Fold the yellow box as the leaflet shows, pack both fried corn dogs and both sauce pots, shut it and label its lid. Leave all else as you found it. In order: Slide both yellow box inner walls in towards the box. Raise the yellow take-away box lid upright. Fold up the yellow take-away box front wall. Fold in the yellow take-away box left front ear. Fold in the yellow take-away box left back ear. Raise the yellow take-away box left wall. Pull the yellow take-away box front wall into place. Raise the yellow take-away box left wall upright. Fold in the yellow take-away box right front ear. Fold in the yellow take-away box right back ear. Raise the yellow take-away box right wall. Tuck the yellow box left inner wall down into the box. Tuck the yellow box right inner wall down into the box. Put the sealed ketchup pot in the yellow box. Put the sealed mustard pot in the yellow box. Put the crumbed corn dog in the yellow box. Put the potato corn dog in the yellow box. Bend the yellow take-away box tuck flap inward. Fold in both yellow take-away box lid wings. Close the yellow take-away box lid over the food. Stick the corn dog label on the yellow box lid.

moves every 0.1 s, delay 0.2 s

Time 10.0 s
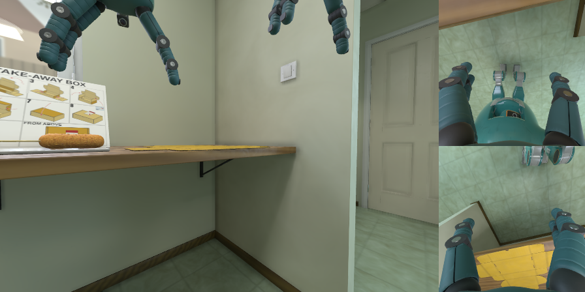C501 R538457315499600500410499457126t500425646i512574647m488574647e604421286 L465472309500600500590500543126t500575645i512426647m488426647e405430267 E475502

hold
R500498500 L500498500
R500495500e501498504 L500494499e500500502
R500490499e502494506 L501489499e500499504
R500485499e502488504 L501485500e501494503
R501481499e501483501 L500481500e502489501
R501477500e500480500 L500477500e502486500
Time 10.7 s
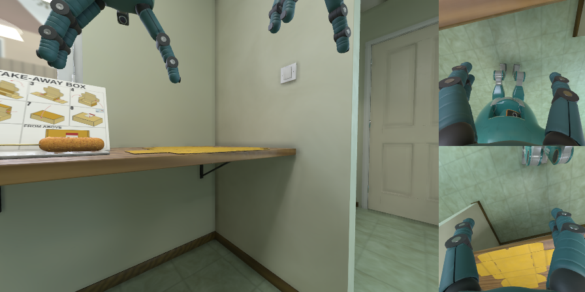C501 R538457314499600500410499457126t500425646i512574647m488574647e604422288 L465472308500600500590500543126t500575645i512426647m488426647e406432268 E475502

R500473500501500500500e498478499 L500474500e503484500
R499475500e498478498 L500475500e503483500
R500479500e499479497 L500479500501500501500e502483499
R500480500e500480497 L500480500e502484499
R500481500e500480498 L500481500500500500500e502484499
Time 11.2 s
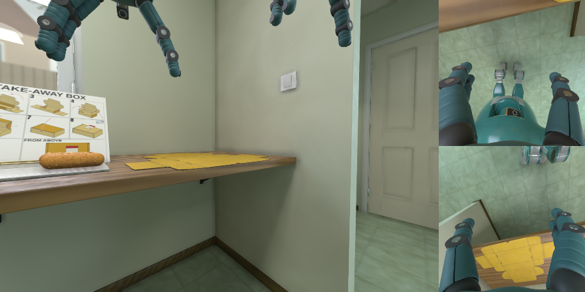C501 R539454314499600501410500457126t500425646i512574647m488574647e604422287 L466469308500600500590500543126t500575645i512426647m488426647e407435268 E475502

R500481500e500479497 L500480500e502483498
R500479500e500479497 L500479500e502482498
R500479500e500479497 L500480499e502482498
R500479500e500478496 L500480500e502481498
R500480500e500478496 L500480500e502481497
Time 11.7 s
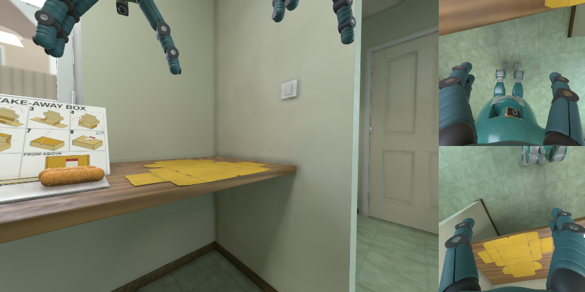C501 R539453313499600501410499457126t500425646i512574647m488574647e604421285 L466469307500600500590500543126t500575645i512426647m488426647e409436266 E475502

R500480499e500478495 L500479500e502481497
R500480499e500478495 L500480500501500500500e502481497
R500479500e500477495 L501479499e503480497
R500480500501500501500e500476494 L501479499e503480496
R501480500e501475493 L500480500e504479496
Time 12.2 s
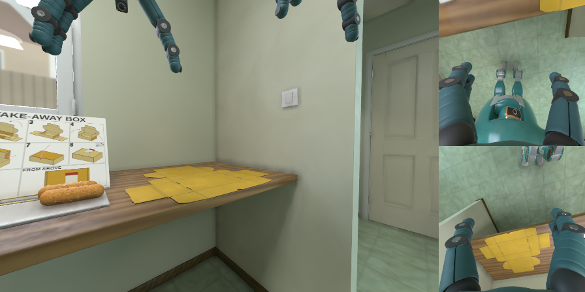C501 R540453311499600501410499457126t500425646i512574647m488574647e604420281 L467469305500600501590500543126t500575645i512426647m488426647e411437263 E475502

R501480499e500473493 L500480500e504478495
R500479499e498471492 L500479500e504477494
R500479500e497471491 L500479500e505478493
R500480500e497472491 L499481500e506479493
R500483501e497472491 L499484500e506481492
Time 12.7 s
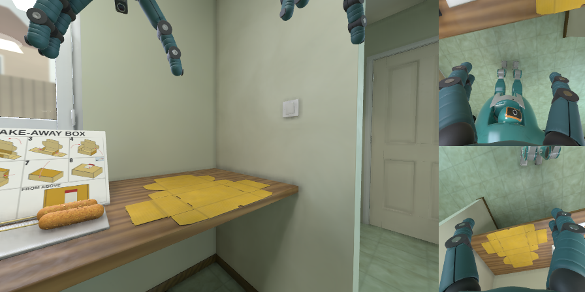C501 R541456309498600502410499457126t500425646i512574647m488574647e605420275 L468471304500600501590500543126t500575645i512426647m488426647e414439259 E475502

R499488502499500500500e496471491 L500488501e506483491
R499494502499500499500e495479494 L500495502499500500500e506489494
R499500502499500499500e497492500 L499501502e503498499
R500503503 L498505502
L500498501500500500500
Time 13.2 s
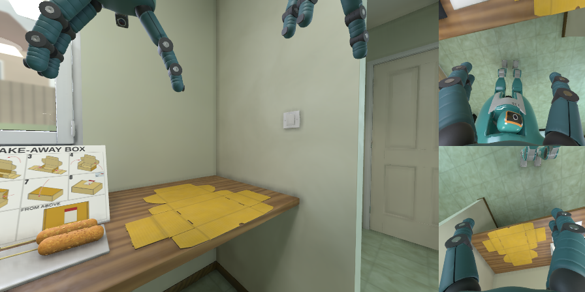C501 R541463309499600500410500457126t500425646i512574647m488574647e603418269 L468478303500600500590500543126t500575645i512426647m488426647e418443254 E475502

R500497499
L501497498
hold
hold
L502500500500500498500
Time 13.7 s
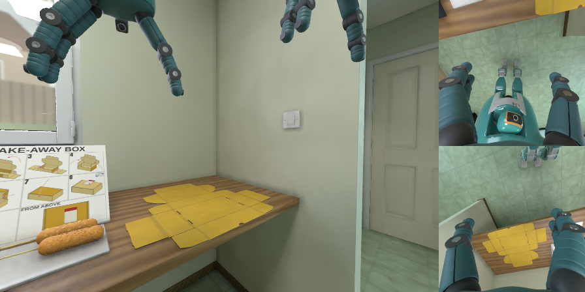C501 R541463310499600500410499457126t500425646i512574647m488574647e603418270 L468478303500600500590500543126t500575645i512426647m488426647e417444254 E475502

L506501499499501495500
L510502498499501493500e497500498
L514503497499501490500e496498497
L518502496498501487500e494502497
L520503496497501484500e493505498
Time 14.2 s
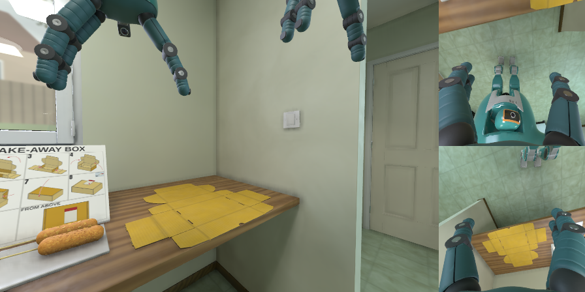C501 R541463309499600500410499457126t500425646i512574647m488574647e603418270 L471479303509600498590493542126t500575645i512426647m488426647e417445254 E475502

L524500497497501481500e492504497
L526497496497499478500e490505496
L528494496496497476500e489506496
L529488498495496474500e490504495
L528485501495494472500e488508495
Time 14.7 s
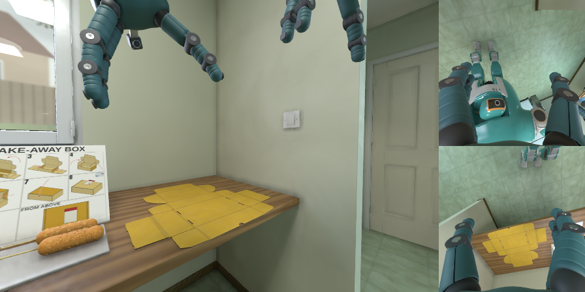C501 R541463309499600500410499457126t500425646i512574647m488574647e603418270 L485479301543590493583464543126t500575645i512426647m488426647e412447252 E475502

L526478504495491471500e486508493
L521475508493488470500e486509493
L515470515492485469500e486509492
L508467522492482469500e486509491
L499468530490479469500e486510491
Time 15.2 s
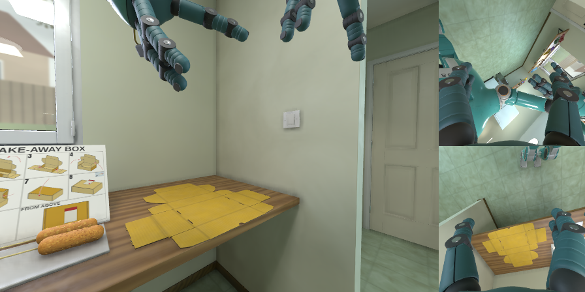C501 R541463309499600500410499457126t500425646i512574647m488574647e603418270 L500467303584554496545434560126t500575645i512426647m488426647e406450249 E475502

L489471537488476470500e485510490
L478478543486473472500e485510490
L466486547484470475500e485510489
L456495549483469477500e486509488
L448509548481468479500e487509488
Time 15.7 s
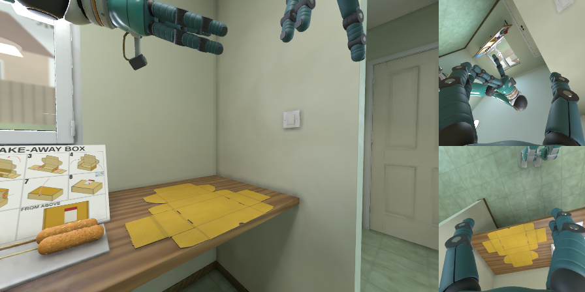C501 R541463310499600500410499457126t500425646i512574647m488574647e603418270 L494451324594505533476444579126t500575645i512426647m488426647e398455244 E475502

L440524545478467482500e487510488
L435536538475467485500
L434548528473468488500
L435556517473470490500e489508487
L437562506472472493500e490510488
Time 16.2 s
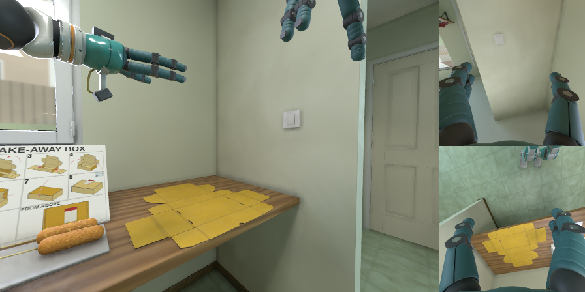C501 R541463309499600500410499457126t500425646i512574647m488574647e603418270 L462463349558503581419493558126t500575645i512426647m488426647e391460237 E475502

L441567495471474495500e491507489
L446566485471476496500e492505489
L453563477472479497500e493505490
L459556471473482499500e494504491
L466553467474485500500e495504492
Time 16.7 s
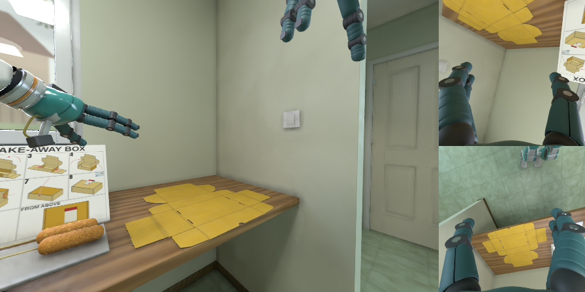C501 R541463309499600500410499457126t500425646i512574647m488574647e603418270 L428499347517546587403522508126t500575645i512426647m488426647e386464230 E475502

L471546465476488500500e496504493
L476538465478490500500e496503493
L481533466480491500500e497503495
L486526469483493500500e497503496
L489519474486495499500
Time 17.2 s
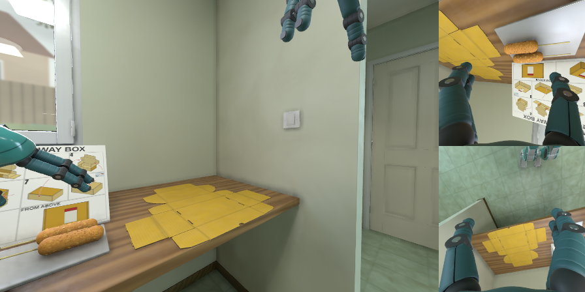C501 R541463309499600500410499457126t500425646i512574647m488574647e603418270 L411526328499580560405519474126t500575645i512426647m488426647e383467226 E475502

L492516478488496499500
L494509484492497500500
L496506489495498500500
L498504495497499500500
L500501499
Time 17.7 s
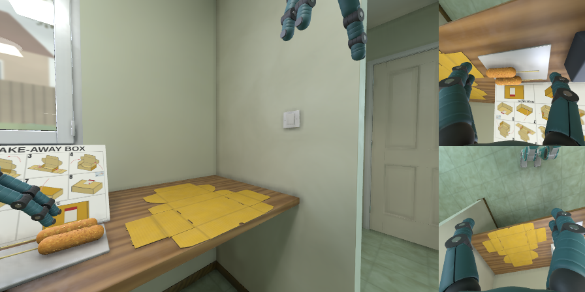C501 R541462309499600500410499457126t500425646i512574647m488574647e603418270 L406535315496591541408513463126t500575645i512426647m488426647e382467223 E475502

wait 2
L500500500
hold
R502500502500501501500
R505500505501502501500
R508501509502504502500e508503498
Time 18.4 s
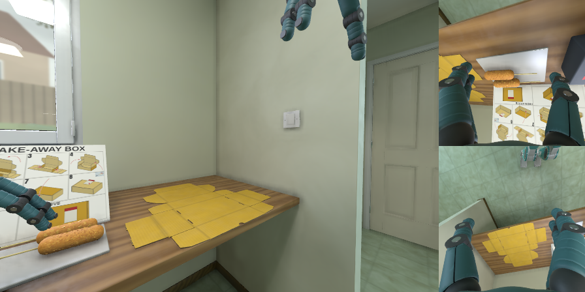C501 R541462310499600500410499457126t500425646i512574647m488574647e603418270 L406536314496592539408512462126t500575645i512426647m488426647e382468223 E475502

R512502512502506504500e511505498
R516503516503507505500e514509499
R519505520503508505500e516512500
R521507522503509506500e518515501
R522510524504510507500e520518501
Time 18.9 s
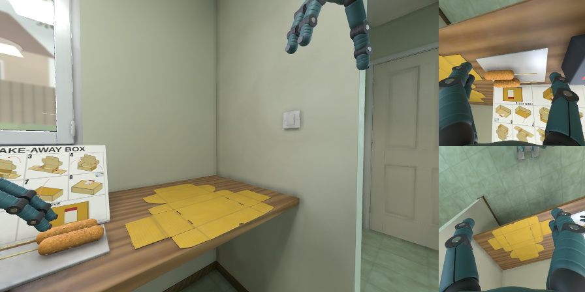C501 R547464316493600504406494467126t500425646i512574647m488574647e608421270 L406536314496592539408512462126t500575645i512426647m488426647e382468223 E475502

R524514526504511507500e520521503
R525518528503512507500e520524505
R524523529502512507500e519526507
R520528530502510507500e518530510
R516533530501510507500e515532513
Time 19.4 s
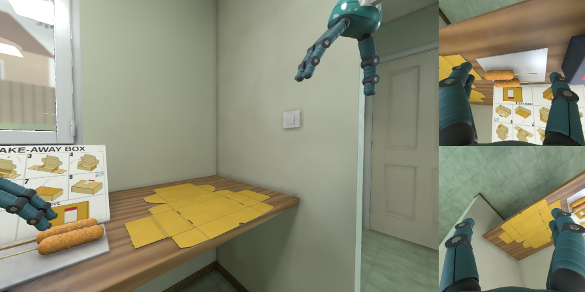C501 R559471331481597513403482486126t500425646i512574647m488574647e619432271 L406536314496592539408512462126t500575645i512426647m488426647e382468223 E475502

R511539529500509506500e512534515
R503543528500507506500e508535518
R495546527500506505500e503535521
R487548525499504504500e498535524
R477547522500502503500e493532525
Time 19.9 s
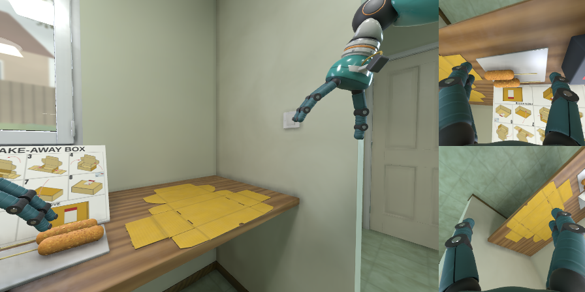C501 R565492347471594517405470502126t500425646i512574647m488574647e627451279 L406536314496592539408512462126t500575645i512426647m488426647e382468223 E475502

R470549519500500502500e488530527
R463548515500498501500e483529528
R457543512501496500500e478523528
R452541508502494499500e474520528
R449538504503493498500e471518527
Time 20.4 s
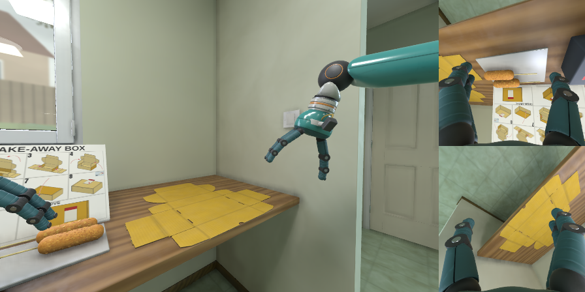C501 R548518358466593516406466503126t500425646i512574647m488574647e621469294 L406535314496592539408512462126t500575645i512426647m488426647e381468223 E475502

R448534500504492497500e468513526
R449527498505491497500e467507523
R451525495506490497500e466505521
R453520494507490497500e467502518
R456517493507490496500e467500516
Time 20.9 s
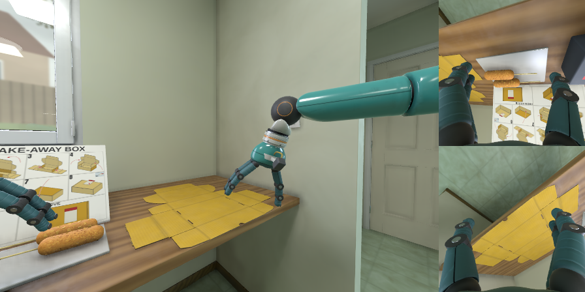C501 R520537359469593517405471486126t500425646i512574647m488574647e604477309 L406536314496592539408512462126t500575645i512426647m488426647e382468223 E475502

R461514492506490496500e468497514
R466511492506491497500e471495511
R471509493507492497500e474495508
R475507494506492497500e477495506
R480506494505493497500e480495505
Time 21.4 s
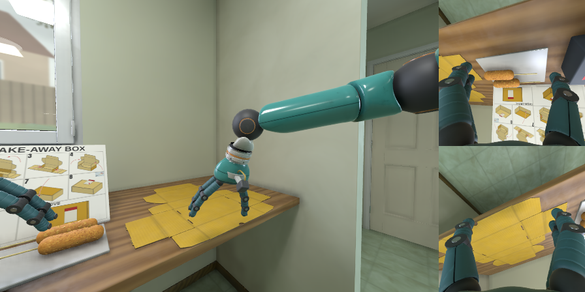C501 R498545354471593523408480466126t500425646i512574647m488574647e586477317 L406536314496592539408512462126t500575645i512426647m488426647e382468223 E475502

R484505495504494498500e484496504
R488502497503496499500e489496502
R493501498502498499500e492497501
R497501499501499499500
R499501500501499500500
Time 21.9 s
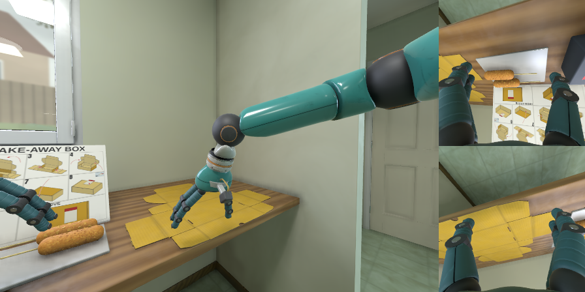C501 R489548352473592528412487454126t500425646i512574647m488574647e576474319 L406536314496592539408512462126t500575645i512426647m488426647e382468223 E475502

hold
hold
hold
R500500499e502510500
Re505523499
R500501500e505530498
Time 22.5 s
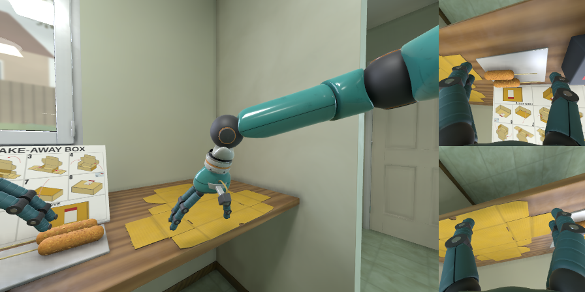C501 R488548352472592528412488453126t500425646i512574647m488574647e575474320 L406536314496592539408512462126t500575645i512426647m488426647e382468223 E475502

Re504531497
Re502532497
Re501532496
R499500499e499533494
R500500499500500500500e496533492
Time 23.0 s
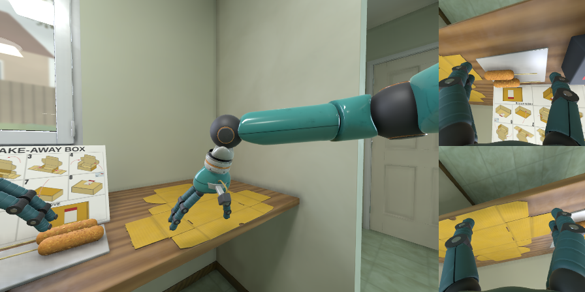C501 R488548352472592528412488453126t500425646i512574647m488574647e577489318 L406536314496592539408512462126t500575645i512426647m488426647e382468223 E475502

Re494534491
Re492534490
Re489533489
Re487531488
R499500499e485531487
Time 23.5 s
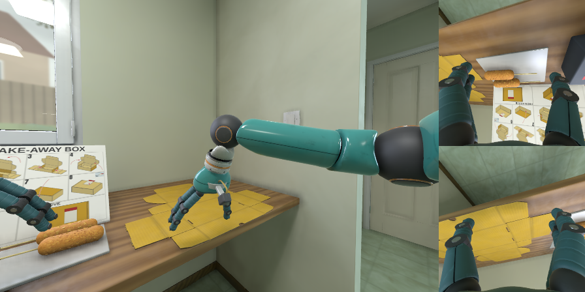C501 R488548351472592528412488453126t500425646i512574647m488574647e575508314 L406536314496592539408512462126t500575645i512426647m488426647e382468223 E475502

Re482530486
Re480528484
Re478526483
R499501499e476524483
Re477520484
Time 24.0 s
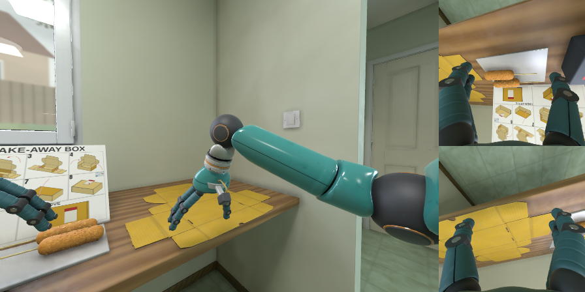C501 R488548352472592528412488453126t500425646i512574647m488574647e567524306 L406536314496592539408512462126t500575645i512426647m488426647e382468223 E475502

R500500500500500499500
hold
R500500500500500500500
hold
R500500500
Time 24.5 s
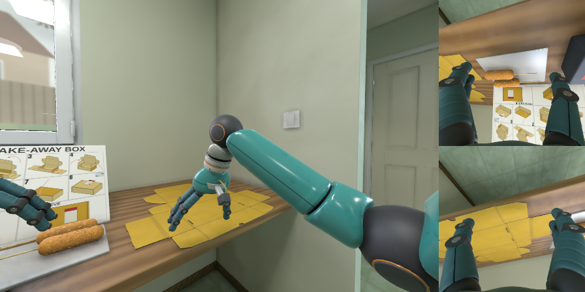C501 R488548352473592528412488453126t500425646i512574647m488574647e559532300 L406536314496592539408512462126t500575645i512426647m488426647e382468223 E475502

hold
B502498501
B504494502
B506491503
B508488504
B510485504
B512483505
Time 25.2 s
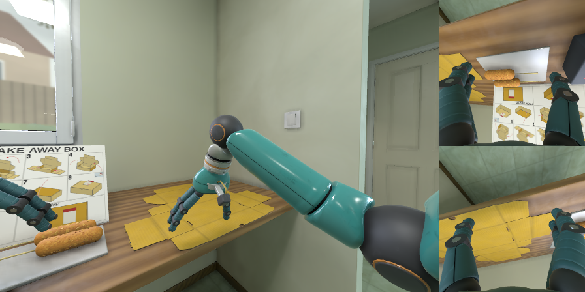C501 R488548352473592528412488453126t500425646i512574647m488574647e559532300 L406536314496592539408512462126t500575645i512426647m488426647e382468223 E475502

B514480507
B516477508
B518474508
B520472509
B521471510
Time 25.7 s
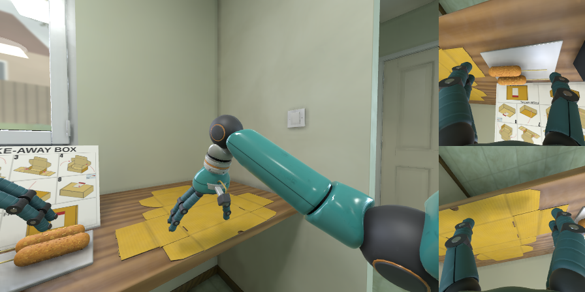C501 R488548352473592528412488453126t500425646i512574647m488574647e559532300 L406536314496592539408512462126t500575645i512426647m488426647e382468223 E475502

B522469510
B523467510
B524465511
B525464512
B526463512
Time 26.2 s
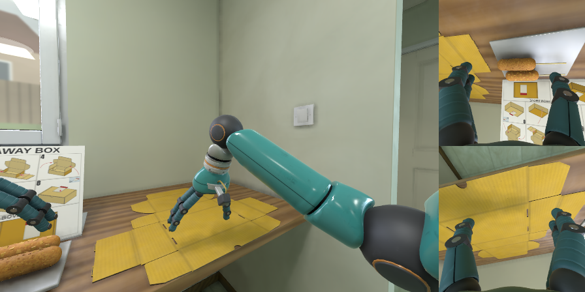C501 R488548352473592528412488453126t500425646i512574647m488574647e559532300 L406536314496592539408512462126t500575645i512426647m488426647e382468223 E475502

B527462512
B527462513
B527462513
B527462512
B527462512
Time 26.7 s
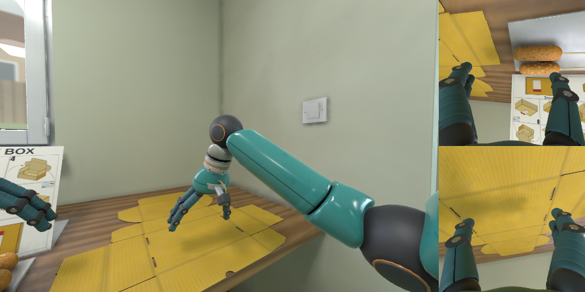C501 R488548352472592528412488453126t500425646i512574647m488574647e559532300 L406536314496592539408512462126t500575645i512426647m488426647e382468223 E475502

B527463512
B526464512
B525464512
B524466511
B523468511
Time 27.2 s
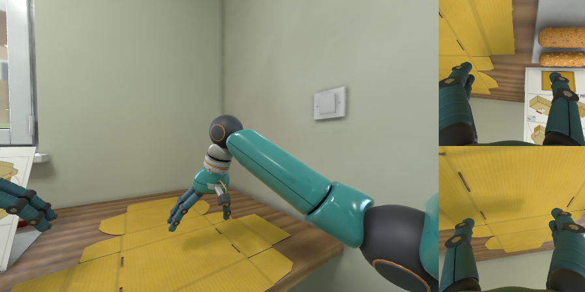C501 R488548352472592528412488453126t500425646i512574647m488574647e559532300 L406536314496592539408512462126t500575645i512426647m488426647e382468223 E475502

B521469510
B520471509
B519473509
B517475508
B515478507
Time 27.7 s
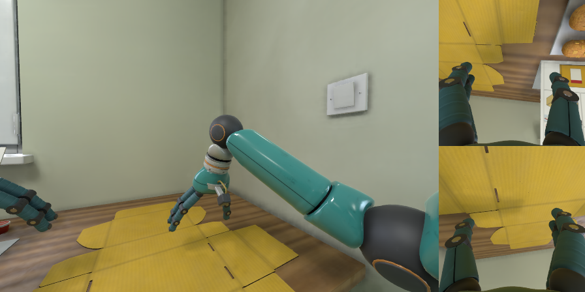C501 R488548352472592528412488453126t500425646i512574647m488574647e559532300 L406536314496592539408512462126t500575645i512426647m488426647e382468223 E475502

B513481506
B512484506
B510487505
B507489503
B505492502
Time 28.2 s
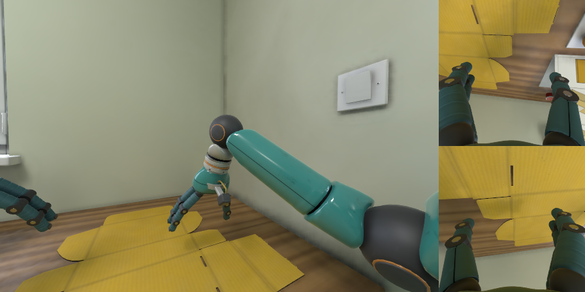C501 R488548352472592528412488453126t500425646i512574647m488574647e559532300 L406536314496592539408512462126t500575645i512426647m488426647e382468223 E475502

B503496501
hold
hold
hold
hold
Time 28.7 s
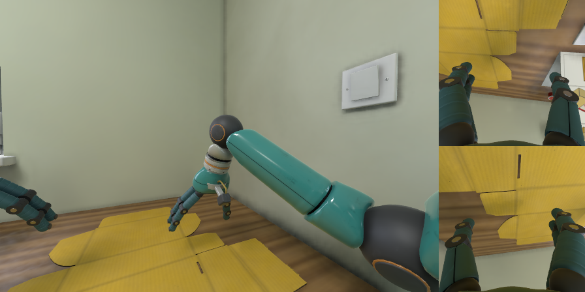C501 R488548352472592528412488453126t500425646i512574647m488574647e559532300 L406536314496592539408512462126t500575645i512426647m488426647e382468223 E475502

hold
hold
hold
E504503
E524518
E553539
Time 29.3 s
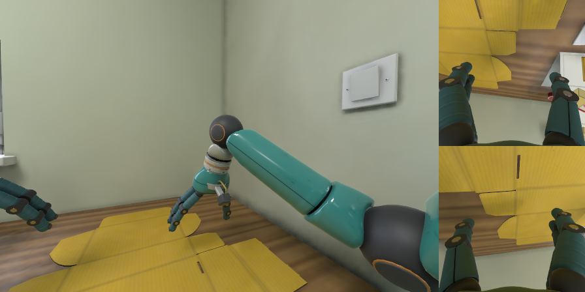C501 R488548352472592528412488453126t500425646i512574647m488574647e559532300 L406536314496592539408512462126t500575645i512426647m488426647e382468223 E475502

E579558
E587564
E572554
hold
hold
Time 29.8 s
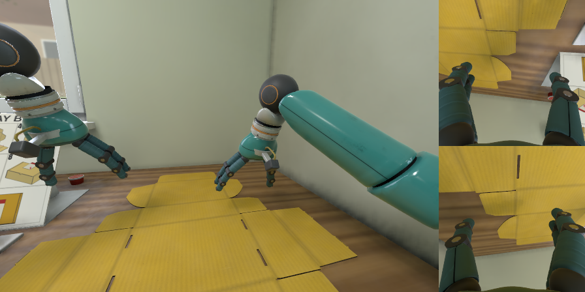C513 R523543350481592535403488480126t500425646i512574647m488574647e577528281 L434532337507592539401512489126t500575645i512426647m488426647e385463256 E491513

hold
hold
hold
hold
hold
R510510498t500507500i500494500m500494500 L510517498t500493500i500507500m500507500
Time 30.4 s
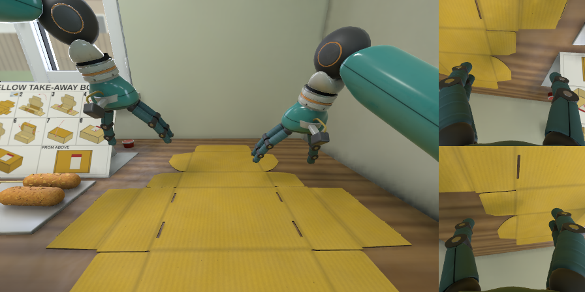C520 R541541345487592537401488494126t500425646i512574647m488574647e584525269 L451529345513592537401512504126t500575645i512426647m488426647e391460273 E500520

R519520497500499500500t500512500i500488500m500488500 L519534496500499500500t500488500i500512500m500512500
R518523498t500511500i500489500m500489500 L523541495t500488500i500512500m500512500
R510518499t500509499i500491499m500491499 L521536496t500491500i500509500m500509500
R505515499t500502501i500498501m500498501 L514532496t500498501i500502501m500502501
R502513499t500497500i500498500m500498500 L506526497t500504500i500502500m500502500
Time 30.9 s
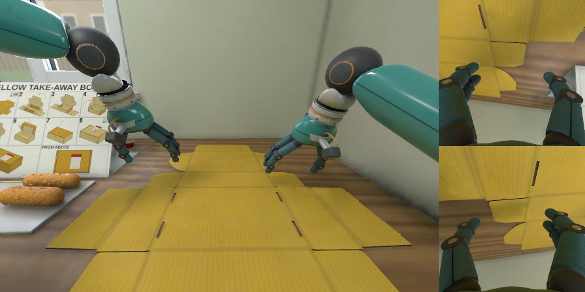C520 R547548344486592537401488494108t500437646i512562647m488562647e588528264 L459543344512592537401512503108t500563646i512438647m488438647e395467277 E500520

R501511500t500499500i500498500m500498500 L502519499t500501499i500502499m500502499
R500510499t500502499 L501515500t500498499i500502499m500502499e504505502
R500508500t500503500i500501500m500501500 L500511500
R500506500t500511501i500493501m500493501 L500508500t500488501i500508501m500508501
Rt500502500i500500499m500500499 Lt500498500i500500501m500500501
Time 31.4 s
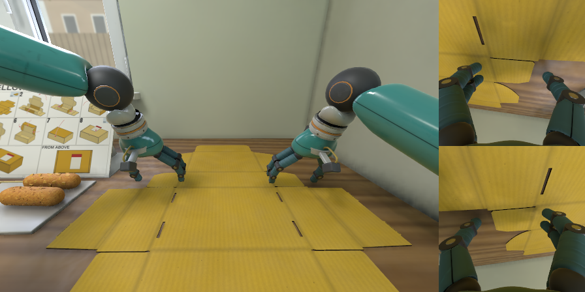C520 R549555344487592537401488494103t500438646i512558647m488558647e589530261 L462555343512592537401512503103t500562646i512442647m488442647e399474280 E500520

Rt500504500i500497500m500497500 L500501500i500499500m500499500
Rt500497499i500503499m500503499
hold
R500501500
R500502500 L500501501
R499503501 L500503501
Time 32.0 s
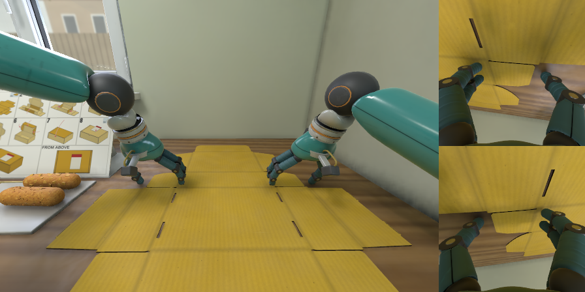C520 R549556344487592537401488494099t500441646i512557647m488557647e589531261 L462556343512592537401512503100t500559646i512442647m488442647e399475280 E500520

R499505501 L501505500
R500506501t500501500 L500505500
R500505500 Lt500499500
R500504500499499501500 L499503500
hold
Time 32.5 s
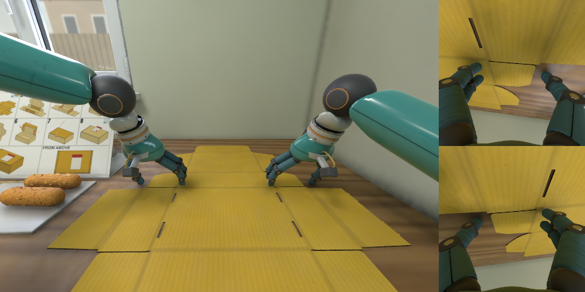C520 R548557344488592538401489494101t500440645i512558646m488558646e588531261 L462557344512592538401511503101t500560645i512442647m488442647e400476280 E500520

Rt500502501 L500503500
hold
Lt500499501
Rt500502501 B499500500
Lt500498501 B492502500
Rt500503501 B478505499
B463509499
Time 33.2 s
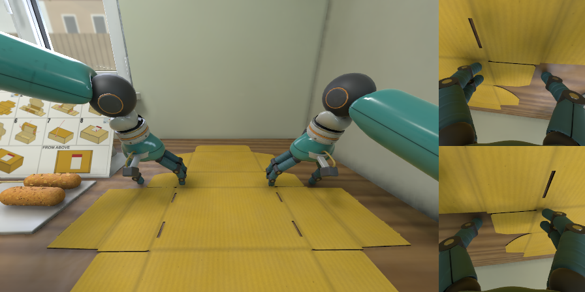C520 R548556344488592537401490493101t500440645i512558646m488558646e588530261 L462557344511592538401511503101t500560646i512442647m488442647e400476280 E500520

B452512499
B447513499
Rt500504501 B447513498
Rt500504501 B452511498
Rt500504501 B462509499
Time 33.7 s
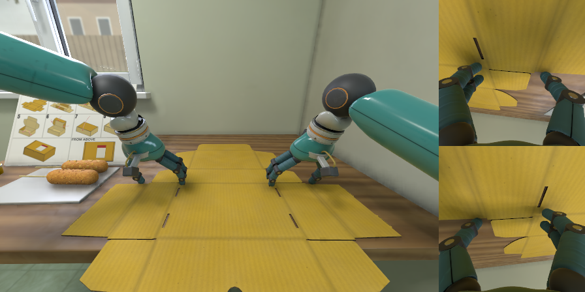C520 R548556345488592537401490492101t500440645i512558646m488558646e589530265 L462557344512592538401511504099t500559646i512442647m488442647e401476284 E500520

Rt500504501 L500503500499499499500 B476506500
R500504502t500504501 B490503500
L500504503
Lt500500499
hold
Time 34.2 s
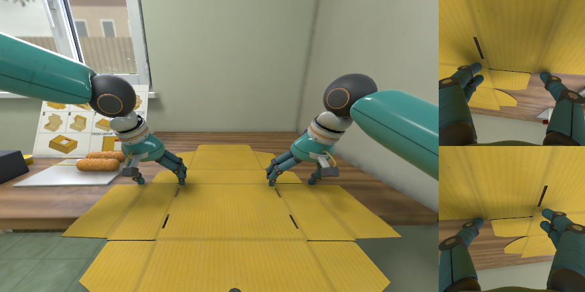C520 R549556344487592537401489493099t500441646i512558646m488558646e589531261 L462557344512592538401511503099t500559646i512442647m488442647e400476281 E500520

Rt500502500
Rt500501500
Lt500500501
hold
Rt500500501
Rt500499500
R499498500500500500500 L500498502t500495500i500504500m500504500
R493484497 L499485506500498496500t500488500i500512500m500512500
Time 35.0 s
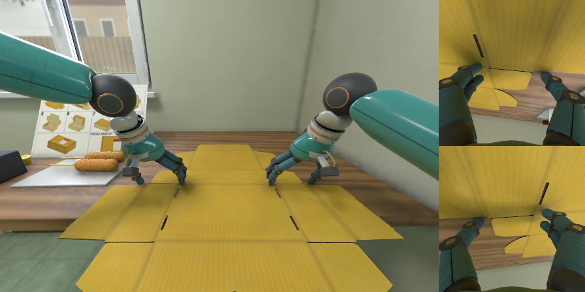C520 R548556344488592537401489493098t500442646i512558646m488558646e589530261 L462557343511592538401511503100t500559645i512442647m488442647e400476280 E500520

R486470491499501500500 L498472512502496492500
R474478479498501499500t500499500 L496474516503495487500t500492500i500512500m500512500
R464495468497501498500 L495485519503493482500t500495500i500505500m500505500
R460502464496501498500 L494493521503492480500t500496500i500505500m500505500
R460502465496501498500e486503502 L495494522503491480500t500495500i500503500m500503500
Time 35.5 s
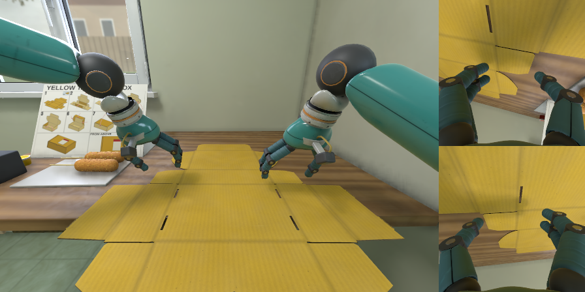C520 R540548337490593536401491494099t500441646i512558646m488558646e586529264 L461547349522588541403526497075t500548646i512455647m488455647e396473278 E500520

R461502465497501498500e495494508 L495495521503491479500t500500501i500506500m500506500
R462502464497502498500e497489513 L495495521504491479500t500501500i500502500m500502500
R461503464496502498500e492487515 L495496521504491480500t500496500i500503500m500503500
R462503466496501498500e488486517 L496496521504492480500t500488498i500507499m500507499
R468507471497500499500e489488514 L496496521504492480500t500499500i500501500m500501500
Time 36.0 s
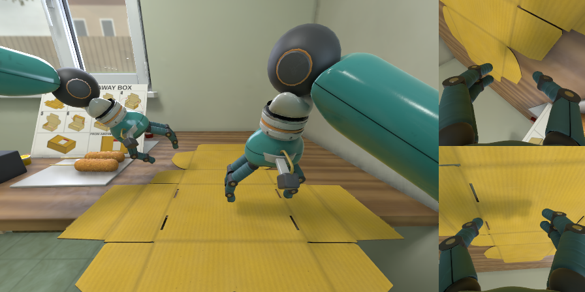C520 R518549317495595530400495497100t500441646i512558646m488558646e580529266 L459543361546572552422561484068t500545646i512460647m488460647e390479273 E500520

R476513477497501499500e493491511 L496500520503492480500t500502500i500497500m500497500
R487515488e500491508 L498503519503492482500
R496516496e506492505 L499510517503493486500i500497500m500497500
R500516500e508493503 L501516511502496492500
R500515501e506498500 L502520505
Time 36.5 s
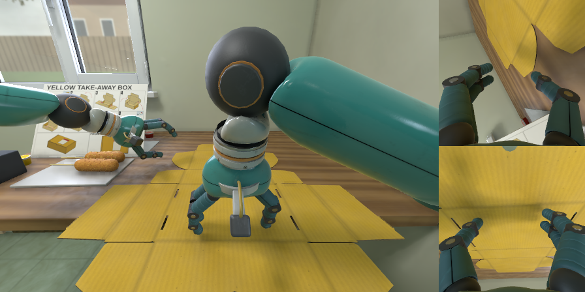C520 R505555304498596526400498499100t500441646i512558646m488558646e576523273 L457541373559549564452585479065t500542646i512460647m488460647e391493270 E500520

R500509500 L502513502
L500506500500500500500
hold
hold
L509501506
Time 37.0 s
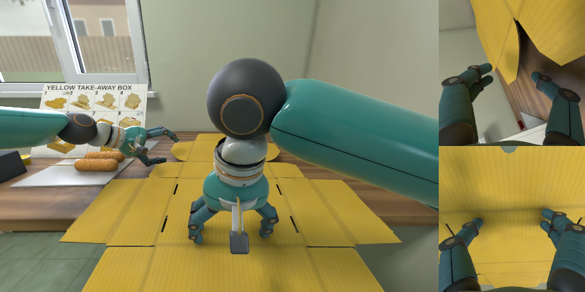C520 R505559304497597526400497499100t500441646i512558646m488558646e578521274 L457547375559545567457588479066t500542646i512459647m488459647e396503269 E500520

Rt500500499 L517501512
L519501514
R501499502 L518502514
R502488511504499500500i500500501 L519501514
R505477521509499501500 L517501513
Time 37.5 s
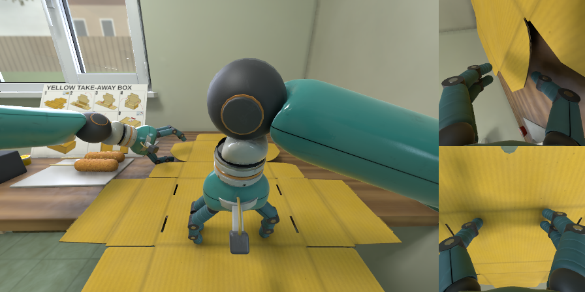C520 R505559304497597526400497499100t500441645i512558646m488558646e578521274 L463548380560545566457588479066t500542646i512459647m488459647e401504273 E500520

R509483526515499502500 L511500509
R511496529520499502500t500500501
R513503530522499502500 Lt500499500
R512503528521498502500i500500499
R509508521516498502500
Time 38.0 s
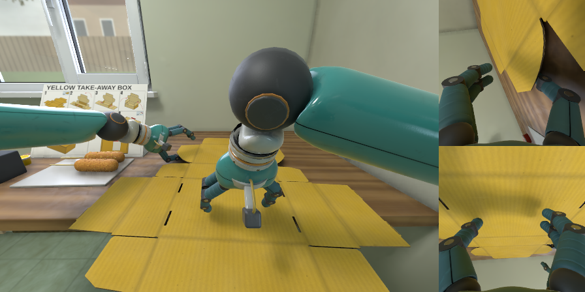C520 R509553318494587549400495496100t500441645i512558647m488558646e584518275 L469548385559545566457588479066t500543646i512459647m488459647e410505278 E500520

R506514513510499501500
R503515506505500501500
R501514501
R501512500i500499501 L500500500
hold
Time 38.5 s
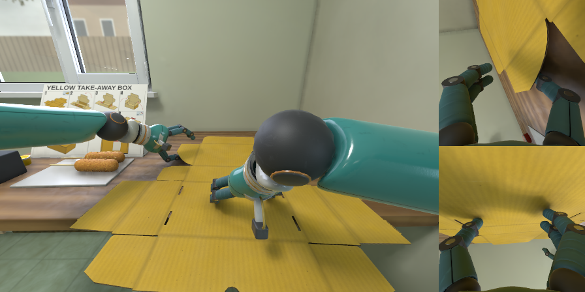C520 R513557327490574567401493493101t500441646i512559646m488558646e591520270 L469548385559545567456588479066t500543646i512459647m488459647e410505278 E500520

Rt500501500
hold
Ri500499502 Lt500498500
R502513500
R502514500
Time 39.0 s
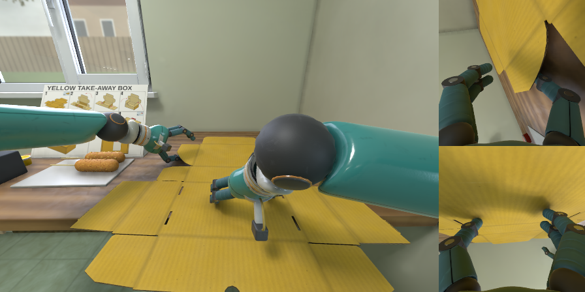C520 R512557327489573568401492492101t500440645i512559646m488558646e591521269 L469549385559545566457588479066t500543646i512459647m488459647e410505278 E500520

R502515500t500502500i500498501
Ri500498501
R501515500498501498500
Rt500502501
hold
L501498501502501500500t500499500i500504500m500504500
Rt500503501 L508491497509506498500t500500499i500512500m500512500
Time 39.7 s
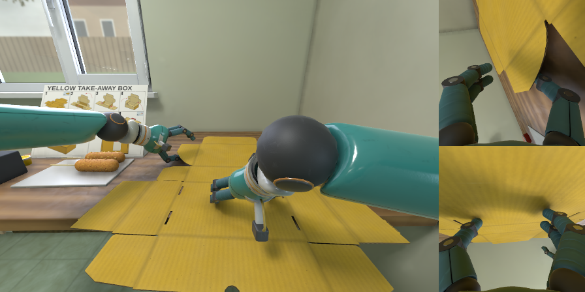C520 R512557327489572568401492492101t500440645i512559646m488558646e592521269 L469549385559545566457588479066t500542646i512459647m488459647e410505278 E500520

L516483492517511496500t500500499i500512500m500512500
L519479490521512495500t500499500i500512500m500512500
Ri500498502 L519479489521513496500i500500499m500500499
L516482484521513498500t500491500i500501499m500501499
Rt500504501i500497502 L514484478521514500500t500482498i500506498m500506498
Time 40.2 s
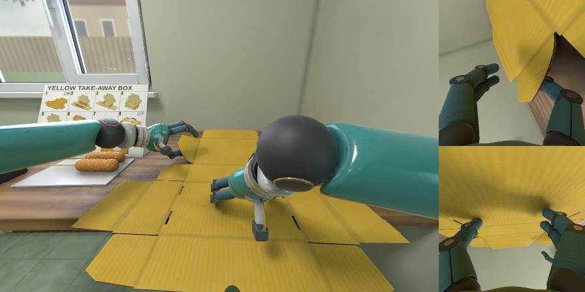C520 R513557327489572568401492492101t500440645i512558646m488558646e592521269 L475541381571525566460591509057t500546645i512472647m488472647e411515273 E500520

L511486475521515503500t500473496i500514497m500514497e500513489
L507488475520515505500t500476496i500513497m500513497e496507492
L503490476519515507500t500478495i500515497m500515497
L501492478518515509500t500482495i500514497m500514497
L499493479518515510500t500485496i500512498m500512498
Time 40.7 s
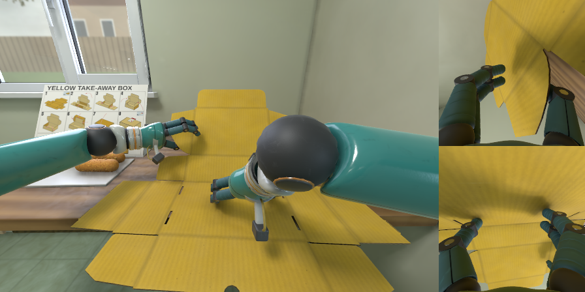C520 R512557327489572568401492492101t500440645i512558647m488558646e592521269 L480532368586507551462576552025t500525643i512483643m488483643e413523266 E500520

Rt500505501 L497494479517515511500t500491498i500507499m500507499
L497495479516514512500t500509506i500485505m500485505
Rt500505502 L497497479516513513500t500511506m500481505
L497498477517511514500t500512505
L497499475517510514500m500494501e478493491
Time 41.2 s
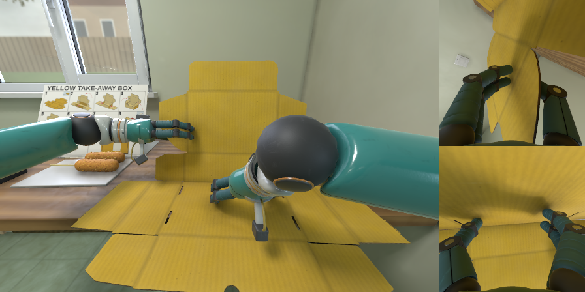C520 R512557327489572568401492492101t500440645i512559647m488558646e592521269 L479528355595513530468545583015t500520644i512489644m488487645e408522266 E500520

L496501472518508514500m500501500
Rt500505501i500496501 L495504470520506513500t500498499
L495508469520504513500t500496499
L495510470520504513500t500495499
L495513470520504514500t500494499
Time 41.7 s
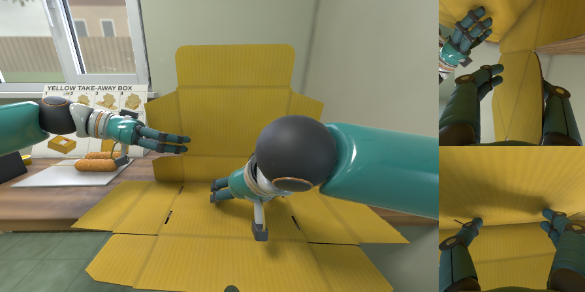C520 R512557327489572568401492493101t500440646i512559647m488558646e591521269 L478529339593530523474504596035t500530647i512478646m488477647e397520258 E500520

Rt500505500 L495514473519504513500t500493498
L497510484511503508500t500493498
L499503498502501501500
L502494515491498494500t500494498
Rt500506501 L504488528482496489500t500494498e514496524
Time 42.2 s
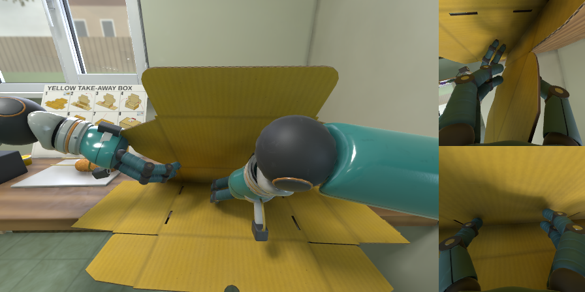C520 R512557327489572568401492492101t500440645i512559646m488558646e591521269 L476535326587540529482471594031t500526646i512478646m488477647e387521246 E500520

L504487534479496486500e519496528
Ri500495501 L504489534478495485500
L503494534479494485500
Ri500495502 L503499534480493486500t500499500
L503503533480491486500t500501500
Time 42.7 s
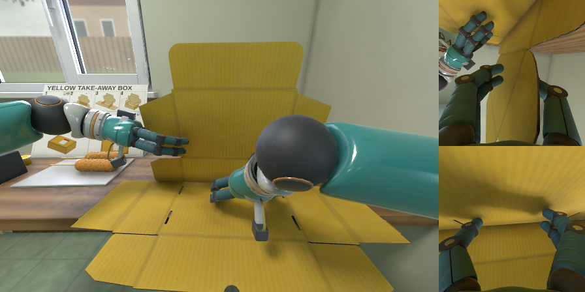C520 R513557327489572568401492492101t500440645i512559646m488558646e591521269 L477528341593528524473509596025t500520645i512478646m488478647e395520257 E500520

L502505531480490487500
Rt500506501i500494502 L502508528481488487500
L502509526482486487500t500501500
L501511523482486487500t500501501
Rt500507501 L498511522483486487500e508507498
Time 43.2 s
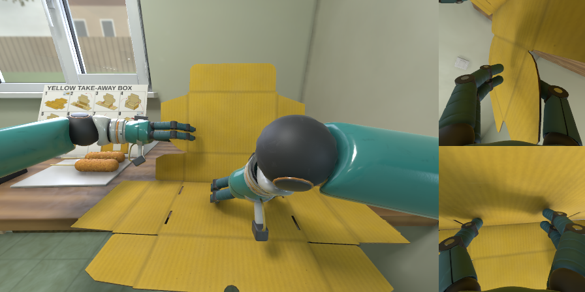C520 R512557327489572568401492492101t500440645i512559646m488558646e591521269 L479530357593512534465551579027t500522645i512478646m488478647e407522265 E500520

L492510519486484486500e505511492
R501515500 L484509515488483485500e502516485
L476508510490483487500e496516481
Ri500493502 L468509507491484492500e488511480
L462508503492488500500e474498483
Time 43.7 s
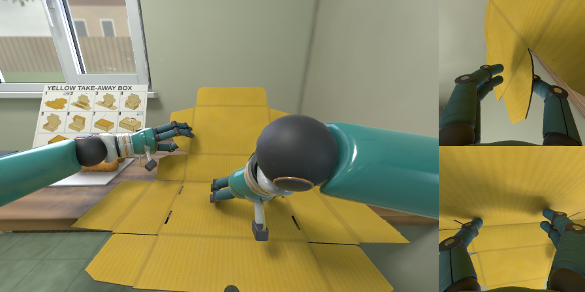C520 R513557327489572568401492492101t500441645i512559646m488558646e591521269 L473534367582501557465579550028t500523646i512478646m488478647e412527262 E500520

L462508499493492507500
L475506499496496507500
hold
Ri500492502
Rt500507502
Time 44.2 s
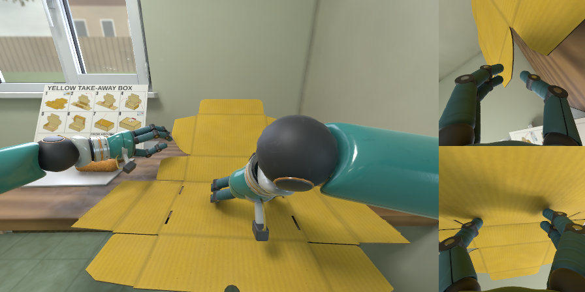C520 R513557327489572568401492492101t500441645i512559647m488558646e592521269 L457538368571510570455582534028t500523646i512478646m488478647e400527254 E500520

L500501501
L500501501499500500500
R503514501495502498500 L498499497493500501500t500501500i500499500m500499500
R506511504492504498500t500507501 L497494488483500504500
R508509505489505498500i500491501 L495490481476500506500
R509507506486505498500 L493490478471499507500t500501500e458418514
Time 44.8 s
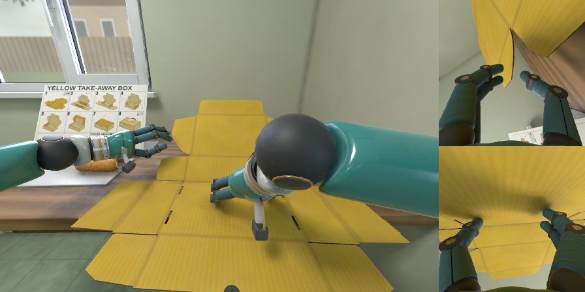C520 R513557327490573567401492493100t500442646i512559647m488558646e591521270 L457537367571513569455584531028t500523646i512478646m488478647e397524254 E500520

R510506506485504498500t500501500i500490501 L493490476469499507500e473419515
R510506505485503498500t500498500i500490501 L492491475468498507500e487435511
R508506503484502498500t500496499 L494492471468498507500
R506506502484501498500t500495499 L498494464469498506500
R507506502484501498500t500494499 L503498456473498503500
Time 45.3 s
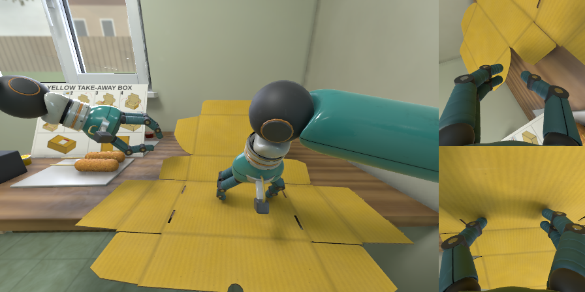C520 R516557329496587550400494501093t500448647i512558647m488558646e588516274 L455532353566554552445582486030t500524646i512477646m488477647e379486260 E500520

R508507501484501498500t500494499 L510504451482497499500
R507508501486501498500i500491502 L515509448491496496500e486488481
R505511500489501498500 L517512446496496495500
R505513500492500498500t500497500i500490502 L518513446497496494500
R505514499 L518514447498495494500
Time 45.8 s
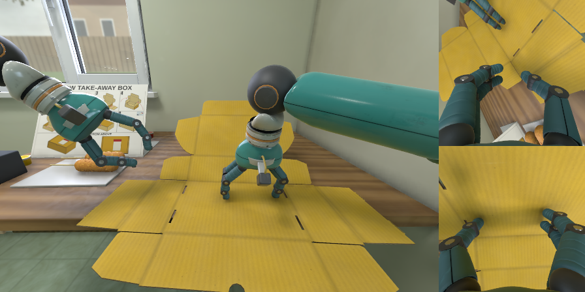C520 R519557330497597525400496503100t500442645i512559646m488558646e584512278 L458533328563572530445569453030t500524646i512477646m488477647e374473255 E500520

L518513449498495494500
R504514498498501498500i500489502 L519512449497496494500
L517511454498496495500
L512507470499497496500
R505514498i500489502 L506504486
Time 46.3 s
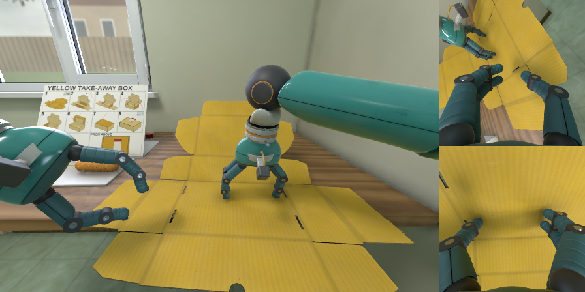C520 R519557331497598519400496504100t500441645i512559646m488558646e583511280 L467540298568566533456572446030t500524646i512477646m488477647e368473244 E500520

L504503492500500499500
L504503492500499499500
L504503492499499499500
Rt500498501 L504503493499499499500
Ri500488502 L504503493500499499500
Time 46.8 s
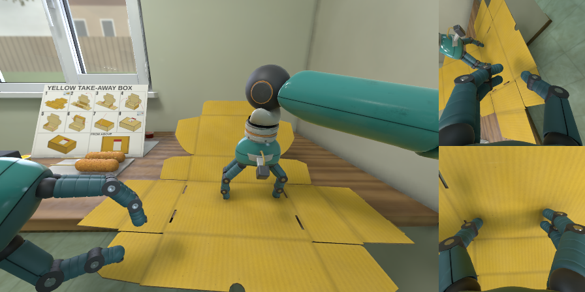C520 R519557331497598519400496503101t500441645i512559646m488558646e583511280 L471542287570563534462573444030t500524646i512477646m488477647e366480239 E500520

L504503492500499499500
R505514498 L505503491500500498500e499515490
L507503491500500498500e500534479
L506507492500499497500e502551465
Rt500498500i500488503 L508524496504497490500e508558457
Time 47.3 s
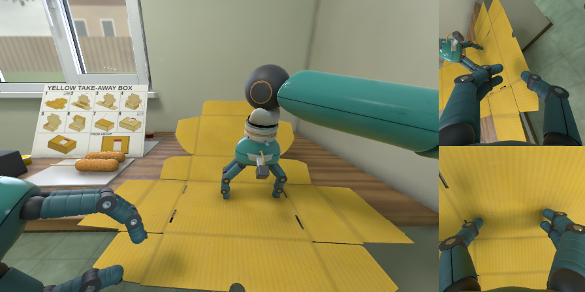C520 R519557331498598519400497504100t500441646i512559646m488558646e582511280 L474543282571561535464574443030t500524646i512477646m488477647e366486235 E500520

L512540499508496485500e514554461
L510540500506498490500e513537477
Ri500487502 L505530504502499496500
Rt500498499 L505517515
L507504523499500500500
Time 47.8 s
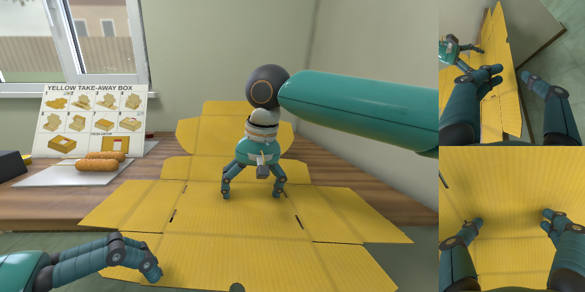C520 R519557331497598519400496504100t500441646i512559647m488558646e583511280 L478556280578546542479583448030t500524646i512477646m488477647e371512218 E500520

L507490525495499500500
L505478524488497499500
Rt500499500 L503466525480495499500
L501459529474493499500
L501465539471491501500t500496499
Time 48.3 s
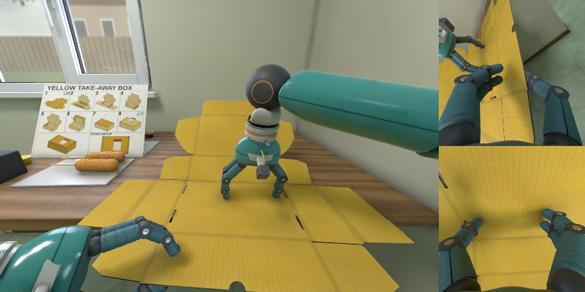C520 R518557331496598519400496503101t500440645i512558647m488558646e583511280 L481556290578548540482579441031t500526646i512477646m488477647e373512229 E500520

L502478549470489503500t500493498
Rt500500501 L503493555471488505500t500491498
R504514497498499497500 L502505551475489506500t500491498
L501507532485494505500t500491498
Rt500501501 L499503508498499502500
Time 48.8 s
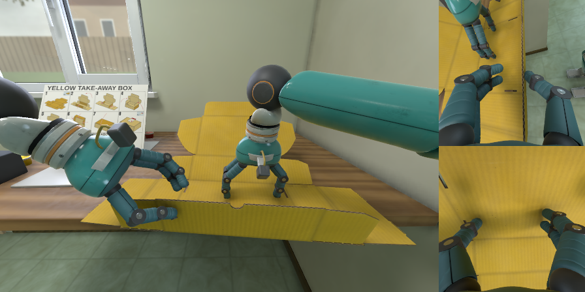C520 R519557331497598519400496505101t500440645i512558647m488558646e583511280 L481543311571567522495537407034t500528646i512477646m488477647e380501254 E500520

R503514496 L495495483511504497500t500491498
L490493465520507494500
Rt500502500 L481498459524508494500
L476503463522508496500
L485503479512505498500t500499499
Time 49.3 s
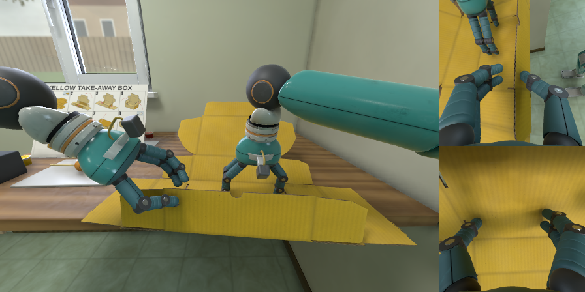C520 R519557331497598519400496504101t500439646i512558647m488558646e583511280 L480542310571566523494539408027t500521645i512477646m488477647e378500252 E500520

Rt500503501 L496502494503502499500t500502500
Rt500504501 Lt500504501
Ri500488501 Lt500505501
Rt500504501 L500501501500500500500
Lt500502501
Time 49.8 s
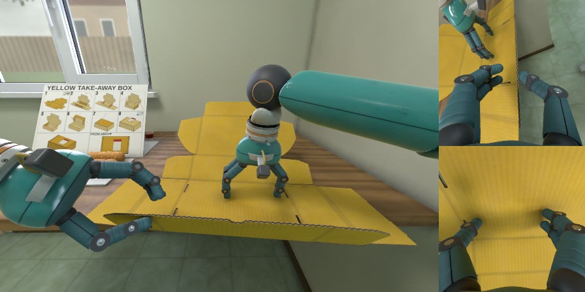C520 R519557331497598519400496504101t500439645i512558647m488558646e583511280 L474543300576558531489557419026t500521644i512477646m488477647e370497238 E500520

Rt500505501i500488502
hold
R503515496
R503516496t500505501
hold
Rt500506501
Ri500488503
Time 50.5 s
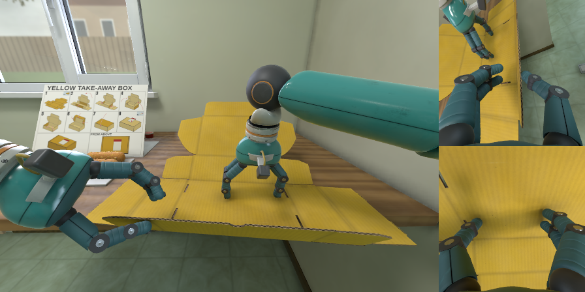C520 R519557331497598519400496504101t500440645i512558646m488558646e583511280 L474543300576557531489557419030t500524646i512477646m488477647e370497238 E500520

hold
Rt500506502i500487503
R501516496498498498500 L500500498500499500500
R498516495498496498500 L500500494500497500500e497498495
R497515493498494498500 L500501492500496500500e497499494
R496515492498493497500t500507501 L500501492500496500500
R495514492498493497500 L500500492500496500500
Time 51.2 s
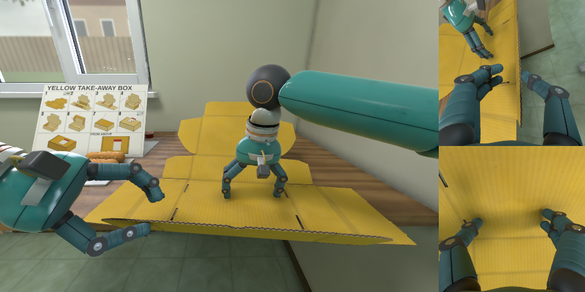C520 R519557332497598519400496503101t500439646i512557647m488558646e583511280 L474543298575557532491557419030t500524646i512477646m488477647e369497237 E500520

R495514492498493497500t500508501i500492502 L500500492500496500500
R496515492 L500500494500497500500
R498517493498496497500t500507501i500497502 L500500497500498500500
R499518493i500499502 L500501499
Rt500506500i500501502
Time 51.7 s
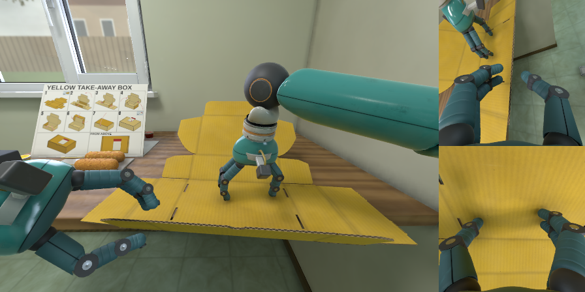C520 R516557330495598519400496495096t500441646i512551647m488558646e582511280 L474542294573557538497557418030t500524646i512477646m488477647e368499233 E500520

Ri500502502
Ri500504501 L500500501
Ri500505501
Ri500506501
Ri500507501
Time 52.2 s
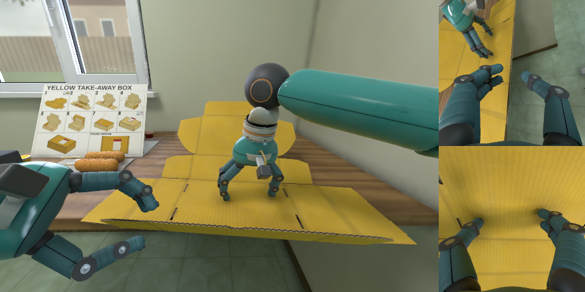C520 R516557330494598519400495494095t500442645i512551647m488558646e582511280 L474543293572558538497557418030t500524646i512477646m488477647e368500232 E500520

Rt500504501i500509501 L499501502
Ri500510501
Rt500503501i500511501
Ri500512500
Ri500513499
R497517493t500502500i500514499 Lt500494500i500505500m500506500
R497516493t500501500i500515499
R497514493i500516498 Lt500494500m500506500
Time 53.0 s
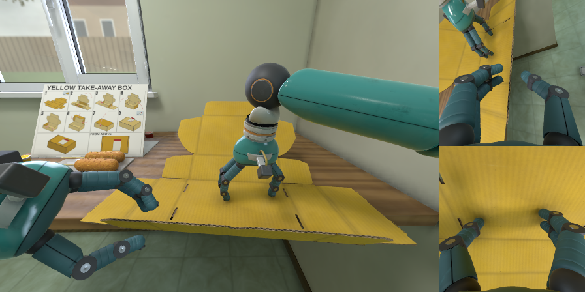C520 R517557330494598518400495494095t500443646i512553647m488558646e583511280 L473543293572558538497557418030t500524646i512478646m488477647e368500232 E500520

R497511493t500500501i500517498 L500500501t500494500i500505500m500506500
R497509494t500500501i500515498 Lt500494500i500505500m500506500
R498505496t500500501i500508499 Lt500494500m500506500
R500501497i500502499 Lt500494500i500505500m500506500
R500498497i500503500 Lt500494500i500505500m500506500
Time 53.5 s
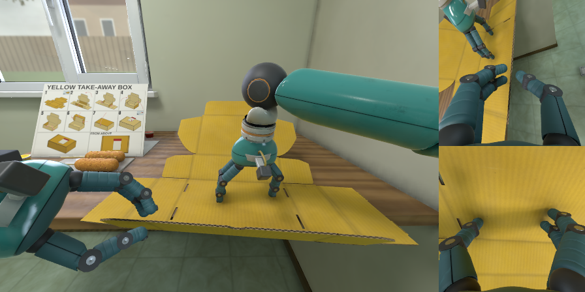C520 R516557329496598518400498492105t500441646i512568646m488558646e582510280 L474542293572557538497557418012t500514646i512485646m488486647e368500232 E500520

R500496498t500504500i500495502m500497501 Lt500494499i500505500m500506499
R501497501500501500500t500509500i500490503m500493501 Lt500495500i500505500m500506499
R504499502500502500500t500514500i500484503m500489501 Lt500499500i500505500m500501499
R505499503500502500500t500514500i500486502m500489500 Li500505500
R505500502499502500500t500508500i500492501m500493500 L501502498499499500500t500495498i500502499m500505498
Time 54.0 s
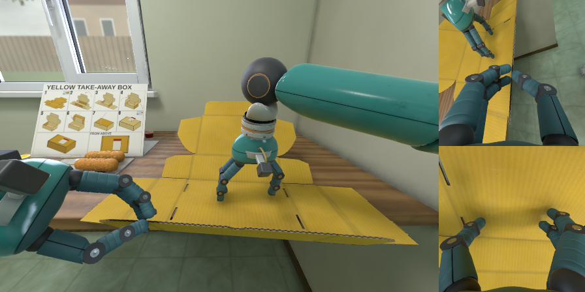C520 R517555329497598518400498493094t500447646i512564647m488554647e582510281 L474542293572557538497558418000t500508646i512492647m488492647e368499232 E500520

R505500502499503500500t500486499i500501498m500510499 L502502494499497500500t500489495i500505497m500509497
R504500502i500504498 L503502491500495500500t500485492i500508495m500514494
L504502491500494500500
R500501500500500500500 L504501491500495500500t500488494i500508497
L503501491500495500500t500492496i500505498m500508496
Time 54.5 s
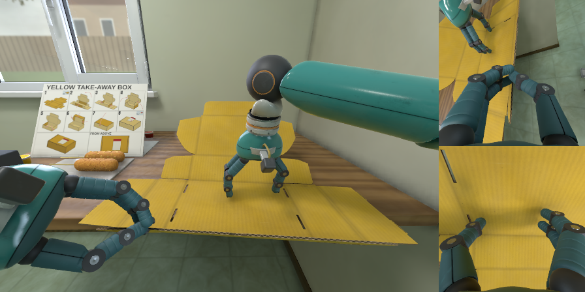C520 R519554330498598517400498497096t500443646i512557647m488556647e583509281 L474542291570558542502557418000t500503644i512496645m488495646e369503229 E500520

L503501492499495500500m500509496
hold
L500501499500499500500t500496498i500501499m500505498
hold
hold
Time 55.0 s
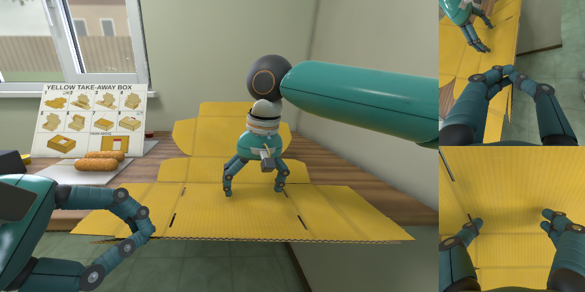C520 R519554330498598517400498497100t500441645i512558647m488558646e583509281 L476542287567558546508557418000t500503644i512496645m488495646e371511224 E500520

hold
hold
R500502500 L501501498
hold
L500501499
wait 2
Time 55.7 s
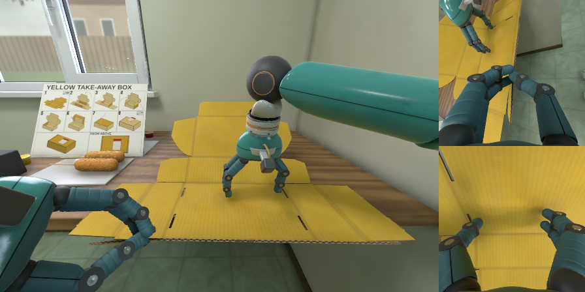C520 R519554330498598517400498497100t500441645i512558647m488558646e583509281 L476542287567558547508557418000t500503644i512495645m488494646e371511224 E500520

R502504499500501500500 L500501500t500498499i500501500m500503499
R503507498 Lt500499500i500501500m500501500
R503508498500502500500 Lt500501500i500499500m500499500
R503508498 Lt500503500i500497500m500497500
R504509498500502500500 Lt500508500i500493500m500494500
R504511497 Lt500515501i500486501m500486500
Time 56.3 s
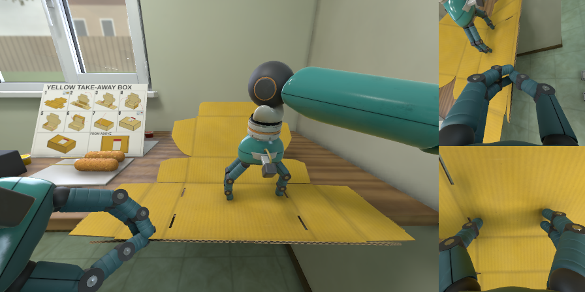C520 R520556330498598517400498499100t500441645i512558647m488558646e584510280 L476543287567558547508557418000t500504644i512495645m488494647e371511224 E500520

Lt500517501i500485501m500486500
R502510498499501498500i500497501 Lm500489500
Ri500496501
Lt500503500
R502510498t500500501i500495502
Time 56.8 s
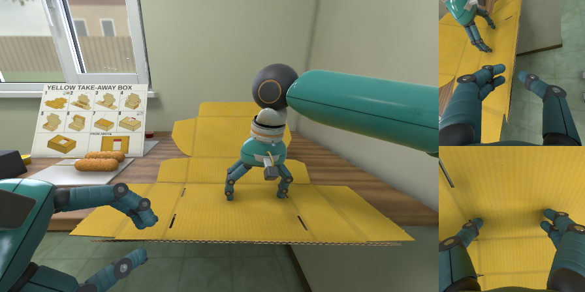C520 R521557330497598518400497501101t500441645i512561646m488558646e585511279 L476543287567558547508557418024t500521645i512480646m488480647e371511224 E500520

hold
Ri500494502
Ri500494502
Rt500501500i500493502 L500499501
L500499502
Ri500492502
Ri500492503
Rt500501501i500491503
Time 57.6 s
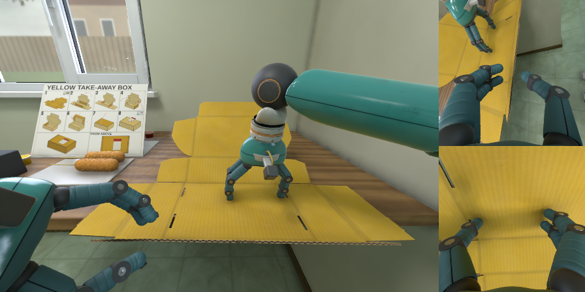C520 R521557330497598518400497501102t500440645i512560646m488558646e585511279 L476543287567558547508557418030t500524645i512477646m488477647e371511224 E500520

hold
R503512498i500491502
R503514498t500502501i500491502
R503515498i500490502
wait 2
R503517499t500503500i500490502 L491507509498508512500
R503518499 L480515517495516524500
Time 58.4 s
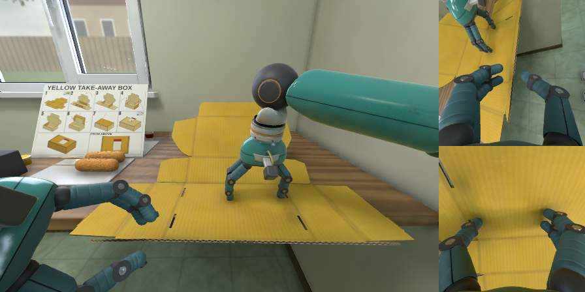C520 R521557330497598518400496501102t500440646i512559647m488558646e585511279 L476543287567558547508557418030t500524645i512477646m488477647e371511224 E500520

R503519499i500489502 L475516523495519529500
Rt500504501 L479511524496520528500
Rt500505501 L492494529501521524500
L506478535507524519500
L521476533509527517500
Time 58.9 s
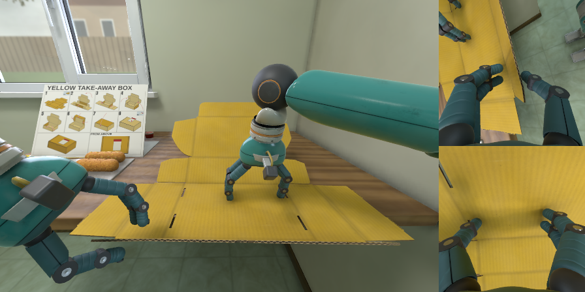C520 R521557330496598518400496501102t500439645i512559646m488558646e585511279 L466550295549583527465547419030t500524645i512477646m488477647e372496245 E500520

Rt500506501 L533481527510529517500
Rt500507502 L542488518509529516500t500498500
Ri500489502 L546495508507526514500t500497500
L545503495505518509500
Rt500508502 L541508487503509504500t500497499
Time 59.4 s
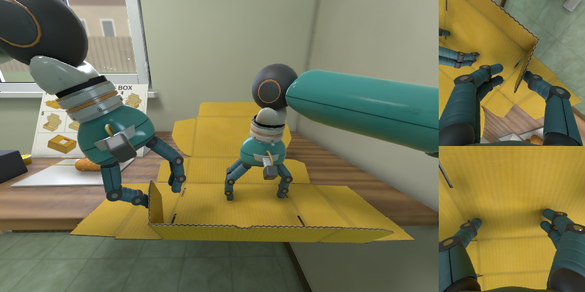C520 R521557330496598518400496501102t500439645i512559646m488558646e585511279 L478540309531593520418536457032t500526646i512477646m488477647e391491271 E500520

Ri500488503 L525507490501503501500t500497499
L506501499
Ri500487503 L487489509
Rt500508501 L473477515499498499500
L467472514498492496500e469478487
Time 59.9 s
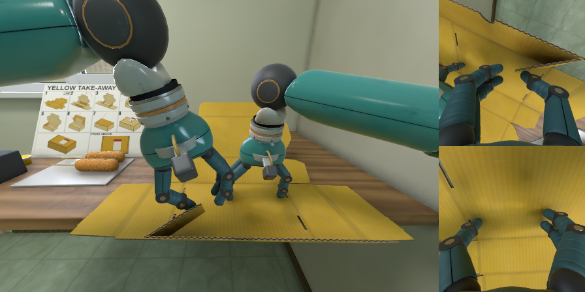C520 R521557330497598518400497501102t500440645i512560646m488558646e585511279 L494542305525595520408530474029t500523645i512477646m488477647e406494281 E500520

Ri500486503 L466472511497488493500t500501500
L466480514499495493500
Rt500509502i500485503 L468492519503507495500t500502500
L472503524508520498500
L477510527511528500500
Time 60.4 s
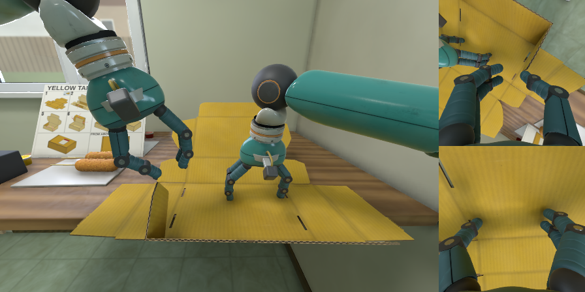C520 R521557330497598518400496501102t500440645i512560646m488558646e585511279 L478529311531593521414537464029t500523645i512477646m488477647e391485273 E500520

Ri500485503 L479513528512531501500
Ri500484503 L479513528513532501500
Rt500510501 L479514528513532501500
L479515528513532502500
Ri500483503 L481519530512531502500
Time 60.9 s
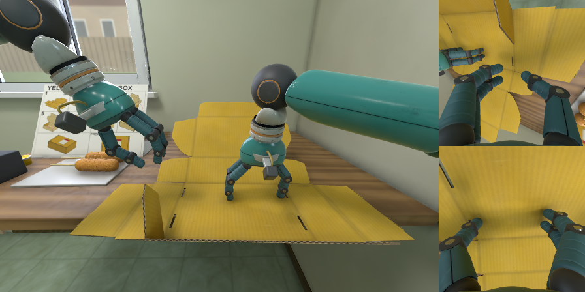C520 R521557330497598518400497501102t500440646i512560646m488558646e585511279 L464533325543588521410540517030t500524645i512477646m488477647e383485265 E500520

L484523534512530501500
L489528535510526501500
Ri500482503 L493531534509522501500
Rt500511501 L502529530507517501500
L512524525505512501500
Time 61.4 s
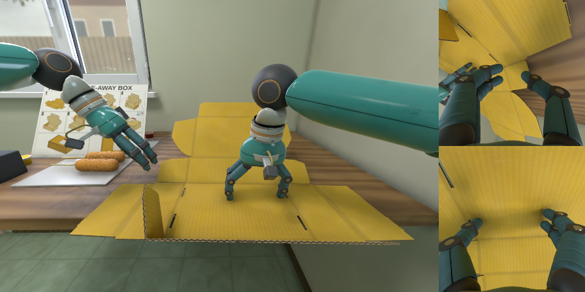C520 R521557330497598518400496501102t500440645i512560646m488558646e585511279 L455543341551585514434528569030t500524645i512477646m488477647e389493269 E500520

Rt500511502 L522517518503506501500
Ri500481503 L528508510501499502500
L524493497498487504500
Rt500512502 L519478485496477505500e483483496
Ri500480503 L517474481495471506500t500499500
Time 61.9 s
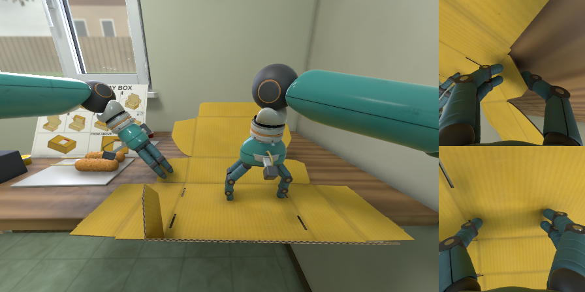C520 R521557330496598518400496501102t500440645i512560646m488558646e585511279 L463554352552585511447522582030t500525645i512477646m488477647e404498278 E500520

L520478482494469507500
L525483487493467507500
L530487491493467507500t500498500
Rt500513501i500480502 L536493496493468506500
Ri500479502 L541499501494469506500
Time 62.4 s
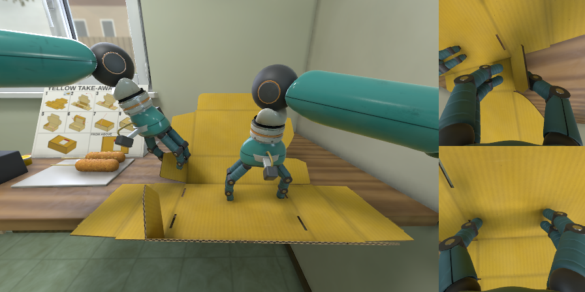C520 R521557330497598518400496501102t500440646i512559647m488558646e585511279 L474543343532592525411520541031t500525646i512477646m488477647e401490279 E500520

L542507508495477505500
L540513513497488503500t500497500
L525511510499495501500
Rt500513501i500478502 L507504504
L489491496
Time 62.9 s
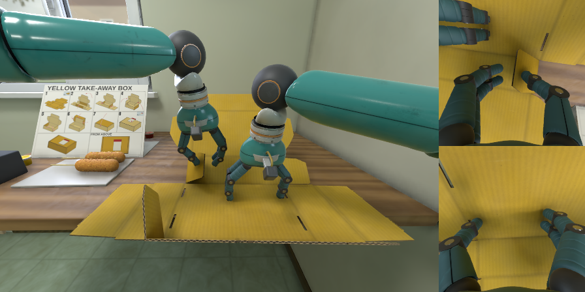C520 R521557330496598518400496501102t500440645i512559646m488558646e585511279 L494543345511596525401512496030t500524646i512477646m488477647e426489289 E500520

Rt500514501 L476480489500501499500
Rt500514502 L468476486501506498500t500500499
L466477484502513497500t500501500e452487486
Ri500477502 L466479483503519496500t500502500
L467481484503522496500
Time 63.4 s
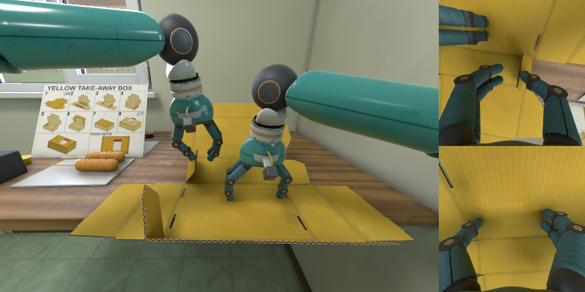C520 R521557330496598518400496501101t500440645i512559646m488558646e585511279 L488536341512596526401513498028t500522646i512477646m488477647e417486287 E500520

L479489491502515497500
L493496499
Ri500477502 L500501502
hold
hold
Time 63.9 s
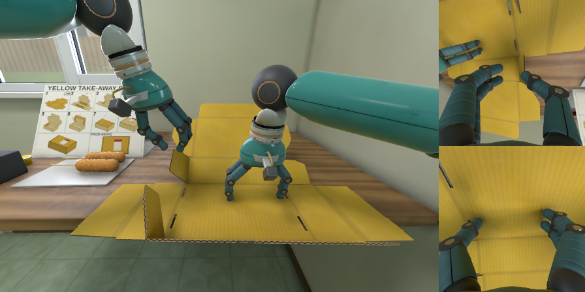C520 R521557330497598518400496501101t500441645i512559646m488558646e585511279 L475528334525593526405518526030t500524646i512477646m488477647e398482279 E500520

hold
L501502503
Ri500476502 L501503503
L500503503
Rt500514501
hold
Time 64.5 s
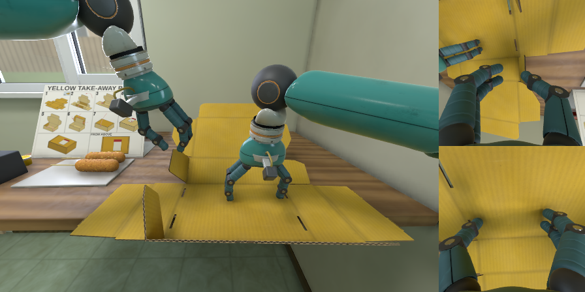C520 R521557330497598518400496501101t500441645i512559646m488558646e585511279 L475528334525593526405518526030t500524646i512477646m488477647e399482279 E500520

hold
L489507483501493491500
Rt500514502 L478512464502485483500
Ri500475502 L472514456503483480500
L474513457503483479500
L475513458503483480500
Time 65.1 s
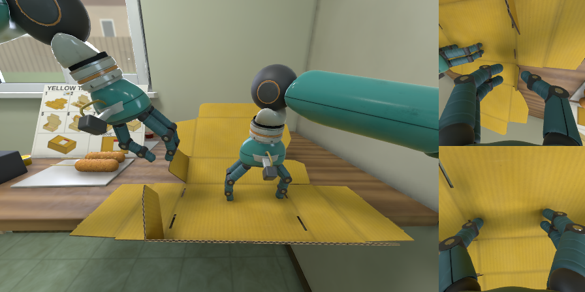C520 R521557330497598518400496501100t500441645i512558646m488558646e585511279 L469531324535588533406533513030t500524646i512477646m488477647e388485270 E500520

L475513459503483480500
L477514461503483481500e471483439
L479515464502484482500e479478447
L486521475502486482500e488501455
Rt500513501 L493531489502486482500e498538460
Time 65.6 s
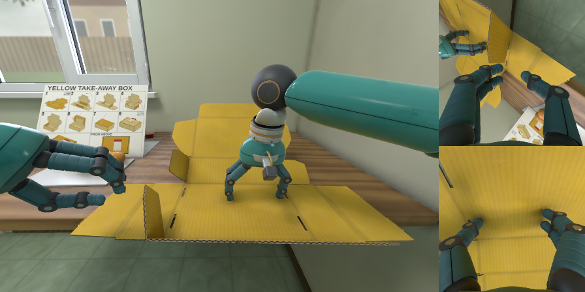C520 R521557330497598518400496501100t500441646i512558646m488558646e585511279 L456538301551568553425565488030t500524646i512477646m488477647e365483235 E500520

L497539498502486483500e507562460
L499541504502488487500e514563464
L501537508502491492500e517551476
L503530509501496496500e514533490
Rt500512501 L503522511
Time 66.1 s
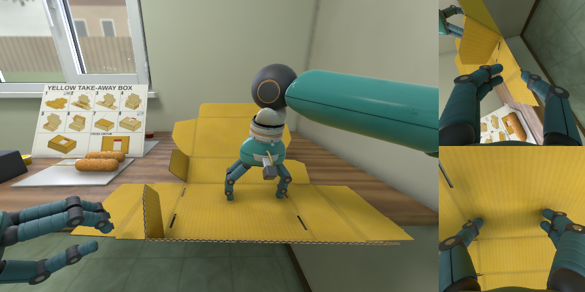C520 R521557330497598518400496501100t500442646i512558646m488558646e585511279 L453554297554550568452584477030t500524646i512477646m488477647e366502212 E500520

L504510519
L505500522499501502500
L502489518500503505500
Ri500475502 L498480513500505509500
L499470509500509513500
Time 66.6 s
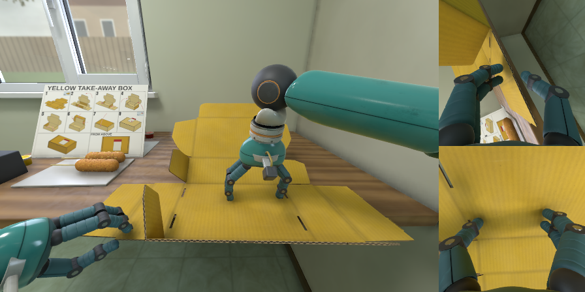C520 R521557330497598518400496501100t500441645i512558646m488558646e585511279 L455560305554549569452585477030t500524646i512477646m488477647e370512216 E500520

L502462510500512517500
Rt500511501 L506457513499515521500e498447541
L514456514498517522500e507461542
L527459514496517520500t500498499e516476549
L537465514494516517500t500497499
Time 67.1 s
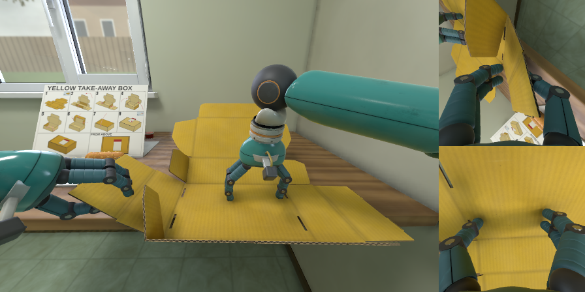C520 R521557330496598518400496501100t500441645i512558646m488558646e585511279 L456541310549565558425566490032t500526646i512477646m488477647e366488235 E500520

Rt500511502i500475503 L544471514494514515500
L547479512493512513500
L550487510492510511500t500497499
L551495508492508509500
Ri500476502 L551505505492506508500t500497500
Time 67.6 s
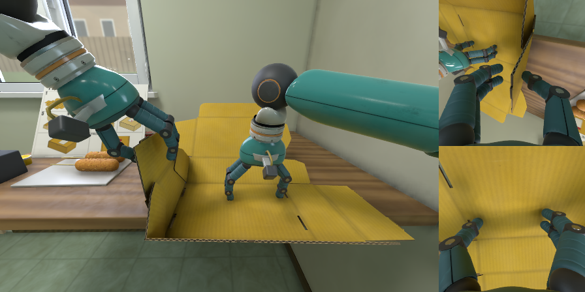C520 R521557330496598518400496501100t500441646i512558647m488558646e585511279 L477526315540584537409541507031t500525645i512477646m488477647e382481264 E500520

Rt500511501 L543509503493504506500
L523506502
Rt500510501 L498501502500499499500
R504519499i500476501 L471496502504497496500e467496481
L453495501507496493500t500498499e448495466
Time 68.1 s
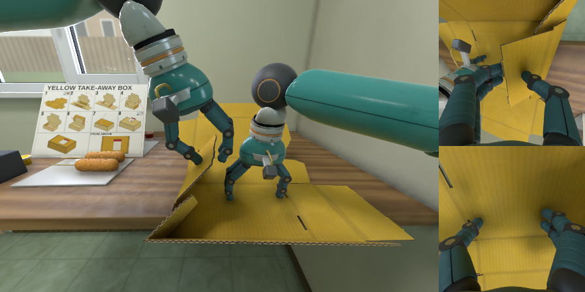C520 R520557330496598518400496501100t500441646i512558647m488558646e585511279 L496527316533591525406532511030t500524646i512477646m488477647e406482283 E500520

Ri500477501 L447499498509494491500e443497455
R504516499t500510502 L450507495509492490500
R505510499 L457512495509490489500t500501500
R504501499 L464516494510489489500
R503489499t500508501i500480501 L471517495512490489500t500502501
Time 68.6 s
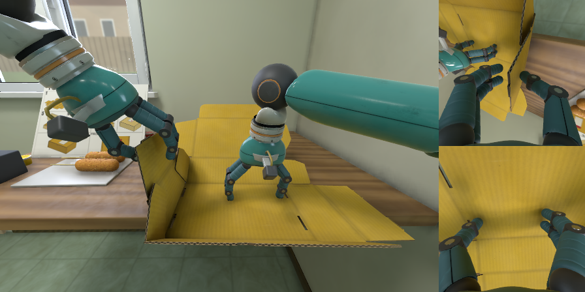C520 R521557330496598518400496501099t500441646i512557647m488558646e585511279 L472527315542580542410544505027t500522645i512477646m488477647e381481264 E500520

R502482500t500499499i500488500 L476516495513490489500
R500487500t500493498i500511499 L478516495513490489500
Rt500492499i500519499 L481515495511491491500
Rt500494499i500519499 L490510497506495495500
hold
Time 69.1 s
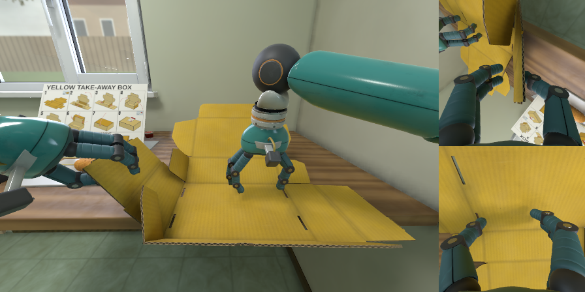C520 R521551329498598518400498501088t500445646i512542648m488558646e585508280 L457534312546559567421561501030t500524646i512477646m488477647e367486238 E500520

L500502501
hold
R500502500
hold
L500503498
hold
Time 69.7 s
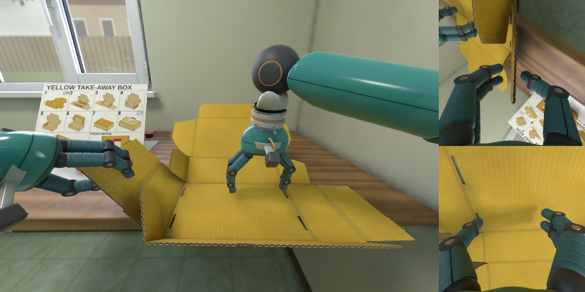C520 R522551329499598518400498501099t500441645i512557647m488558646e585508280 L455535312546555570423563501030t500524646i512477646m488477647e366490233 E500520

hold
hold
L499502499500500499500t500494500i500504500m500505500
L499503499500500498500
L499503499t500494500i500504500m500505500
Lt500494500i500504500m500505500
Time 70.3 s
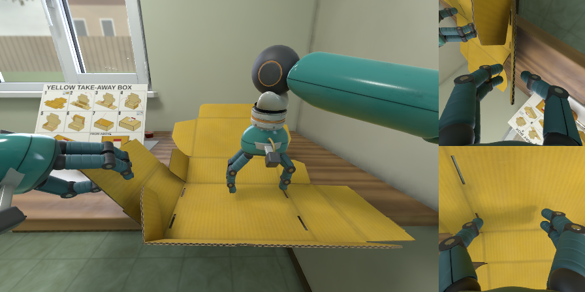C520 R521551329499598518400498501099t500441645i512557647m488558646e585508280 L455536311546555570423564501028t500523646i512478646m488478647e366490232 E500520

Lt500494500i500504500m500505500
Lt500494500i500504500m500505500
Lt500494500i500504500m500505500
Lt500494500i500504500m500505500
Lt500494500i500504500m500505500
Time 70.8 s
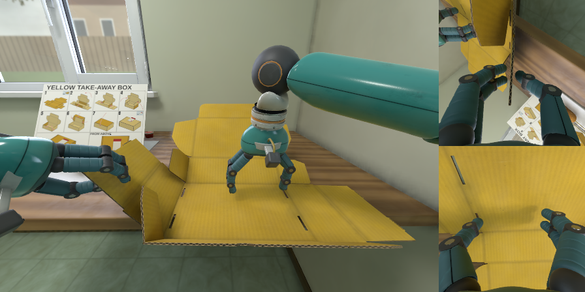C520 R521551329499598518400498501099t500441645i512557647m488558646e585508280 L455536311547554570424565501011t500513646i512484646m488486647e366490232 E500520

Li500504501m500505500
Lt500499500i500504501m500501500
Lt500500499i500505500
Li500506499
Lt500493497i500504498m500505498
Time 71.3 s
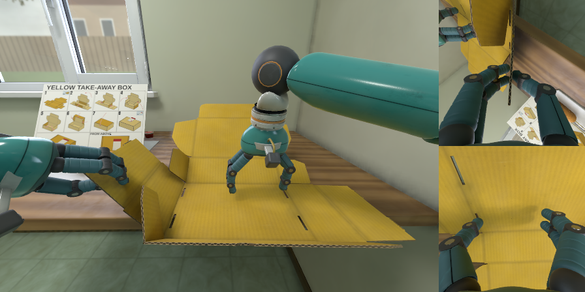C520 R522551329499598518400498501099t500441645i512557647m488558646e585508280 L455537311547554570424565501001t500508646i512490647m488490647e366490232 E500520

Lt500485493i500508496m500511495
Lt500478489i500514493m500516493
L500499500t500478488i500516492m500517492
hold
L500499500m500517492
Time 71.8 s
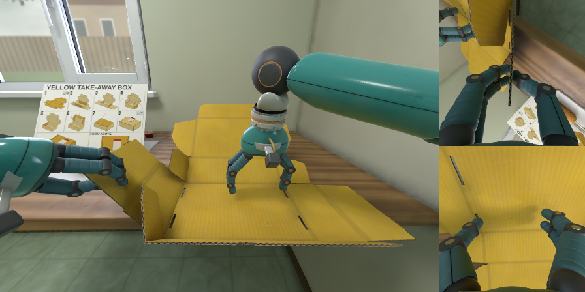C520 R521551329499598517400498501099t500441645i512557647m488558646e585508280 L455537311547554570424565501000t500506645i512491647m488491646e366490232 E500520

hold
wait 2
B500502500
B500507500
B500514500
B500522500
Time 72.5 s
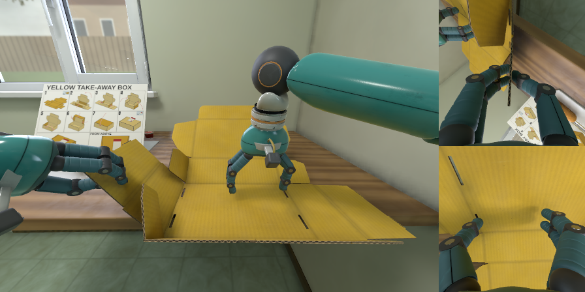C520 R521552329498598517400498501099t500441645i512557647m488558646e585508280 L455536311547554570424565501000t500506645i512491647m488492646e365490232 E500520

B499528500
B499531500
B499531500
B499530500
B500528500
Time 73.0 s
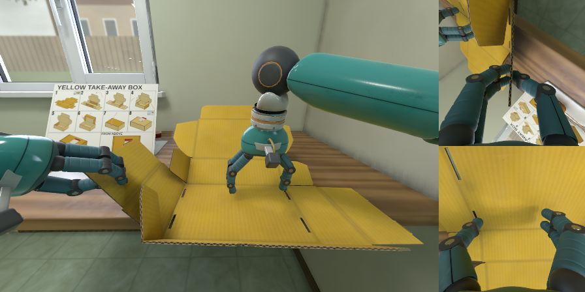C520 R522552329499598517400498501099t500441645i512557647m488558646e585508280 L455536311547554570424565501000t500506645i512492646m488491646e366490232 E500520

B500524500
B500517500
B500510500
hold
hold
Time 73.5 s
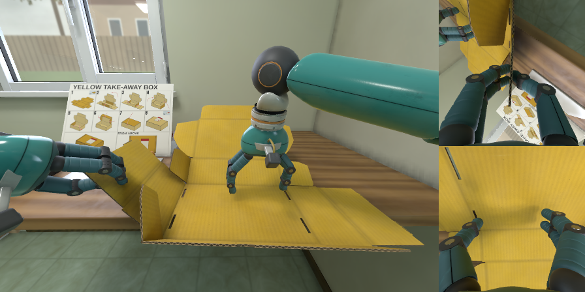C520 R522552329499598517400499501099t500441645i512557647m488558646e586508280 L455536311547554570424565501000t500506645i512492646m488491646e366490232 E500520

hold
hold
hold
hold
R502484499500501501500t500504500i500499499m500497500 Lt500483491i500514494m500515493
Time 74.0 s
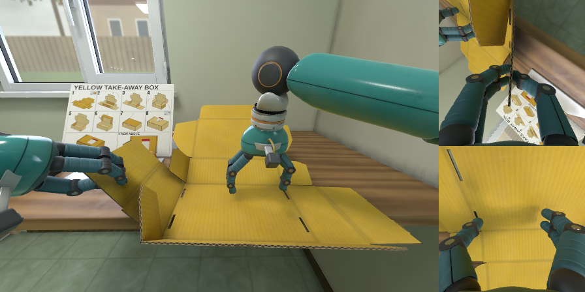C520 R521552329499598517400498501099t500441645i512557647m488558646e585508280 L455536311547554570424565501000t500506645i512492646m488491646e365490232 E500520

R505471496500503502500t500513500i500490499m500489500 Lt500493497i500506498m500507498
R514474489499509505500t500513500i500489500m500487500e521487498 Lt500501500i500499500m500499500
R522486482497514509500i500488500m500487500e534493488 L498498500t500502500i500498500m500498500
R527492478497516511500t500504500i500487500m500488500 L490489500t500503500i500497500m500497500
R528494477497517511500t500503500i500488500m500488500 L482478501t500503499i500496499m500496499
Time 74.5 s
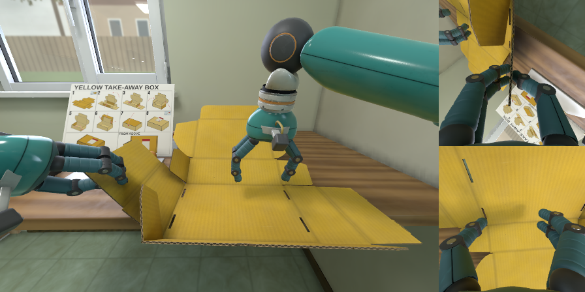C520 R525543327496598517400494508082t500451645i512550646m488550646e590505280 L455536311547554570424565501000t500507646i512491647m488491647e366490232 E500520

R528494477497517511500t500504500i500488500m500488500 L477473501t500512500i500490500m500490500
R527494478497517511500t500507500i500488500m500488500 L479472502499500501500t500519500i500483500m500483500
R524495480497515510500t500510500i500488500m500488500 L489471504495502506500t500523500i500478500m500478500
R521496483498513508500t500512500i500490500m500494500 L499470506492503510500t500526500i500475500m500475500e504471511
R521497484498513508500t500512500i500495500m500495500 L506471507491503511500t500528500i500472500m500471500
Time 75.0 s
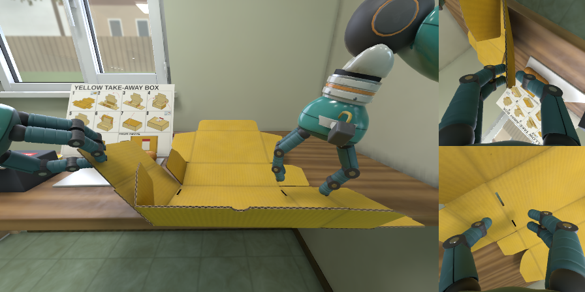C520 R539539315480597516411475539058t500458645i512533647m488533646e610508266 L446525311546555569423564501020t500519646i512481647m488481647e363472227 E500520

R523496481497514509500t500511500i500497500m500497500 L517477508488504513500i500480500m500480500
R526494479497516510500t500505499i500495499m500494499 L528483510487506514500
R528495478497517511500t500511496i500489497m500488497 L536495510488506513500
R528495477498517511500t500516494i500485496m500485496 L539504510490504512500
R528495476498517511500t500501501i500503501m500503501 L539508511492503511500
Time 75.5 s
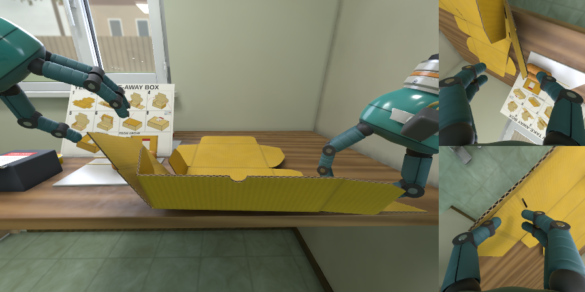C520 R552536304468593518431464563033t500474645i512523646m488524646e624509248 L452512315537576554411545497087t500552646i512448647m488448647e368468244 E500520

R525499477497516511500t500495503 L538509511492503510500
R517512479498512508500 L537510510492503510500
R509525482499507504500m500504501e498515461 L536512510492503510500
R502532485499503502500 L535516511493503510500
R498531488 L533520511493503509500
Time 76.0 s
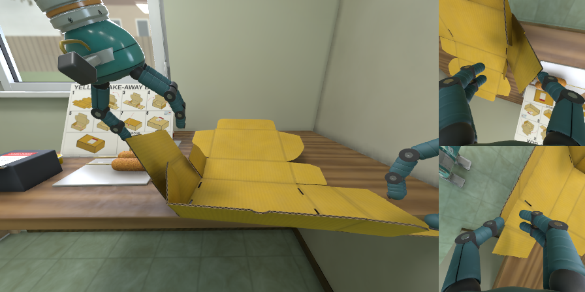C520 R565536292457586526461456581027t500477645i512521646m488522646e634510221 L473516321523590537403525498090t500554646i512447647m488447647e391475274 E500520

R498520493 L530524510493502508500
L528526510494502507500t500500499
L526529509495503507500
L523531508496502506500
L517534505497501503500t500499500e525512505
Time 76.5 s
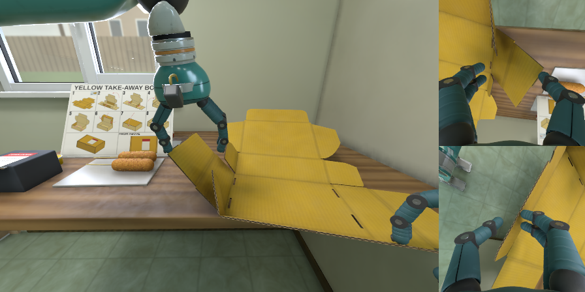C520 R566548287456586526464456582029t500476645i512523647m488523647e631516211 L490528326508597522400508500091t500555645i512447647m488447647e416479288 E500520

L511537502498501501500
L508537501
L506535500501500500500t500498501
L503530500
L502523499
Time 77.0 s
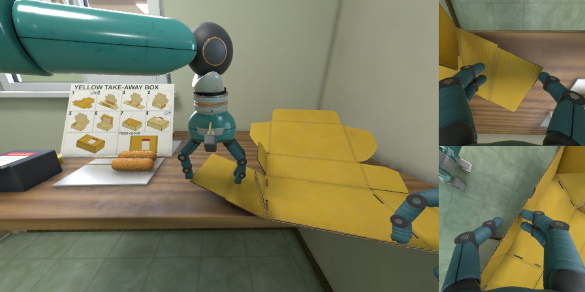C520 R566548287456586526464456582029t500476645i512523647m488523647e631516211 L499547329502599517400502503091t500555645i512447647m488447647e429487290 E500520

L501518500
L500515500
L499512500t500501500
hold
Li500498501
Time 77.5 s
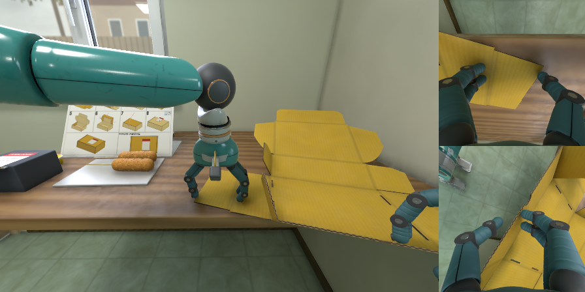C520 R566548287456586526464456582029t500476645i512523647m488523647e631516211 L500557329504598518400504503088t500553646i512448646m488447647e430493289 E500520

hold
Li500497502
hold
R501499502 Li500496503
R501498503
R501499503
Li500495502
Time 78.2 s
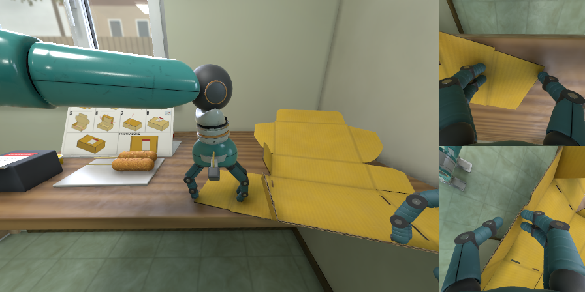C520 R566548287456586526464456582030t500476645i512523647m488523647e631516212 L500557329506598517400505503089t500554646i512449646m488447647e430493289 E500520

hold
Li500494502
L499511499i500494501
L499514499
L499515499i500493501
Li500493501
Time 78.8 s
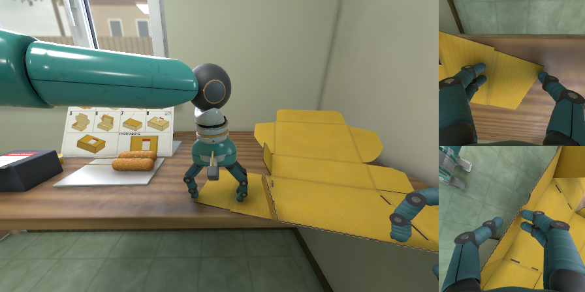C520 R566547288456586526464456582030t500476645i512523647m488523647e632516212 L500557329506598517400506503089t500554646i512448647m488447647e429493289 E500520

hold
Li500493501
hold
R501501502502502502500 L499511499i500492501
R501502503506508508500 L499505499
R501503503510512512500 L500497499
R501504502511513512500 L501489500i500493500
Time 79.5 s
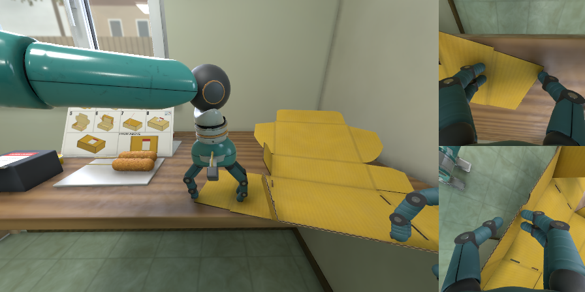C520 R566548288455585527465455582030t500476645i512523647m488523647e631516211 L500557329507598517400506503089t500554646i512448647m488447647e429493288 E500520

R501504502511513512500 L501481501i500499500
R501505502511513512500 L500477500i500504499
R500506502511513512500 L499477500i500506499
R500506503511513512500e465520464 L500476500
R500504502509511510500 L500480500
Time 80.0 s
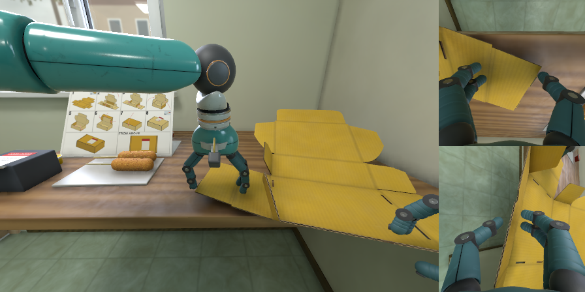C520 R566549290447565554497435576030t500476645i512523647m488523647e621526189 L500550329503598518400502503092t500554646i512442647m488447647e429489289 E500520

R501503501505505505500 L500491499
hold
hold
hold
hold
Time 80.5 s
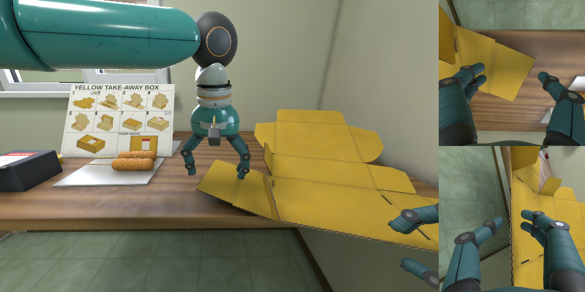C520 R567550291448550569518427566030t500476645i512523647m488523647e610532177 L500542329502598518400502502090t500554646i512447646m488447647e429485290 E500520

hold
R499501498 L500502500
hold
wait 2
R500501500t500505500i500495500m500495500 L500487500
L500474500e500483503
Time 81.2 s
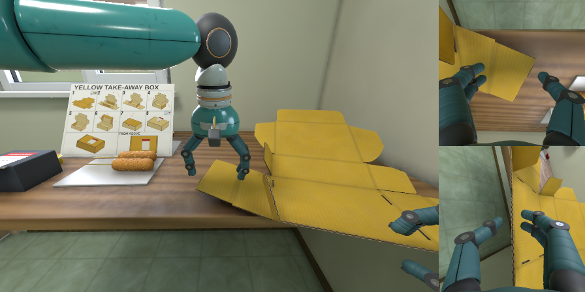C520 R567550290448550569517427566030t500476645i512523647m488523647e610532177 L500542329502598518400502503090t500554646i512447646m488447647e429485290 E500520

Rt500505500i500495500m500495500 L500469500
Rt500505500i500495500m500495500 L500470500
Rt500505500i500495500m500495500 L500470500
Rt500505500i500495500m500495500 L500469501
Rt500505500i500495500m500495500 L500469501
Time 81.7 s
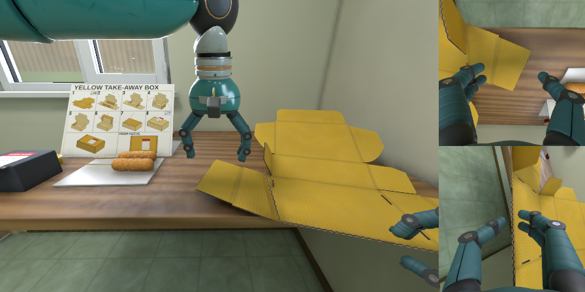C520 R567550290448550569517427566018t500482645i512518647m488517647e610532177 L500530329502598518400502503090t500554646i512447646m488447647e429478291 E500520

Rt500505500i500495500m500495500 L500472500
Rt500505500i500495500m500495500 L500483500
Rt500505500i500495500m500495500
Rt500505500i500494500m500499500
Rt500502500i500499500m500499500
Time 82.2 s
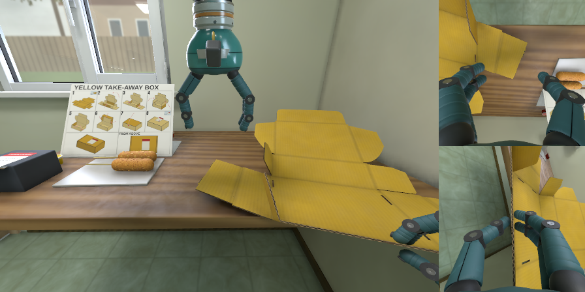C520 R567550291448550569517427566004t500490645i512511647m488511647e610532177 L500515329502598518400502503090t500554646i512447646m488447647e430470292 E500520

Rt500507496i500494497m500493497
Rt500515491i500487493m500486493 L500500500
Rt500520488i500482491m500482491
Ri500484492
hold
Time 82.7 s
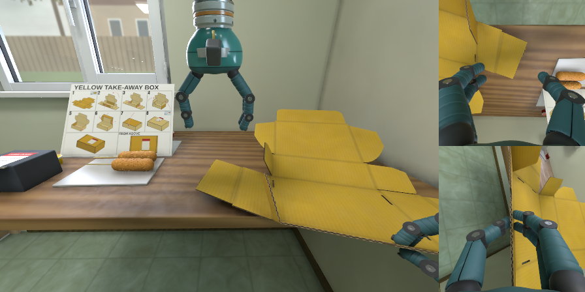C520 R567550290448550569517427566000t500493645i512508646m488508646e610532177 L500515329502598518400502503090t500554646i512447646m488447647e430470292 E500520

L500499500
hold
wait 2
R492500500500497500500
R484500500500494500500
R481501501499492500500
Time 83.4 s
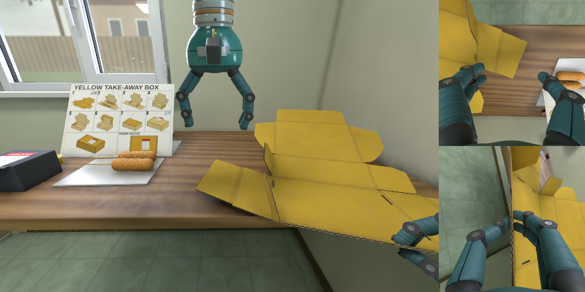C520 R567550291448550569517427566000t500493644i512508646m488508646e610532177 L500515329502598518400502503090t500554646i512447646m488447647e430470292 E500520

R481501501499492500500
R481500501500492500500i500483492m500485494
R480500501500492500500
R478500501500492501500
R477500501500492501500
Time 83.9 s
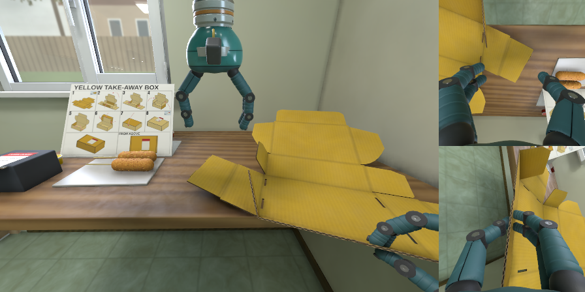C520 R557550291440550562509427568000t500493645i512508647m488506645e612533183 L500515329502598518400502503090t500554646i512447646m488447647e430470292 E500520

R477500501500493500500
R477500501500495500500
R476500500500496500500e490511511
R476500500500497500500
R476501500
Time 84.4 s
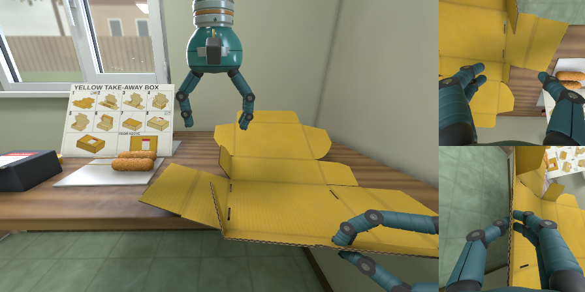C520 R544550291432550554500427568000t500493645i512508646m488507646e611536191 L500515329502598518400502503090t500554646i512447646m488447647e430470292 E500520

R477500500499498500500
R476500499
R476500499500498500500
R476501499
R477500500500498500500t500520489i500482491m500487494
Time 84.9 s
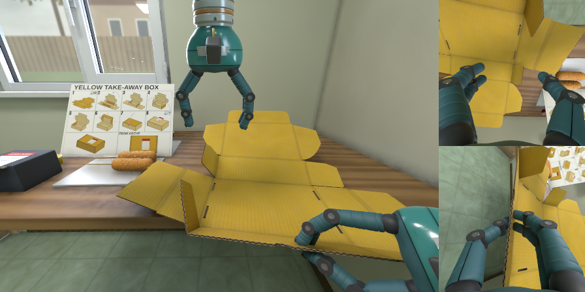C520 R531550291431551551498427569000t500493645i512508647m488507646e604542196 L500514329502598518400502503090t500554646i512447646m488447647e430470292 E500520

R486500500
hold
hold
hold
hold
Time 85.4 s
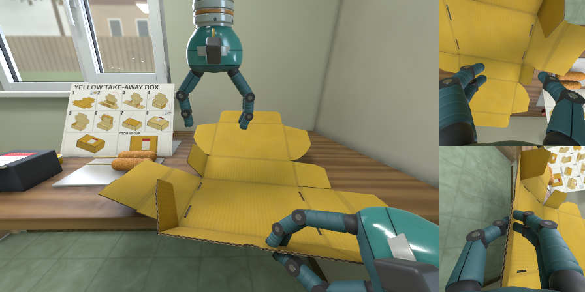C520 R522550290430551550496427568000t500493645i512508647m488506645e599545199 L500514329502598518400502503090t500554646i512447646m488447647e430470292 E500520

hold
R500501501
hold
hold
hold
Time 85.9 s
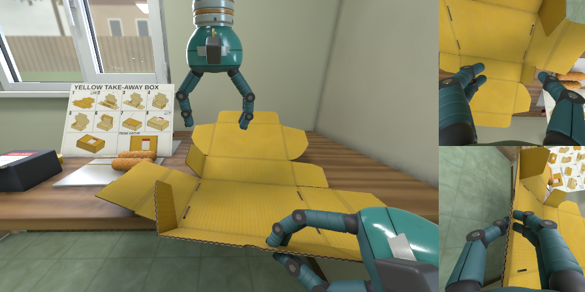C520 R523550290430551550496427568000t500493645i512508647m488506645e599545200 L500514329502598518400502503090t500554646i512447646m488447647e430470292 E500520

R500500501500498501500
R500500501500495501500
R499500501500494500500
R499500501500495500500i500481490m500488495
R499501500500495500500
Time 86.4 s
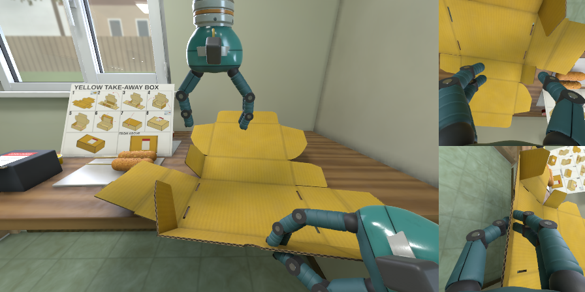C520 R523550291428550548495427568000t500493645i512508647m488506645e601545201 L500514329502598518400502503090t500554646i512447646m488447647e430470292 E500520

R499500500500494500500
R499500500499494500500
R499500501499494500500
R499500501500494500500
R499500501500495501500m500489496
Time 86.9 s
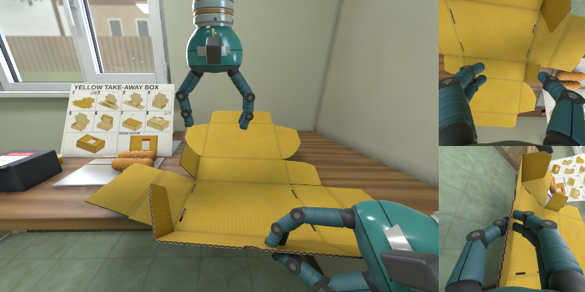C520 R522550290424551541488427568000t500493645i512508647m488506645e604543206 L500514329502598518400502503090t500554646i512447646m488447647e430470292 E500520

R499500500500497501500
hold
R499500500500499500500
hold
hold
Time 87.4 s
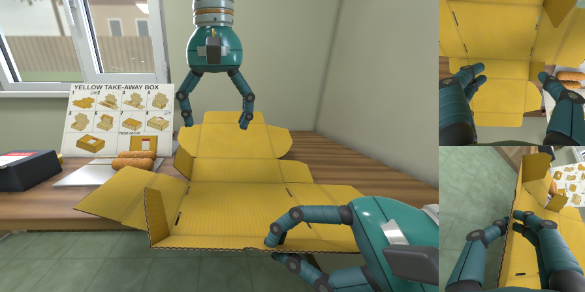C520 R522550291421550536484427567000t500493645i512508647m488506645e606542208 L500514329502598518400502503090t500554646i512447646m488447647e430470292 E500520

hold
Rt500513493i500488494m500494497 L486506490500495494500t500495500i500507500m500506500
Rt500502499i500498499m500499500 L471512479500491489500t500489500i500512500m500511500
Rt500499500i500501500m500501500 L464514474500490487500i500512500m500511500e441517481
Rt500497500i500502500m500502500 L465513474500489486500t500492500i500512500m500511500
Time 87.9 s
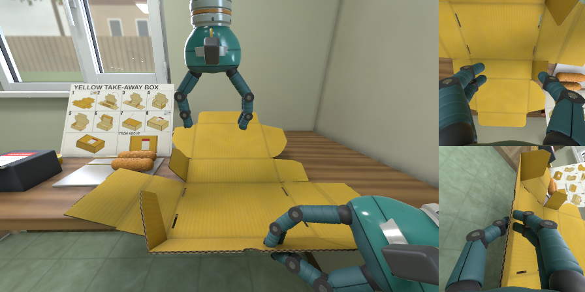C520 R522550291421550536484427567000t500492645i512508647m488506646e606542209 L497515327505598518400505500088t500554646i512448646m488448647e425471291 E500520

Rt500497500i500503500m500503500 L466513474500489487500t500495500i500512500m500512500
Rt500494500i500506500m500506500 L466513474500490487500t500495500i500512500m500512500
Rt500486500i500514499m500516500 L466513475500490487500t500494500i500512500m500512500
R500500500t500486500m500515501 L465514475499489487500t500489500i500511500m500511500
Ri500510500 L466514474499490487500t500488500i500505500m500506500
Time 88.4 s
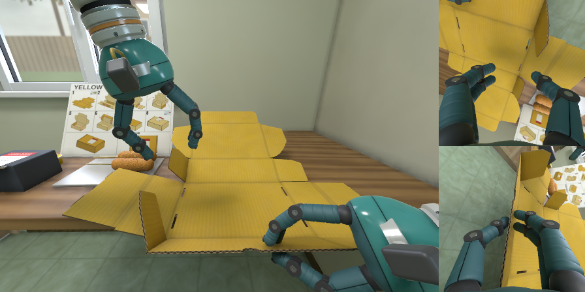C520 R522550291421550535484427567006t500488645i512512647m488510646e606542209 L479522313526594522407530480058t500541646i512466647m488466647e394481276 E500520

L466514474500490487500t500488500i500504500m500505500
L466513475501489487500t500497499i500504499m500504499
L468512476500490488500t500492497i500509498m500510497
L481508485500495493500t500497500i500501500m500502500
L494503495t500491498i500503499m500504499
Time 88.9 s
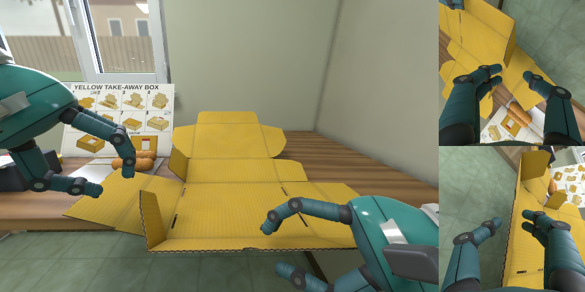C520 R522550291421550535484427567033t500474645i512525647m488525647e606542209 L460530299543585530423552463034t500527646i512476646m488476647e369480246 E500520

Lt500500501i500496501m500496501
L501500501t500501501
Lm500496501
hold
hold
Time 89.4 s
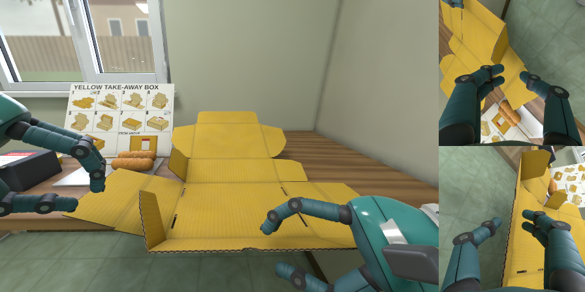C520 R522550291421550535484427567034t500474645i512525647m488525647e606542209 L455532295547582532428556460027t500523645i512478646m488479646e365475237 E500520

R499500499
hold
hold
hold
R501492491t500491500i500508500m500509500e500500494 L498507500504497498500
R501483482t500483500i500517500m500517500e502498490 L497514499509495496500
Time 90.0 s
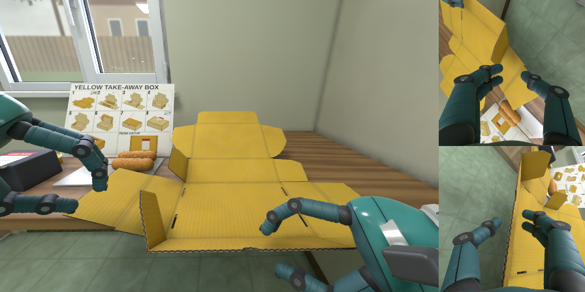C520 R521550290421550535484427567034t500474645i512525647m488525647e606542209 L456532295547583532428556459030t500524645i512477646m488477647e365476237 E500520

R500478481501498497500t500478500i500522500m500522500e506495497 L497516497511496495500
R500475486501495494500t500484500 L497515498511496495500
R499472499502491488500 L497516499511496495500
R499471512504487482500 L498516499511495495500
R499473519504484479500 L498515499511495495500
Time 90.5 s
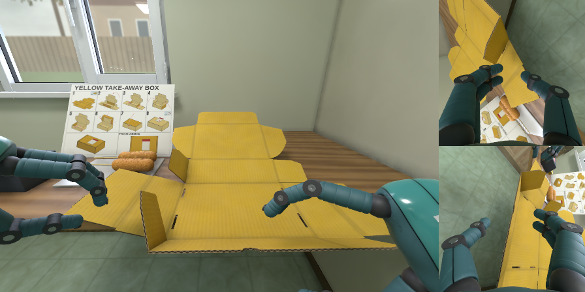C520 R522540283423555532475428565076t500453646i512546647m488546647e609540209 L454539295550572549436568465030t500524645i512477646m488477647e363479229 E500520

R499478523504484478500 L497515499511496496500
R499487528504484478500 L497517499510496496500
R498496534504485479500 L498519499509496496500
R498501537505485479500 L499522499507497498500
R498503538505484479500 L499522499
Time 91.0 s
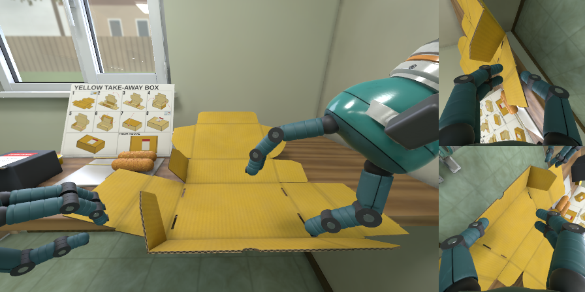C520 R521530295444581518432442545080t500451645i512548647m488548647e610525250 L453548294551556565445579474030t500524645i512477646m488477647e364495216 E500520

R498503539504484478500 L500514499
R498504538504485478500
R498504538505485479500e475467533
R498507537505485480500e475468529
R498517533504487482500e476480520
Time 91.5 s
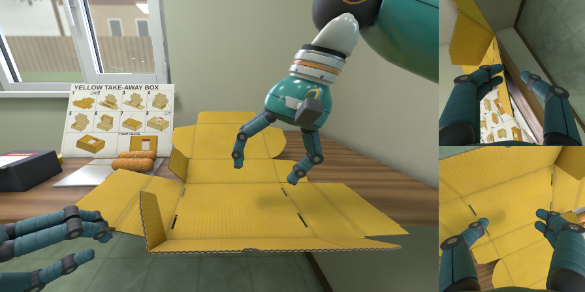C520 R521532316476596514405474516080t500451645i512548647m488548647e598507275 L453555294550553569446581477030t500524645i512477646m488477647e367506208 E500520

R499528527503490486500
R500536517502495493500
R500540508 L500500500
R500534503501500500500
R499525501
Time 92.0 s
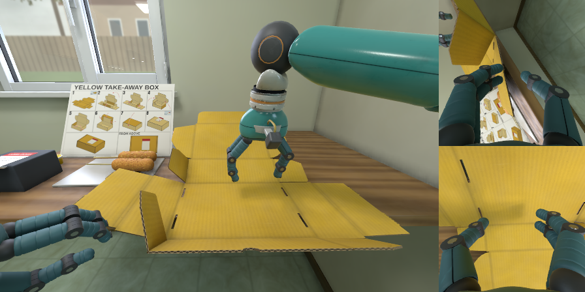C520 R521546330498599517400498498080t500451645i512548647m488548647e586500284 L453554294550553569446581477030t500524645i512477646m488477647e367506208 E500520

R500519501
R501515500
R500509499
hold
R501507499
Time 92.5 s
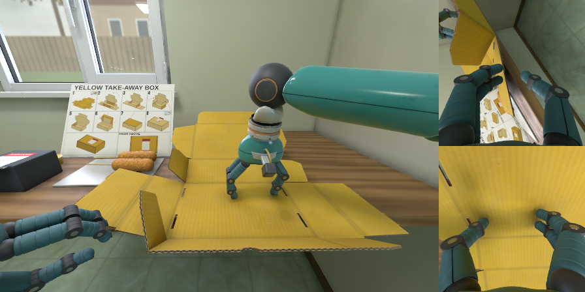C520 R520557331497598518400497498079t500451645i512548646m488548647e585506282 L453554294550553569446581477030t500524645i512477646m488477647e367506209 E500520

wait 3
L500499502
Ri500502502
hold
hold
R501510499
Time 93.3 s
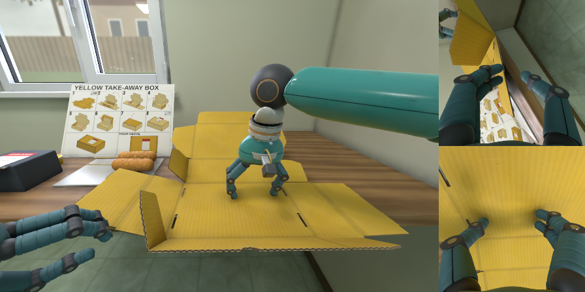C520 R520557331496598518400496498079t500451645i512547646m488548647e586506281 L453554294550553569446581477030t500524645i512477646m488477647e367506209 E500520

R501513499
R501514499i500503502
L500500502
hold
Ri500504502
L500499503
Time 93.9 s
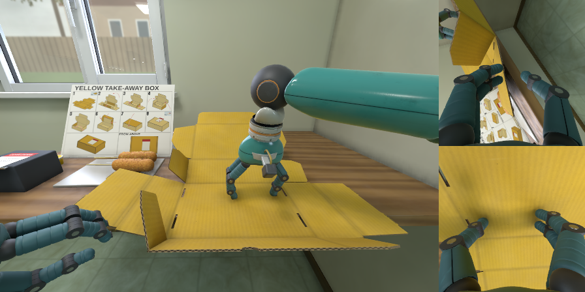C520 R520557332495598518400496497080t500450645i512547646m488548647e586506282 L453555294550553569446581477030t500524645i512477646m488477647e367506209 E500520

R502515499i500505502 L500497510500501501500
R502516498t500501501 L500495518500502503500
L502496522
L503496523500502502500
Ri500506502 L505486522500506507500
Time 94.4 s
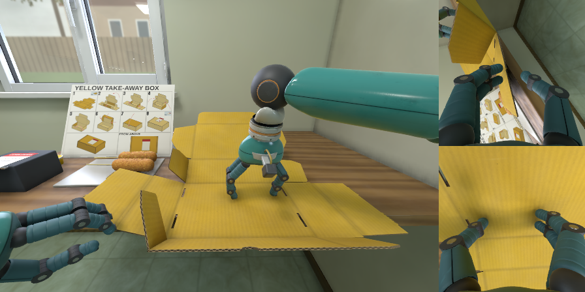C520 R520557332495598518400496497080t500450645i512547646m488548647e586506282 L453553298550554568444580478030t500524645i512477646m488477647e367505214 E500520

Rt500501500 L507472521499510513500
L511462518498513518500e501457548
L515459516497515520500e508468546
Ri500506502 L524461515496516519500e516482549
L533467514494515516500
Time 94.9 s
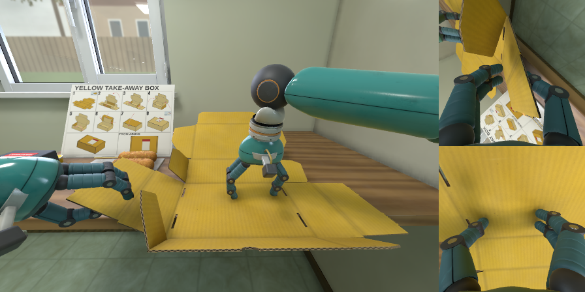C520 R520557332495598518400496497079t500451645i512547646m488548647e586506281 L456543309548563561428568486030t500524646i512477646m488477647e367492234 E500520

Ri500507502 L540473514493514514500
L544479513493512512500
L546486511493509510500
L547494510492507509500
L548502508492506507500
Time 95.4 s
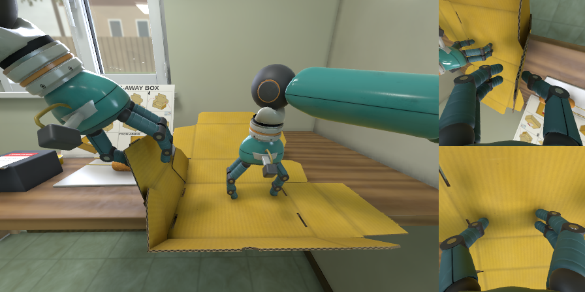C520 R520557332495598518400496497079t500451645i512547646m488548647e586506282 L474527315540582541410543503031t500525646i512477646m488477647e382486264 E500520

L545507505493504505500
L527507502495502503500t500498499
Ri500508502 L506502502499500500500
Rt500500501 L483497501503498497500t500497499
Ri500508501 L466494500506497495500
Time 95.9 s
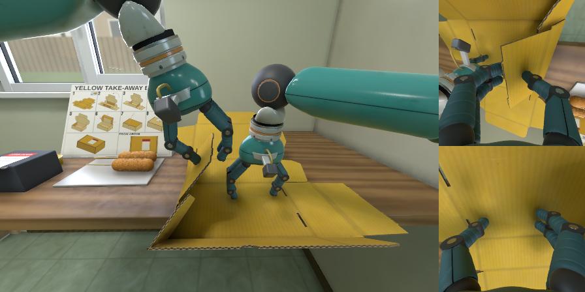C520 R520557332495598518400495497079t500451645i512548647m488548647e586506281 L496527317532591525405532507032t500526646i512477646m488477647e406486283 E500520

L458493500507497495500t500498500
R501515499 L458492499506497495500
R501509499 L461488498505496495500
R500500499 L463483496504495495500
R500488499t500499500 L463481495504495495500t500501500e466478464
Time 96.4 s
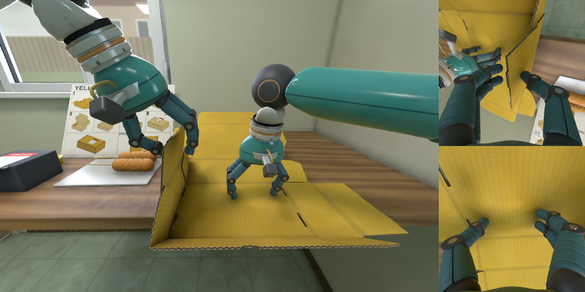C520 R520557332495598518400496497079t500452646i512548647m488548647e586506282 L480524316537585536408538506029t500523645i512477646m488477647e389485271 E500520

R499478500 L466482495503496495500
R499483500i500496499 L480489496502497497500
R500495499i500494499 L494498499
Ri500494499 L500503501499500500500
hold
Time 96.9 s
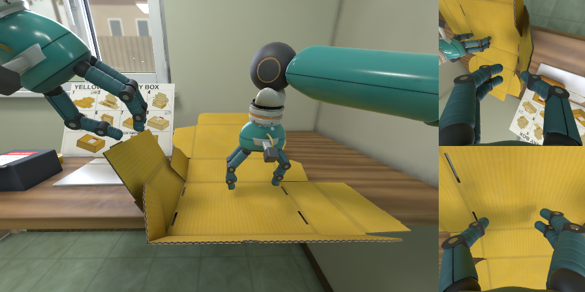C520 R520549331498598518400498498083t500451646i512554648m488548647e586502283 L463514314541579545411545501030t500524645i512477646m488477647e373475253 E500520

hold
hold
hold
R500503500 L500503500
R500504500 L500504499
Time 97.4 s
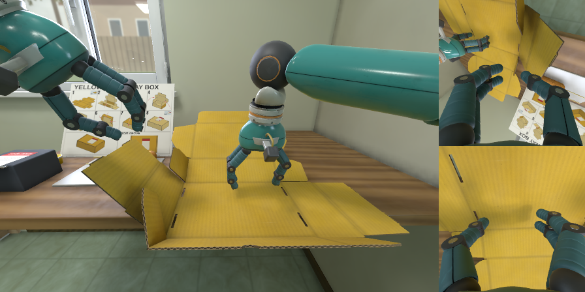C520 R520549331498598518400498498080t500451646i512549647m488548647e586502283 L463514314541579545411546501030t500524645i512477646m488477647e373475253 E500520

hold
hold
hold
R504484497499502502500t500506499i500491500m500492500 L513503508496501506500t500509500i500491500m500491500
R510469492499505504500t500510499i500488500m500488500 L527505515491501513500t500517500i500483500m500483500
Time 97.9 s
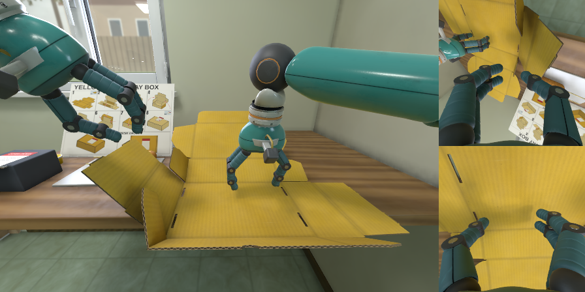C520 R520550331498598518400498498080t500451646i512549647m488548647e586503283 L462515313541579545411545501030t500524645i512477646m488477647e373475253 E500520

R522474486498512508500i500488500m500488500 L533506518490501516500t500524500i500476500m500476500
R533488477496518512500t500508500i500488500m500488500 L532507517491501516500t500523500i500477500m500477500
R536494473496520514500t500511500i500488500m500488500 L531509515492501514500
R536494472496520514500t500511500i500488500m500488500 L530512513493501512500
R536495473496520513500t500512500i500495500m500495500 L527518512494501510500
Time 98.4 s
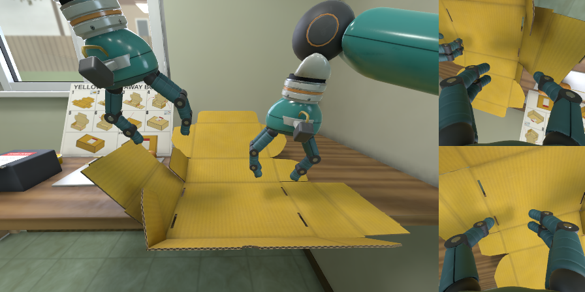C520 R531539323487598515403484519055t500462645i512534647m488534647e598502278 L476518321521593531403523498080t500549646i512452647m488452647e392477275 E500520

R536495473496521513500t500505500i500495500m500495500 L525521512495501508500
R536495473496521514500t500505500i500497500 L524523510496501506500
R536494473496520514500t500502499m500497499 L524524509497501505500
R536495472496520514500t500507498i500494498m500493498 L521526508498500505500
R535497472496520513500t500501500i500498500m500498500 L517528506499500504500
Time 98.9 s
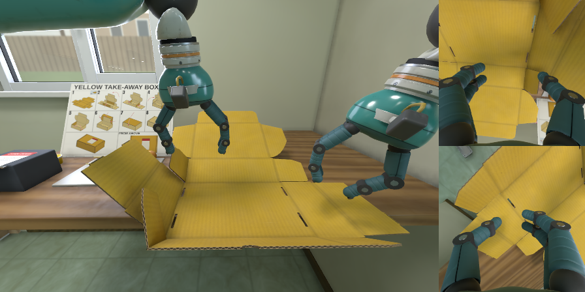C520 R551536308467593517425463556033t500474645i512524647m488524647e622505254 L490529327506598520400507498089t500554645i512448647m488448647e416479288 E500520

R529506473497517511500t500504499i500496499m500496499 L512531503499500502500
R521518475497513509500t500498501i500502501m500503501 L508534501
R510531479498507505500t500498501 L506534501e507514497
R502537484m500503501 L505532501
R499526491 L503527500
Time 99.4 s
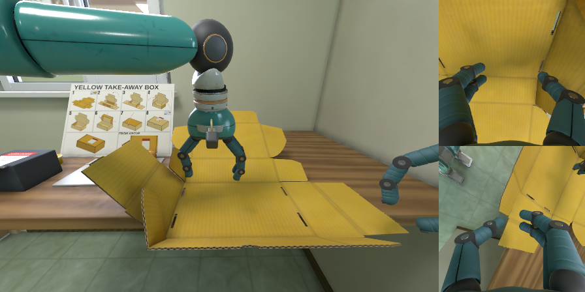C520 R566540294455586524455455577026t500478644i512521646m488521646e636503223 L498546330501599517400502498089t500554645i512448647m488448647e429487290 E500520

R499510497 L501523499
L501517500
L501514500
L499512499
Li500497501
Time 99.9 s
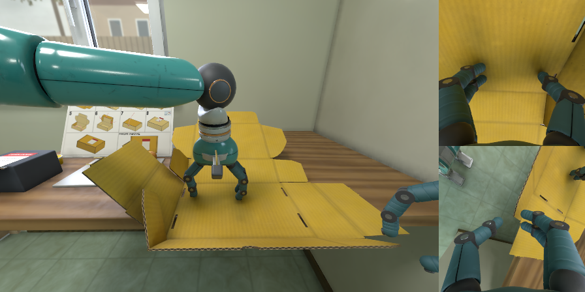C520 R566548291455586524455455577030t500476645i512523647m488523647e636508216 L500557330503598518400503498089t500554645i512449646m488448647e431493289 E500520

hold
Li500496502
hold
Li500495502
R500499502
R501497503 Lt500500501
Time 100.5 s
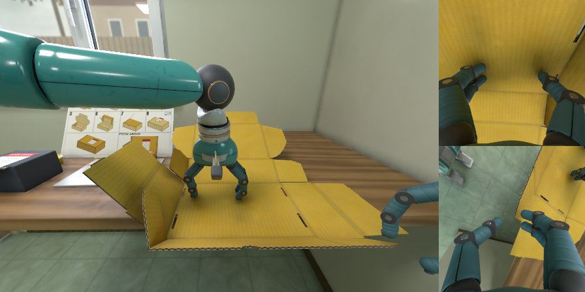C520 R566549291455586524455455577030t500476645i512523647m488523647e635508216 L500557330503598518400504498089t500554645i512449646m488448647e431494289 E500520

R501498503 Li500494502
Li500494501
Li500493501
hold
Lt500501500
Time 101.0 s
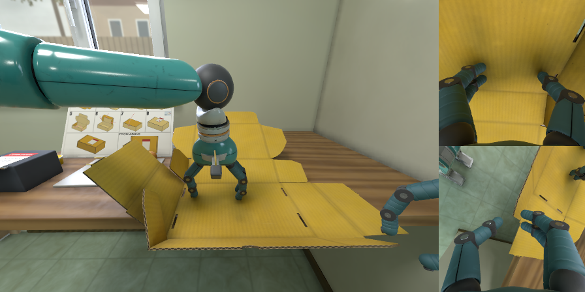C520 R566548292455586524455455577030t500476645i512523647m488523647e636507217 L500557330504598518400504498088t500554646i512449647m488448647e431494289 E500520

L499513499i500492500
L499514499
Li500491500
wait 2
R487504505 L498515499i500490500
R475507509 L498516499t500502500
R473502515501497498500 L498517499
R476494520502492495500 Li500490500
R480483525505486491500 Li500489500
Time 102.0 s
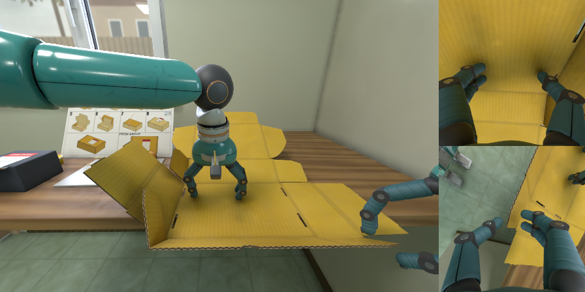C520 R559550294455586524455455577030t500476645i512523647m488523647e633511221 L500557330504598518400504498088t500553645i512448646m488448647e430494289 E500520

R482475528507480488500
R476476526508476486500
R468482521508474485500t500502500 Lt500503500
R461490514507475486500 Li500488500
R457497505505478489500t500504499
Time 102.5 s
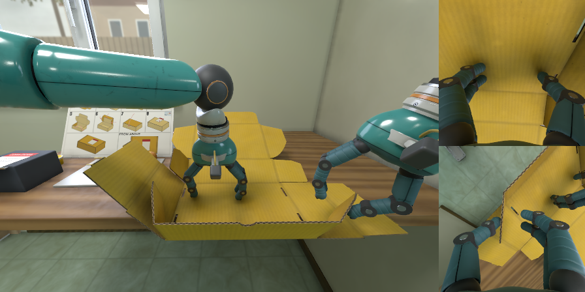C520 R546540306466592521423460550032t500474646i512523647m488523647e625509247 L499557330504598518400504498088t500553645i512448646m488448647e430494289 E500520

R458504495503486493500
R464510488501494497500t500504499 Lt500504501
R479508491500498499500t500503499 Li500487500
R495501499
R514488509
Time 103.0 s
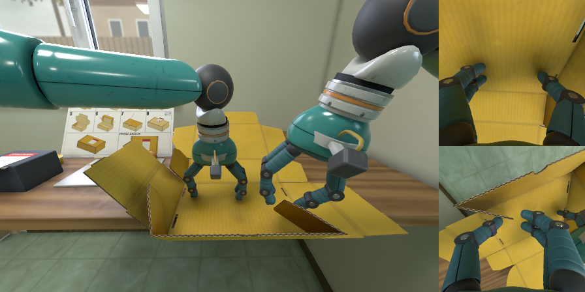C520 R526541303475595519407471524029t500476645i512523647m488523647e608509267 L500557330504598518400504498088t500553646i512448646m488448647e431494289 E500520

R528475515499502502500t500501500 L498517499
R535469513498508505500 Lt500505500i500486500
R536471510497513507500t500499501e526488482
R536482515500504507500e525493477 Lt500505499i500486499
R535495524505490506500t500498500e523496475 Lt500506499
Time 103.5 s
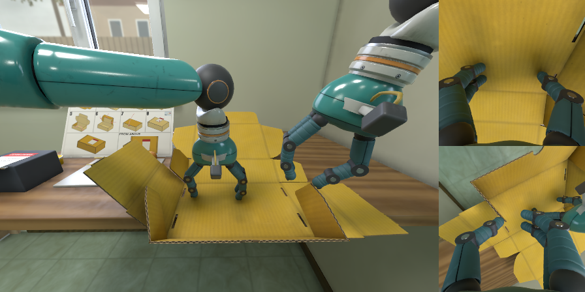C520 R537530308472594520411467531028t500478645i512523647m488523647e614504265 L499557330503598518400504498088t500553646i512448647m488448647e431494289 E500520

R533506531510479505500t500499500e517500478 Li500485499
R531513534513471503500
R530516536514468502500 Li500485499
R529516537514467502500
R527518537514468502500
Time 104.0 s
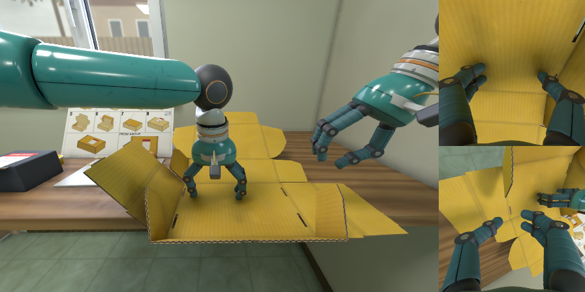C520 R555530322456587522410456497030t500476645i512523647m488523647e624502254 L499557330504598518400504498089t500554645i512448647m488448647e430494289 E500520

R524520538513470502500
R518524539511474501500 Li500485498
R511528540509479501500
R507529538508483500500
R504528535507486500500 Lt500501501i500494500
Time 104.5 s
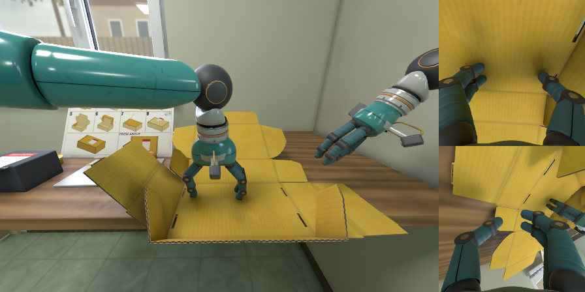C520 R567540343443581514429460442030t500476645i512523647m488523647e618505261 L499557330504598518400504498093t500555645i512442646m488448647e430494289 E500520

R497523526505491500500 Lt500495501i500504501m500503500
R489519516502496499500 Lt500490501i500510502m500506500
R483513508 Lt500487501i500513502m500508500
R478508503 Li500514502m500507500
R477499496501503495500 Lt500488501m500503501
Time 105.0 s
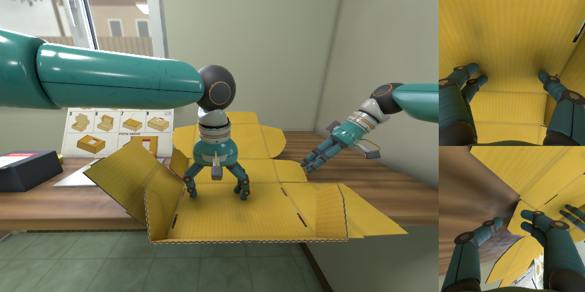C520 R564552356440579510442465427030t500476645i512523647m488523647e601504275 L500558330502598518400502498094t500555645i512437645m488451647e431493289 E500520

R477489489501507490500 Lt500490501i500513502m500499500
R477481484499514487500 Lt500492501i500512502m500497500
R475477481497522487500 Lt500494501i500510503m500496500
R472477483496528488500 Lt500496501i500508502m500495500
R469480488494532490500t500501500
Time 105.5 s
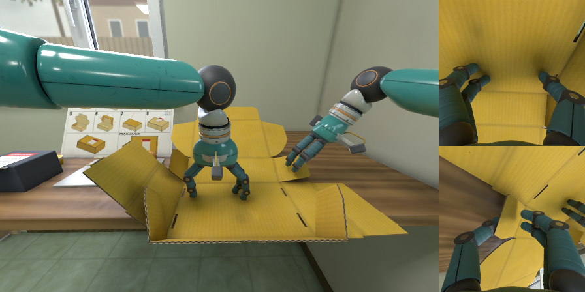C520 R552547350455587518426475437031t500475646i512523647m488523647e605506271 L500558330502598518400502498092t500555645i512437645m488454647e431494289 E500520

R465486494493534492500 Lt500497501
R460493499493534493500 Lt500495501i500509502
R457503504494527495500t500502499 Lt500493501i500510502m500501500
R456513510496517497500t500503499 Lt500491501m500503500
R467514511498509498500 Lt500490501i500512503
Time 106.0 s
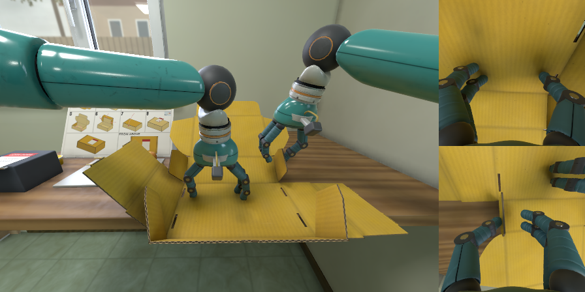C520 R534540345484595526401486493031t500475646i512523647m488523647e597503278 L500558330502598518400502498095t500556645i512438645m488450647e431494289 E500520

R485508507 Lm500503500
R504496499
R519482492 Lt500492501i500512502
R529475487501496502500 Lm500499500
R533475485502489503500 Lt500493501i500511502
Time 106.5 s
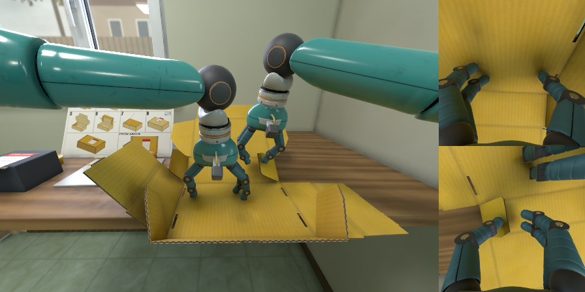C520 R525541347490596525401488505029t500477645i512523647m488523647e583503284 L500558330502598518400502498093t500555645i512437645m488453647e431493289 E500520

R534478484502483504500t500499500 Lt500494501i500510502m500498500
R535479483503479505500 Lm500498500
R527485487503482504500 Lt500495501i500509502m500498500
R512494495501491502500
R502500501 Lt500494501
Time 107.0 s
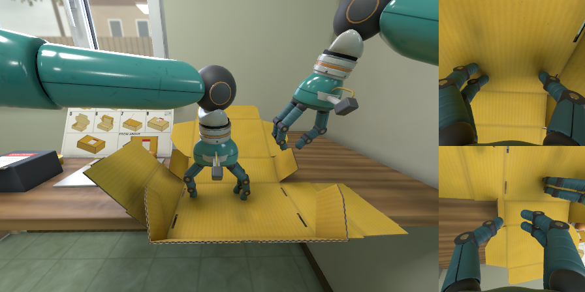C520 R543528338477594526404483478029t500476645i512523647m488523647e604500275 L500558330502598518400502498094t500555645i512438645m488451647e431494289 E500520

Lt500493501i500510503m500501500
hold
Lt500492501
Li500511502m500501500
R500503502 Lt500491501i500512502m500502500
hold
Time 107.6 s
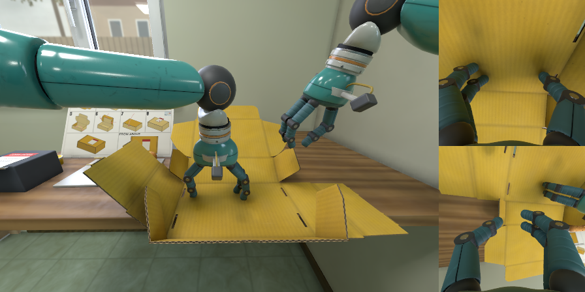C520 R544527337475593525405482473030t500476645i512523647m488523647e608500273 L500558330502598518400502498094t500555645i512437645m488451647e431494289 E500520

Lt500492501i500511502m500501500
hold
Lt500493501m500499500
R501502499500501501500 Lt500494501i500510502m500498500
R510507484501506507500
R520512466503513515500 Lt500495501i500509502
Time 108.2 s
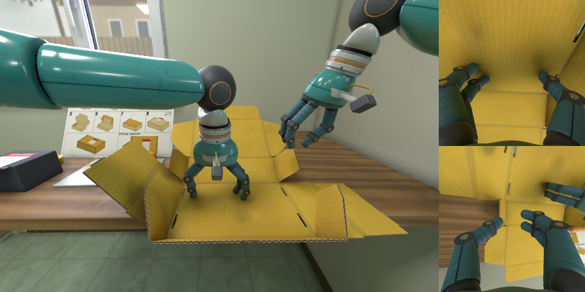C520 R544527337475593525405482473030t500476645i512523647m488523647e608500273 L500558330502598518400502498093t500555645i512437645m488452647e431494289 E500520

R525513457504516519500 Lt500494501
R525512456503517519500 Li500510503
R523513458502516518500e534511425 Lt500493501
R521513460502515517500
R520513462503514517500 Lt500492501i500511502m500501500
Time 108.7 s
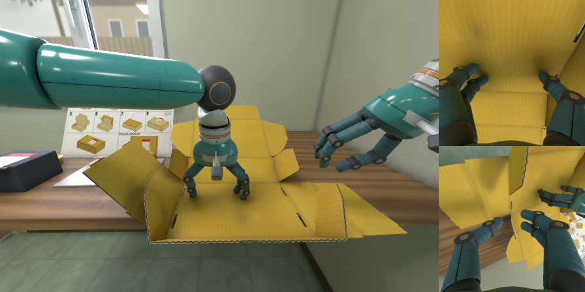C520 R555532317457581539411455496030t500476645i512523647m488523647e625509246 L500558330502598518400502498094t500555645i512438645m488451647e431494289 E500520

R520513463503514516500e508506421
R518518466502514517500 Lt500491501i500512502m500502500
R513529477502516519500
R508540489503517519500 Lt500492501i500511502m500501500
R503544500503514516500 Lt500493501m500499500
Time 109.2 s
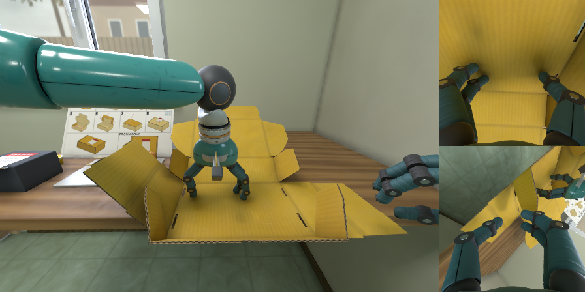C520 R566539298446562556432428515030t500476645i512523647m488523647e633513204 L500558330502598518400502498093t500555645i512437645m488452647e431494289 E500520

R499542506502510511500 Li500510502
R497534508500505506500 Lt500494501
R497524510 Lm500499500
R496513517
R496502522500500498500e495511520 Lm500499500
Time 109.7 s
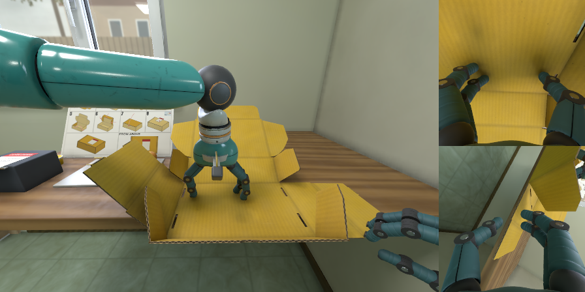C520 R567559299446548569454414524030t500476645i512523647m488523647e619528186 L500558330502598518400502498094t500555645i512437645m488452647e431493289 E500520

R499492520500498496500e501505521
R501483514500495492500
R502473509500492488500
R500464508500489484500 Lt500493501
R495456511499485480500
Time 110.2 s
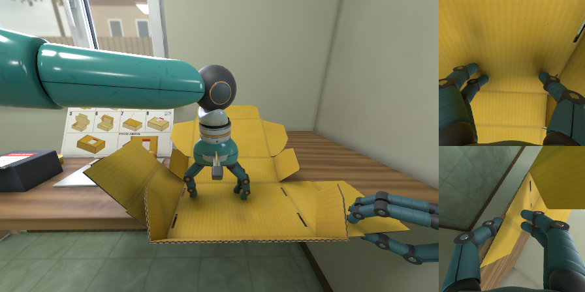C520 R566555307447552566445419520030t500476645i512523647m488523647e619530196 L500558330502598518400502498094t500555645i512438645m488451647e431493289 E500520

R487454515498483478500
R476458516496483480500t500502500
R466464515495484482500e498474576
R460470514494486484500t500503500e484480577
R455477514493488487500
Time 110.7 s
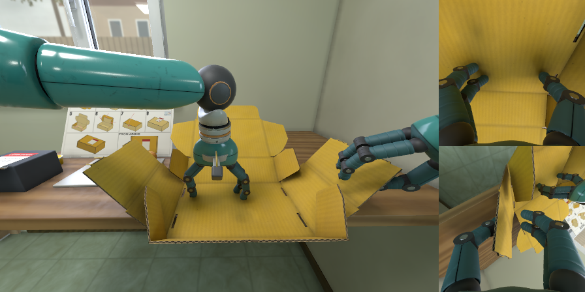C520 R558533313453573550416445502031t500474646i512523647m488523647e631513224 L500558330502598518400502498094t500555645i512437645m488451647e431493289 E500520

R451485513493490489500
R449493510492491491500
R448502506491494493500
R454508503492496495500t500503499
R474506502496498497500
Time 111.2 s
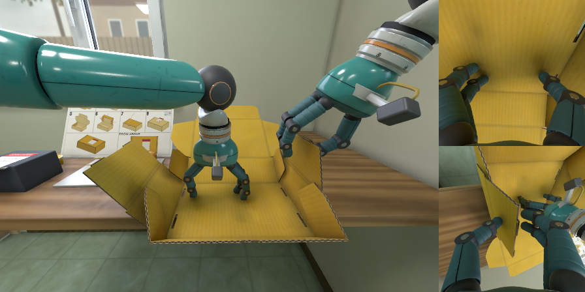C520 R533525317464588530407465490030t500475646i512523647m488523647e615505263 L500558330502598518400502498094t500555645i512437645m488451647e431493289 E500520

R498501502500500500500
R521497501504501503500
R536494500506502505500
R541493500507503506500
R541491500506504505500t500499500e534499464
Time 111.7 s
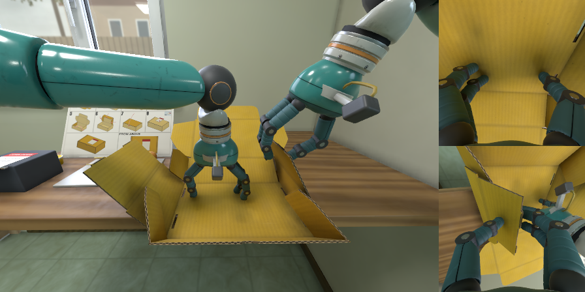C520 R529526317465589528406466489028t500478645i512523647m488523647e608505270 L500558330502598518400502498094t500555645i512437645m488451647e431493289 E500520

R539486498505504505500
R537483497504505505500
R536482497503505505500t500499500
R531484497502504505500
R517491499
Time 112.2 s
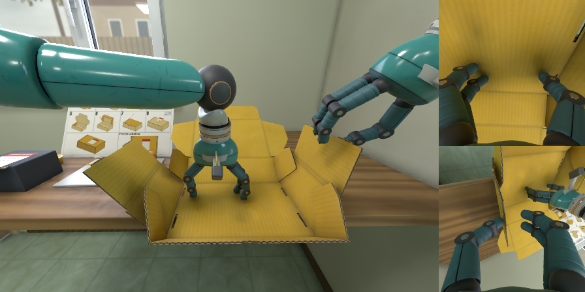C520 R551518316459582540410458493029t500477645i512523647m488523647e626502251 L500558330502598518400502498094t500555645i512437645m488451647e431493289 E500520

R505498501
hold
hold
hold
R494509520493499493500e479507534
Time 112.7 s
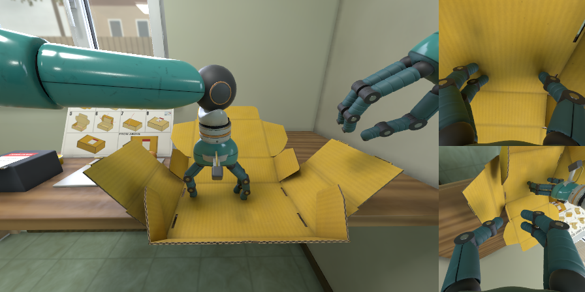C520 R558514315457580542411455495029t500476645i512523647m488523647e632499243 L500558330502598518400502498094t500555645i512437645m488451647e431493289 E500520

R487516538485498485500e460502564
R482518546482497481500e453485572
R483518546481497479500e449475566
R485520542482497481500e446475556
R485520539484497483500e447471545
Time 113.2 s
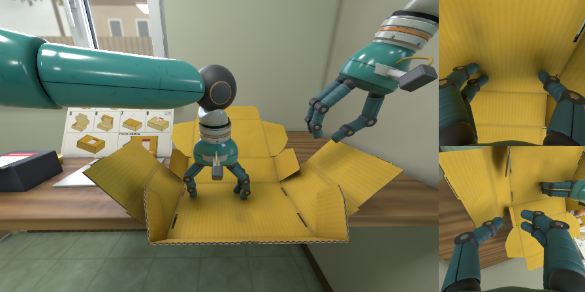C520 R552521330476594522403475499030t500476645i512523647m488523647e618497265 L500558330502598518400502498094t500555645i512437645m488451647e431493289 E500520

R489524530488498487500e457478531
R494527518494499492500
R498531509498500496500
R500531504
R500523502
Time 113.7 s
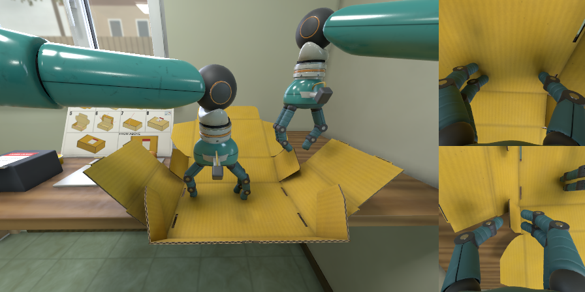C520 R547533344500600500400500498030t500476645i512523647m488523647e593487286 L500557330502598518400502498094t500555645i512437645m488451647e432493289 E500520

R500511501
hold
hold
Ri500499500m500499500
R496502501t500504500i500495500m500495500
R492504501
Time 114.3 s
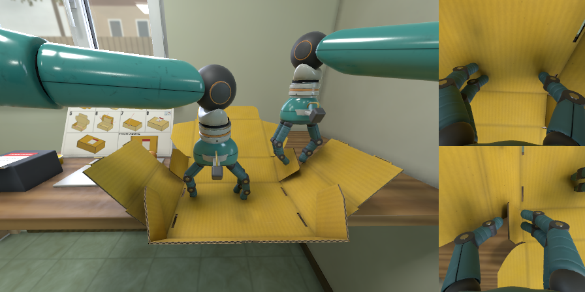C520 R547541345500600500400500498030t500476645i512523647m488523647e591491285 L500557330502598518400502498094t500555645i512437645m488451647e431493289 E500520

R490505501i500495500m500495500
R490504501t500504500i500495500m500495500
R490504500t500504500i500495500m500495500
R490504500t500504500i500495500m500495500
R490504501t500504500i500495500m500495500
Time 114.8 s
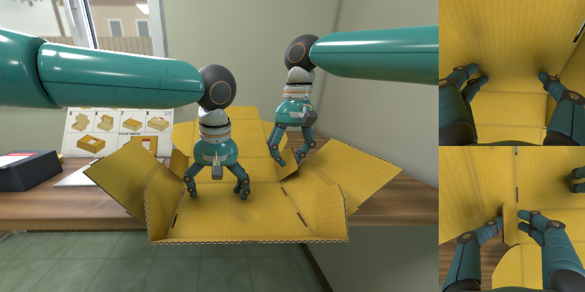C520 R543542344500600500400500498020t500480645i512517647m488517647e589492286 L500557330502598518400502498094t500555645i512437645m488451647e431493289 E500520

R490504501t500504500i500495500m500495500
R490504501t500504500i500495500m500495500
R490505501t500504500i500495500m500495500
R490505501t500499500i500495500m500494500
R491504500t500501499i500499499m500499499
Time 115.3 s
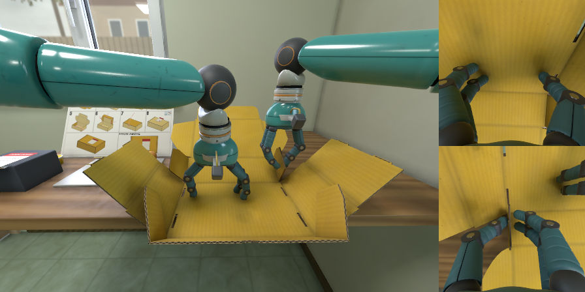C520 R537544344500600500400500498007t500486645i512510647m488510647e585493287 L500557330502598518400502498094t500555645i512437645m488451647e431493289 E500520

R494503501t500505498i500496498m500497498
Rt500512495i500494496m500494496
Rt500513495i500492496m500493496
R500501500i500490495
R499502495i500490496
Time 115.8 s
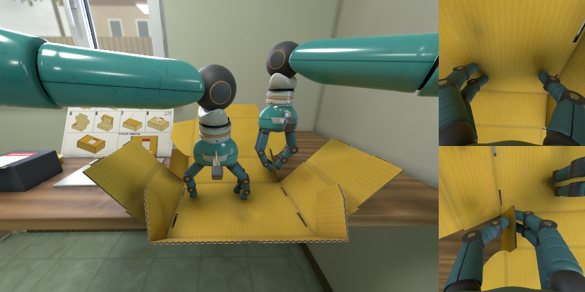C520 R534545344500600500400500498001t500488645i512508647m488504645e583493288 L500557330502598518400502498094t500555645i512437645m488451647e431493289 E500520

R499504489
R499506487m500496499
R499507487i500489495
R499509487
R499511487
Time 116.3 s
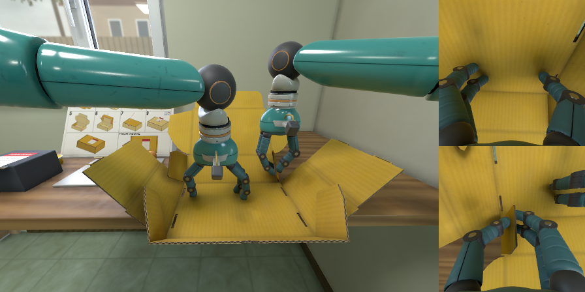C520 R534546340500600501400500498000t500489644i512509647m488503644e586495286 L500557330502598518400502498094t500555645i512437645m488451647e431493289 E500520

R499512489
R499512490
R498509493t500510496i500487494m500498500
R498505497
hold
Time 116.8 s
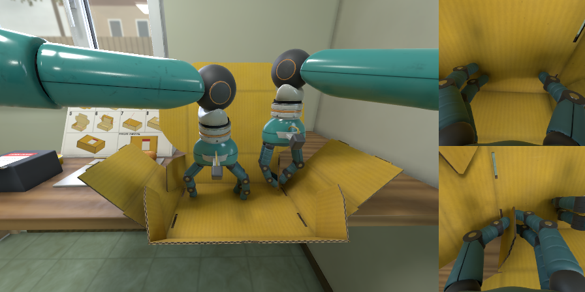C520 R534551334500600501400500499000t500489644i512509647m488502644e589499283 L500558330502598518400502498094t500555645i512437645m488451647e431493289 E500520

hold
R498507499499499499500t500509497i500489495m500500499
R498512499499499498500t500507497i500490495
R498515499499499497500i500490495m500501500
R498516500499499497500t500506498m500501501
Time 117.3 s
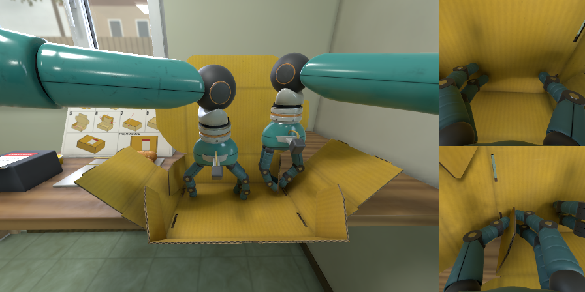C520 R534553333501600501400501498000t500489644i512510647m488502644e589500283 L500558330502598518400502498094t500555645i512437645m488451647e431493289 E500520

R499516501499500497500t500505498i500490495m500502501
R499514502499500497500i500490496m500499500
R500512502m500499499
Ri500493498
R502508501500499504500i500494499
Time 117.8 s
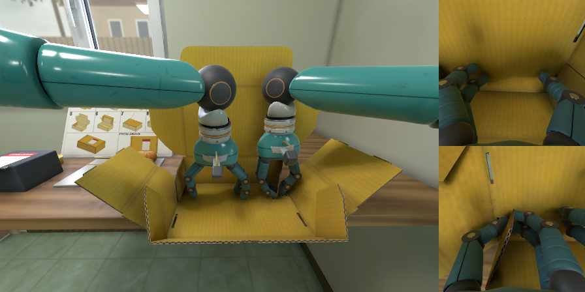C520 R534558333506600500400506499002t500486645i512508645m488503645e586501284 L500558331502598518400502498094t500555645i512437645m488451647e431493289 E500520

R503508501500499509500
R504507502499500511500
R503508502499500512500
R503508501500499512500
R502508501500499511500
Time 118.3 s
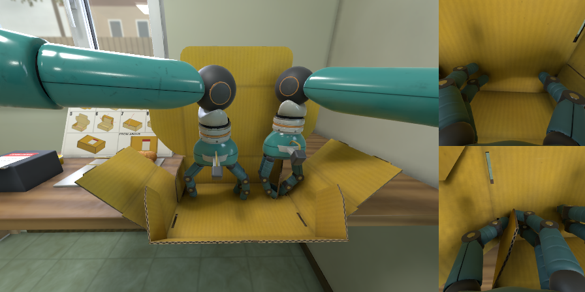C520 R534557333494600500400494499001t500487644i512509646m488502644e590503282 L500558331502598518400502498094t500555645i512437645m488451647e431494289 E500520

R501508502499500507500t500505499i500491496
hold
hold
R499512501
R499515501
Rt500505499i500493497
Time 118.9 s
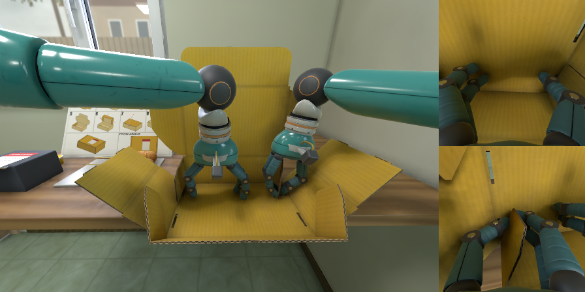C520 R535557333482598500402482498000t500489644i512510647m488502644e596505278 L500558331502598518400502498094t500555645i512437645m488451647e431494289 E500520

R498514501499499501500
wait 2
R497515501
R497516501
hold
R497516501
hold
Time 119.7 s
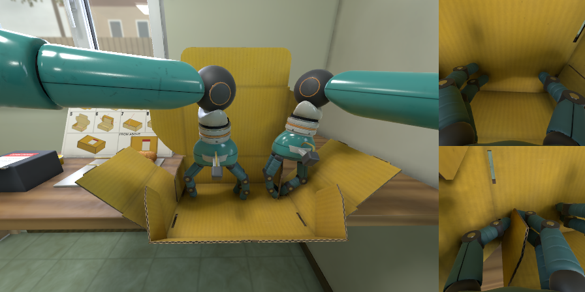C520 R536558333482598500402482498000t500491642i512511647m488503644e596505278 L499558331502598519400502498094t500555645i512437645m488451647e431494289 E500520

hold
R498517500 L496492496t500495501i500508503m500498500
R500518499 L494469494t500502503i500501504m500489502
L495450497t500519501i500488501m500481500
L496448496500499499500t500521500i500488500m500479499
L494456496499491497500i500488499m500485498e491476502
L492465496498483495500t500506499
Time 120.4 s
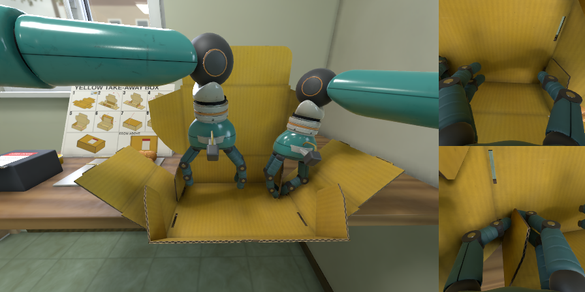C520 R536557333481598500402481498000t500491642i512512646m488504644e597505277 L498545328502598518400502498102t500558648i512438648m488441649e428488290 E500520

L490476496497478494500t500504499
L490486497497475493500
L490492498498474492500
L491494498498474492500
L491495498498474492500
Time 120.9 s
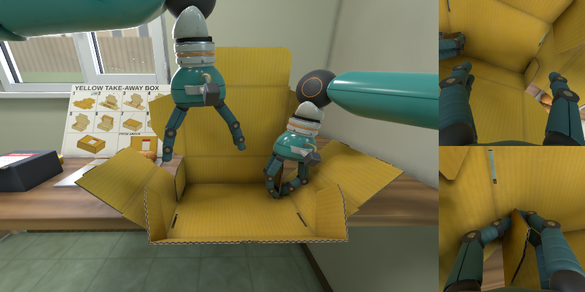C520 R536558333481598501402481498000t500491642i512512646m488504644e597505277 L493527325506598517406511466126t500575646i512426647m488426646e421480290 E500520

L491497498498474492500
L491498498497475492500
L491498498497475492500
L491498498498474492500e486502494
L491498498498474493500
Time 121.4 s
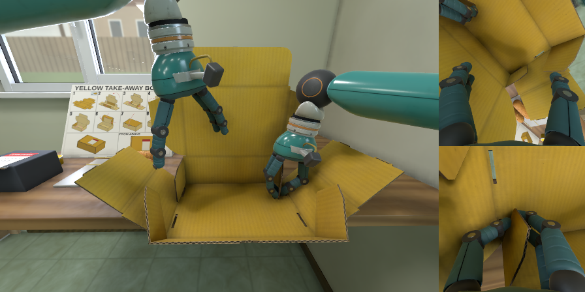C520 R536558333481598501402481498000t500491642i512512646m488504644e597505277 L488523322513598518436522426126t500575646i512426647m488426646e413483287 E500520

L491498498498474492500
L491498498498474492500
L491498498498475492500
L491498499498475492500
L492498499497474492500
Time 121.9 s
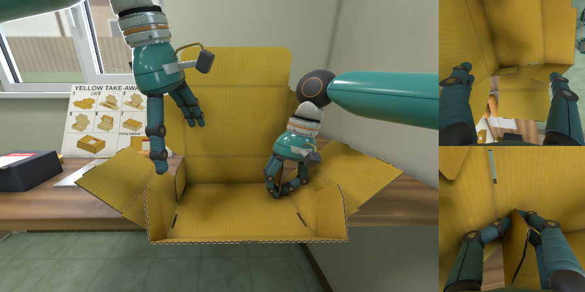C520 R536558333481598500402481498000t500491642i512512646m488504644e597505277 L484521320518596522483525405126t500575646i512426647m488426646e406485283 E500520

L492498499497474493500
L491498500498474493500
L491497503498475492500
L492499511498479493500
L494500518499484496500
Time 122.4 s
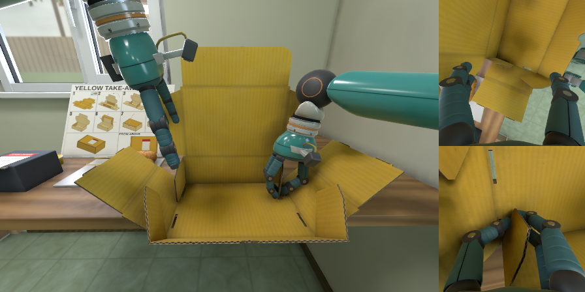C520 R536558333481598500402481498000t500491642i512512646m488504644e597505277 L479518319519594528534520408126t500575646i512426647m488426646e401488280 E500520

L497501522499492498500
L499501524
L500501525500500500500
L500502523
L500502515i500499499
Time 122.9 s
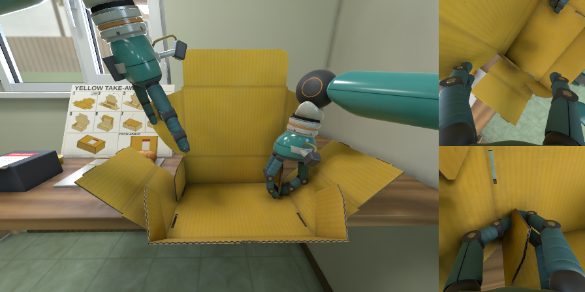C520 R536558333481598500402481498000t500491642i512512646m488504644e597505277 L476517327520593530556515419126t500575646i512426647m488426646e402489280 E500520

L500501505
L501501490i500497498
L501501478i500496498
L499501473e489500494
L497499473i500499500e488498493
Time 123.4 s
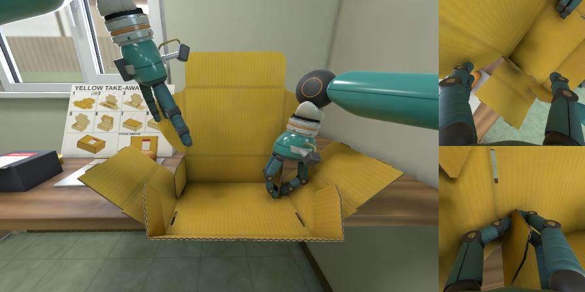C520 R536558333480598500402480498000t500492641i512512646m488504644e597505277 L476517331520593531556515419126t500575646i512428647m488426646e403489280 E500520

L495497474
L494494477i500501501
L496497487
L498500497
hold
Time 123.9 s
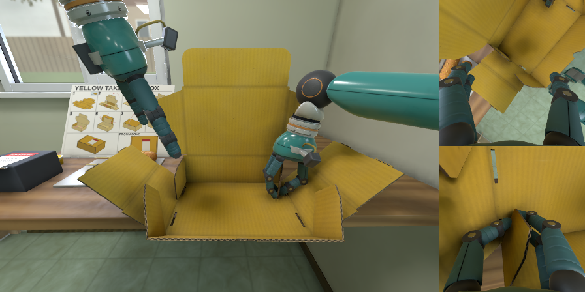C520 R536558333480598501402480498000t500492641i512512646m488504645e597505277 L474515315520593531556515419126t500575646i512425646m488426646e397488277 E500520

hold
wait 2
L501501503
L501500504
hold
hold
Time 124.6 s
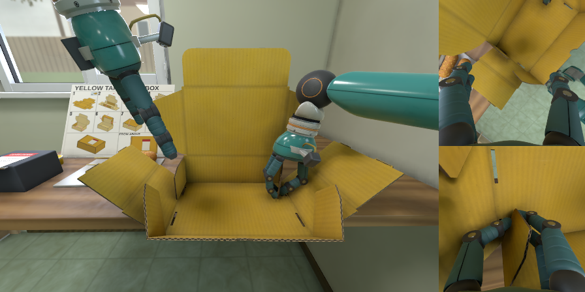C520 R536558333480598501402480498000t500492641i512512646m488504645e597505277 L474515314519593531556515419126t500575646i512426647m488426646e396488276 E500520

hold
R501518498 L479507492502501493500
R502519497 L459512482505503487500
L452514477507504486500
L456513479507503486500e441483420
L464513483505503488500e454464427
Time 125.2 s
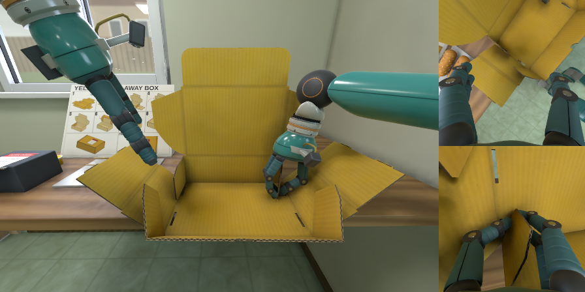C520 R536558333480598501402480498000t500493641i512513646m488504645e597505277 L466517310529590534556513418126t500575646i512426647m488426646e384491264 E500520

L471512486504503490500e471464439
L475512488504503490500
L477515489504503490500
L481526491505503489500
L484535493506503487500e496513468
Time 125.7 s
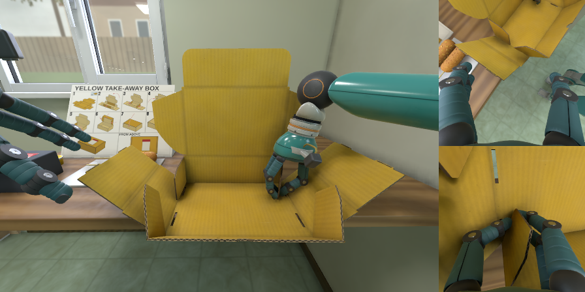C520 R536558333480598501402480498000t500493641i512513646m488504645e597506277 L447523300549577541553510416126t500575646i512426647m488426646e363477227 E500520

L489542496506503486500e499547468
L497548499507503486500
L512543504505503489500e514571484
L527532511502502495500e516552508
L535522516501501499500
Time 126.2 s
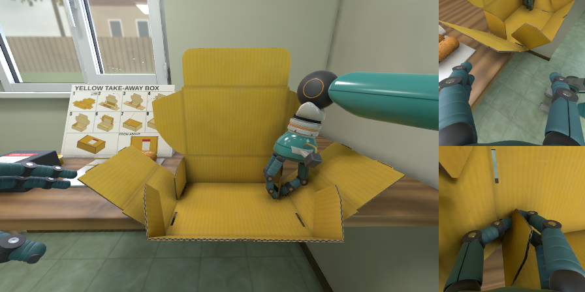C520 R536558333480598501402480498000t500493641i512513646m488504645e597506277 L441542297568557545551507414126t500575646i512426647m488426646e362491209 E500520

L537518518
L532512511500497503500e515527517
L524501503502492506500e517530500
L518493499503489506500e523538487
L516490499503487507500e531544485
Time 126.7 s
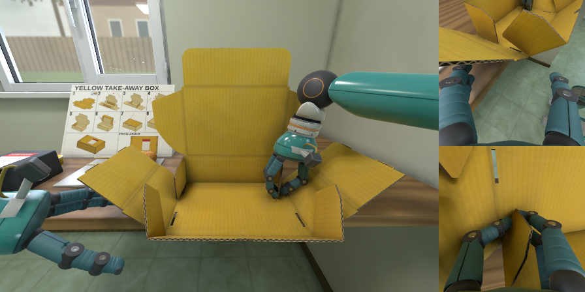C520 R536558333480598501402480498000t500493641i512513646m488504645e597505277 L457553303570553547551508414126t500575646i512426647m488426646e371513218 E500520

L518488498504484510500e538545491
L517485503504489510500e530531508
L514484511502500507500e513508528
L512487516499509506500
L512487518498513506500
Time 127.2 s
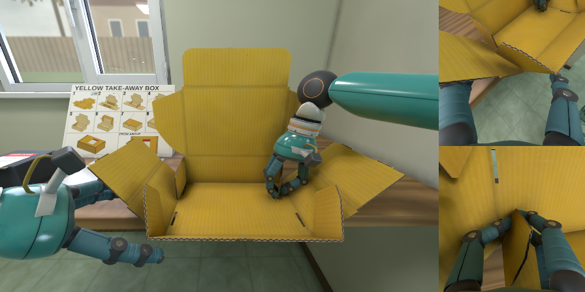C520 R536558333480598501402480498000t500493641i512513646m488505645e597506277 L467547303550558564567522429126t500575646i512426647m488426646e387533215 E500520

L512488519496513506500
L512490521495511506500
L512492522493509506500t500499500
L512493523492508507500
L509495518494505505500
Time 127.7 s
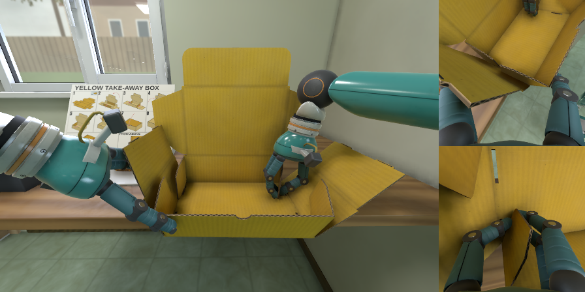C520 R536558333480598501402480498000t500493641i512513646m488505645e597505277 L474540311554567551548525416126t500576645i512426647m488426646e387525238 E500520

L504498509497502502500t500497501
L501501503
Lt500496502i500501500
hold
L504501504499504503500t500496502
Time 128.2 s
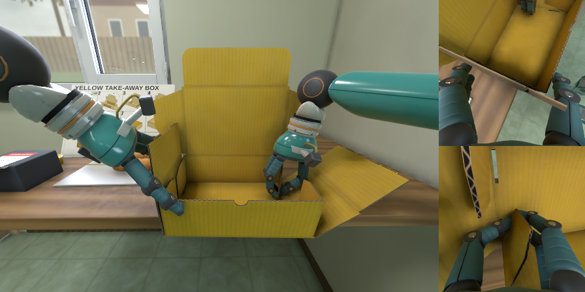C520 R536558333480598501402480498000t500493641i512513646m488504645e597505277 L477538317553575540539521410126t500577645i512426647m488426646e391520252 E500520

L509501507497511509500t500495502i500501500
L512501509495516513500
L515501508495517513500
L517502505494518513500
L517504503493518514500i500505502
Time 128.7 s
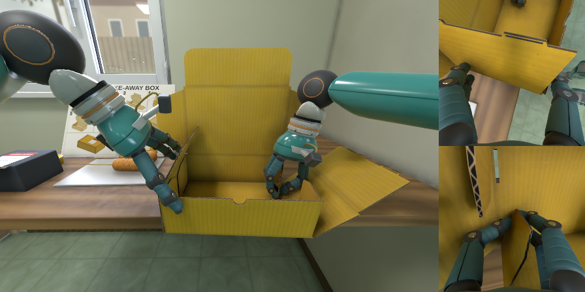C520 R536558333480598501402480498000t500493641i512513646m488504645e597505277 L480538319547584528520520404126t500573646i512423645m488426646e394515261 E500520

L516507503491517515500
L514510503489516515500t500499500i500505502m500504502
L512512502487513515500t500501500i500501501m500506503
L509514501486510516500i500499500m500507503
L506515500485506517500
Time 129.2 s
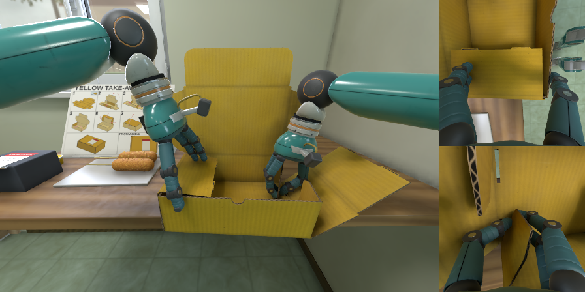C520 R536558333480598501402480498000t500493641i512513646m488504645e597505277 L487540320528596503488507401126t500573646i512428647m488422645e409505278 E500520

L503515499484503517500m500508503e538481517
L501512500488501513500m500508503e526482513
Lt500501500m500508503e512491506
Lt500501499
hold
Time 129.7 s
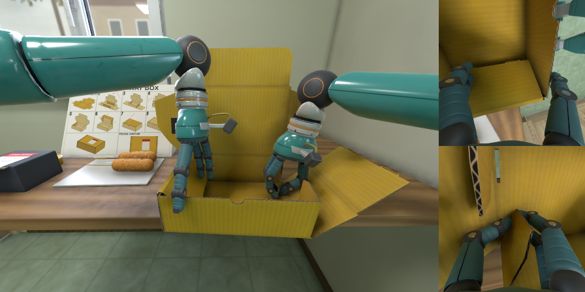C520 R536558333479598501402479498000t500493641i512513646m488504645e597505277 L489545319502598479481480404126t500574646i512427647m488426646e428496288 E500520

L499502501499500501500t500499499i500501500
L498500502494503503500t500491500i500509500m500509500e508493504
L496497504487507505500t500488500i500512500m500511500e520480509
L493495503486512506500t500488500i500511499m500510499e523475509
L491494501490517505500t500504500i500510499m500511499e518475507
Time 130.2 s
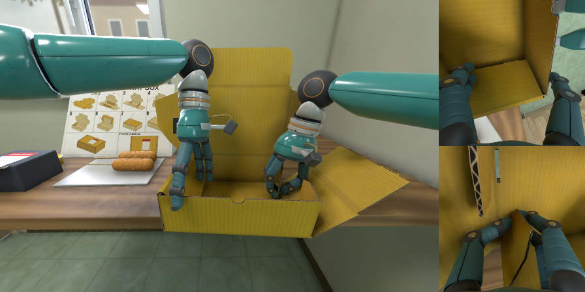C520 R536558333480598501402480498000t500493641i512513646m488504645e597505277 L488545319498596473478473406122t500570646i512432647m488431647e430494289 E500520

L490497501494520504500i500511500m500512500e513478505
L490500504497521503500i500512500m500513500e511480504
L490502506500521502500t500502500i500513500m500514501e505481503
L490504506503520501500i500512500m500514501e497486502
L490505506504520499500i500512500m500514501
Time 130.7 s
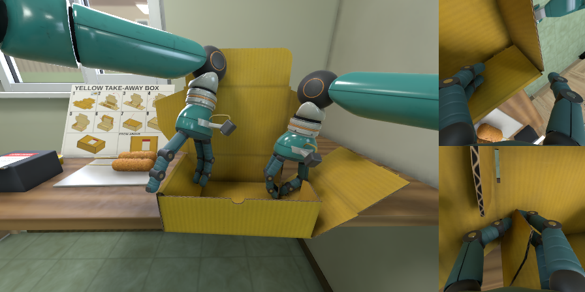C520 R536558333480598501402480498000t500493641i512513646m488504645e597506277 L483543319479591465450460423109t500573645i512450647m488444646e439481292 E500520

L490505506504521498500i500512500m500513500
L491505506505521496500i500505500m500512500
L492505506506521495500i500505500m500512500
L493505507505521495500i500504500m500512500
L494506507505520494500t500488501m500503499
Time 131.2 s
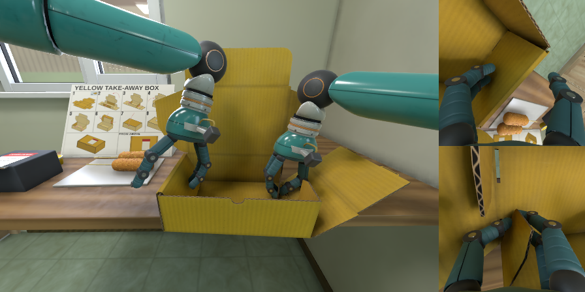C520 R536558333479598501402480498000t500493641i512513646m488504645e597505277 L479545322473595484422469446095t500572646i512464647m488455647e434477292 E500520

L495506507505520493500t500487501i500503499m500502499
L496506507504520493500
L497506508503521493500t500490500i500507499m500506500
L498506508503521493500t500492500i500508500m500507500
L499505507503517493500t500493500i500509500m500507500
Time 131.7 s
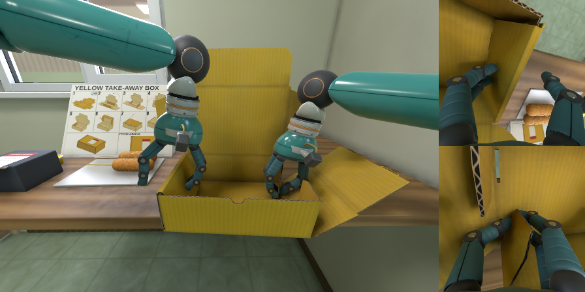C520 R536558333480598501402480498000t500493641i512513646m488504645e597505277 L476547325482598503404483480079t500560647i512467646m488460646e423476291 E500520

L500505506502513493500t500496500i500508500m500505500
L501504504502508494500
L502504503502503494500t500497500i500509500m500505500
L503504502502500495500t500495499i500509499m500505500
L503503502502500495500t500495499i500508499m500505500
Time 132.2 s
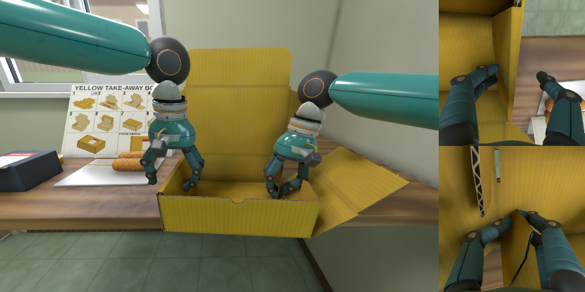C520 R536558333480598501402480498000t500493641i512513646m488504645e597505277 L477548327496599510400495504064t500552647i512473646m488468646e415477288 E500520

L503503502502500495500t500494499i500508499m500505499
L502503501501499495500t500494499i500508499m500506499
L503503501501499495500t500493500i500509499m500506499
L503504501502499495500t500492499i500510498m500507499
L503504501502499495500t500491500i500484501m500492501
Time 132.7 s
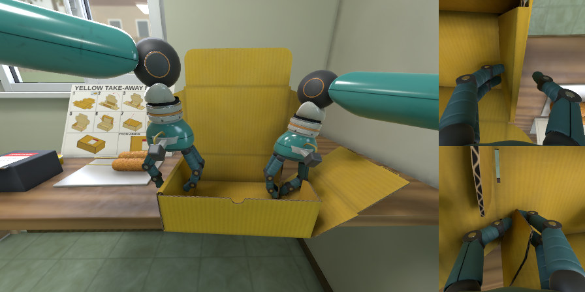C520 R536558333480598501402480498000t500493641i512513646m488504645e597505277 L479549327505599513400504505048t500543645i512481646m488475645e411479286 E500520

L503503501501500495500i500479501
L502502502501500496500i500477501
L501502502i500486500
L501502501i500495500m500498500
Li500504500
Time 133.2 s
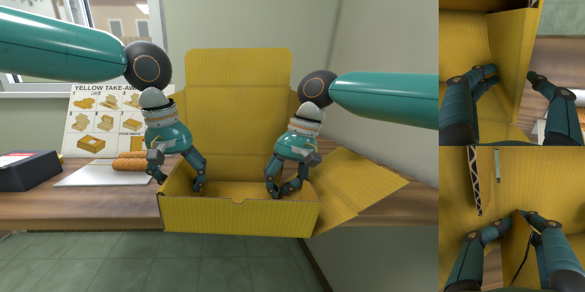C520 R536558333480598501402480498000t500493641i512513646m488504645e597505277 L480550327512598516401512504050t500534645i512464646m488469646e408481285 E500520

Li500507500
Lm500500501
Li500504500
L500502501i500504500
Li500504500
Li500504500
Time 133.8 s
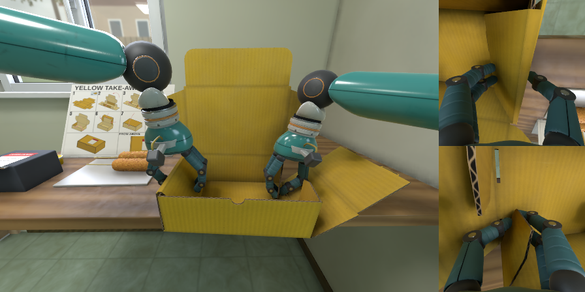C520 R536558333480598501402480498000t500493641i512513646m488504645e597505277 L481550327513598516401512504050t500533645i512465647m488467647e408481284 E500520

Li500504500
hold
L500502502499500501500t500495500i500501499m500506499
L501503505494501502500i500500499
L501504508490501502500
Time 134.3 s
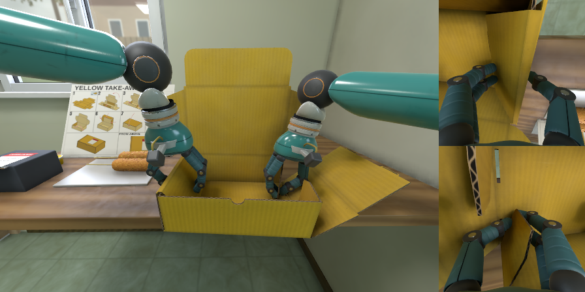C520 R536558333480598501402480498000t500493641i512513646m488504645e597505277 L481550327513598516401512504049t500533645i512467647m488468647e408481284 E500520

L499505507493501501500i500503500m500502500
L498507503t500497499i500505500m500504499
L497509501t500496499i500506500m500505499
L498509502t500496499
L500509502t500496500i500504500m500504500
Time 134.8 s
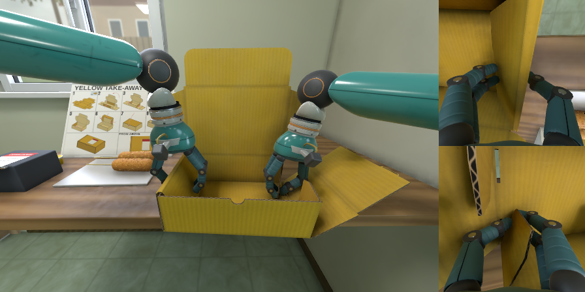C520 R536558333480598501402480498000t500493641i512513646m488504645e597505277 L481552329511599506401511505041t500528645i512469646m488471646e412482286 E500520

L500509501t500496500i500504500m500505500
Lt500503501i500501501m500499501
hold
Lt500505501
Lt500502501
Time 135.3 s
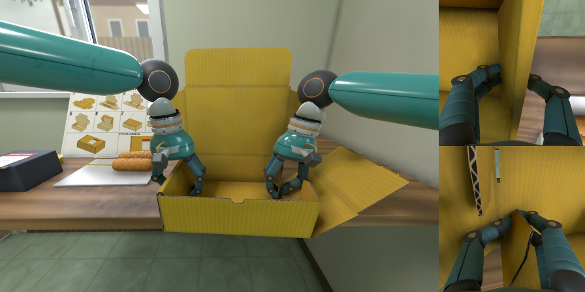C520 R536558333480598501402480498000t500493641i512513646m488504645e597505277 L480555329511599507401511505032t500524645i512474646m488475646e412484286 E500520

L500502502
L500502502500500501500t500495500
L499501502500500505500t500494500
L499499502500500508500t500494500
L498499502500500507500t500494500
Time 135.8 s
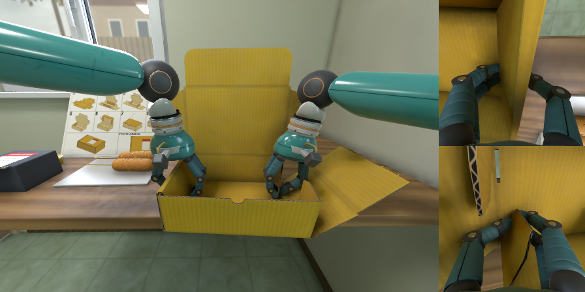C520 R536558333480598501402480498000t500493641i512513646m488504645e597505277 L480555329509599507401509505036t500526646i512473647m488473647e412484286 E500520

L496501502500500505500t500494500
L496502502t500494500i500502499
L496501502t500494500
L495501502500500499500t500494500
L495502502500500498500t500494500i500502500
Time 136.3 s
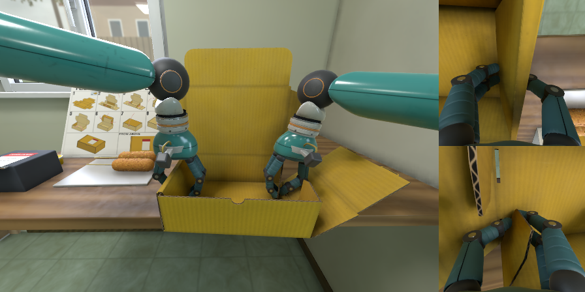C520 R536558333480598501402480498000t500493641i512513646m488504645e597505277 L479555329500600507400500505028t500517646i512471647m488472647e416483288 E500520

L496502501500500496500t500494500i500501500
L497502501499500495500m500501500
L497502502499500495500t500492496i500510498m500509498
L498502502499500494500t500485491i500518495m500517495
L498501501499500494500t500481488i500523493m500522493
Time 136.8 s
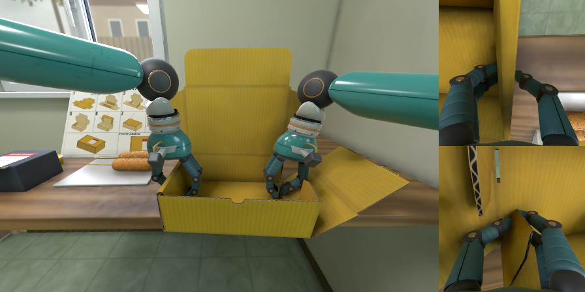C520 R536558333480598501402480498000t500493641i512513646m488504645e597505277 L477555329506600507400506505024t500510646i512469648m488469647e412483286 E500520

L498501501500500494500t500482490
L499500502500500495500
L500499501499500496500t500484491i500516495m500516495
L502499501t500484492i500513496m500513496
L503500501500500499500m500511497
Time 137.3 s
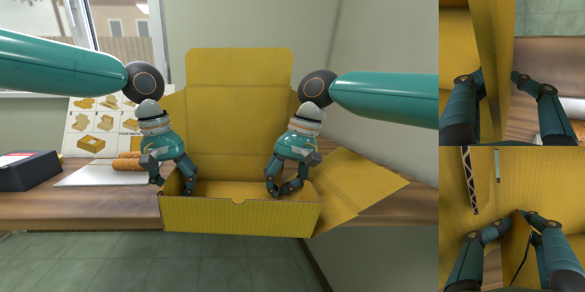C520 R536558333480598501402480498000t500493641i512513646m488504645e597505277 L476556329516599506401516505007t500504642i512480645m488480645e407485283 E500520

hold
Lt500484492
hold
Lm500510497
L503499501i500510497
L501499501
L499500501
Lt500484492i500513496m500513496
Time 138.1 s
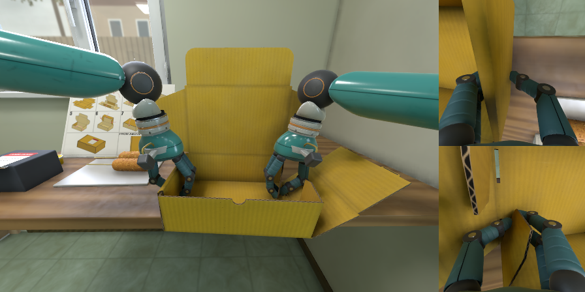C520 R536558333480598501402480498000t500493641i512513646m488504645e597505277 L476556329517598506401516504004t500503643i512482645m488482645e407485283 E500520

hold
hold
Lt500484491i500514495m500515495
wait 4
L500499502
L500498502
hold
hold
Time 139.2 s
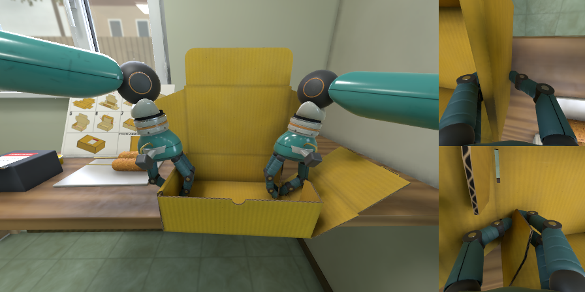C520 R536558333480598501402480498000t500493641i512513646m488504645e597505277 L475555329517598506402517505004t500502644i512481646m488481646e406485283 E500520

L500500501
L500502501
L500503501
L500503501
hold
L502501501
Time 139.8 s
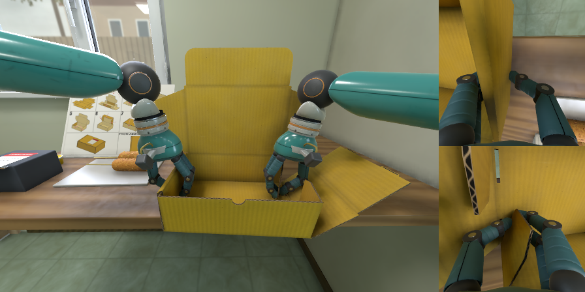C520 R536558333480598501402480498000t500493641i512513646m488504645e597505277 L475556329517598506402517505004t500502644i512481646m488481646e406485283 E500520

L504502501
L505502501
L507502501
hold
hold
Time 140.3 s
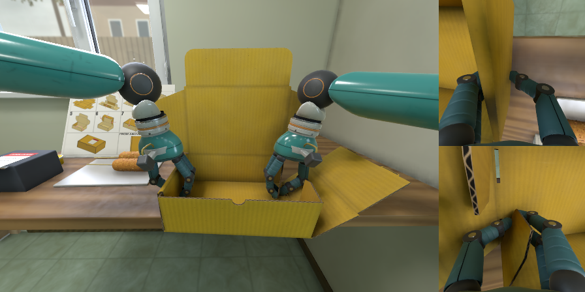C520 R536558333480598501402480498000t500493641i512513646m488504645e597505277 L476556329517598506401517504004t500502644i512482646m488482646e407486283 E500520

L506501501t500487493i500509496m500510496
L506500501t500496498i500503499m500503499
L506498501t500501500i500499500m500499500
L505495501t500501500i500497500m500497500
L504482501t500501499i500496500m500496500
L503467502t500501498i500495500m500495500e498480502
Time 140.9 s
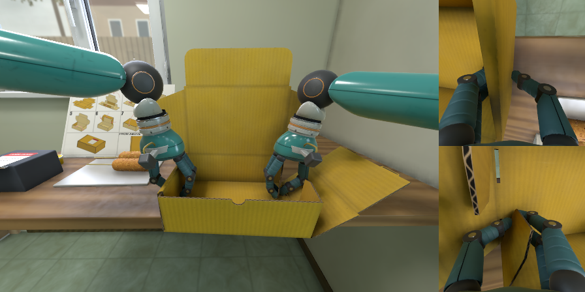C520 R536558333480598501402480498000t500493641i512513646m488504645e597505277 L476555329517598506401517504008t500508645i512482645m488482646e407485283 E500520

L502460502t500510499i500496501e498476502
L500461502499500501500t500511499i500499501m500499501e499478502
L494471504496500506500t500512500i500502501m500503501
L488483507494500510500t500504500i500504500
L491496506495500508500t500500501i500503500
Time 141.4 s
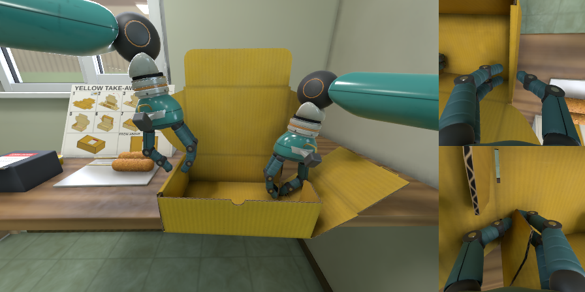C520 R536558333480598501402480498000t500493641i512513646m488504645e597505277 L477537329516599505401515505024t500519645i512477646m488478646e406476284 E500520

L496508503498500505500
L498513502
L499514502
L499515502
L498519502499500501500
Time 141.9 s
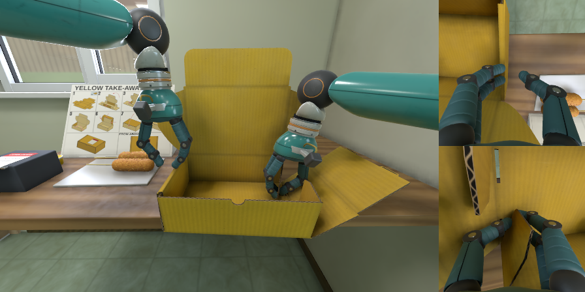C520 R536558333480598501402480498000t500493641i512513646m488504645e597506277 L473537331506600500400506504022t500520646i512481646m488482646e410474286 E500520

L497519502i500498502m500497502
Li500496503
Li500495504m500495504
Li500494505m500494505
Lm500493505
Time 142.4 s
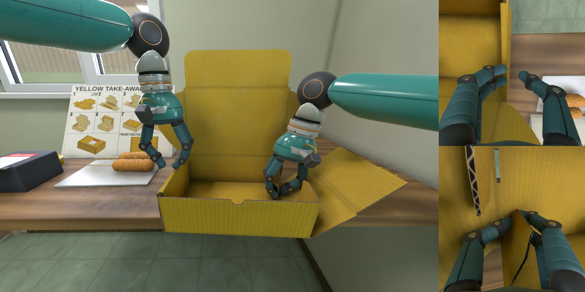C520 R536558334479598501402479498000t500493641i512513646m488504645e597506277 L474538331507600500400507505019t500520646i512484644m488485644e410475287 E500520

Li500493505m500492505
Li500492505m500491505
Li500492505
Li500491505m500490505
hold
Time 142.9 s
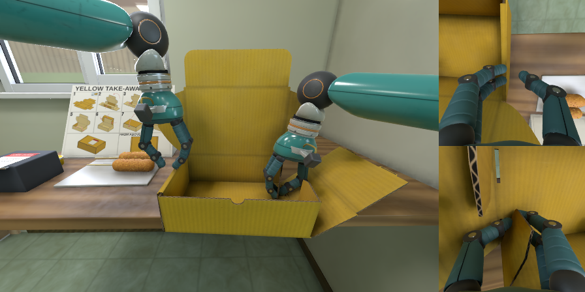C520 R536558334479598501402479498000t500493641i512513646m488504645e597506277 L474537331508600500400508505020t500520646i512483645m488484645e410475287 E500520

Li500491505m500490504
Lm500490504
R502519497 L498519502i500491504m500490504
R504519497 L500519502m500489504 B500502500
R506519497 L503519502i500490504 B500505500
R508519497 L505520502 B500507500
R510519497 L507520502 B500509500
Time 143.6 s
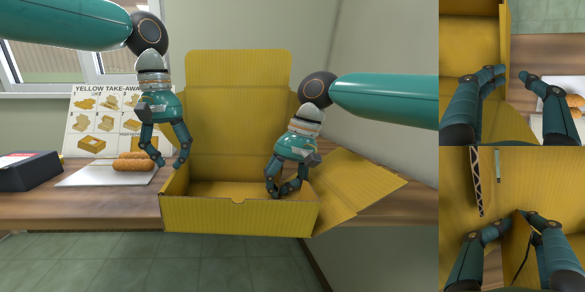C520 R536558334479598501402479498000t500493641i512514646m488504645e597506277 L474537331507600500400507505021t500520646i512482646m488483646e410475287 E500520

R512519497 L509519502m500488504 B500511500
R514519497 L511519502i500489504 B500512500
R515519497 L512520502 B500513500
R516519497 L513520502m500487503 B500515500
R517519497 L514519502i500489504 B500515500
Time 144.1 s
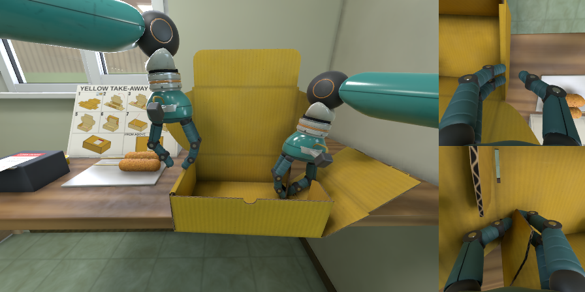C520 R542558334479598501402480498000t500493641i512513646m488504645e601505276 L479537331508600500400508505021t500520646i512482646m488482647e415475288 E500520

R516519497 L513519502 B500515500
R516519497 L514519502i500489504 B500515500
R516519497e508501494 L514519502m500488503e516505504 B499515500
R515519497 L514519502i500490504e516504504 B499514500
R514519497 L513519502 B500513500
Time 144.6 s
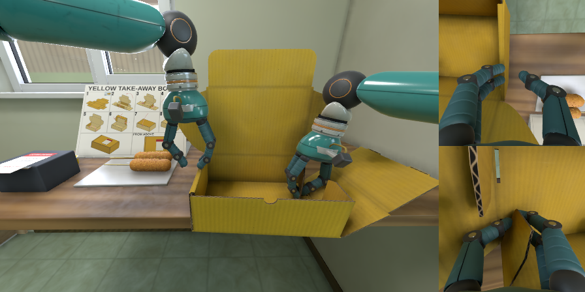C520 R550558334480598501402480498000t500493641i512513646m488504645e605504273 L487537331507600500400507505023t500520646i512480647m488481647e421476291 E500520

R512519496 L511519501 B500512500
R510519496 L509519502i500491504m500489503 B500510500
R508519496 L507519502m500490503 B500508500
R506519496 L506519502 B500506500
R504519496 Li500492504 B500503500
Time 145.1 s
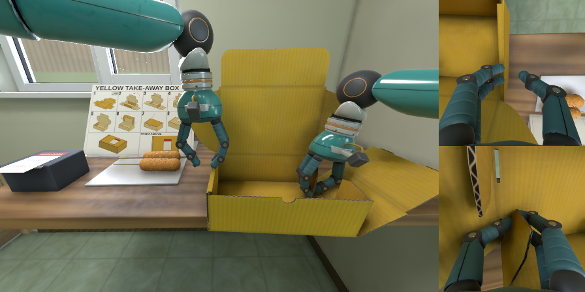C520 R557558334480598502402480498000t500493641i512513646m488504645e609502271 L494537331508600500400508505024t500520646i512480647m488480647e427475292 E500520

L501519502m500491503
hold
Li500492504
hold
hold
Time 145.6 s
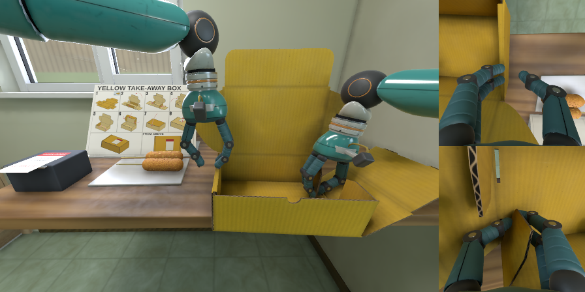C520 R559558334480598502402480498000t500493641i512513646m488504645e610502270 L496537331508600500400508505023t500520646i512481646m488480647e429475292 E500520

R501508501499500500500t500501501i500494499m500499500 L500511503500500501500t500507500i500483503m500482503
R501512499498500499500t500500501i500499500m500499500 L500519503500500503500t500516500i500472502m500471501
R501510498498499498500t500499500i500501500m500501500 L500521503t500518500i500468501m500467500
R501505498t500497500i500503500m500503500 L501518502i500464501m500488498
R500489498t500495500i500503500m500504500 L506510502i500461502m500503498
R501471497t500490501i500507499m500512500 L514501501502499502500i500461502m500510499
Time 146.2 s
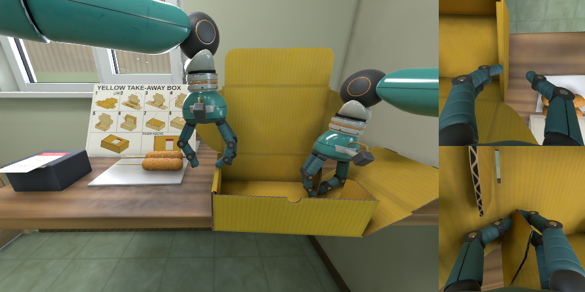C520 R559557334481598501402481498001t500492642i512515647m488505645e610502270 L496538332507600500400507505053t500536646i512477643m488453648e429476292 E500520

R504460496501501501500t500478503i500514500m500520501 L523487501505499502500i500502500
R506462491501501501500t500474503i500517500m500522502 L529490498505500501500i500517500
R512467488502502501500t500481502m500519501 L531495498504500501500i500520501
R516469487503503502500t500491501 L531496500504500501500
R519471485503504503500t500499501 L532498500505500501500i500505500
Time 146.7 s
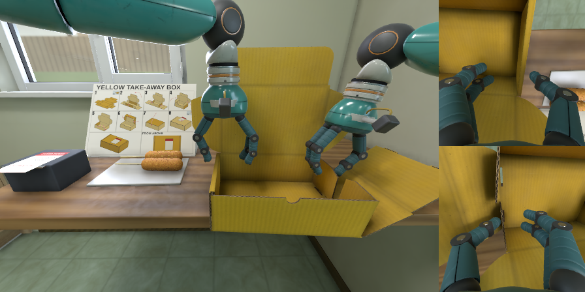C520 R561539330480598502402480499043t500468645i512530647m488526646e614495269 L506534332504600505400504505065t500539646i512454647m488461647e437474293 E500520

R520471485504504503500m500503500 L531501499505500501500e528496498
R525475485504503503500 L525512499503500500500
R530480486503502504500 L517525499502500500500
R535489489502502505500 L510534499
R539496491502502505500 L506534500
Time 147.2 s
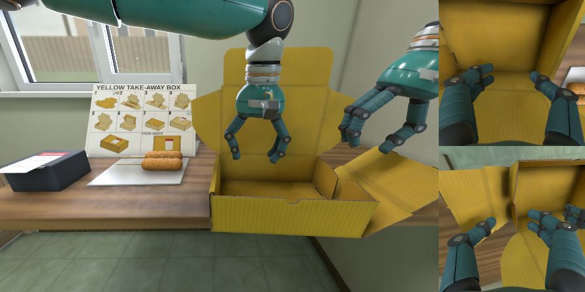C520 R573522323475596512403475503053t500464646i512534647m488535646e627486258 L522535332503599513400502505061t500539646i512462647m488461647e452472292 E500520

R541502492502501506500 L504534500
R542505492501500506500 L503533499
R542507493501500505500 L503528499
R541508494502501505500 L501522499
R539513493502501507500e507496478 L500518499
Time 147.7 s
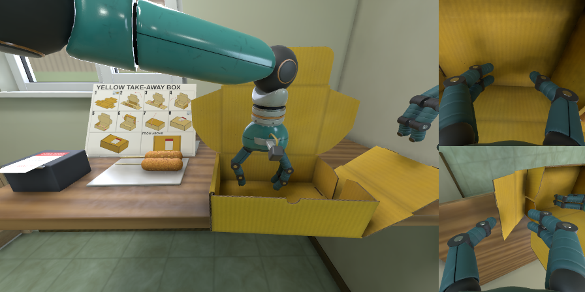C520 R595520318466592517407465504053t500464646i512535647m488535646e637479240 L525552332503599514400502505061t500539646i512462647m488461647e457482291 E500520

R535520493502501508500 L500516499
R524530496502501508500 L499512500
R513540498502501508500
R507545500502501509500
R505541500502502508500 Lt500499500
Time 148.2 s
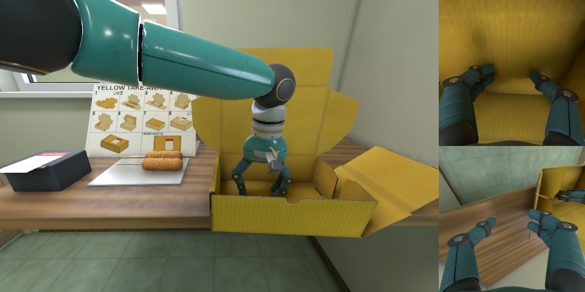C520 R612530316453586522413452504053t500464646i512535647m488535646e641481229 L526557332504599514400503505060t500540646i512463645m488461647e459486290 E500520

R503525500502501505500
Li500498502
R500501501
R500501501 Li500498503
hold
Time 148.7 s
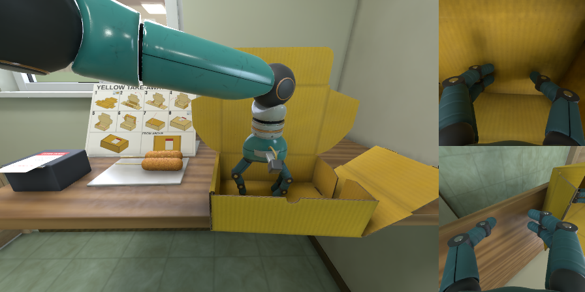C520 R614543315445580525418443503053t500464646i512535647m488535646e639492227 L526557332504599514400503505060t500540645i512463645m488461647e459486290 E500520

L498513499
L498514499i500497503
hold
L498515500
Lt500498501i500496503
hold
R499501502500501501500 Li500495503
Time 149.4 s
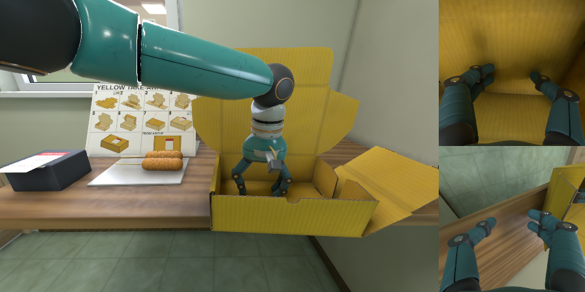C520 R614544315446580525418443503053t500464646i512535647m488535646e639492227 L526557332505599514400504505061t500540645i512463646m488461647e458486290 E500520

R491506504501501505500 L498516499
R483510505503502509500 L497517499t500497500e503504498
R479510506503503511500 Li500495502
R479507506503502510500 Li500494502
R480498505502501507500 L498517499
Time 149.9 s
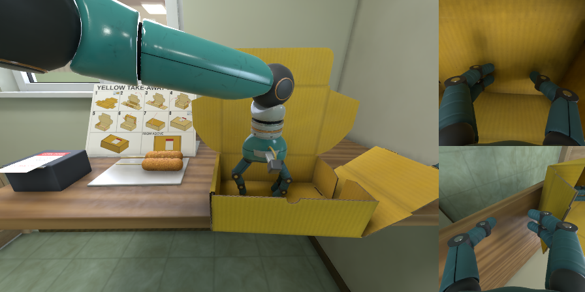C520 R608546316439574529424436504053t500464646i512535647m488535646e638496226 L526557332504599514400504505060t500539646i512463646m488461647e458485290 E500520

R482488506501501504500e501498500
R483484506500500503500e502493501
R482485505500500502500
R480488504 Lt500499500
R478492504500500501500
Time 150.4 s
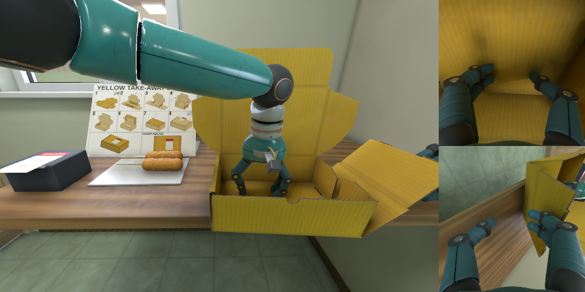C520 R597542319432566531431428503053t500464646i512535647m488535646e637499226 L525557332504599514400504505060t500539645i512462646m488461647e458485290 E500520

R476494504 Li500495503
R476496503
R476497504500500499500
R476498505500500498500i500501500 Li500494503
R476499507499499496500
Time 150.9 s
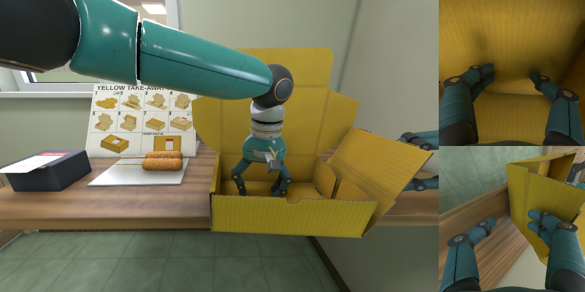C520 R585537319432566531431427503053t500464646i512534647m488535646e637499227 L525557332505599514400504505060t500539645i512462646m488461647e458485290 E500520

R477500509498498492500
R477500510496497487500
R477501510494497483500 Lt500498501i500493503
R479504510494497481500
R479510510493497479500i500507502 Lt500498501
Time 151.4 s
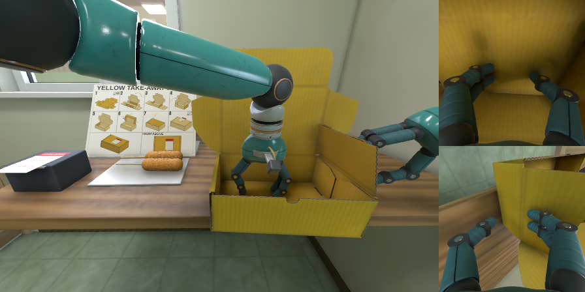C520 R571537322442577526420440503052t500464646i512531646m488535646e635497237 L525557332505599514400504505060t500539645i512463646m488461647e458485290 E500520

R481514510492498478500i500510502
R484517508492498478500i500511503
R489520505494499480500i500507502
R493521503495499484500 Li500493502
R497515502497500491500 Lt500499500
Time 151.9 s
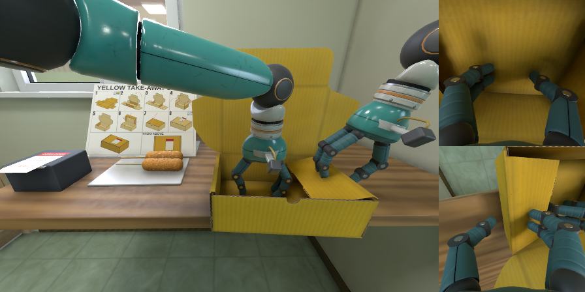C520 R562542326475596513403475504055t500464646i512538647m488535646e625494259 L526557332505599514400504505060t500539646i512462647m488461647e459485290 E500520

Ri500499500
Ri500498500 Li500493502
R502503501499500500500i500497500
Ri500496500m500498501
Rt500505499i500500499m500500501
R500504502498500498500 Lt500500501
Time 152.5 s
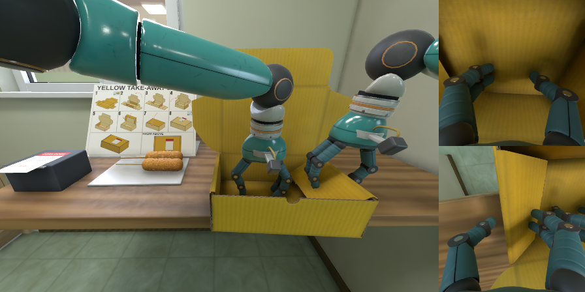C520 R561546326486599510401486504056t500464646i512540647m488536646e619495265 L525557332505599514400504505060t500539645i512462646m488461647e458485290 E500520

R498505503497500496500t500505500
R497509502t500505500
R498512501t500501500i500498500m500497500
R502513501t500503499i500495500m500495499 Lt500501500
R504513501
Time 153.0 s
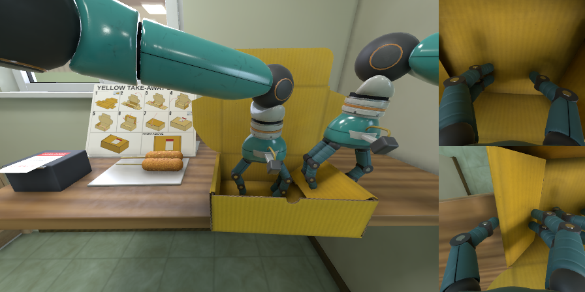C520 R559548326490599508401490505051t500470645i512540647m488537647e616496267 L525557332504599514400504505060t500539646i512462646m488461647e459485290 E500520

R504514501t500504499i500495499m500494499
R503513501t500504500i500496500m500495500 Li500492503
R503509501i500496500m500495500
Rt500503500i500496500m500495500
Rt500503500i500496500m500495500
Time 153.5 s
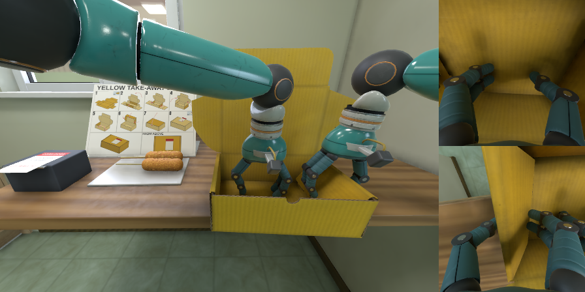C520 R560553326490599508401490505042t500474644i512534646m488532646e616498267 L525557332505599514400504505060t500539645i512462646m488461647e458485290 E500520

Rt500504500i500496500m500494500
Rt500505499i500496499m500494499
Rt500506498i500495499m500493499 Li500491503
R501501501500499497500t500507498i500495499m500492499
R501500501499499494500t500507498i500495499m500492499
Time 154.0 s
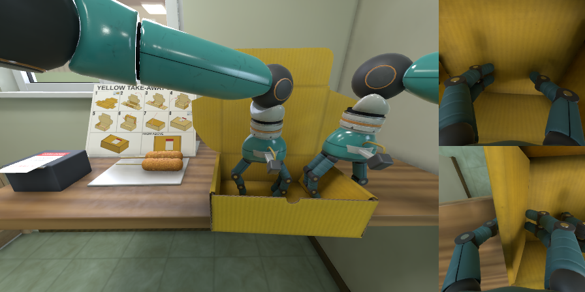C520 R560554326490599507401490505034t500478645i512530646m488528646e616498266 L525557332505599514400504505060t500539645i512463646m488461647e458485290 E500520

R501499501499500493500t500508498i500495499m500492498
R502499502500500494500t500509498i500495500m500492499 Li500490502
R504500502t500509497i500495499m500491498
R505501501500500499500t500509497i500494499m500490498
R506502501t500510496i500492498m500488497
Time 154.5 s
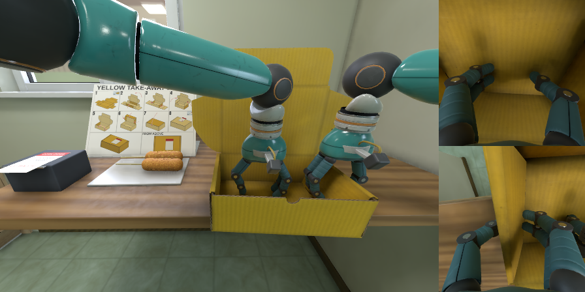C520 R561554326499600507400499504025t500482644i512525645m488524646e614497269 L525557332505599514400504505060t500539645i512463647m488461647e458485290 E500520

R507502501500501501500t500510496i500491498
R507502501500501503500t500510496i500490498m500486496 Lt500501501
R507502502500500504500t500510496i500489498m500485496
R507502502499500505500t500510496i500488497m500484495
R507502501499501505500t500510496i500486497m500483495 Lt500502501
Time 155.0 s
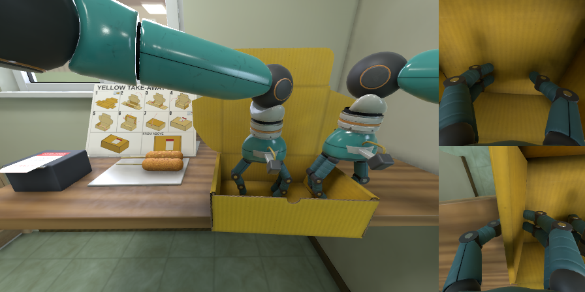C520 R562554326497600508400497504022t500486643i512525646m488525646e616497267 L525557332505599514400504505060t500538645i512462646m488461647e458485290 E500520

R507502501500501505500t500511495i500486496m500482494
R506502501500501505500i500485496m500481494
R506501501500500505500t500511495i500484495m500480493
R505501501500500504500i500483495m500479493
Rt500513495i500483495m500478493 Lt500503501
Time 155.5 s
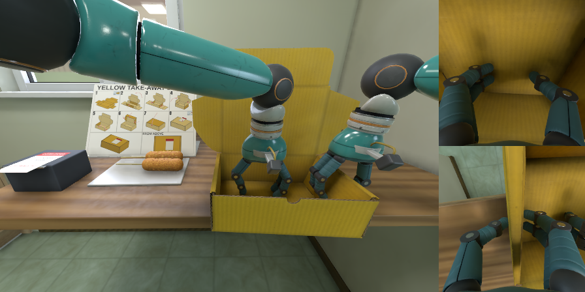C520 R563554326487599507401487504020t500488643i512525646m488525647e619498264 L525557332505599514400504505060t500538646i512462646m488461647e459485290 E500520

Rt500513495i500484495m500479493
Rt500513495i500485495
Rt500514494m500482493
Rt500514494i500488496m500483493
Rm500485494
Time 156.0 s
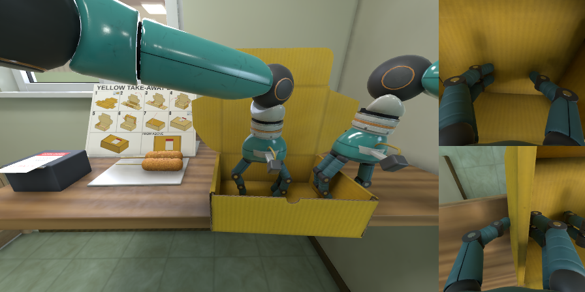C520 R564554326484598508401483504008t500491642i512517645m488516646e619498263 L525557332504599514400504505060t500539646i512462646m488461647e458485290 E500520

Rt500513494i500490497 Lt500502500
R502500501m500484494
R503500501t500514493m500484493 Li500490502
R503500501i500489496m500483493
hold
hold
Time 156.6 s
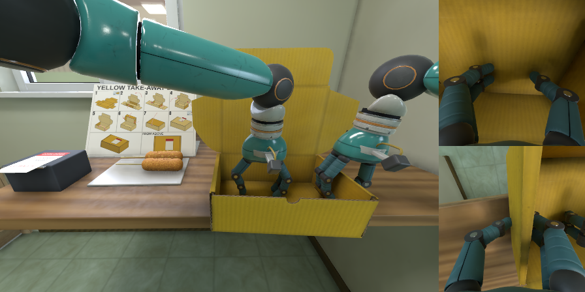C520 R564554326483598508402483504004t500493642i512514645m488514646e620498262 L526557332505599514400504505060t500539645i512462646m488461647e458485290 E500520

R503502501 L498505499
R502503501 L498492499i500489503
R500503501t500512494m500482492 L500480500i500491502
R496503500 L501471502t500499500i500502500
R496503500 L499472504i500508498
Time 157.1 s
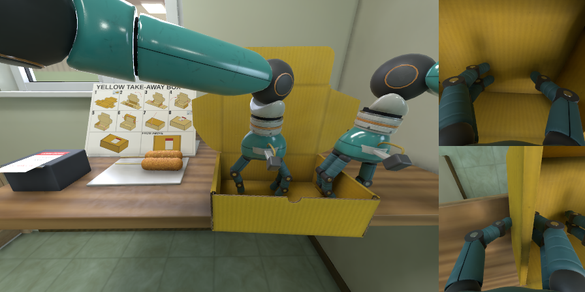C520 R564554326483598508402483504004t500494642i512514645m488514646e620498262 L525554331503599513400503505066t500541646i512453649m488461647e457484290 E500520

L498473509i500509498
L498474514
R500503501 L498475515499500499500t500499500
R504503508 L498476515
R509503517500499501500 L497476517
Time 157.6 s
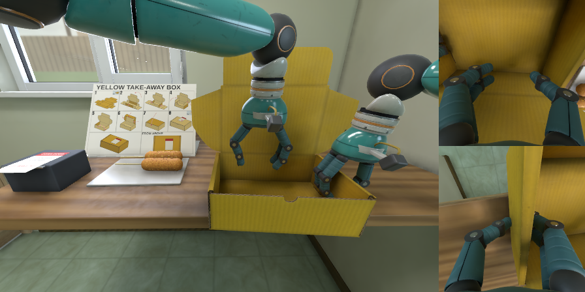C520 R563554326483598508402483504004t500493643i512514645m488514646e619498262 L524538336503599514400502505062t500540646i512461647m488461647e458476291 E500520

R512503521 L498476517
R513503521500499500500 L498478515500500499500
R512503521 L499487509
R512503521500499499500
R512503521500498500500
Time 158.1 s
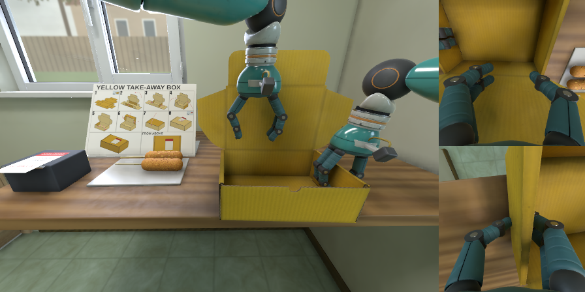C520 R568554335482598507402482502004t500493643i512514645m488514646e616498266 L523525345505599514400504505061t500539646i512461647m488461647e461469291 E500520

R513503521
R512502521500499500500
R511503519
R508504513
R504506507500500499500
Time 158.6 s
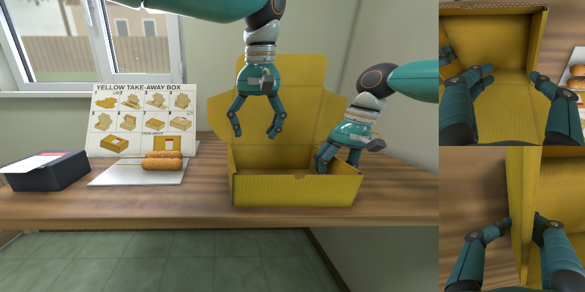C520 R574554347482598507402482499004t500493643i512514645m488514646e610496272 L523524345505599514400504505061t500539646i512461647m488461647e461468291 E500520

Rt500512495
R501506500
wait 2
L501501501
Rt500509496i500492497m500486494
R501505500t500503499i500497499m500495498
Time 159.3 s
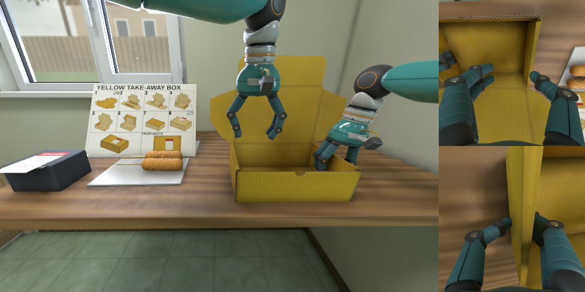C520 R575554350482598507402483498003t500493643i512514645m488514646e608496274 L523525345505599514400504505061t500539646i512461647m488461647e461469291 E500520

R501503500t500499500i500501500m500501500
R501501500t500498500i500502500m500502500
R500497500t500496500i500503500m500502500
R500483500t500496500m500502500
R500467500i500502500e505482502
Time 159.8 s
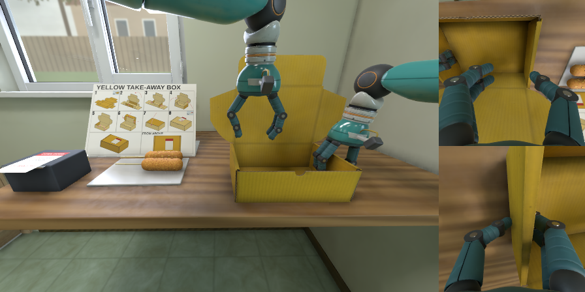C520 R576554350483598507402483498007t500492643i512516645m488516646e608496274 L523525345505599513400504505061t500539646i512461647m488461647e462468291 E500520

R500460500t500495501i500499500e505478503
R501463500499500499500t500494502i500499501
R506471502496499495500t500493502i500500501
R511480504494499491500
R509495503495499492500t500497501
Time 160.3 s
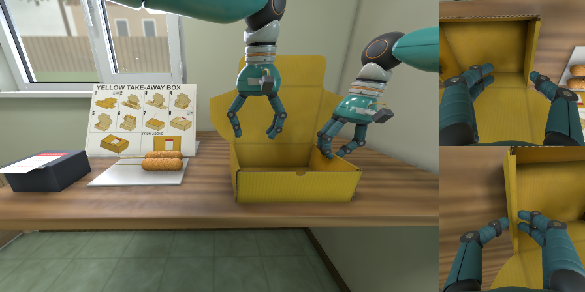C520 R576538350483598507401484499015t500486644i512518646m488518646e610488275 L523525345505599514400504505061t500539646i512461647m488461647e462468291 E500520

R505507501497499496500i500501500
R502512500499500498500t500499500
R501513500t500499500
R500513500
R500513500m500501501
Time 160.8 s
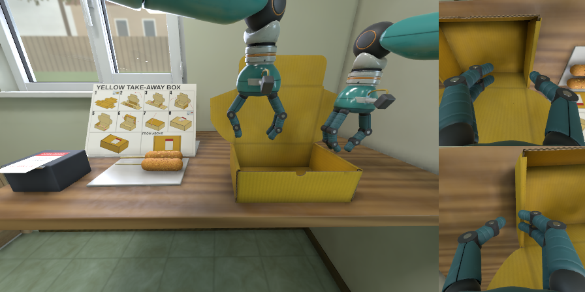C520 R580536351494600500400494498021t500481645i512519646m488518646e605484279 L523525345505599513400504505061t500539646i512461647m488461647e462468291 E500520

R500513500
Ri500503502m500504502
Ri500504503m500505503
R502512500i500505503m500506503
Ri500506504m500507504
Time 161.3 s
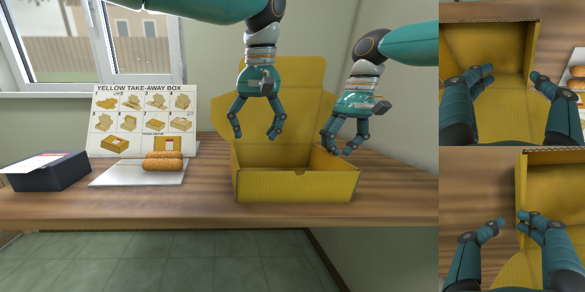C520 R580538351493600501400493498018t500480645i512516644m488515644e605485280 L523525345505599514400504505061t500539646i512461647m488461647e462469291 E500520

hold
Ri500507504m500508504
R501515500i500507504m500508504
R501518500i500507504m500508504
Ri500508504m500509504
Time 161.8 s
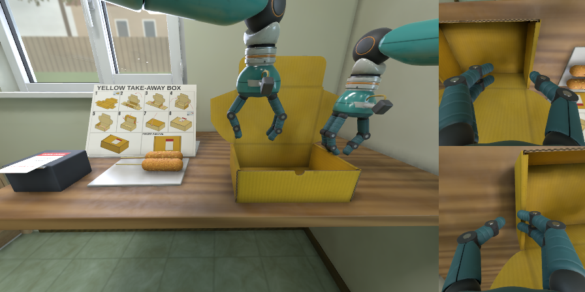C520 R580537351493600501400493498020t500480645i512517646m488517646e605485280 L523525345505599513400504505061t500539646i512461647m488461647e462469291 E500520

hold
Ri500509504m500510504
Rm500511504
Ri500510504 E503500
Rm500512504 E518500
Ri500511504 E547500
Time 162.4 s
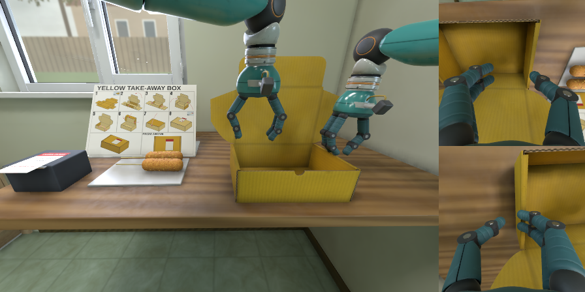C520 R580537351492600501400492498019t500480645i512517646m488516646e605485280 L523525345505599513400504505061t500539646i512461647m488461647e462469291 E500520

Rm500513504 E581500
Ri500511504 E609500
Rm500513504 E623500
Ri500511504 E620500
Rm500513504 E601500
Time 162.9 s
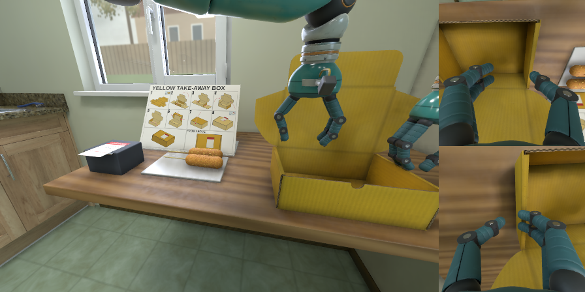C520 R613537323493600503404492527021t500480645i512518646m488518646e616485247 L556525334509599512406504534061t500539646i512461647m488461647e482469300 E517520

E567500
Rm500513504
Ri500511504m500514504
hold
Ri500512504
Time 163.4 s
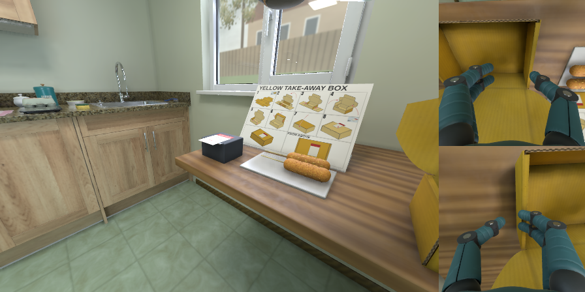C520 R645537259495600506428492569021t500480645i512518646m488518646e612485191 L600525295513599506433504574061t500539646i512461647m488461647e519469301 E545520

Ri500512504
Ri500512505
Rt500498500i500514504m500516504 Lt500502500i500499500m500499500
R498513500t500489500i500524503m500526502 L490496503501497500500t500503500i500497500m500497500e491492515
R497507499t500481500i500533502m500535501 L472490504502493500500
R494499499i500537500m500539499 L461485506502490500500
R494488498i500527497m500528497 L452485512502487499500
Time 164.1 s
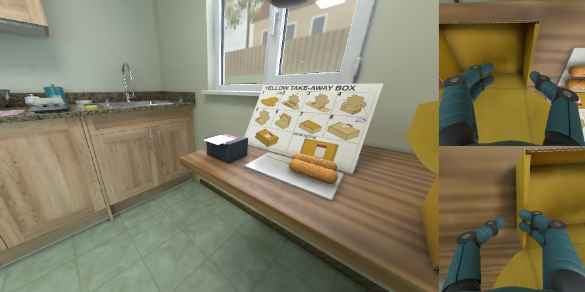C520 R646537256495600506430493571027t500477645i512521647m488521647e611485189 L599524294513599507433504574063t500540646i512461647m488461647e518467303 E546520

R495479497i500501498m500512497 L446487519503485499500
R494478495500500499500i500487499m500489500 L442489523503483499500
R493480495i500483500m500481501 L443491524503483500500e455489531
R492482494501500499500m500482501 L443491524503483500500e455487526
R490482494501500499500 L443490524503483500500
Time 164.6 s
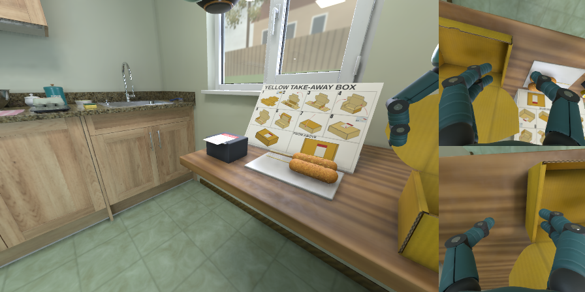C520 R642529255497600505429494570075t500461645i512550647m488556646e612482185 L572516301513598516417502555066t500542646i512459647m488459647e497462324 E546520

R488483493501500499500 L443490524503483500500
R487484494502500498500 L443491525503483500500
R485487493502500497500i500499500 L443491525503484499500
R483489492502501497500 L444490524503484499500
R481490491503501496500e500494480 L444490523504483500500e447487503
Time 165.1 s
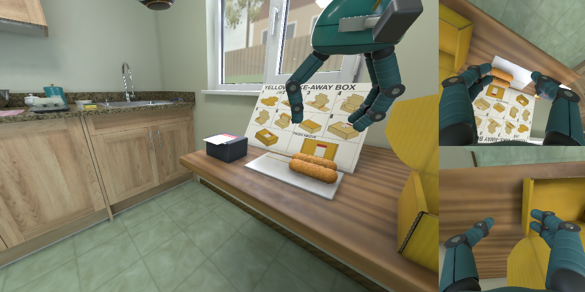C520 R637519251500600508429495570061t500461645i512539647m488539647e613479178 L540510315508596526404501527066t500542646i512459647m488459647e470456336 E546520

R481490492503500496500e500493480 L444490524504483500500
R481490492503500497500 L444489524503484500500
R481490492503500497500 L444490524503484500500
R482488492503500496500 L444489524504483499500
R481489492503500496500 L443490524504483499500
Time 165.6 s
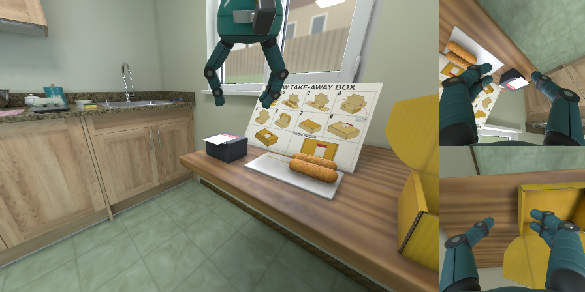C520 R626512247507599513429496571061t500461645i512538647m488539647e613475168 L509503328501594534400502496066t500542646i512459647m488459647e439450337 E546520

R481490492503501496500 L444489524503484499500
R482489492503501496500 L444489524503484500500
R481489492503500496500 L444490524504484500500
R481489492503500497500 L444490524504484499500
R481490492503500497500 L444489524504483499500
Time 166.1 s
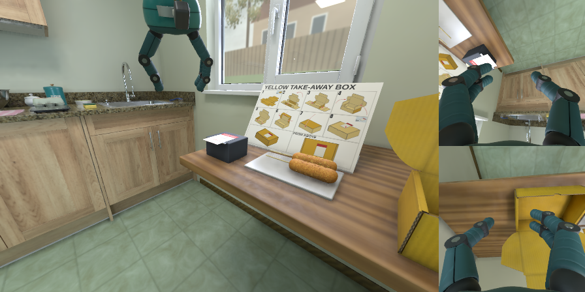C520 R616505242516597519430498571061t500461645i512538647m488539647e612472160 L477497341491592539406506465066t500542646i512459647m488459647e408445324 E546520

R481489492503500496500 L444489524504483500500e469497466
R482489492503500496500 L444489524504484500500
R481489492503500496500 L444489525504484499500
R481489492503501496500 L443490524504483499500
R482489493503501496500 L447490522504484499500e487500477
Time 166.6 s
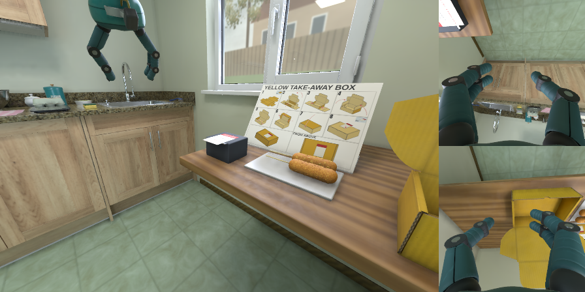C520 R606499237524594525430498571061t500461645i512538647m488539647e611468154 L445491354481589541422511439066t500542646i512459647m488459647e387442303 E546520

R489493495 L466494515502490500500
L488498506
hold
hold
hold
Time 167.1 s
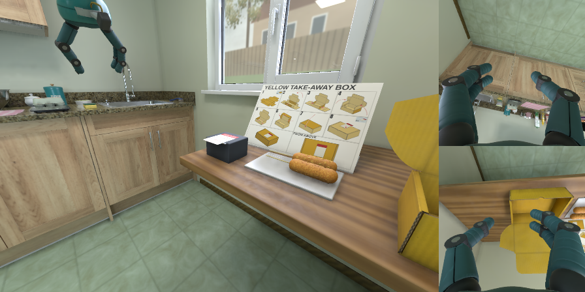C520 R599494234529591529430500572061t500461645i512538647m488539647e610464152 L423487364473587540437516424066t500542646i512459647m488459647e382441293 E546520

hold
R499500500
R498499500
hold
hold
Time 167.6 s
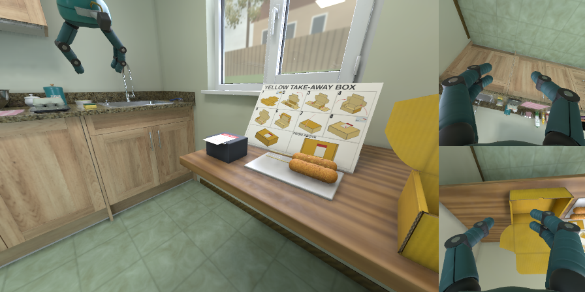C520 R598494234529591529430499572061t500461645i512538647m488539647e610464152 L424487363473587540437516424066t500542646i512459647m488459647e382441293 E546520

hold
B501500498
B502501492
L500500500 B505502483
B508504475
L500501501 B510505467
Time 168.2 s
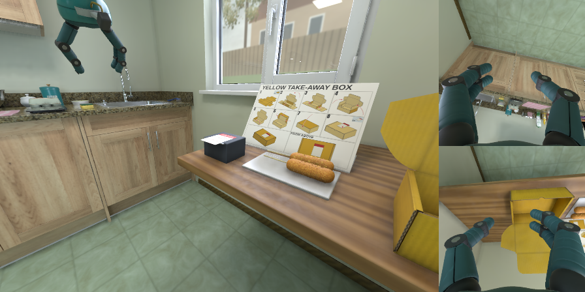C520 R598494234529591529430499572061t500461645i512538647m488539647e611464153 L424486363473587541437516424066t500542646i512459647m488459647e381441292 E546520

B512505460
B514506453
B516507446
B518508440
B520508434
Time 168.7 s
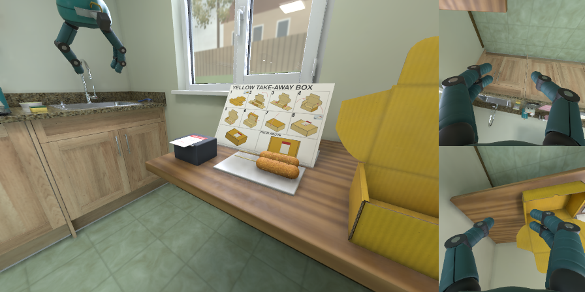C520 R598494234529591529430499572061t500461645i512538647m488539647e611464154 L424487363473587541437516424066t500542646i512459647m488459647e380441290 E546520

B521509430
B522509427
B523509424
B524510421
B524510419
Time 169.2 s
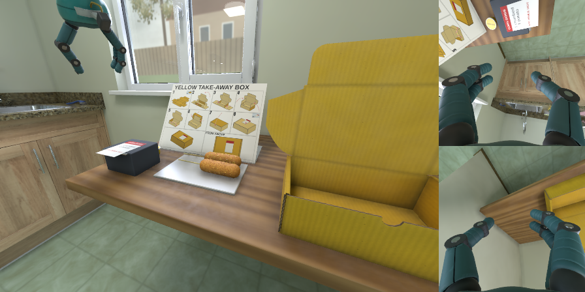C520 R598494234529591529430499572061t500461645i512538647m488539647e611464155 L424487363473587540437515424066t500542646i512459647m488459647e379441289 E546520

B524510419
L500500500501500500500 B524510419
B524510420
B524509423
B523509426
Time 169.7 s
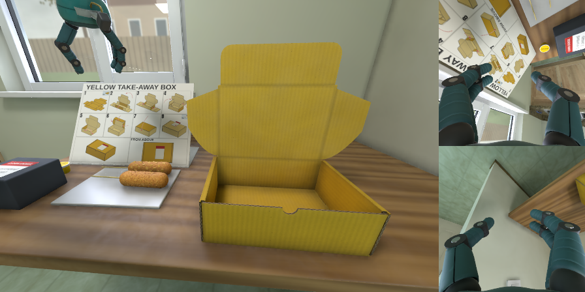C520 R598494234529591529430499572061t500461645i512538647m488539647e611464155 L423487363473587541437516424066t500542646i512459647m488459647e379441288 E546520

L501499499 B521509429
B520508434
B518508439
R500500500 B516507445
B515506451
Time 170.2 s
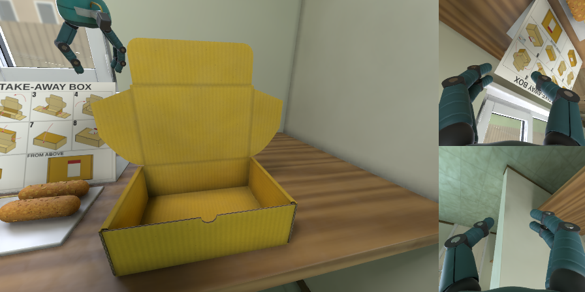C520 R598494234529591529430499572061t500461645i512538647m488539647e611464154 L424487363472587541437516424066t500542646i512459647m488459647e380441289 E546520

B513506458
B510505465
B508504473
B505503481
B503501489
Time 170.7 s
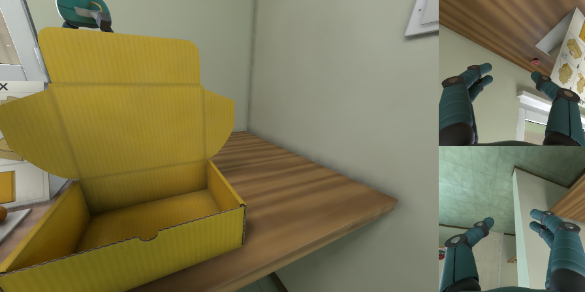C520 R598494234528592529430499572061t500461645i512538647m488539647e611464153 L424487363472587541437516424066t500542646i512459647m488459647e381441291 E546520

hold
hold
hold
hold
hold
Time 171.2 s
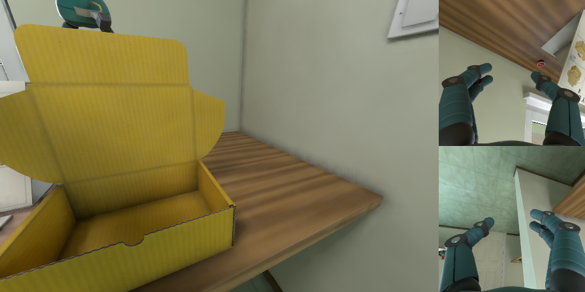C520 R598494234528591529430499572061t500461645i512538647m488539647e610464152 L424487363473587541437516424066t500542646i512459647m488459647e382441293 E546520

hold
L486512506499493502500
L471524512499487505500
L466529514499485506500
L466528513499484506500
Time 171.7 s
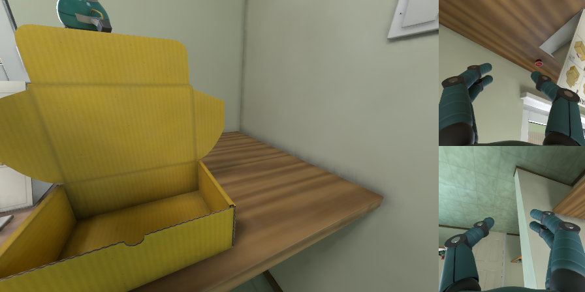C520 R598494234528591529430499572061t500461645i512538647m488539647e610464153 L419490365468587538442514419066t500542646i512459647m488459647e382441293 E546520

L467528513498484506500
L467528512498484506500
L467529512499484506500
L467529511499484506500
L466528510499484506500
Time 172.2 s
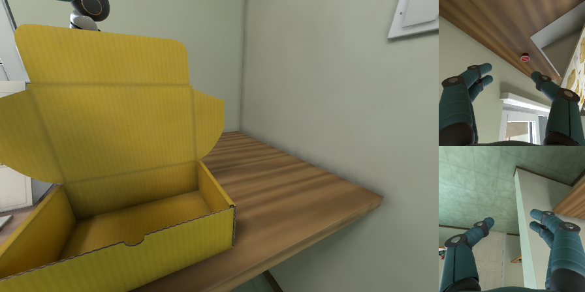C520 R598494234528591529430499572061t500461645i512538647m488539647e610464152 L400506372449583522468506405066t500542646i512459647m488459647e386440300 E546520

L466528508499484506500
L465528506499485505500
L464527505499485505500
L464526504499485506500
L464526502499485506500
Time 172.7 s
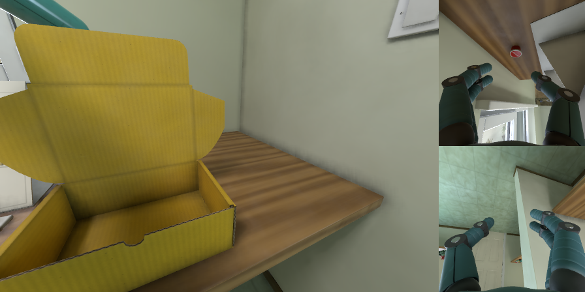C520 R598494234528591529430499572061t500461645i512538647m488539647e610464152 L380522376437577502499501400066t500542646i512459647m488459647e393444311 E546520

L463525500499486505500
L465522499499487504500
L478513500500492503500
hold
hold
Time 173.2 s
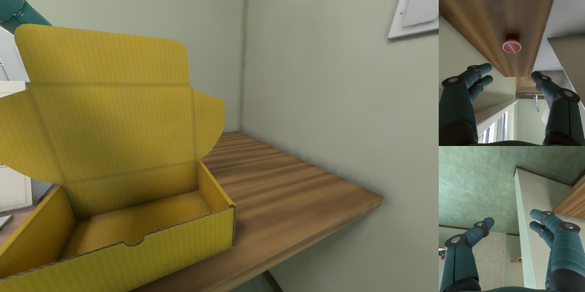C520 R598494234528591529430499572061t500461645i512538647m488539647e610464152 L361535376432571482526500403066t500542646i512459647m488459647e401454322 E546520

hold
L496513499
L492526498
L491529499
L492526499e509515509
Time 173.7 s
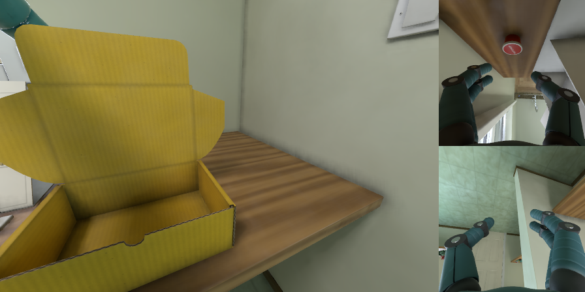C520 R598494234529591529430499572061t500461645i512538647m488539647e610464152 L359539376432571482526500403066t500542646i512459647m488459647e402456324 E546520

L493522498
L495518499
L495515499
L496514499
L497508499
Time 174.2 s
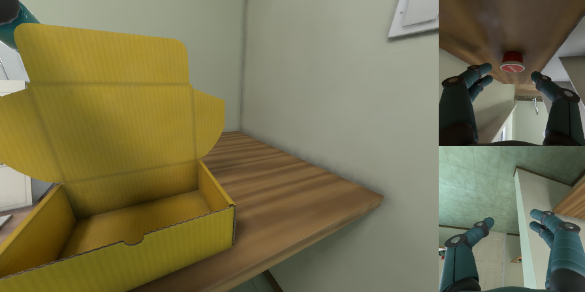C520 R598494234529591529430499572061t500461645i512538647m488539647e610464152 L355552375432571482526500403066t500542646i512459647m488459647e406464328 E546520

hold
L500500500
hold
Lt500496500i500504500m500504500
Lt500495500i500505500m500505500
Lm500505500
Lt500495500i500505500m500505500
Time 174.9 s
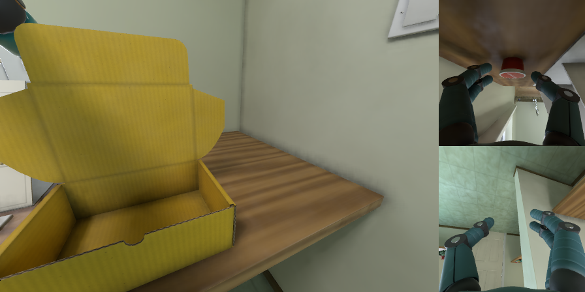C520 R598494234529591529430499572061t500461645i512538647m488539647e610464152 L354555375432571482526500403065t500542646i512459647m488459647e407467328 E546520

Lt500495500i500505500m500505500
Lt500495500i500505500m500505500
Lt500495500i500505500m500505500
Lt500495500i500506500m500505500
Lt500494500i500506500m500505500
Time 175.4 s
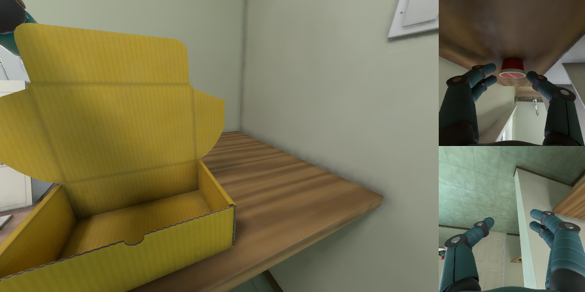C520 R598494234529591529430499572061t500461645i512538647m488539647e610464153 L354555375432571482526500403050t500534646i512466647m488467647e407467328 E546520

Lt500494500i500506500m500505500
Lt500497500i500506500m500506500
Lt500500499i500501500m500506500
Lm500506500
Li500500499m500502499
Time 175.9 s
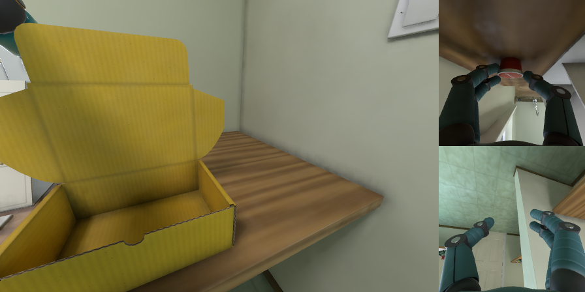C520 R598494234529591529430499572061t500461645i512538647m488539647e610464153 L354555375432571482526500403038t500528646i512472647m488474647e407467328 E546520

Lt500494499i500505499m500502499
Lt500490498i500507498m500504498
hold
Lt500492499m500506499
hold
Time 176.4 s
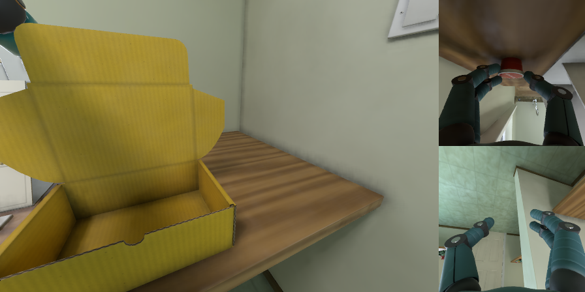C520 R598494234529591529430499572061t500461645i512538647m488539647e610464153 L354555375432571482526500403037t500528645i512473647m488475647e407467328 E546520

Li500506499
hold
L501498500t500492498m500507498
L504488501i500507499
L508476502
L510470502
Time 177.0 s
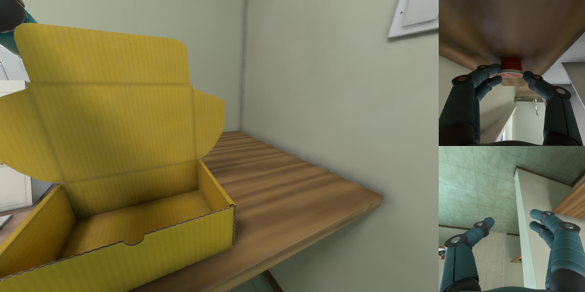C520 R598494234529592529430499572061t500461645i512538647m488539647e610464152 L355554375432571482526500403036t500527646i512474647m488475647e407467328 E546520

L510470502
L509471503i500507498
L509474502t500491497
L506484501
Lm500508497
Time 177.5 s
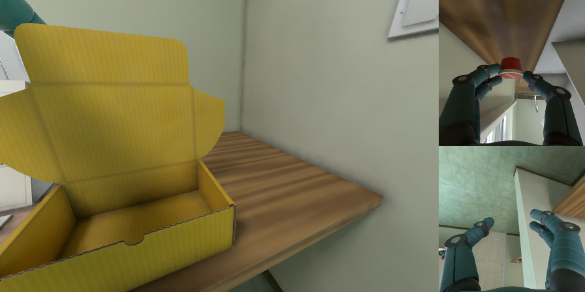C520 R598494234529591529430499572061t500461645i512538647m488539647e610464153 L360538376432571482526501403036t500528646i512474647m488475647e403457324 E546520

hold
hold
hold
L518487503499509500500
L536473506499518500500
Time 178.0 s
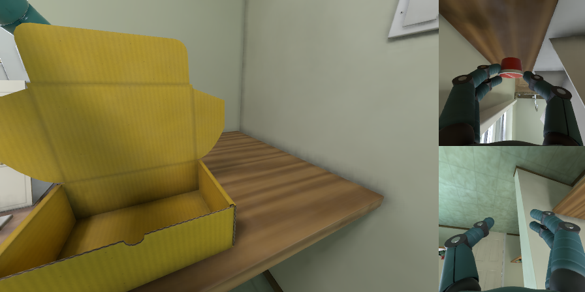C520 R598494234528592529430499572061t500461645i512538647m488539647e610464152 L361535376432571482526500403036t500527645i512474647m488475647e402455323 E546520

L543468506500521500500
L543470505500521500500
L543471505500521500500
L543471505500521500500
L544470504499521500500
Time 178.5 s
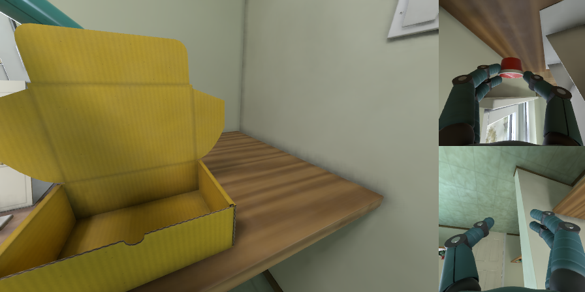C520 R598494234529591529430499572061t500461645i512538647m488539647e610464153 L381521380430571506492500400036t500527645i512474647m488475647e396447316 E546520

L544470503499521500500
L542470503500521500500
L542470503500521499500e494499494
L541468503499522500500
L540467503499522500500
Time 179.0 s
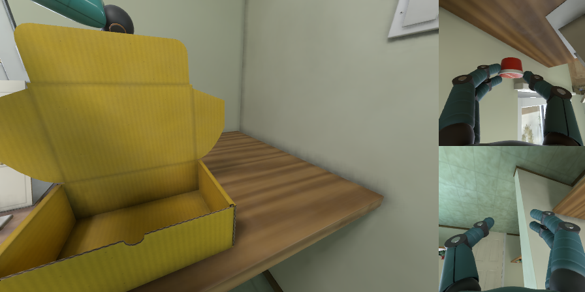C520 R598494234529592529430499572061t500461645i512538647m488539647e610464153 L405504383438570534452500412036t500527645i512474647m488475647e393443310 E546520

L538467503499522500500
L537464504500522500500
L535462504500522500500
L530463504500520499500
L518477503500513499500
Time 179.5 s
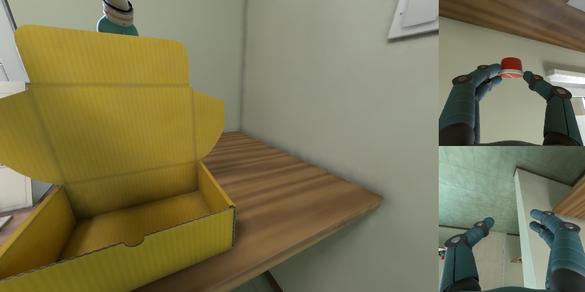C520 R598494234528592529430499572061t500461645i512538647m488539647e610464152 L427485385457571556420500440036t500527645i512474647m488475647e391443308 E546520

hold
hold
L500500500
hold
B499500505
B498499515
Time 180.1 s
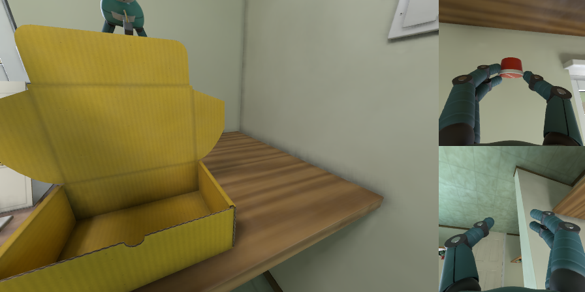C520 R598494234529591529430499572061t500461645i512538647m488539647e610464152 L433477386467571562412500453036t500527645i512474647m488475646e391443308 E546520

B497498525
B496497535
B495496544
B494496552
B493495559
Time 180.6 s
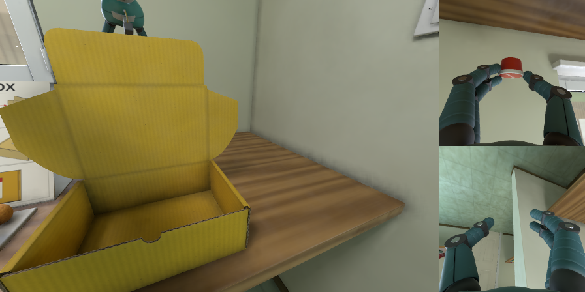C520 R598494234528592529430499572061t500461645i512538647m488539647e610464152 L433477386467571562412500453036t500527645i512474647m488475646e391443308 E546520

B492494565
B492494570
B492494574
B491494577
B491493579
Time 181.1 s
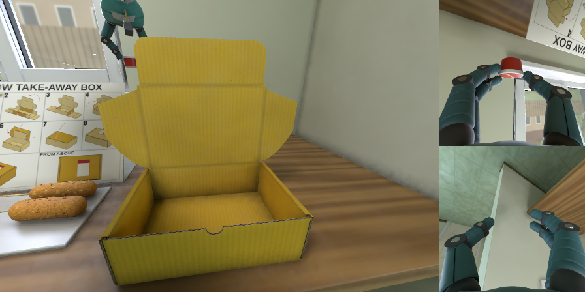C520 R598494234528592528430499572061t500461645i512538647m488539647e610464152 L433477386467571562412500453036t500527645i512474647m488476646e391443308 E546520

B491493579
B491493577
B492494574
B492494570
B493495564
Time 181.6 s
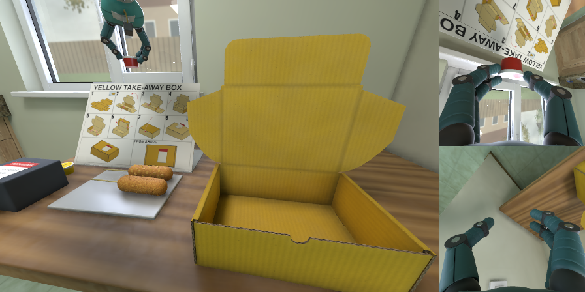C520 R598494234528592528430499572061t500461645i512538647m488539647e610464153 L433477386467571562412500453036t500527645i512474647m488476646e391443308 E546520

B494495558
B494496550
B495497542
B496497533
B497498523
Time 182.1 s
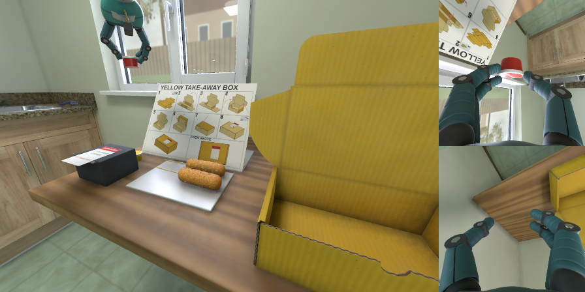C520 R598494234528592528430499572061t500461645i512538647m488539647e610464152 L433477386467571562412500453036t500527645i512474647m488476646e391443308 E546520

L501500500500500501500 B498499513
hold
hold
hold
hold
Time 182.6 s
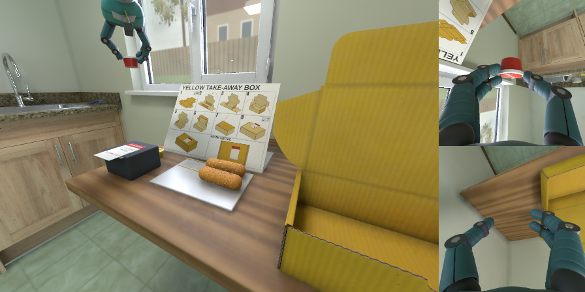C520 R598494234529592529430499572061t500461645i512538647m488539647e610464152 L433477386467571562412500453036t500527645i512474647m488476646e391443308 E546520

hold
E494500
E474500
E445500
E422500
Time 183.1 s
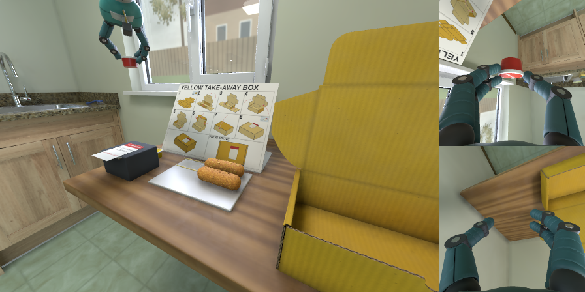C520 R598494236528591529429499571061t500461645i512538647m488539647e611464154 L431477385466571562412500452036t500527645i512474647m488476646e390443307 E545520

E417500
E434500
hold
hold
hold
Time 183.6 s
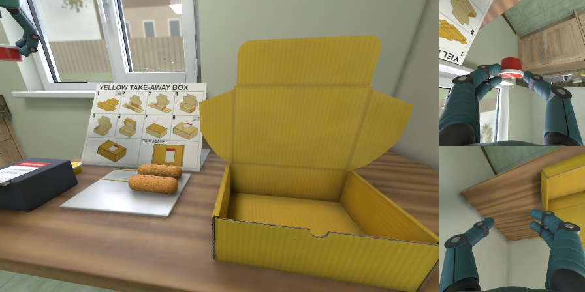C520 R588494270516591537408499540061t500461645i512538647m488539647e630464198 L379477349446571545435500424036t500527645i512474647m488476646e369443261 E524520

hold
hold
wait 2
L522500486500502500500
L544501473500504500500
L552503470500505500500
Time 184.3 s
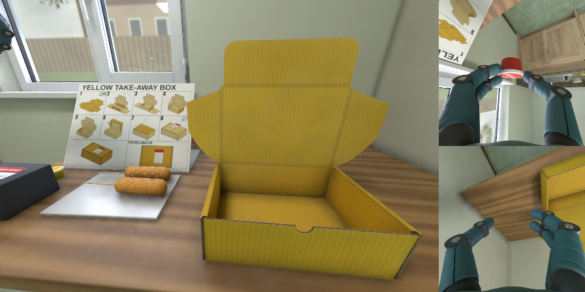C520 R587494273514591538407499537061t500461645i512538647m488539647e631464203 L376477344444571544438500422036t500527645i512474647m488476646e368443256 E522520

L554507473500504500500
L555509477500503500500
L554509481500503499500
L544507486500503499500
L532505490
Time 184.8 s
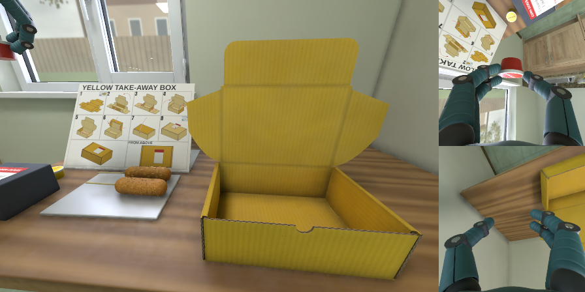C520 R587494273515592538407499537061t500461645i512538647m488539647e631464203 L405480329448570548432500427036t500527645i512474647m488476646e370442263 E522520

L527504492499501500500
L526504493499502500500e516498523
L529505493e519490522
L533505492500501500500e524485524
L534506492500502500500e530486525
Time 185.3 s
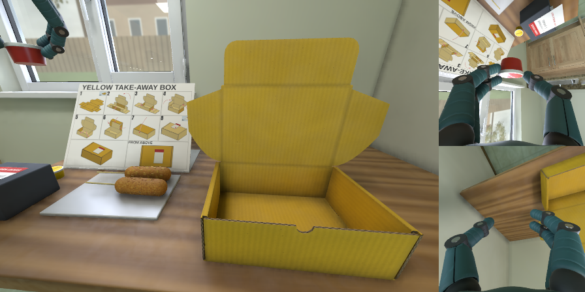C520 R587494273515592538407499537061t500461645i512538647m488539647e631464203 L423483324450571550429500430036t500527645i512474647m488476646e378443278 E522520

L538509492500502500500e535485527
L547513491500502499500e549477528
L555516490500503499500e562470526
L557518491500503500500e570469521
L556519492500503500500e575468511
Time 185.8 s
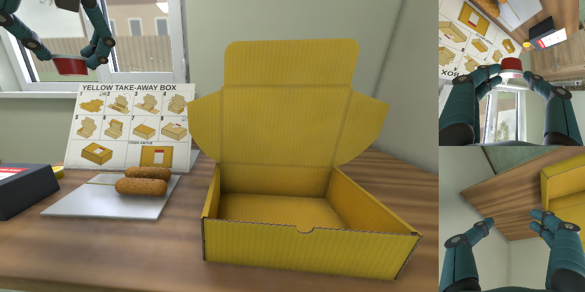C520 R587494273515591538407500537061t500461645i512538647m488539647e631464203 L446488320452571552427500432036t500527645i512474647m488476646e397434293 E522520

L555520493500503499500m500509497e575470502
L554524495500503499500e571489505
L554525496e564507508
L554526498500503499500
L553529499500503500500
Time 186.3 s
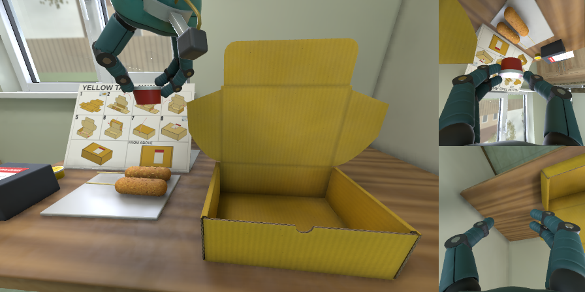C520 R587494273515591538407499537061t500461645i512538647m488539647e631465203 L476500316454570554424500435036t500528645i512474647m488476646e438420300 E522520

L553528501500503499500
L551531504500503499500
L550531507500503500500
L549532508500503500500e543530492
L541527507500503499500
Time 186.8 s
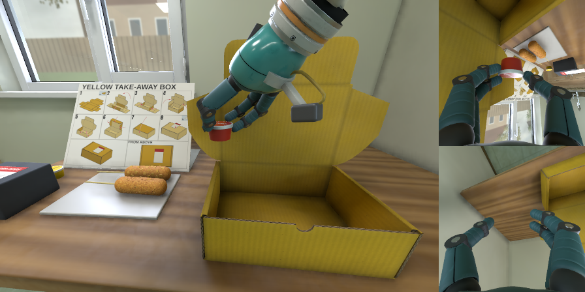C520 R587494273515591538407500537061t500461645i512538647m488539647e631464203 L505516317456571556421500439036t500528645i512474647m488476646e469432303 E522520

L522514504
hold
hold
hold
hold
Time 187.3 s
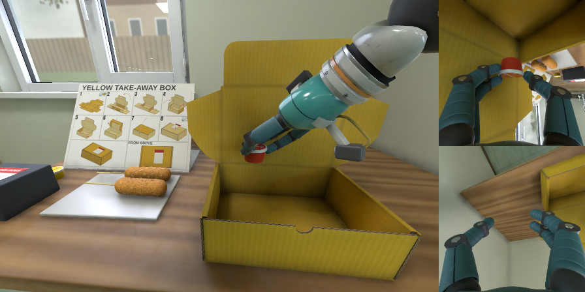C520 R587495273514592538407499537061t500461645i512538647m488539647e631465203 L519526319458571557419500441036t500528645i512474647m488476646e483444300 E522520

hold
L500499500
hold
hold
L495510504500498500500
L491521507500497500500
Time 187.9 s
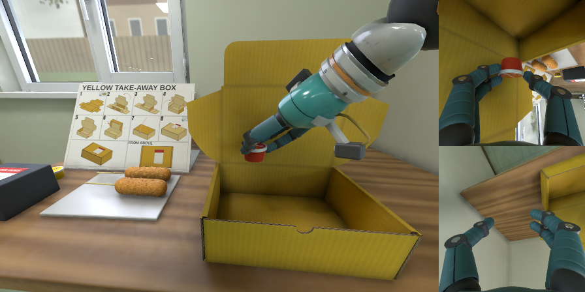C520 R587495273514591538407499537061t500461645i512538647m488539647e631464203 L519525319458571557419500441036t500528645i512474647m488476646e482443300 E522520

L491527506500497500500
L494528504500498500500
L497529502
L499529501e508519499
L500528500500500500500e509518498
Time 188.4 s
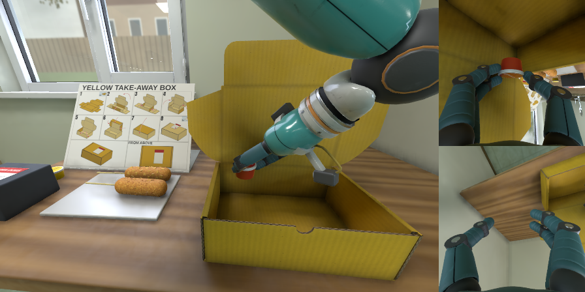C520 R587495273514591538407499537061t500461645i512538647m488539647e631464203 L515538322456571555422500437036t500528645i512474647m488476646e482451302 E522520

L500525500
L500523499
L500517500
L500511499
hold
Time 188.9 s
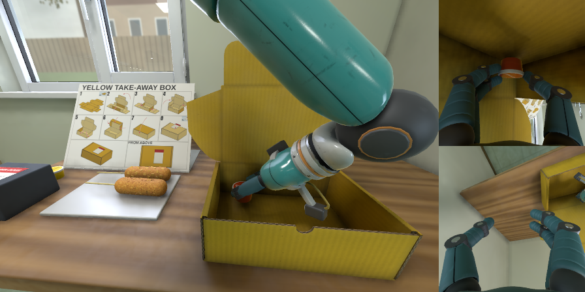C520 R587494273514591538407499537061t500461645i512538647m488539647e631464203 L515552322455571555422500437036t500528645i512474647m488476646e486461302 E522520

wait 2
L500501500
L500503500
L500504500
L500504500
L500505500
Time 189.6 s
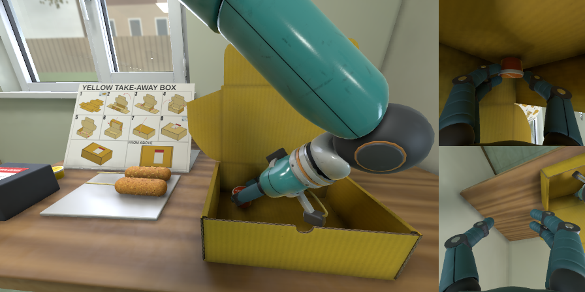C520 R587494273514591538407499537061t500461645i512538647m488539647e631464203 L515554322456571555422500437036t500528645i512474647m488476646e486464302 E522520

L500499500
hold
hold
hold
hold
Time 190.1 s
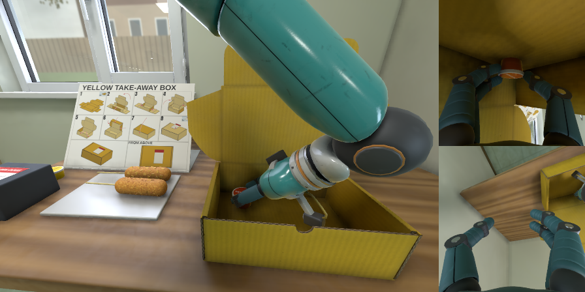C520 R587495273514592538407499537061t500461645i512538647m488539647e631464203 L515555322456571555422500437035t500528645i512475647m488476646e487464302 E522520

hold
Lt500494499i500503500m500506499
Lt500499500i500501500m500501500
L500499500t500501500i500499500m500499500
Lt500503500i500498500m500497500
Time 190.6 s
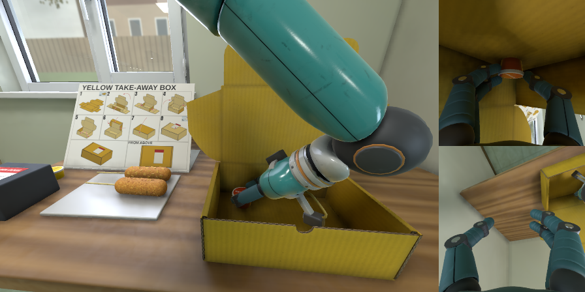C520 R587494273514591538407499537061t500461645i512538647m488539647e631464203 L515554322456571555422500437036t500528645i512474647m488476646e486464302 E522520

Lt500504500i500496500m500496500
Lt500506500i500493500m500492500
Lt500506500i500492500m500491500
L500498500
L500487500
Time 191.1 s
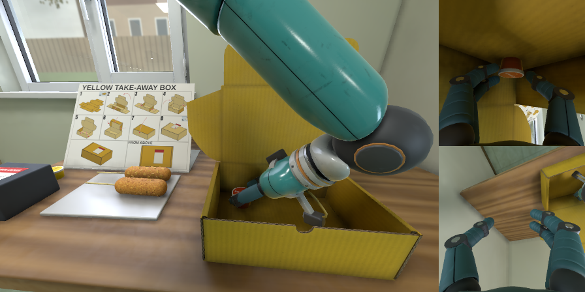C520 R587494273514591538407499537061t500461645i512538647m488539647e631464203 L515554322456571555422500437047t500533646i512469647m488470646e486464302 E522520

L500476500
L500471500t500501500
L500470499
L500468498
L501466496e497474496
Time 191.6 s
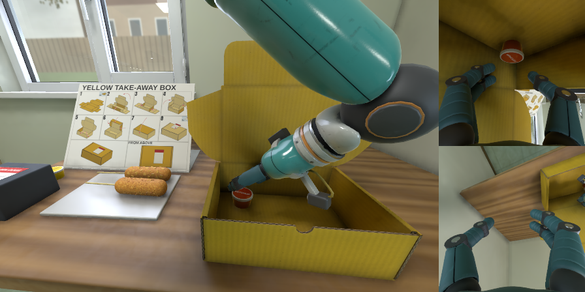C520 R587494273514591538407499537061t500461645i512538647m488539647e631464203 L516544322456571555422500437055t500537646i512464647m488465646e484458303 E522520

L506464492
L509467491
L506481494
hold
L500500500
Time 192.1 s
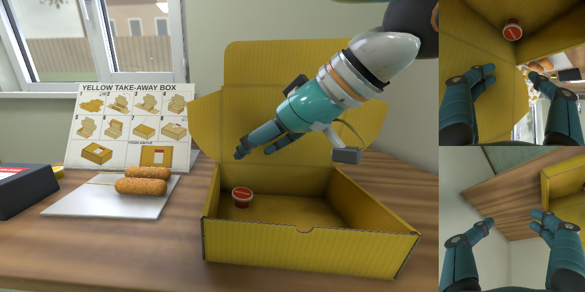C520 R587494273514591538407499537061t500461645i512538647m488539647e631464203 L518526319456571555422500437055t500537646i512464647m488465646e483445301 E522520

hold
L495500499t500505500i500495500m500495500
L476500498497502499500t500506500i500494500m500494500
L458499497494504498500
L449499498493505497500
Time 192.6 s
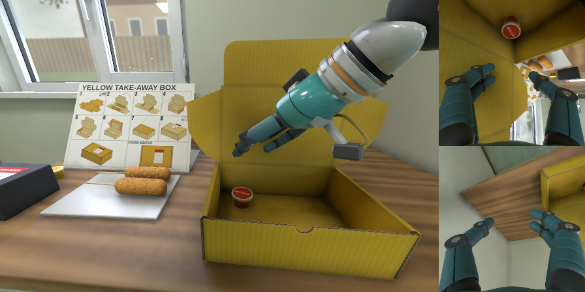C520 R587495273514591538407499537061t500461645i512538647m488539647e631464203 L516525318456571555422500438059t500539646i512462647m488463646e482444301 E522520

L449499499493505498500e447485513
L450499502493505498500e445487509
L450499505492505498500e439490506
L449500508492504499500e438494502
L450500510493504498500e436495496
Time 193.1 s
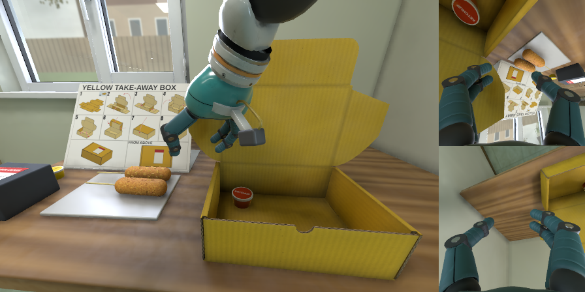C520 R587494273514592538407499537061t500461645i512538647m488539647e631464203 L489525318465580549416497446067t500543646i512459647m488459646e455436308 E522520

L451500512493505498500
L451500514493505498500
L451501516492505498500
L452501517492505498500
L452501517493505499500
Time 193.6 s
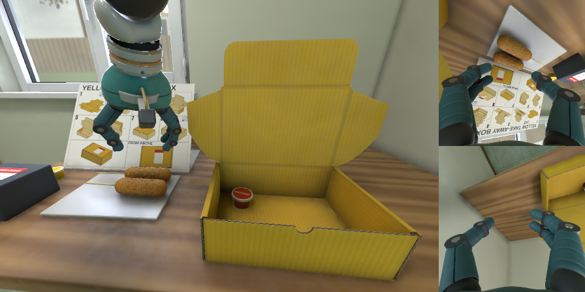C520 R587495273514592538407499537061t500461645i512538647m488539647e631464203 L462525324473588540411494455067t500543646i512459647m488459646e418435304 E522520

L452501518493505499500
L453501518493505498500
L453502518493505498500
L453503519493505498500
L453504519493505498500
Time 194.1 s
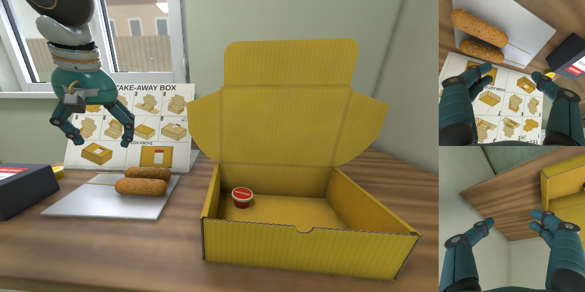C520 R587495273514591538407499537061t500461645i512538647m488539647e631464203 L436526333481593530407492465067t500543646i512459647m488459646e387441288 E522520

L453505518493505498500
L453506517493505498500
L454507516493505498500
L454508516493505498500
L453509516493506499500
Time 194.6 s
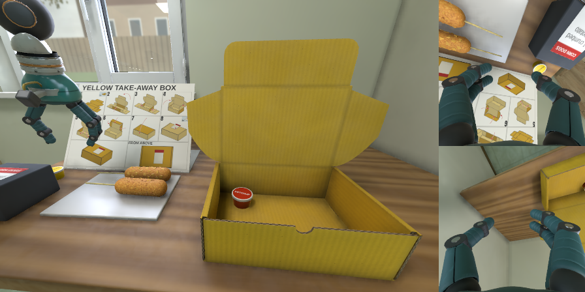C520 R587495273514591538407499537061t500461645i512538647m488539647e631464203 L410529343488597519403493475067t500543646i512459647m488459646e376446276 E522520

L453510515494506499500
L453510514494505498500
L458509512494504498500
L476505508497503499500
L493501503
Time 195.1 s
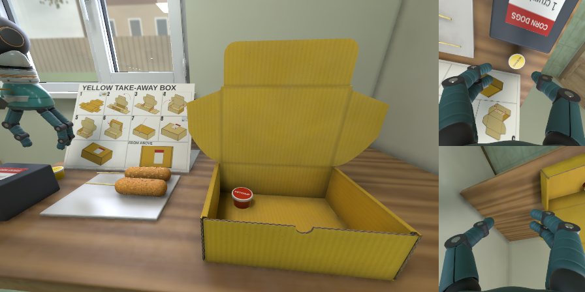C520 R587495273514591538407499537061t500461645i512538647m488539647e631464203 L384534351493600507401494485067t500543646i512459647m488459646e376448278 E522520

hold
hold
hold
hold
L499501500
L499501499
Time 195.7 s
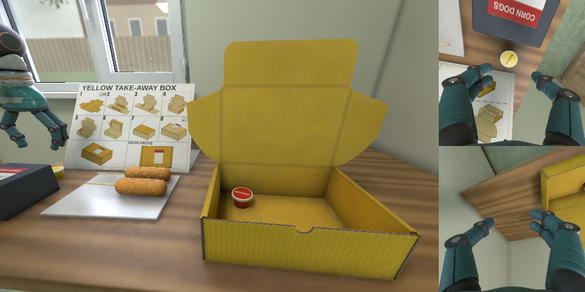C520 R587495273514591538407499537061t500461645i512538647m488539647e631464203 L380535352494600506401495487067t500543646i512459647m488459646e377449280 E522520

hold
hold
L501503501499500500500
L502519501
L502535502
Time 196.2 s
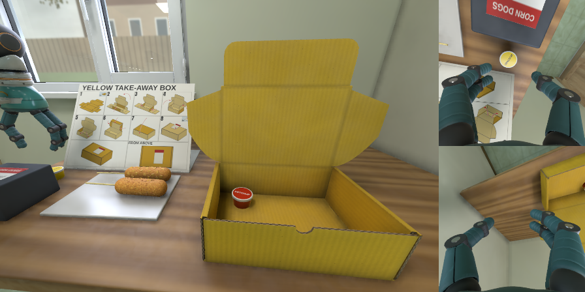C520 R587495273514591538407499537061t500461645i512538647m488539647e631464203 L380535352494600506401495487067t500543646i512459647m488459646e377449280 E522520

L502537501
L501531501500500501500
L500526500
L500521500
L500512500
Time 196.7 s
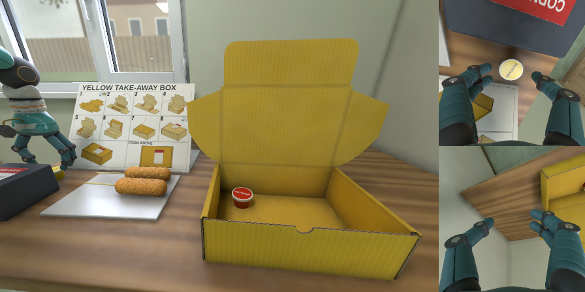C520 R587495273514591538407499537061t500461645i512538647m488539647e631464203 L381552353493600505401494487067t500543646i512459647m488459646e381453286 E522520

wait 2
L500500500
Lt500496500i500504500m500504500
Lt500495500i500505500m500505500
Lt500495500m500505500
Lt500495500i500505500m500505500
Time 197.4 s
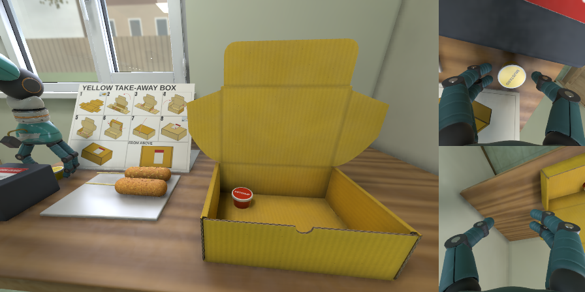C520 R587495273514591538407499537061t500461645i512538647m488539647e631464203 L381556353493600505401494487066t500542646i512459647m488459646e382455289 E522520

Lt500495500i500505500m500505500
Lt500495500i500505500m500505500
Lt500495500i500505500m500505500
Lt500495500i500506500m500505500
Lt500495500i500506500m500505500
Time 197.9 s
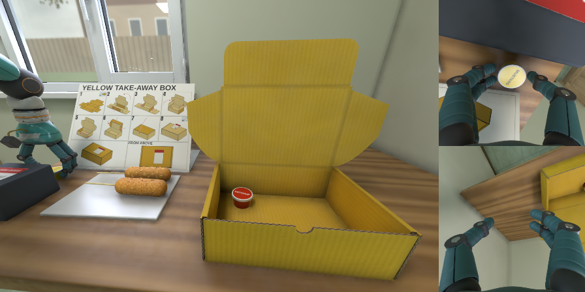C520 R587495273514591538407499537061t500461645i512538647m488539647e631464203 L381556353493600505401494487051t500534646i512466647m488467646e382455289 E522520

Lt500495500i500506500m500505500
Lt500495500i500506500m500505500
Lt500499500i500501500m500501500
Lt500496499i500503499m500502500
Lt500492498i500505498m500505499
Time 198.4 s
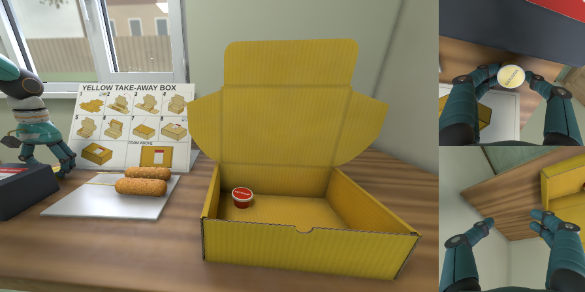C520 R587495273514591538407499537061t500461645i512538647m488539647e631464203 L381556353493600505401494487040t500529646i512473647m488472647e382455289 E522520

Lt500490497i500507498m500507498
hold
Lt500490497i500508498m500507498
hold
Lt500491498
L500498500
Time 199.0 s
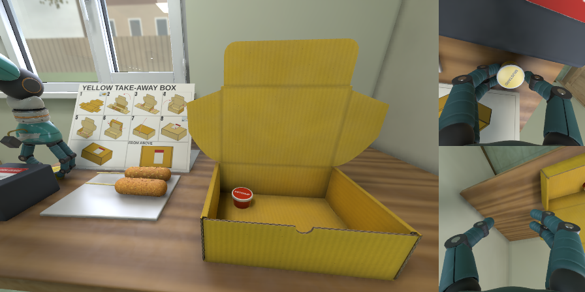C520 R587495273514591538407499537061t500461645i512538647m488539647e631464203 L381556353493600505401494487037t500528645i512474647m488473646e382455289 E522520

L500488500
L500477500
L500472500
L501471500
L501472499
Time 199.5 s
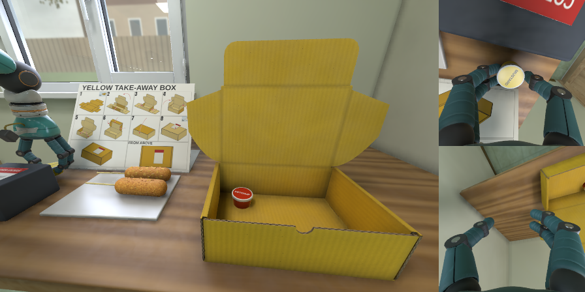C520 R587495273514591538407499537061t500461645i512538647m488539647e631464203 L381551353493600505401494487037t500528645i512474647m488473646e381453286 E522520

L500474500
L500484500
hold
hold
hold
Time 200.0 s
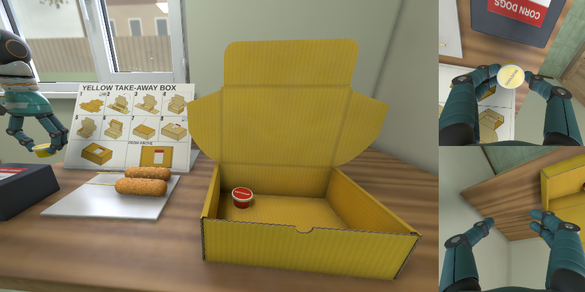C520 R587495273514591538407499537061t500461645i512538647m488539647e631464203 L381537353493600505401494487037t500528645i512474647m488473646e378450281 E522520

L520493492
L539487484
L546485482
L546488482
L547490483
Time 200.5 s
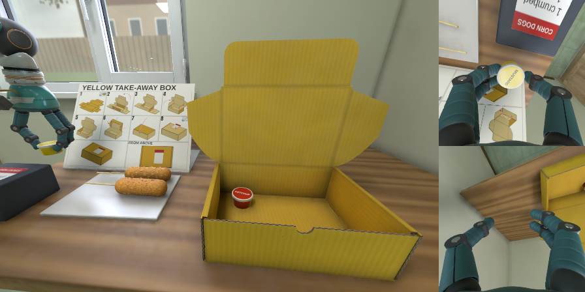C520 R587495273514591538407499537061t500461645i512538647m488539647e631464203 L392534348493600505401494487037t500528645i512474647m488473646e377449279 E522520

L547492483
L548494482
L548495482e510494510
L548496482e512493513
L548496483e515494516
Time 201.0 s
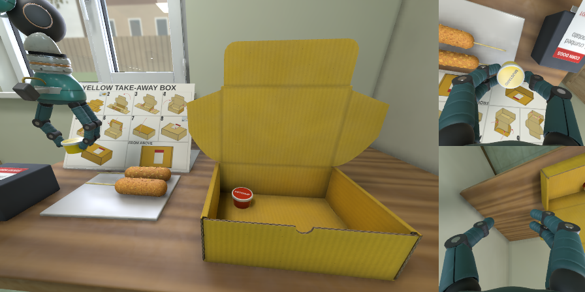C520 R587495273514592538407499537061t500461645i512538647m488539647e631464203 L418529338493600505401493487037t500528645i512474647m488473646e378447280 E522520

L547498482e518494518
L548498482500500499500e522494520
L548498482
L548497482
L548498482
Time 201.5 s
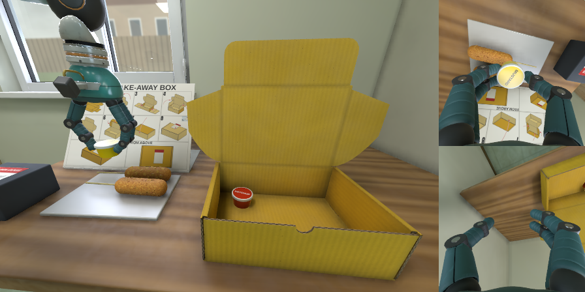C520 R587495273514592538407499537061t500461645i512538647m488539647e631464203 L445527328493600505401494487037t500528645i512474647m488473646e387443289 E522520

L548498483e536493522
L548498483e539491520
L548498482
L548498482
L548500482
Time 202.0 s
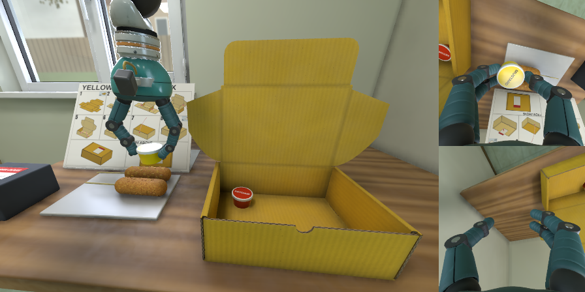C520 R587494273515591538407499537061t500461645i512538647m488539647e631465203 L471526318493600505401493487037t500528645i512474647m488473646e406440301 E522520

L548499482e547495511
L548499482
L548500482
L546503483
L539513486501500499500
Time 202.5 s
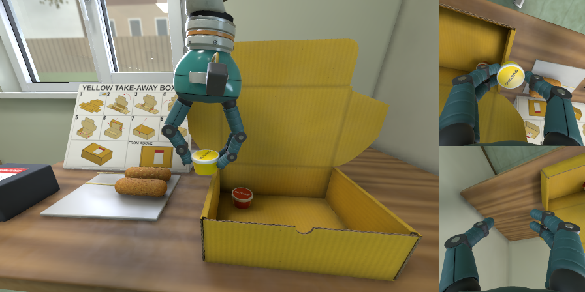C520 R587495273515591538407499537061t500461645i512538647m488539647e631465203 L498526308493600504401493487037t500528645i512474647m488473646e431438309 E522520

L529525489e536513502
L515535494e526518503
L504540499
L499539500
L499535501
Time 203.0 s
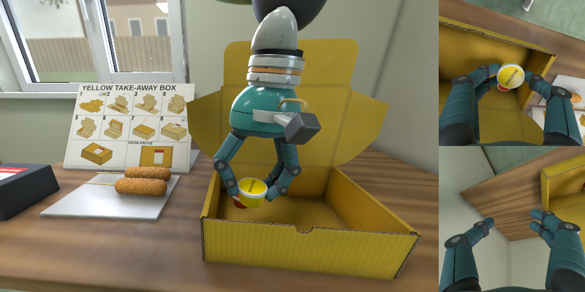C520 R587495273514592538407499537061t500461645i512538647m488539647e631464203 L514538302493600505401493487037t500528645i512474647m488473646e452444311 E522520

L500529500
L500522500
L500512500
L499504500
hold
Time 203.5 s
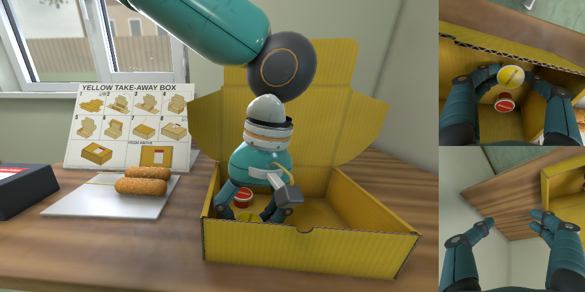C520 R587494273514591538407499537061t500461645i512538647m488539647e631464203 L514554302493600505401494487037t500528645i512474647m488473646e456456313 E522520

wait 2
L500500500
L500502500
L500503500
L500504500e504500499
L500505500
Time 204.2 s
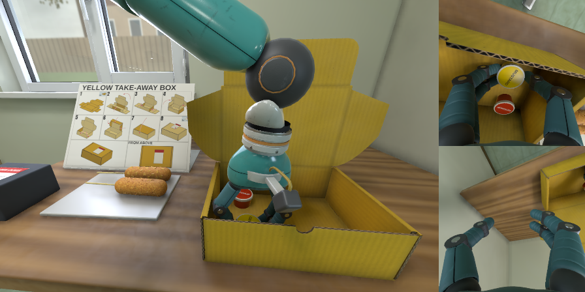C520 R587495273514591538407499537061t500461645i512538647m488539647e631464203 L514555302493600505401494487037t500528645i512474647m488473646e456457313 E522520

L500499500
hold
L500499500
hold
hold
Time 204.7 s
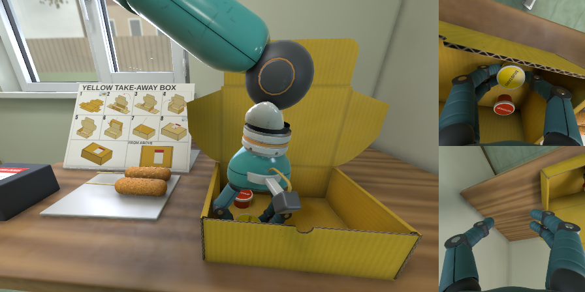C520 R587495273514592538407499537061t500461645i512538647m488539647e631464203 L514556303493600505401494487036t500527645i512474646m488474646e457456313 E522520

hold
L500500500500501500500t500494498i500504499m500504499
L500499500t500499500i500501500m500501500
Lt500501500i500499500m500499500
Lt500502500i500498500m500498500
Lt500503500i500497500m500496500
Lt500505500i500494500m500494500
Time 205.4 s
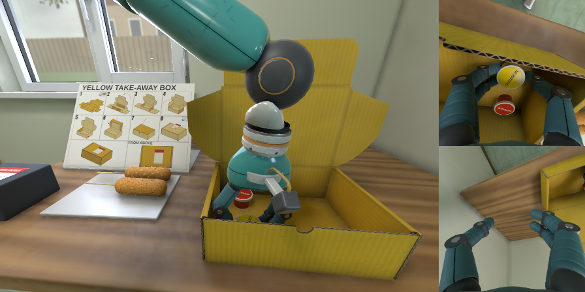C520 R587495273514591538407499537061t500461645i512538647m488539647e631464203 L514555302494600505401494488038t500528646i512473647m488473646e457456313 E522520

Lt500509500i500491500m500491500
L500497500t500507500m500494500
L500484500t500506500
L500470500
L501459500t500501500
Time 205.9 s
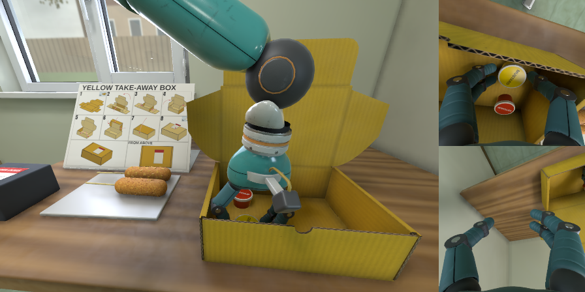C520 R587495273514591538407499537061t500461645i512538647m488539647e631464203 L514555302493600505401494488055t500536646i512465647m488464646e457456313 E522520

L501454499
L501451499t500499500
L501454499
L501473499
L500492500
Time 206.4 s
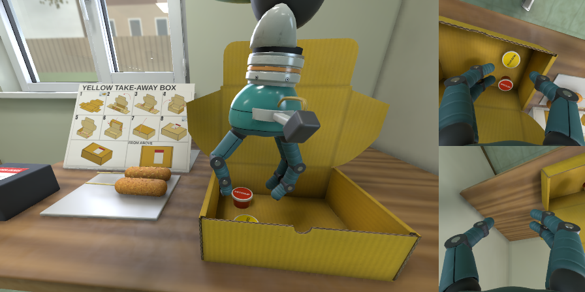C520 R587495273514591538407499537061t500461645i512538647m488539647e631464203 L514533302494600505401494488058t500539646i512463647m488464646e451443311 E522520

hold
hold
L487501505500512500500
L473501510499525500500t500495499i500504500m500503500e471499501
L467502513499529500500t500497500i500503500m500502500
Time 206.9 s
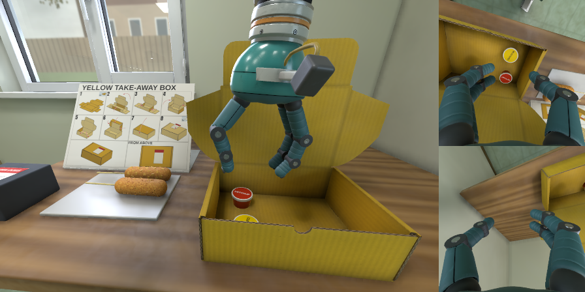C520 R587495273514592538407499537061t500461645i512538647m488539647e631464203 L514525302494600505401494488058t500538646i512463647m488464646e449440310 E522520

L466503515499529500500t500494499i500504499m500504500
L466504516499529501500t500500501i500501500m500500501
L466502517499529501500t500501500m500500501
L465502517499529500500
L465503517499529500500e460502490
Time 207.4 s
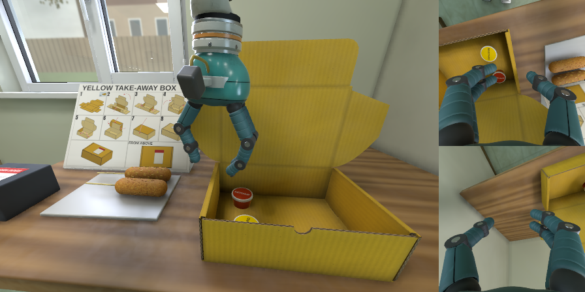C520 R587495273514592538407499537061t500461645i512538647m488539647e631465203 L497527309497600506408495539050t500533645i512467646m488466646e430442310 E522520

L466502518500530500500
L466502518500530500500
L466502518499529501500
L466501518499529501500
L465500518499530500500
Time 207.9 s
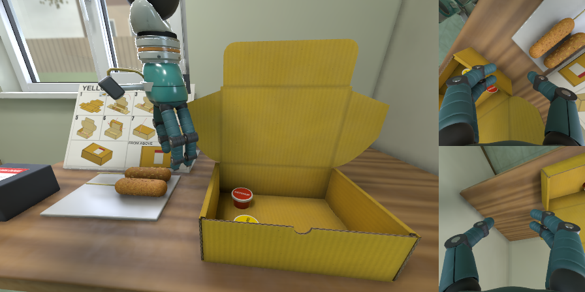C520 R587495273514591538407499537061t500461645i512538647m488539647e631465203 L478528319502600506443496582053t500535645i512466647m488465647e408444304 E522520

L465500517499530500500
L465500516499529500500
L468500514499527500500
L481500508500517500500
L494500502
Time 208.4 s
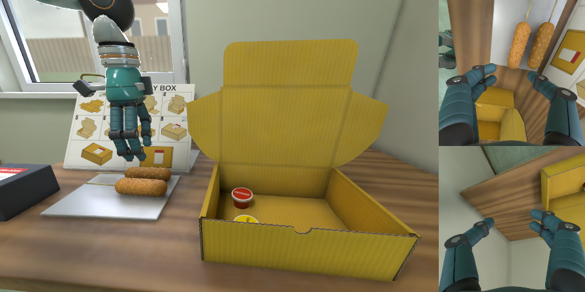C520 R587495273514591538407499537061t500461645i512538647m488539647e631465203 L459528329505600503494497600053t500536645i512466647m488465647e393447295 E522520

hold
L501500500500501500500
L500500500
hold
L500502500
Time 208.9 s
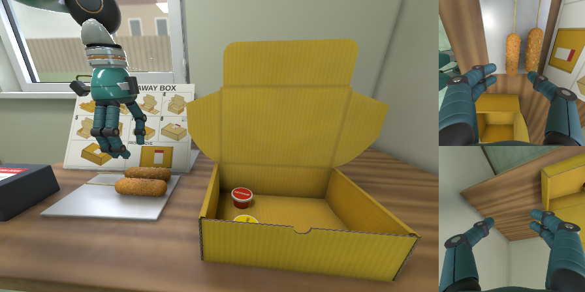C520 R587495273514591538407499537061t500461645i512538647m488539647e631465203 L454528331505600503510497599053t500536645i512466647m488466647e389447293 E522520

L502516500e507501506
L504532500500501500500
L504538501
L503537500501501500500
L502531500
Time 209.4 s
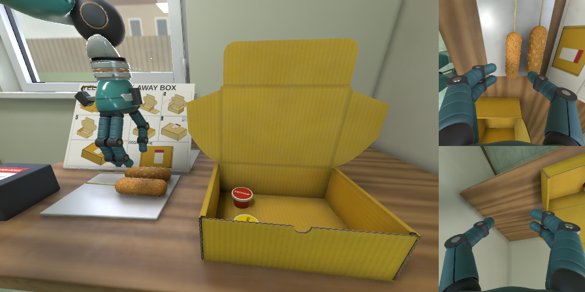C520 R587495273514592538407499537061t500461645i512538647m488539647e631464203 L455535331505600503511497599053t500536645i512466647m488466647e392448296 E522520

L501525500
L500522500
L500519500
L500511500
hold
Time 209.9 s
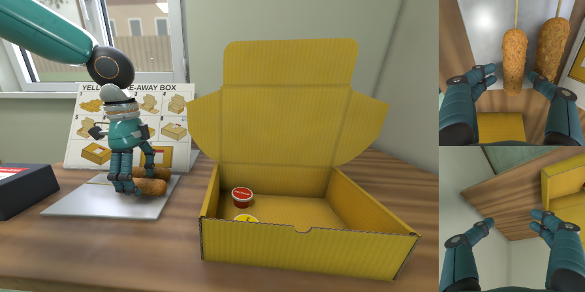C520 R587494273514591538407499537061t500461645i512538647m488539647e631464203 L456552331505600503511496599053t500536645i512466647m488466647e396455300 E522520

hold
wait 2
Lt500495500i500505500m500506499
hold
Li500505500
Lt500496500i500505500m500505500
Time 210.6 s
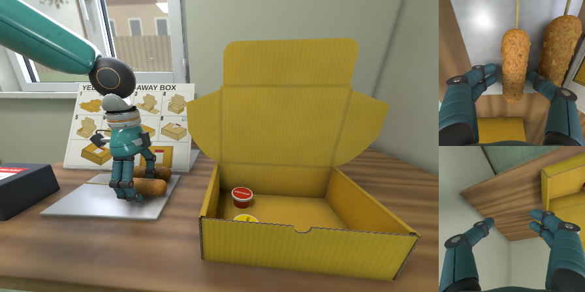C520 R587495273514591538407499537061t500461645i512538647m488539647e631464203 L456554331505600503511496599051t500535645i512467647m488466647e396456301 E522520

Lt500496500i500505500m500504500
Lt500501500i500505500m500504500
Lt500502500i500505500m500504500
Lt500502500i500505500m500504500
Li500505500m500504500
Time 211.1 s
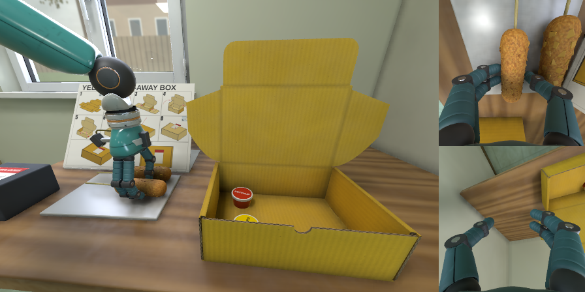C520 R587495273514591538407499537061t500461645i512538647m488539647e631464203 L456554331505600503511496599038t500529645i512474647m488474646e396456301 E522520

Li500501500m500504500
Li500499500m500504500
Li500501500m500499500
Lt500496499i500504499m500501499
Lt500492498i500507498m500504498
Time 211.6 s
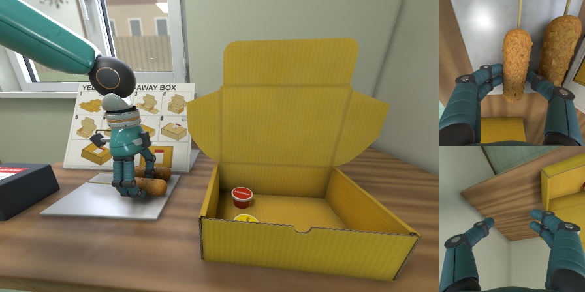C520 R587495273514591538407499537061t500461645i512538647m488539647e631464203 L456554331505600503511496599036t500532645i512478647m488478647e396456301 E522520

Lt500491498i500508498m500507498
hold
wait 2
L500483500
L500466500e495482492
L500459500e493482490
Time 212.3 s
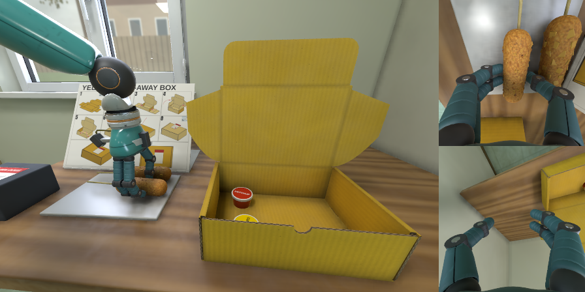C520 R587495273514591538407499537061t500461645i512538647m488539647e631464203 L456554331505600503511496599034t500530645i512479647m488479646e396456301 E522520

L500462499e494486491
L500477499
hold
L500500500
hold
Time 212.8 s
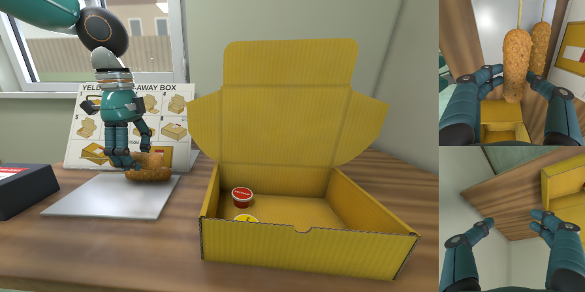C520 R587495273514591538407499537061t500461645i512538647m488539647e631464203 L456537331505600504512496599034t500530645i512479647m488479646e392449296 E522520

L503498499
L517489490502498500500
L534481480505495500500
L544482477506495500500
L548486479506495500500
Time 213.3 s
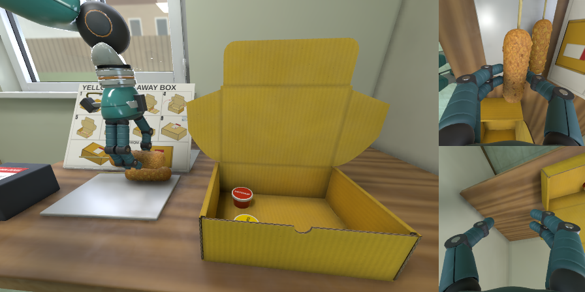C520 R587494273514592538407499537061t500461645i512538647m488539647e631464203 L459535329505600504510495599034t500530645i512479647m488479646e394448297 E522520

L550491482506496500500e543493521
L551494486506497500500e549492520
L552496489506496500500e552495518
L553496491506496499500e555497514
L552499493506497499500e555500511
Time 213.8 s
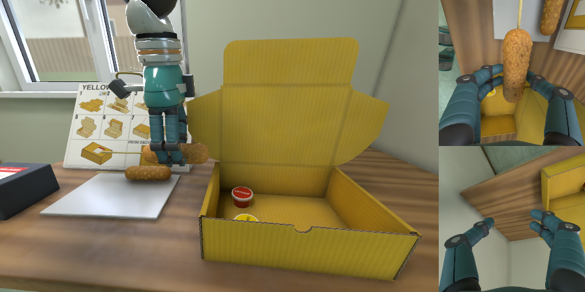C520 R587494273515592538407499537061t500461645i512538647m488539647e631464203 L485528318504599516502484599034t500530645i512479647m488479646e413444307 E522520

L553498496506497499500e557499506
L553497498506496500500e558501502
L553496500507496500500e556502498
L553498500506497500500e554504494
L552500501506497499500e552506490
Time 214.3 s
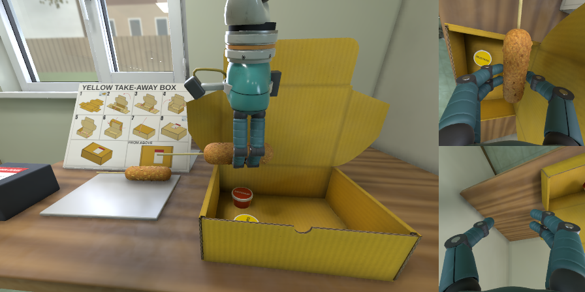C520 R587494273515591538407499537061t500461645i512538647m488539647e631464203 L514527316502596528495473596034t500530645i512479647m488479646e445443312 E522520

L545508502506497499500e545510490
L534521503504498500500e537518492
L518533504502499500500e523523497
L506538505e511523500
L499542504
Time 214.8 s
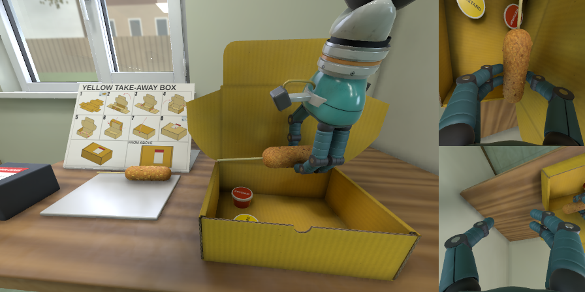C520 R587495273514592537407499537061t500461645i512538647m488539647e631464203 L540531317500593537489463592034t500530645i512479647m488479646e472449308 E522520

L499537503501501499500
L500530501
L500523500
L499512500
hold
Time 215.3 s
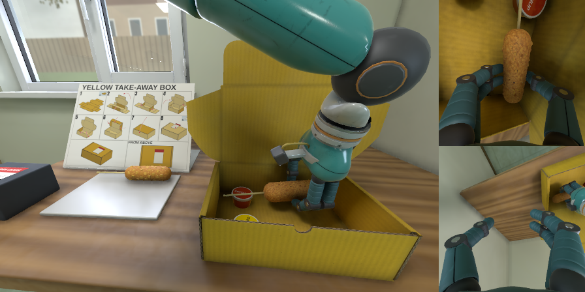C520 R587494273514591538407499537061t500461645i512538647m488539647e631464203 L541551319501592538489462592034t500530645i512479647m488479646e476462308 E522520

L500500500
hold
hold
L500501500
L500503500
L500505500
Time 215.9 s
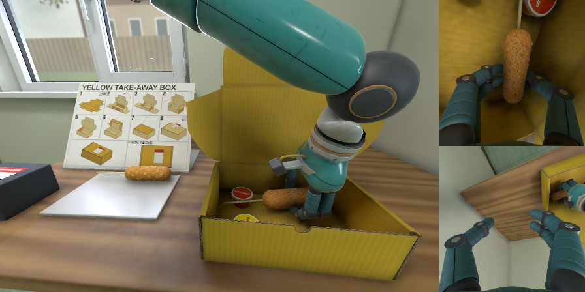C520 R587494273514591538407499537061t500461645i512538647m488539647e631464203 L541554319501592538489462592034t500530645i512479647m488479646e477464308 E522520

L500504500
L499504500
L500500500
Lm500504499
hold
hold
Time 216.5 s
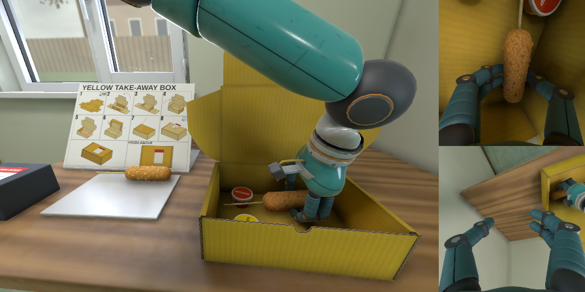C520 R587494273514591538407499537061t500461645i512538647m488539647e631464203 L541556319501592538489462592034t500530645i512480646m488479646e477465308 E522520

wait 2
Lt500494499i500505498m500503499
L499499500t500498500i500501500m500501500
Lt500501500i500499500m500499500
Lt500502500i500498500m500498500
Lt500503500i500497500m500497500
Lt500505500i500494500m500495500
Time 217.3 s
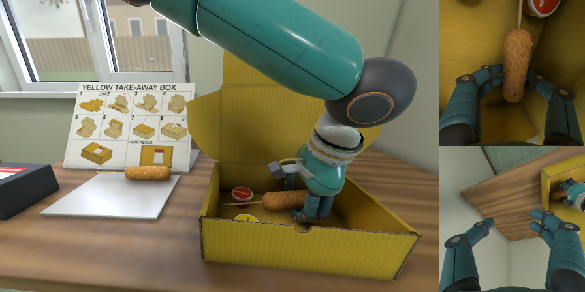C520 R587494273514591538407499537061t500461645i512538647m488539647e631464203 L541556319501592538489462592036t500532645i512478647m488478646e477465308 E522520

Lt500506500i500488500m500490500
L500498500t500503500i500488500
L500485500i500487500m500493500
L500471500t500499500i500490500
L500459498t500497500i500498500
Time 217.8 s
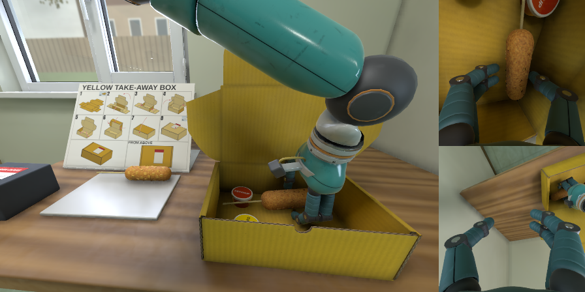C520 R587494273514591538407499537061t500461645i512538647m488539647e631464203 L541555319501593538489462592051t500537645i512469646m488469646e477465308 E522520

L500454496i500502500
L500450495e493468497
L500452495499499501500e493470496
L500470497e497482497
L501491499i500501500
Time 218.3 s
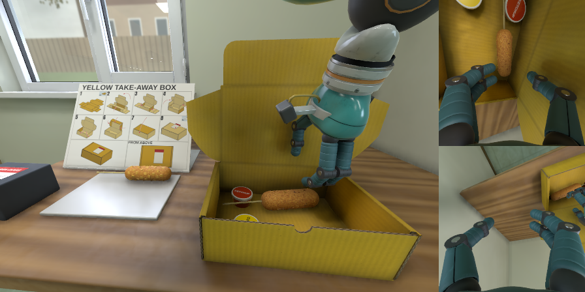C520 R587494273514591538407499537061t500461645i512538647m488539647e631464203 L541530317501592538489462592052t500535645i512465646m488467646e472451308 E522520

L500500501500500500500
hold
L496500499t500502500i500499500m500498500
L479501494498501499500
L460501490495502499500
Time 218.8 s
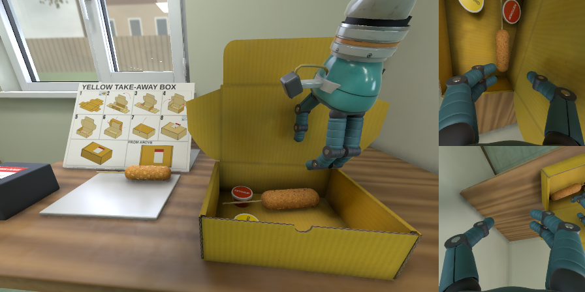C520 R587494273514591538407499537061t500461645i512538647m488539647e631464203 L541525316501593538489463592051t500535645i512466646m488467646e472446307 E522520

L450501490494502498500
L448501493494502498500
L448502498494502498500e444495504
L449502502494502498500
L449501507494502498500
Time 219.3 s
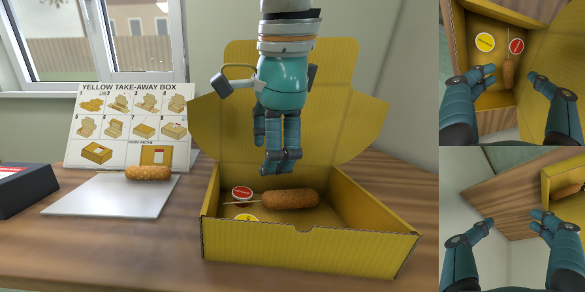C520 R587494273514591538407499537061t500461645i512538647m488539647e631464203 L518526312505595530492471595054t500536645i512465646m488465646e450444312 E522520

L449503511493502499500
L450501515493502498500
L452501518494502498500
L453501522494502498500
L455502525494503498500e459503479
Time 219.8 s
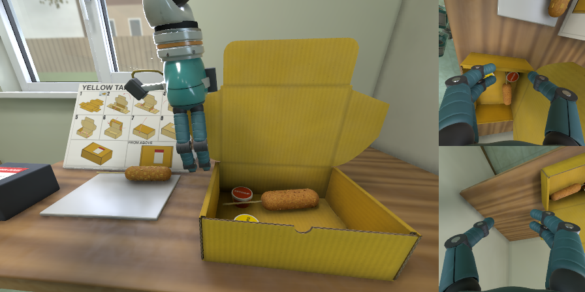C520 R587494273514591538407499537061t500461645i512538647m488539647e631464203 L490527317511598518494482598054t500536645i512465646m488465646e416445308 E522520

L457502528494503498500e467500480
L458501531494502498500
L460501533494502498500
L462501535494503498500
L463502537494503498500
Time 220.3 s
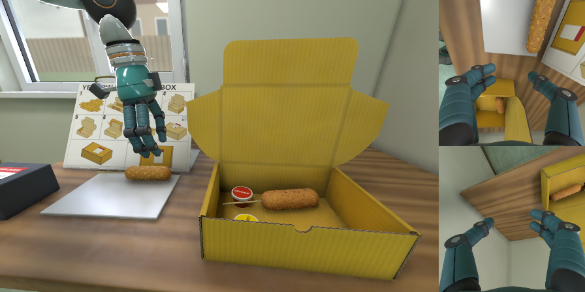C520 R587494273514592538407499537061t500461645i512538647m488539647e631464203 L466527332516599506498494600054t500536645i512465646m488465646e394446297 E522520

L467502535495502498500
L481501521
L495500507500501500500
hold
hold
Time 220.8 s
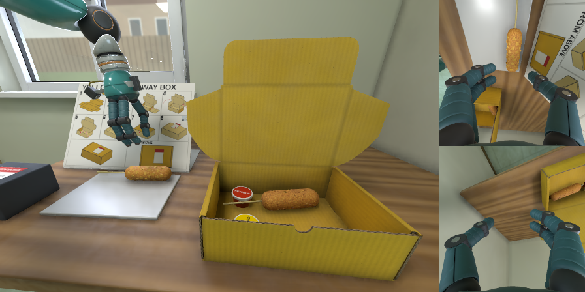C520 R587494273514591538407499537061t500461645i512538647m488539647e631464203 L450528348520598498501502600054t500536645i512465646m488465646e391450295 E522520

L502517501500501501500
L504533503e510508510
L505539503500502500500
L505536503
L503532501500501500500
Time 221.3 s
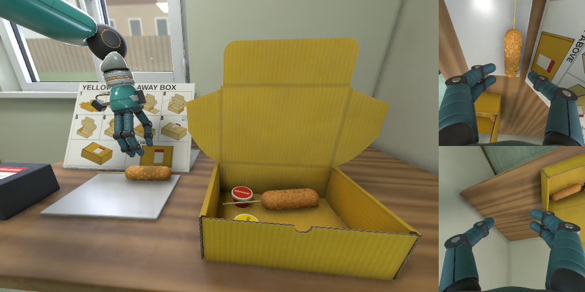C520 R587494273514592538407499537061t500461645i512538647m488539647e631464203 L452537348519598497503502600054t500536645i512465646m488465646e393452298 E522520

L501525501
L501522500
L501519499
L500511500
hold
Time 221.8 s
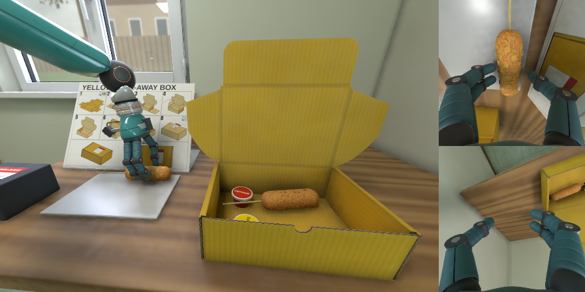C520 R587494273514591538407499537061t500461645i512538647m488539647e631464203 L453553349519598497505502600054t500536645i512465646m488465646e397460302 E522520

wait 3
Lt500496500i500504500m500504500
Lt500495500i500505500m500505500
hold
Lt500495500i500505500m500505500
Lt500495500i500499500m500504500
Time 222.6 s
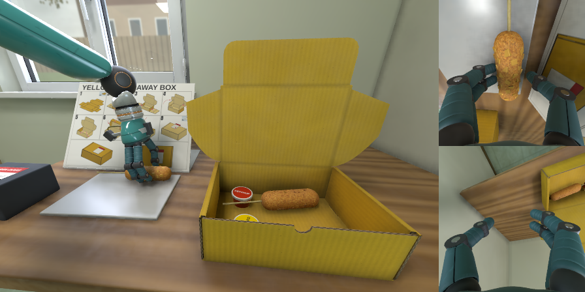C520 R587494273514591538407499537061t500461645i512538647m488539647e631464203 L453554349519598497504502600048t500533645i512468646m488468646e398461303 E522520

Lt500495500i500499500m500505500
Lt500495500m500504500
Lt500495500m500505500
Lt500495500m500501500
Lt500498500i500502500m500502500
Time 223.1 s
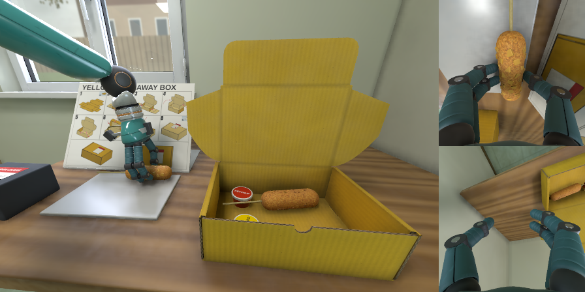C520 R587494273514591538407499537061t500461645i512538647m488539647e631464203 L453554349519598497504502600038t500526645i512469646m488473646e398461303 E522520

Lt500496499i500505500m500505499
Lt500493498i500507499m500508498
hold
Lt500491497i500506499m500510498
hold
Lm500509498
hold
L500497500
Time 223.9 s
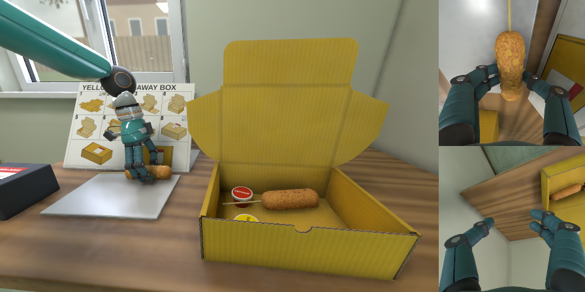C520 R587494273514591538407499537061t500461645i512538647m488539647e631464203 L453554349519598497504502600034t500524645i512472646m488474647e398461303 E522520

L500483500
L500467501e494483493
L499459501e493479491
L499463500500501500500
L499478500
L500492500500500500500
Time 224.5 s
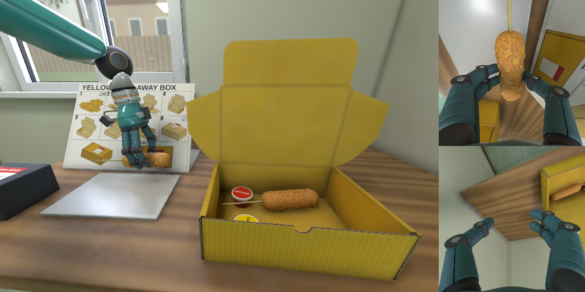C520 R587494273515591538407499537061t500461645i512538647m488539647e631464203 L453542349519598497505502600034t500524645i512472646m488474647e396455300 E522520

L500499500
hold
L502499497
L512493483
L523486469501501500500
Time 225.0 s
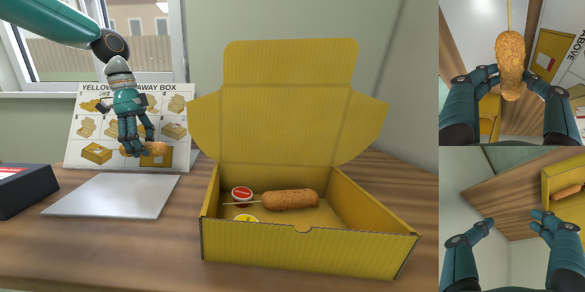C520 R587494273514592538407499537061t500461645i512538647m488539647e631464203 L452537349519598497505502600034t500524645i512472646m488474647e394453299 E522520

L529485463502502500500
L532487463502502500500e502491499
L534490465501502499500e510490504
L537492467501503499500
L538494469501504500500
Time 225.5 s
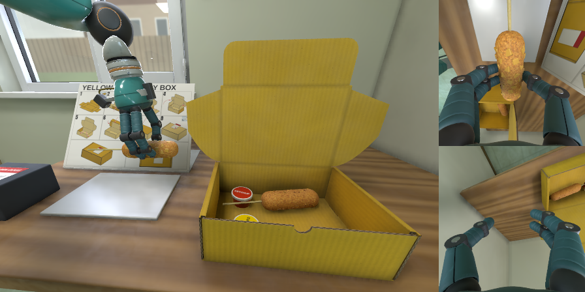C520 R587494273514591538407499537061t500461645i512538647m488539647e631464203 L465531334519598500507499600034t500524645i512472646m488474647e393449297 E522520

L540495470501504500500
L542496472501504499500
L542497474501503499500e535497516
L544497477501503499500e540495515
L545497479502504499500e543496514
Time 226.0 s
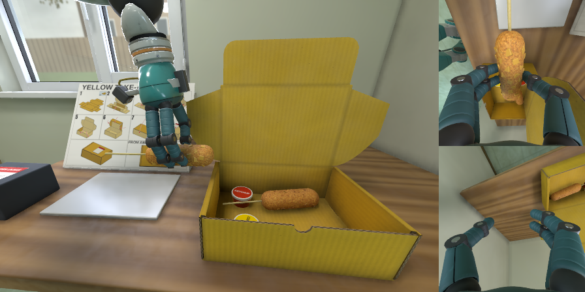C520 R587494273515591538407499537061t500461645i512538647m488539647e631464203 L486528317520598501514497599034t500524645i512472646m488474647e405447304 E522520

L547497482502504500500e546498513
L547499485501504500500e548502511
L549497489501504499500e548499506
L549498491502503499500
L549498495502503499500
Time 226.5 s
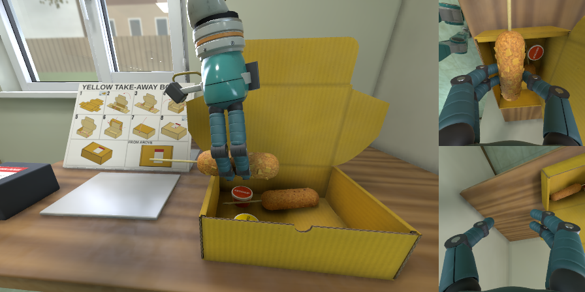C520 R587494273515592538407499537061t500461645i512538647m488539647e631464203 L512526306520598502521494598034t500524645i512472646m488474647e430445312 E522520

L547501498501503499500
L538512500501503500500
L527526501501502500500e530515499
L514536501e520519500
L505538501e511522501
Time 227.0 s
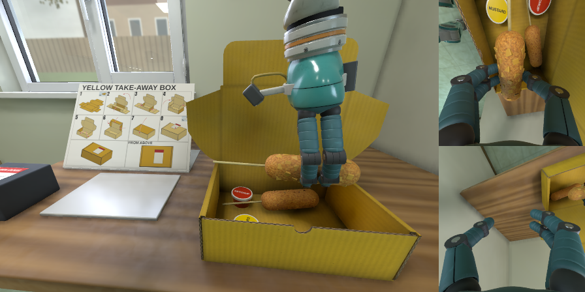C520 R587495273515592538407499537061t500461645i512538647m488539647e631464203 L537528303520598503526492596034t500524645i512472646m488474647e455449312 E522520

L501536501e507521501
L500535500
L500529500
L500521500
L500511500
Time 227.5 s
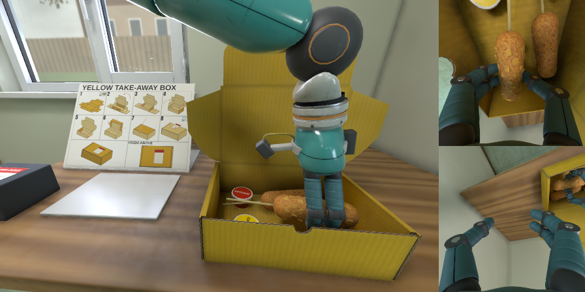C520 R587495273514592538407499537061t500461645i512538647m488539647e631464203 L541549304521598503527492596034t500524645i512472646m488474647e462461313 E522520

hold
hold
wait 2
L500501500
L500503500501501500500
L500505500
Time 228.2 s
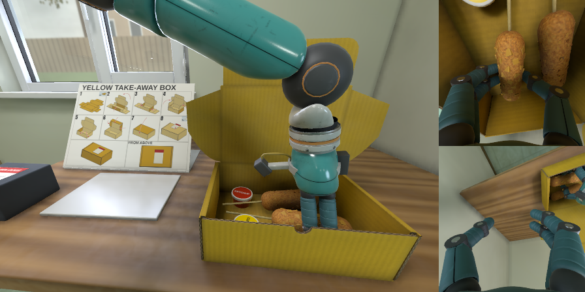C520 R587495273514591538407499537061t500461645i512538647m488539647e631464203 L541554304521598503527491596034t500524645i512472646m488474647e463465313 E522520

L500505501
L500500500
hold
L500500500
hold
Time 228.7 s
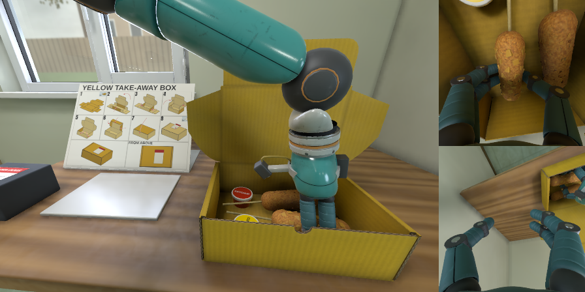C520 R587495273514592538407499537061t500461645i512538647m488539647e631464203 L541556304521598504528491596034t500524645i512473646m488474647e463465313 E522520

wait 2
L499499500500499500500t500492498
L499499500499499499500t500497499i500502499m500504499
Lt500501500i500499500m500499500
Lt500502500i500498500m500498500
Lt500502500i500497500m500497500
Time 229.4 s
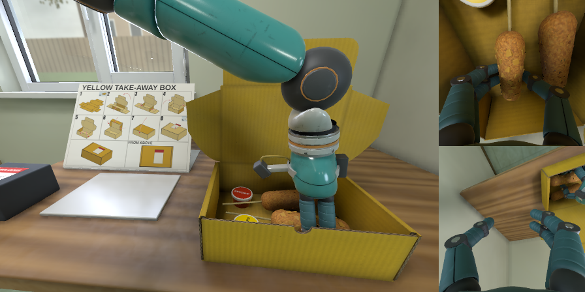C520 R587495273514592538407499537061t500461645i512538647m488539647e631464203 L541555304521598503527491596034t500524645i512472646m488474647e463465313 E522520

Lt500503500i500496500m500496500
Lt500508500i500494500m500493500
Li500497500m500492500
Lm500492500
L500489500
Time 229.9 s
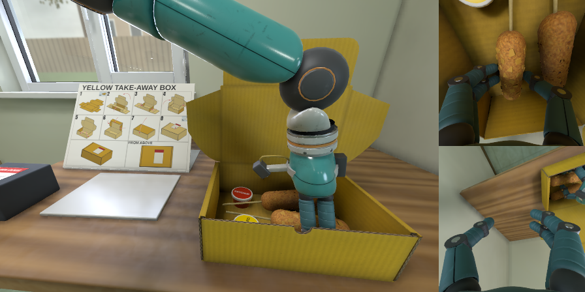C520 R587494273514591538407499537061t500461645i512538647m488539647e631464203 L541555304522598503527491596043t500529646i512468646m488471647e462465313 E522520

L500474500
L499462500
L498456500m500502500
L498451501500499501500m500503500e492470497
L498450500e492469496
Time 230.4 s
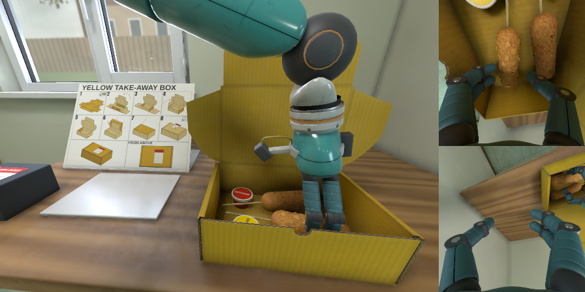C520 R587494273514591538407499537061t500461645i512538647m488539647e631464203 L541545304522598503527491596052t500534645i512467646m488463647e460460313 E522520

L499464500m500502500e494480497
L499486500e497493499
hold
hold
hold
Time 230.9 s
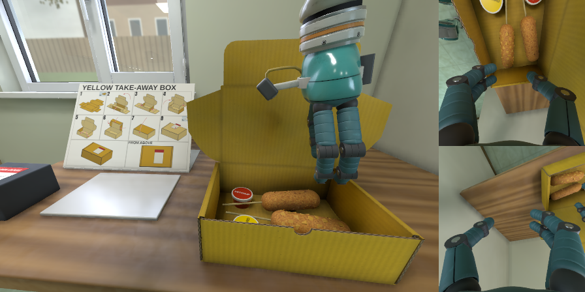C520 R587494273514591538407499537061t500461645i512538647m488539647e631464203 L540525304521598503526491596051t500534645i512467646m488466647e457448312 E522520

B495498507
B484495522
B470490539
B460486552
B455484559
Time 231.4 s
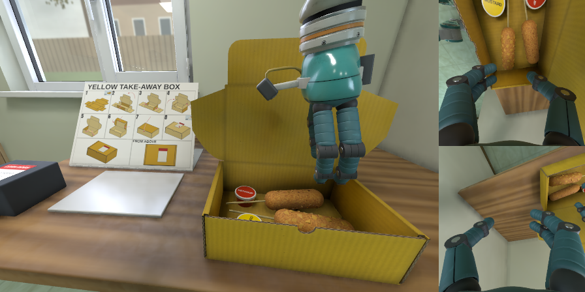C520 R587495273514592537407499537061t500461645i512538647m488539647e631464202 L540525304521598503526492596051t500534645i512467646m488466647e456448311 E522520

B456484559
B462486551
B473490537
B487495518
hold
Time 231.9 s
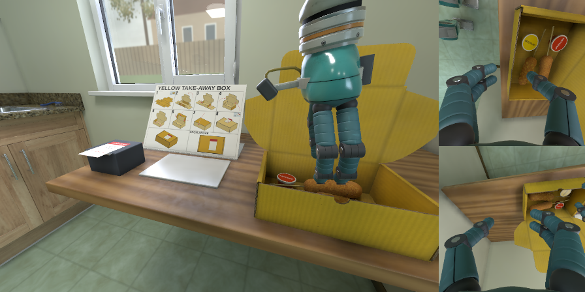C520 R587494273515591538407499537061t500461645i512538647m488539647e631465203 L540525304521598503526491596051t500534645i512467646m488466647e457448312 E522520

hold
hold
hold
hold
hold
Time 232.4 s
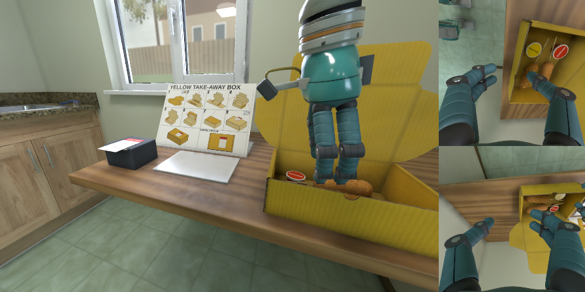C520 R587495273514592537407499537061t500461645i512538647m488539647e631464202 L540525304521598503526491596051t500534645i512467646m488466647e457448311 E522520

hold
hold
hold
hold
E488500
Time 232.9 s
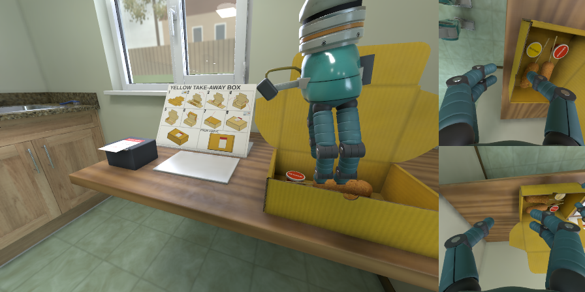C520 R587494273514592538407499537061t500461645i512538647m488539647e631464203 L540525304521598503526491596051t500534645i512467646m488466647e457448312 E522520

E462500
E432500
E411500
E409500
E428500
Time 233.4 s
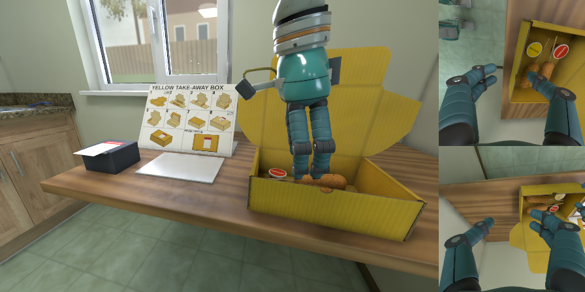C520 R580494284509591539403499525061t500461645i512538647m488539647e633464220 L530525309520598506513491599051t500534645i512467646m488466647e446448305 E514520

hold
hold
hold
hold
hold
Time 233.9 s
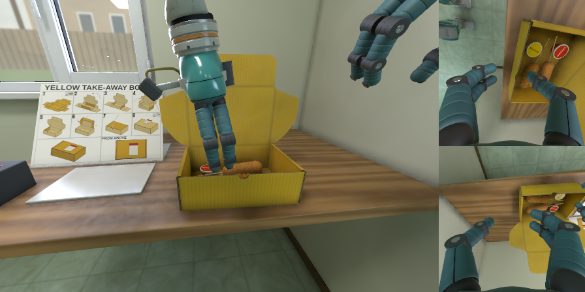C520 R556494307495591540401499490061t500461645i512538647m488539647e628464266 L500525313517598513479491597051t500534645i512467646m488466647e423448281 E494520

hold
hold
R492490516501489494500t500507500i500492500m500492500 L486494512501498496500t500495500i500505500m500505500
R484480532503478488500t500512500i500488500m500488500e478491527 L471487525501496492500
R479476538504474486500t500512500i500488500m500488500e474485527 L463485529501495491500m500505500
R480476537504474486500t500506499i500495499m500496499e475483523 L462484526502495492500t500495499i500503500m500504499
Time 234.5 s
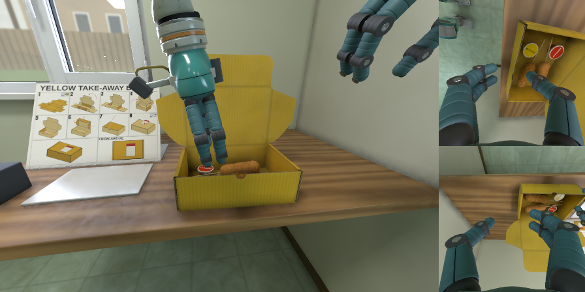C520 R553492312496591541403505478054t500464645i512535647m488535647e625465269 L495523317520597514476491597047t500532645i512468646m488468647e419448280 E494520

R483477537504474487500t500502500i500497500m500497500e474484521 L464483524502496492500t500499500i500501500m500502500
R483477537504474487500t500506499i500495499m500495499e474488520 L464484524501496492500
R482476537504474486500t500512497i500490498m500490498 L464483525501495492500
R482477537504474486500t500502500i500498500m500498500 L464483524502495492500
R482480536504474487500t500496501i500502501m500502501 L465484525502496492500
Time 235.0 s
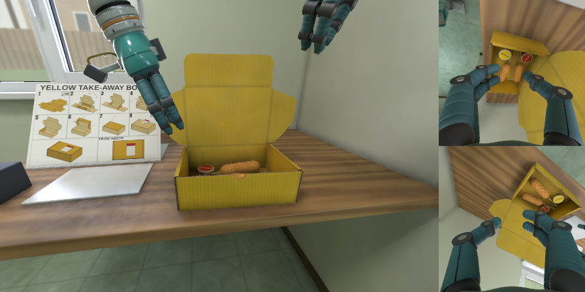C520 R543478333498589546429531436033t500475645i512525646m488525646e611456282 L475514331534592519466493594040t500529645i512472646m488472647e401450272 E494520

R482484536504474487500i500505501 L467482527502495492500
R482490537504474486500 L471482530502494491500e493504495
R482496537504474486500 L475483533502494490500e499506501
R482501537505474486500 L487486538502494488500e508511509
R484503534504476488500 L499491538502494488500e515513514
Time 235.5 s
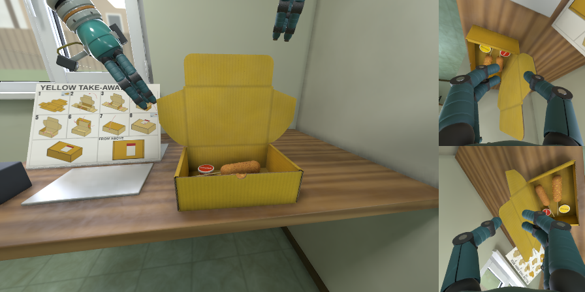C520 R532469353496586551478549416034t500474645i512525646m488525647e595452291 L458504347547584526456496590040t500529645i512472646m488472647e393454267 E494520

R491502521503485493500 L503494524502496493500
R497501506502494497500 L502498508
L501500500501499500500
L500500499
hold
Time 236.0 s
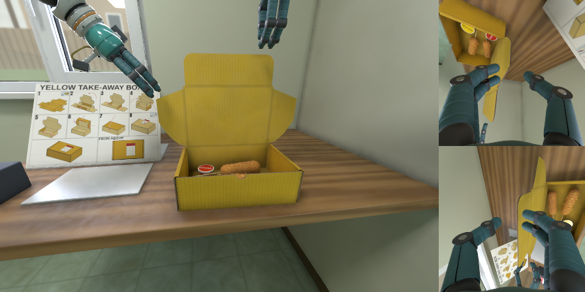C520 R527470365494584554510555417035t500473645i512526646m488525647e586451294 L456500360556577532450500587040t500529645i512472646m488472647e398458271 E494520

hold
hold
hold
R501500500
R501500501
hold
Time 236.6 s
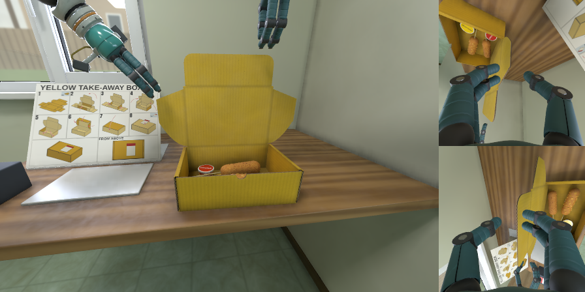C520 R527470365494584554510555417035t500473645i512526646m488525647e587451294 L456500359555577532449500586040t500529645i512472646m488472647e398458271 E494520

hold
hold
R500509501
R500518502
R501522502
R501520502
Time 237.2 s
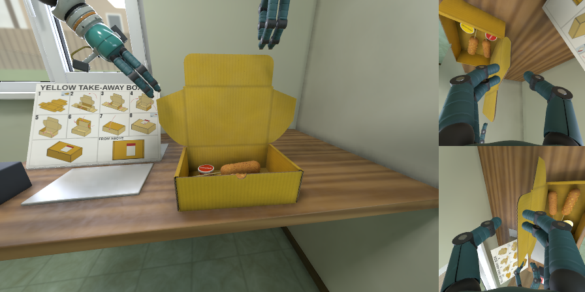C520 R527471365494584555510555417035t500473645i512526646m488525647e587452294 L456500359555577532449500586040t500529645i512472646m488472647e398458271 E494520

R501520502
R501519501
R501512501
R500504501
hold
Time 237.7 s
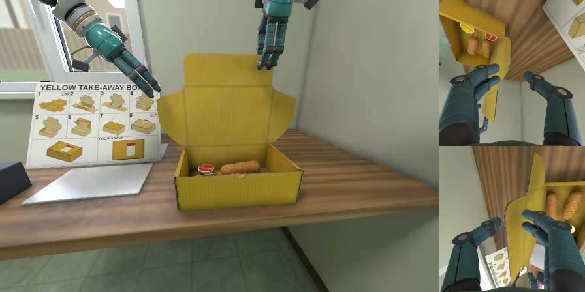C520 R527483366494584554509555417035t500473645i512526646m488525647e589458294 L456500359555577532449500586040t500529645i512472646m488472647e398458271 E494520

hold
Rt500504500i500496500m500495500
Ri500495500
Rt500504500m500494500
Rt500504500i500495500m500494500
Rt500504500i500495500m500495500
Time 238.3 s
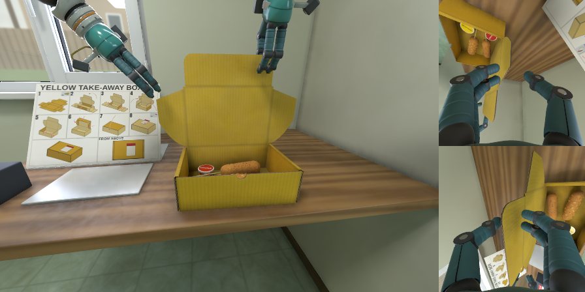C520 R527484366494584554509555417029t500476645i512523646m488522647e589459294 L456500359555577532449500586040t500529645i512472646m488472647e398458271 E494520

Rt500504500i500495500m500494500
Rt500504500i500495500m500494500
Rt500504500i500495500m500494500
Rt500504500i500495500m500494499
Rt500504500i500495500m500494499
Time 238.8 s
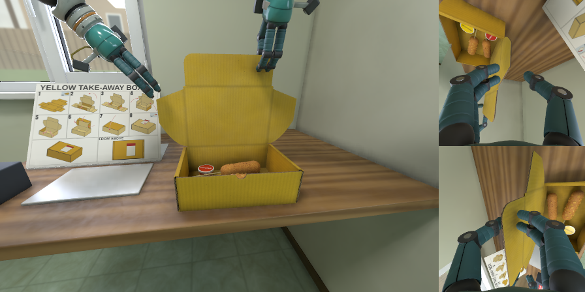C520 R527484366494584554509555417016t500482645i512516646m488514647e589459294 L456500359555577532449500586040t500529645i512472646m488472647e398458271 E494520

Rt500504500i500495500m500495500
Rt500499500i500495500m500498500
Rt500499500i500495500m500501500
Ri500495500
Rt500505499i500498499m500496499
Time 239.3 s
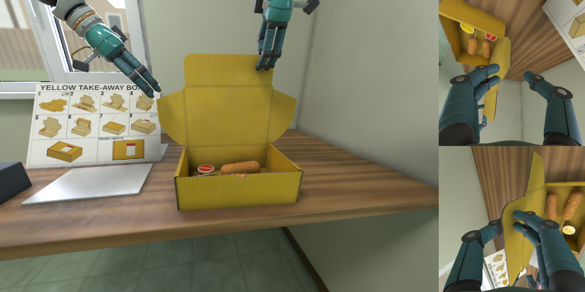C520 R527484366494584554510555417006t500486646i512509647m488509647e589459294 L456500359555577532449500586040t500529645i512472646m488472647e398458271 E494520

Rt500512496i500494497m500491497
Rt500518492i500490494m500486494
Ri500488494m500487494
Rt500515493i500487494m500486494
hold
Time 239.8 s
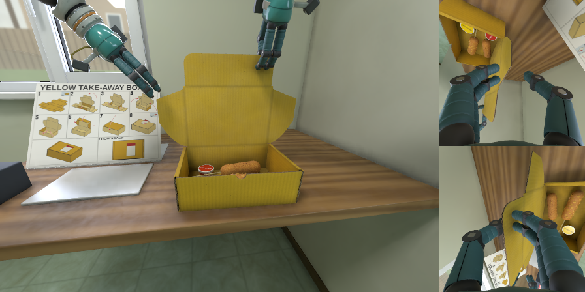C520 R527484366494584554510555417002t500488645i512507646m488507647e589459294 L456500359555577532449500586040t500529645i512472646m488472647e398458271 E494520

hold
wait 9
R500500499502500500500
R501503494510500501500t500514494m500485493
R502506489519500502500
R503510486523500502500
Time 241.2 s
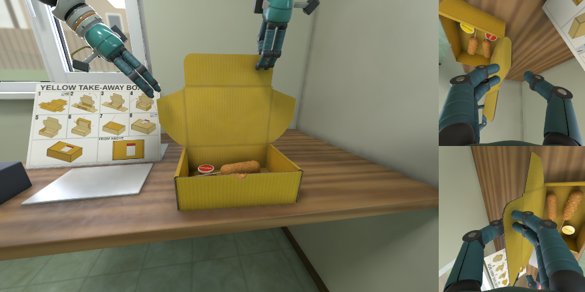C520 R527484366494584555510555417001t500489644i512507646m488507646e590459294 L456500359555577532449500586040t500529645i512472646m488472647e398458271 E494520

R503513485523500502500
R502517485523500502500
R502521485523500502500
R502525486523500502500i500490495m500488494
R502527489523500503500i500493497m500491496
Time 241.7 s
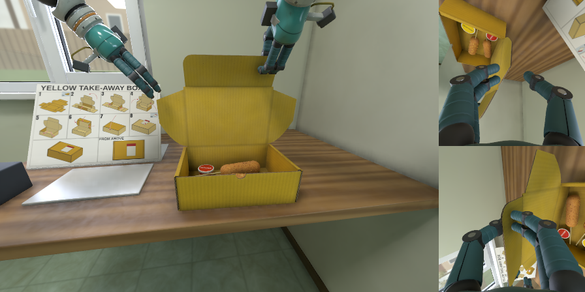C520 R528487359491555583507583445001t500488645i512505646m488505646e604467288 L456500359555577532449500586040t500529645i512472646m488472647e398458271 E494520

R501531494522500503500
R500534499522500502500t500517492i500495498m500493497
R500534505521500502500
R499531509519500502500
R499521506511500501500t500514493i500493496m500491495
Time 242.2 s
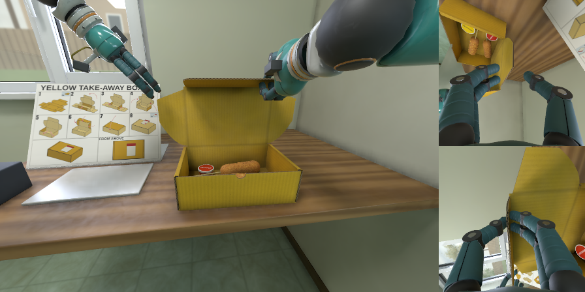C520 R529498355489514598501599486000t500488645i512503645m488503645e609485284 L456500359555577532449500586040t500529645i512472646m488472647e398458271 E494520

hold
R500505501500500499500
hold
hold
R500489494488500499500t500510496i500493497m500492496
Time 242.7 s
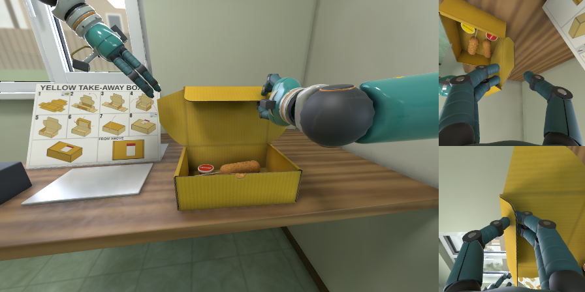C520 R528505357489495599499600505000t500489644i512505645m488504646e607495282 L456500359555577533449500586040t500529645i512472646m488472647e398458271 E494520

R501474487478500499500t500503499i500498499m500497499
R501468480478500498500t500499500i500501500m500501500e507456505
R502473476481500498500t500498500i500502500m500502500
R507477474483500501500t500497500i500504500m500504500
R513481476484500505500t500496500i500504500m500504500
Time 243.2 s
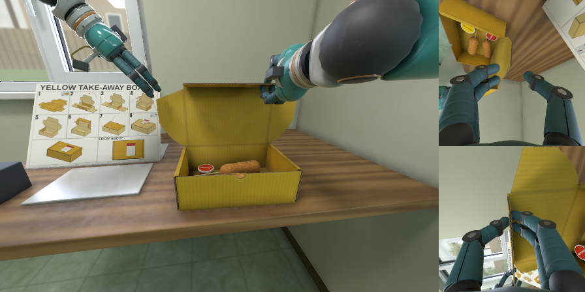C520 R529497351489519598502598481000t500488644i512505646m488505646e610483283 L456500359555577532449500586040t500529645i512472646m488472647e398458271 E494520

R520486484481499509500t500487500i500515500m500516500
R525491494478498513500t500488501i500515501m500516501
R527493499477499515500t500492501i500513501
R527495501476499515500
R525498506476498515500m500503500
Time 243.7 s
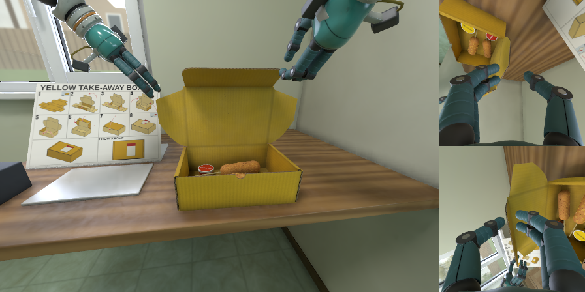C520 R537488341482549585492585449023t500477645i512517646m488518646e620467275 L456500359555577532449500586040t500529645i512472646m488472647e398458271 E494520

R523502512477498515500
R521508523477498515500
R518514533477499515500
R515518537478499514500
R513519538480498512500
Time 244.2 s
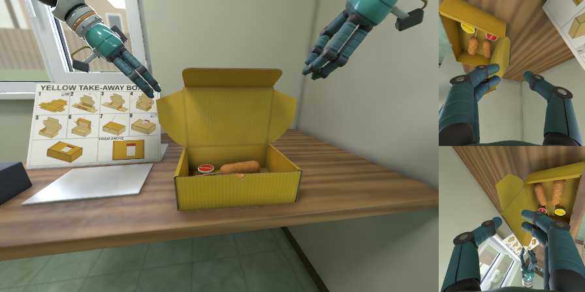C520 R550488347463574557475551418033t500474645i512524647m488524647e627461266 L456500359555577533449500586040t500529645i512472646m488472647e398458271 E494520

R512516534483499511500
R510514528486500509500
R510512524488500508500
R509511523488500507500
R505507515492500504500
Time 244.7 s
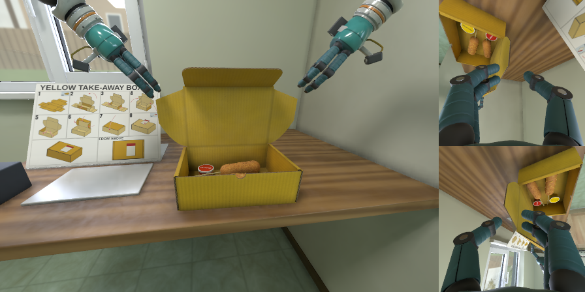C520 R557497365444578527470512405033t500474645i512524647m488524647e614470281 L456500359555577533449500586040t500529645i512472646m488472647e398458271 E494520

hold
hold
hold
hold
R501501501
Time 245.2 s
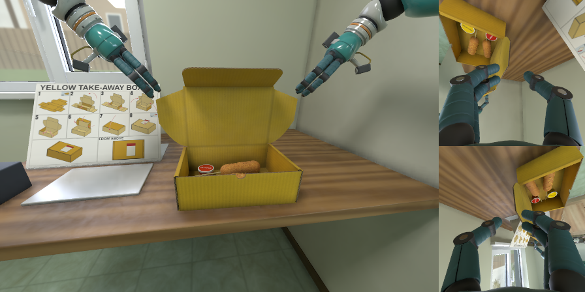C520 R558499371438577518471498404033t500474645i512524647m488524647e604471288 L456500359555577532449500586040t500529645i512472646m488472647e398458271 E494520

R498504500 L503504501
R494512499 L509512500
R491518499501500500500 L513519500
R489520499 L514521501
R489520498501501500500 L514521501
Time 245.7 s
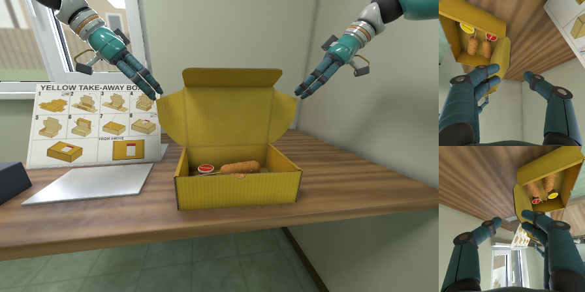C520 R557502371439577518470499405033t500474645i512524647m488524647e604472288 L458502360555577532449500586040t500529645i512472646m488472647e398459271 E494520

R489520498e504508497 L514521501
R492515498 L511517500
R497507499 L505508500
hold
R500500500
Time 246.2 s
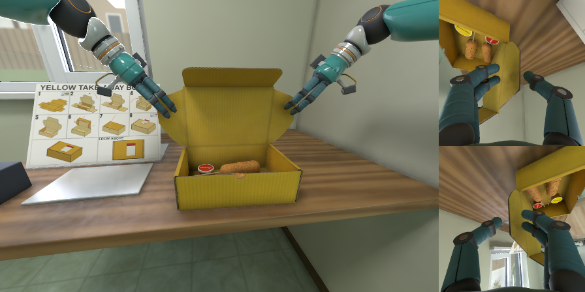C520 R552512370439577520469500405033t500474645i512524647m488524647e606477287 L465513360555577532449500586040t500529645i512472646m488472647e401464274 E494520

L500500500500501500500
hold
hold
Rt500505500i500495500m500495500 Lt500495500i500505500m500505500
hold
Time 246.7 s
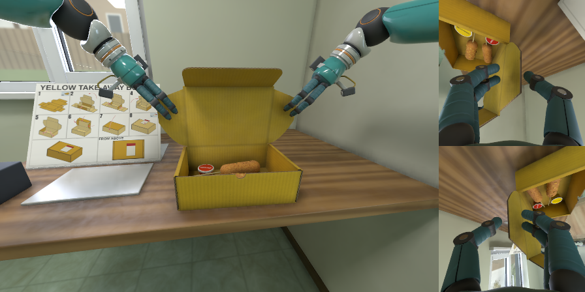C520 R552513370439577520469500405033t500474645i512524647m488524647e606477287 L465514360556577532450500587040t500529645i512472646m488472647e401465274 E494520

Rt500505500i500495500m500495500 Lt500495500m500505500
Rt500505500i500495500m500495500 Lt500495500i500505500m500505500
Rt500505500i500495500m500495500 Lt500495500i500504500m500505500
Rt500505500i500495500m500495500 Lt500495500i500504500m500505500
Rt500505500i500495500m500495500 Lt500495500i500504500m500505500
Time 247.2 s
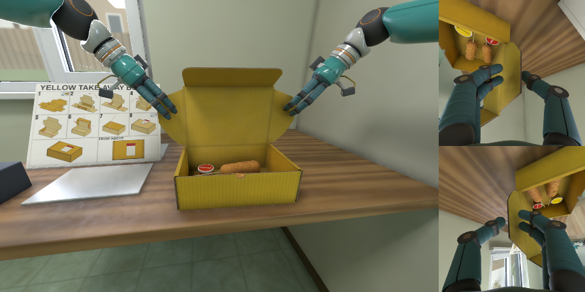C520 R552513370439577520469500405020t500481645i512518647m488518647e606477287 L465514360556577532450500587027t500522645i512478646m488478647e401465274 E494520

Rt500505500i500495500m500494500 Lt500495500i500504500m500505500
Rt500505500i500495500m500494500 Lt500495500i500504500m500506500
Rt500505500i500495500m500494500 Lt500495500i500504500m500506500
Rt500503500i500495500m500500499 Lt500495500i500504500m500506500
Rt500499500i500495500 Lt500495500i500504500m500506500
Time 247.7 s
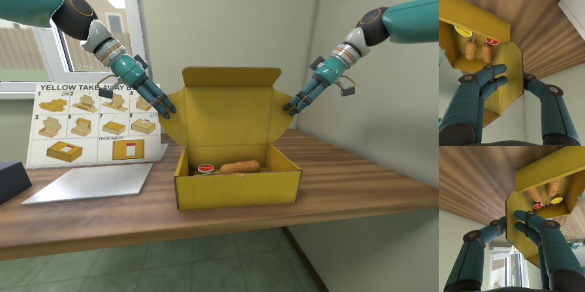C520 R552513370439577520469500405006t500488646i512511647m488512647e606477287 L465514360556577532450500587013t500515645i512483646m488486647e401465274 E494520

Rt500503499i500499499m500495498 Lt500499500i500504500m500503500
Rt500508496i500496497m500490497 Lt500501500i500505500m500501499
Rt500514494i500492496m500486496
Rt500515493i500491496m500486495 Li500505500
Li500505500
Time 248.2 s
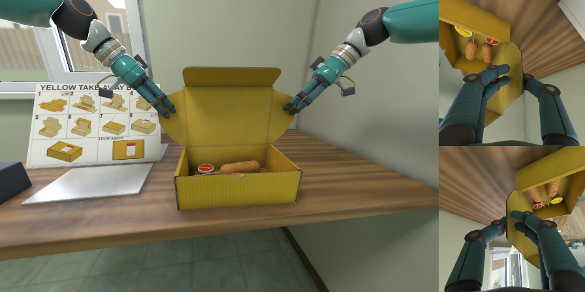C520 R552513370439577520469500405001t500490645i512505645m488511647e606477287 L465513360556577532450500587007t500513646i512489646m488489647e401465274 E494520

Ri500493497m500486494 Li500505500
Lt500496498i500501499m500502499
Lt500490496i500504497m500507497
Lt500488495i500505497m500508497
Lt500490496m500508497
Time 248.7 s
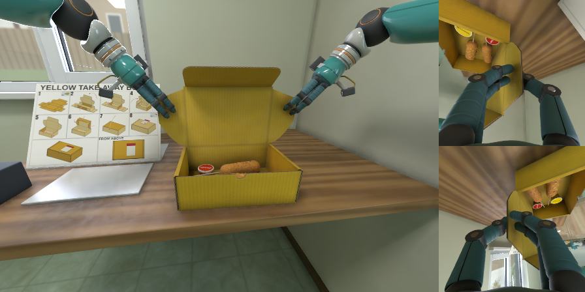C520 R552513370439577519470500405000t500491645i512504645m488511647e606477287 L465514360556577532450500587003t500512645i512495646m488490646e401465274 E494520

Lm500509497
Li500505498
Lt500490496i500506497m500510496
Lt500489495i500507497m500511496
Lt500488494i500508496m500512495
hold
Lt500487494
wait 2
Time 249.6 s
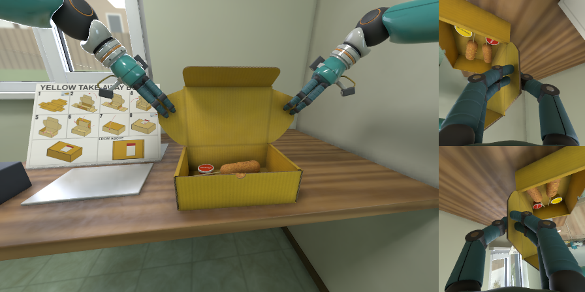C520 R552513370439577519470500405000t500491645i512504645m488510647e606477287 L466514360556577532450500587000t500510645i512496645m488491646e401465274 E494520

L500500500
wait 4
R500500499501505500500 L500501499500495500500
R499502495501513500500 L502502495501487500500e490486492
R499503491501519501500 L503503492502480499500e489478490
R499504490501522501500 L503504491501478499500
R498505490501522501500 L504505491501478499500
R497506491501522501500 L505506492501479499500
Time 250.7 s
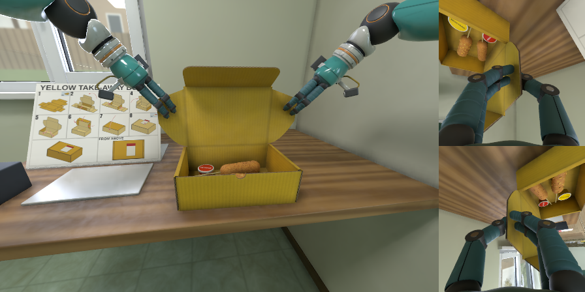C520 R551513368442576531454501411000t500491645i512504645m488511647e613477282 L466514359550576542436499577000t500510645i512496644m488491646e398460271 E494520

R495507490500522501500 L506506491500479499500e504489501
R493507489500522501500m500486495 L509506490500478499500e505498504
R490507489501522501500 L512506490501478499500i500506497m500513494
R486506489502522501500 L515505490502478499500
R482505489502522502500 L518504492503478500500
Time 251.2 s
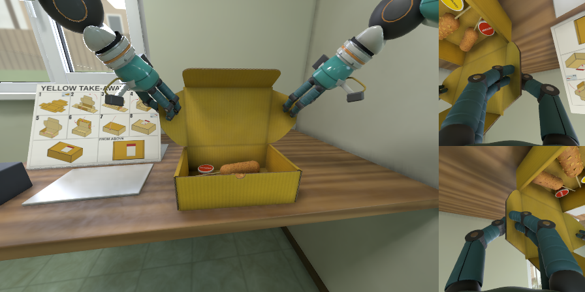C520 R550513363458574553423501436000t500491645i512503644m488512647e622473274 L469515354531574560411500546000t500510645i512497644m488491646e399451270 E494520

R477504492503521502500 L524502496504479500500
R473503495504520501500 L529501499505480499500i500508497m500510496
R470502496505520501500i500491496m500491497 L531501501505481499500
R474500497504517501500i500489494m500494497 L527499501505484500500i500512495m500506497
R485499498503509501500i500487493m500497498 L516499500503492500500
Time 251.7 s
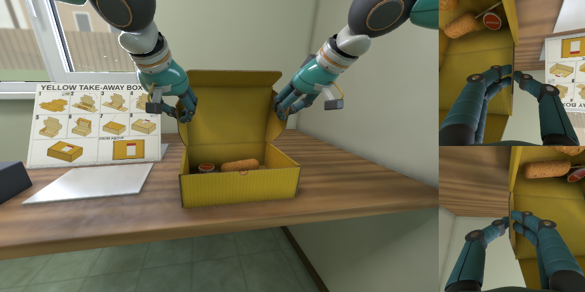C520 R541515357480570569404501471000t500491645i512506645m488506646e617477279 L479516350505570571400500508000t500509645i512494645m488495645e411453278 E494520

Li500514493m500503499
Ri500484492m500499499 L504500499500500500500
R497500499
L503500500
hold
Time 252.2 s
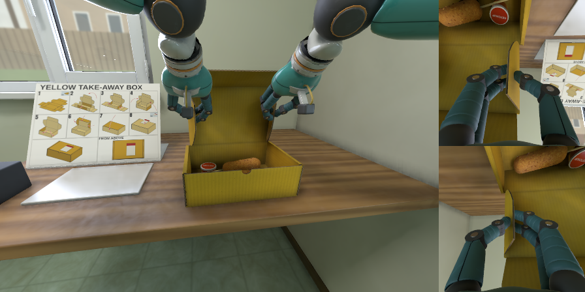C520 R535515356490566574401500487000t500491645i512508646m488505645e610481284 L485516350494567574400500492000t500511645i512493646m488497644e421455282 E494520

R502499499498494499500t500509496i500490496m500499500 L497499499499505500500t500492496i500509496m500501499
R514497498496484499500t500501499i500498499m500499500 L484497496496516501500t500499500i500502500m500501500e468491487
R524492496495476498500t500499500i500501500m500501500 L474492493495524501500t500501500i500499500m500499500e452485476
R528484494495473498500t500498500i500503500m500503500 L472484489495526501500t500503500i500497500m500498500
R528477491496475499500t500497500i500505500m500504500 L474478485496523501500t500503499i500495500m500497499
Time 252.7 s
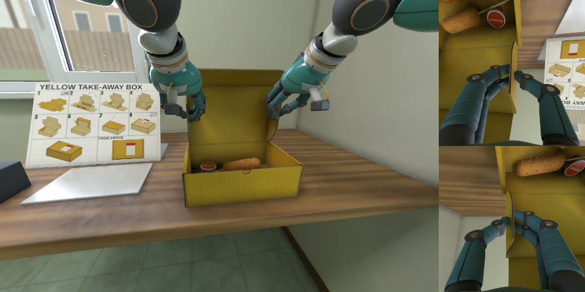C520 R539514355480569569404500472000t500489645i512508646m488505645e614478280 L481515349505569572400500507000t500512646i512493646m488496645e415453279 E494520

R526475487498481500500t500494500i500507500m500507500 L477476482498518500500t500506500i500491500m500492500
R520477487499487500500t500486500i500514501m500516501 L483477484499512500500t500514500i500484500m500481501
R510488492t500479500i500521501m500521501 L492487491499506500500t500521500i500480500m500478501
Rt500475500i500523501m500523502 Lt500526500i500474500m500476502
R500501501t500480500i500521500m500523501 Lt500518500i500479500m500478501
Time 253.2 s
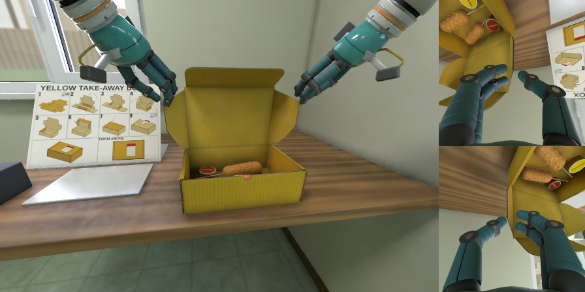C520 R551502349459572556420500441021t500479646i512519647m488517646e628465265 L469503340528572564408500540023t500522646i512481646m488483646e394444264 E494520

R500500501m500516500
hold
hold
R503492501496504504500 L497491498495489497500
R506484502491508507500 L495482497490477494500
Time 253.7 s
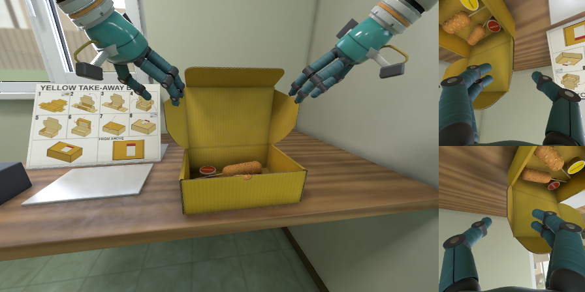C520 R551502349459572555420500440069t500456646i512542647m488542647e629464264 L470503340528572563409500540068t500543646i512458646m488458647e393444263 E494520

R507480502489510508500 L496480498488473494500
R505482502489510509500 L497484502487473494500e519484508
R503483503490510509500 L497488508487473493500
R502485505490510508500 L498492514487473493500
R499487507490510508500e493495509 L499495519487473493500
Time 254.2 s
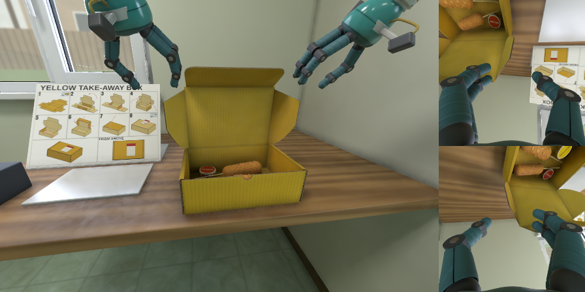C520 R554493350457576549413479455070t500456646i512543647m488543647e628462265 L467495340511582556401515498069t500544646i512457646m488458647e399438265 E494520

R496491508489510508500 L499498521486474492500
R493494509490510508500 L499499522487474492500
R490495511490511508500 L499498522487474493500
R489498513490511507500 L500500523487474493500
R487500513490511507500 L502505523488475493500e542512517
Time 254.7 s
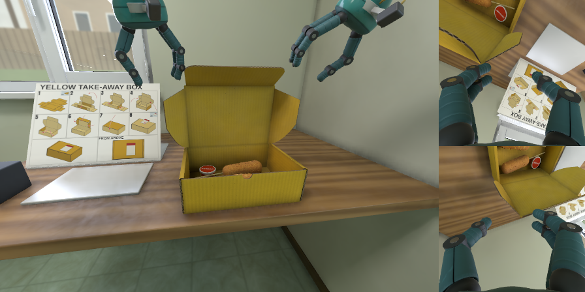C520 R552487354454578542411459479070t500456646i512543647m488543647e624460271 L466493350500594535419521445069t500544646i512457646m488458647e413438274 E494520

R486500513490511507500 L509520519492482495500e539517515
R487500512491510507500 L515531513496489497500e530521513
R492500508495506505500 L511523507498495499500
hold
L500498501
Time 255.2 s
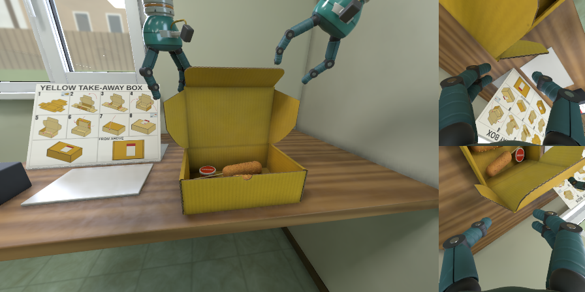C520 R545488361451579537416446505070t500456646i512543647m488543647e615462279 L471503359501598517444515419069t500544646i512457646m488458647e434446283 E494520

R500500499
L500501500
hold
hold
R500500501
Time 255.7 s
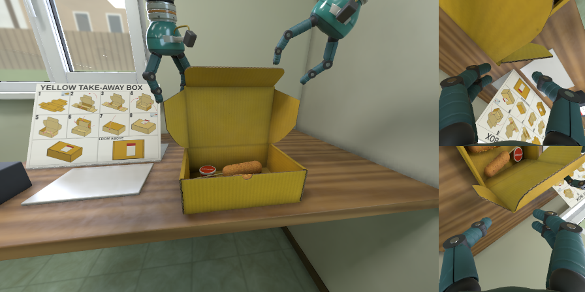C520 R545487361451579537417445505070t500456646i512543647m488543647e615462280 L471503360501598518444515418069t500544646i512457646m488458647e435448284 E494520

hold
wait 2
R497506497500501500500 L505507494
R495512494 L509513489
R496518493501494500500 L508510491
R497521493501486499500 L506503496
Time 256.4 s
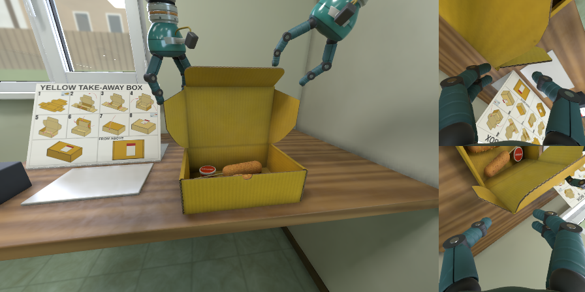C520 R544489360451579537417445506070t500456646i512543647m488543647e615462280 L473505358501598518444515419069t500544646i512457646m488458647e434448283 E494520

R496522493501482499500 L506500497
R495521493501482499500 L507500497
R489516493501487498500 L513500498501500499500
R480510493501491497500i500499500 L520500499502500499500
R477506493501493497500 L523500499
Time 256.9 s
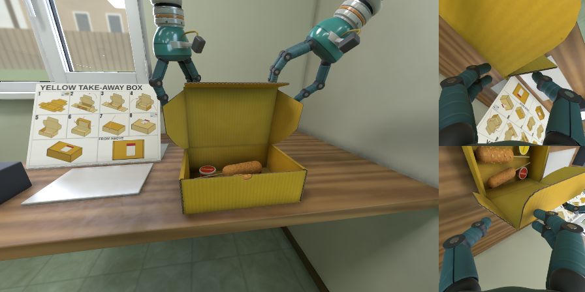C520 R541500356444579525417447482071t500456646i512544647m488543647e615469280 L476507355501598518444515418069t500544646i512457646m488458647e434448283 E494520

R478506493501493497500i500498500e491499507 L523501498502501499500
R486510488502491496500i500499500m500499500 L516503493505502498500
R495512483504489495500t500505500i500497500m500497500 L507506486508503497500e475490494
R500515480505487494500t500507500i500496500m500495500 L502508483509504496500e468489492
R501516480505487493500m500495500 L502508482510504495500t500497500
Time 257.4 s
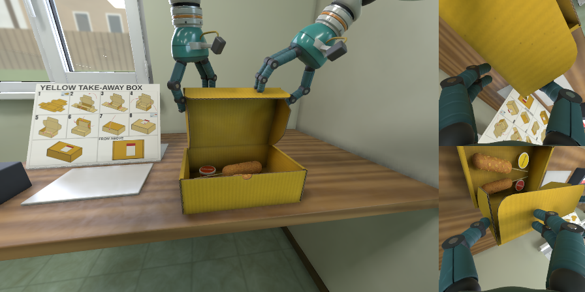C520 R532503351445581519418453467072t500454646i512544647m488543647e611470283 L487508353503597524443522421072t500546645i512457646m488458647e437448284 E494520

R501517480505487492500i500497500 L502508482510503495500t500496500
R501516481506487492500 L502507483509504496500
R500519483506491493500t500503500i500501500m500496500 L502510484508506496500
R500521485507495493500t500502500m500497500 L503512485507507496500t500496500
R500523486508497492500t500501500i500502500m500498500 L502513486507508497500
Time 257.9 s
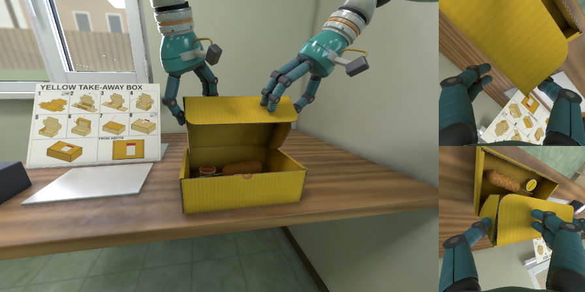C520 R534511340451586517424467444068t500456646i512540647m488543646e616471279 L488512343513590541439540431071t500546646i512457646m488458647e421443279 E494520

R500523487508498493500i500502500 L502514487507508498500t500495500
R500523487507498493500m500498500 L502514487507508498500
R500522488508498493500t500501500 L503513488506509498500e489505496
R500522491508502494500 L503511491501512502500e497500498
R500520494508505494500t500504500i500499500m500495501 L503509494496515506500t500495500
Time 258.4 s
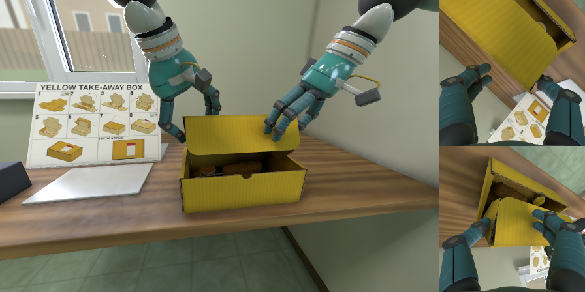C520 R535522332461588527424486436071t500455646i512542647m488545646e620472276 L489519335524583550432551448070t500545646i512457646m488458647e412446277 E494520

R501519496508504494500t500506500i500498500m500494501 L503510496493515510500t500495499
R502516497507501494500i500497500 L503510496491515512500
R505511497504496494500t500506500m500493500 L502510496490514514500
R508505496501491495500t500504500i500499500m500494500 L501511495491512516500t500497500
R509500491499491497500 L502512494491508516500
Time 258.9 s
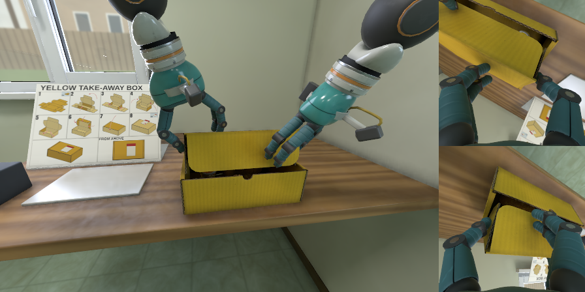C520 R536532329471587540422503437069t500456646i512540647m488545647e621476274 L491525332523591536414536464069t500543645i512456646m488458647e415446277 E494520

R507498485499493499500t500501500 L502512495492505516500t500501501
R506497483499496500500t500497500i500503500m500503500 L502512496493504514500t500503501i500502501
R506495485499498500500 L502511496494503512500t500503500i500503501
R507491489499499500500m500503500 L501511496496502510500
R508488494 L501511497497502508500i500504500
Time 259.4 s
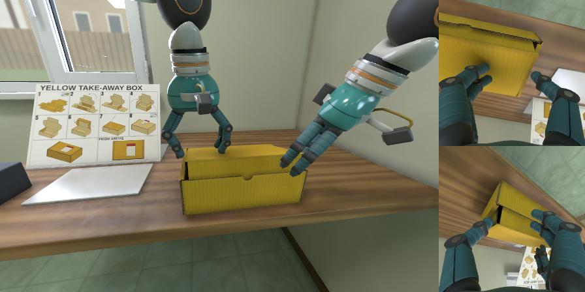C520 R540532322469588535431505428066t500458646i512541647m488541647e625473270 L491531329501598520404507473069t500542646i512455647m488458647e428448282 E494520

R505488497 L501511497498503505500
R501488499 L500511497498503502500
R499488500 L500510498499503501500e503502501
R499489501e500491500 L500508499500503501500
R500494500 L500505499
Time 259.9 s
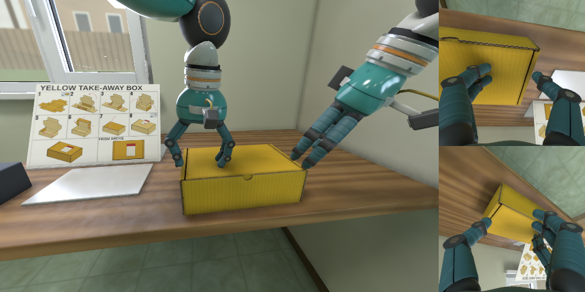C520 R542525320469589535431505427069t500456646i512542647m488543647e628468267 L492536327493598516403496477069t500544645i512458647m488458647e435451284 E494520

hold
hold
Li500500501
R500498501t500504500i500496500m500496500 L499501499t500496500i500505501m500504500
R500488500t500512500i500488500m500488500 L499487499t500488500i500512501m500512500
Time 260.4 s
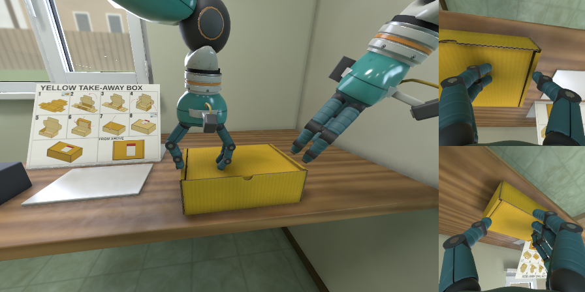C520 R542523320469589535431505427069t500456646i512542647m488543647e627466267 L492537327493598517402497479069t500544645i512459646m488458647e436451284 E494520

R500476500i500488500 L500470499t500488500i500512500
R500471500t500512500i500488500m500488500 L501459501t500488500i500512500m500512500
R500474500t500505500i500496500m500496500 L500462500t500495500i500501500m500504500
R500484501t500506498i500496499m500496499 L500478500t500495499i500504499m500504499
R500495501t500504500i500497500m500496500 L500493501t500497500i500504500m500504500
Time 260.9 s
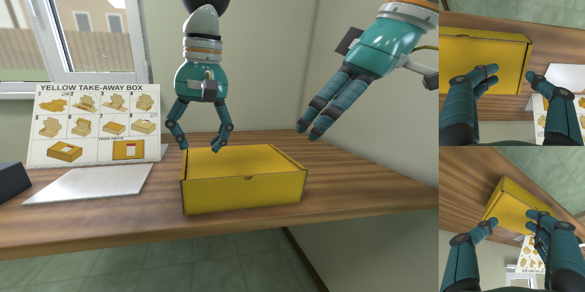C520 R542513320469589535432505427044t500469646i512530647m488530647e627462266 L492524327492598516402496479043t500531645i512471647m488470647e435445283 E494520

Rt500505500i500495500m500495500 L500500501t500495500i500505500m500505500
Rm500495500 Li500504500m500505500
Rt500503500i500498500m500498500 Lt500495499i500504499m500504499
Rt500509497i500494498m500493498 Lt500499500i500502500m500502500
Rt500503500i500498500m500498500 Lt500496499i500504499m500504499
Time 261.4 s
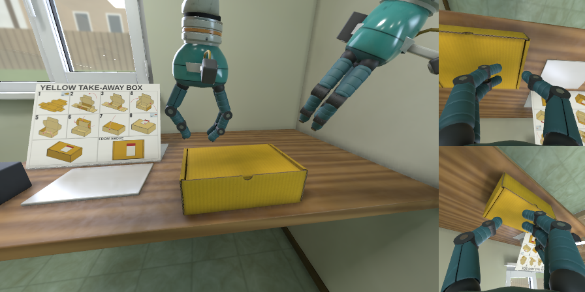C520 R542511320469589535432505427032t500475646i512525647m488524647e627461266 L492520327492598516402496479032t500525645i512476647m488476647e434443282 E494520

R500500500t500499500 Lt500501500i500499500m500499500
Ri500501501m500502501 Li500499500m500499500
Lt500502501
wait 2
E509500
E531500
E558500
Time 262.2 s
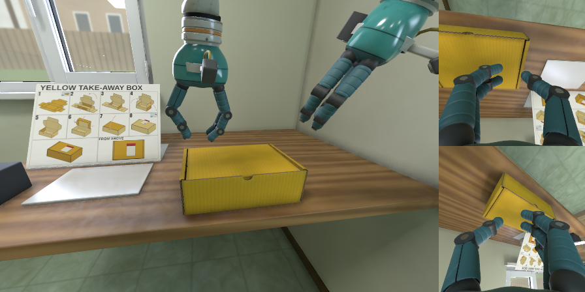C520 R542511320469589535432505427029t500476645i512523647m488523647e627461266 L492520327492598516402496479031t500525646i512477646m488477646e434443282 E494520

E574500
E568500
hold
hold
hold
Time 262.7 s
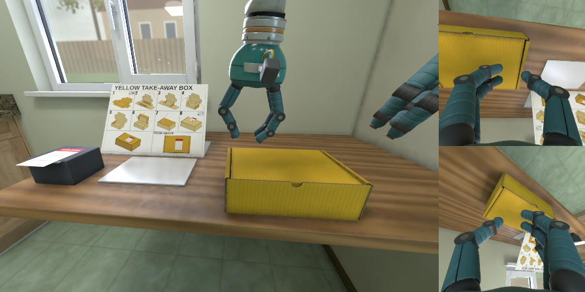C520 R566511305480589542414505449029t500476645i512523647m488523647e633461230 L519520326497598518400496507031t500525646i512477646m488477646e452443298 E510520

hold
hold
hold
hold
L476501501504494493500e468488501
L452502501507488486500
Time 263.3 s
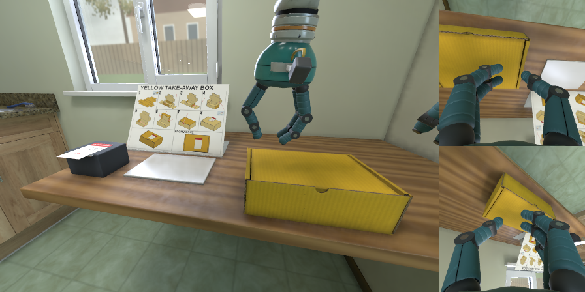C520 R571511300483589543411505455029t500476645i512523647m488523647e633461221 L526520325498598518401496514031t500525646i512477646m488477646e457443301 E514520

L442502502508486483500
L444504503508486483500
L446504505508486484500
L447504506508486485500e433507482
L446505507508486485500e436509476
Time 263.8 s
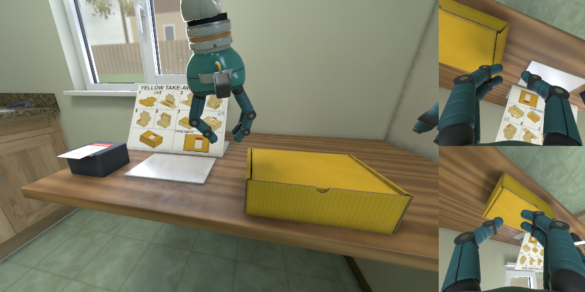C520 R571510300483589543411505455029t500476645i512523647m488523647e633461221 L501521326518593533403521492031t500524646i512477646m488477646e427438300 E514520

L446505507508487485500
L446504508508487485500
L446504508508486485500
L447504507508487485500
L447504506508487485500
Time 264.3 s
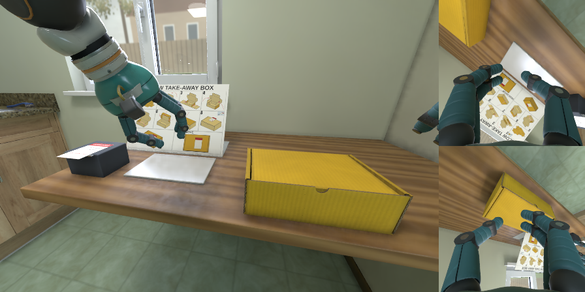C520 R571511300483589543411505455029t500476645i512523647m488523647e633461221 L472524331532579553418551474031t500524646i512477646m488477646e391445285 E514520

L446504505509486485500
L446504504509486485500
L450504502508488486500
L453503500508489487500
L454503498507489487500
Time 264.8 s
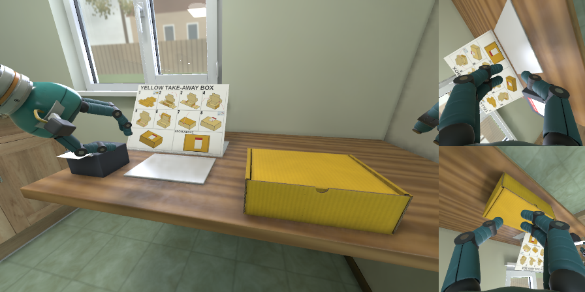C520 R571510300483589543411505455029t500476645i512523647m488523647e633461221 L442525334535559573444576466031t500524646i512477646m488477646e369451260 E514520

L454504497507489487500
L453503495508488486500
L451503493508488486500e496498483
L450503490508488486500
L450503488508489485500
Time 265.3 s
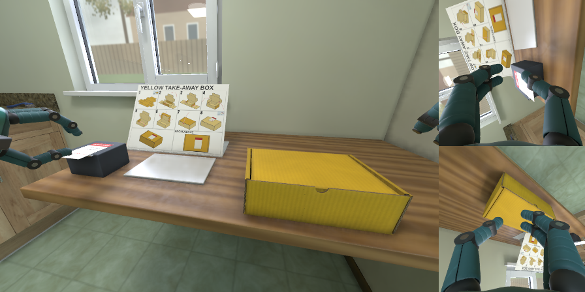C520 R571511300483589543411505455029t500476645i512523647m488523647e633461221 L415527332529540587472591468031t500524646i512477646m488477646e365448245 E514520

L460503489506491488500
L481501495
hold
L500500501
hold
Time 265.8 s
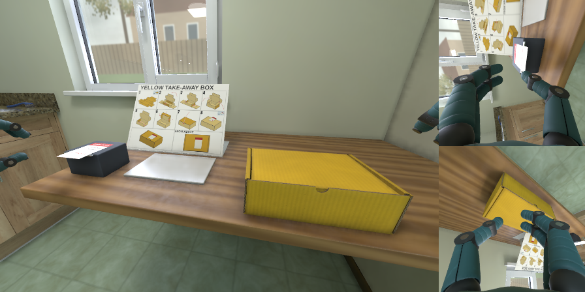C520 R571510300483589543411505455029t500476645i512523647m488523647e633461221 L396528328522526594494597475031t500524646i512477646m488477646e364448241 E514520

L501505504
L501514511500499500500
L502521517
L502523519500499500500
L502522519
L502518518500499500500
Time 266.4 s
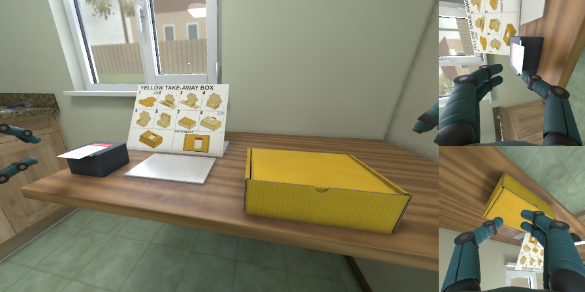C520 R571510300483589543411505455029t500476645i512523647m488523647e633461221 L396533332521526594494597475031t500524646i512477646m488477646e365452249 E514520

L503513518
L503508517
L504505516
L504503516
L503502513
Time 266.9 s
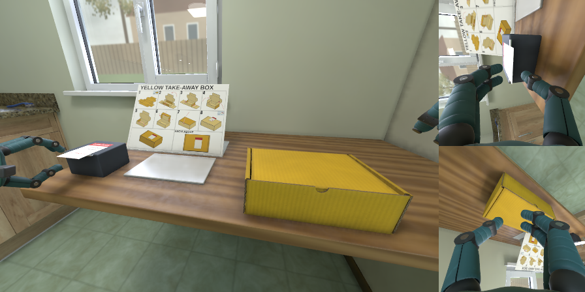C520 R571510300483589543411505455029t500476645i512523647m488523647e633461221 L397542342520526595495597475031t500524646i512477646m488477646e368459261 E514520

L501501507
hold
hold
hold
Lt500495500i500504501m500504501
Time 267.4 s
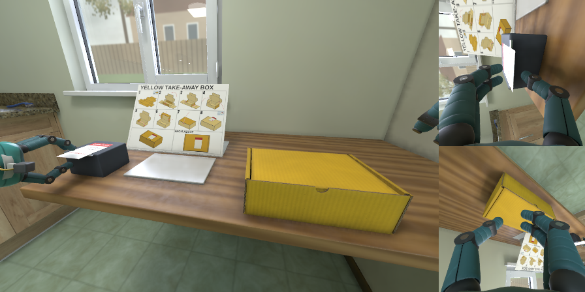C520 R571510300483589543411505455029t500476645i512523647m488523647e633461221 L398543348520526595495597475031t500524646i512477646m488477646e369461264 E514520

hold
Lt500495500i500505500m500505500
Lt500495500i500506500m500506500
Lt500495500i500506500m500506500
Lt500495500i500505500m500506500
Lt500495500i500506500m500506500
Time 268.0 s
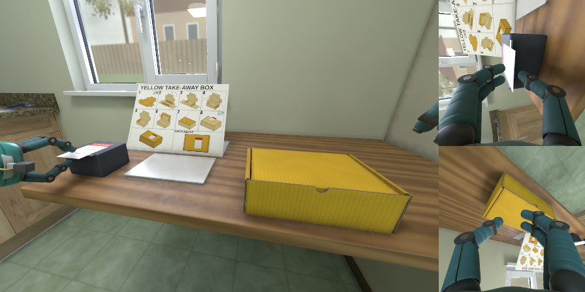C520 R571510300483589543411505455029t500476645i512523647m488523647e633461221 L398543347520526595495597475020t500519646i512482647m488482647e369461264 E514520

Lt500495500i500506500m500506500
Lt500495500i500506500m500506500
Lt500495500i500506500m500506500
Lt500495500i500506500m500506500
Lt500498499i500502499m500502499
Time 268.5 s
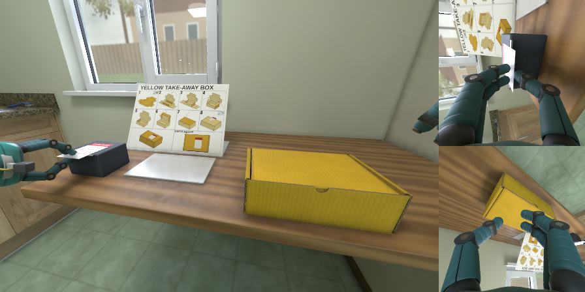C520 R571510300483589543411505455029t500476645i512523647m488523647e633461221 L398543347520526595495597475004t500511646i512490647m488490647e369461264 E514520

Lt500495497i500505497m500505497
Lt500491495i500507496m500507496
Lt500489495i500508496m500508496
hold
hold
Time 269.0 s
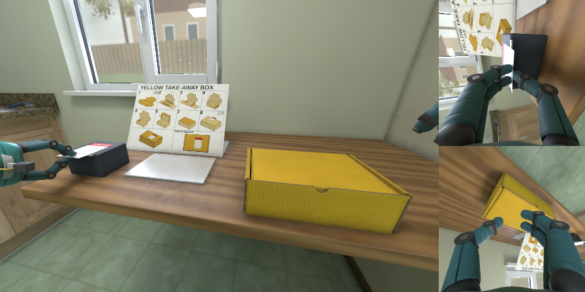C520 R571510300483589543411505455029t500476645i512523647m488523647e633461221 L398543348520526595495597475000t500508645i512493647m488493647e369461264 E514520

L500495500t500491496
L501489500
L501486501i500508497
R500500499 L500485501m500508497
L500481499
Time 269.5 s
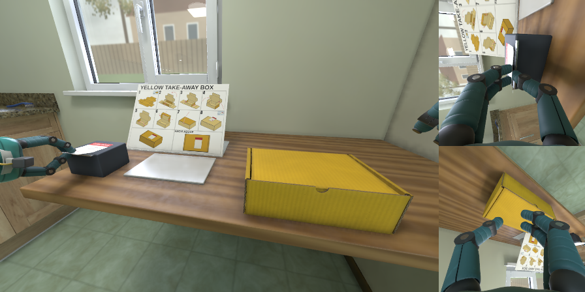C520 R571510300483589543411505455029t500476645i512523647m488523647e633461221 L399540348520526595495597475000t500507645i512493646m488494646e369460262 E514520

L499476498t500494497i500506497m500507497
L499473496t500495498i500504498m500506498
L499471495
L499470495
L499472495
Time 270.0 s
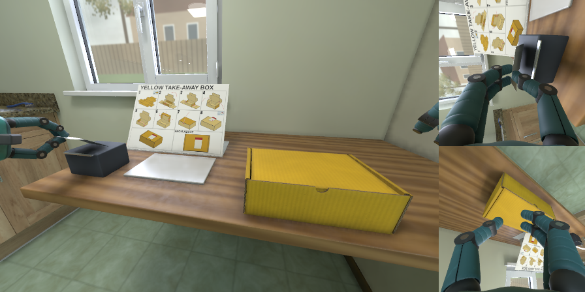C520 R571510300483589543411505455029t500476645i512523647m488523647e633461221 L398527347520526595495597475000t500507645i512494646m488494647e366453254 E514520

L499483497
L499495499
hold
hold
R500503512496505506500t500503500i500496500m500496500 L524500499
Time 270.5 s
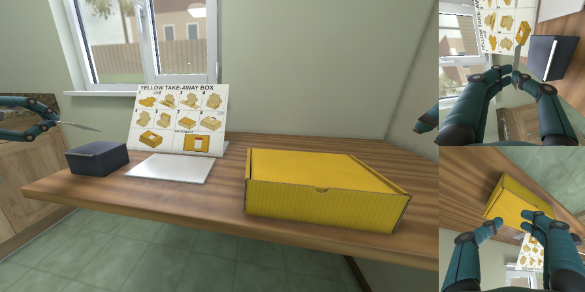C520 R571511300483589543411505455029t500476645i512523647m488523647e633461221 L398518345520526594494597475000t500507645i512494646m488494647e365448244 E514520

R501506524492509513500t500510500i500489500m500489500 L547500497500499500500
R502509528491511515500t500503499i500497499m500497499 L556500497
R502509528491511514500t500501500i500498500m500498500 L556500498
R500508527491511514500t500504500i500496500m500496500 L555500497
R500508527492512515500t500503501i500496501m500496501e496509511 L555499496e516512540
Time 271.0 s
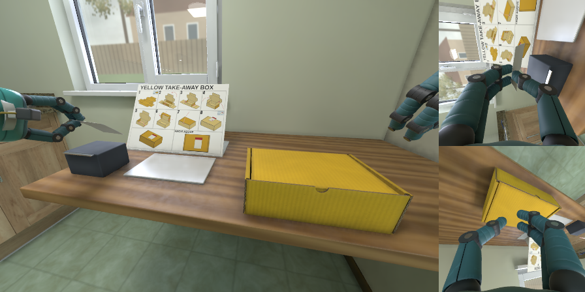C520 R572513310472589536407484468017t500482645i512517646m488517646e631465227 L417518344519526595495597474000t500507645i512494646m488494647e366450251 E514520

R501508527492512515500t500504501i500495500m500495500e491511518 L555499496e522512544
R502507528491511514500t500502499m500497499 L555499497e528515546
R501509527491511514500t500508497i500493498m500493498 L555501496e533515547
R501509527492511514500t500502499i500498499m500498499 L555501495
R501507527492512514500t500505499i500496499m500496499 L555498495
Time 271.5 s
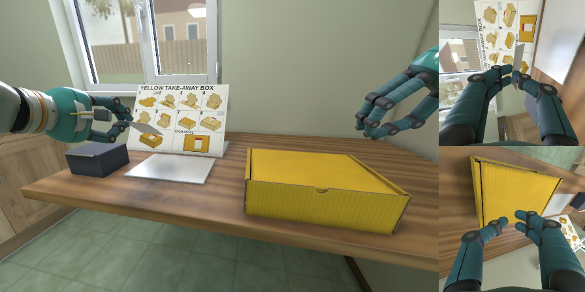C520 R571517325454585528411454493009t500486645i512513647m488512646e626472238 L448518342519526595495596474000t500507645i512494646m488494647e376458273 E514520

R501508525492511513500t500498502i500502501m500503501 L555499494e546517539
R501505515495506508500 L555500493e552516536
R500501505i500503501m500503501 L555500492e555515531
L554499490e556515525
Rt500499500 L554499489e556515520
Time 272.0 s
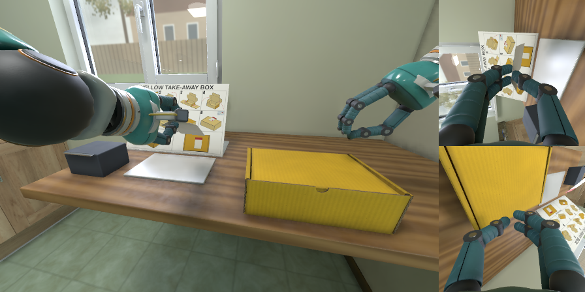C520 R572521337441577525424437514006t500488645i512511646m488511646e619479248 L478518339519526595495596474000t500507645i512494646m488494647e400467296 E514520

L554501488e557515515
L554500488e557514509
L554499488e556512504
L553499487e555511500
L553500486e554511496
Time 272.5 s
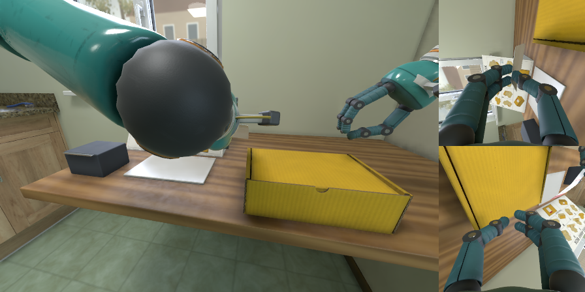C520 R571520337442577526423437514008t500487645i512512647m488512646e619479248 L508518333519526595495596474000t500507645i512494646m488494647e431475307 E514520

L553500486501500499500e553510492
L553499486e552508489
L553500486e550507485
L553500486e548506482
L550498487e543504480
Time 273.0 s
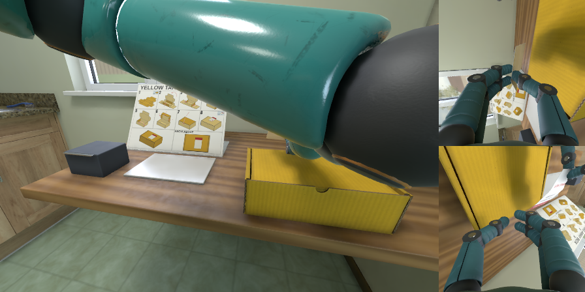C520 R571521337442577526423437514008t500487645i512512647m488512646e619479248 L538518326519526595495597475000t500507645i512494646m488494647e461480304 E514520

L530500492t500493497i500505498m500507496
L509500497t500492496i500506498m500508496
R500500500500501500500 Lt500493497i500505498m500507496
Lt500495497i500504498m500506497
R500500500
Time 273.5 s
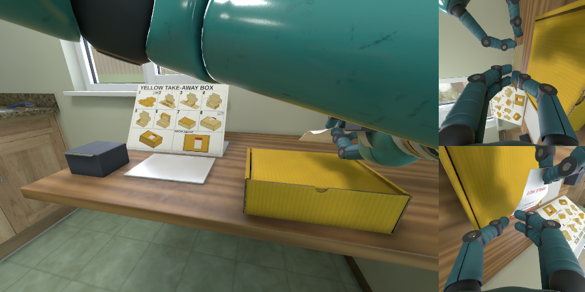C520 R571521337442577526423437514008t500487645i512512647m488512646e619479248 L555518321519526595495597475000t500507645i512494646m488494646e479483296 E514520

R499501501 L500501500t500495498
R495503504 L499509502
R491505507 L498516503
R488506507 L498519502499500501500
R489506507 L498517501497501501500
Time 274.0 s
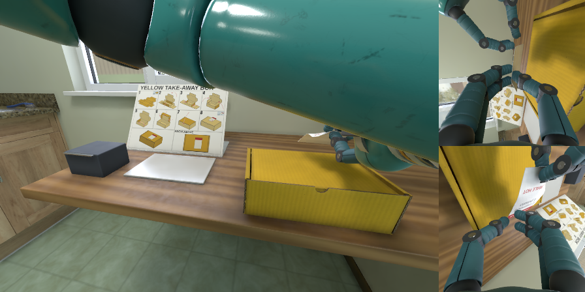C520 R570521338442577526423437515008t500487645i512512647m488512646e619479249 L554520322519526595495597475000t500507645i512494646m488495646e479484297 E514520

R488506505 L498514500494501501500
R488506503 L499510499491500501500e497500502
R487506502 L500509498490500502500
R487506502 L500509498490500502500
R488507502 L499508498491500502500
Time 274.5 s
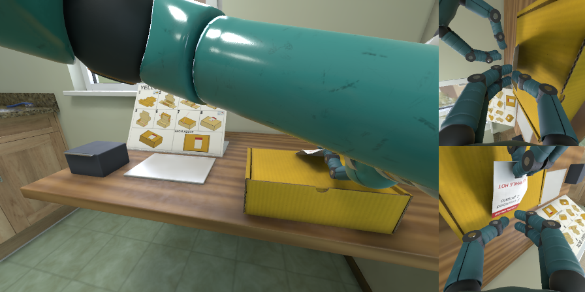C520 R563525341442577526423437515008t500487645i512512647m488512646e616481252 L554528322519536591493593465000t500507645i512494646m488494646e477487297 E514520

R489508502 L499506499492500502500
R489508503 L500505500492500501500
R489508503 L500505500493500501500
R492510501e497501503 L500504500495500501500
R495511500 L500502500497500501500
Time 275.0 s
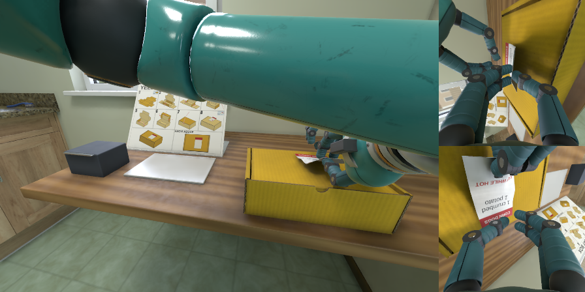C520 R557529342442577526423437515008t500487645i512512647m488512646e613484255 L554532321518551584491586450000t500507645i512494646m488494646e475488297 E514520

R498510501 L500501500
R500512500
R501507500
R500502500
hold
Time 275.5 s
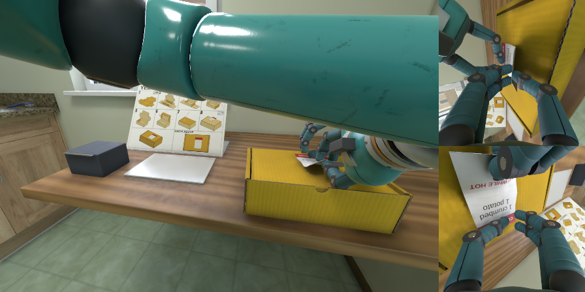C520 R555534342442577526423437515007t500487645i512512647m488512646e611486255 L554533321517554582490584447000t500507645i512494646m488495646e474489297 E514520

hold
hold
R500503500
R500506500
R500508500
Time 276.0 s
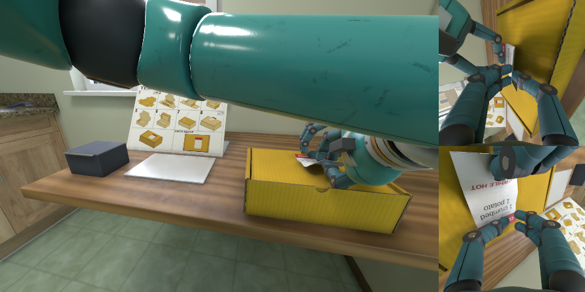C520 R555535342442577526423437515007t500487645i512512647m488512646e611486255 L554533321517554582490584447000t500507645i512494646m488495646e474489298 E514520

R499508499t500497502 Lm500505498
R499507499t500494503
R499507499t500492504
R498507496t500490504
R497507492t500488505
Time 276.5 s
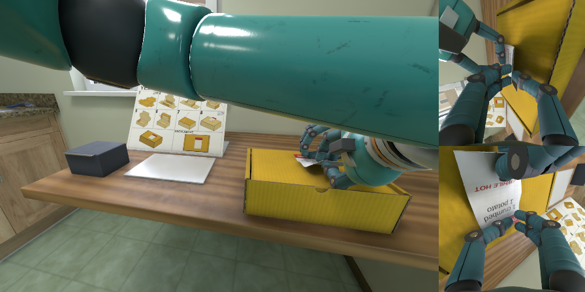C520 R555536342442577527424437515001t500493643i512512647m488512646e611487255 L554533321517554582490584447000t500507645i512493646m488495646e474489298 E514520

R497507489t500486505
R497507488t500485506
R498508488t500484506
R498508488t500482506
R498509487t500481506
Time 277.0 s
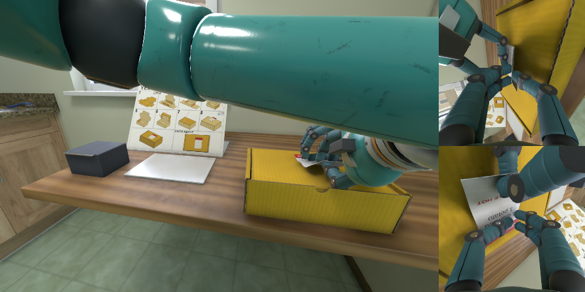C520 R554536339442576527424437514002t500493643i512512647m488512646e614488253 L554534321517554582490584447000t500507645i512493646m488495646e475489298 E514520

R499509488t500480507
Rt500479507
R500509495t500477507 Lt500494497i500507497m500507497
Rt500476507
Rt500476507
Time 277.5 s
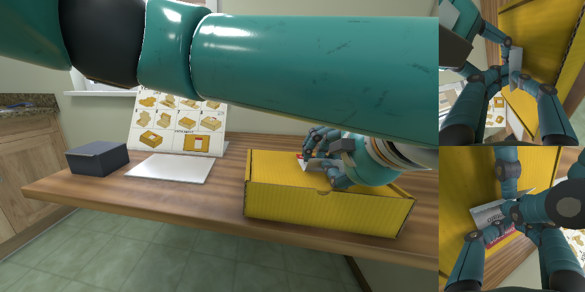C520 R553536335441576527424437514002t500492643i512512647m488512646e616488250 L554534321517554582490584447000t500507645i512492647m488493647e475489298 E514520

Rt500475507 Lt500496499i500506498m500506498
R501510497t500474507 Lt500499499i500502499m500502499
Lt500501500i500499500m500499500
R501510497t500474506 Lt500502500i500498500m500498500
R502510497t500474506 Lt500504501i500496500m500497500
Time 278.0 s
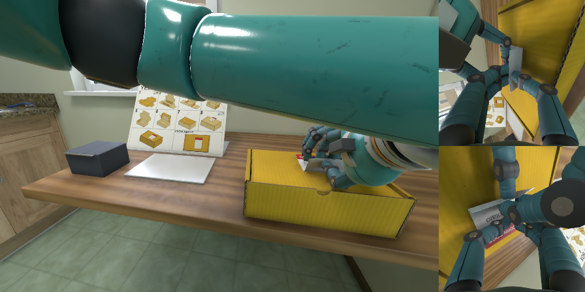C520 R553536335441576527424436514004t500491644i512512647m488512646e617487250 L554533321517554582490584447000t500507644i512492647m488493647e475489298 E514520

R502510497t500474506 Lt500505500i500496499m500496499
R502510497 Lt500512501i500492500m500491500
Lt500514501i500493500m500492500
R503510496 Lt500515502i500495500m500494500
R503509497 Lt500515503
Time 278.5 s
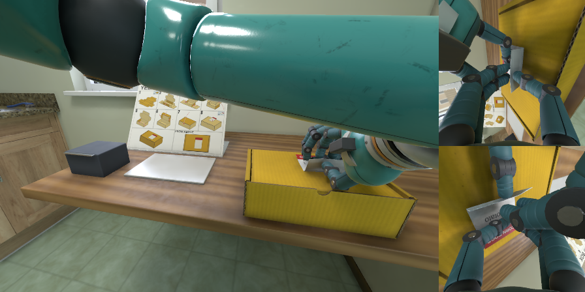C520 R553535335441576527424436514006t500489644i512512647m488512646e616487250 L554533321517554582490584447008t500511643i512485647m488486647e475489298 E514520

Lt500506502
Lt500497500
hold
hold
Rt500477505 Lt500498500
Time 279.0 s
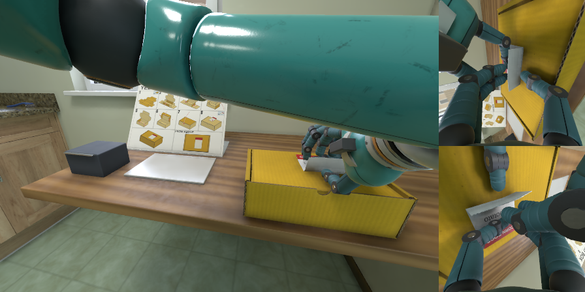C520 R553535335441576527424436514007t500488645i512512647m488512646e617487250 L554533321517554582490584447023t500522646i512482647m488482647e475489298 E514520

hold
Rt500478505
L501501501
hold
Rt500479505 L501500501
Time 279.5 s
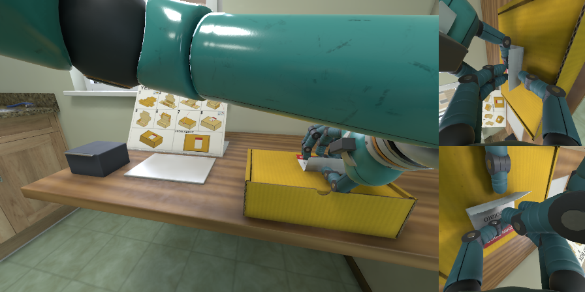C520 R553535335441576527424436514008t500487645i512512647m488512646e617487250 L554533321517554582490584447020t500519646i512482647m488482647e475489298 E514520

L501500501
hold
Rt500480505
L500500498
L499500494
L499500492
Rt500481505 L499500491
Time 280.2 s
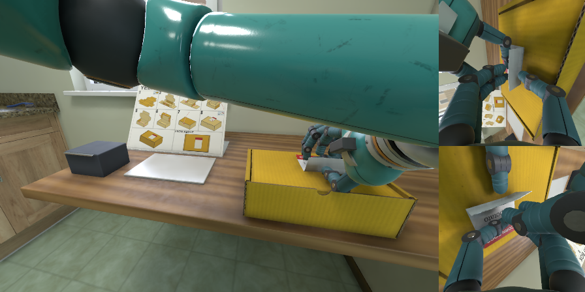C520 R553535335441576527424436514007t500488644i512512647m488512646e617487250 L553533320517554582490584447020t500519646i512482647m488482647e475489298 E514520

L499499491e503498499
L499499491e503497499
Rt500481506 L499499491
R503510497 L499500491
Rt500482506 L499500491
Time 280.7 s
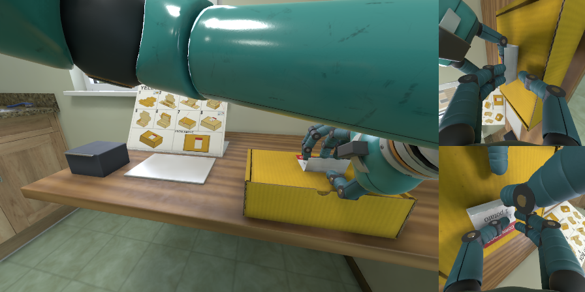C520 R553535335441576527424436514007t500488644i512512647m488512646e616487250 L553532315517554582490584447020t500519646i512482647m488482647e475488297 E514520

L499499491
L499499494
Rt500481505
L500501500
hold
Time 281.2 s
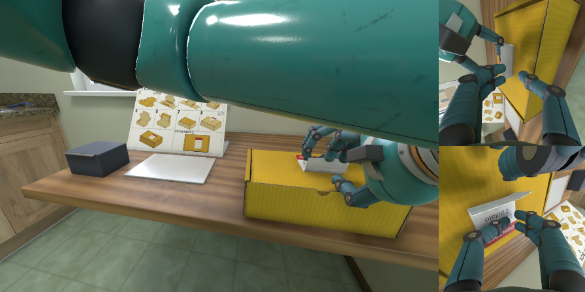C520 R553535335441576527424436514006t500489645i512512647m488512646e617487250 L552532311517554582489584447020t500519646i512482647m488482647e476489297 E514520

hold
R506499499t500481505 L501484500499500500500
R512491502 L501470503497500501500e499482505
R526491506 L504471514490499502500e496479507
R536497507499500499500t500492502 L507481526483499504500e494483506
R541500507t500498500 L508488532480500505500e495487504
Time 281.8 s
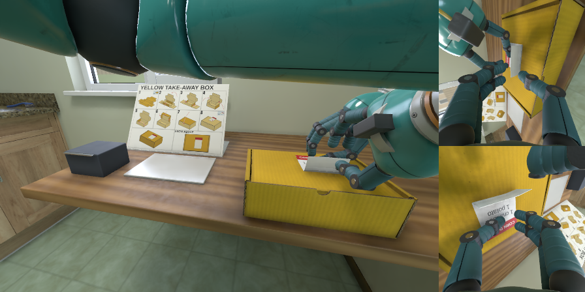C520 R556532335442577526424437515018t500477648i512512647m488512646e617486250 L552524312517557580489582444020t500519646i512482647m488482647e476485298 E514520

R541500507t500501500 L508492534480500504500e499488502
R532504505t500506499 L508497535483500503500
R521509504t500510498 L508502536486500503500
R510513502t500510497 L508507535492500502500
R503515500t500507498 L507512534
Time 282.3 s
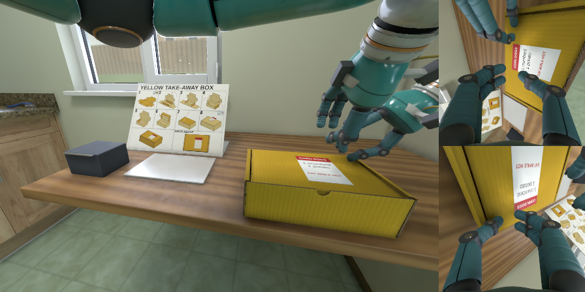C520 R575533339442577526423438515016t500479648i512512647m488512646e618485249 L556519329511582556484557419020t500519646i512482647m488482647e475478299 E514520

R499512500t500503499 L505518526
R498508500499500500500 L503523517
Rt500495502 L501523509
Rt500493503 L500521505
Rt500491504 L500518502
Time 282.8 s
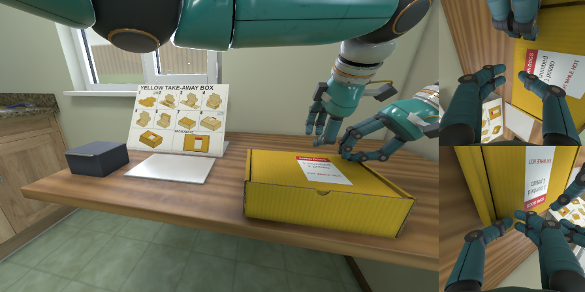C520 R578537339442578526423438515001t500493643i512512647m488512646e617487249 L559528343510585552484553417020t500519646i512482647m488482647e481480296 E514520

Rt500490504 L501514500
Rt500489504 L500508500
Rt500488505
Rt500487505 L500501501
Rt500487505
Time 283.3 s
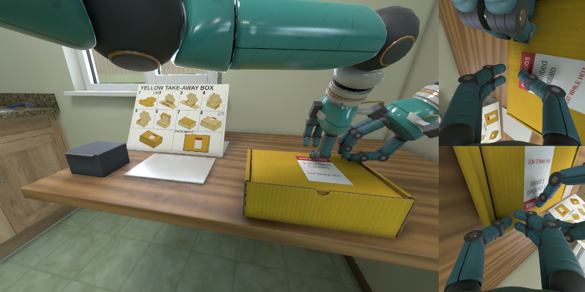C520 R578536339442577526423438515003t500492643i512512647m488512646e617487250 L559535344510585552484553417020t500519646i512482647m488482647e481484295 E514520

Rt500486505
R499508500t500485505
R499509500
Rt500484506
Rt500483506
Rt500481506
hold
Rt500480506 L500501501t500501500
R499510500 L500503501
Rt500480506 L500505501
Rt500480506 L500506501
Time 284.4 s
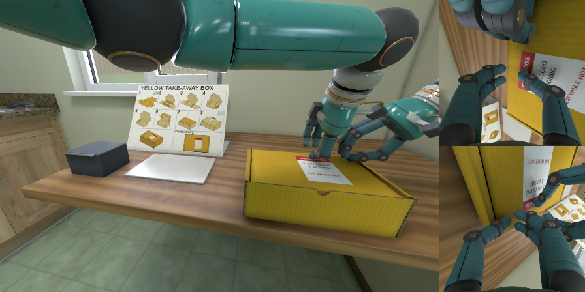C520 R577536339442577526423438515004t500491644i512512647m488512646e617487250 L559535344510585552484553417019t500518645i512482647m488482647e481484295 E514520

Rt500479506 L500506501t500503501
L499505495t500505502
L497505488
Rt500478507 L497505484t500508503
L497505483t500510504
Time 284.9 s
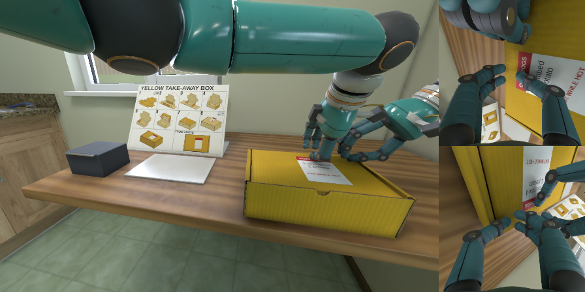C520 R577536340442577526423437515005t500490644i512512647m488512646e617487250 L559536342510585552484553417015t500514643i512482647m488482647e480485296 E514520

L497505482t500511504
L496506482t500513504
Rt500478506 L496506482t500514504
L496506482t500515505
L497506482t500516505
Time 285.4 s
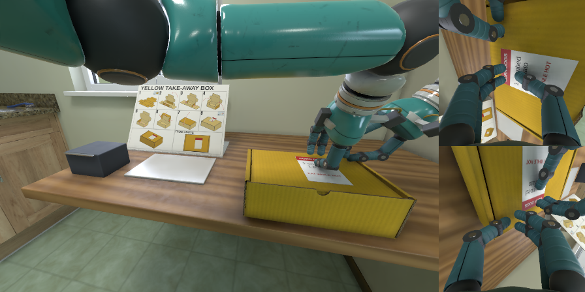C520 R577536340442577526423437515005t500489644i512512647m488512646e617487250 L557537333511584553484554417014t500513643i512482647m488482647e477488297 E514520

L498506482t500518505
L500507483t500518505
L505507486t500519505
L511506491t500521505
Rt500478506 L516506496t500522505
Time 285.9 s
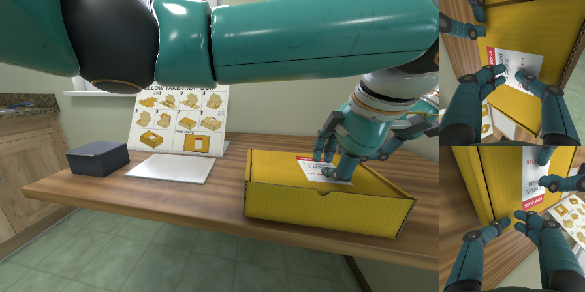C520 R577536340442577526423437515006t500489644i512512647m488512646e617487250 L556537324511584553484554417015t500514644i512482647m488482647e476490297 E514520

Rt500478506 L514506505t500522505
Rt500478506 L510507514499500500500t500522505
L507507520
R500512499 L505508522
L504508523t500515504
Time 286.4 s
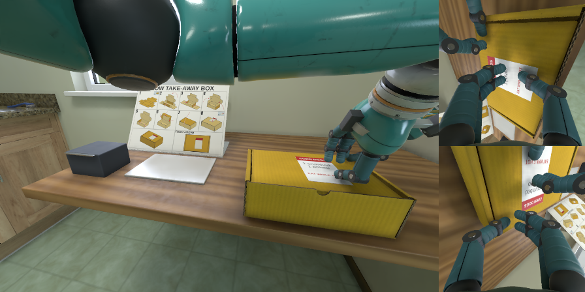C520 R578536340442577527423437515006t500489644i512512647m488512646e617487250 L561536324510585552484553417021t500520645i512482647m488482647e481489295 E514520

L503508524t500513504
L503508524t500511503
L502507524t500509503
L502507524t500507503
L502507524t500505502
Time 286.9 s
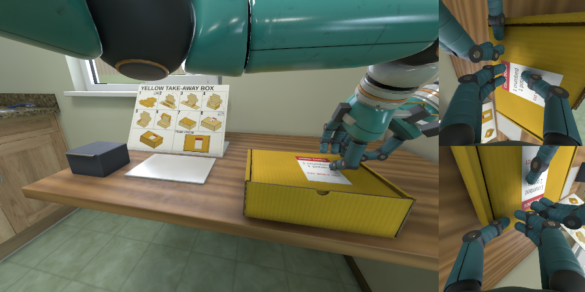C520 R577536340442577527423437515006t500489644i512512647m488512646e617487250 L564534333511585551484552416026t500525646i512482647m488482647e484486293 E514520

L498507521t500504502
L493506517t500503502
L487507514t500502501
L483506510t500502501
L481506507t500503501
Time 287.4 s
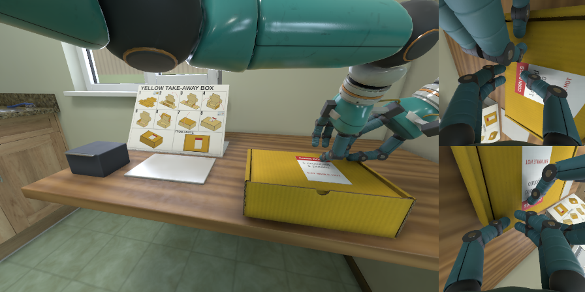C520 R577535340442577527424437515006t500489644i512512647m488512646e617487250 L563534342510585551484552416024t500523647i512482647m488482647e485485293 E514520

L481506505t500503501
L484506500
L488506494t500504501
L492507488t500504501
Rt500479506 L494507484t500505501
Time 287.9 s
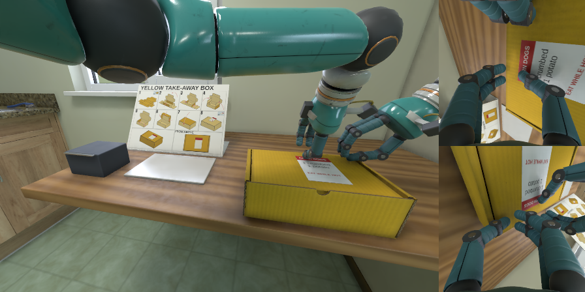C520 R577535340442577526423437515006t500489644i512512647m488512646e617487250 L555535344511585552484553417020t500519646i512482647m488482647e476488298 E514520

L496506482t500506501
L497506482
L497506482t500508502
L497506482
Rt500479505 L496507482t500509502
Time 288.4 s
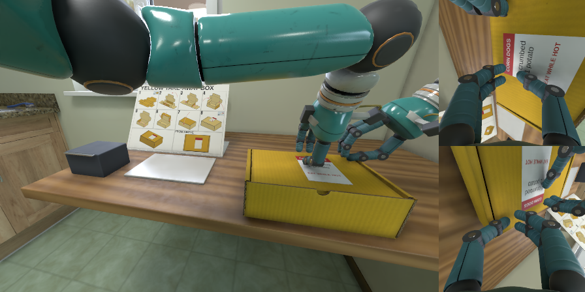C520 R577535340442577526423437515006t500488644i512512647m488512646e617487250 L551536335510584553484554417017t500516645i512482647m488482647e471491299 E514520

L496507482t500510502
L497507482t500511503
Rt500480506 L497506483
L498506489t500512504
Lt500513504
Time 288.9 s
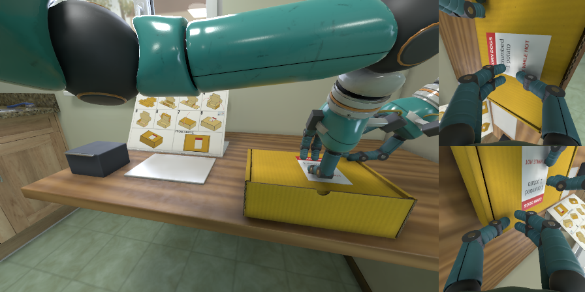C520 R577535340442577526423437515006t500488644i512512647m488512646e617487250 L550536326510584553484554417016t500515643i512482647m488482647e469493299 E514520

Lt500514504
hold
R500510499t500475505i500504500m500505500 L500504499t500519504i500496500m500496500
R500503499t500465503i500513500m500513500 L500492500t500530503i500488500m500487500
R500494499t500458501i500520500m500520500 L497478500t500539501i500481500m500481500
R503487496t500454498m500517500 L484472502t500536498m500484500
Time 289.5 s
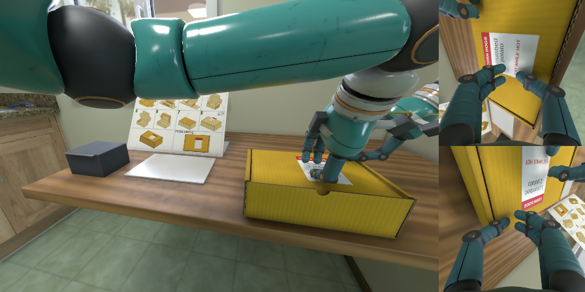C520 R577535340442577526423437515007t500488644i512513647m488513646e617487250 L549536323510584553484554417018t500516644i512481647m488481647e469494299 E514520

R503483493i500511500 L471471503t500510499e473487512
R501481490t500476497e509486492 L460475503499500500500t500491500e464489513
R500477488t500491498 L455478503t500485501e458485513
R499475484t500515502 L453481503t500489500i500499500e454473512
R499474482t500523503 L452480503e453469509
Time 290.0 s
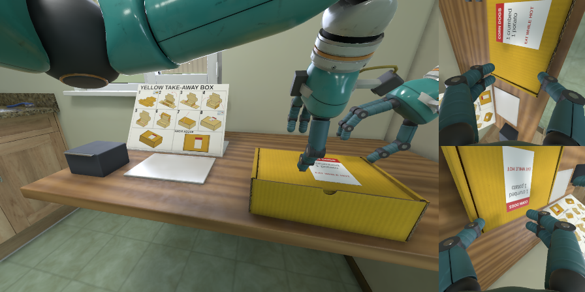C520 R577526337443578526423438515073t500442644i512532647m488532647e620482247 L537522323511585552484553417071t500551645i512463647m488463647e459488303 E514520

R500475481t500522502 L453480503e452470505
R500477480t500513500 L453482503t500499500e452473500
R500475480 L453480503t500499500e452479496
R500478482t500503500 L456482502e456486493
R500488489499500500500 L473491502
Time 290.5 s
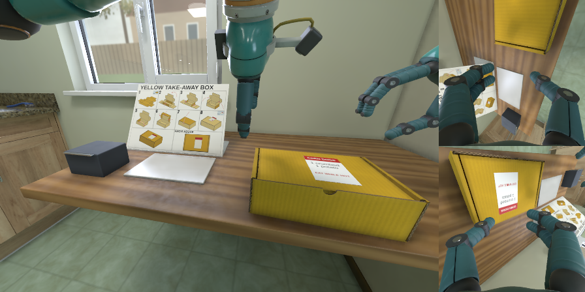C520 R577512327443578526423438515053t500463646i512533647m488533647e626474239 L511510325511585552484553417060t500540645i512463647m488463647e432473307 E514520

L492497502
hold
hold
hold
hold
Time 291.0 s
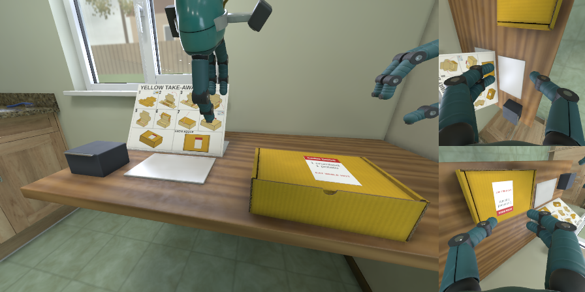C520 R577505322443578525423438516050t500466646i512533647m488533647e628470235 L498505325510585552484553417060t500539645i512462647m488463647e420469305 E514520

L499502500
hold
hold
L500501499
hold
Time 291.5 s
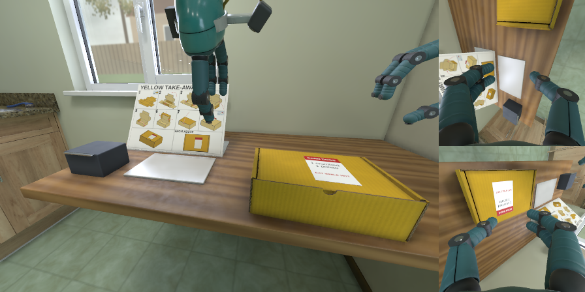C520 R577505322443578525423438516050t500466646i512533647m488533647e628470235 L498505325510585552484553417060t500539645i512462647m488463647e420469305 E514520

hold
hold
hold
hold
hold
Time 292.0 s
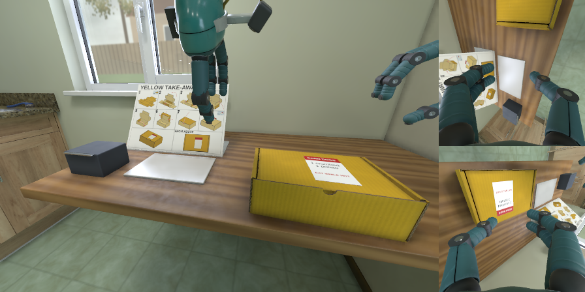C520 R577505322443578525423438516050t500466646i512533647m488533647e628470235 L498505325510585552484553417060t500539645i512462647m488463647e420469305 E514520

hold
hold
hold
hold
hold
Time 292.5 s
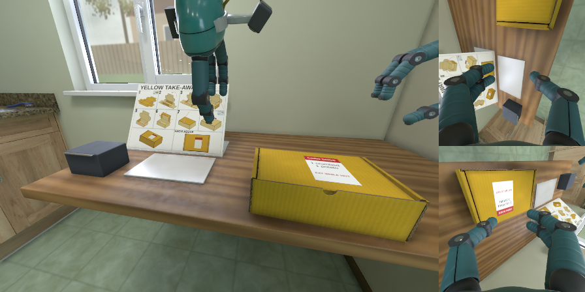C520 R577505322443578525423438516050t500466646i512533647m488533647e628470235 L498505325510585552484553417060t500539645i512462647m488463647e420469305 E514520

done
